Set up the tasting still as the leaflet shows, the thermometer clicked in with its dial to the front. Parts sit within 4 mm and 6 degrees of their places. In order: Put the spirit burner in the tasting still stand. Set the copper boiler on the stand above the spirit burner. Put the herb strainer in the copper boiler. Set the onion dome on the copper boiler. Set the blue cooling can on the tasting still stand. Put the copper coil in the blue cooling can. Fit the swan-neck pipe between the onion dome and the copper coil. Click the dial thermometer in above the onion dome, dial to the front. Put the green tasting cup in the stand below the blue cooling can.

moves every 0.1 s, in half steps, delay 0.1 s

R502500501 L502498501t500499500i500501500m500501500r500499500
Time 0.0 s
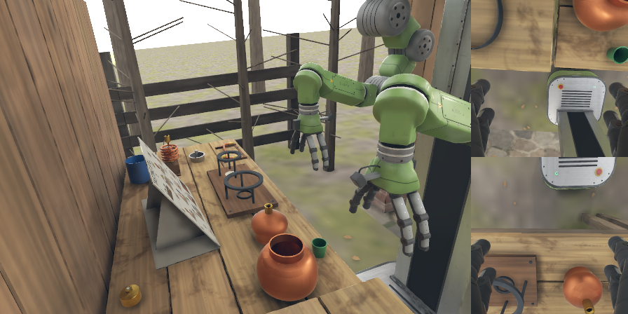C523 R551601473500600500531500405126t518426647i518574647m482574647r482426647e619558502 L567598375500600500469500595126t518574647i518426647m482426647r482574647e636556402

R487496490500498500500t500506500i500494500m500494500r500506500 L498498499500512500500t500494500i500506500m500506500r500494500
R462492473503494499500t500512500i500489500m500489500r500511500 L494500499501530498500t500488500i500512500m500512500r500488500
R434480458504488502500i500489500m500489500r500511500 L487500498501548498500t500488500i500512500m500512500r500488500
R411466449500482504500t500509499i500489499m500489499r500511499 L485498495501564498500t500491500i500511500m500511500r500489500
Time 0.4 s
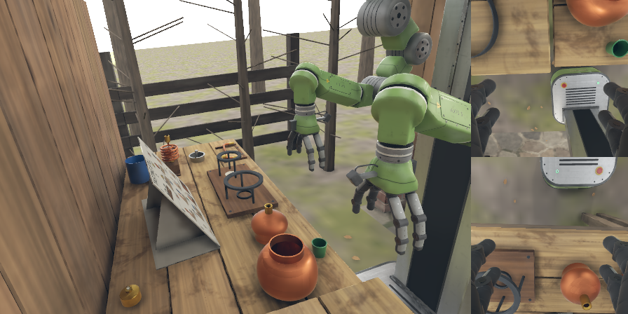C523 R546600470501600501534501406115t518435647i518566647m482566647r482434647e615558500 L566598375501600500482500598115t518565647i518435647m482435647r482565647e635556402

R402448449496478509500t500506500i500489500m500489500r500511500 L483496494501574498500t500494500i500511500m500511500r500489500
R402436456491476514500t500505500i500489500m500489500r500511500 L485498495501578498500t500495500i500511500m500511500r500489500
R405426462490474515500t500506500i500488500m500488500r500512500e456490481 L486496496503578499500t500495500i500511500m500511500r500489500e481496493
R409418468488474516500t500507500i500489500m500489500r500511500e430464476 L489496495503578499500t500494500i500511500m500511500r500489500
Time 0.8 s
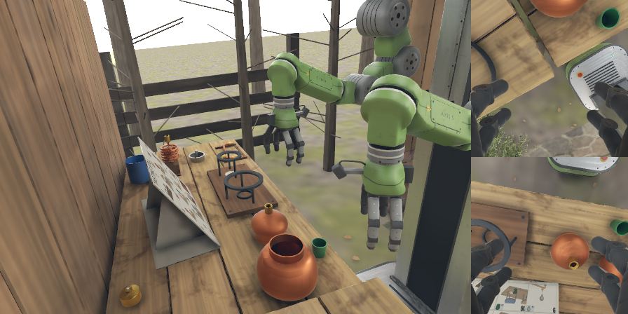C523 R525590459494600498548501412094t518443647i518553647m482553647r482447647e597553492 L562598374502600500534499594093t518556647i518448647m482448647r482552647e631557400

R412414476488474516500t500508500i500489500m500489500r500511500 L490494493502576501500t500493500i500511500m500511500r500489500
R415412479488474516500t500508500i500488500m500488500r500512500 L490496493502576501500t500492500i500511500m500511500r500489500
R428422484489478515500t500508500i500488500m500488500r500512500 L489496495502576501500t500491500i500505500m500505500r500495500
R445438490490482511500t500509500i500488500m500488500r500512500 L489496495502578501500t500491500i500505500m500505500r500495500
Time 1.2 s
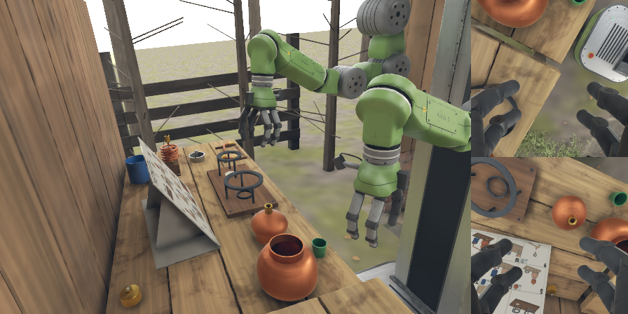C523 R507572454485598488563500422071t518452647i518539647m482539647r482461647e583545487 L560597372503600501578498562072t518548647i518460647m482460647r482540647e627557399

R469462496495488506500t500509500i500488500m500488500r500512500 L490496493502578501500t500491500
R489480499t500510500i500494500m500494500r500506500 L490494493502578501500t500501500
Rt500512500i500494500m500494500r500506500 L492494494502578501500t500490498i500518496m500518496r500482496
Rt500512500i500496500m500496500r500504500 L492494494502576501500t500497500i500501500m500501500r500499500
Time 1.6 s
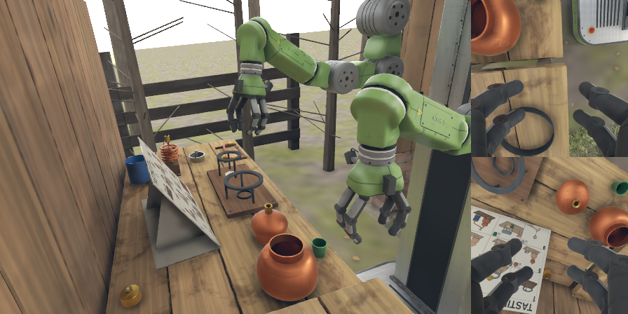C523 R501565453483597484569500427046t518466647i518528647m482528647r482472647e576540486 L557596371502600501600498504059t518540647i518466646m482466646r482534646e623559397

R502500501t500502499i500497499m500497499r500503499 L492494494501576503500t500491499i500510498m500510498r500490498
Rt500511497i500481494m500481494r500519494 L492496494500578500500t500500501i500492501m500492501r500508501
Rt500503500i500499500m500499500r500501500 L492496494500578500500t500501500
Rt500508499i500491498m500491498r500509498 L492496494502578501500
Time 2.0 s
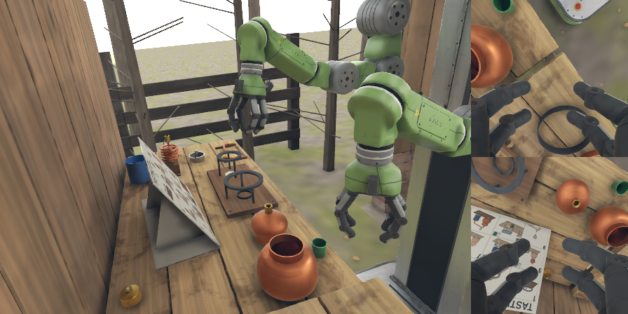C523 R501566453483597484568500427027t518474645i518518644m482518644r482482644e576540486 L555595369502600500590498457049t518534647i518470646m482470646r482530646e622559396

Rt500516495i500482493m500482493r500518493 L494496495501576503500
Rt500500501i500506502m500506502r500494502 L495496496501576503500
Ri500511503m500511503r500489503 L494494495500578500500
Rr500484505 L494496493500578500500
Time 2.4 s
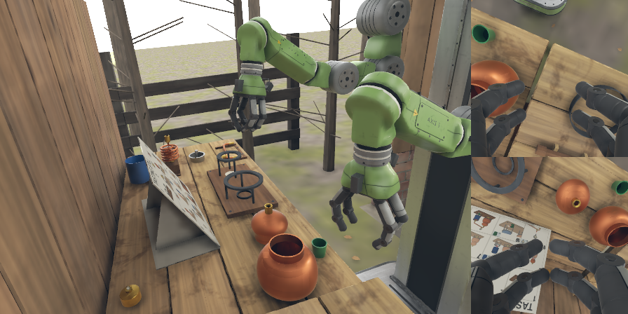C523 R501566453483597484568500427013t518483644i518512644m482512644r482488644e576540486 L554595368501600501555500416056t518536646i518465646m482465646r482535646e620559396

L494496493499578502500
L494496495501578503500
Ri500501500m500501500 L494494495500578500500
L496494494500578500500
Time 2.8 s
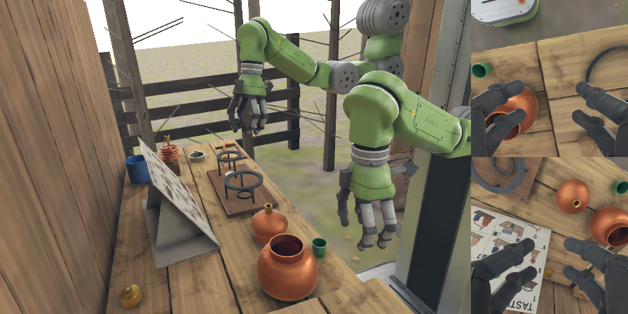C523 R501566453483597484568500427031t518476647i518524647m482524647r482477647e576540486 L552594367501600500502500400056t518536646i518465646m482464646r482535646e618559395

L496496494500578500500
L496496494499576502500
L495496496499576502500
L495496496500574500500
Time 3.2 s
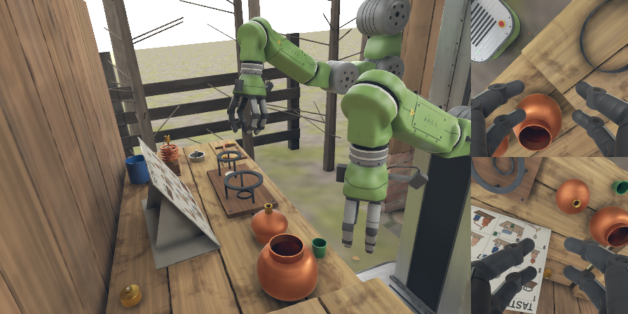C523 R501566453483597484568500427032t518476647i518524647m482524647r482477647e576540486 L550593365500600500443500418056t518536646i518465646m482464646r482535646e616559394

L497498496500564500500
L499496497500552500500
L501496498499534502500
hold
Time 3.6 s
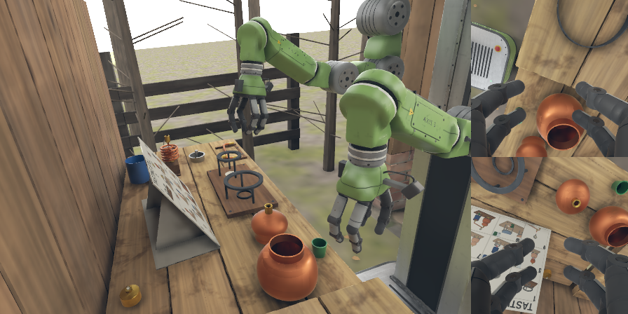C523 R501566453483597484568500427032t518476647i518524647m482524647r482477647e576540486 L550593364501600500418500443056t518536646i518465646m482464646r482535646e616558393

hold
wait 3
R504498502
L504498502
hold
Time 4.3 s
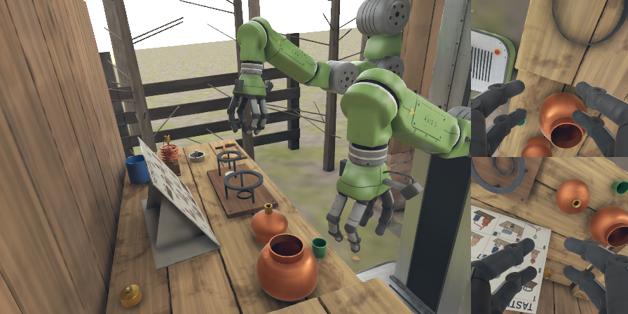C523 R501566453483597484568500427032t518476647i518524647m482524647r482477647e576540486 L550593364500600499416500445056t518536646i518465646m482464646r482535646e616559393

hold
hold
B500499500
B500492499
B500481498
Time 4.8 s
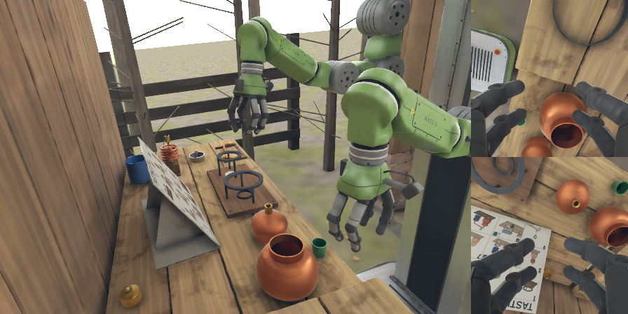C523 R501566453483597484568500427032t518476647i518524647m482524647r482477647e576540487 L550593364500600500416500445056t518536646i518465646m482464646r482535646e616559394

B499467497
B499455496
B499446495
B499441495
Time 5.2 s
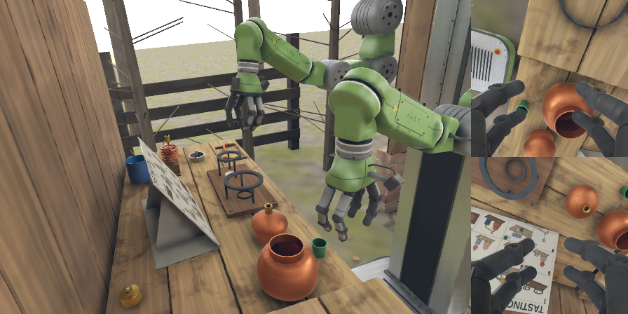C523 R498565464483597484568500427032t518476647i518524647m482524647r482477647e573541498 L546593375500600500416500446056t518536646i518465646m482464646r482535646e612559405

B498440495
B498441495
B499446495
B499454496
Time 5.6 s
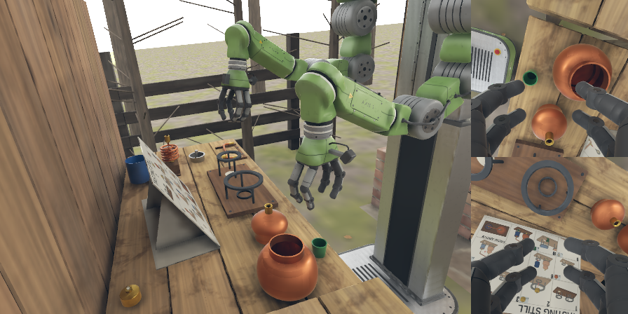C523 R490566495482597484567500425032t518476647i518524647m482524647r482477647e565540528 L536593405500600499415499447056t518536646i518465646m482464646r482535646e603559435

B499465497
B500477498
B501489499
B504498499
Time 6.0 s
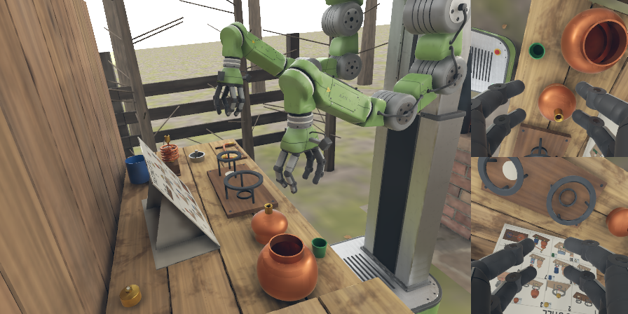C523 R486566509482597484566499425032t518476647i518524647m482524647r482476647e562540539 L532593419500600499415499448056t518536646i518465646m482464646r482535646e599559445

B510501500
R502498496 B519501500
B527500500
L493500506501500498500 B535500499
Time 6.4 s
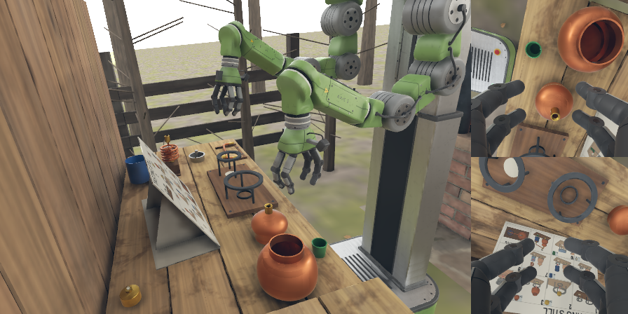C523 R484565506482597484566500425032t518476647i518524647m482524647r482476647e559540537 L530593416499600500415499448056t518536646i518465646m482464646r482535646e595559444

B541499500
B547500500
B551500500
B554500499
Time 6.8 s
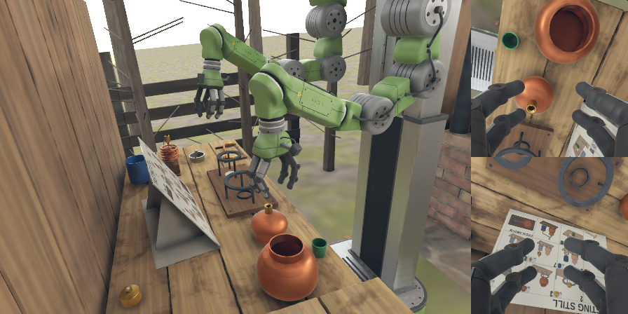C523 R467566503482597484566500425032t518476647i518524647m482524647r482476647e543540533 L513593413500600500415500448056t518536646i518465646m482464646r482535646e580558439

B556500500
B558500500
B558500500
B556500499
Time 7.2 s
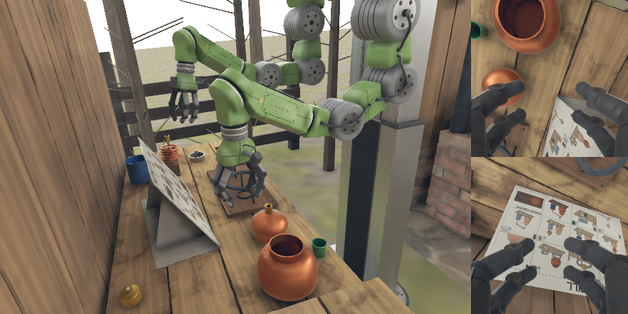C523 R442565495482597484566500425032t518476647i518524647m482524647r482476647e515540525 L488593406500600500415500448056t518536646i518465646m482464646r482535646e552558431

B554500499
B551500500
B546500500
B541500500
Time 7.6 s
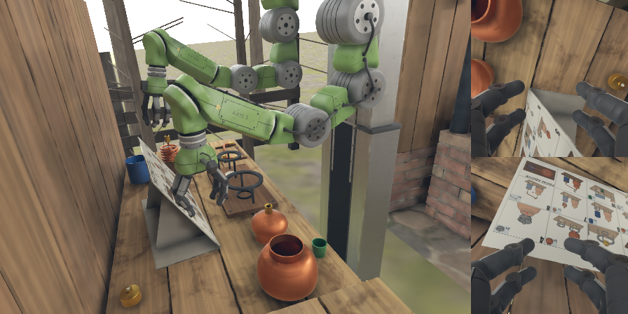C523 R423566490482597484566500425032t518476647i518524647m482524647r482476647e500540521 L469593400500600500414500448056t518536646i518465646m482464646r482535646e536558427

B535500499
L504498502 B527500500
B519500500
B511500500
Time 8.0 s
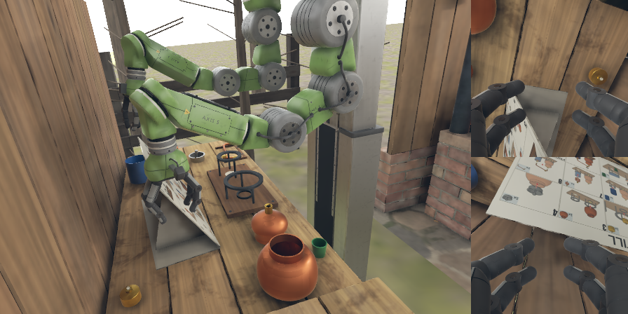C523 R408566486482597484566500425032t518476647i518524647m482524647r482476647e486540517 L454593396500600500414500448056t518536646i518465646m482464646r482535646e522558423

R508496502499500502500
hold
hold
hold
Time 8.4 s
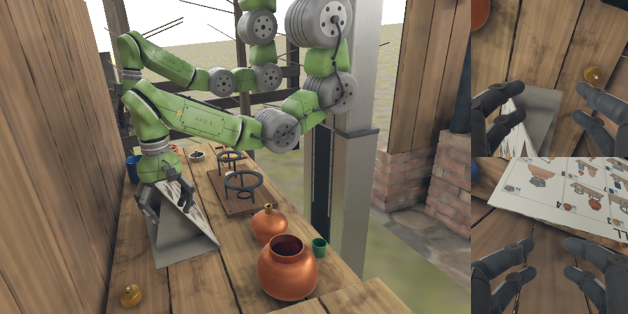C523 R407565486482597484566500425032t518476647i518524647m482524647r482476647e483541516 L452593396500600500414500448056t518536646i518465646m482464646r482535646e519558422

hold
L487514490500492500500
L478528481500482500500e481508489
L469542472502472501500e476504484
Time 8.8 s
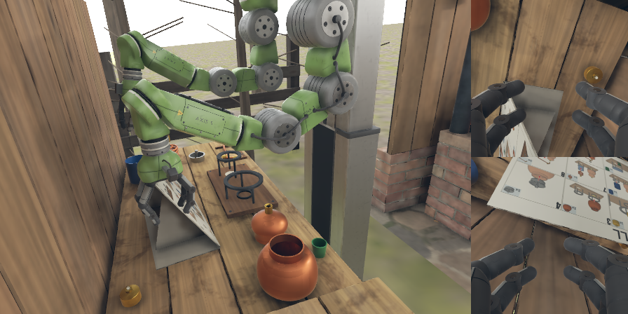C523 R406566486482597484566500425032t518476647i518524647m482524647r482476647e483541516 L451594395500600500415500447056t518536646i518464646m482464646r482535646e518559421

L464548469502466501500
L459552470499464502500
L456552472499464502500
L454554476499464502500
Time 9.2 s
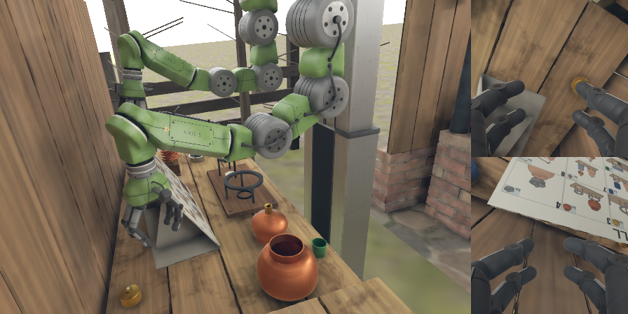C523 R407565485482597484566500425032t518476647i518524647m482524647r482476647e483541516 L442605388501600501431501427056t518536646i518464646m482464646r482536646e510560417

L452554480499464502500
L451552486499464502500
L449550491499464502500
L448550498497464501500
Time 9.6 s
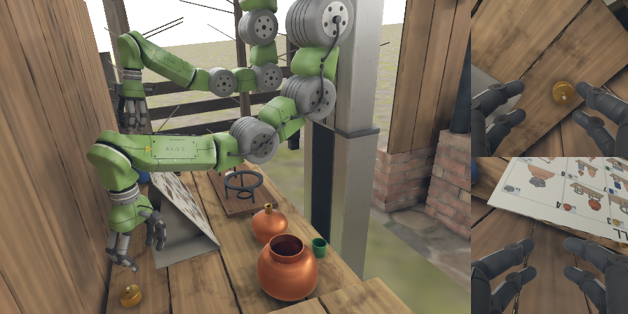C523 R406566485482597484566500425032t518476647i518524647m482524647r482476647e483541516 L433615384501600502449502414056t518536646i518464646m482464646r482536646e504560414

L450548503497464501500
L458540504497470501500
L469528505497478501500
L482514505
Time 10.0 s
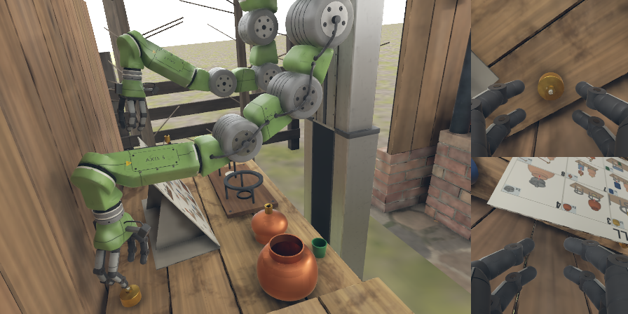C523 R406566485482597484566500425032t518476647i518524647m482524647r482476647e483541516 L422626384501600501473501404056t518536646i518464646m482464646r482536646e493556412

L496504503499496502500
hold
hold
L504518502499500502500
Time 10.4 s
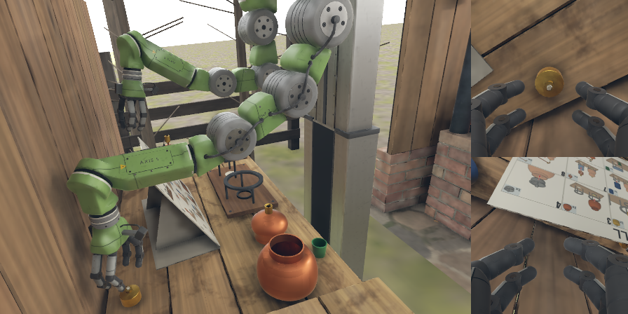C523 R406565485482597484566500425032t518476647i518524647m482524647r482476647e483541516 L421627384501600500476500403056t518536646i518464646m482464646r482536646e492556412

L504540502
L504554502
L502552501499500502500
L502546501
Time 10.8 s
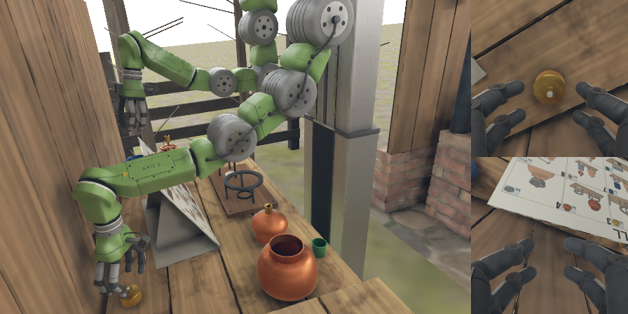C523 R406566485482597484566500425032t518476647i518524647m482524647r482476647e483541516 L421636384500600500476500403056t518536646i518464646m482464646r482536646e491557412

L502532501
L502516501
L504504502
hold
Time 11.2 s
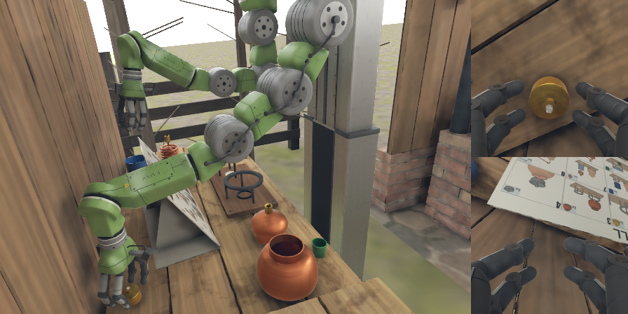C523 R406565485482597484566500425032t518476647i518524647m482524647r482476647e483541516 L421642384500600500476500403056t518536646i518464646m482464646r482536646e490557411

Lt500497500i500502500m500502500r500498500
Lt500495500i500505500m500505500r500495500
hold
Lt500495500i500505500m500505500r500495500
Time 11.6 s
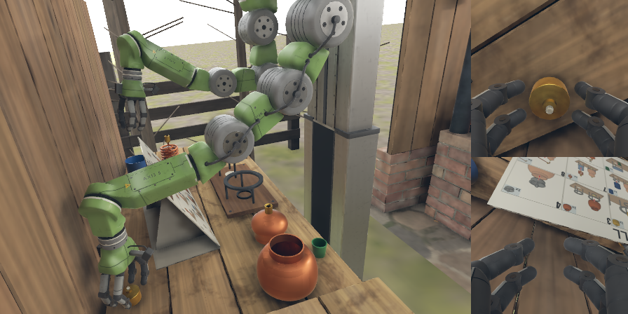C523 R406565485482597484566500425032t518476647i518524647m482524647r482476647e483541516 L421642384500600500476499403052t518534646i518466646m482466646r482534646e491557411

Lt500495500i500504500m500504500r500496500
Lt500495500i500504500m500504500r500496500
Lt500495500i500504500m500504500r500496500
Lt500495500i500504500m500504500r500496500
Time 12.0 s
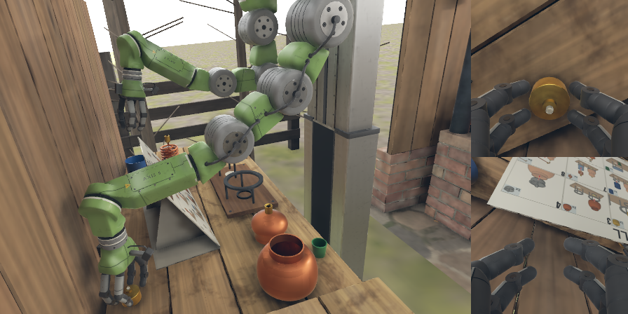C523 R406565485482597484566500425032t518476647i518524647m482524647r482476647e483541516 L421642384500600500476499403041t518528646i518471646m482471646r482529646e491557411

Lt500495500i500504500m500504500r500496500
Lt500495500i500504500m500504500r500496500
Lt500500501i500504500m500501500r500496500
Lt500501500i500499500m500499500r500496500
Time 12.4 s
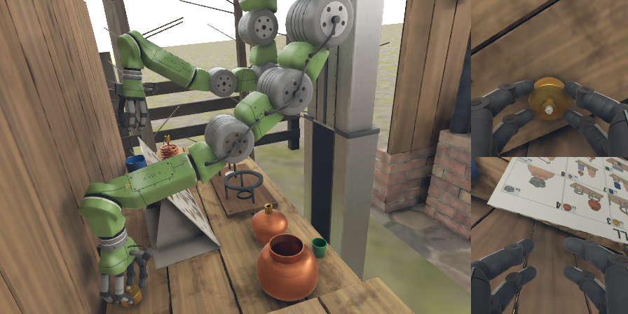C523 R406565485482597484566500425032t518476647i518524647m482524647r482476647e483541516 L421642384500600500476499403032t518522647i518475646m482475646r482524646e491557411

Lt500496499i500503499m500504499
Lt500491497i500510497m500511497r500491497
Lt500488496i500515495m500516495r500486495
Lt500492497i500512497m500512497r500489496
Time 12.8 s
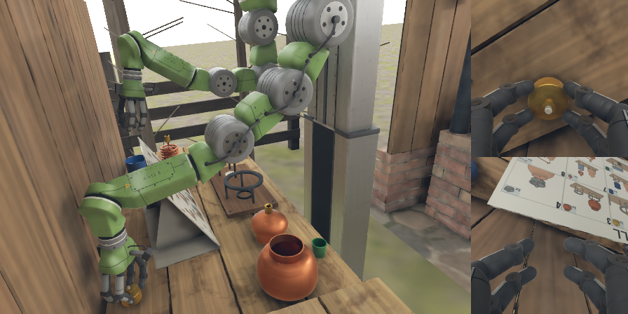C523 R406565485482597484566500425032t518476647i518524647m482524647r482476647e483541516 L421642384500600500476499403030t518521647i518476646m482475646r482523646e491557411

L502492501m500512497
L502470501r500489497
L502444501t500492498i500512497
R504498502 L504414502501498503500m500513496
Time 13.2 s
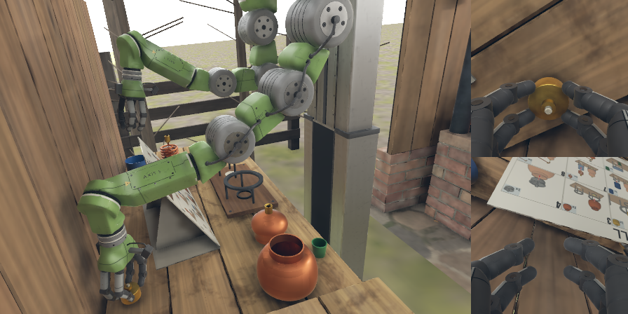C523 R406566485482597484566500425032t518476647i518524647m482524647r482476647e483541516 L421638384500600500476499403025t519519646i518479646m482478646r482520645e491557412

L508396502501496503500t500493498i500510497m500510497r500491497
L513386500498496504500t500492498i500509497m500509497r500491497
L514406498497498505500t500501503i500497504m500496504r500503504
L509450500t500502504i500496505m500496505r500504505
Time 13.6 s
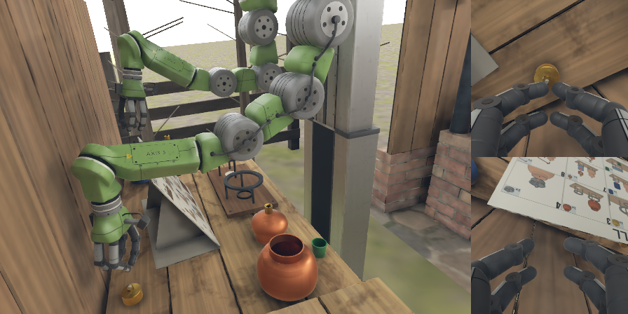C523 R407565486482597484566500425032t518476647i518524647m482524647r482476647e483541516 L422616384496600498478497402000t519508643i518492642m482492642r482508642e497557413

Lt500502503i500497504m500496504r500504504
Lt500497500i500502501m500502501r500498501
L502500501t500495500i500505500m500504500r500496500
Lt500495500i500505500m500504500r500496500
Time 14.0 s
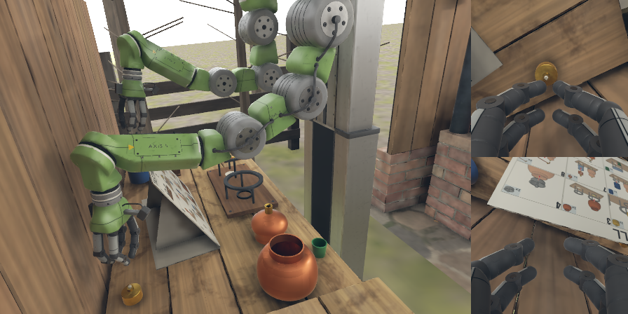C523 R406566485482597484566500425032t518476647i518524647m482524647r482476647e483541516 L423614384496600498478498402005t519510646i518489646m482488646r482511646e497556413

Lt500496500i500505500m500504500r500496500
L503506504t500506500i500495500m500497500r500504500
L502530505501500498500t500513500i500489500m500490500r500511500
L500554509502502496500t500517500i500483500m500484500r500517500
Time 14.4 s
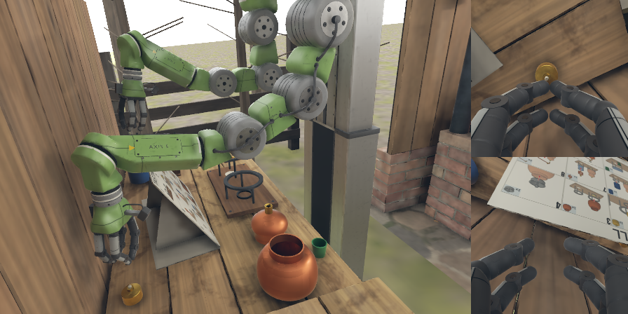C523 R407565486482597484566500425032t518476647i518524647m482524647r482476647e483541516 L423617385496600499478498402008t519512647i518489647m482488646r482511646e497557414

L497560507501504494500t500518500i500481500m500481500r500519500
L493552506501504494500t500518500i500481500m500481500r500519500
L495528502i500486500r500514500
hold
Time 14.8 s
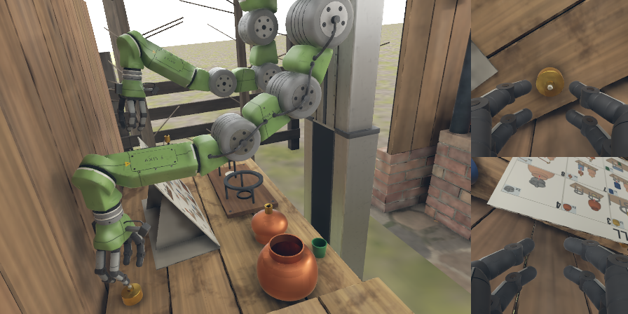C523 R406566485482597484566500425032t518476647i518524647m482524647r482476647e483541516 L422627386501600500476500403046t519532647i518470647m482469646r482530647e494557413

hold
hold
L501518503
L499540502
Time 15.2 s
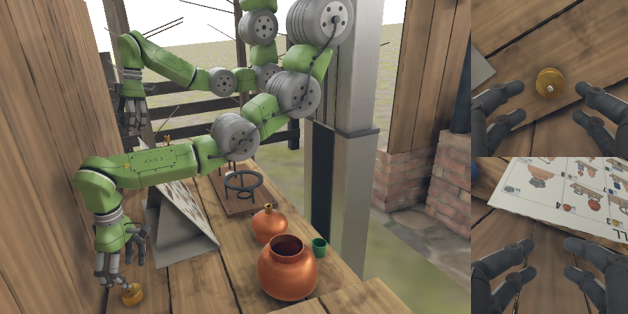C523 R407565486482597484566500425032t518476647i518524647m482524647r482476647e483541516 L422628386500600500476500403056t519536647i518464647m482465646r482536646e494557413

L502556501
L502554501
L504548502
L502534501
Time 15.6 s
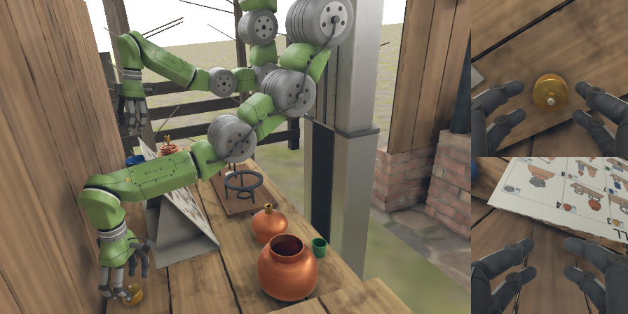C523 R406566485482597484566500425032t518476647i518524647m482524647r482476647e483541516 L421639386501600500476500403056t519536647i518464647m482465646r482536646e492558412

L502518501
hold
hold
Lt500497500i500503500m500502500r500497500
Lt500495500i500505500m500505500r500495500
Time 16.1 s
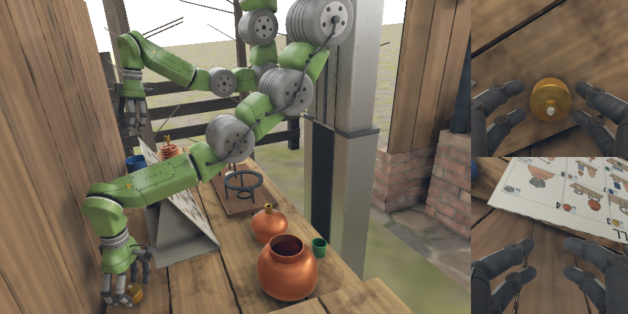C523 R406565485482597484566500425032t518476647i518524647m482524647r482476647e483541516 L421642386500600500476500403056t519536647i518464647m482465646r482536646e491557412

Lt500495500i500505500
Lt500495500i500505500m500505500r500495500
Lt500495500i500506500m500505500r500495500
Lt500494500i500506500r500495500
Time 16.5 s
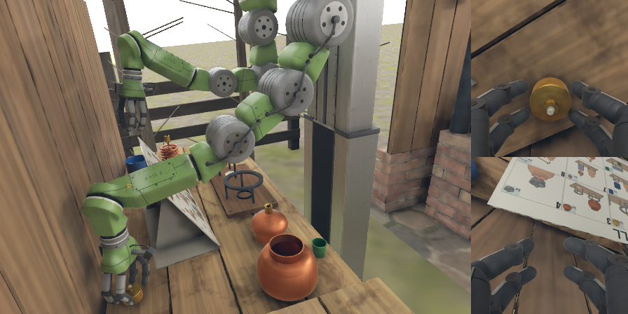C523 R406565485482597484566500425032t518476647i518524647m482524647r482476647e483541516 L421642386500600500476500403045t519530647i518469647m482470646r482531646e491558412

Lt500494500i500506500m500505500r500495500
Lt500494500i500506500m500504500r500495500
Lt500494500i500506500m500504500r500495500
Lt500499500i500506500m500504500r500495500
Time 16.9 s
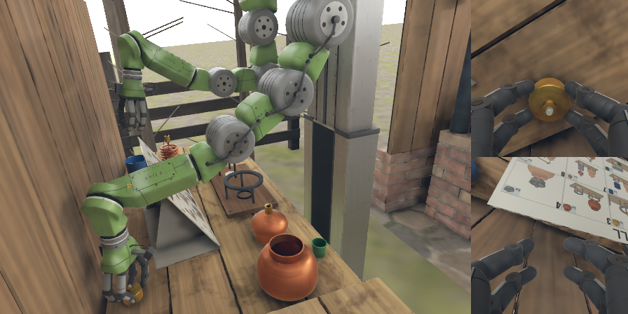C523 R406565485482597484566500425032t518476647i518524647m482524647r482476647e483541516 L421642386500600500476500403032t519523647i518476647m482474646r482525647e491558412

Lt500497498i500505498r500497499
Lt500492497i500512496m500511497r500489497
Lt500486495i500518493m500517494r500483494
Lt500489497i500514495m500513496r500486496
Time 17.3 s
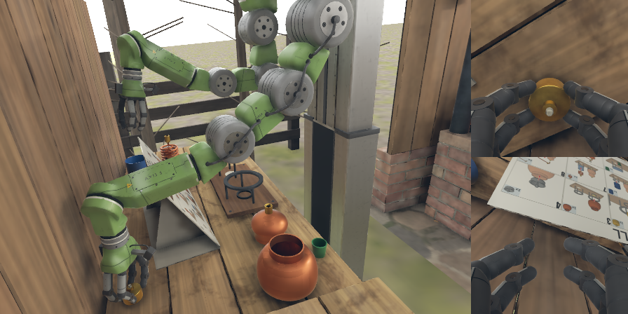C523 R406565485482597484566500425032t518476647i518524647m482524647r482476647e483541516 L421642386500600500476500403029t519522646i518478647m482476646r482524646e491558412

L502492501
L502470501r500487496
L504444502501500503500
L506416501503498504500i500515495m500513496r500486496
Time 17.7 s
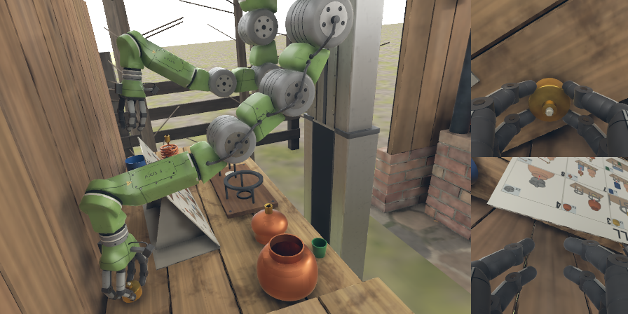C523 R406565485482597484566500425032t518476647i518524647m482524647r482476647e483541516 L421639386500600500476500403028t519521646i518478646m482477646r482523646e492558412

L509396500504496506500t499488496i500517494m500515495r500484494
L512384497502494510500t499487495i500519493m500517494r500482493
L521386497498494513500t499486495i500520493m500518494r500481493
L526386501494494513500
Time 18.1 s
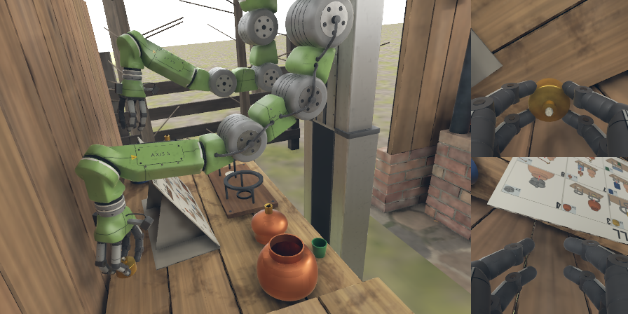C523 R406565485482597484566500425032t518476647i518524647m482524647r482476647e483541516 L424615385492600500479499402027t519521646i518478646m482477646r482522646e500558414

L531388506492492512500
L534390512492492512500
L540394519490492511500
L544398528489492510500
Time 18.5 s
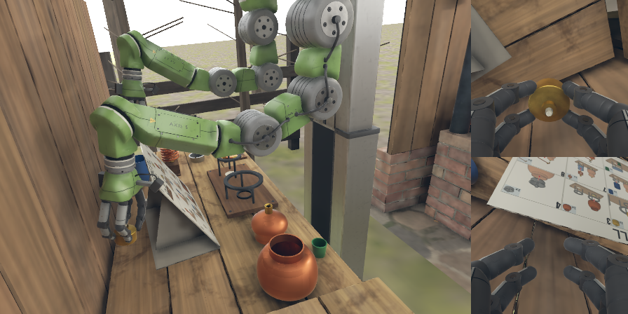C523 R406565485482597484566500425032t518476647i518524647m482524647r482476647e483541516 L429595387484599494484492402027t519521646i518478646m482477646r482522646e507557417

L549402537489492510500e540492528
L557414547489492510500
L566426558489492508500
L571446569491490505500
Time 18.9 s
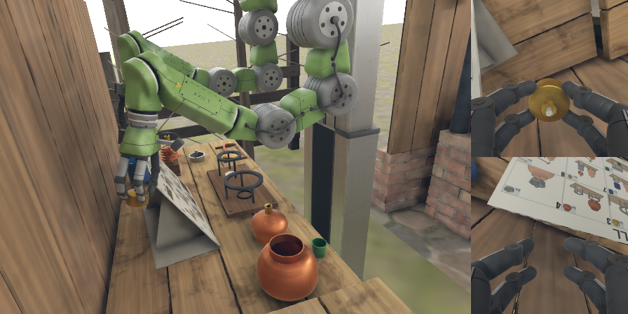C523 R406565485482597484566500425032t518476647i518524647m482524647r482476647e483541516 L441575396476596483492481402027t519521646i518478646m482477646r482522646e520555425

L573466579495490502500
L575494584499492497500
L574518582503492493500
L569542579508492488500
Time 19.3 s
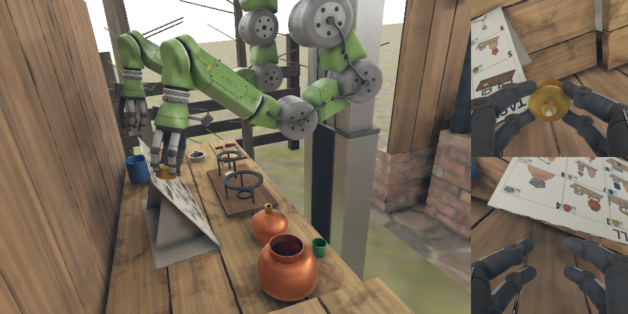C523 R407565486482597484566500425032t518476647i518524647m482524647r482476647e483541516 L454571410476595480497478402027t519521646i518478646m482477646r482522646e531554430

L564558575510494487500
L561570568514496484500
L557578562517496484500
L553584556518496482500e536514499
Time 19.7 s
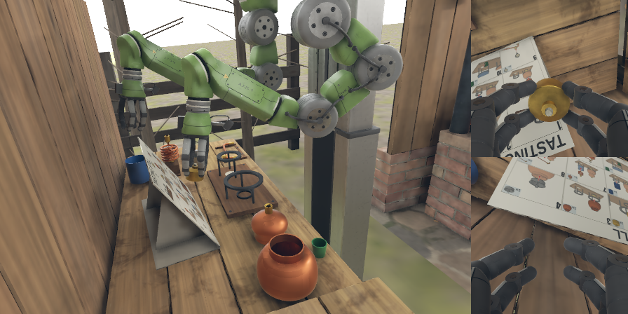C523 R406565486482597484566500425032t518476647i518524647m482524647r482476647e483541516 L467583425485598486500485401027t519521646i518478646m482477646r482522646e545554433

L549584550520496481500
L539572539519496483500
L529556527515498487500
L516532514508500493500
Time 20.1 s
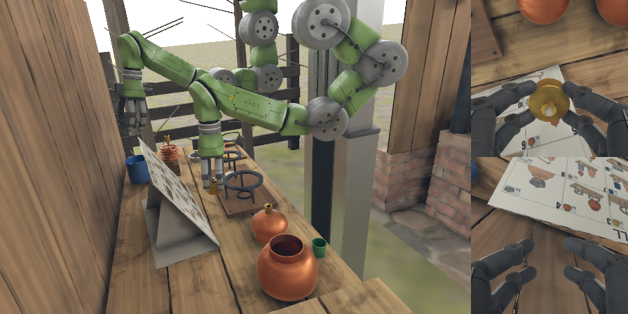C523 R406565486482597484566500425032t518476647i518524647m482524647r482476647e483541516 L477600435498600499502499400027t519521646i518478646m482477646r482522646e552557432

hold
hold
hold
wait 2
B496497500
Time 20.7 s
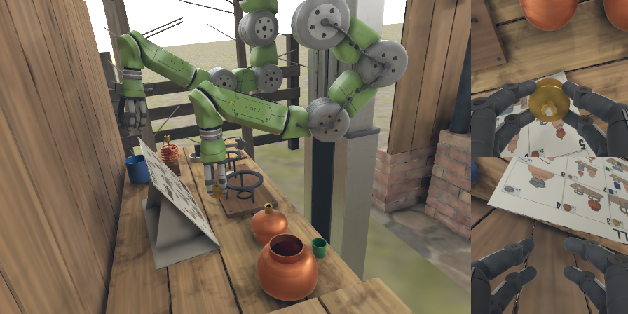C523 R406565486482597484566500425032t518476647i518524647m482524647r482476647e483541516 L477602436500600500501500400027t519521646i518478646m482477646r482522646e552557432

B489492500
B481486500
Lt500487496m500519493r500482494 B473481500
B465476500
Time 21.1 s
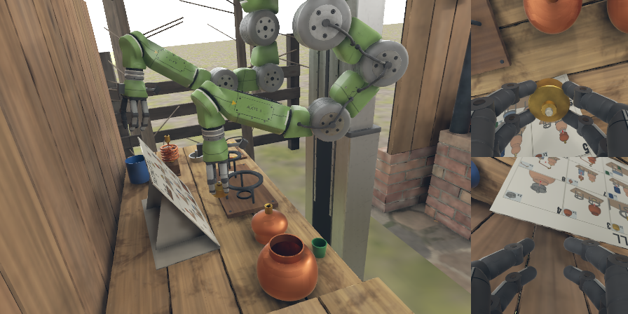C523 R410566490482597485566500425032t518476647i518524647m482524647r482476647e488541523 L481602440500600501501501400027t519521646i518478646m482477646r482522646e558557439

B458471500
B453467501
B449464501
B445462501
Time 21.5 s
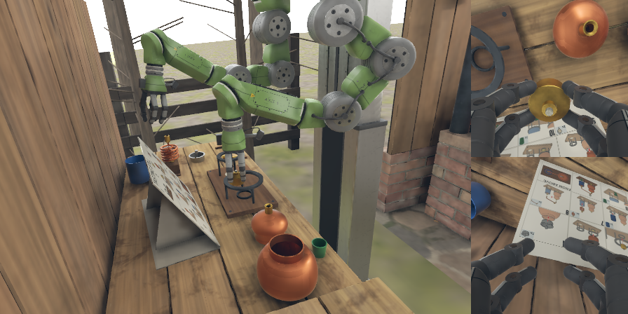C523 R422565504482597484566500425032t518476647i518524647m482524647r482476647e499541535 L493602455500600500501500400027t519521646i518478646m482477646r482523646e568557451

B442459500
L504498502 B441458500
B440458500
B441459500
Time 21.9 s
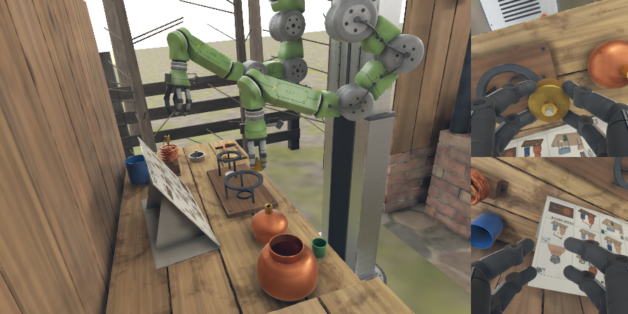C523 R440565527482597484566500425032t518476647i518524647m482524647r482476647e516541558 L511602477500600500502500400027t519521646i518478646m482477646r482523646e586557474

B443460500
B446462501
B450466501
B456469500
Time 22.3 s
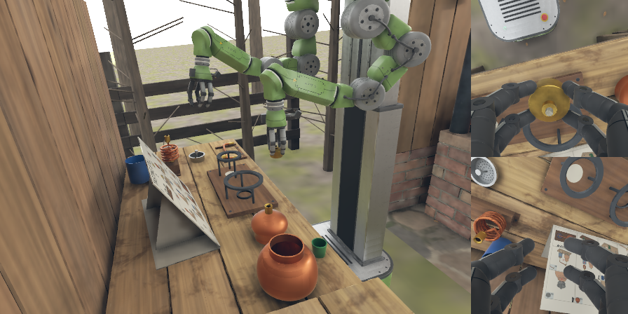C523 R461565552482597484566500425032t518476647i518524647m482524647r482476647e538541584 L532602502500600500502500400027t519521646i518478646m482477646r482523646e608557501

B462473500
B469477500
B476483500
B484489500
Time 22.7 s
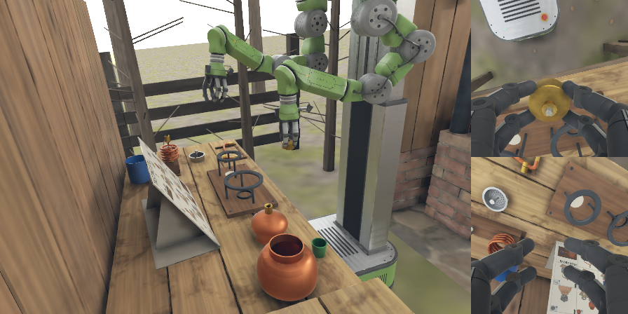C523 R471565565482597484566500425032t518476647i518524647m482524647r482476647e547541595 L542602515500600500502500400027t519521646i518478646m482477646r482523646e617557512

B492495500
hold
hold
hold
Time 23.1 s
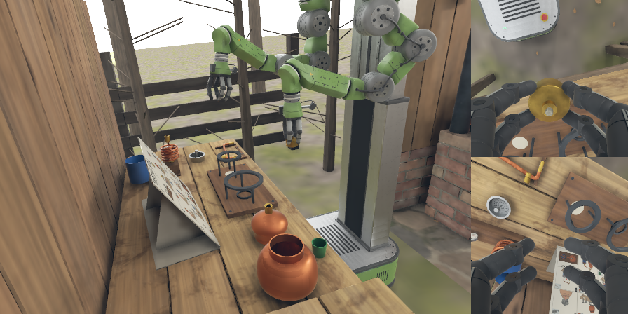C523 R474565569482597484566500425032t518476647i518524647m482524647r482476647e550541599 L545602519500600500502500400027t519521646i518478646m482477646r482523646e620557516

hold
hold
hold
hold
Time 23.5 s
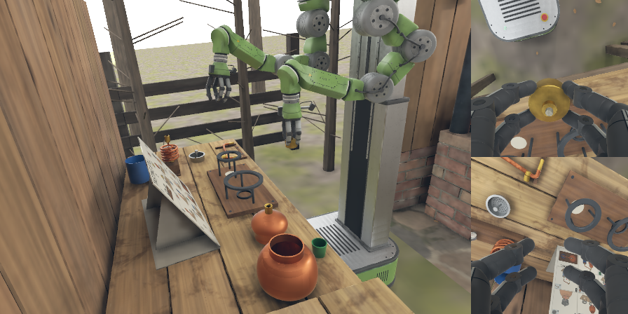C523 R474566568482597484566500425032t518476647i518524647m482524647r482476647e550541599 L545602519500600500502500400027t519521646i518478646m482477646r482523646e620557516

hold
hold
L476504491498500499500
L449510481496500500500
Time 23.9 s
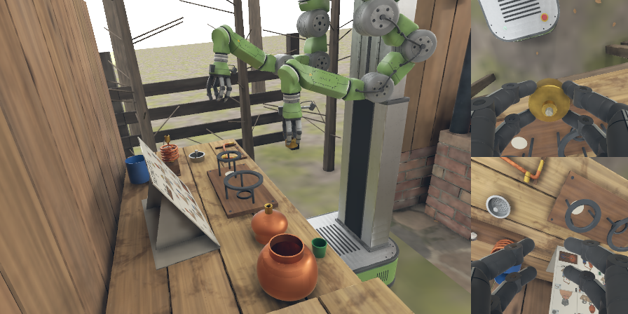C523 R474566569482597484566500425032t518476647i518524647m482524647r482476647e550541599 L545602519500600500502500400027t519521646i518478646m482477646r482523646e618558516

L425516471496500500500
L412520465
L405522457
L405522453
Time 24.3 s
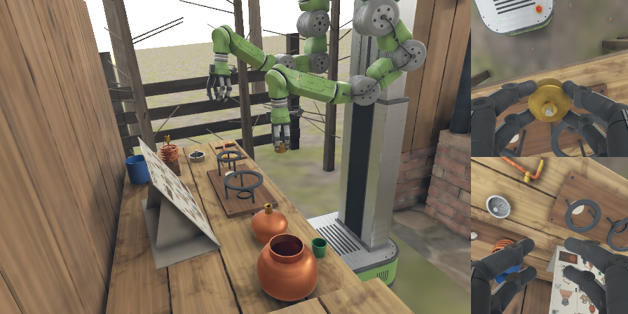C523 R474565569482597484566500425032t518476647i518524647m482524647r482476647e550541599 L531605513501600498502498400027t519521646i518478646m482477646r482523646e606559516

L407522449499500502500
L409520448
L413520446501500503500
L415518446503500504500
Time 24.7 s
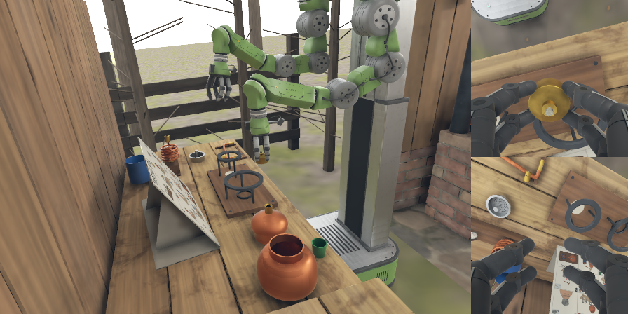C523 R474565569482597484566500425032t518476647i518524647m482524647r482476647e550541599 L512610503502600498502498400027t519521646i518478646m482477646r482523646e587560513

L428516455
L447512466
L474506481
hold
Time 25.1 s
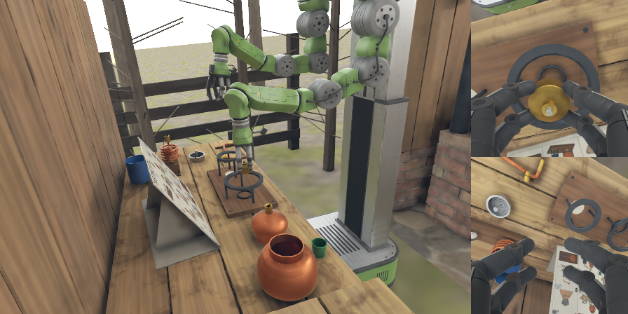C523 R474566569482597484566500425032t518476647i518524647m482524647r482476647e551541599 L496614493501600500502500400027t519521646i518478646m482477646r482523646e571557508

hold
hold
L501516503
L501534503
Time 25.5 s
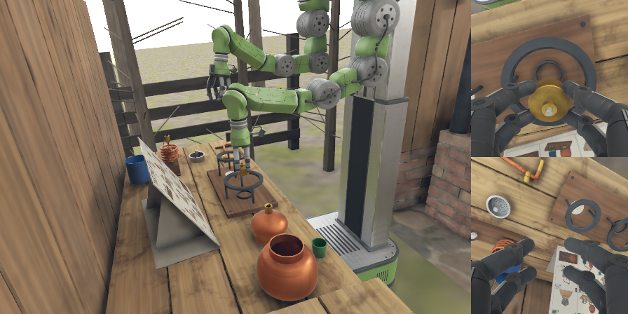C523 R474565569482597484566500425032t518476647i518524647m482524647r482476647e551541599 L496614493500600500502500400027t519521646i518478646m482477646r482523646e571557508

L501548503
L502554501500500500500
L504556502
L504554500
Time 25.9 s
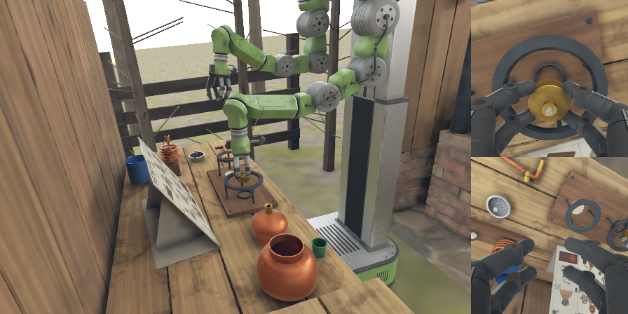C523 R474566569482597484566500425032t518476647i518524647m482524647r482476647e550541599 L495624493501600500502500400027t519521646i518478646m482477646r482523646e571560508

L502544501
L502534501
L500524500
L502524501
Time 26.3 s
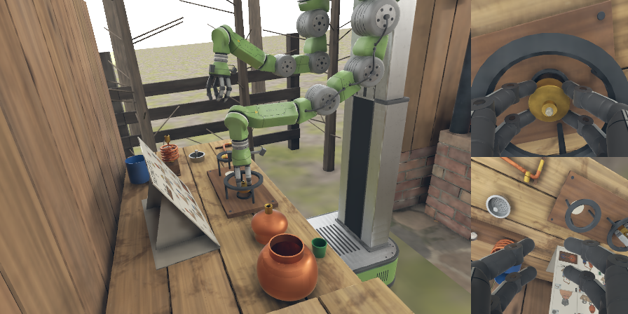C523 R474565569482597484566500425032t518476647i518524647m482524647r482476647e551541599 L495634493501600500502500400027t519521646i518478646m482477646r482523646e571563508

L502514501
hold
hold
hold
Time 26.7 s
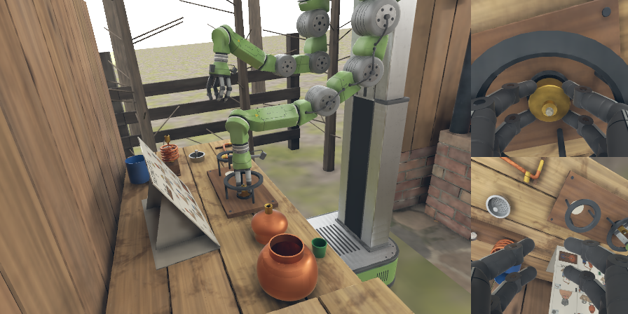C523 R474565569482597484566500425032t518476647i518524647m482524647r482476647e551541599 L495636493500600500502500400027t519521646i518478646m482477646r482523646e571563508

L502498501500500500500
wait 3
L502498501
hold
hold
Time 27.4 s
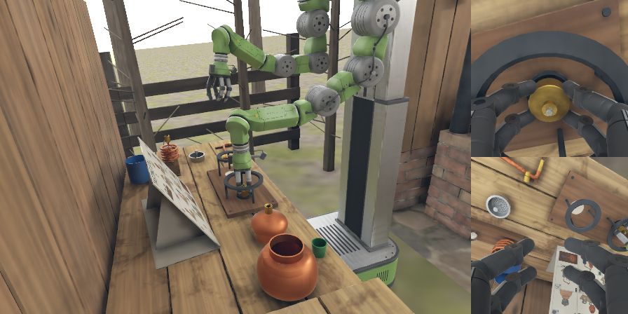C523 R474565569482597484566500425032t518476647i518524647m482524647r482476647e550541599 L495636493500600500502500400027t519521646i518478646m482477646r482523646e571563508

Lt499487495i501520493m501518494r501482494
Lt499491497i501514496m501513496r501487496
Lt500497499i500504499m500504499r500496499
Lt500501500i500499500m500499500r500501500
Lt500501500i500499500m500499500r500501500
Lt500502500i500498500m500498500r500502500
Lt500502500i500498500m500497500r500503500
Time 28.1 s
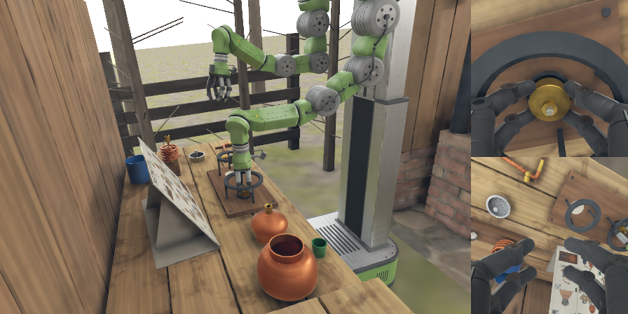C523 R474565569482597484566500425032t518476647i518524647m482524647r482476647e550541599 L495636493500600500502500400031t519523647i518477647m482476647r482524647e571563508

Li500497499m500497499r500504499
Lt500502499m500496499
Li500496500m500495499r500505499
Li500495500
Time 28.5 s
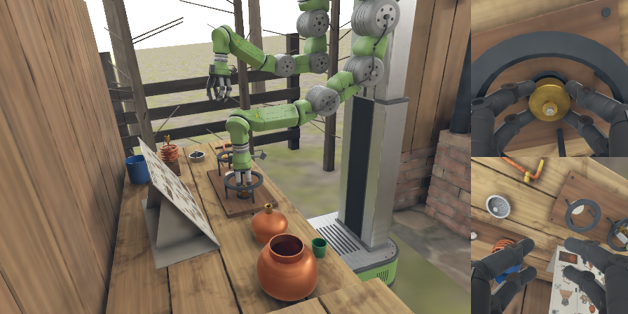C523 R474565569482597484566500425032t518476647i518524647m482524647r482476647e550541599 L495636493500600500501500400031t519524646i518477646m482477646r482523646e571563508

L502494501m500494499r500506499
L502474501499500497500t500502501i500494500m500493500r500507499
L503446504t500502501m500493500r500508499
L501414503i500496500m500494500
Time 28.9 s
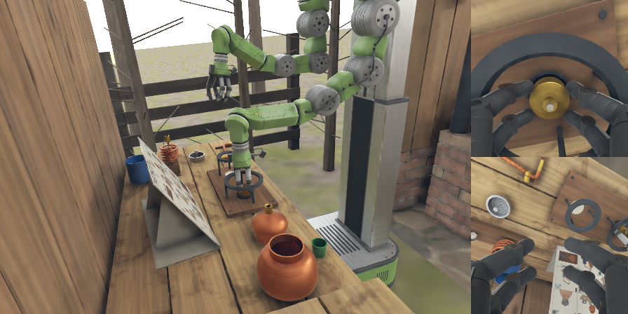C523 R474565569482597484566500425032t518476647i518524647m482524647r482476647e550541599 L495633493501600499501499400037t519526646i518473646m482473645r482527646e571563508

L503396499500498500500t500505500i500496500m500495500r500504500
L505386489499496502500t500510500i500492500m500491501r500507501
L510392474498496504500t499515500i500487500m500487501r500512501
L517414441499494506500t499517500i500483500m500484501r500516501
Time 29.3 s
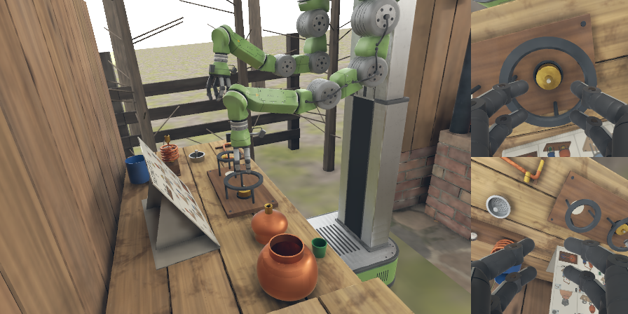C523 R474565569482597484566500425032t518476647i518524647m482524647r482476647e550541599 L496610491499600498503499400054t519535647i518465647m482463646r482536646e572556508

L524440412499492506500t500518500i500482500m500482500r500518500
L532466391498490508500t500518500i500482500m500483500r500518500
L532480387498490508500t500512500m500489500r500512500
L532492387498492508500r500506500
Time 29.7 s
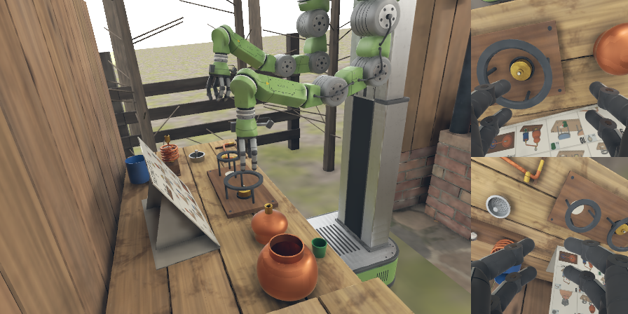C523 R474565569482597484566500425032t518476647i518524647m482524647r482476647e550541599 L501601474494600498509498400093t519555647i518446647m482445647r482554647e575554503

L530494386498492508500
L532500387497492507500
L532502387497492507500
L531504388498492508500
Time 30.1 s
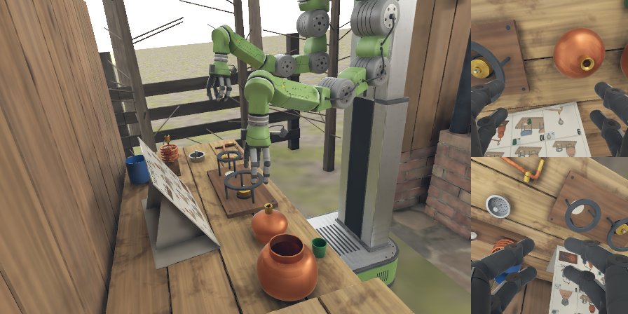C523 R474565569482597484566500425032t518476647i518524647m482524647r482476647e550541599 L506601450489599497515499401100t518558647i518442647m482442647r482558647e577554494

L529506388498492510500
L529508388498492510500
L531508388497492507500
L531508388497492507500
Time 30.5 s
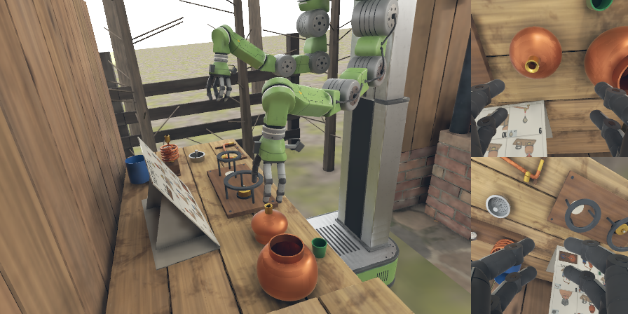C523 R474565569482597484566500425032t518476647i518524647m482524647r482476647e550541599 L512603426483598496520500402100t518558647i518442647m482442647r482558647e578554483

L530510390498492508500
L528510389498492510500
L527510396498494510500
L524508412497494507500
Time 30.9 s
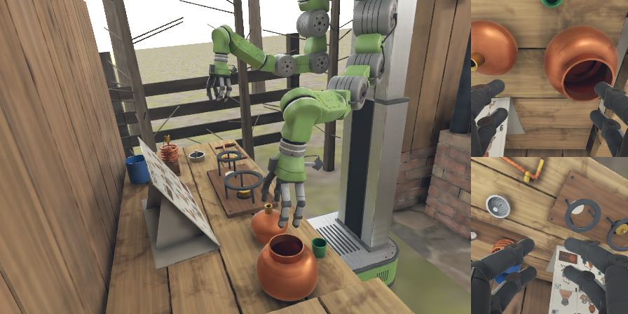C523 R474565568482597484566500425032t518476647i518524647m482524647r482476647e551541599 L518605403477597495525500403100t518558647i518442647m482442647r482558647e578550470

L517504435497494505500
L509500467
hold
hold
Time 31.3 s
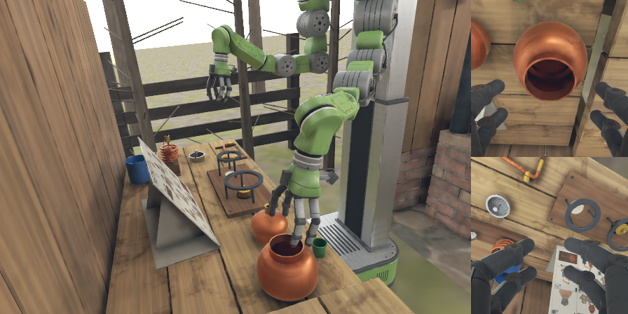C523 R474565568482597484566500425032t518476647i518524647m482524647r482476647e551541600 L521606391475597494528501404100t518558647i518442647m482442647r482558647e579545461

hold
hold
hold
hold
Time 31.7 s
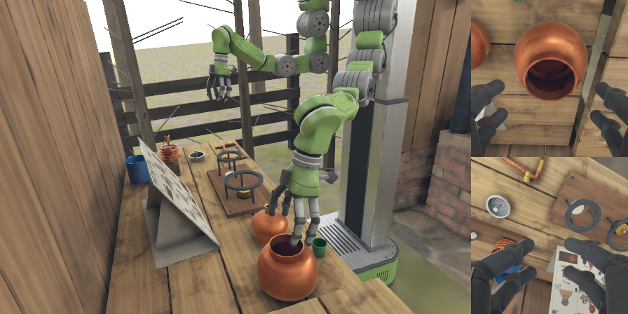C523 R474565568482597484566500425032t518476647i518524647m482524647r482476647e551541599 L521606391475596493528500404100t518558647i518442647m482442647r482558647e579545461

L500498504
hold
hold
hold
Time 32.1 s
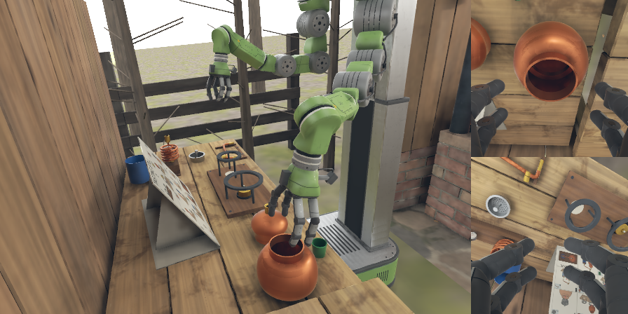C523 R474565568482597484566500425032t518476647i518524647m482524647r482476647e551541599 L521606392475596493528500404100t518558647i518442647m482442647r482558647e579545461

L501500503
L499518502
L496538500
L494552499498502499500
L495552497498502499500
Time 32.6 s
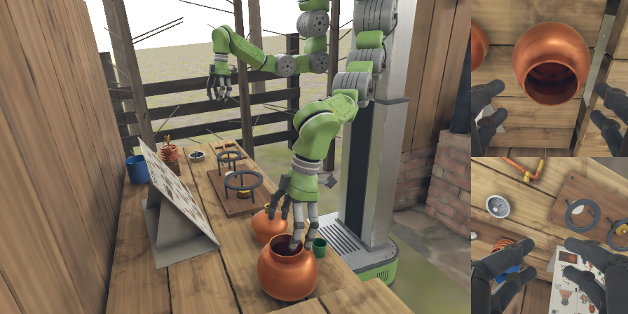C523 R474565568482597484566500425032t518476647i518524647m482524647r482476647e551541599 L520611392475597493528501404100t518558647i518442647m482442647r482558647e578546461

L496544500
L497530501
L498514504
L501502503
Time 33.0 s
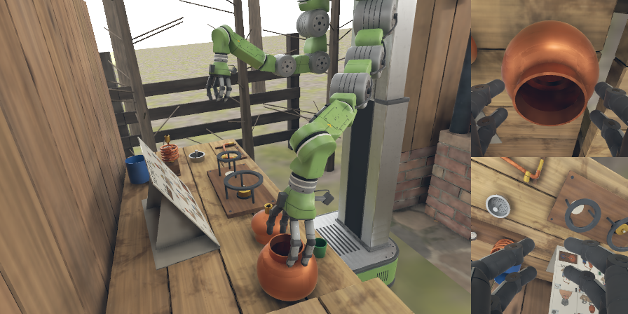C523 R474565568482597484566500425032t518476647i518524647m482524647r482476647e551541599 L519620391475597493527500404100t518558647i518442647m482442647r482558647e576546459

L503498504
Lt500496500i500503500m500502500r500498500
Lt500494500i500505500m500504500r500496500
Lr500496500
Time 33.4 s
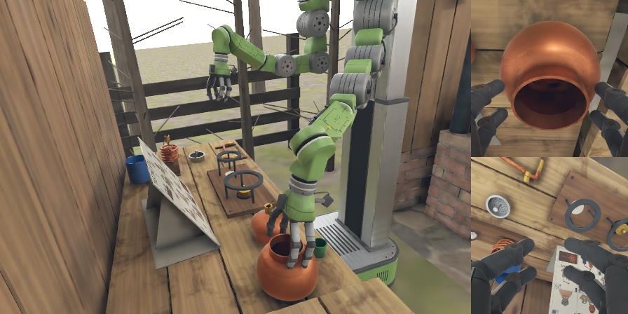C523 R474565568482597484566500425032t518476647i518524647m482524647r482476647e551541599 L519621391475597493527500404099t518557647i518442647m482442647r482557647e576546459

Li500505500m500504500r500495500
Li500505500m500504500r500495500
Lt500499500i500505500m500504500r500495500
Lt500498500i500505500m500504500r500495500
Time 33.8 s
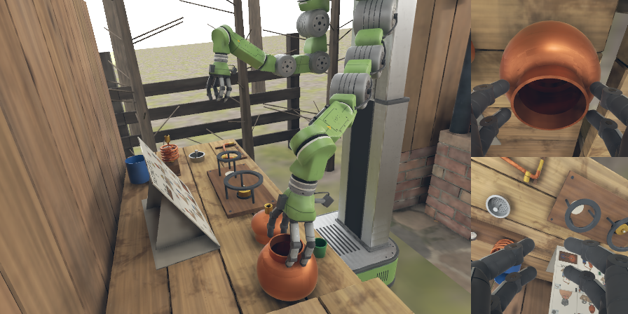C523 R474565568482597484566500425032t518476647i518524647m482524647r482476647e551541599 L519621391475597493527500404088t518552647i518449647m482447647r482551647e576546459

Lt500497500i500505500m500504500r500495500
Lt500497500i500499500m500504500r500495500
Lt500499500i500499500m500504500r500495500
Lt500502500m500505500r500495500
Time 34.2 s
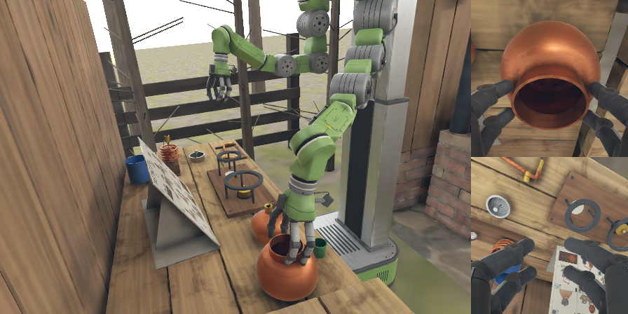C523 R474565568482597484566500425032t518476647i518524647m482524647r482476647e551541599 L519621391475597493527500404083t518550647i518452646m482451647r482547647e576546459

Lr500501500
Lm500505500r500501500
Lt500497500i500502500m500501500r500498500
Lt500483499i500522499m500520498r500478498
Lt500469495i500541492m500539490r500459490
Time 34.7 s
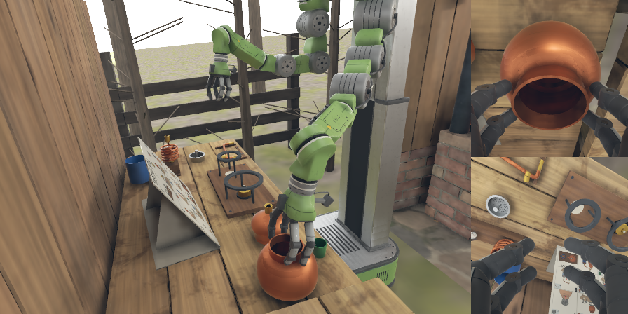C523 R474565568482597484566500425032t518476647i518524647m482524647r482476647e551541599 L519621391475597493527500404084t518551647i518451646m482455647r482546647e576546459

L501494503t500462492i500553484m500551482r500447482
L501474503
L501452503m500550482r500451483
L500434500497500501500i500548485
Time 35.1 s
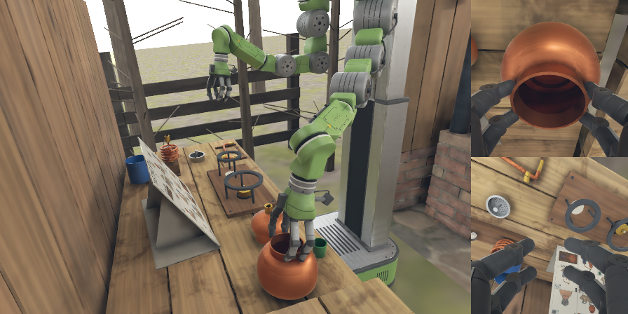C523 R474565568482597484566500425032t518476647i518524647m482524647r482476647e551541599 L519620391476597494527501404071t519543646i518456646m482458647r482541646e576545459

L502430501e501492503
L501452503e500494500
L503478504e498496499
Le499496497
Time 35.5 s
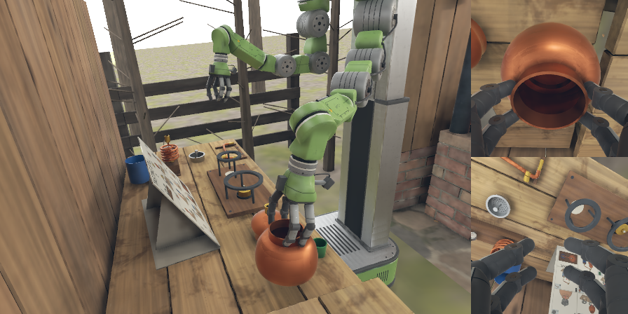C523 R474565568482597484566500425032t518476647i518524647m482524647r482476647e551541600 L519609391475597493527500404071t519543646i518456646m482458647r482541646e577545460

hold
hold
hold
L502490505
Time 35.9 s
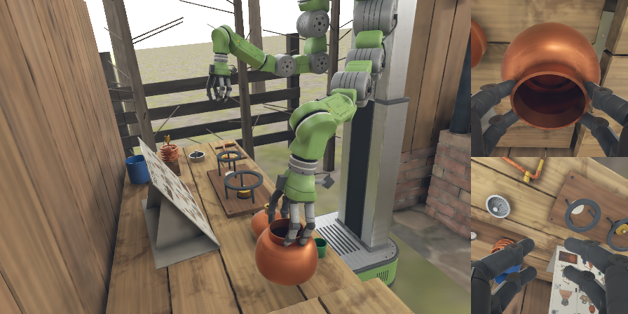C523 R474565568482597484566500425032t518476647i518524647m482524647r482476647e550541600 L519609391475597493527500404071t519543646i518456646m482458647r482541646e577545460

hold
hold
hold
L502494501
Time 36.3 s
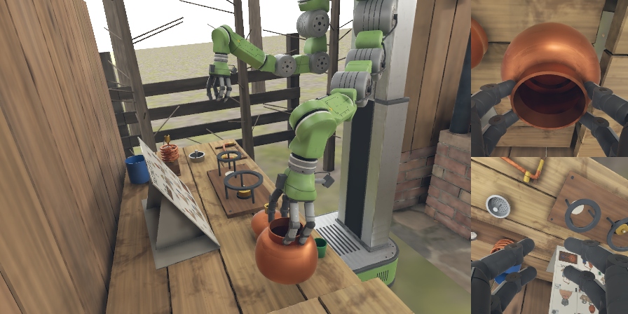C523 R474565568482597484566500425032t518476647i518524647m482524647r482476647e551541600 L519608391475597493527500404071t519543646i518456646m482458647r482541646e577545460

hold
L500482513
L498464532500502500500
L493444552500506500500
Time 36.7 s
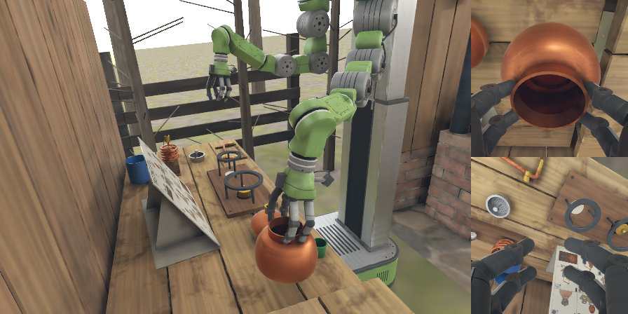C523 R474565568482597484566500425032t518476647i518524647m482524647r482476647e551541600 L518606393475597493527500404071t519543646i518456646m482458647r482541646e577546462

L489430570500508500500
L487428584503508499500
L485432592503508499500
L484440594503508499500
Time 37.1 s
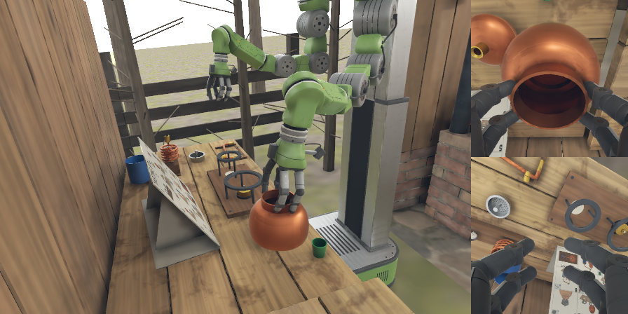C523 R474565568482597484566500425032t518476647i518524647m482524647r482476647e551541600 L516594406475597495523500403071t519543646i518456646m482458647r482541646e578547469

L482448598502508501500
L481458602500508500500
L479466605501510498500
L477472609503510499500
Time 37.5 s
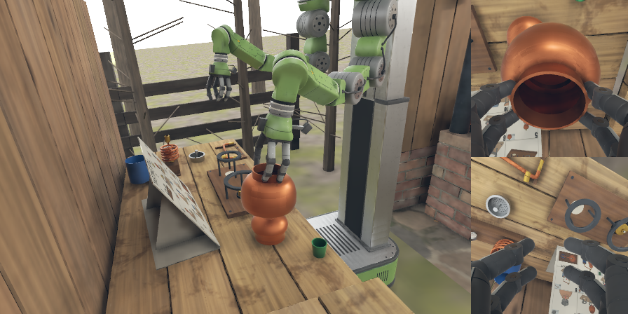C523 R474565568482597484566500425032t518476647i518524647m482524647r482476647e550541599 L511584429475597496516500401071t519543646i518456646m482458647r482541646e580548483

L477480609502508501500
Re498498499 L477490609502508501500e504516548
L479496610500508500500
L477502609500508500500
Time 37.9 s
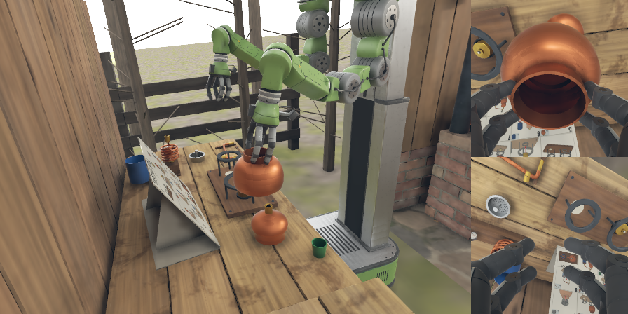C523 R474565568482597484566500425032t518476647i518524647m482524647r482476647e551541599 L507582448475597497512500401071t519543646i518456646m482458647r482541646e581550491

L475506610500508500500
L475512608502508501500
L478516607502506501500
L477518604500506500500
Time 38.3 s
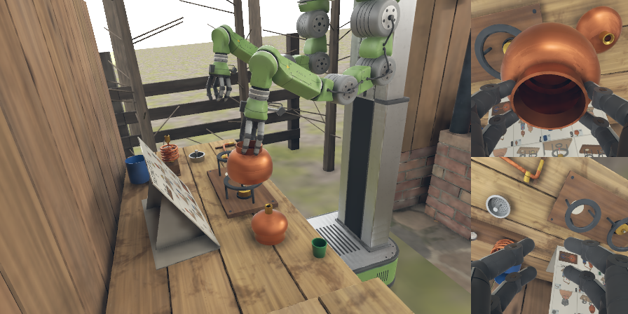C523 R474565569482597484566500425032t518476647i518524647m482524647r482476647e551541599 L501585470474597498507500400071t519543646i518456646m482458647r482541646e582553500

L476522602500506500500
L480520590502506501500
L485516573502506501500
L490508549
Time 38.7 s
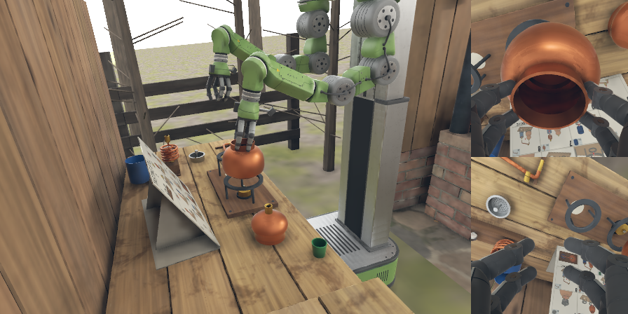C523 R474566569482597484566500425032t518476647i518524647m482524647r482476647e551541599 L496590491474597499502500400071t519543646i518456646m482458647r482541646e583556509

L499504521
hold
hold
Li501548485m501550481r501452482
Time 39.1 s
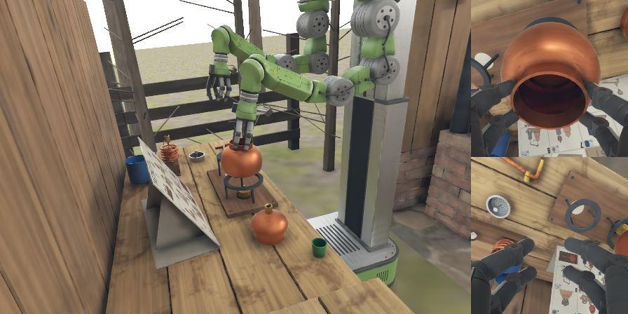C523 R474565569482597484566500425032t518476647i518524647m482524647r482476647e551541599 L495591493474597500502500400071t519543646i518456646m482458647r482541646e583556509

Li501548485m501550481r501452482
Li501548485m501550481r501452482
L503496499i501548485m501550481r501452483
Li501548485m501550481r501452483
Li501548485m501550481r501452483
Li501548485m501550481r501452483
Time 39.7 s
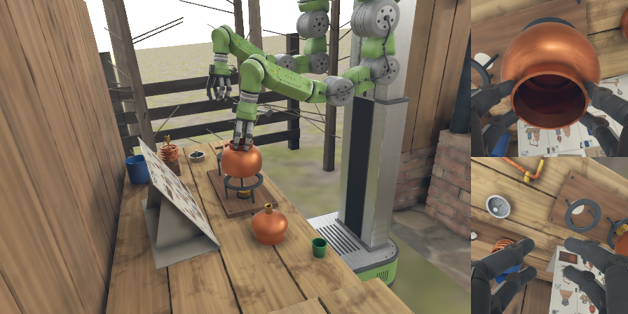C523 R474565569482597484566500425032t518476647i518524647m482524647r482476647e551541599 L496591493474597500502500400071t519543646i518456646m482458647r482541646e583556509

Li501548485m501550481r501452483
L502498501i501548485m501550481r501452483
L500512500500500496500i501548485m501550481r501452483
L497528501502500490500i501548485m501550481r501452483
L499534502i501548485m501549481r501452483
L502532501i502548485m501549481r501452483
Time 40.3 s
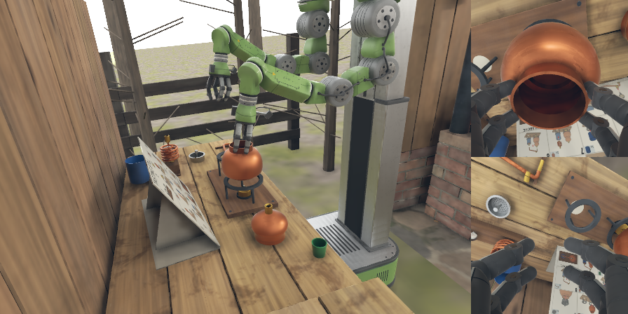C523 R474565569482597484566500425032t518476647i518524647m482524647r482476647e551541599 L495595493479598501502501400071t519543646i518456646m482458647r482541646e581556509

L503526499i502548485m501549482r501452483
L504522500i502548485m502549482r502452483
Li502548485m502549482r502452483
L504502502i502548485m502549482r502452483
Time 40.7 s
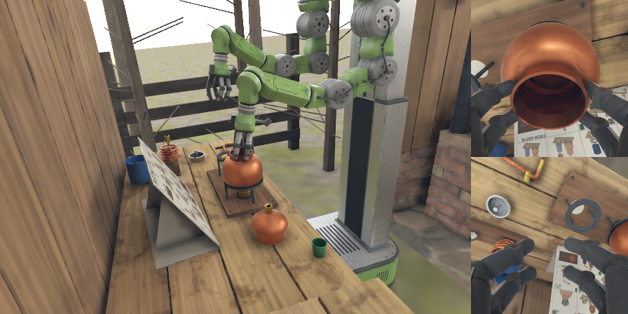C523 R474565569482597484566500425032t518476647i518524647m482524647r482476647e551541599 L495601493479598501502501400071t519543646i518456646m482458647r482541646e582558509

Li502548485m502549482r502452483
Li502548485m502549482r502452483
L502502501t499475496i501537492m501539489r501462490
Lt500491499i501513499m501514498r501486498
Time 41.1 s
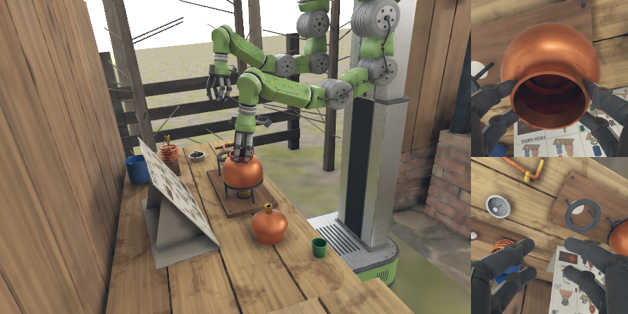C523 R474566569482597484566500425032t518476647i518524647m482524647r482476647e551541599 L495602493479598501502501400071t519543646i518456646m482459647r482541646e582558509

Lt500501500i500499500m500499500r500500501
Lt500501500m500499500r500501500
Lt500501500i500498500m500499500r500501500
Lt500502500i500498500m500499500r500501500
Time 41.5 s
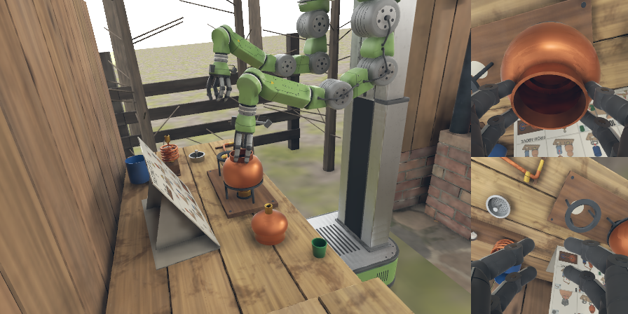C523 R474565569482597484566500425032t518476647i518524647m482524647r482476647e551541599 L495602493479598501502501400076t519546646i518454646m482456647r482544647e582559509

Lt500505500i500495500m500494500r500506500
Lt499510500i500491500m500488500r500511500
Lt499511500i500493501m500490500
Lm500495500r500506500
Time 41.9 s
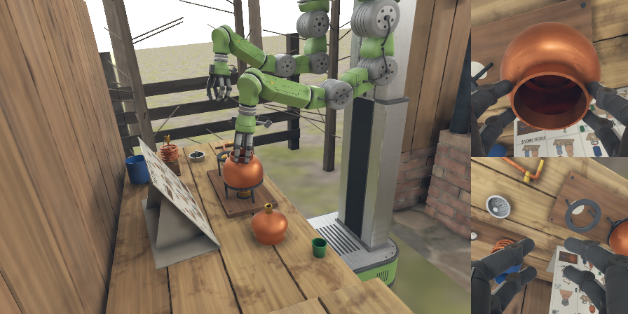C523 R474565569482597484566500425032t518476647i518524647m482524647r482476647e551541599 L495602493479598501502501400085t519551646i518450646m482451647r482549647e582559509

Lt500501500i500499500r500501500
Lt500497500
R501502503500502500500 L502494501t500498500i500499500m500498500r500501500
R490518511502510501500 L504476500t500505500i500493500m500493500r500507500
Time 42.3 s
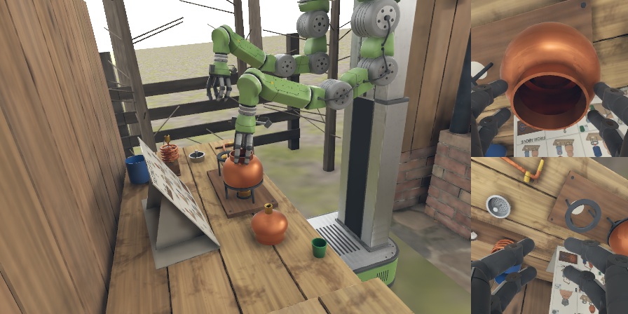C523 R474565569482597484566500425032t518476647i518524647m482524647r482476647e551541599 L495602493479598501502501400094t518555646i518446647m482446647r482554647e582559509

R477538520501520503500 L507454499t500512500i500487500m500487500r500513500
R467556528500528504500 L513430495500504500500t500513501i500483500m500483500r500517500
R460568534502534505500 L519418489500512500500t500511501i500486500m500486500r500514500
R456576537502538505500 L537428464500522500500t500508500
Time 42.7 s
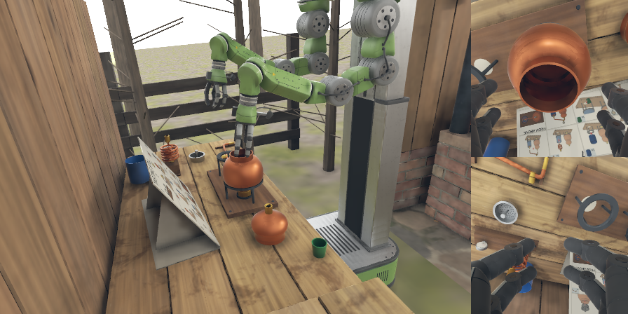C523 R468574573478597488554502416032t518476647i518524647m482524647r482476647e549546600 L497591492478598501500501400121t518568647i518431647m482430647r482570647e582556509

R456576537501538507500 L555454440501532498500m500498500r500502500
R457574535500538509500 L565482423501536498500
R456574537499538511500e496522503 L569498415500536500500e524510472
R454576536499538511500 L570508414499536502500
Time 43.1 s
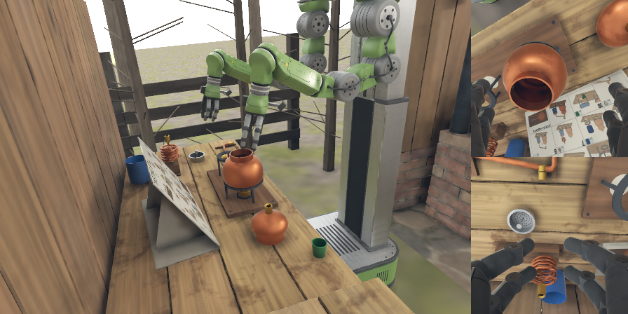C523 R457592582471596496526504403032t518476647i518524647m482524647r482476647e547556601 L509584478479598507475501403126t518574647i518426647m482426647r482574647e587552504

R456576537498538510500 L567514414499534502500
R455576539497538512500 L566518416497532501500
R454576540498538513500 L562518421497532501500
R453576538498538513500 L553516434499528502500
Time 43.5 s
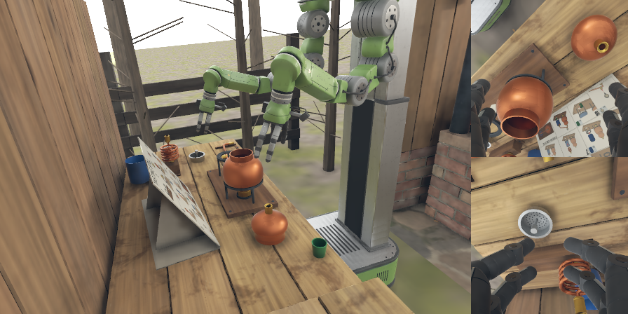C523 R449606588466594502502503400032t518476647i518524647m482524647r482476647e545559602 L521587463479597511455500411126t518574647i518426647m482426647r482574647e591554500

R457572535496536514500 L538512452499520502500
R464560529497530512500 L524508474500510500500e504494491
R475546524498522510500
R487522514
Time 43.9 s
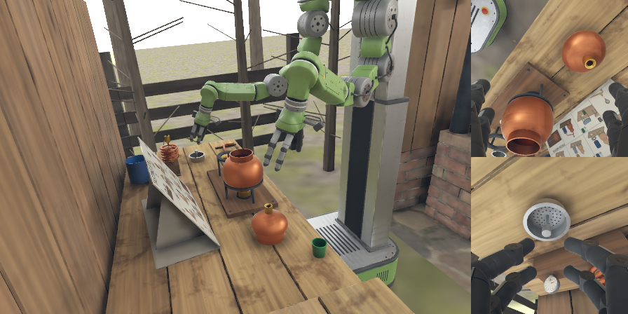C523 R440620595460591510479501402032t518476647i518524647m482524647r482476647e541563603 L528589454480597514444500417126t518574647i518426647m482426647r482574647e593555496

R497510507498504504500
hold
hold
R496514500
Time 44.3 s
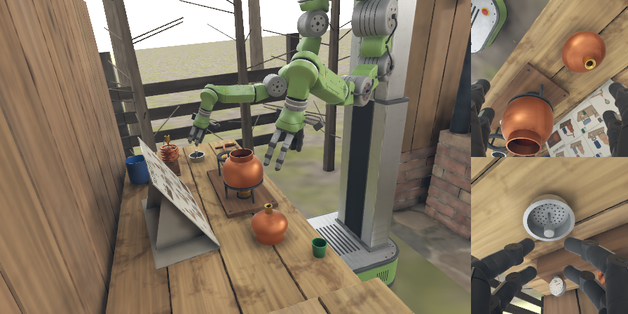C523 R439622596459591510476500403032t518476647i518524647m482524647r482476647e541563603 L528589454480597513444500417126t518574647i518426647m482426647r482574647e593554496

R490530502
R485540504
R482542505
R486534507
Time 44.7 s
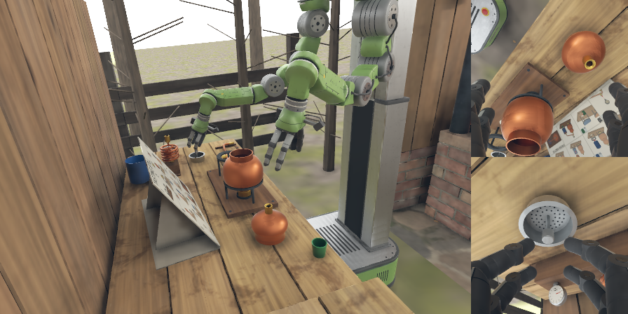C523 R436629597459591510476500403032t518476647i518524647m482524647r482476647e538563603 L528589454480597513444500417126t518574647i518426647m482426647r482574647e593554496

R491524505
R496512503
hold
hold
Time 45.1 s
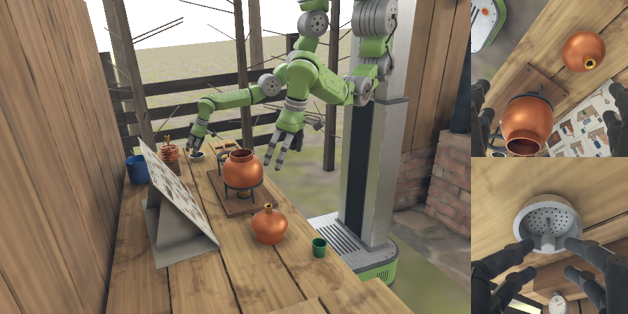C523 R434633597459591510476500403032t518476647i518524647m482524647r482476647e535562603 L528589454480597513444500417126t518574647i518426647m482426647r482574647e593554496

Rt500503500i500497500m500497500r500503500
Rt500505500i500495500m500495500r500505500
Rt500505500r500505500
Rt500505500i500495500m500495500r500505500
Rt500505500i500495500m500495500r500505500
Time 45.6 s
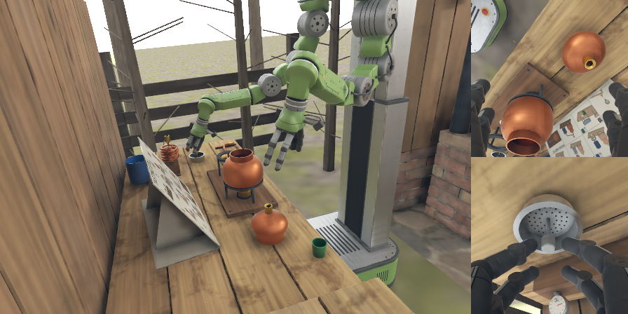C523 R434633597459591510476500403024t518481647i518520647m482520647r482480647e535562603 L528589454480597513444500417126t518574647i518426647m482426647r482574647e593554496

Rt500505500i500495500m500495500r500505500
Rt500505500i500495500m500495500r500505500
Rt500505500i500495500m500495500r500505500
Rt500501500i500499500m500495500r500505500
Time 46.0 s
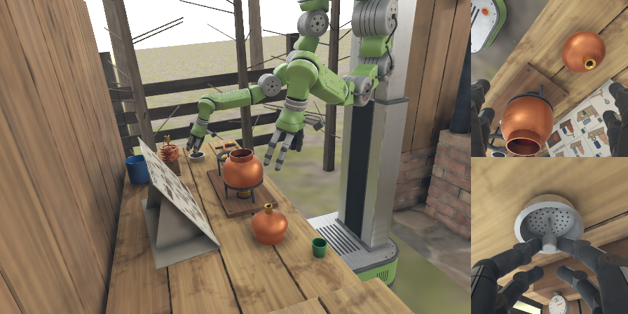C523 R434633597459591510476500403013t518486647i518515647m482514647r482486647e535562603 L528589454480597513444500417126t518574647i518426647m482426647r482574647e593554496

Rm500495500r500506500
Ri500500499m500495500r500506500
Rt500500499m500495500r500506500
Rm500495500
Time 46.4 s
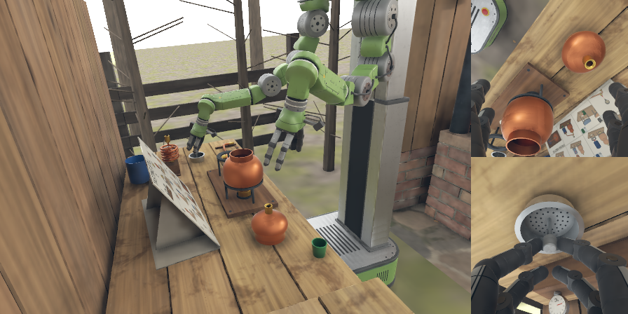C523 R434633597459591510476500403014t518486647i518516647m482509647r482492647e535562603 L528589454480597513444500417126t518574647i518426647m482426647r482574647e593554496

Rt500504498i500495498m500497498r500504498
Rt500508497i500489496m500492495r500508495
Rt500511496i500485495m500488493r500513493
R502494501i500486495
R502474501
R502450501
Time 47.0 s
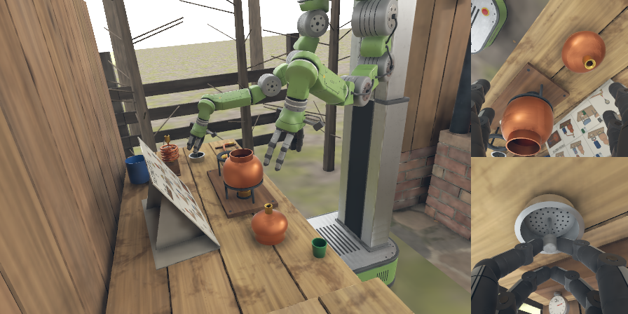C523 R434633597459591510476500403010t518488646i518514646m482507645r482495646e535562603 L528589454480597513444500417126t518574647i518426647m482426647r482574647e593554496

R503438499
R503440499501500498500
R502462501
hold
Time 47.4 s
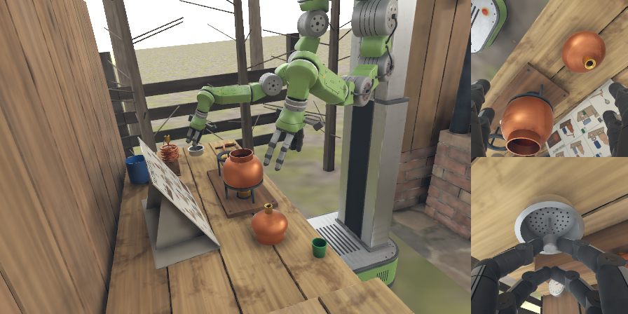C523 R434622597459591510476500403010t518488646i518514646m482507645r482495646e536560603 L528589454480597513444500417126t518574647i518426647m482426647r482574647e593554496

R502498501500500500500
hold
hold
R514482480500496500500
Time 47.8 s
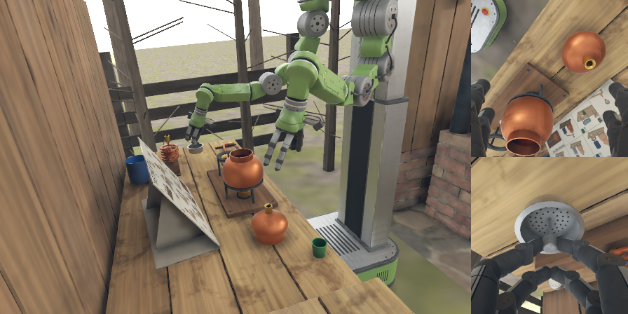C523 R434621597459591510476500403010t518488646i518514646m482507645r482495646e536560603 L528589454480597513444500417126t518574647i518426647m482426647r482574647e593554496

R528464456501490498500
R538448434501486498500
R544442421499482497500
R546438418499482497500
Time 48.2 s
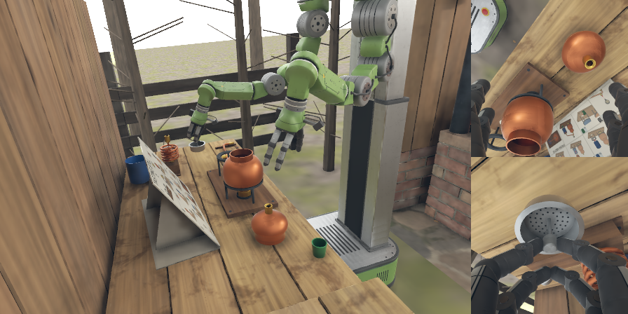C523 R439613587459591508483501401010t518488646i518514646m482507645r482495646e541561600 L528589454480597513444500417126t518574647i518426647m482426647r482574647e593554496

R548438417499482497500
R548440417499482497500
R549442415499480497500
R548442412499480497500
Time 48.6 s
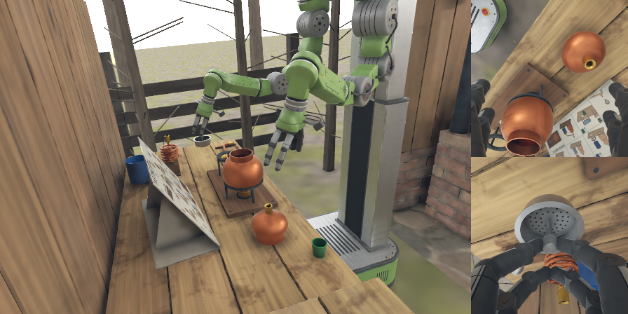C523 R448603572459591503494501400010t518488646i518514646m482507645r482495646e545560596 L528589454480597513444500417126t518574647i518426647m482426647r482574647e593554496

R548444412499480497500
R551448411499480497500
R551452411498480499500
R551454411498480499500
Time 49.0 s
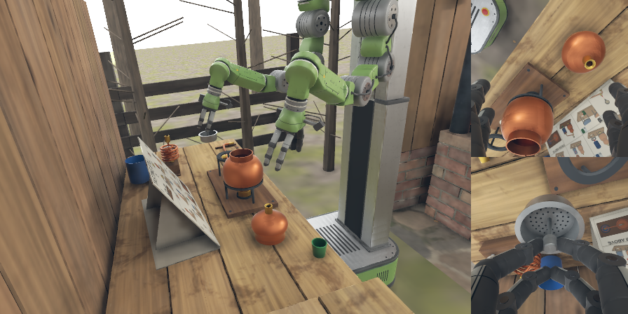C523 R458592553461592497509500400010t518488646i518514646m482507645r482495646e548557590 L528589454480597513444500417126t518574647i518426647m482426647r482574647e593554496

R552456409498480499500
R552460409498480499500
R554466408498480499500
R555470407497480501500
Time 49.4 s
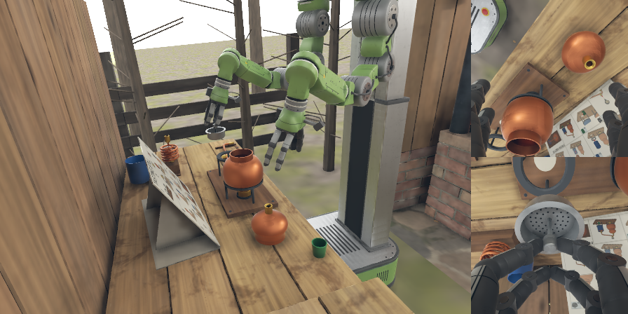C523 R468583534462592491523500403010t518488646i518514646m482507645r482495646e550554583 L528589454480597513444500417126t518574647i518426647m482426647r482574647e593554496

R556476405497480501500
R556486405499478502500
R556492405499478502500
R557500408499480502500
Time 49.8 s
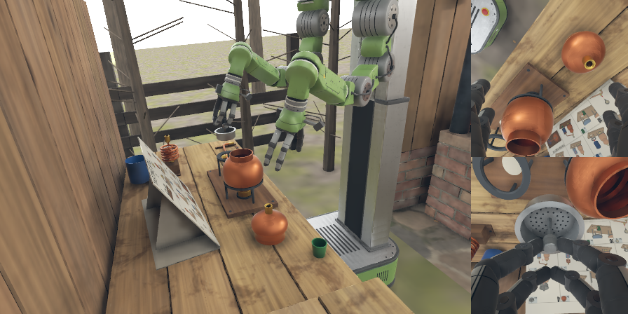C523 R479578514462591485537499407010t518488646i518514646m482507645r482495646e552551575 L528589454480597513444500417126t518574647i518426647m482426647r482574647e593554496

R555506411499480502500
R547510425499482502500
R535510444499486502500
R520506472
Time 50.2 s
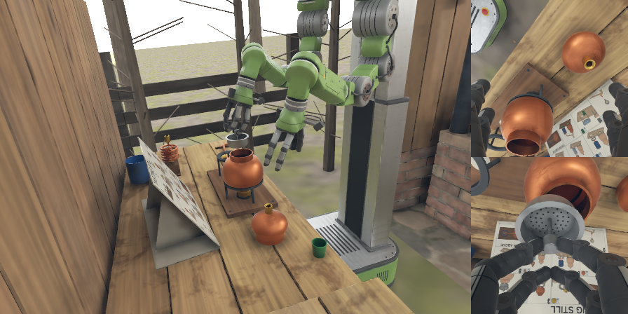C523 R490580495464591480549501413010t518488646i518514646m482507645r482495646e555549567 L528589454480597513444500417126t518574647i518426647m482426647r482574647e593554496

R508500493
hold
hold
hold
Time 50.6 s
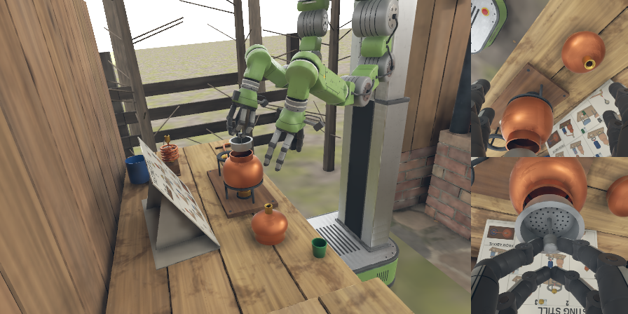C523 R493581491464591479552501414010t518488646i518514646m482507645r482495646e556549565 L528589454480597513444500417126t518574647i518426647m482426647r482574647e593554496

hold
R501498503
hold
hold
R499512506498500499500
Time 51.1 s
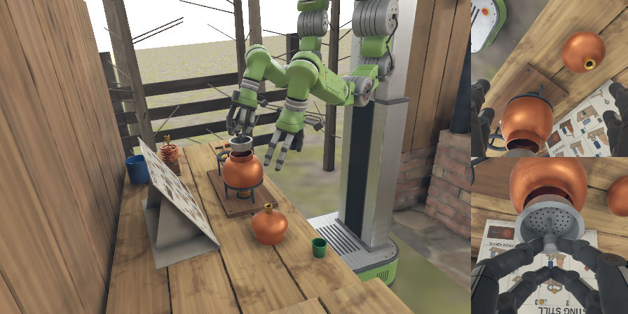C523 R492581491464591479552500414010t518488646i518514646m482507645r482495646e556549565 L528589454480597513444500417126t518574647i518426647m482426647r482574647e593554496

R498528508
R499532506497500501500
R501526503
R501524503
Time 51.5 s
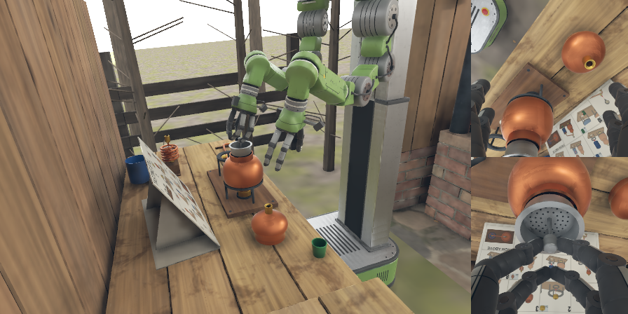C523 R492586492464590477552499414010t518488646i518514646m482507645r482495646e556552567 L528589454480597513444500417126t518574647i518426647m482426647r482574647e593554496

R501524503
R503524504
R503522504
R501512503
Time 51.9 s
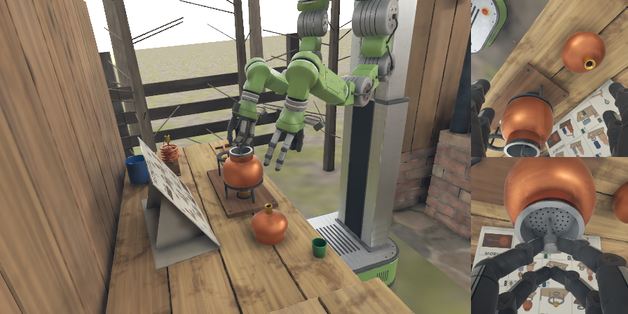C523 R492592492464590477552499414010t518488646i518514646m482507645r482495646e557554568 L528589454480597513444500417126t518574647i518426647m482426647r482574647e593554496

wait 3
Rt500505499i500493498m500494498r500506498
Rt500499500i500499500m500499500r500501500
Ri500501500m500501500r500499500
Rt500498500i500502500m500502500r500499500
Rt500498499i500502499m500502499r500498499
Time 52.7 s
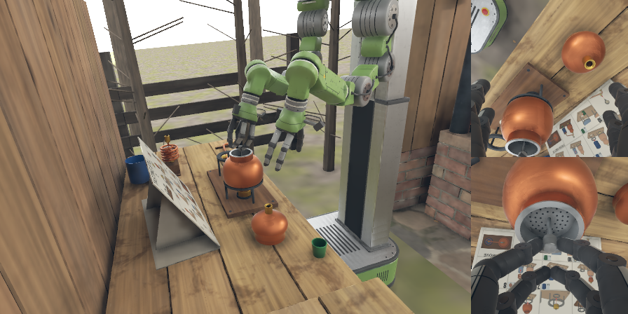C523 R492593492464590477552499414014t518486647i518516647m482508646r482494647e557555568 L528589454480597513444500417126t518574647i518426647m482426647r482574647e593554496

Rt500498500i500503500m500503500r500497500
Rt500493500i500507500m500511500r500487500
Rt500495500i500505500r500487500
Rt500496500i500502500r500489500
Rm500505501
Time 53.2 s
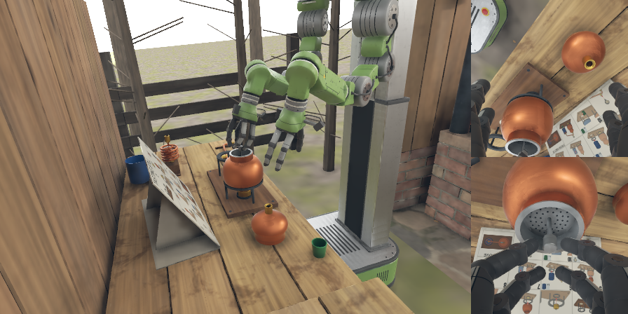C523 R492593492464590477552499414025t518480647i518521647m482516646r482485646e557555568 L528589454480597513444500417126t518574647i518426647m482426647r482574647e593554496

R506488505t500496500i500503500m500506501r500494501 L498504499500496500500
R515468510t500490500i500509500m500511500r500489500 L494516490498488499500
R521444521t500485500i500515500m500515500r500485500 L488528483499480497500
R525422536500498500500t500483500i500518500m500518500r500482500 L482536476499472497500
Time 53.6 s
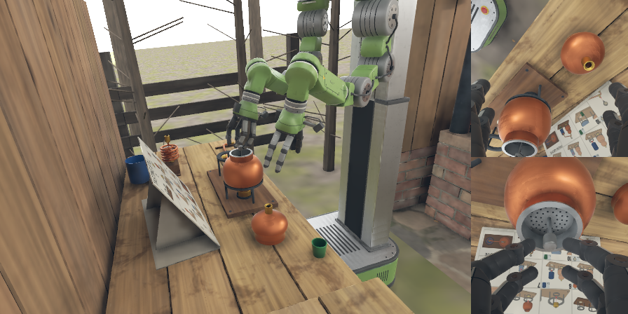C523 R493590493464590477552499414032t518476647i518524647m482524647r482476647e558555568 L527591453480597512447500415126t518574647i518426647m482426647r482574647e592555495

R517418557500496500500t500482500i500519500m500519500r500481500 L480544473499468497500
R504430581500494500500t500482500i500519500m500520500r500481500 L478546472496466498500
R489446599500492500500t500482500i500519500m500519500r500481500 L478546472496466498500
R475460608500492500500t500482500i500519500m500519500r500481500e499498557 L478546472498466499500
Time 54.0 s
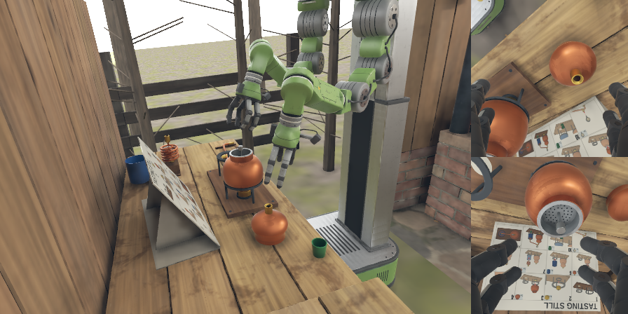C523 R496574505464590475555499416081t518451647i518548647m482548647r482452647e560554577 L522601446480598507469501405126t518574647i518426647m482426647r482574647e589559492

R468472609501494503500t500486500i500515500m500515500r500485500e501496558 L480546473497466501500
R466480610501494503500 L480546473497466501500
R464486609502494501500 L483540474497470501500
R460488612500494500500 L485530480497476501500
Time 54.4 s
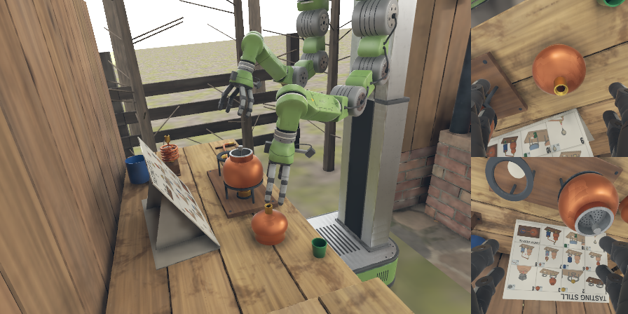C523 R490569524464589473559499419113t518435647i518564647m482565647r482436647e561554586 L518609441480598503490501401126t518574647i518426647m482426647r482574647e587561491

R460490612500494500500 L491518487497484501500
R460492612501494503500 L497508496
R462494608501494503500
R460496607501494503500
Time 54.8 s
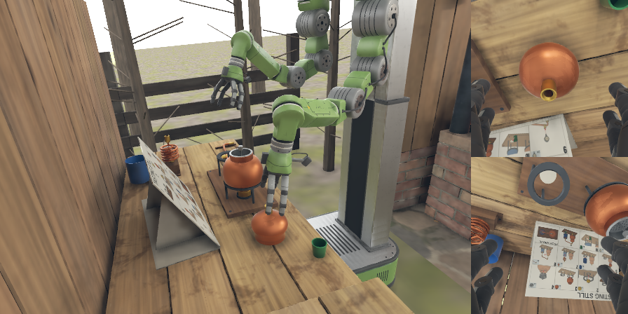C523 R482567546465589471562499422115t518434647i518565647m482566647r482435647e560554596 L516614437480598499502500400126t518574647i518426647m482426647r482574647e585562490

R463496597499496502500
R469496578499496502500
R481498551
R493498523
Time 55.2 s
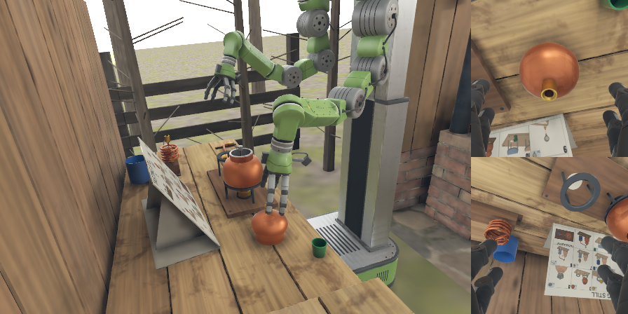C523 R474566566465588469566499424115t518434647i518565647m482566647r482435647e558554603 L516614437479598499501499400126t518574647i518426647m482426647r482574647e585562490

hold
hold
hold
hold
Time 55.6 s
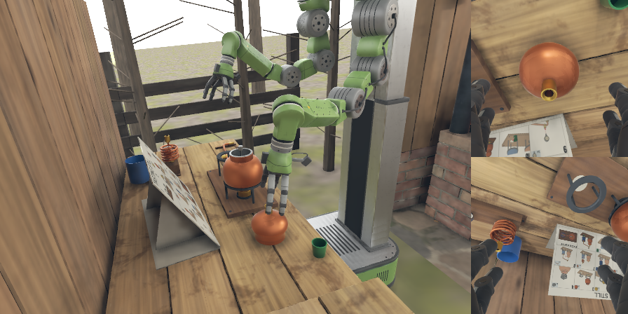C523 R473566569465588469566500425115t518434647i518565647m482566647r482435647e557554604 L516614437479598499501499400126t518574647i518426647m482426647r482574647e585562490

R501500503 L499522502
L495546502
L494564504
L492568503
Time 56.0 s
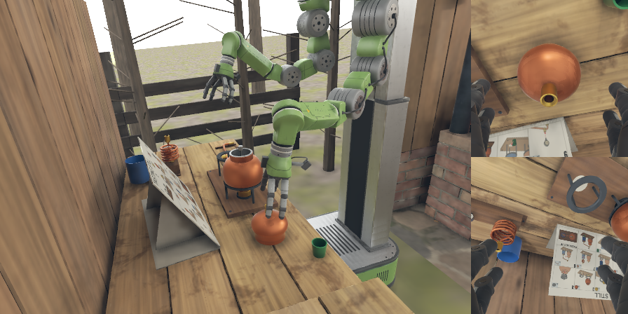C523 R473566569465588469566500425115t518434647i518565647m482566647r482435647e557554604 L515619437480598499501500400126t518574647i518426647m482426647r482574647e585563490

L494572504
L495568502
L496556503
L497540501
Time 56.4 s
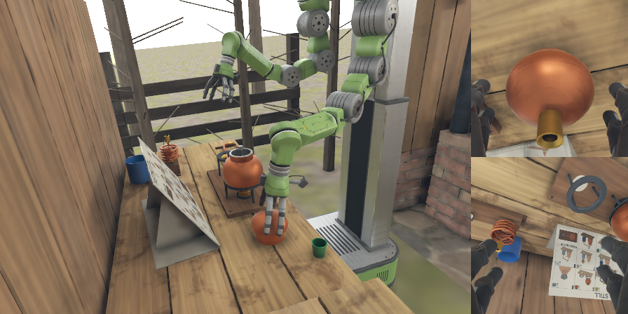C523 R473566569465588469566500425115t518434647i518565647m482566647r482435647e557554604 L514634437480598500501500400126t518574647i518426647m482426647r482574647e584566489

L499520502
hold
L501498503502498501500
Lt500497500i500503500m500503500r500497500
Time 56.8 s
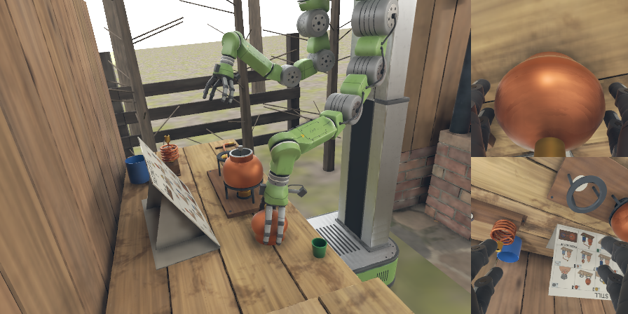C523 R473566569465588469566500425115t518434647i518565647m482566647r482435647e557554604 L513639437480598499501499400126t518574647i518426647m482426647r482574647e583567489

L502498501500500500500t500495500i500505500m500505500r500495500
Lt500495500
Lt500496500i500504500m500504500r500496500
Lt500497500i500504500m500504500r500496500
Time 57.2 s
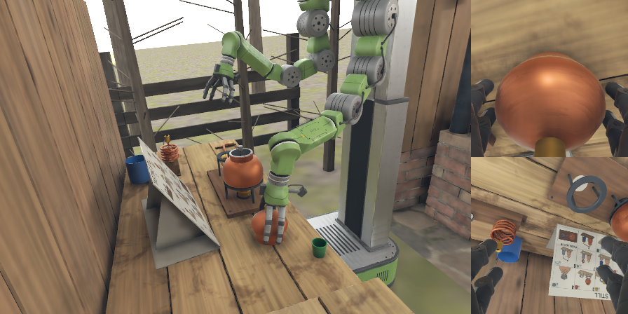C523 R473566569465588469566500425115t518434647i518565647m482566647r482435647e557554604 L513639437480598500502500400121t518568647i518431647m482432647r482568647e583567489

Lt500497500i500504500
Li500504499m500503499r500497499
Lt500497499i500503499m500503499r500497499
Lt500497500i500504500m500503500r500496500
Lt500497500i500505500m500505500r500495500
Lt500497500i500505500m500505500r500495500
Lt500497500i500505500r500495500
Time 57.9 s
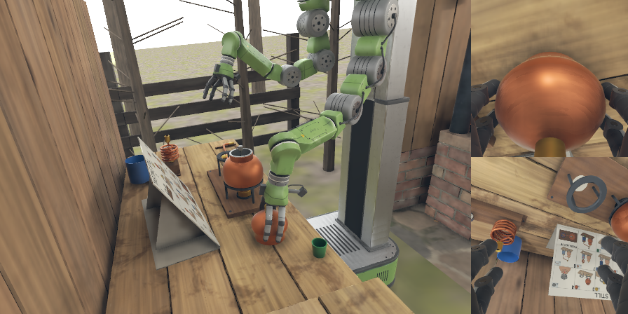C523 R473566569465588469566500425115t518434647i518565647m482566647r482435647e557554604 L513639437480598500502500400107t518562647i518440647m482439647r482561647e583567489

Lt500497500i500505500m500500499r500501500
Lt500501500i500502500m500502500r500498500
Lt500491502i500515502m500516502r500483502
Lt500481502i500529500m500531501r500468500
L502494501t500473501i500539498m500540498r500459498
L502474501i500538497
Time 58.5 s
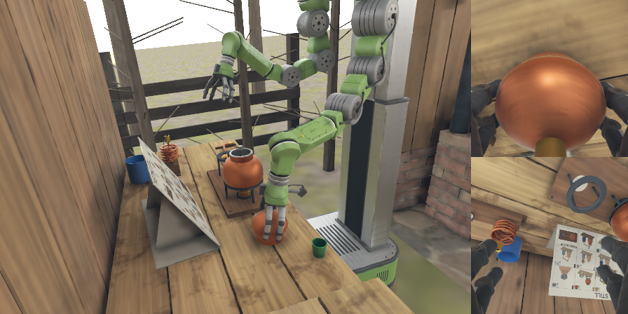C523 R473566569465588469566500425115t518434647i518565647m482566647r482435647e557554604 L513639438480598500502500400099t518559647i518444647m482443647r482558647e583567489

L502450501t500475500
L500434500
L501438503
L501458503
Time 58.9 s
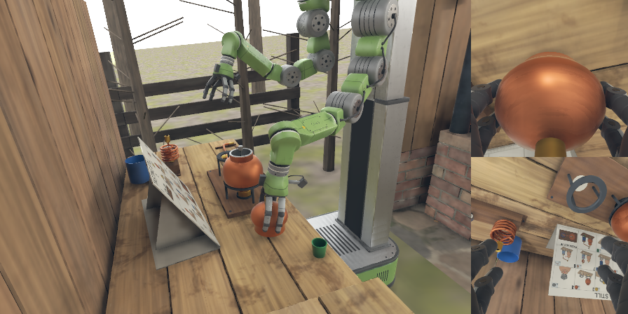C523 R473566569465588469566500425115t518434647i518565647m482566647r482435647e557554604 L513628437479598499502500400099t519558647i518444647m482443647r482558647e584565489

hold
L502498501
hold
hold
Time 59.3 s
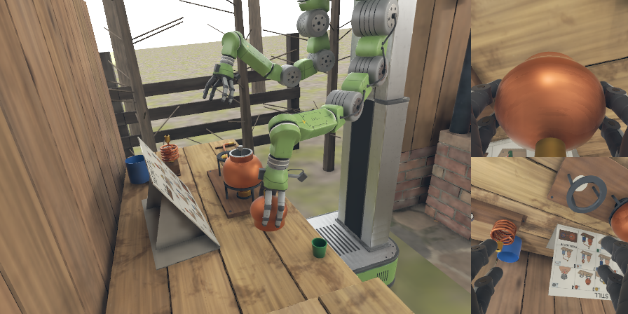C523 R473566569465588469566500425115t518434647i518565647m482566647r482435647e557554604 L513627437480598500502500400099t519558647i518444647m482443647r482558647e584564489

hold
L497472516
L493444530
L488418545502500501500
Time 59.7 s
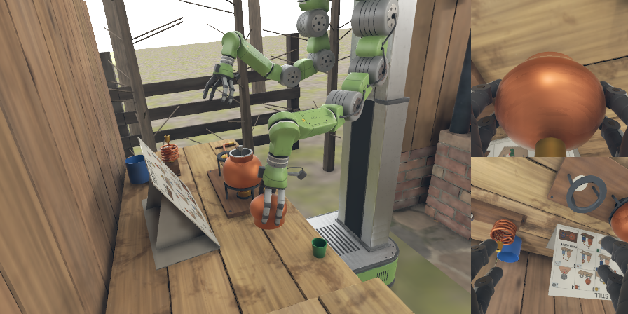C523 R473566568465588469566500425115t518434647i518565647m482566647r482435647e557554604 L512624439480598500502500400099t519558647i518444647m482443647r482558647e584564490

L488410554
L483404559504500502500
L483404560
L483406563504500502500
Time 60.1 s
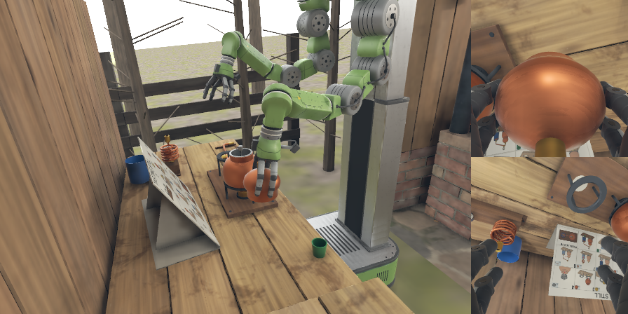C523 R473566569465588469566500425115t518434647i518565647m482566647r482435647e557554604 L509606450478598501502501400098t519558647i518444647m482443647r482558647e584560494

L482408567
L479412572504500500500
L477418577
L475428586
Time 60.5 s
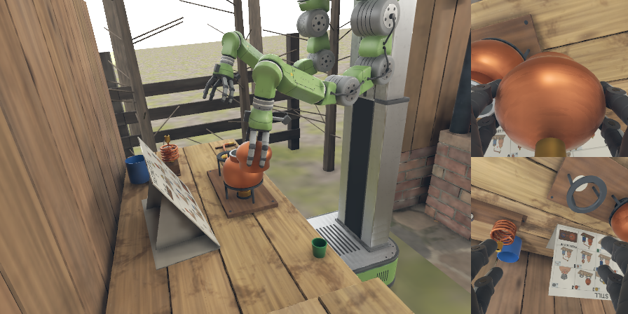C523 R473566569465588469566500425115t518434647i518565647m482566647r482435647e557554604 L505588463478597502502503400098t519558647i518444647m482443647r482557647e583553498

L474440592e483476527
L471460599500502500500
R502498501 L470480601497502501500
L475498586496500500500
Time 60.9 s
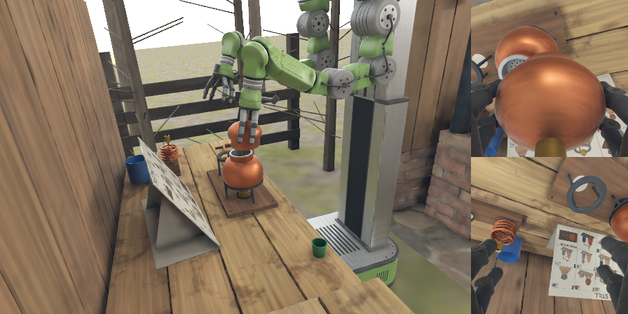C523 R473566569465588469566500425115t518434647i518565647m482566647r482435647e557554604 L498578485478598501502502400098t519558647i518444647m482443647r482558647e579548505

L483508565496500498500
L492508536498500499500
L498502513
hold
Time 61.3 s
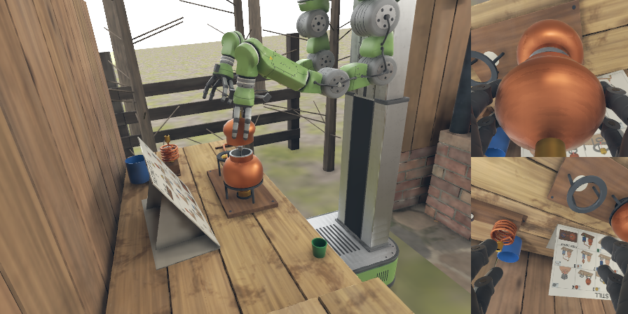C523 R473566569465588469566500425115t518434647i518565647m482566647r482435647e557554604 L495579494479598499502499400098t519558647i518444647m482443647r482557647e578548509

hold
hold
hold
L502514501
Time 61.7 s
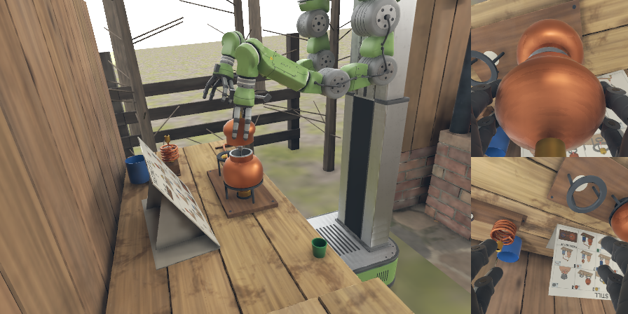C523 R473566569465588469566500425115t518434647i518565647m482566647r482435647e557554604 L495580493479598499502500400098t519558647i518444647m482443647r482557647e578549509

L502534501498500499500
L503548499
L503550499
L504544502
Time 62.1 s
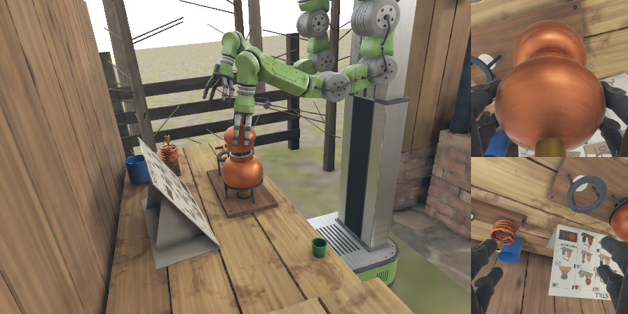C523 R473566569465588469566500425115t518434647i518565647m482566647r482435647e557554604 L495588493479598499502499400098t519558647i518444647m482443647r482557647e580553509

L504536502
L502528501
L502524501t499476500i501537497m501539497r501461497
L502514501
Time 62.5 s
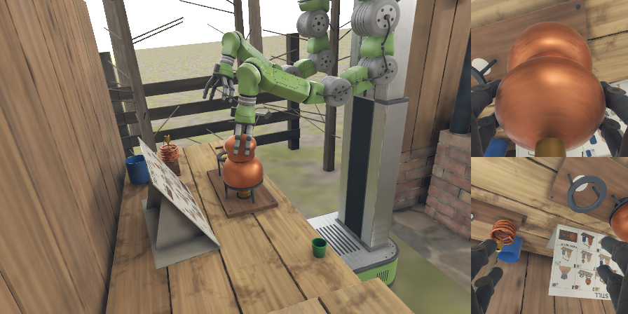C523 R473566569465588469566500425115t518434647i518565647m482566647r482435647e557554604 L495596493479598499502499400099t519558647i518444647m482443647r482558647e581556509

Li501537497m501539497r501461497
Li501537497m501539497r501461497
Li501537497m501539497r501461497
Lt499482501i501528500m501530500r501470500
Lt500494501i500510501m500510501r500490501
Lt500501500i500499500m500499500r500501500
Lt500501500i500499500m500499500r500501500
Lt500501500i500498500m500498500r500501500
Lt500502500i500498500m500498500r500502500
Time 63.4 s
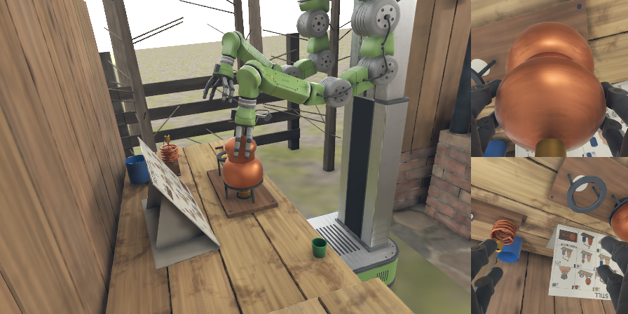C523 R473566569465588469566500425115t518434647i518565647m482566647r482435647e557554604 L495596493479598499502499400103t519561647i518442647m482441647r482560647e581557509

Lt500505500i500494500m500495500r500505500
Lt500508500i500490500m500491500r500510500
Lr500507500
hold
hold
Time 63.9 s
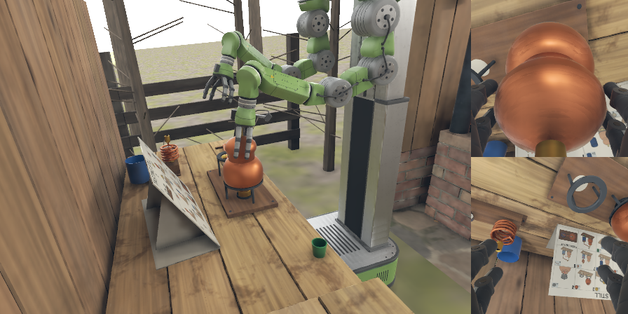C523 R473566569465588469566500425115t518434647i518565647m482566647r482435647e557554604 L495596493479598499502499400122t519569647i518432647m482431647r482569647e581557509

hold
L503496499
L504476500t500499500
L508450502
L510420502
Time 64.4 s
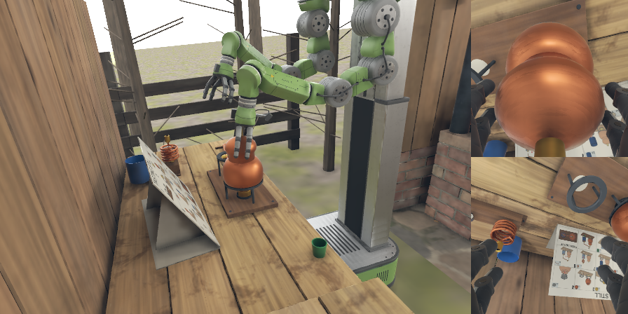C523 R473566569465588469566500425115t518434647i518565647m482566647r482435647e557554604 L496595493479598499502499400123t519569647i518431647m482431647r482569647e581556509

L513404502
L511410501
L509432500
L504462500
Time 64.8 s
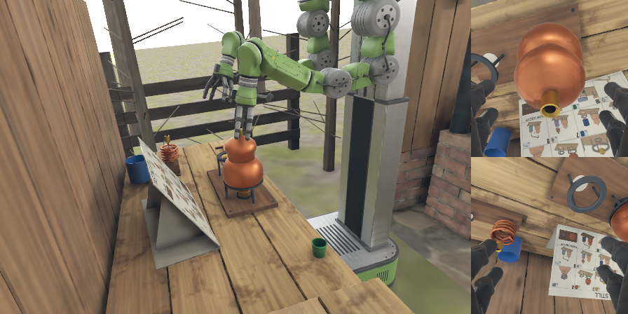C523 R473566569465588469566500425115t518434647i518565647m482566647r482435647e557554604 L497577493478598499502499400122t519569647i518431647m482431647r482569647e580548509

L503484499
hold
hold
hold
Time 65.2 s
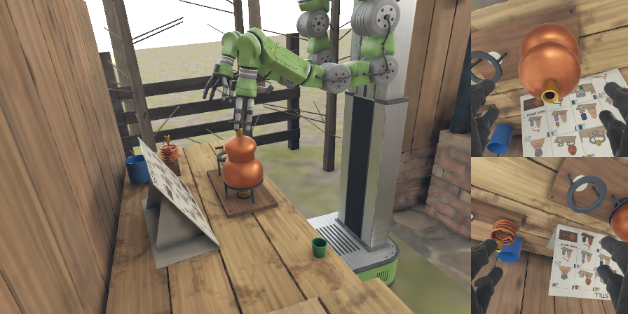C523 R473566569465588469566500425115t518434647i518565647m482566647r482435647e557554604 L498573493479598499502499400122t519569647i518431647m482431647r482569647e579545509

B505499500
B513497500
B523495500
B532493500
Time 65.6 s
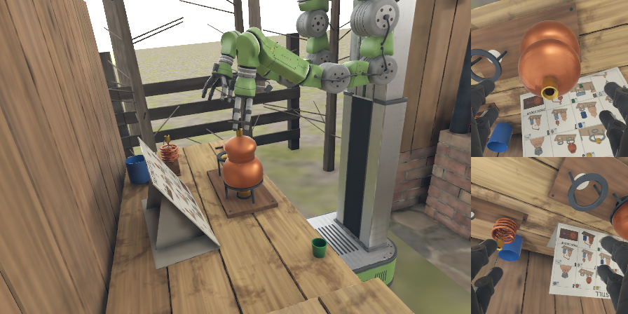C523 R470565568464588469566500425115t518434647i518565647m482566647r482435647e552554603 L494572493479598499502499400122t519569647i518431647m482431647r482569647e574545508

B540491500
B547490499
B552489499
B554488499
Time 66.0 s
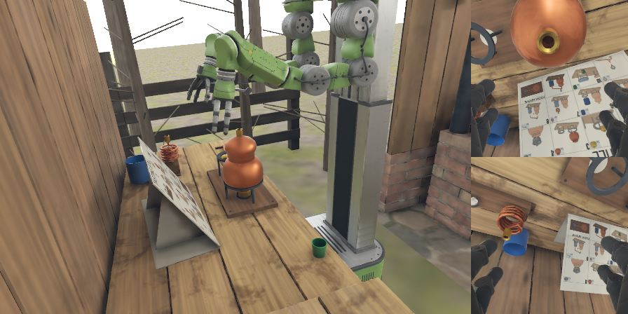C523 R450566567465588469565500424115t518434647i518565647m482566647r482435647e534554602 L474573492479598499502499400122t519569647i518431647m482431647r482569647e555545507

B555487500
B554488500
B553489500
B548490499
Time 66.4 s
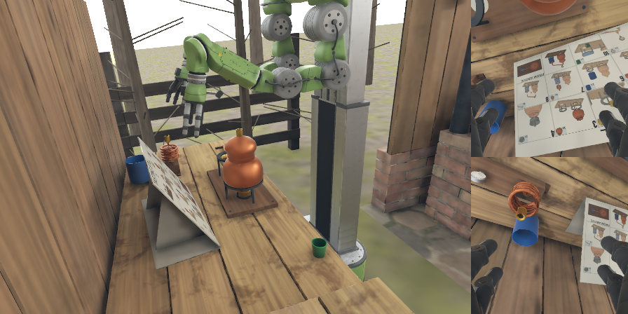C523 R426566566465588469566500424115t518434647i518565647m482566647r482435647e511554601 L451573491479598499502499400122t519569647i518431647m482431647r482569647e533545506

B542491499
B535492500
B527494500
B518496500
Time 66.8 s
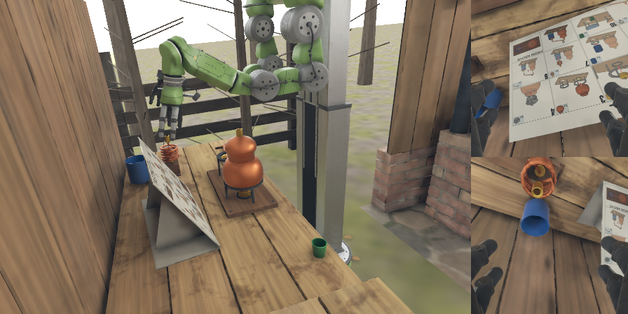C523 R411566565465588469565500424115t518434647i518565647m482566647r482435647e496554600 L435573490479598499502499400122t519569647i518431647m482431647r482569647e517544505

hold
hold
L507498499
hold
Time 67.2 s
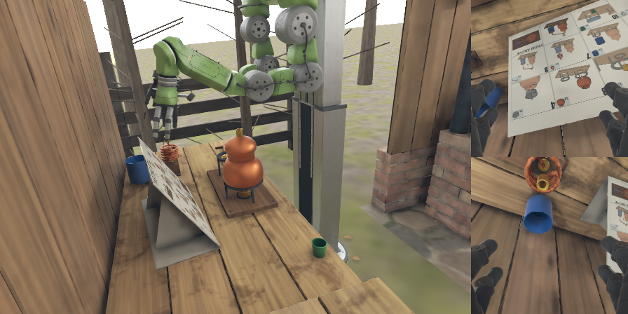C523 R409566565465588469565500424115t518434647i518565647m482566647r482435647e494554600 L433573490479598499502499400122t519569647i518431647m482431647r482569647e515545505

hold
hold
hold
hold
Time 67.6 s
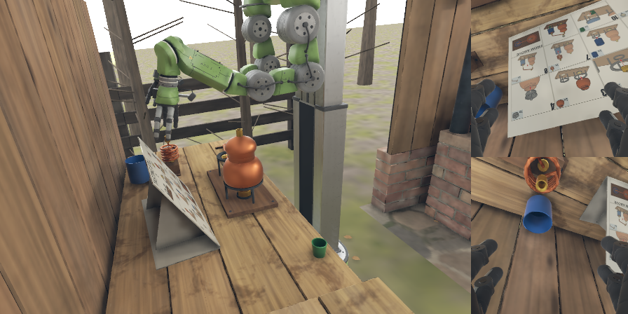C523 R409566565465588469565500424115t518434647i518565647m482566647r482435647e493554600 L434573490479598499502499400122t519569647i518431647m482431647r482569647e515545505

hold
hold
hold
R488520492501510498500
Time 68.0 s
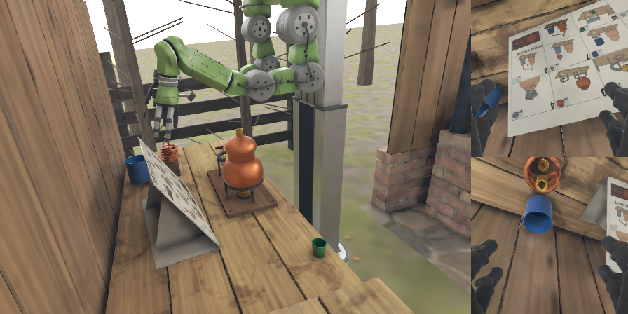C523 R409566565465588469565500424115t518434647i518565647m482566647r482435647e493554600 L434573490479598499502499400122t519569647i518431647m482431647r482569647e515545505

R472544484501520494500
R458564476502528490500
R451572472504534491500
R449578472503536493500
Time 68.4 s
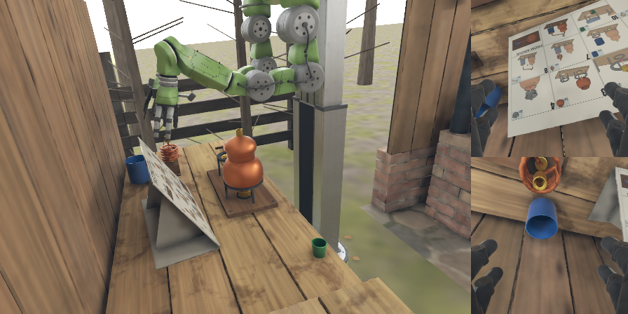C523 R403576562465591476553498416115t518434647i518565647m482566647r482435647e490556597 L434573490479598499502499400122t519569647i518431647m482431647r482569647e515545505

R449580472503538493500
R449580472503538495500
R449578472502538496500
R449580472504538497500
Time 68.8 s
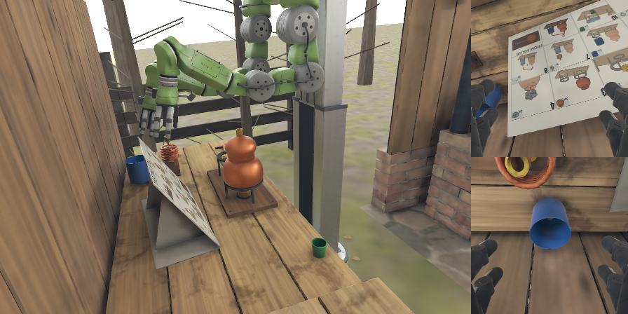C523 R390595555466593489526498403115t518434647i518565647m482566647r482435647e481558590 L434573490479598499502499400122t519569647i518431647m482431647r482569647e515545505

R451576472504538497500
R458564476503532499500
R468546483502524501500
R485524490
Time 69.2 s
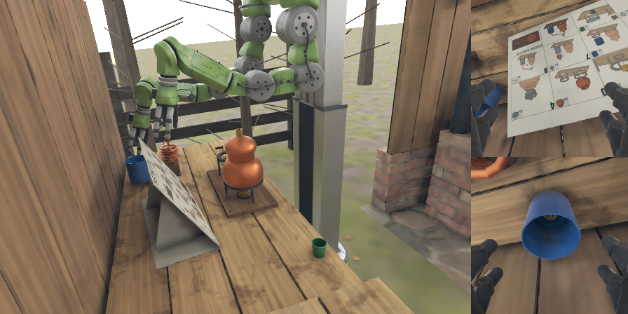C523 R382607551466594498505500400115t518434647i518565647m482566647r482435647e474556585 L433573490479598499502499400122t519569647i518431647m482431647r482569647e515545505

R496506498499504502500
hold
hold
R496522503
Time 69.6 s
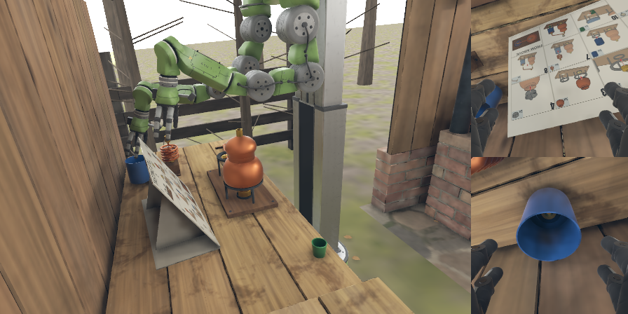C523 R380609550466594499502500400115t518434647i518565647m482566647r482435647e472556583 L434573490479598499502499400122t519569647i518431647m482431647r482569647e515545505

R493546501
R490560502
R490560502
R493552501
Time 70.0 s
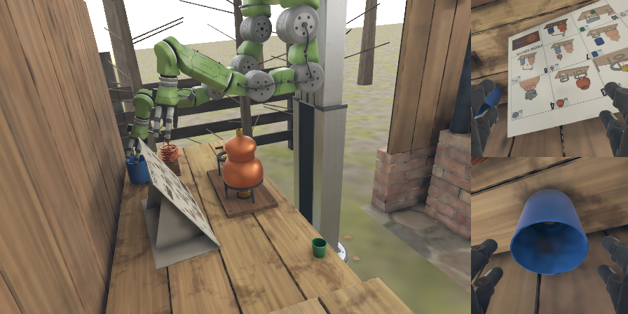C523 R378619550466594500502500400115t518434647i518565647m482566647r482435647e471556583 L434573490479598499502499400122t519569647i518431647m482431647r482569647e515545505

R497536501
R500518500
R502506501
hold
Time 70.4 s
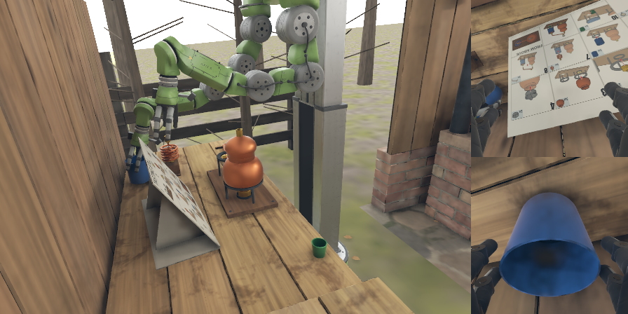C523 R377626550466594500502500400115t518434647i518565647m482566647r482435647e469557583 L434573490479598499502499400122t519569647i518431647m482431647r482569647e515545505

Rt500504500i500498500m500498500r500502500
Rt500506500i500496500m500496500r500504500
hold
Ri500497500m500496500r500504500
Ri500497500m500496500r500504500
Rt500501500i500497500
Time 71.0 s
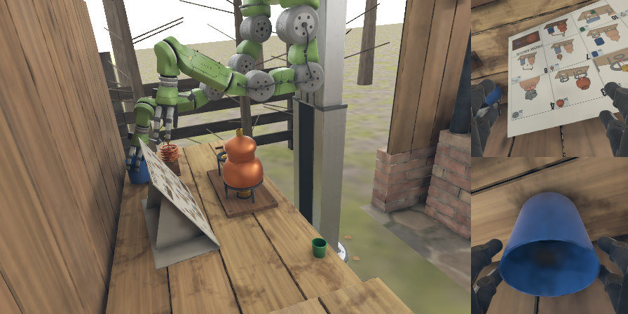C523 R377626550466594499502500400104t518440647i518561647m482560647r482440647e469557583 L434573490479598499502499400122t519569647i518431647m482431647r482569647e515545505

Rt500502500i500497500m500496500r500504500
Rt500503500i500496500m500496500r500504500
Rt500503500r500504500
Rt500503500i500496500m500496500r500504500
Rt500503500i500496500m500496500r500504500
Rt500503500r500504500
Rt500503500i500496500m500496500r500504500
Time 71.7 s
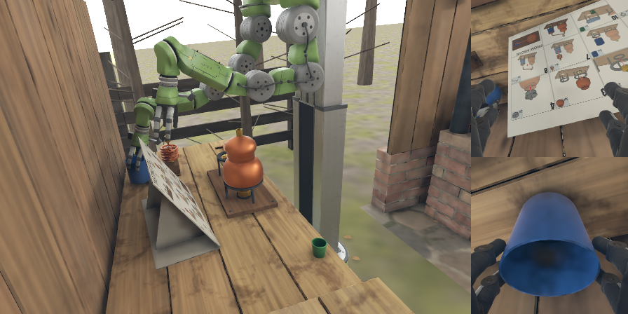C523 R377626550466594499502500400094t518445647i518555647m482554647r482447647e469557583 L434573490479598499502499400122t519569647i518431647m482431647r482569647e515545505

Rt500503500i500501500m500496500r500504500
Rt500503500m500496500r500499500
Rt500502500i500495500m500496500r500504500
Rt500509500i500484500m500485500r500515500
Rt500516500i500474499m500475498r500527498
R502494501t500519499i500472498m500472497r500529497
R502472501
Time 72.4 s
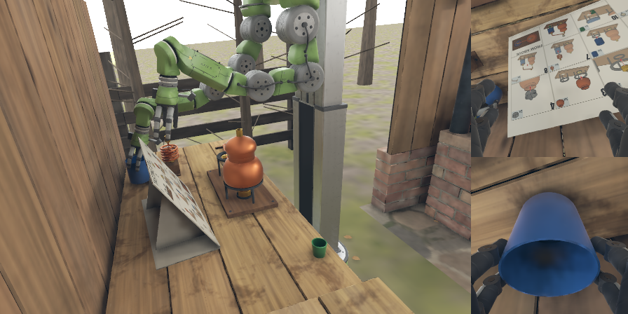C523 R377626550466594499502500400088t519448647i518552647m482550647r482450647e469557583 L434573490479598499502499400122t519569647i518431647m482431647r482569647e515545505

R502448501
R502434501
R504438502
R502458501
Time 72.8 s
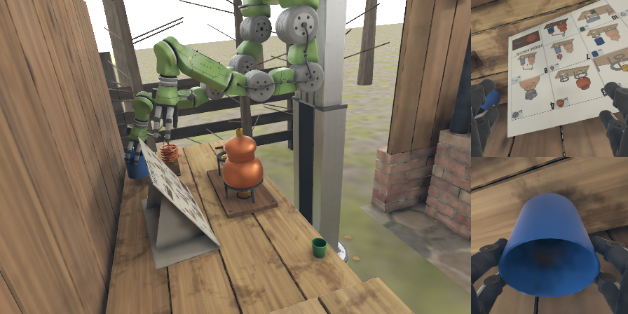C523 R377618550466594499502500400087t519449647i518552647m482549647r482450647e470556583 L433573490479598499502499400122t519569647i518431647m482431647r482569647e515545505

hold
hold
hold
hold
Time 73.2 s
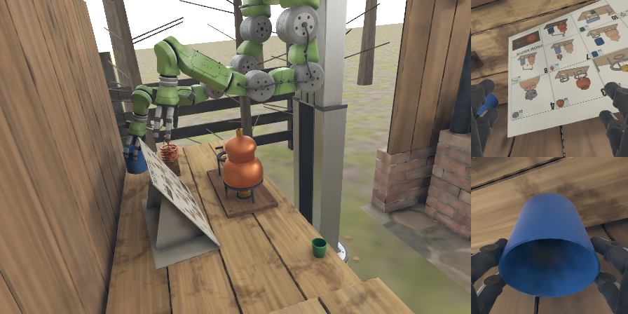C523 R377613550466594499502500400087t519449647i518552647m482549647r482450647e470555583 L434573490479598499502499400122t519569647i518431647m482431647r482569647e515545505

hold
hold
R503494499
R503496499
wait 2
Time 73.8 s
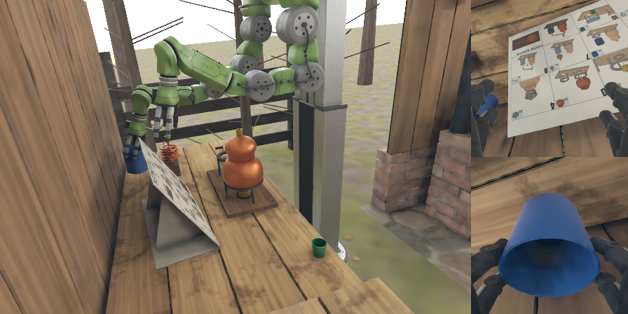C523 R377613550466594499502500400087t519449647i518552647m482549647r482450647e470555583 L434573490479598499502499400122t519569647i518431647m482431647r482569647e515545505

hold
R528484491500492500500
R558474481498484499500
R584464473499476497500
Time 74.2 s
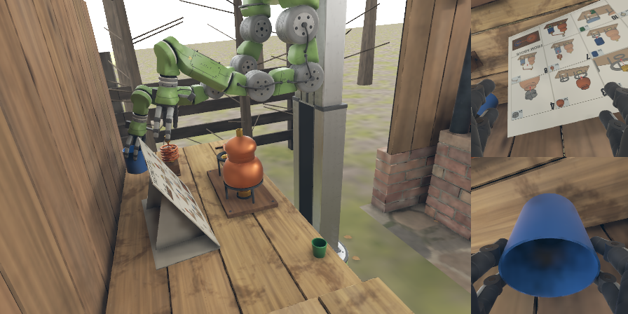C523 R381612549466594498505500400087t519449647i518552647m482549647r482450647e474557583 L433573490479598499502499400122t519569647i518431647m482431647r482569647e515545505

R598460471499472497500
R607458471499468497500
R607460475499468497500
R608460478500468496500
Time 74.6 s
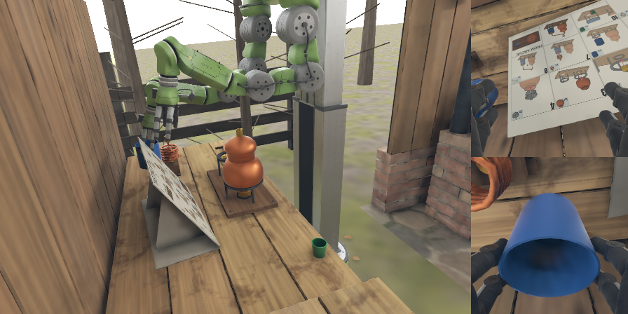C523 R398605544468594492523499403087t519449647i518552647m482549647r482450647e484562586 L434573490479598499502499400122t519569647i518431647m482431647r482569647e515545505

R610462483502468496500
R612466487502468496500
R613468491501466498500
R613470494501466498500
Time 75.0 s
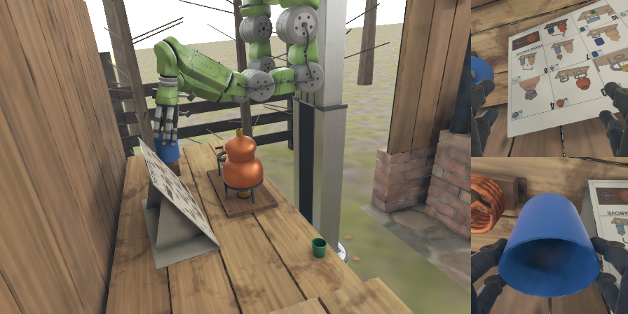C523 R420598540471595485544499410087t519449647i518552647m482549647r482450647e498565590 L434573490479598499502499400122t519569647i518431647m482431647r482569647e515545505

R614472497501468498500
R615478501501468498500
R615482504501466498500
R616486506501466498500
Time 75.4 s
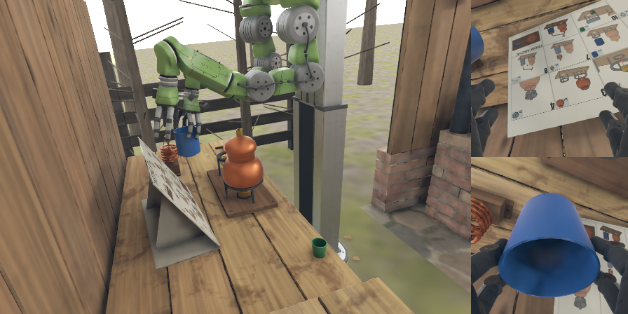C523 R443593539475595479563500423087t519449647i518552647m482549647r482450647e511566597 L434573490479598499502499400122t519569647i518431647m482431647r482569647e515545505

R617490509500468500500
R617498511499468502500
R612504511497468501500
R594506511498474499500
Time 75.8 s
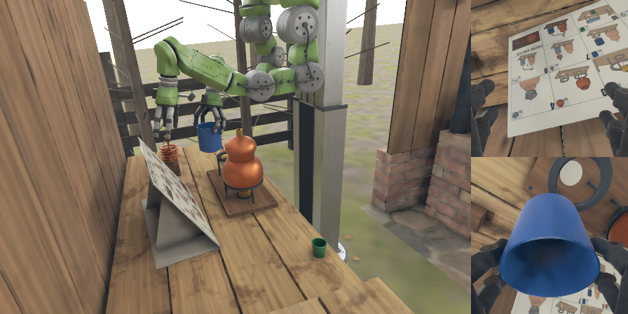C523 R469591540480594473581501441087t519449647i518552647m482549647r482450647e527567612 L434573490479598499502499400122t519569647i518431647m482431647r482569647e515545505

R573506510498480499500e531490552
R541504506
R517502501
hold
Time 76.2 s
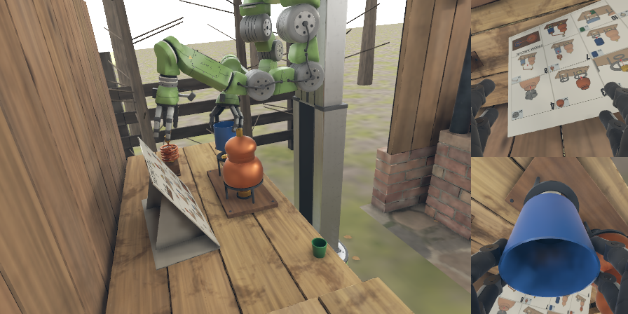C523 R481592542483594470587500451087t519449647i518552647m482549647r482450647e530565619 L434573490479598499502499400122t519569647i518431647m482431647r482569647e515544505

hold
hold
hold
R502512501502498501500
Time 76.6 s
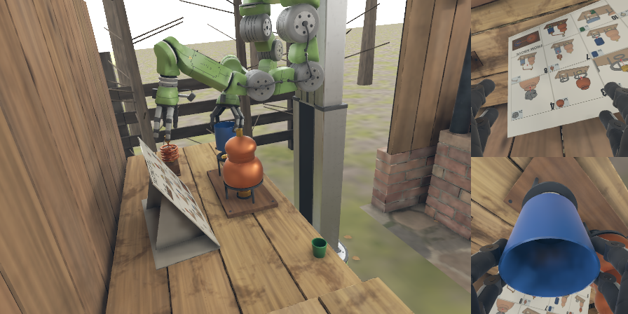C523 R481592542483594470587500451087t519449647i518552647m482549647r482450647e530565619 L434573490479598499502499400122t519569647i518431647m482431647r482569647e515544505

R501528498503498499500
R501532498503500499500
R502528501
R502524501
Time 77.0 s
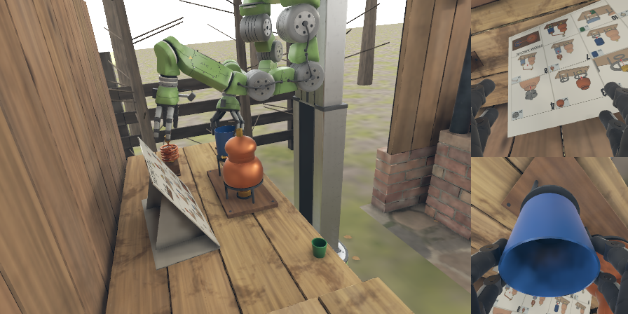C523 R481598541484595472587500452087t519449647i518552647m482549647r482450647e530567619 L434573490479598499502499400122t519569647i518431647m482431647r482569647e515544505

R504520502
R504512502
hold
hold
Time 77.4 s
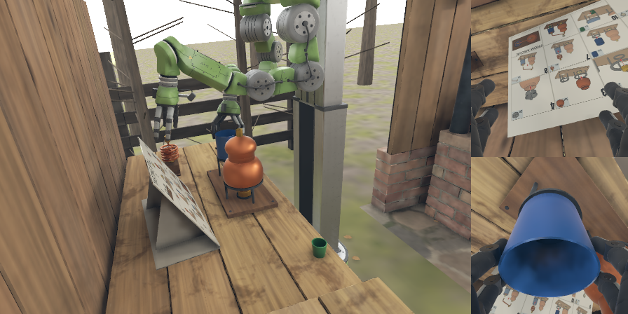C523 R481601542484594472587500451087t519449647i518552647m482549647r482450647e531568620 L434573490479598499502499400122t519569647i518431647m482431647r482569647e515544505

R502502501t499513500i501480499m501480499r501521499
Rt500504500i500493500m500493500r500507500
Rt500499500i500501500m500501500r500499500
Rt500499500i500501500m500501500r500499500
Rt500498500i500502500m500502500r500498500
Rt500498500i500502500m500502500r500498500
Rt500494500i500505500m500506500r500495500
Rt500493500i500508500m500508500r500492500
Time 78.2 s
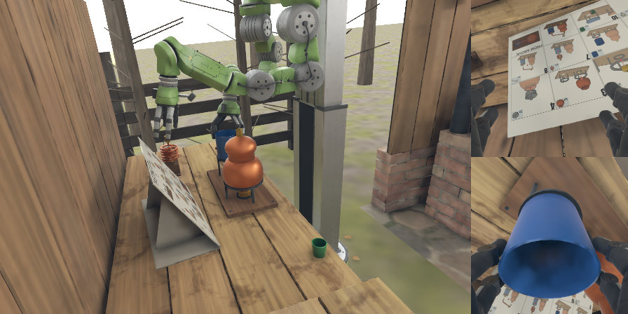C523 R481602542484595472587500451092t519446647i518555647m482552647r482447647e531568620 L434573490479598499502499400122t519569647i518431647m482431647r482569647e515544505

Ri500506500
Ri500502500
hold
hold
R502494501
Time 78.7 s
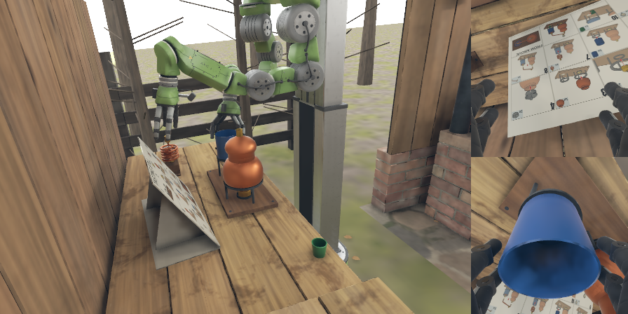C523 R481602542484595472587500451105t519439647i518561647m482560647r482440647e531568620 L434573490479598499502499400122t519569647i518431647m482431647r482569647e515544505

R504476502
R506456507
R506434510501500503500
R507424512503502508500t500505500i500497500m500497500r500503500
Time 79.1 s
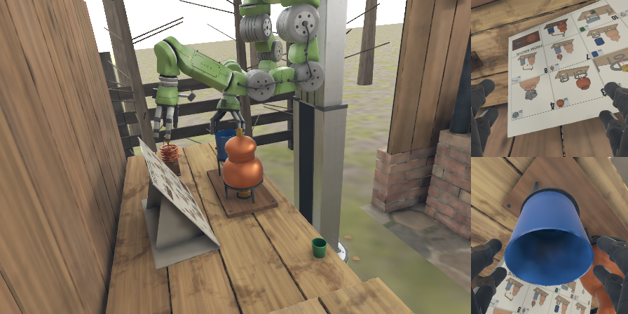C523 R482594543483594472587501451105t519439647i518561647m482560647r482440647e531566619 L434573490479598499502499400122t519569647i518431647m482431647r482569647e515544505

R501436512507506519500t500511500i500492500m500492500r500508500
R489454510511510527500t500514500i500488500m500488500r500512500
R464460516514512531500t500509500i500488500m500488500r500512500
R441462523516514527500t500505500i500488500m500488500r500512500e485496475
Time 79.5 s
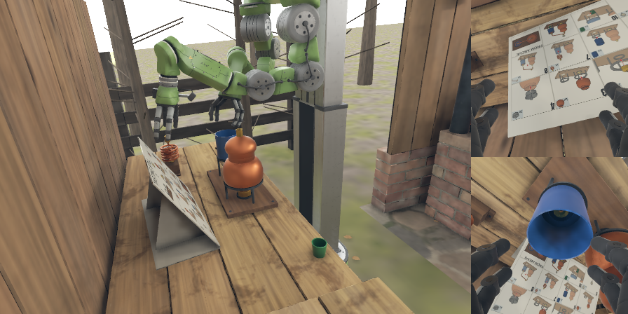C523 R480583545469592478584516448085t519451647i518552647m482551647r482448647e529562620 L434573490479598499502499400122t519569647i518431647m482431647r482569647e515544505

R421468531516516518500i500488500m500488500r500512500
R410474537514514509500t500503500i500488500m500488500r500512500
R402480544512514499500t500506500i500488500m500488500r500512500
R400486548512512494500t500508500i500488500m500488500r500512500 L502500505t500498500i500502500m500503500r500497500
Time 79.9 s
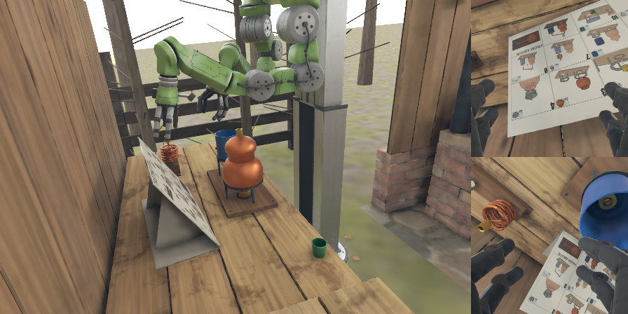C523 R460577553459591492576530442065t519456647i518537647m482536647r482464647e526560611 L434573490479598499502499400122t519569647i518431647m482431647r482569647e515544505

R403490551509510491500t500510500i500488500m500488500r500512500 L495506529499500502500t500492500i500508500m500509500r500492500
R405494555508510488500t500512500i500495500m500495500r500505500 L486512558500502504500t500489500i500512500m500512500r500488500
R407498560505510485500t500512500i500495500m500495500r500505500 L479518587499502506500t500490500i500511500m500512500r500489500
R409500565503510484500t500505500i500498500m500499500r500501500e436482472 L475522603499502506500t500493500i500511500m500512500r500489500
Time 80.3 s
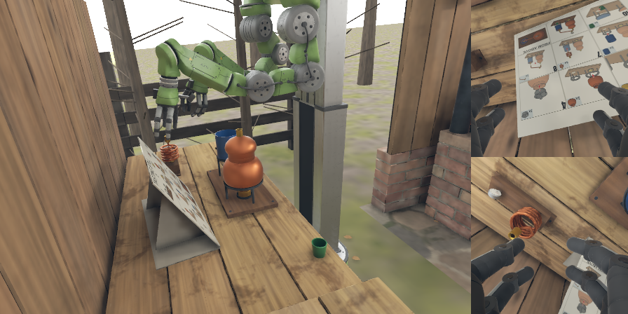C523 R443576562465594500574527438044t519467647i518527647m482527647r482473647e519556604 L431574497477597499501499400104t519560647i518440647m482441647r482560647e515546507

R413502572503508484500t500503499i500490498m500490498r500510498e433482482 L474526611498504508500t500495500i500511500m500512500r500489500
R418506576501508483500t500502500i500498500m500498500r500502500 L472526611500504509500t500496500i500511500m500512500r500489500
R426508582501508485500t500504499i500496499m500496499r500504499 L473524609502504510500t500494500i500511500m500512500r500489500
R432510587498508486500t500511498i500489497m500489497r500511497 L475526608502504510500t500493500i500511500m500512500r500488500
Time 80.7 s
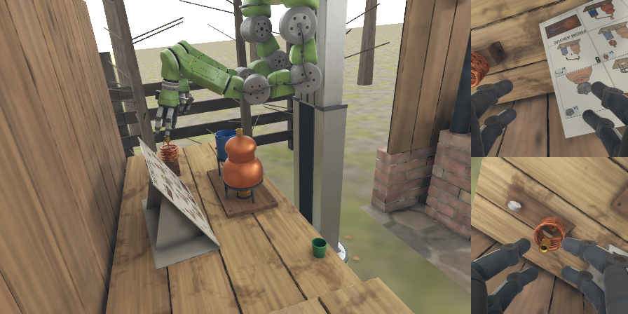C523 R425577577478598503573518434033t519473646i518522646m482521646r482478646e505552600 L425580520472596498499498400084t519553647i518453647m482454647r482547647e514549514

R440512593497508488500t500503501i500502501m500502501r500498501 L477526609500504509500t500491500i500512500m500512500r500488500
R449514598494508488500t500500501i500504501 L477526609500504509500t500491500i500512500m500512500r500488500
R458516602493506492500m500508502 L477526609502504510500t500491500i500511500m500505500r500489500
R468516604491506496500 L478526607504504511500t500491500i500505500m500505500r500495500
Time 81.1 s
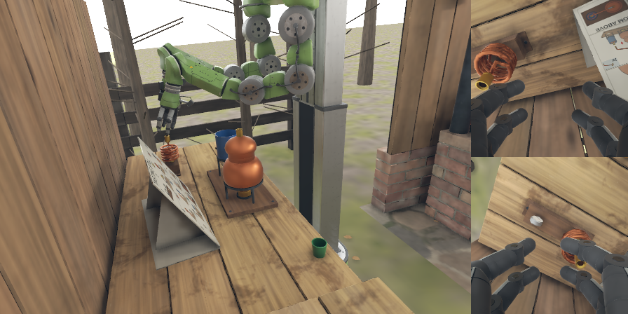C523 R413580596488599500571509430028t519477647i518521646m482521646r482478646e493548603 L419586542466594499497498400061t519543647i518466647m482468647r482534647e511551522

R480518608489506499500e481498540 L478528607504504511500t500488500i500504500m500503500r500496500
R490518606488506503500 L481526602504504511500t500498499i500504499m500504499r500496499
R499518606486506507500 L484522585503504508500t500492498i500516496m500516496r500484496
R505518602487504509500 L490516564503504508500t500496500i500501500m500501500r500499500
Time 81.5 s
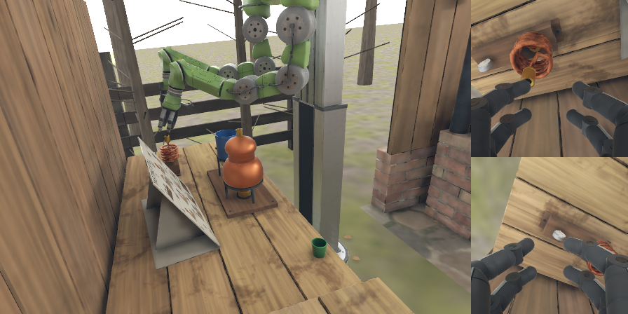C523 R409584618488599492568502427031t519476647i518523646m482524647r482477647e488547611 L414591564461592501494499400046t519533647i518472647m482472646r482528646e508552531

R508516586489504510500 L494508535t500492499i500507498m500507498r500493498
R510510562491504509500 Lt500498501i500493502m500493502r500507502
R509504533495502506500 Li500495501
hold
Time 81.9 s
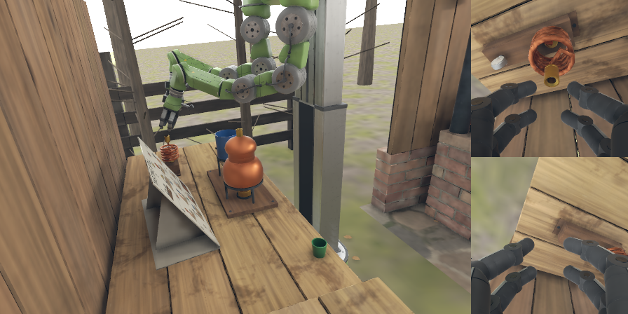C523 R410587635482597484566500425031t519476647i518523646m482524647r482476647e490551619 L413593571458591503493499400037t519527646i518475646m482475646r482525646e507552534

hold
R501498498
Lr500501500
hold
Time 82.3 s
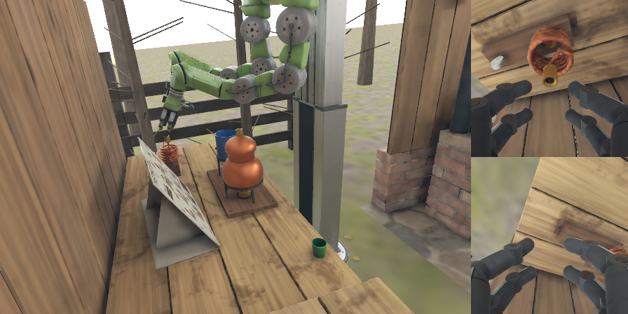C523 R410587635482597484566500425031t519476647i518523646m482524647r482476647e490551619 L413593570458591503493500400040t519528647i518472647m482472647r482527647e507552534

L498506499
L491520500
L483534499
L480540500
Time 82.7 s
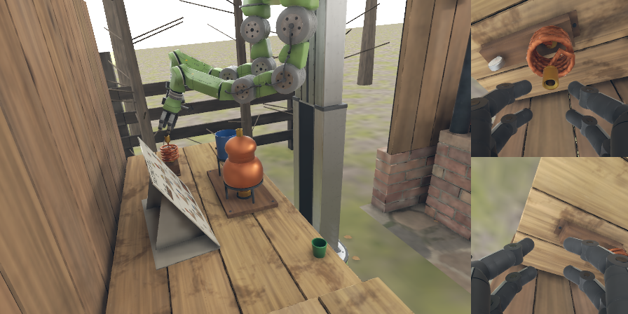C523 R410587635482597484566500425031t519476647i518523646m482524647r482476647e490551619 L411596571458591503493499400040t519528647i518472647m482472647r482528647e506552534

L482540500
L487530500
L494518499
hold
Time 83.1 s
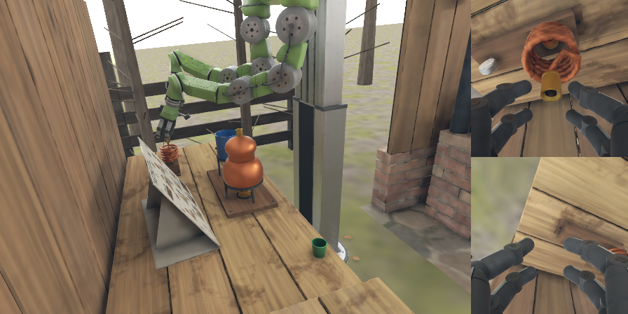C523 R410588635482597484566500425031t519476647i518523646m482524647r482476647e490551619 L407604571458591503493499400040t519528647i518472647m482472647r482528647e503553535

hold
L503498499
Lt500495500i500505500m500505500r500495500
hold
Lt500495500i500505500m500505500r500495500
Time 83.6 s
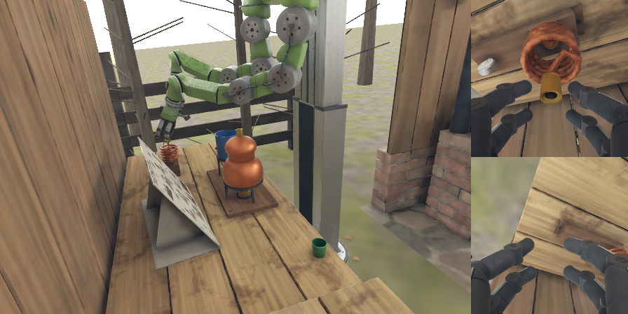C523 R410587635482597484566500425031t519476647i518523646m482524647r482476647e490551619 L407604571458591503493500400038t519527647i518473647m482473647r482527647e503553535

Lt500495500i500505500m500505500r500495500
Lt500495500i500505500m500505500r500495500
Lt500495500i500505500m500505500r500495500
Lt500495500i500505500m500505500r500495500
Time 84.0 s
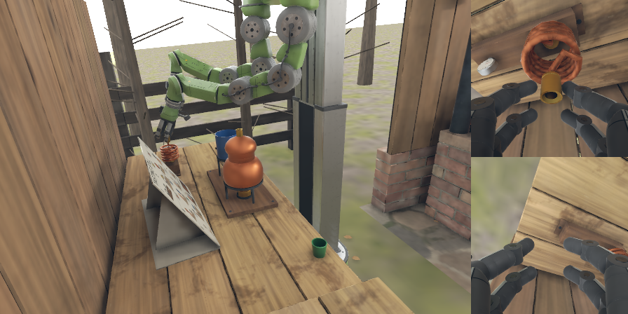C523 R410587635482597484566500425031t519476647i518523646m482524647r482476647e490551619 L407604571458591503493500400024t519519647i518480647m482480647r482520647e503553535

Lt500495500i500505500m500505500r500495500
Lt500499500i500502500m500505500r500495500
Li500500499m500505500r500494500
Li500500499m500505500r500494500
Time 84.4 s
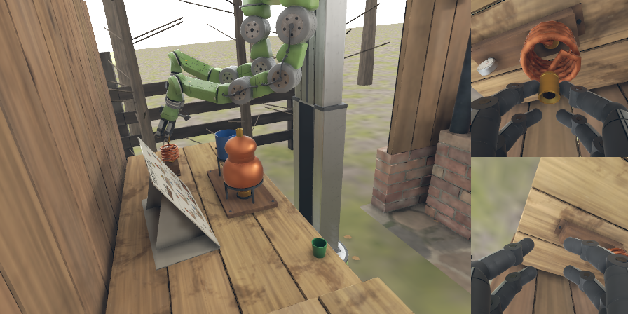C523 R410587635482597484566500425031t519476647i518523646m482524647r482476647e490551619 L407604571458591503493500400019t519517647i518482647m482485647r482515647e503553535

Lm500505500r500494500
Lm500505500r500494500
Lm500505500r500494500
Lm500505500
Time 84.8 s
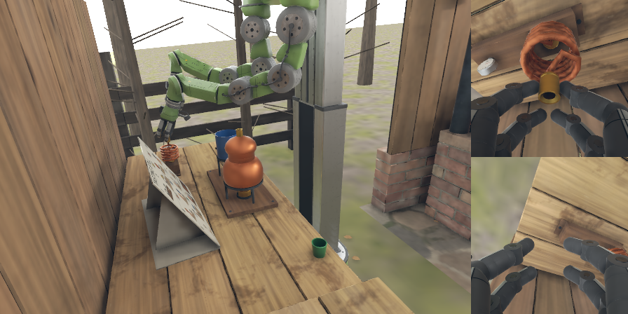C523 R410587635482597484566500425031t519476647i518523646m482524647r482476647e490551619 L407604571458591503493500400020t519517647i518481646m482490647r482509647e503553535

Lt500493498i500507498m500507497r500493497
Lt500488495i500515494m500514492r500486492
Lt500484493i500522491m500520488r500480488
L503484499
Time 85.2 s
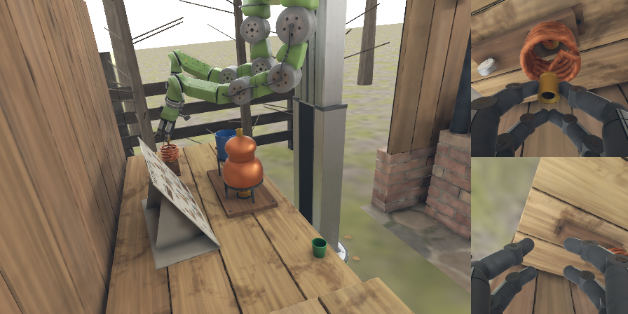C523 R410587635482597484566500425031t519476647i518523646m482524647r482476647e490551619 L407604571458591503493500400016t519515646i518483646m482494646r482505646e503553535

L503458499i500522491r500481489
L503428499
L503402499t500485494
L506390496
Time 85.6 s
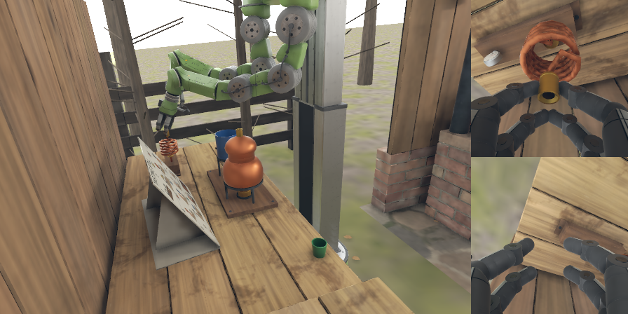C523 R410587635482597484566500425031t519476647i518523646m482524647r482476647e490551619 L407595571458591503493500400016t519515646i518483646m482494646r482505646e503551535

L511386492
L514388484
L518388480e490460498
L522390477e491464500
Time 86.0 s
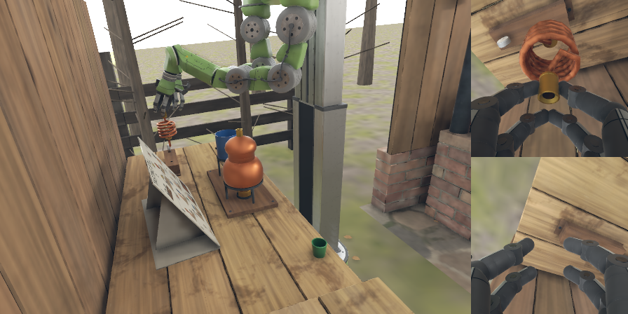C523 R410587635482597484566500425031t519476647i518523646m482524647r482476647e490551619 L410570569458591503492500400016t519515646i518483646m482494646r482505646e501541535

Re497502501 L525390476e493456497
L525390474
L527392475
L525404476
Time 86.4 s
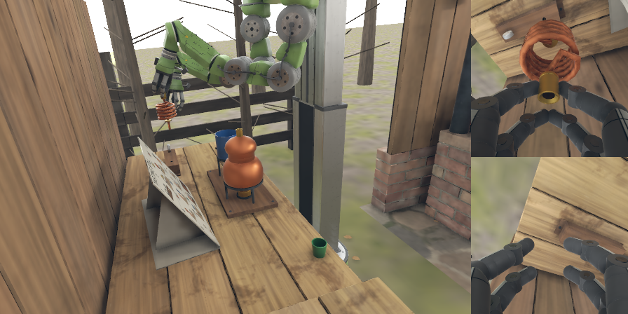C523 R410587635482597484566500425031t519476647i518523646m482524647r482476647e490551619 L414548564458590503493500400016t519515646i518483646m482494646r482505646e501532535

L521422479
L516450485
L508474493
hold
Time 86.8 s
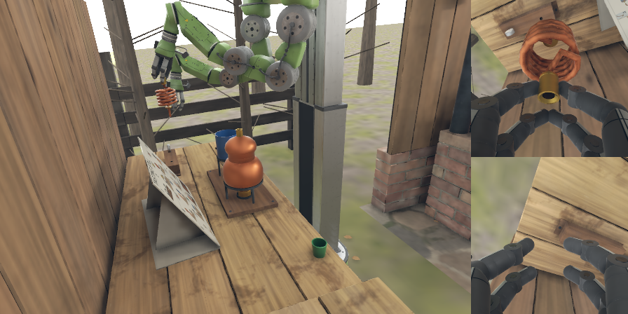C523 R410587635482597484566500425031t519476647i518523646m482524647r482476647e490551619 L417537561458591503493500400016t519515646i518483646m482494646r482505646e501526534

hold
hold
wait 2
L506498496
hold
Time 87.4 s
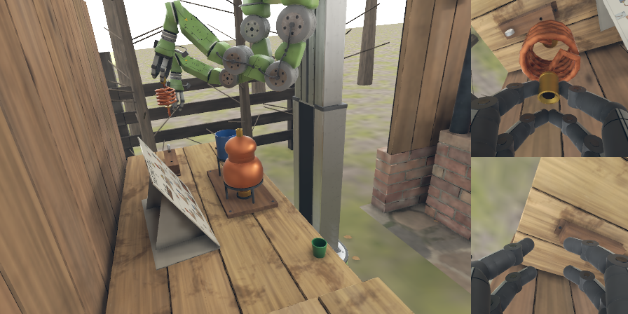C523 R410587635482597484566500425031t519476647i518523646m482524647r482476647e490551619 L417537561458591503493500400016t519515646i518483646m482494646r482505646e501525534

hold
hold
B497502500
B489506500
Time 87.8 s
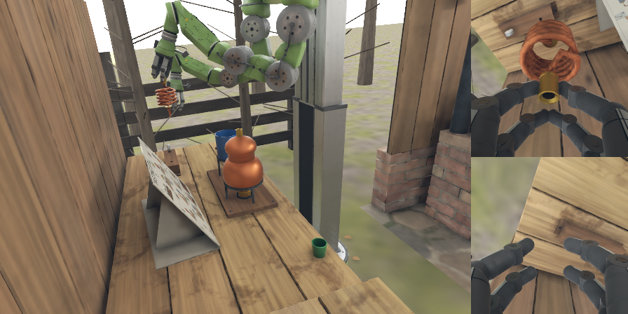C523 R410587635482597484566500425031t519476647i518523646m482524647r482476647e490551619 L417537561458591503493500400016t519515646i518483646m482494646r482505646e501525534

B478513500
L513492495502500501500 B466520500
B456526500
B448531500
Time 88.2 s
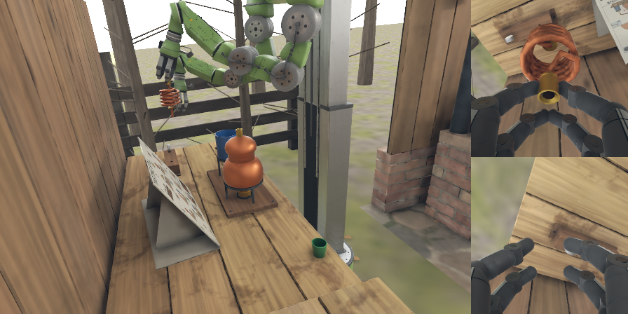C523 R420588633482597484566500425031t519476647i518523646m482524647r482476647e505551615 L427537558459591503493500400016t519515646i518483646m482494646r482505646e516525530

B445533500
L500500500 B443534500
B446532501
B450530501
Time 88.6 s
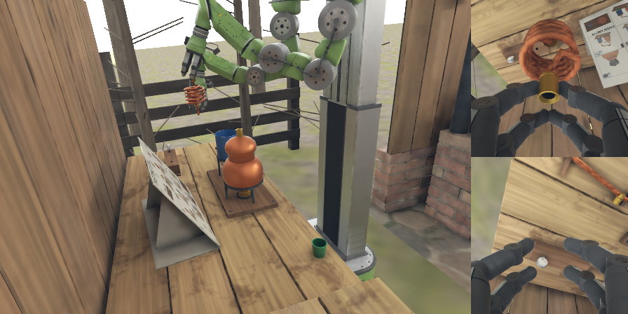C523 R448587625481597484566500425031t519476647i518523646m482524647r482476647e530551609 L455537551458591503493500400016t519515646i518483646m482494646r482505646e541525523

B457525500
B467520500
B478513500
B490506500
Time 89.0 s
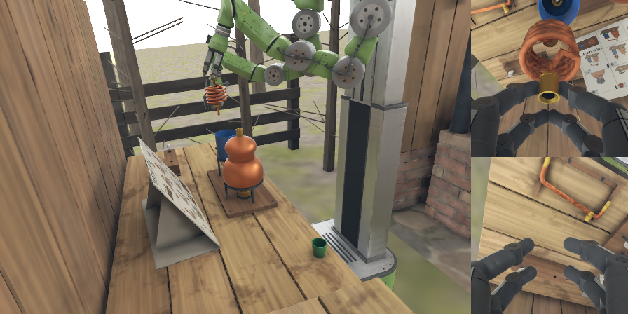C523 R465587621481597484566500425031t519476647i518523646m482524647r482476647e544551605 L472537546458591503493500400016t519515646i518483646m482494646r482505646e555525519

hold
hold
hold
hold
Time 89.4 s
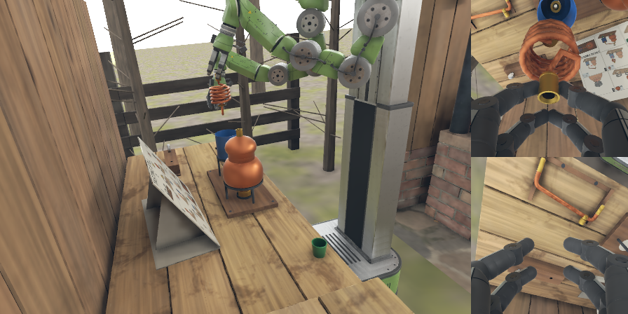C523 R467588620482597484566500425031t519476647i518524646m482524647r482476647e547551604 L474537546458591503493500400016t519515646i518483646m482494646r482505646e558525519

hold
L522518486
L528546478
R498500499 L527562475
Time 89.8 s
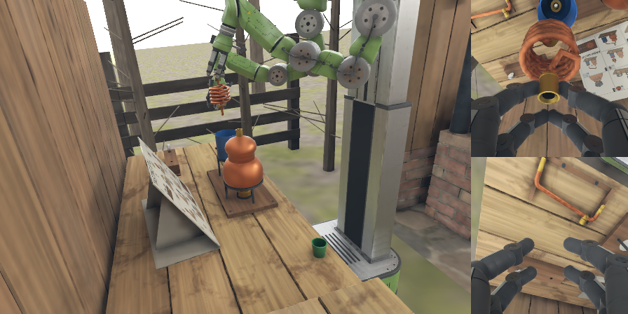C523 R467587620482597484566500425031t519476647i518524646m482524647r482476647e547551604 L475538545458591503493500400016t519515646i518483646m482494646r482505646e559527518

L523552480
L515532487
hold
hold
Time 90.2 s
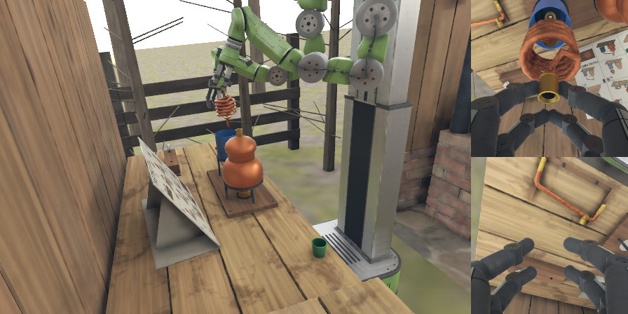C523 R466588620482597484566500425031t519476647i518524646m482524647r482476647e547551604 L479549541458591503493500400016t519515646i518483646m482494646r482505646e565535515

L505496498
L504500497
L497516496
L495536497
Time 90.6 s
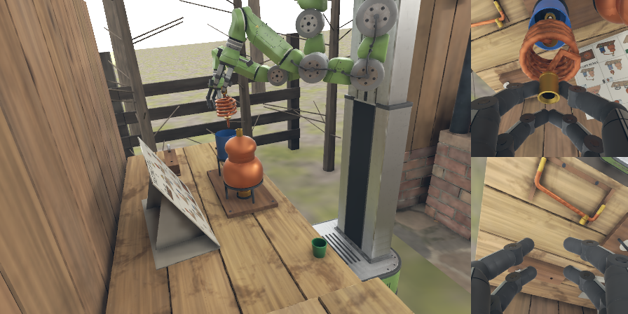C523 R467587620482597484566500425031t519476647i518524646m482524647r482476647e547551604 L480550541458591503493500400016t519515646i518483646m482494646r482505646e565536514

L496552498498500499500
L501560498
L503564499
L505566498
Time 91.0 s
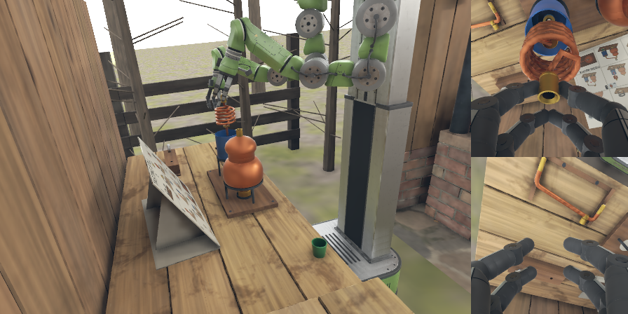C523 R467588620482597484566500425031t519476647i518524646m482524647r482476647e547551604 L478559541459591503493500400016t519515646i518483646m482494646r482505646e566541514

L504566497
L504566497
L503562499
L503556499
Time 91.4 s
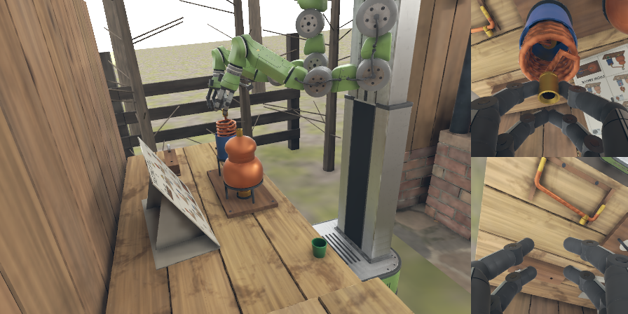C523 R467587620482597484566500425031t519476647i518524646m482524647r482476647e547551604 L478574541459591503493499400016t519515646i518483646m482494646r482505646e570548513

L503544499
L504534497
L505528498
L505524498
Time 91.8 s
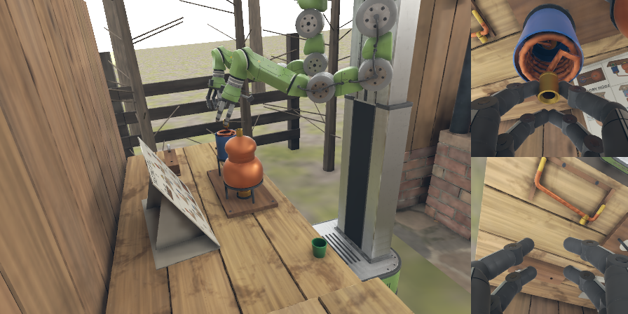C523 R467588620482597484566500425031t519476647i518524646m482524647r482476647e547551604 L478584541459591503493500400016t519515646i518483646m482494646r482505646e572553512

L503514499
L503504499
hold
hold
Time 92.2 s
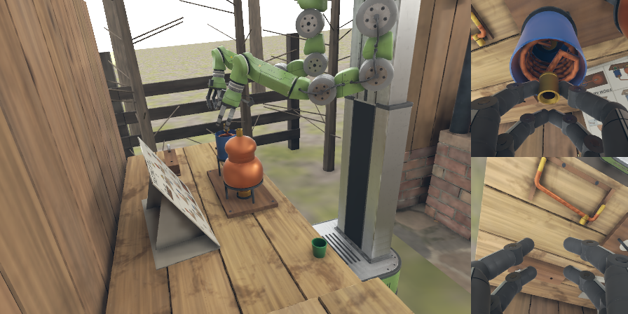C523 R467588620482597484566500425031t519476647i518524646m482524647r482476647e547551604 L479587541458591503493500400016t519515646i518483646m482494646r482505646e573554511

hold
hold
L501498498
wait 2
L503498499
hold
L503500499t500489496i501517494m500515493r500485493
Lt500496499i500506498m500505498r500495498
Lt500501500i500499500m500499500r500501500
Lt500501500m500499500r500501500
Lt500502500i500498500m500498500r500502500
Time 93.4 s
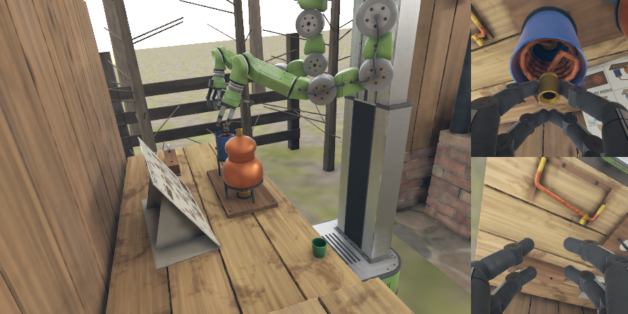C523 R467587620482597484566500425031t519476647i518524646m482524647r482476647e547551604 L478588541459591503493500400020t519516647i518481646m482492646r482506646e572554511

Lt500502500i500498500m500498500
Lt500506500i500494500m500493500r500507500
Lt500508499i500491500m500486500r500516500
Lt500505499i500493500m500486500
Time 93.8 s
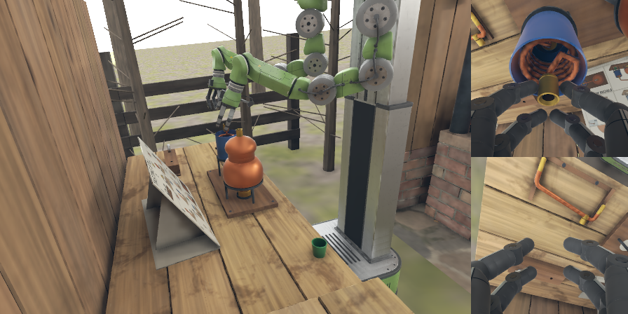C523 R467588620482597484566500425031t519476647i518524646m482524647r482476647e547551604 L478588541459591503493499400027t519520647i518478646m482489646r482510646e572554511

Li500497500
Li500501500r500505500
Li500503500
R504500497500498500500 L503494499t500504500i500499500m500495500r500505500
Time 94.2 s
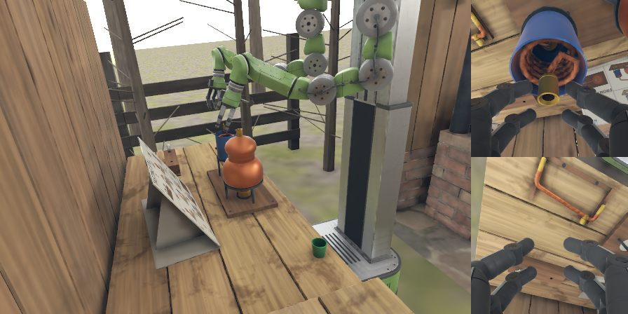C523 R467587620482597484566500425031t519476647i518524646m482524647r482476647e547551604 L478588541459591503493500400034t519524646i518474646m482477646r482523646e572554511

R504510495504492497500 L512476499t500509500i500493500m500490500r500510500
R504522491507484494500 L521456497503502499500t500512500i500488500m500487500r500513500
R503534488508474493500 L530440488507506494500
R502542486509468491500 L530432474511510490500i500494500
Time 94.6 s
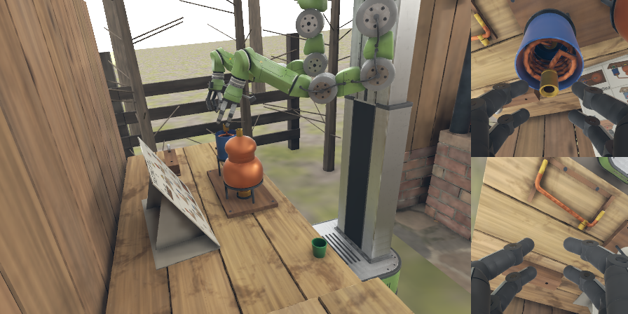C523 R467591619485598486572500430031t519476647i518524646m482524647r482476647e546551604 L481582541459591504492501400051t519534646i518467646m482467646r482533647e573553511

R503546484511466490500 L528434445519516489500
R503546484511466490500 L523442418524518491500e503482453
R503546484510466489500 L523450396527516495500e507492443
R503544484508466488500 L522458389526514501500e513494444
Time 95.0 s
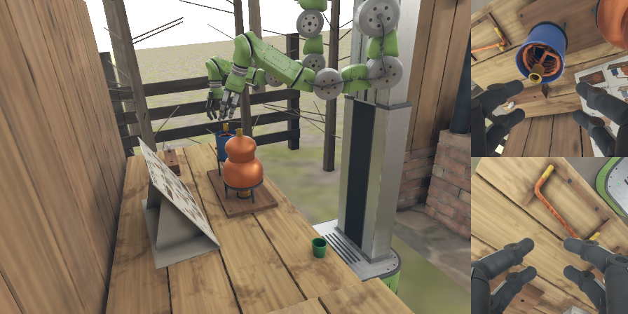C523 R467601616496599490586498450031t519476647i518524646m482524647r482476647e544552602 L486569529465592521482515403057t519536646i518463646m482463646r482536646e574549505

R503548484506466487500 L523466385522510504500
R502546486505468489500 L525472386521508508500
R502546486505466489500 L530480386518506509500e520506454
R505546485503466488500 L532484387517504510500e518510458
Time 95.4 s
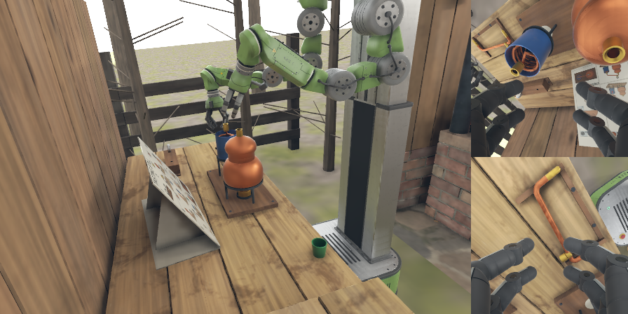C523 R468612613508600495596491475031t519476647i518524646m482524647r482476647e538552600 L491562504463584539473531409058t519536646i518463646m482463646r482537646e580548492

R505548485502466486500 L536486387516502512500e519506460
R502546486502468486500 L540488388515502511500
R502546486502468487500 L545496391514500513500
R502544486502468487500 L549500392511500514500
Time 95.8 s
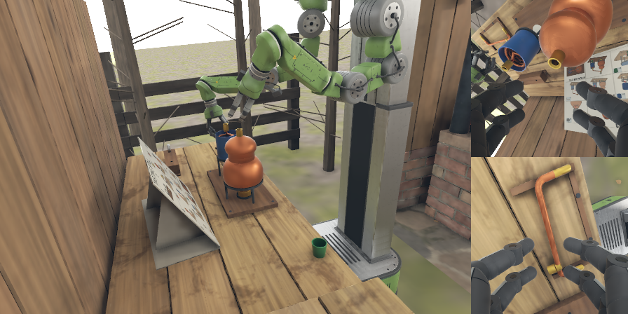C523 R469622610519598500598481498031t519476647i518524646m482524647r482476647e533552599 L499559481457576549469538413058t519536646i518463646m482463646r482537646e585549484

R503536488501472489500 L554504395509498513500
R502526490500480491500 L559506399507496514500
R503514495500490496500 L566514407505494513500
L575520412500494513500
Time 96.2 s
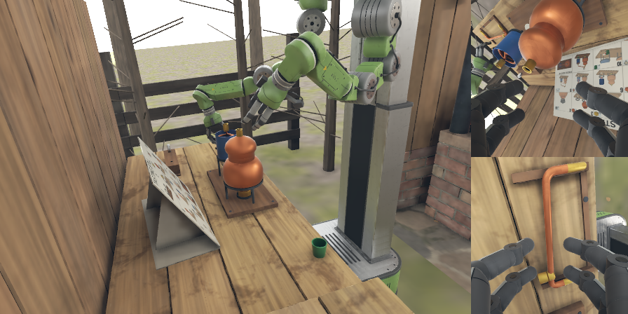C523 R469628608526596504596474512031t519476647i518524646m482524647r482476647e528551598 L510561460448568552467540414058t519536646i518463646m482463646r482537646e591549480

L582526421497492512500
R504498502499500502500 L588532431492490512500
L592540446489490510500
L596548461483488508500
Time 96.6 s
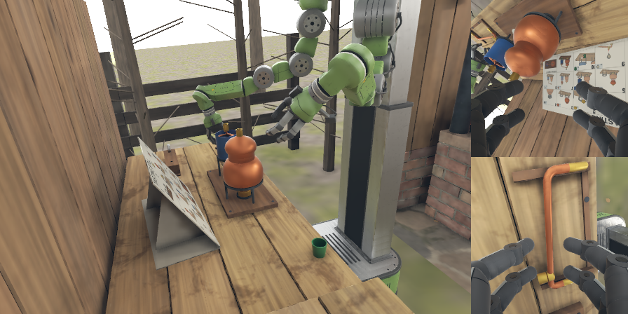C523 R469628608526597503596474513031t519476647i518524646m482524647r482476647e528551598 L525566447439565546469534411058t519536646i518463646m482463646r482537646e597551480

L599552478476488504500
L599558492473486501500
L596560508470486497500
L590560520469486496500
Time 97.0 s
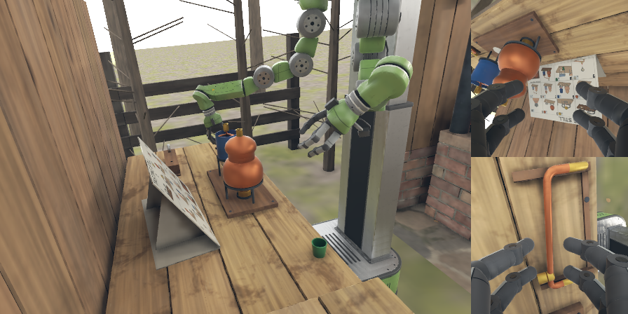C523 R469628608525597503596474513031t519476647i518524646m482524647r482476647e528552598 L545577442433569529477518404058t519536646i518463646m482463646r482537646e605558491

L572552525471490495500
L553540523477492493500
L529522514487496494500
R501498498 Le500512513
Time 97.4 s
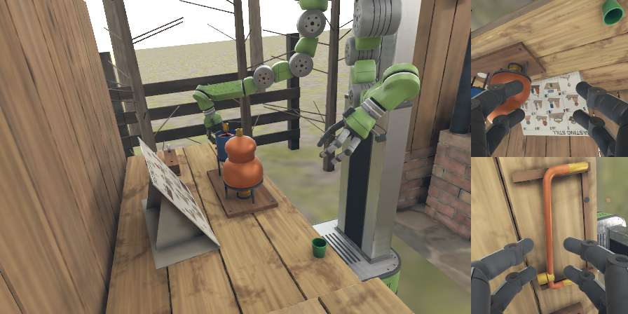C523 R469628609525597503596474513031t519476647i518524646m482524647r482476647e528552598 L558586446434574511484500401058t519536646i518463646m482463646r482537646e609564510

hold
L503500499500500500500
hold
hold
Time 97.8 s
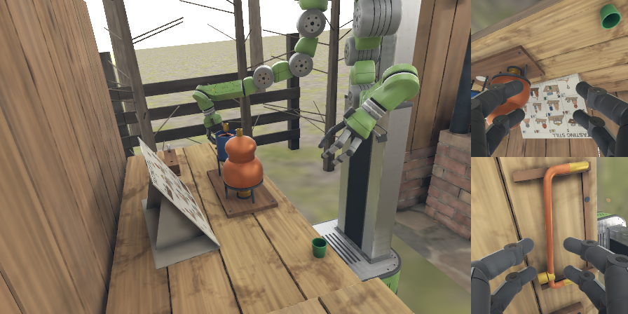C523 R469628608525597503596474513031t519476647i518524646m482524647r482476647e528552598 L559587446434575510484500401058t519536646i518463646m482463646r482537646e609565512

hold
hold
R500500500
hold
hold
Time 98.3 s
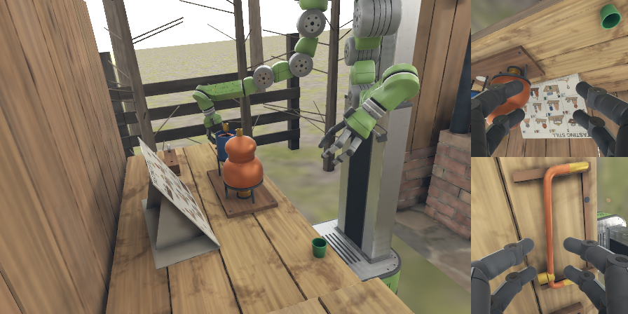C523 R469629608525597503596474513031t519476647i518524646m482524647r482476647e528552598 L559587446434575510484500401058t519536646i518463646m482463646r482537646e609565512

hold
R509518500
R513538500
R517552501
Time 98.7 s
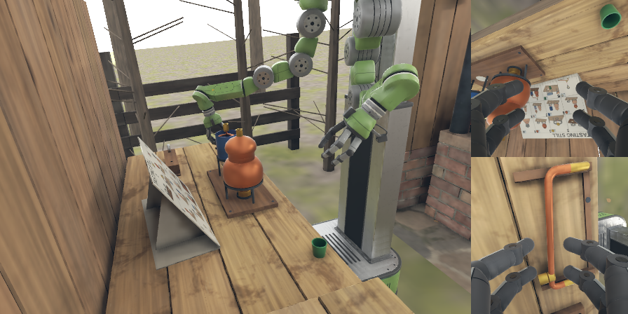C523 R470631608526597503596474513031t519476647i518524646m482524647r482476647e528553598 L559587446434575510484500401058t519536646i518463646m482463646r482537646e609565512

R516552503
R514546502
R513536502
R507518499
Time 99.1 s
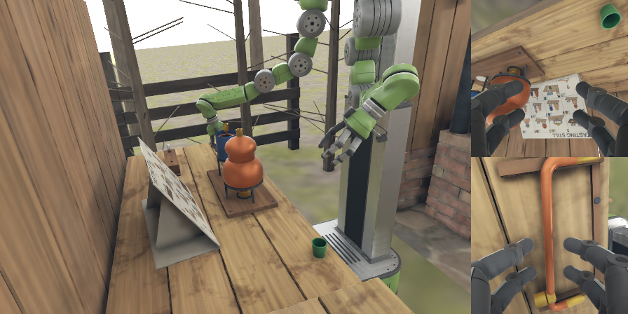C523 R472641609526597503596474513031t519476647i518524646m482524647r482476647e529557598 L559587446434575510484500401058t519536646i518463646m482463646r482537646e609565512

hold
hold
Rt500503500i500498500m500497500r500503500
Rt500505500i500495500m500495500r500506500
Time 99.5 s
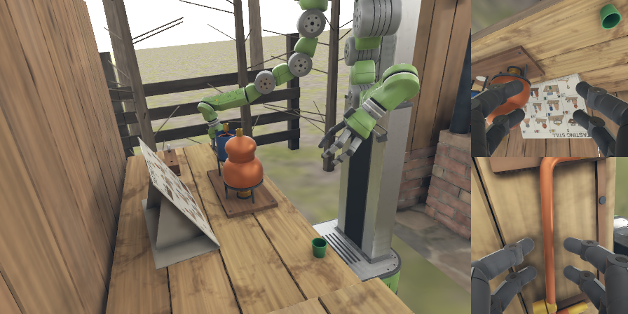C523 R473643609525597503596474513031t519476647i518524646m482524647r482476647e530558598 L559587446434575510484500401058t519536646i518463646m482463646r482537646e609565512

Rt500505500m500495500
Rt500505500i500495500m500495500r500506500
R502498501t500505500i500495500m500495500r500506500
Rt500505500i500495500m500495500r500506500
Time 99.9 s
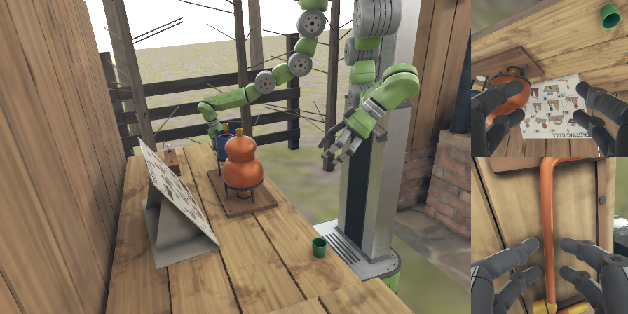C523 R473643609525597503596474513020t519482647i518518646m482518647r482483647e530558598 L559587446434575510484500401058t519536646i518463646m482463646r482537646e609565512

Rt500505500i500495500m500495500r500506500
Rt500505500i500495500m500495500r500506500
Rt500505500i500495500m500495500r500506500
Rt500501500i500499500m500499500r500502499
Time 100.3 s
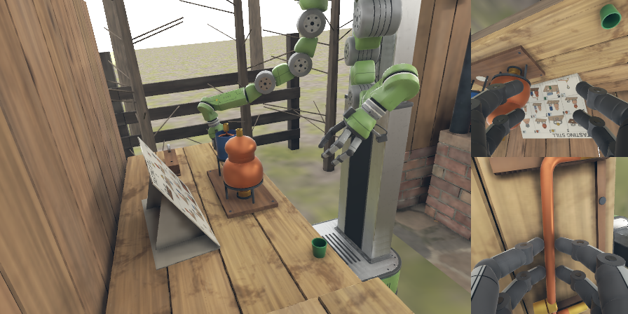C523 R473643609525597503596474513009t519488647i518514647m482514647r482489648e530558598 L559587446434575510484500401058t519536646i518463646m482463646r482537646e609565512

Rt500505498i500492497m500492497r500509496
Rt500509495i500485493m500485493r500515492
R502496501t500512494i500481491m500480490r500519490
R500480500m500481491
R501460498
R501438498
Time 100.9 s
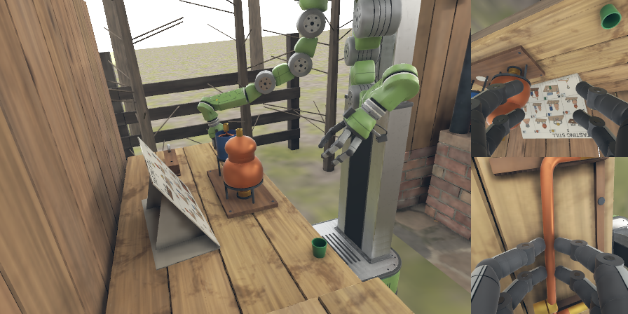C523 R473642609526597503596474513007t519489646i518512646m482513646r482490646e530557598 L559587446434575510484500401058t519536646i518463646m482463646r482537646e609565512

R503428499r500518492 L503500499
R502432501
R502448501
R503472499
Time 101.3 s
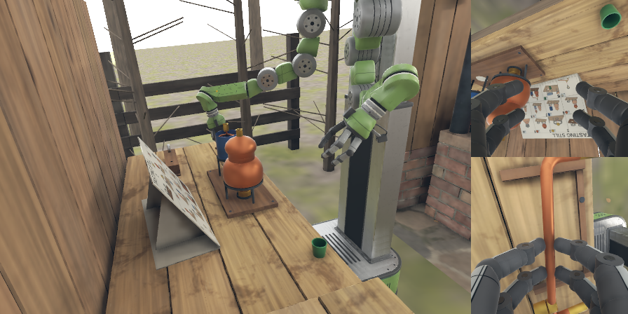C523 R473628609525597503596475513007t519489646i518512646m482512646r482490646e533553598 L559587446434575510484500401058t519536646i518463646m482463646r482537646e609565512

hold
R503498499
hold
R501492498
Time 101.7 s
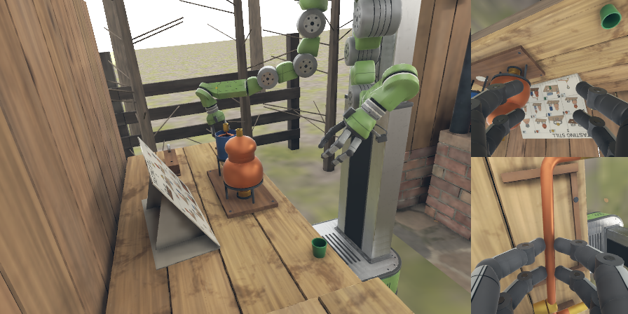C523 R473626609525597503596474513007t519489646i518512646m482512646r482490647e533552598 L559587446434575510484500401058t519536646i518463646m482463646r482537646e609565512

R501472485498500504500
R500444471498500508500
R501420456498502514500e535476483 Le500502500
R502406445497502516500
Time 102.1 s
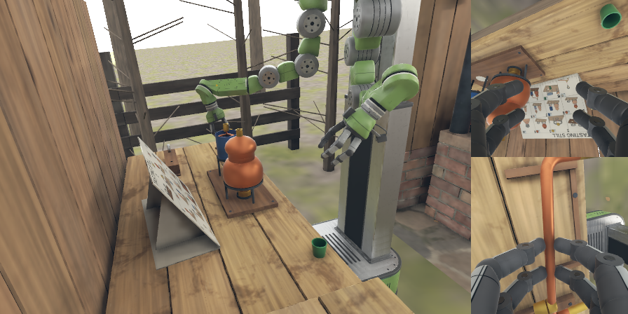C523 R472618605521598503597478513007t519489646i518512646m482512646r482490647e537550596 L559587446434575510484500401058t519536646i518463646m482463646r482537646e609565512

R502402439496502518500
R502402435497502521500
R503402433496502522500
R504406431496500522500
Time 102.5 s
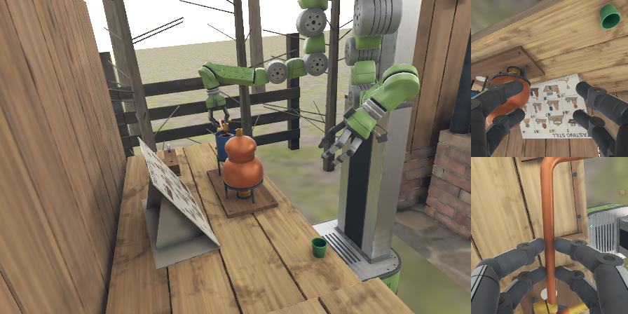C523 R472601594509600500599491512006t519489646i518512646m482512646r482490647e543546593 L559587446434575510484500401058t519536646i518463646m482463646r482537646e609566512

R507410428495500524500e533500482
R509412425494500526500
R512416419493500530500
R513420417494500532500
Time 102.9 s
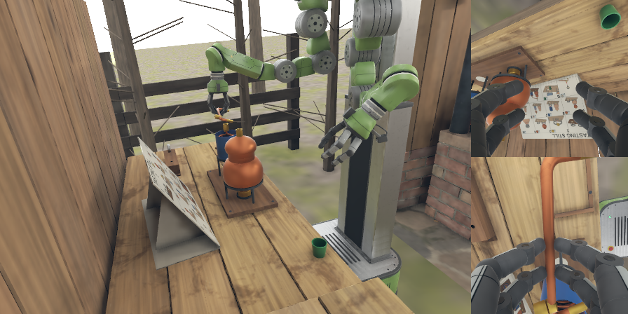C523 R473582579491600498599510511006t519489646i518512646m482512646r482490647e551546589 L559587446435575510485500401058t519536646i518463646m482463646r482537646e609566511

R516432415493500534500
R518440416492500536500
R521450417491498538500
R523458423490498540500
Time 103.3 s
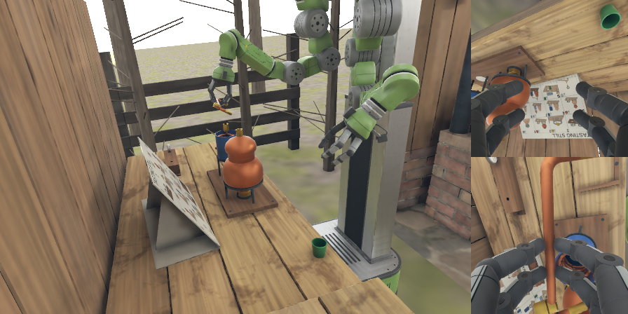C523 R475566559463593493592538510006t519489646i518512646m482512646r482490647e560551585 L559587446434575510484500401058t519536646i518463646m482463646r482537646e609566511

R523470427489496537500
R524478430489496537500
R525486432488496539500
R525490437488496539500
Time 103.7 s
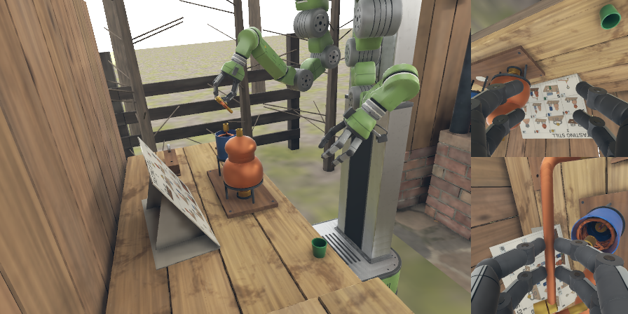C523 R479560544440578486578562508006t519489646i518512646m482512646r482490646e569560585 L559587446434575510484500401058t519536646i518463646m482463646r482537646e609566511

R527496442487496536500
R527500444487496536500
R526506446485496537500
R527510448485496537500
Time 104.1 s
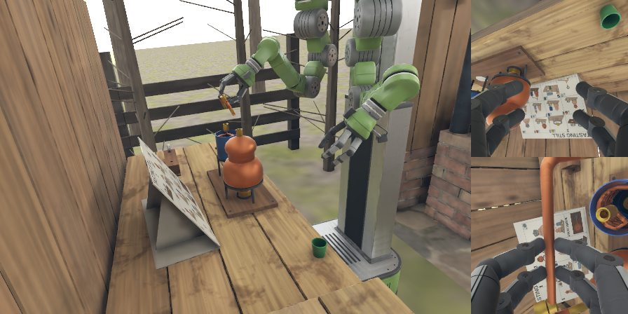C523 R483559532424561479562579505006t519489646i518512646m482513646r482490646e576567588 L559587446434575510484500401058t519536646i518463646m482463646r482537646e609566511

R527512453485496537500
R526512455486496535500
R522512462487496532500
R516510470491498524500
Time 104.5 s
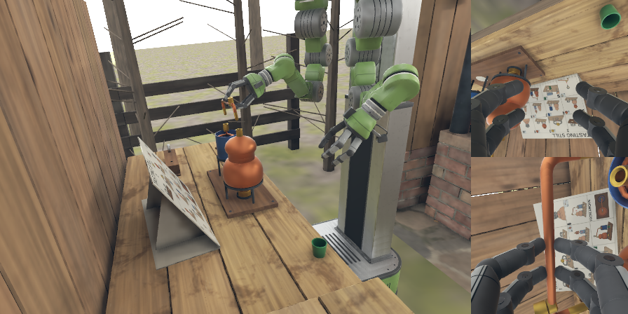C523 R489561521411534471537593496006t519489646i518512646m482513646r482490646e583574597 L559587446434575510484500401058t519536646i518463646m482463646r482537646e609566511

R510506485494498513500
hold
hold
hold
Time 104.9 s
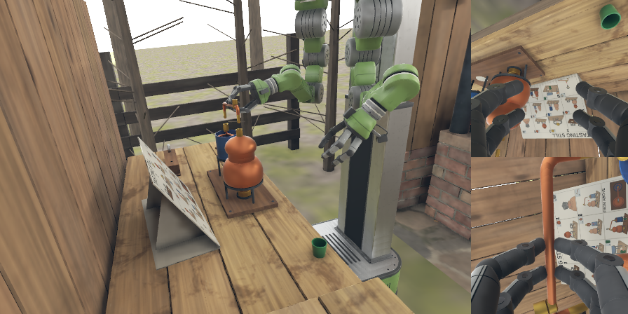C523 R490562518408526469529595494006t519490646i518512646m482513646r482490646e583575598 L559587446434575510484500401058t519536646i518463646m482463646r482537646e609566511

hold
hold
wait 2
R499518502
R500536500
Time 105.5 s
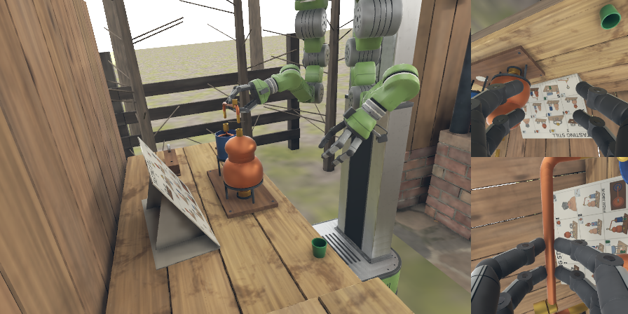C523 R490563518408526469529595494006t519489646i518512646m482513646r482490646e584575598 L559587446434575510484500401058t519536646i518463646m482463646r482537646e609566511

R500542500
R500536500
R499532502
R502530501
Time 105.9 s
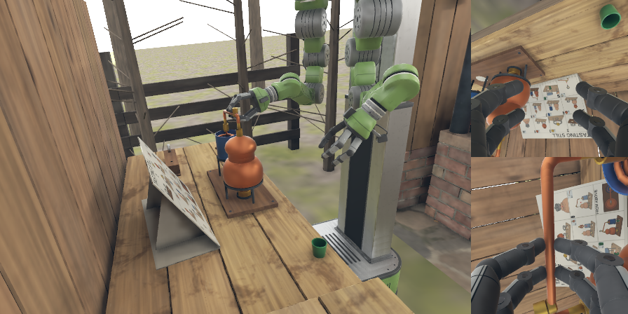C523 R489571518408526469529595493006t519490646i518512646m482512646r482490647e585577600 L559587446434575510484500401058t519536646i518463646m482463646r482537646e609566511

R502520501
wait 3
Rt500505497i500491496m500490496r500509496
Rt500499500i500499500m500499500r500501500
Ri500501500m500501500r500499500
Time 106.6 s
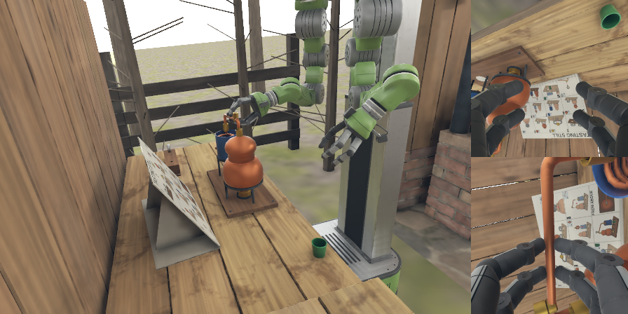C523 R490574518408526469529595493007t519489646i518512646m482513646r482490647e585577601 L559587446434575510484500401058t519536646i518463646m482463646r482537646e609566511

Rt500499500i500502500m500502500r500499500
Rt500498500i500502500m500502500r500498500
Rt500497500i500503500m500503500r500498500
Rt500492500i500508500m500508500r500490500
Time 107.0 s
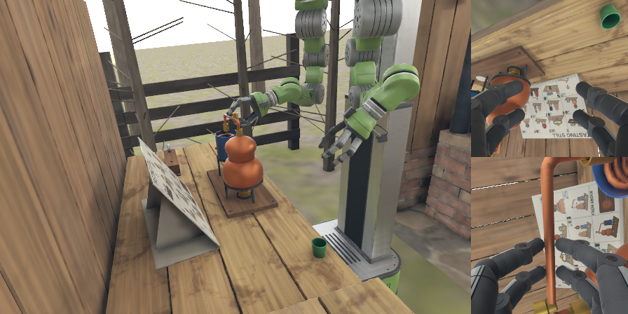C523 R490574518408526469529595494012t519487646i518515647m482515647r482487647e585577601 L559587446434575510484500401058t519536646i518463646m482463646r482537646e609566511

Rt500490500i500509500m500508500r500489500
Rm500507500
hold
hold
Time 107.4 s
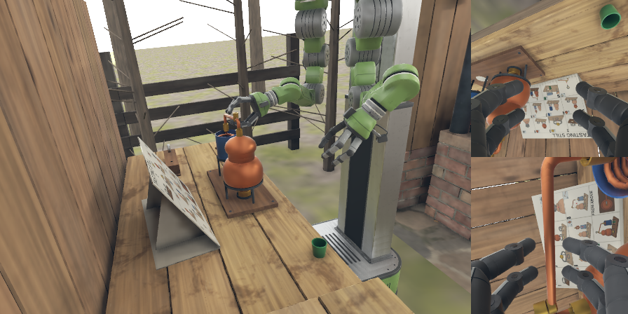C523 R490574518408526469529595494030t519477646i518523647m482523647r482477647e585577601 L559587446434575510484500401058t519536646i518463646m482463646r482537646e609566511

hold
R513496506
R534490512
R553484519500498496500
R565478522501496489500
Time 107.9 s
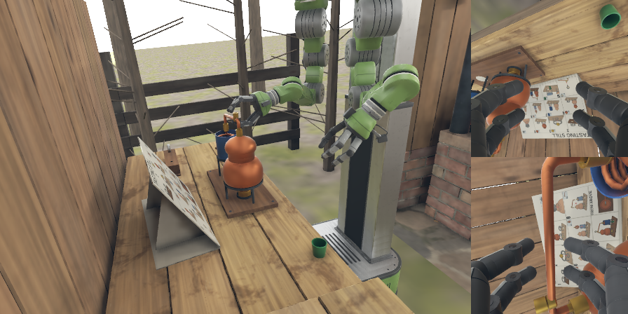C523 R492573519408526469529595494032t519476646i518524647m482524647r482476647e586576603 L559587446434575510484500401058t519536646i518463646m482463646r482537646e609566511

R555476519501490483500
R532476511501484474500
R504472502504480469500
R484466492506478468500e494490446
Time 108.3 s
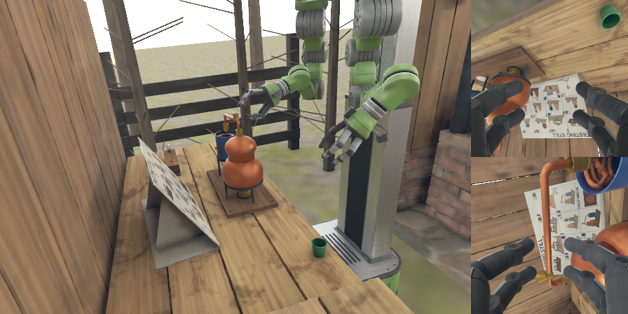C523 R503568522416539462544590497032t519476646i518524647m482524647r482476647e589572608 L559587446434575510484500401058t519536646i518463646m482463646r482537646e609566511

R462462491508474469500e470494424
R442458492508472473500e446486413 Le500500500
R423460508511470477500
R410466531515472478500
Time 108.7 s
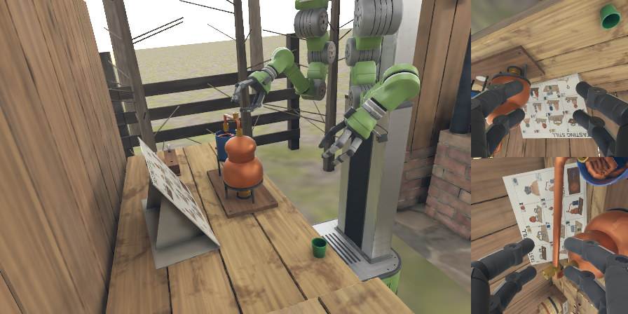C523 R497562520432556453559580510032t519476646i518524647m482524647r482476647e583571595 L559587446434575510484500401058t519536646i518463646m482463646r482537646e609566511

R412482560514478480500
R428502583512486484500
R449524598510494483500
R466536604510500483500
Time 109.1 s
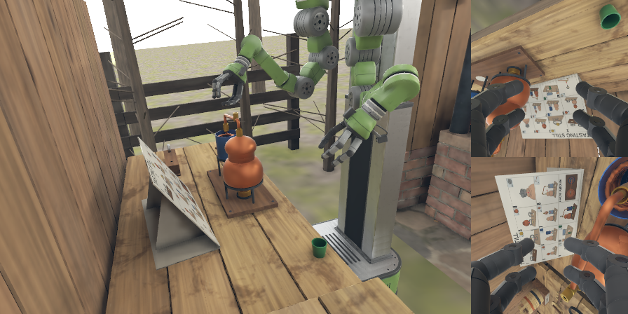C523 R480559530449569449567569527032t519476646i518524647m482524647r482476647e566565586 L559587446434575510485500401058t519536646i518463646m482463646r482537646e609566511

R481546606509506482500
R489552603504508482500
R497560600503510479500
R502564598503510479500
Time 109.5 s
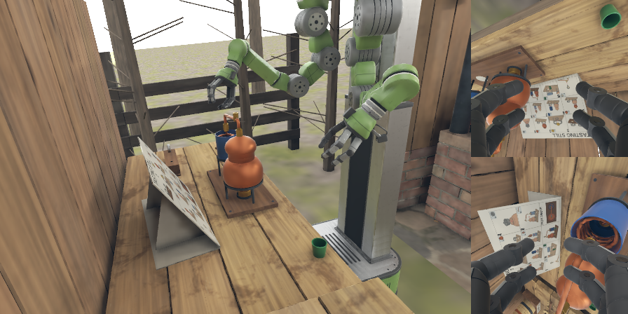C523 R474570554459578453577557528032t519476646i518524647m482524647r482476647e564564591 L559587446434575510484500401058t519536646i518463646m482463646r482537646e609566511

R506566596502512477500
R507568592500512476500
R508562581500512478500
R509552566500510482500
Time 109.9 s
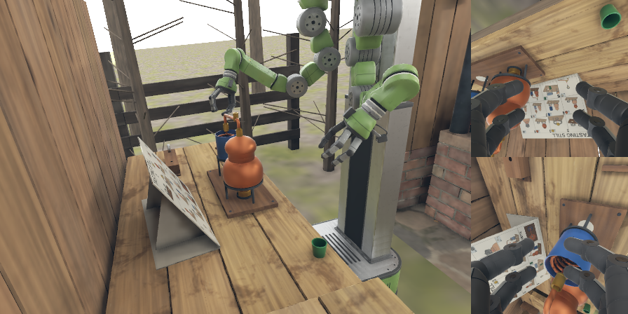C523 R475582572467584456586546522032t519476646i518524647m482524647r482476647e564564593 L559587446434575510484500401058t519536646i518463646m482463646r482537646e609566511

R506534543502508487500
R504514520501504494500
hold
R503498499
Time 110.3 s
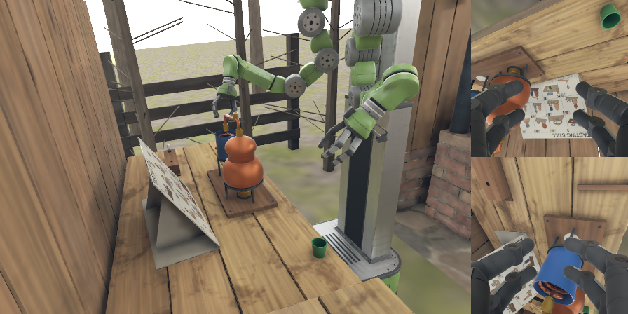C523 R476590581473586457591537517032t519476646i518524647m482524647r482476647e563564595 L559587446434575510484500401058t519536646i518463646m482463646r482537646e609566511

hold
hold
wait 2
R503498499
hold
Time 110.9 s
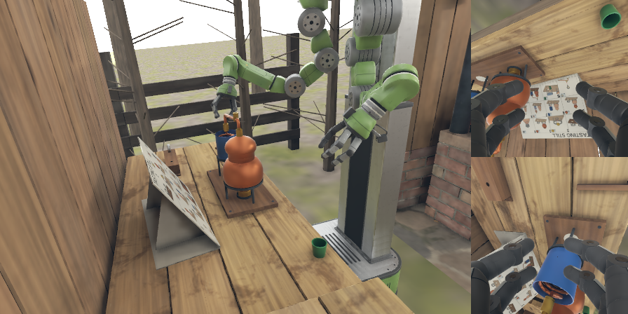C523 R476590581473586457591537517032t519476646i518524647m482524647r482476647e563564595 L559587446434575510484500401058t519536646i518463646m482463646r482537646e609566511

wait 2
B503499500
B510497500
R500500500 B521495500
B532492500
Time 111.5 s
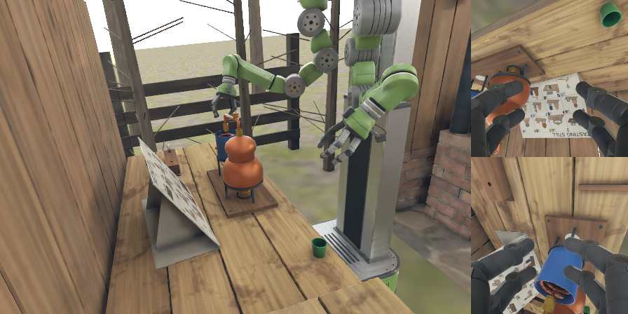C523 R475589581473586457591537517032t519476646i518524647m482524647r482476647e562564595 L557587446434574510484500401058t519536646i518463646m482463646r482537646e607566511

B542490500
B549488500
B554487500
B558485500
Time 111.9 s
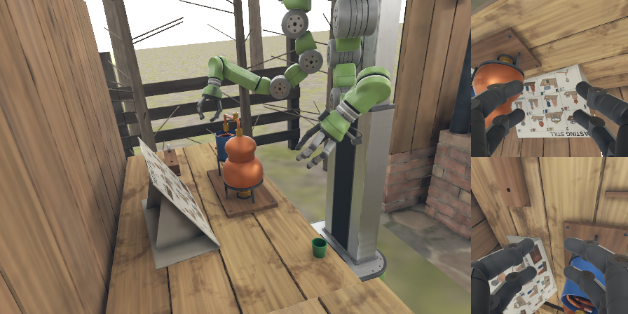C523 R456590580473586457591537517032t519476646i518524647m482524647r482476647e546564594 L538587445434575510484500401058t519536646i518463646m482463646r482537646e591566511

B560485500
B559486500
B555487500
B550487500
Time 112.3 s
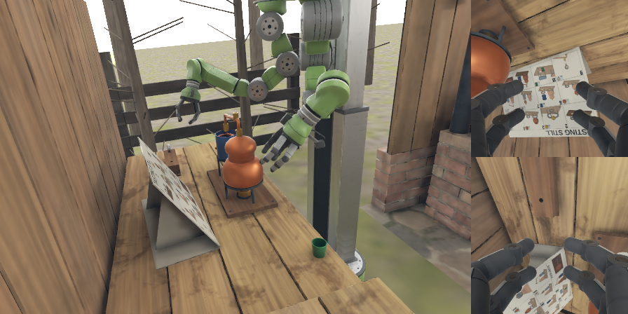C523 R430590580473586457591537517032t519476646i518524647m482524647r482476647e521564593 L513587444435575510484500401058t519536646i518463646m482463646r482537646e566566510

B543489500
B534492500
B524494500
B514496500
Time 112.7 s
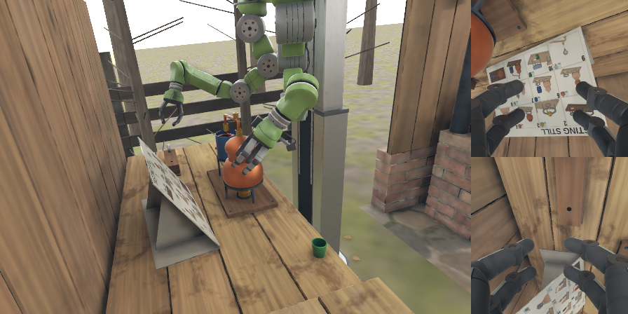C523 R412590579474586457591537517032t519476646i518524647m482524647r482476647e500564593 L494587444435575510484500401058t519536646i518463646m482463646r482537646e545566509

hold
hold
hold
hold
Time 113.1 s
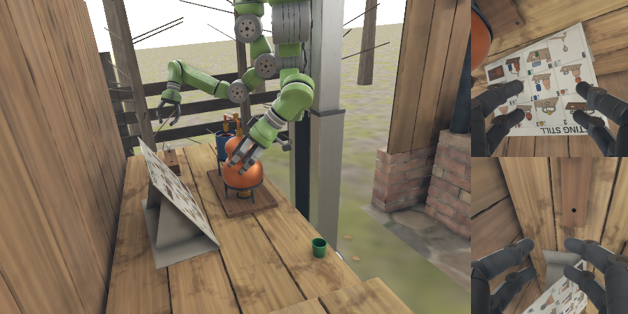C523 R411590579473586457591537517032t519476646i518524647m482524647r482476647e498564593 L494587444434575510484500401058t519536646i518463646m482463646r482537646e543566509

hold
hold
hold
hold
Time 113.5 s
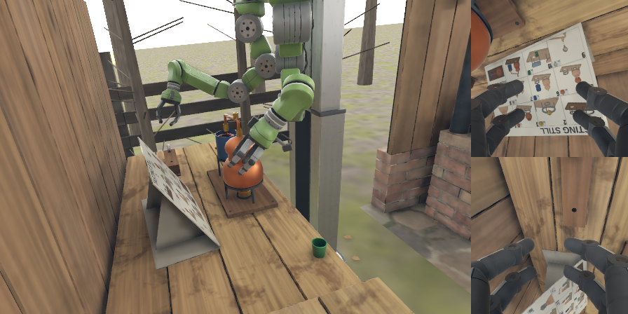C523 R411590579473586457591537517032t519476646i518524647m482524647r482476647e498564593 L494587444434575510484500401058t519536646i518463646m482463646r482537646e543566509

hold
R495518520502498492500
R485540541501494483500
R473562562501492474500
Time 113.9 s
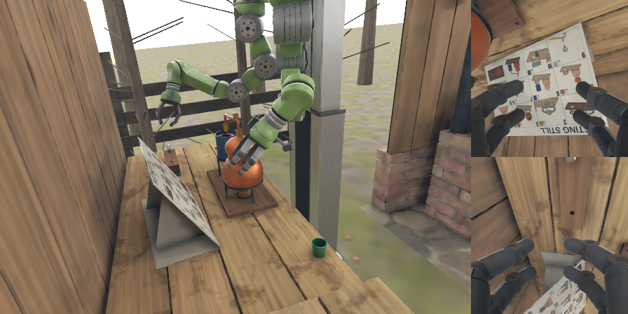C523 R410592581477587457592533519032t519476646i518524647m482524647r482476647e497564593 L494587444434575510484500401058t519536646i518463646m482463646r482537646e543566509

R468574573502490468500
R466578577505490467500
R469574574506490469500
R477560562505492476500
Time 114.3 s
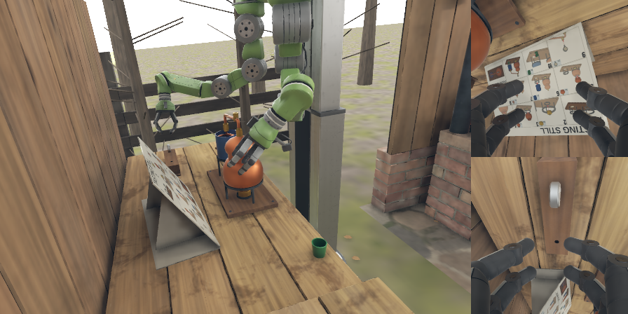C523 R404608596500590457596512526032t519476646i518524647m482524647r482476647e480559600 L493587444434575510484500401058t519536646i518463646m482463646r482537646e543566509

R484542548504494482500
R492522527502498490500
R498506508
R503500499502500501500
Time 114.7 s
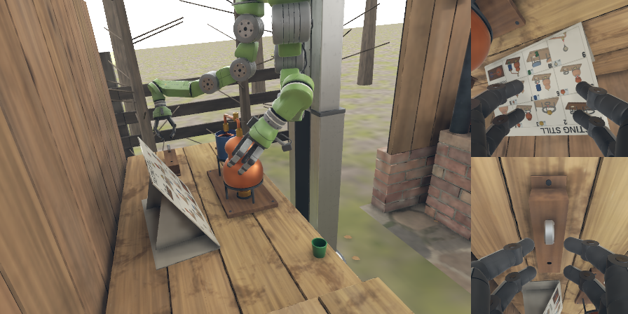C523 R401616605513590459596500529032t519476646i518524647m482524647r482476647e466554606 L493587444434575510484500401058t519536646i518463646m482463646r482537646e543566509

hold
R504500497
R504518491
R507536481502500501500
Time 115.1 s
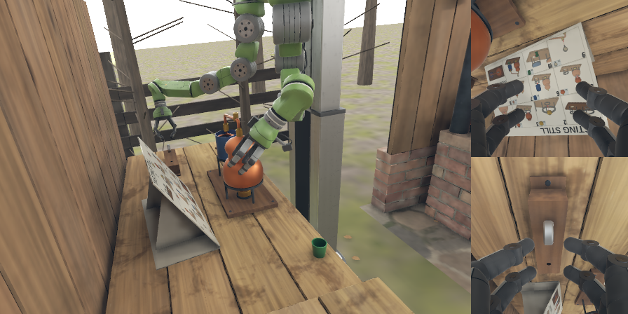C523 R401616604512590459596500529032t519476646i518524647m482524647r482476647e467554606 L494587444434575510484500401058t519536646i518463646m482463646r482537646e543566509

R509548476
R509550476
R509544480
R507532486
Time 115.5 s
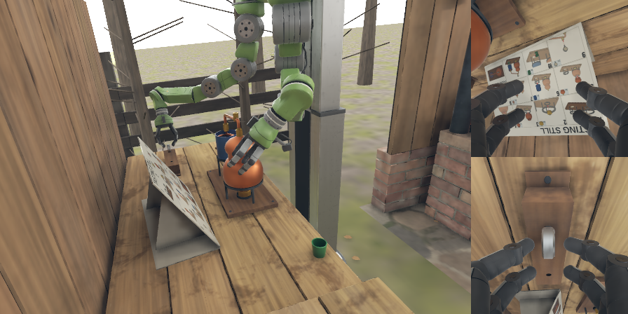C523 R403627599512591460596500530032t519476646i518524647m482524647r482476647e469559603 L494587444434575510484500401058t519536646i518463646m482463646r482537646e543566509

R504518491
hold
hold
Rt500502500i500497500m500497500r500504499
Rt500504500i500495500m500495500r500506499
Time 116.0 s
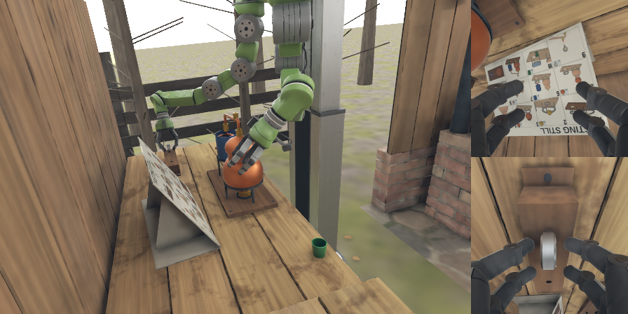C523 R403630598512591460596500530032t519476646i518524647m482524647r482476647e469560603 L494587444434575510484500401058t519536646i518463646m482463646r482537646e543566509

Rt500504500m500495500
Rt500504500i500495500m500494500r500505500
Rt500504500i500495500m500494500r500504500
Rt500504500i500495500m500494500r500504500
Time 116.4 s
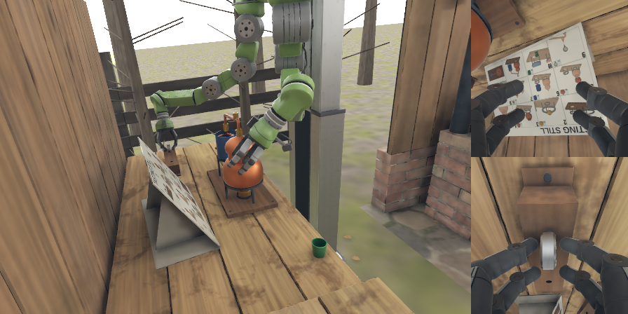C523 R403630598512591460596500529022t519481646i518519647m482518647r482482646e469560603 L494587444434575510484500401058t519536646i518463646m482463646r482537646e543566509

Rt500504500i500495500m500494500r500505500
Rt500504500i500495500m500494500
Rt500504500i500495500m500494500r500504500
Rt500502500i500495500m500494500r500505500
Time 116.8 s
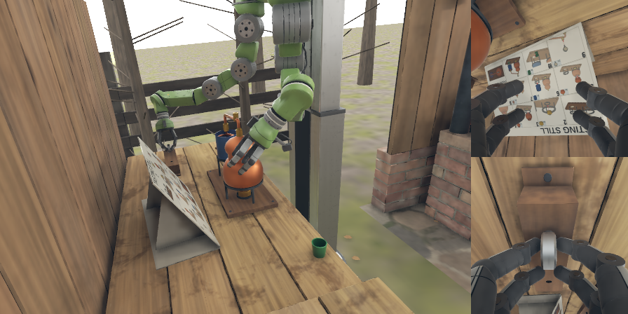C523 R403630598512591460596500529012t519485646i518514647m482511647r482487646e469560603 L494587444434575510484500401058t519536646i518463646m482463646r482537646e543566509

Rt500499500i500500499m500494499
Ri500500499m500495500r500505500
Rr500505500
Rm500498500r500505500
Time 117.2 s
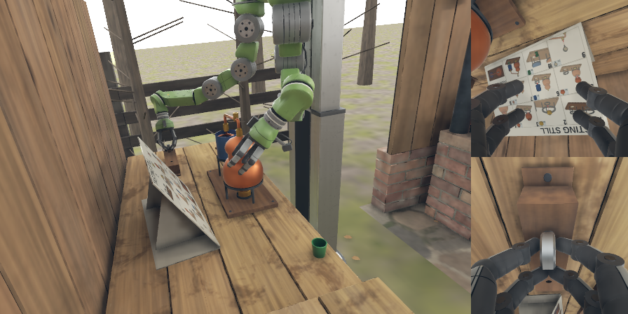C523 R403630598512591460596500529013t519484647i518513647m482506647r482491647e469560603 L494587444434575510484500401058t519536646i518463646m482463646r482537646e543566509

Rt500515494i500479491m500480489r500519490
Rt500529485i500461476m500462472r500537474
R503494499t500537475i500452460m500452455r500546457
R503472499i500453461
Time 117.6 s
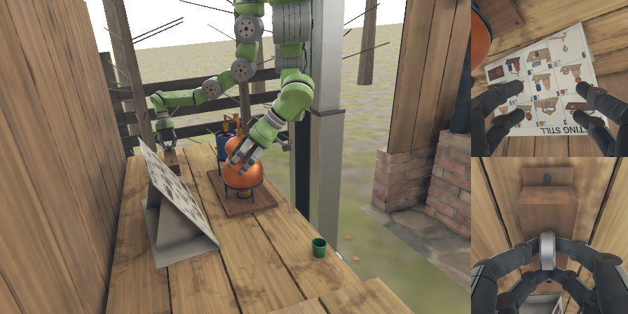C523 R403629598512591460596500529007t519488646i518511646m482504646r482495646e469560603 L494587444434575510484500401058t519536646i518463646m482463646r482537646e543566509

R503446499r500545459
R503418493t499535477i500452461
R503402479500502500500
R504402458
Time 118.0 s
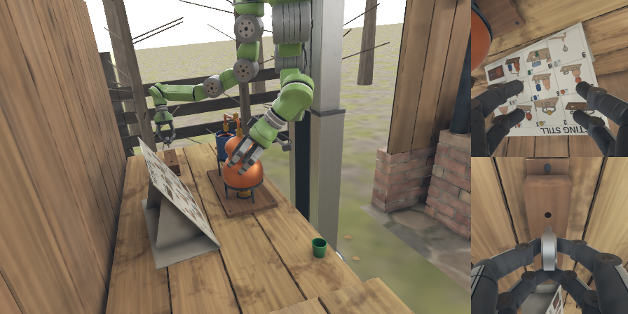C523 R403617597511591460596501529007t518488645i518511646m482504646r482495645e470558602 L494587444434575510484500401058t519536646i518463646m482463646r482537646e543566509

R504410436
R505422418
R504430411
R506438408
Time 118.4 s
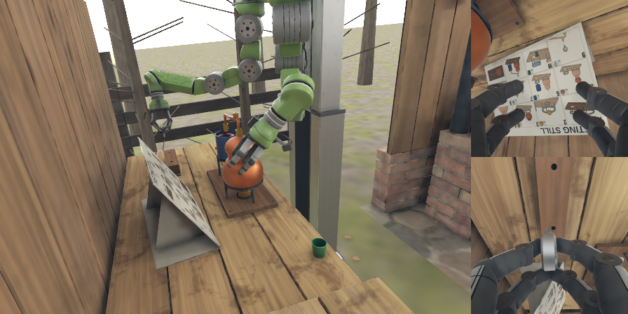C523 R404600584511591460596501528007t518488645i518511646m482504646r482495645e472554597 L494587444434575510484500401058t519536646i518463646m482463646r482537646e543566509

R508440404
R508444404
R507448406498502499500
R506456423
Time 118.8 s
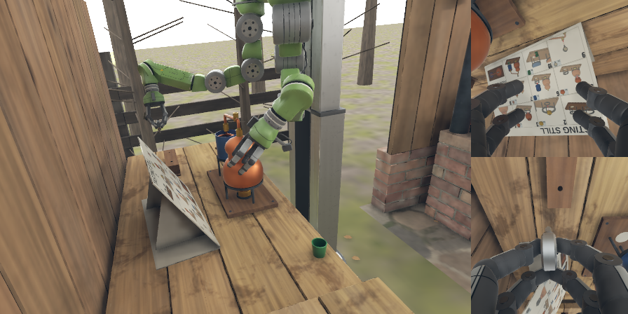C523 R405587562511591460596500528007t518488645i518511646m482504646r482495645e473550589 L494587444434575510484500401058t519536646i518463646m482463646r482537646e543566509

R506468441
R504482469
hold
R502498501
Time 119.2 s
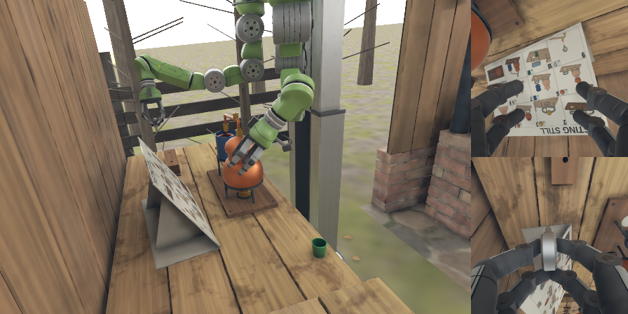C523 R406583554511591460596500528007t518488645i518511646m482504646r482495645e472549586 L494587444434575510484500401058t519536646i518463646m482463646r482537646e543566509

hold
hold
hold
B498500500
B490500500
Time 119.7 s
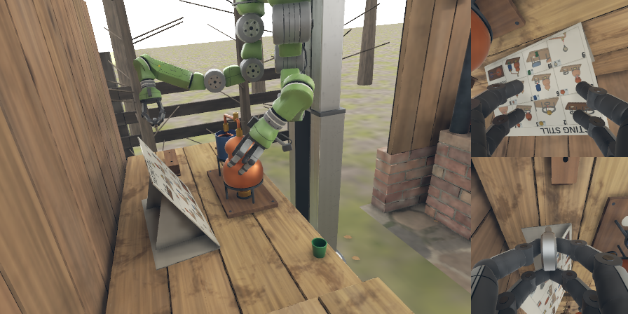C523 R406583554511591460596500528007t518488645i518511646m482504646r482495645e472549586 L494587444434575510484500401058t519536646i518463646m482463646r482537646e543566509

Rt501534477i499452460 B479500500
B467500500
B457500500
B448500500
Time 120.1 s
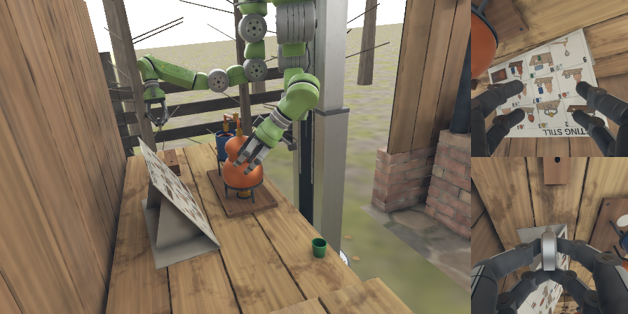C523 R412584556512591460596500528007t519488645i518511646m482504646r482495645e480549588 L500588445435575510484500401058t519536646i518463646m482463646r482537646e550566511

B441501500
B436501499
B432501499
B430500500
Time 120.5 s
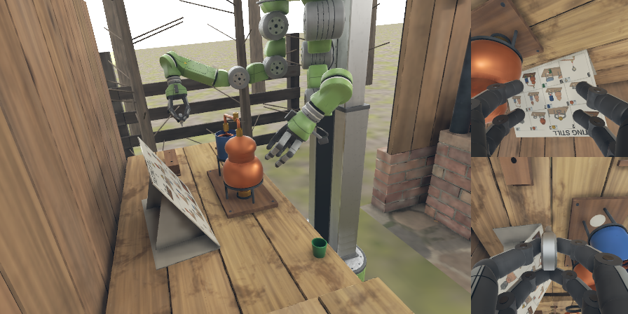C523 R436583562511591459596500527007t519488645i518511646m482504646r482495645e502549594 L524587452434575510484500401058t519536646i518463646m482463646r482537646e573566518

B429500500
B431500500
R502498501 B435500500
B441500500
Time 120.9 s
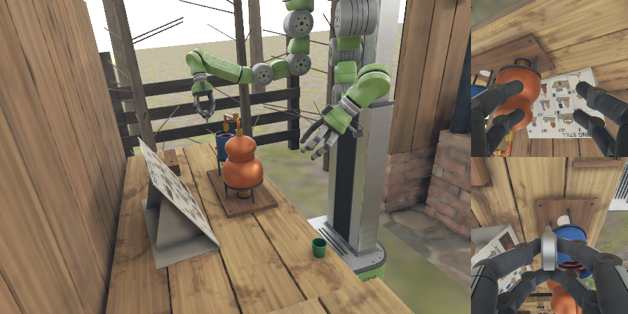C523 R467583571511591459596500527007t519488645i518511646m482504646r482495645e536549604 L555587461434575510484500401058t519536646i518463646m482463646r482537646e607566527

B448500500
B457501499
B466501500
B477500500
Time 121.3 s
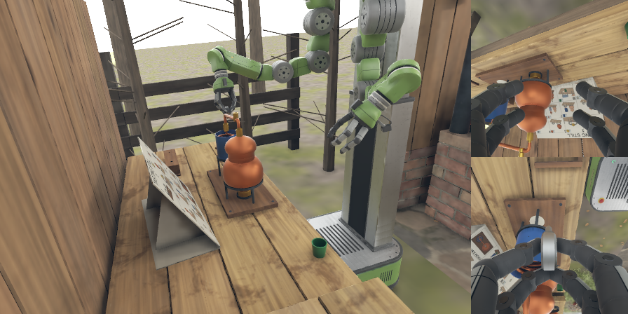C523 R485582576511591459596501527007t519488645i518511646m482504646r482495645e551549608 L573587466434575510484500401058t519536646i518463646m482463646r482537646e622566531

B489500500
hold
hold
hold
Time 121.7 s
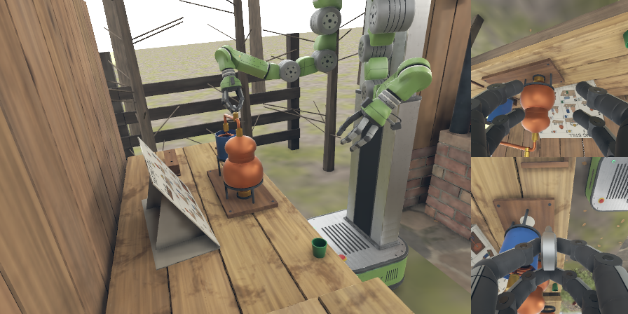C523 R492582578511591459596501527007t519488645i518511646m482504646r482495645e557549610 L579587468434575510484500401058t519536646i518463646m482463646r482537646e628566533

hold
hold
hold
hold
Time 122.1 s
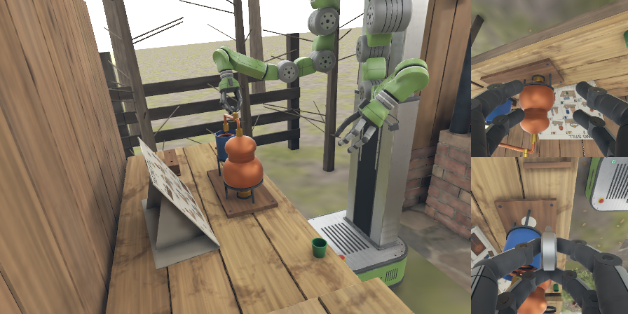C523 R490583578511591460596500527007t519488645i518511646m482504646r482495645e557549610 L578587467435575510484500401058t519536646i518463646m482463646r482537646e628566533

hold
hold
R502488477
R506474450
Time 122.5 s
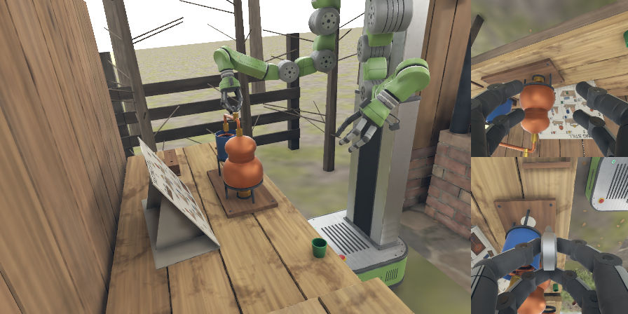C523 R491583578511591459596500527007t519488645i518511646m482504646r482495645e557549610 L578587467434575510484500401058t519536646i518463646m482463646r482537646e628566533

R508462426501500498500e491478472
R511458412e486476465
R510454405e482478458
R510456405e480484457
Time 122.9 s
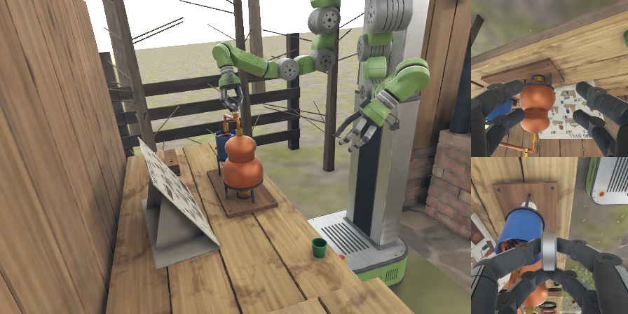C523 R492575562512591460596499527007t519488645i518511646m482504646r482495645e554545602 L578587467434575510484500401058t519536646i518463646m482463646r482537646e628566533

R509454407498500499500e479480455
R511454408499500497500e480476453
R511454408
R510456405
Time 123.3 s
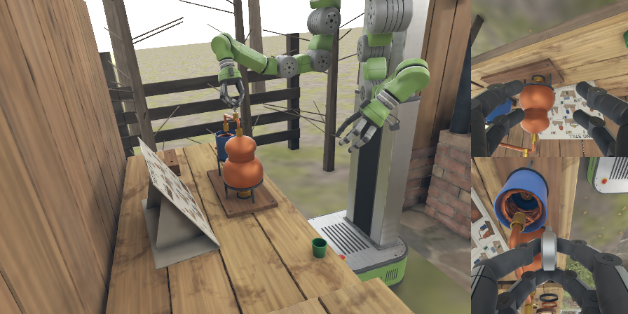C523 R493566542514591460596498527007t519488645i518511646m482504646r482495645e550540592 L578587467435575510484500401058t519536646i518463646m482463646r482537646e628566533

R508456404
R506458403
R505460405
R502462406
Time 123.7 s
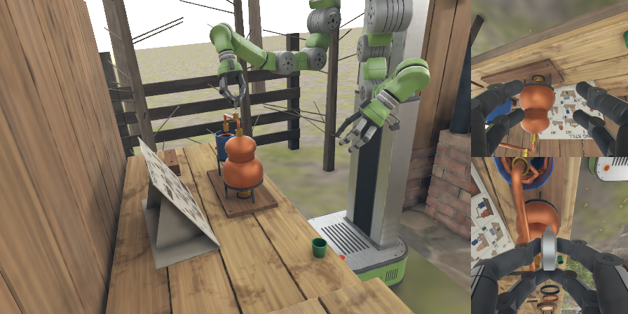C523 R495559524514591461596497528007t519488645i518511646m482504646r482495645e546535583 L578587467434575510484500401058t519536646i518463646m482463646r482537646e628566533

R501464405498500504500
R500466407
R500472425496500503500
R500480445496502503500
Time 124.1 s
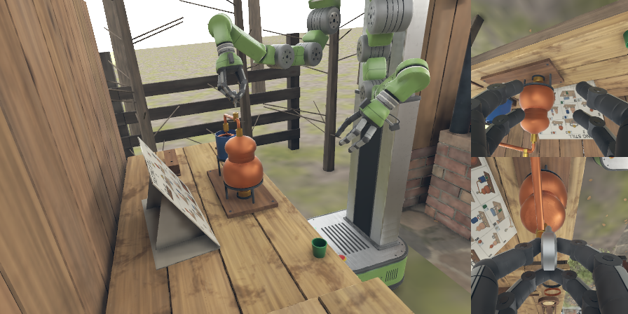C523 R495552504513591461596498528007t519488645i518511646m482504646r482495645e543527571 L578587467434575510484500401058t519536646i518463646m482463646r482537646e628566533

R498490472496502503500
hold
R500498504
hold
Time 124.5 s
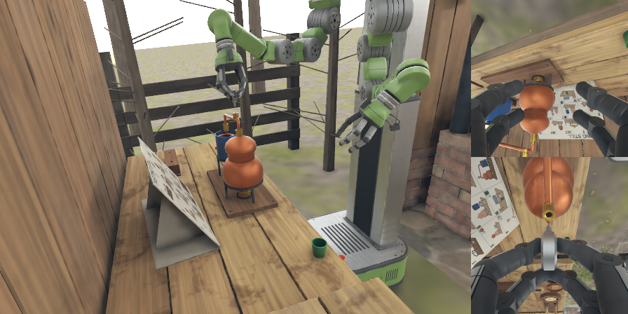C523 R494550496512591459596500527007t519488645i518511646m482504646r482495645e542524566 L578587467434575510484500401058t519536646i518463646m482463646r482537646e628566533

hold
hold
R503498504
hold
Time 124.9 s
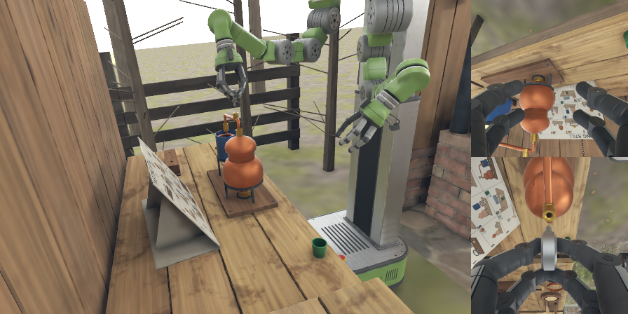C523 R494549496512590459596500527007t519488645i518511646m482504646r482495645e542524566 L578587467434575510484500401058t519536646i518463646m482463646r482537646e628566533

R502500505t499534478i500452459
hold
R503498504
hold
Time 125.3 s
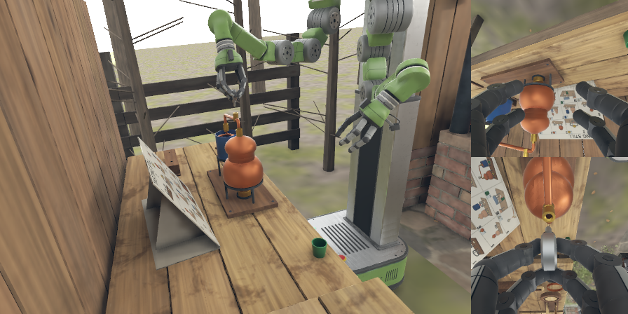C523 R494550496512590459596500527007t518488645i518511646m482504646r482495645e542524567 L578587467434575510484500401058t519536646i518463646m482463646r482537646e628566533

R503506504
R503520504501498498500
R500528504
R501524503
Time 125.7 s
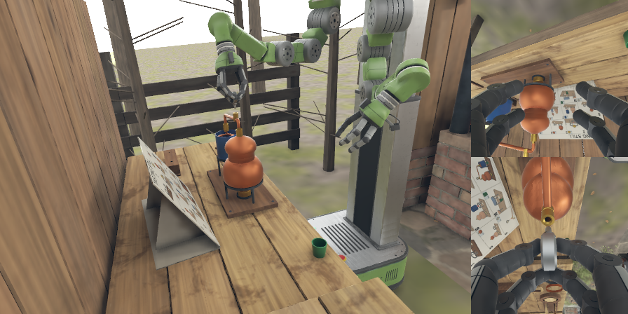C523 R494553497513591460596499528007t518488645i518511646m482504646r482495645e542526567 L578587467434575510484500401058t519536646i518463646m482463646r482537646e628566533

R501520503
R503516504
R503512504
hold
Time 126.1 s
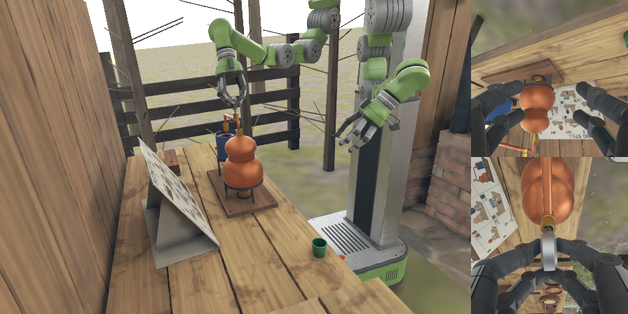C523 R494556497513591459596499528007t518488645i518511646m482504646r482495645e542528567 L578587467434575510484500401058t519536646i518463646m482463646r482537646e628566533

hold
hold
R501510503
R502518501
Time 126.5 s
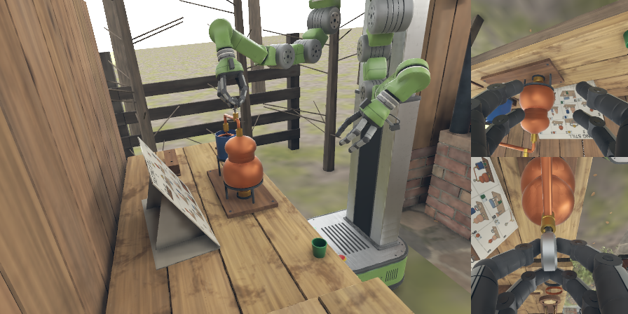C523 R494557497512591459596499528006t518488645i518511646m482504646r482495645e542528567 L578587467434575510484500401058t519536646i518463646m482463646r482537646e628566533

R502524501
R502524501
R504528502
R504534502
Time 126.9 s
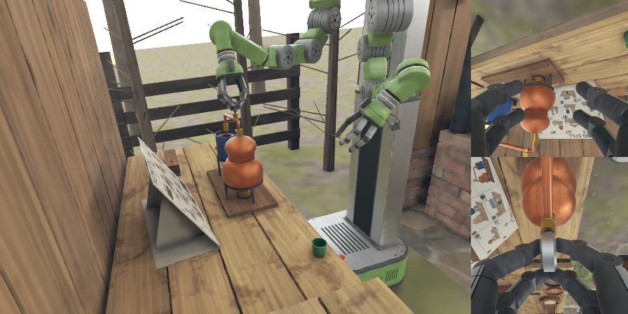C523 R494558496512590459596500528006t518488645i518511645m482504646r482495645e542529567 L578587467434575510484500401058t519536646i518463646m482463646r482537646e628566533

R502540501t501535477i500453462
R500538500
R502538501
hold
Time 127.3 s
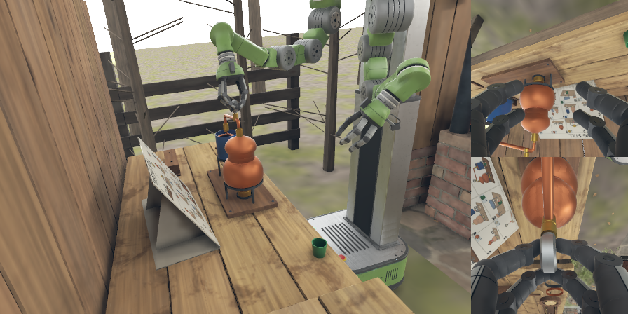C523 R494559496511591459596501528006t518489645i518511645m482504646r482495645e543530567 L579587468434575510484500401058t519536646i518463646m482463646r482537646e628566533

hold
hold
R502518501501506498500
R503502504500510500500t501527484i500461474m500461470r500537472
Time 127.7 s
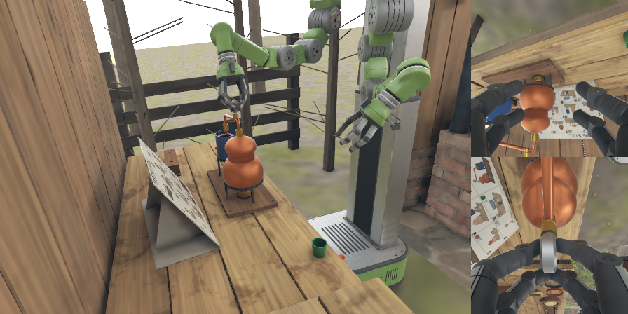C523 R494559496511591459596501528006t518489645i518511645m482504646r482495645e543530567 L579587468434575510484500401058t519536646i518463646m482463646r482537646e628566533

R501500503t500510496i500485494m500485493r500515493
R501500503498504499500t500500499i500499500m500500501r500500501
Rt500499500i500501500m500501500r500499500
Rt500499499i500501500m500501499r500499499
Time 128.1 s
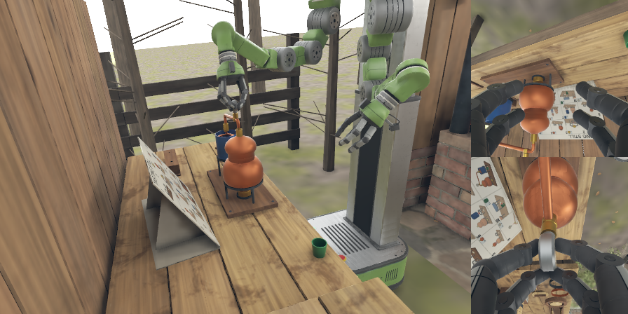C523 R494559496509591459597501523011t518486646i518512646m482506647r482493647e544531567 L578587467434575510484500401058t519536646i518463646m482463646r482537646e628566533

Rt500499500i500502500m500501499r500499499
Rt500495500i500505500m500506499r500494499
Rt501488501i500511500m500516500r500486500
Ri500510501
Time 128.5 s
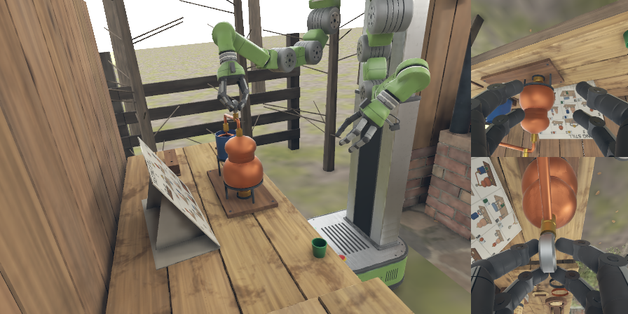C523 R494559496509591459597501523021t518480646i518517646m482511646r482488646e544532568 L578587467434575510484500401058t519536646i518463646m482463646r482537646e628566533

Rt501495501i500506501r500490501
R503494504t500501500 L501502498
R501478512t500503500m500502500 L496514480501498498500
R498456523500502500500r500499500 L487530456501496494500
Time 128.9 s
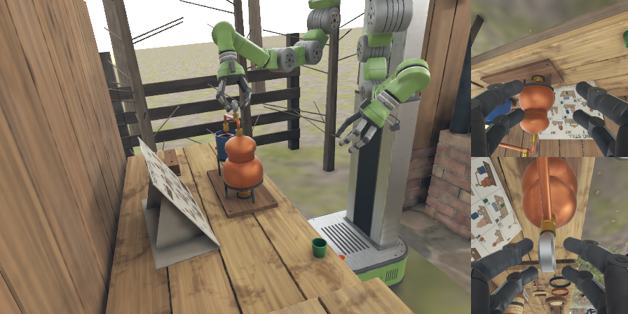C523 R494558497509591459597501523031t518476646i518523647m482522647r482478646e544531568 L578588466435575510485500401058t519536646i518463646m482463646r482537646e628567531

R493436539503508499500r500499500 L479548432500496491500
R493428552505516498500 L473558421501494489500
R492440567508526497500 L470562415500492487500
R494464579511532496500 L467562416498492486500
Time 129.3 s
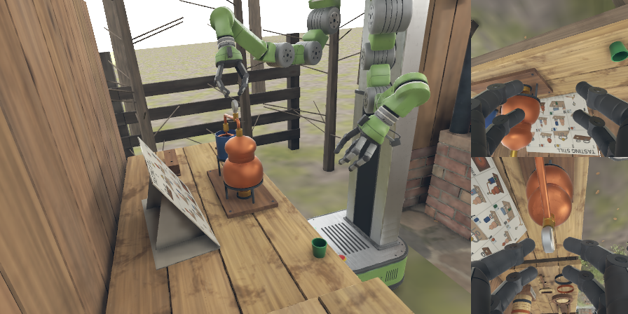C523 R493546505506591460599500515030t519477646i518523647m482523647r482477647e543527570 L573598452439579510487503401058t519536646i518463646m482463646r482537646e627570521

R494488588512536494500e514490540 L466562418496492485500
R492502591512536494500e524490547 L465562419496490485500
R494514592511538496500e531492550 L463562418496490485500
R494522592510538498500e532500549 L461562419494490484500e482502458
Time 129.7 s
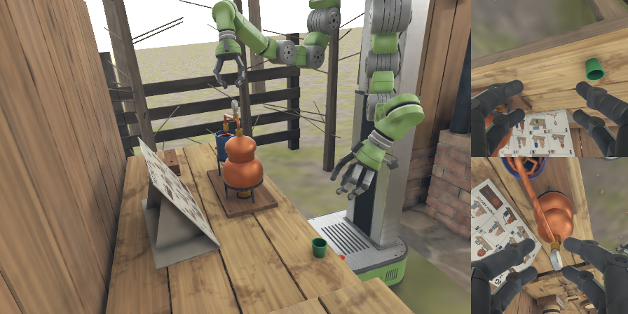C523 R491544522500594466599497490030t519477646i518523647m482523647r482477647e546525578 L566612435447585506493503400058t519536646i518463646m482463646r482537646e622573505

R495528590510538498500e532508549 L458562420494490484500e464492432
R495530590508538497500 L461560424496490485500
R495536590508538497500 L466550435495492487500
R495536590507538499500 L474538452494492488500
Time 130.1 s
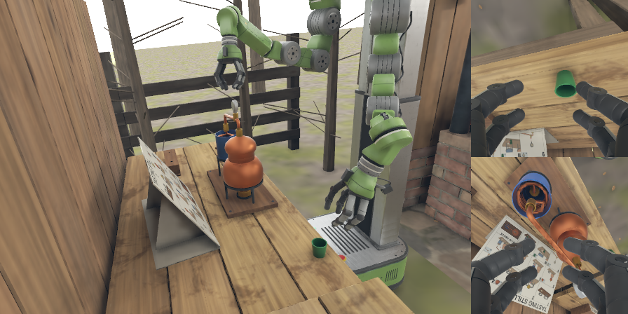C523 R489551542491596472592497460030t519477646i518523647m482523647r482477647e554529590 L557626417457590502500502400058t519536646i518463646m482463646r482537646e614571487

R497538591507538499500e529526538 L485520475
R497536590507538499500e526526534 Le494494495
R498536588504538500500e523532531 Le499496502
R498536583504536500500
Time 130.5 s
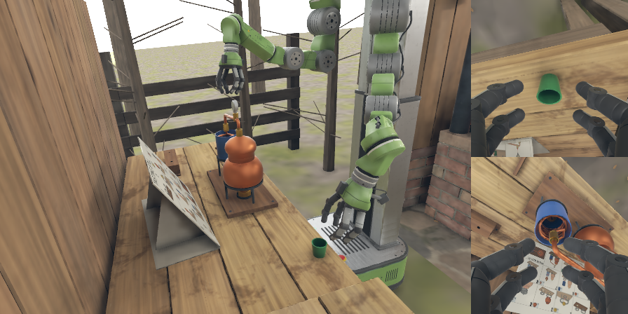C523 R488557558486597479580498440030t519477646i518523647m482523647r482477647e559534596 L555629413460592500502500400058t519536646i518463646m482463646r482537646e612570484

R498532570504530500500
R498524552504524502500
R498514528502514501500
hold
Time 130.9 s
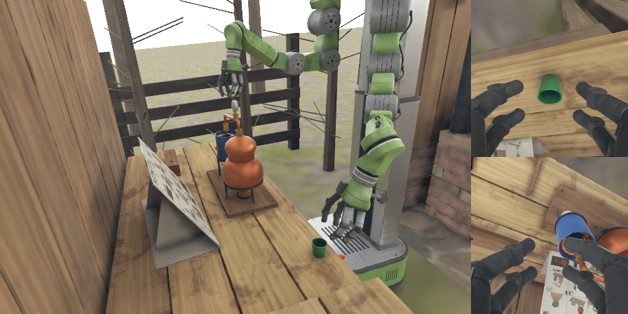C523 R487563571481597484566500425030t519477646i518523647m482523647r482477647e563540601 L555629413460592499502500400058t519536646i518463646m482463646r482537646e612570485

hold
hold
R503498504
hold
L502498505
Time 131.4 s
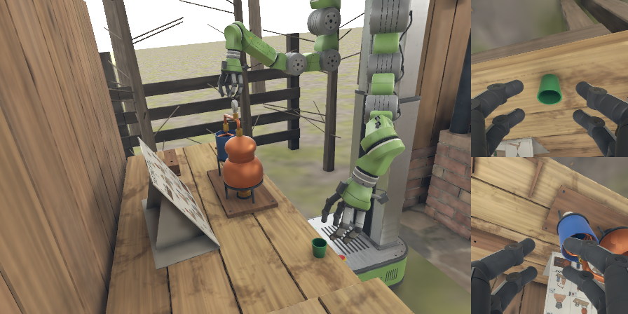C523 R487563571481597484565500424030t519477646i518523647m482523647r482477647e563541602 L555629413460592499502500400058t519536646i518463646m482463646r482537646e612570485

hold
hold
hold
L494516499
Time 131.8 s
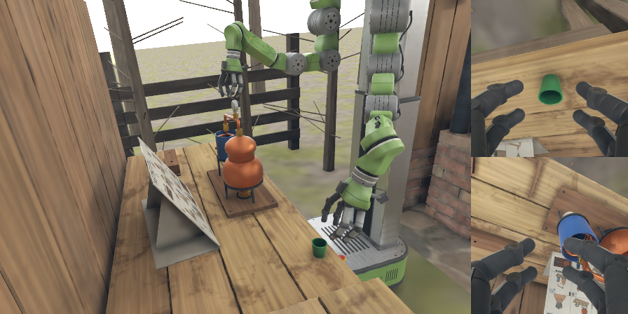C523 R487563571481597484565500424030t519477646i518523647m482523647r482477647e563540602 L555629414460592499502500400058t519536646i518463646m482463646r482537646e612570485

L485536499
L480548500
L480548500
L484540501
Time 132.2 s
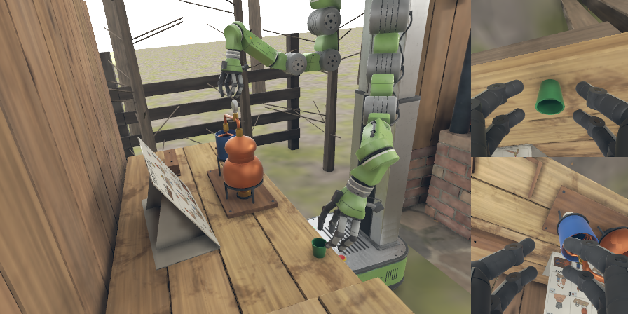C523 R487563571481597484565500424030t519477646i518523647m482523647r482477647e563540602 L552638413460592500502500400058t519536646i518463646m482463646r482537646e610570483

L488528503
L495514502
L499502502
hold
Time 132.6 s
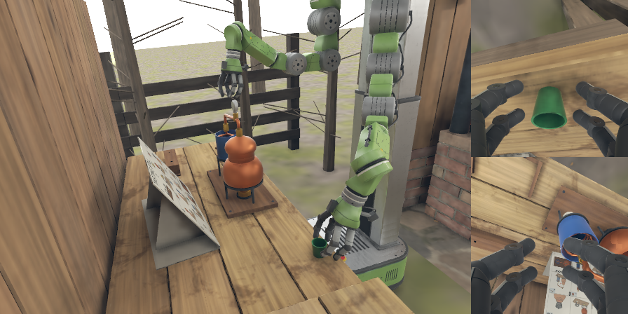C523 R487563571481597484565500424030t519477646i518523647m482523647r482477647e563540602 L550642413460592499502500400058t519536646i518463646m482463646r482537646e608570482

Lt500498500i500503500m500502500r500497500
Lt500492500i500508500m500508500r500492500
Lt500489500i500512500m500512500r500488500
Lt500489500i500512500m500512500r500489500
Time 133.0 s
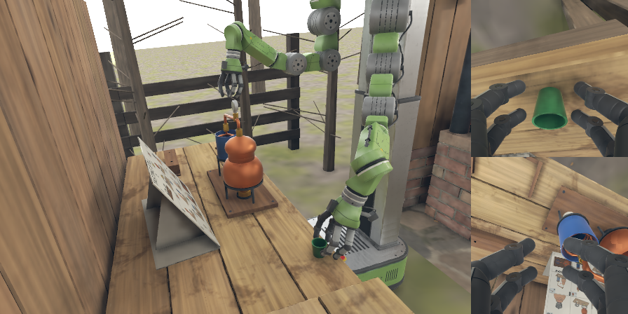C523 R487563571481597484565500424030t519477646i518523647m482523647r482477647e563540602 L550642413460592499502500400049t519532646i518467647m482467646r482533647e609570482

Lt500498500i500504500m500503500r500496500
Lt500496499i500508498m500507498r500492498
Lt500494498i500511496m500513496r500487496
Lt500492498i500512496m500515496r500485496
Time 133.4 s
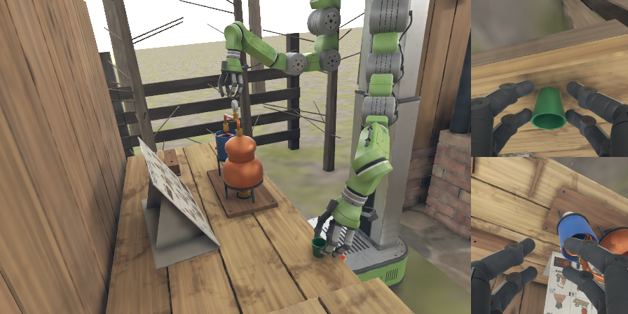C523 R487563571481597484565500424030t519477646i518523647m482523647r482477647e563540602 L550642413460592499502500400028t519523645i518479645m482473646r482526646e609570482

Lr500486496
hold
L502492501i500501500
L502472501
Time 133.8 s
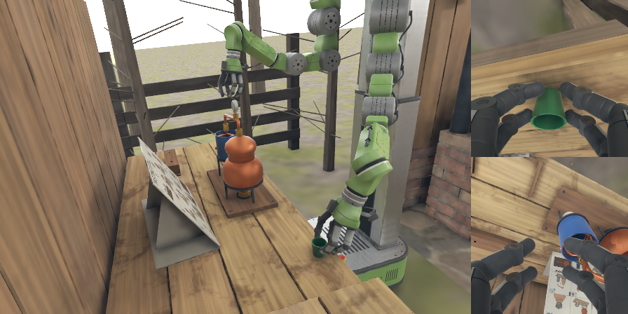C523 R487563571481597484565500424030t519477646i518523647m482523647r482477647e563540602 L550642413460592499502500400016t519518644i518487642m482474646r482525646e609570482

L501450503
L499438502
L501442503
L501462503
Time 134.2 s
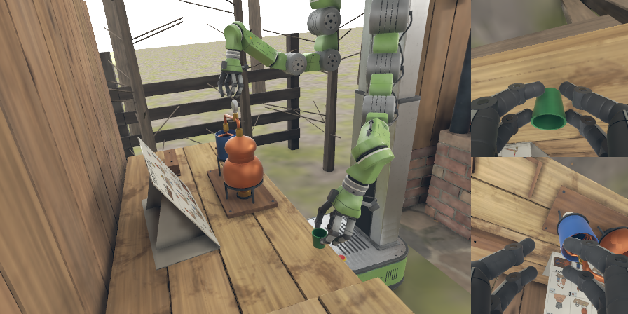C523 R487563571481597484565500424030t519477646i518523647m482523647r482477647e563540602 L550631413460592499502500400015t519518644i518487643m482474646r482525646e609569483

L502484501
hold
hold
L501498503
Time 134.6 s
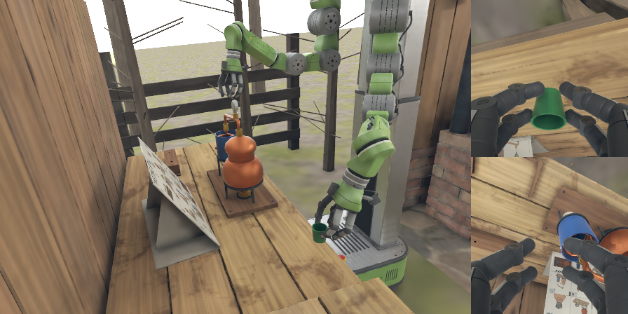C523 R487563571481597484565500424030t519477646i518523647m482523647r482477647e563540602 L550629413460592499502500400015t519518644i518487643m482474646r482525646e609569483

hold
L500498509e499508502
L494498531501500494500e497510516
L486498558502500487500e494512532
L478496585502500481500e492508545
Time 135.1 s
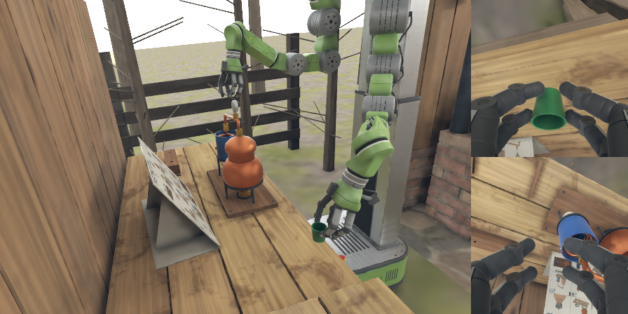C523 R487563571481597484565500424030t519477646i518523647m482523647r482477647e563541602 L549630415461592499502500400015t519518644i518487643m482474646r482525646e609570485

L475500603503500479500e493512552
L474498611503500479500
L474498611503500479500
L475498610502498481500
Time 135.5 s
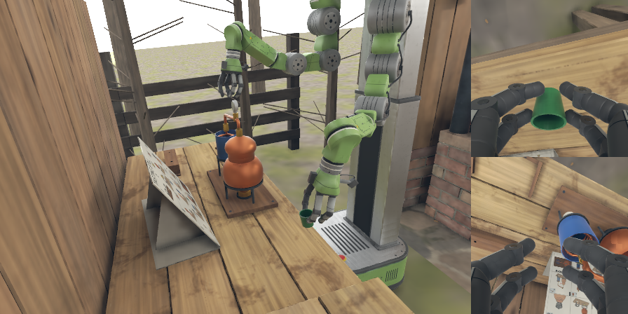C523 R487563572481597484565500424030t519477646i518523647m482523647r482477647e563540602 L544629438476597501503501400015t519518644i518487643m482474646r482525646e608573498

L475500610503498484500
L476500611505498485500
L475500610504500486500
L476500612502500490500
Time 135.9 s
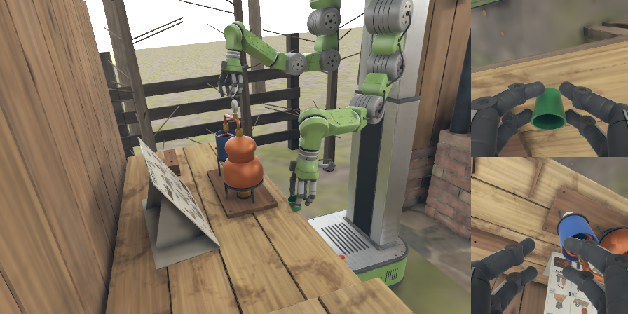C523 R487563572481597484565500424030t519477646i518523647m482523647r482477647e563540602 L539630460488599502504502400015t519518644i518487643m482474646r482525646e608573506

L476500612503498493500
L478498611503498495500
L478498611
L476498611502500501500
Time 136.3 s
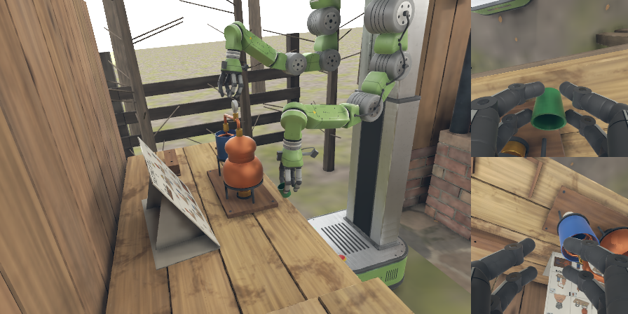C523 R487563572481597484565500424030t519477646i518523647m482523647r482477647e563540602 L535630480493600502506503400015t519518644i518487643m482474646r482525646e609572511

L476498611503498504500
L475496610502498505500
L476496611500500509500
L475496610498500513500
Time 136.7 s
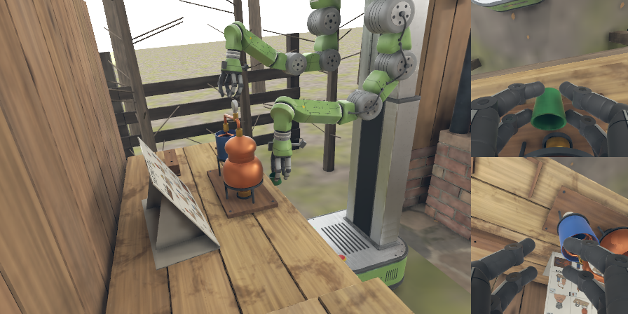C523 R487563572481597484565500424030t519477646i518523647m482523647r482477647e563540602 L530629503492600502507503400015t519518644i518487643m482474646r482525646e610572515

L475494610499500515500
L473494609500500518500
L473494609499500521500
L472494606499500526500
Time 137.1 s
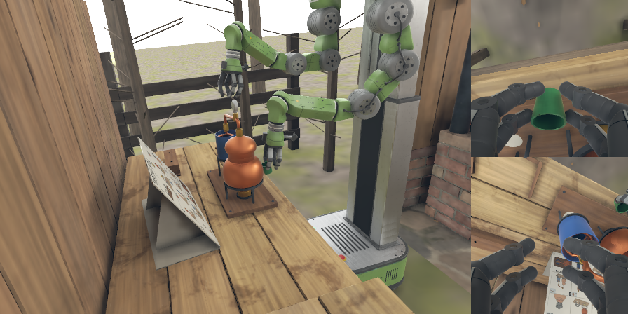C523 R487563572481597484565500424030t519477646i518523647m482523647r482477647e563540602 L524629525482598500507501400015t519518644i518487643m482474646r482525646e612573519

L472492602497500530500
L475492586498500528500
L482494567499500521500
L490498535500500513500
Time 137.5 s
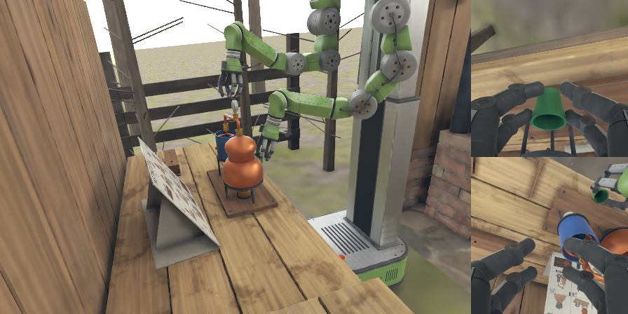C523 R487563572481597484565500424030t519477646i518523647m482523647r482477647e563540602 L517627547463593497507500400015t519518644i518487643m482474646r482525646e612574524

Re498498499 Le502510501
hold
hold
R503498499
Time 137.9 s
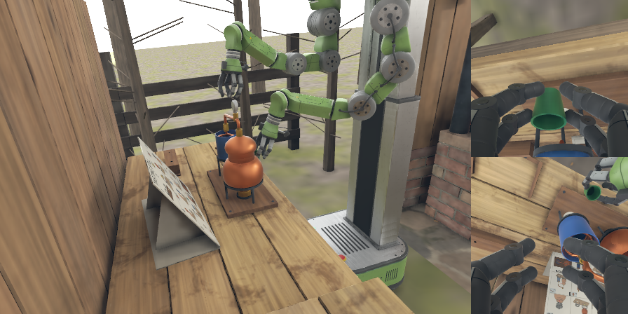C523 R487563572481597484565500424030t519477646i518523647m482523647r482477647e563540602 L515627550459591497507500400015t519518644i518487643m482474646r482525646e613575524

L502498501
L490504498
L469516490
L453528482
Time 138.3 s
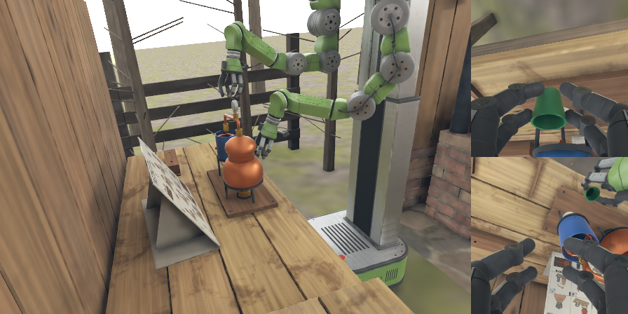C523 R487563572481597484565500424030t519477646i518523647m482523647r482477647e563540602 L513629550459591497507500400015t519518644i518487643m482474646r482525646e610575524

L449536481
L459536485
L474532490
L489520495
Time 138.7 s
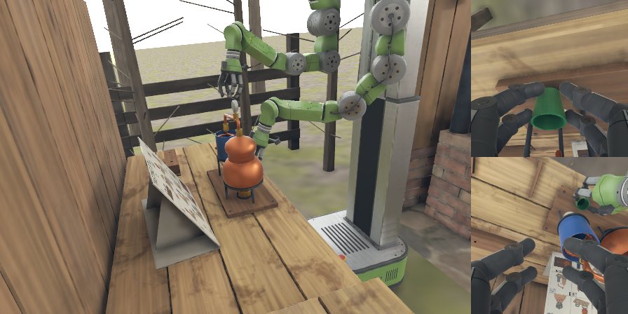C523 R487564572481597484565500424030t519477646i518523647m482523647r482477647e563540602 L504635547460591497507500400015t519518644i518487643m482474646r482525646e604575525

L499508497
hold
L503500499498500499500
hold
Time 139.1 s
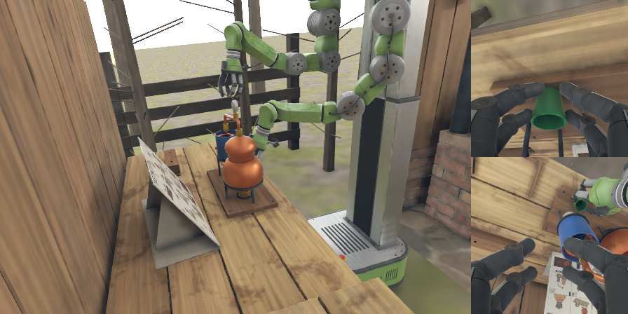C523 R487563572481597484565500424030t519477646i518523647m482523647r482477647e563540602 L503637546460591497507500400015t519518644i518487643m482474646r482525646e602575526

hold
Lt500501500i500498501m500511497r500488497
Lt500506502i500491503m500504499r500496499
Lt500512502i500484503m500496500r500504500
Lt500513502i500483503m500494501r500507500
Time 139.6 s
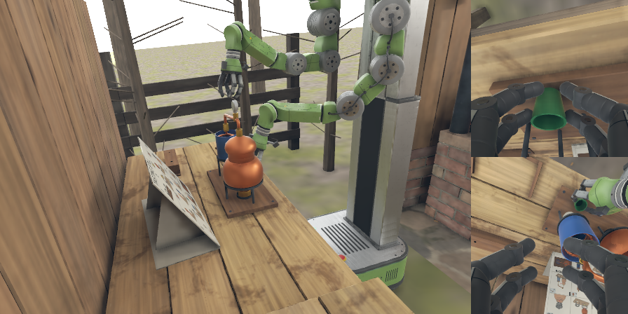C523 R487563572481597484565500424030t519477646i518523647m482523647r482477647e563540602 L503637546460591497507499400023t519521645i518482644m482473646r482526646e602575526

Lm500494501r500507501
hold
Lm500498500r500502500
hold
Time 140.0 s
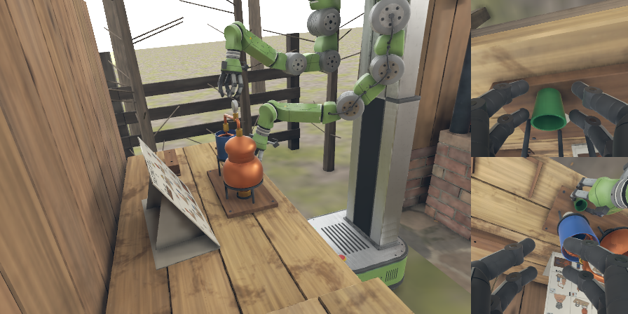C523 R487563572481597484565500424030t519477646i518523647m482523647r482477647e563540602 L503638546460592497507499400048t519532646i518468647m482467647r482533647e602575526

L502496501500498504500
L505496503498496513500
L507496503496494522500
L508496506494494531500
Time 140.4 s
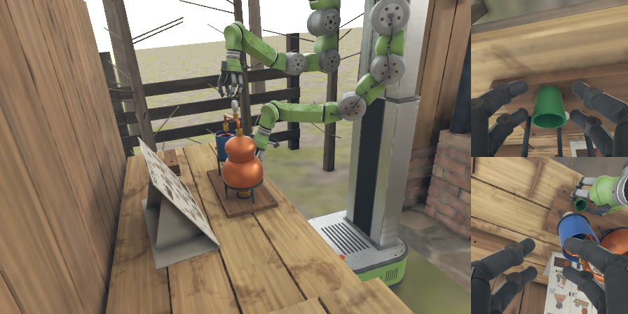C523 R487564572481597484565500424030t519477646i518523647m482523647r482477647e563540602 L503637546455589495509499400048t519532646i518468647m482467647r482533646e604575526

L508494506495492533500
L508496506494492535500
L509498504494490535500
L509498504494490535500
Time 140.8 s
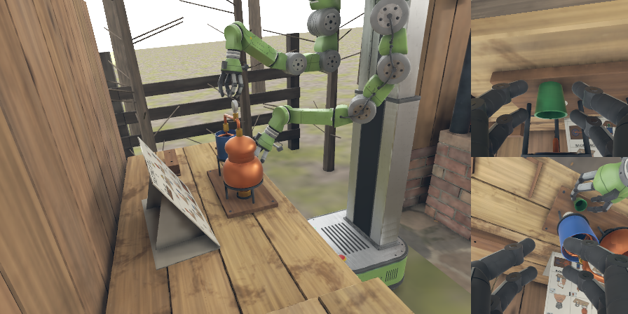C523 R487563572481597484565500424030t519477646i518523647m482523647r482477647e563540602 L504636547436576489515498401048t519532646i518468647m482467647r482533646e613578524

L509498504494492535500
L509500504493492534500
L510502502493492534500t500495500i500506500m500506500r500495500
L508500502494492535500t500489500i500511500m500511500r500489500
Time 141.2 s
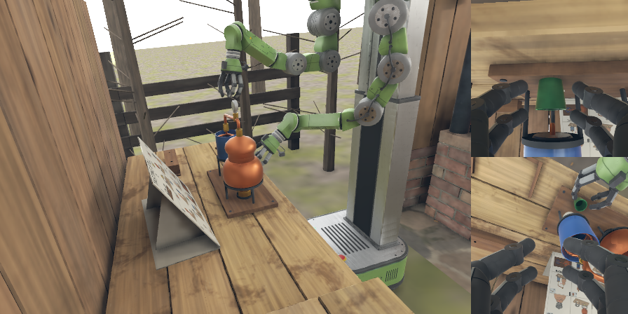C523 R487563572481597484565500424030t519477646i518523647m482523647r482477647e563540602 L505636548421558481522498402048t519532646i518468647m482467647r482533646e619581522

L508502502496492531500t500488500i500512500m500512500r500488500
L505500503497494525500t500490500i500510500m500511500r500489500
L504500502497496516500t500497500i500506499m500506499r500495499
L502498501498498508500t500499500i500502500m500502500r500499500
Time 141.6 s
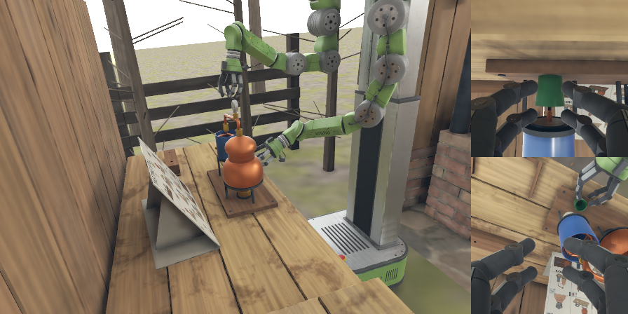C523 R487563572481597484565500424030t519477646i518523647m482523647r482477647e563540602 L506636548412541476526500404023t519519646i518480647m482480647r482520647e621582522

L495500496t500499500i500502500m500502500r500498500
L481498493t500494498i500507498m500507498r500493498
L469498490t500499500i500501500m500501500r500499500
L465498490t500496499i500506498m500506498r500495498
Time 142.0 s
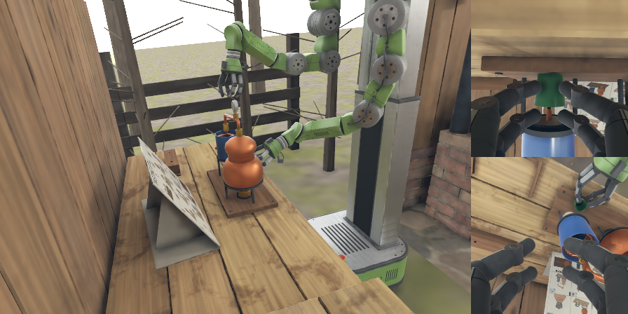C523 R487563572481597484565500424030t519477646i518523647m482523647r482477647e563540602 L503635548411539475527500404016t519516646i518485646m482484646r482516646e619583523

L466498488t500502501i500497501m500498501r500502501
L465498490m500498501r500501501
L465498490
L467498491
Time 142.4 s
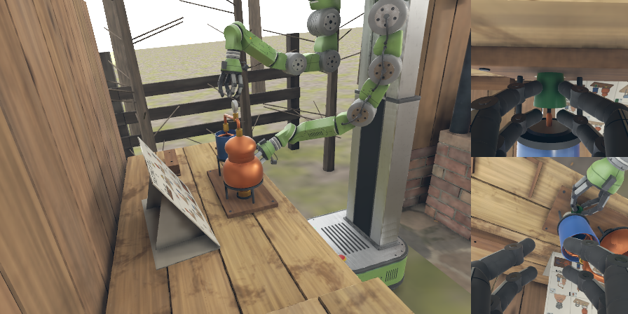C523 R487563572481597484565500424030t519477646i518523647m482523647r482477647e563540602 L496636545412539475527500404018t519517646i518484646m482484646r482517646e614582525

L468498489
L469498490
L473498492
L478498494
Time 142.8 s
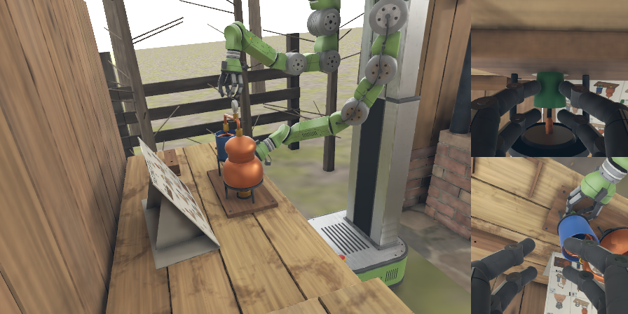C523 R487563572481597484565500424030t519477646i518523647m482523647r482477647e563540602 L488636543412539475527500404019t519517646i518483646m482483647r482517646e607581528

L486498496
hold
hold
L503498499
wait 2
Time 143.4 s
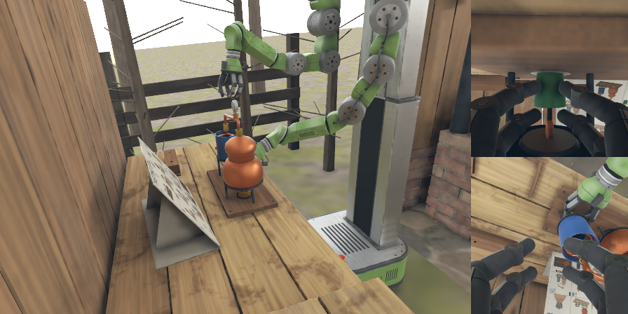C523 R487563572481597484565500424030t519477646i518523647m482523647r482477647e563540602 L486636543412539475527500404019t519517646i518483646m482483647r482517646e606580528

hold
L501500498
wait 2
L503498499
hold
L506498501
L522498506
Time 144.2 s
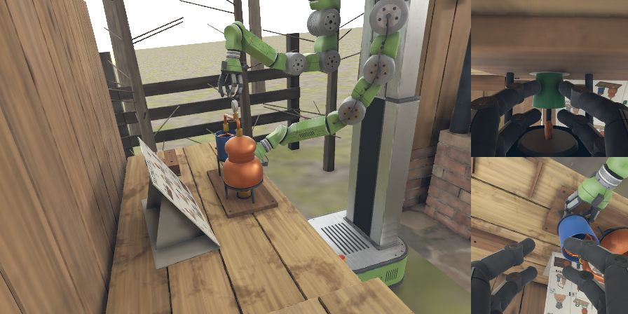C523 R487563572481597484565500424030t519477646i518523647m482523647r482477647e563540602 L486636542412539475527500404019t519517646i518483646m482483647r482517646e606580528

L543496512t500503500i500497500m500496500r500503500
L571492518t500509500i500491500m500491500r500509500
L591484523t500508500i500492500
L601478526r500506500
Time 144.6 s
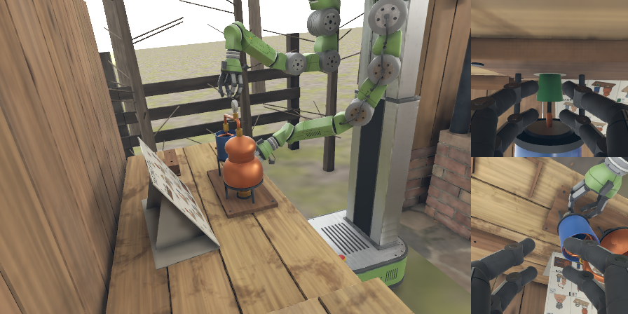C523 R487564572481597484565500424030t519477646i518523647m482523647r482477647e563540602 L497635546412540475527500404029t519523646i518478646m482478647r482522646e613582526

L598472527
L582472523
L560476517
L533486509
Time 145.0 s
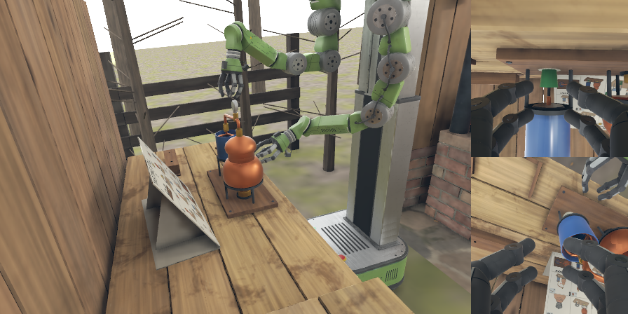C523 R487563572481597484565500424030t519477646i518523647m482523647r482477647e563540602 L516629551412540475527500404036t519526646i518474646m482474647r482526646e627582518

hold
L502498501
hold
hold
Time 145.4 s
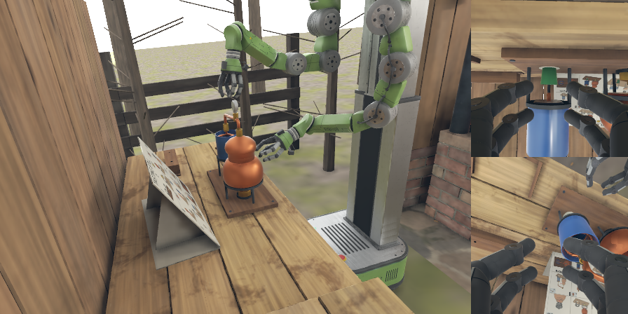C523 R487563572481597484565500424030t519477646i518523647m482523647r482477647e563540602 L517628551412540475527500404036t519526646i518474646m482474647r482526646e628582517

hold
hold
hold
hold
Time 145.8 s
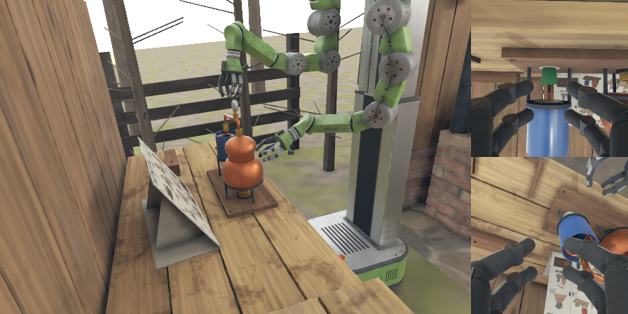C523 R487563572481597484565500424030t519477646i518523647m482523647r482477647e563540602 L517628551412539475527500404036t519526646i518474646m482474647r482526646e628582517

hold
hold
hold
hold
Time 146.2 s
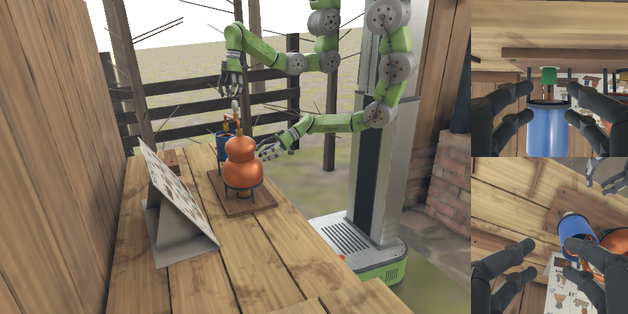C523 R487563572481597484565500424030t519477646i518523647m482523647r482477647e563540602 L517628551412539475527500404036t519526646i518474646m482474647r482526646e628582517

done
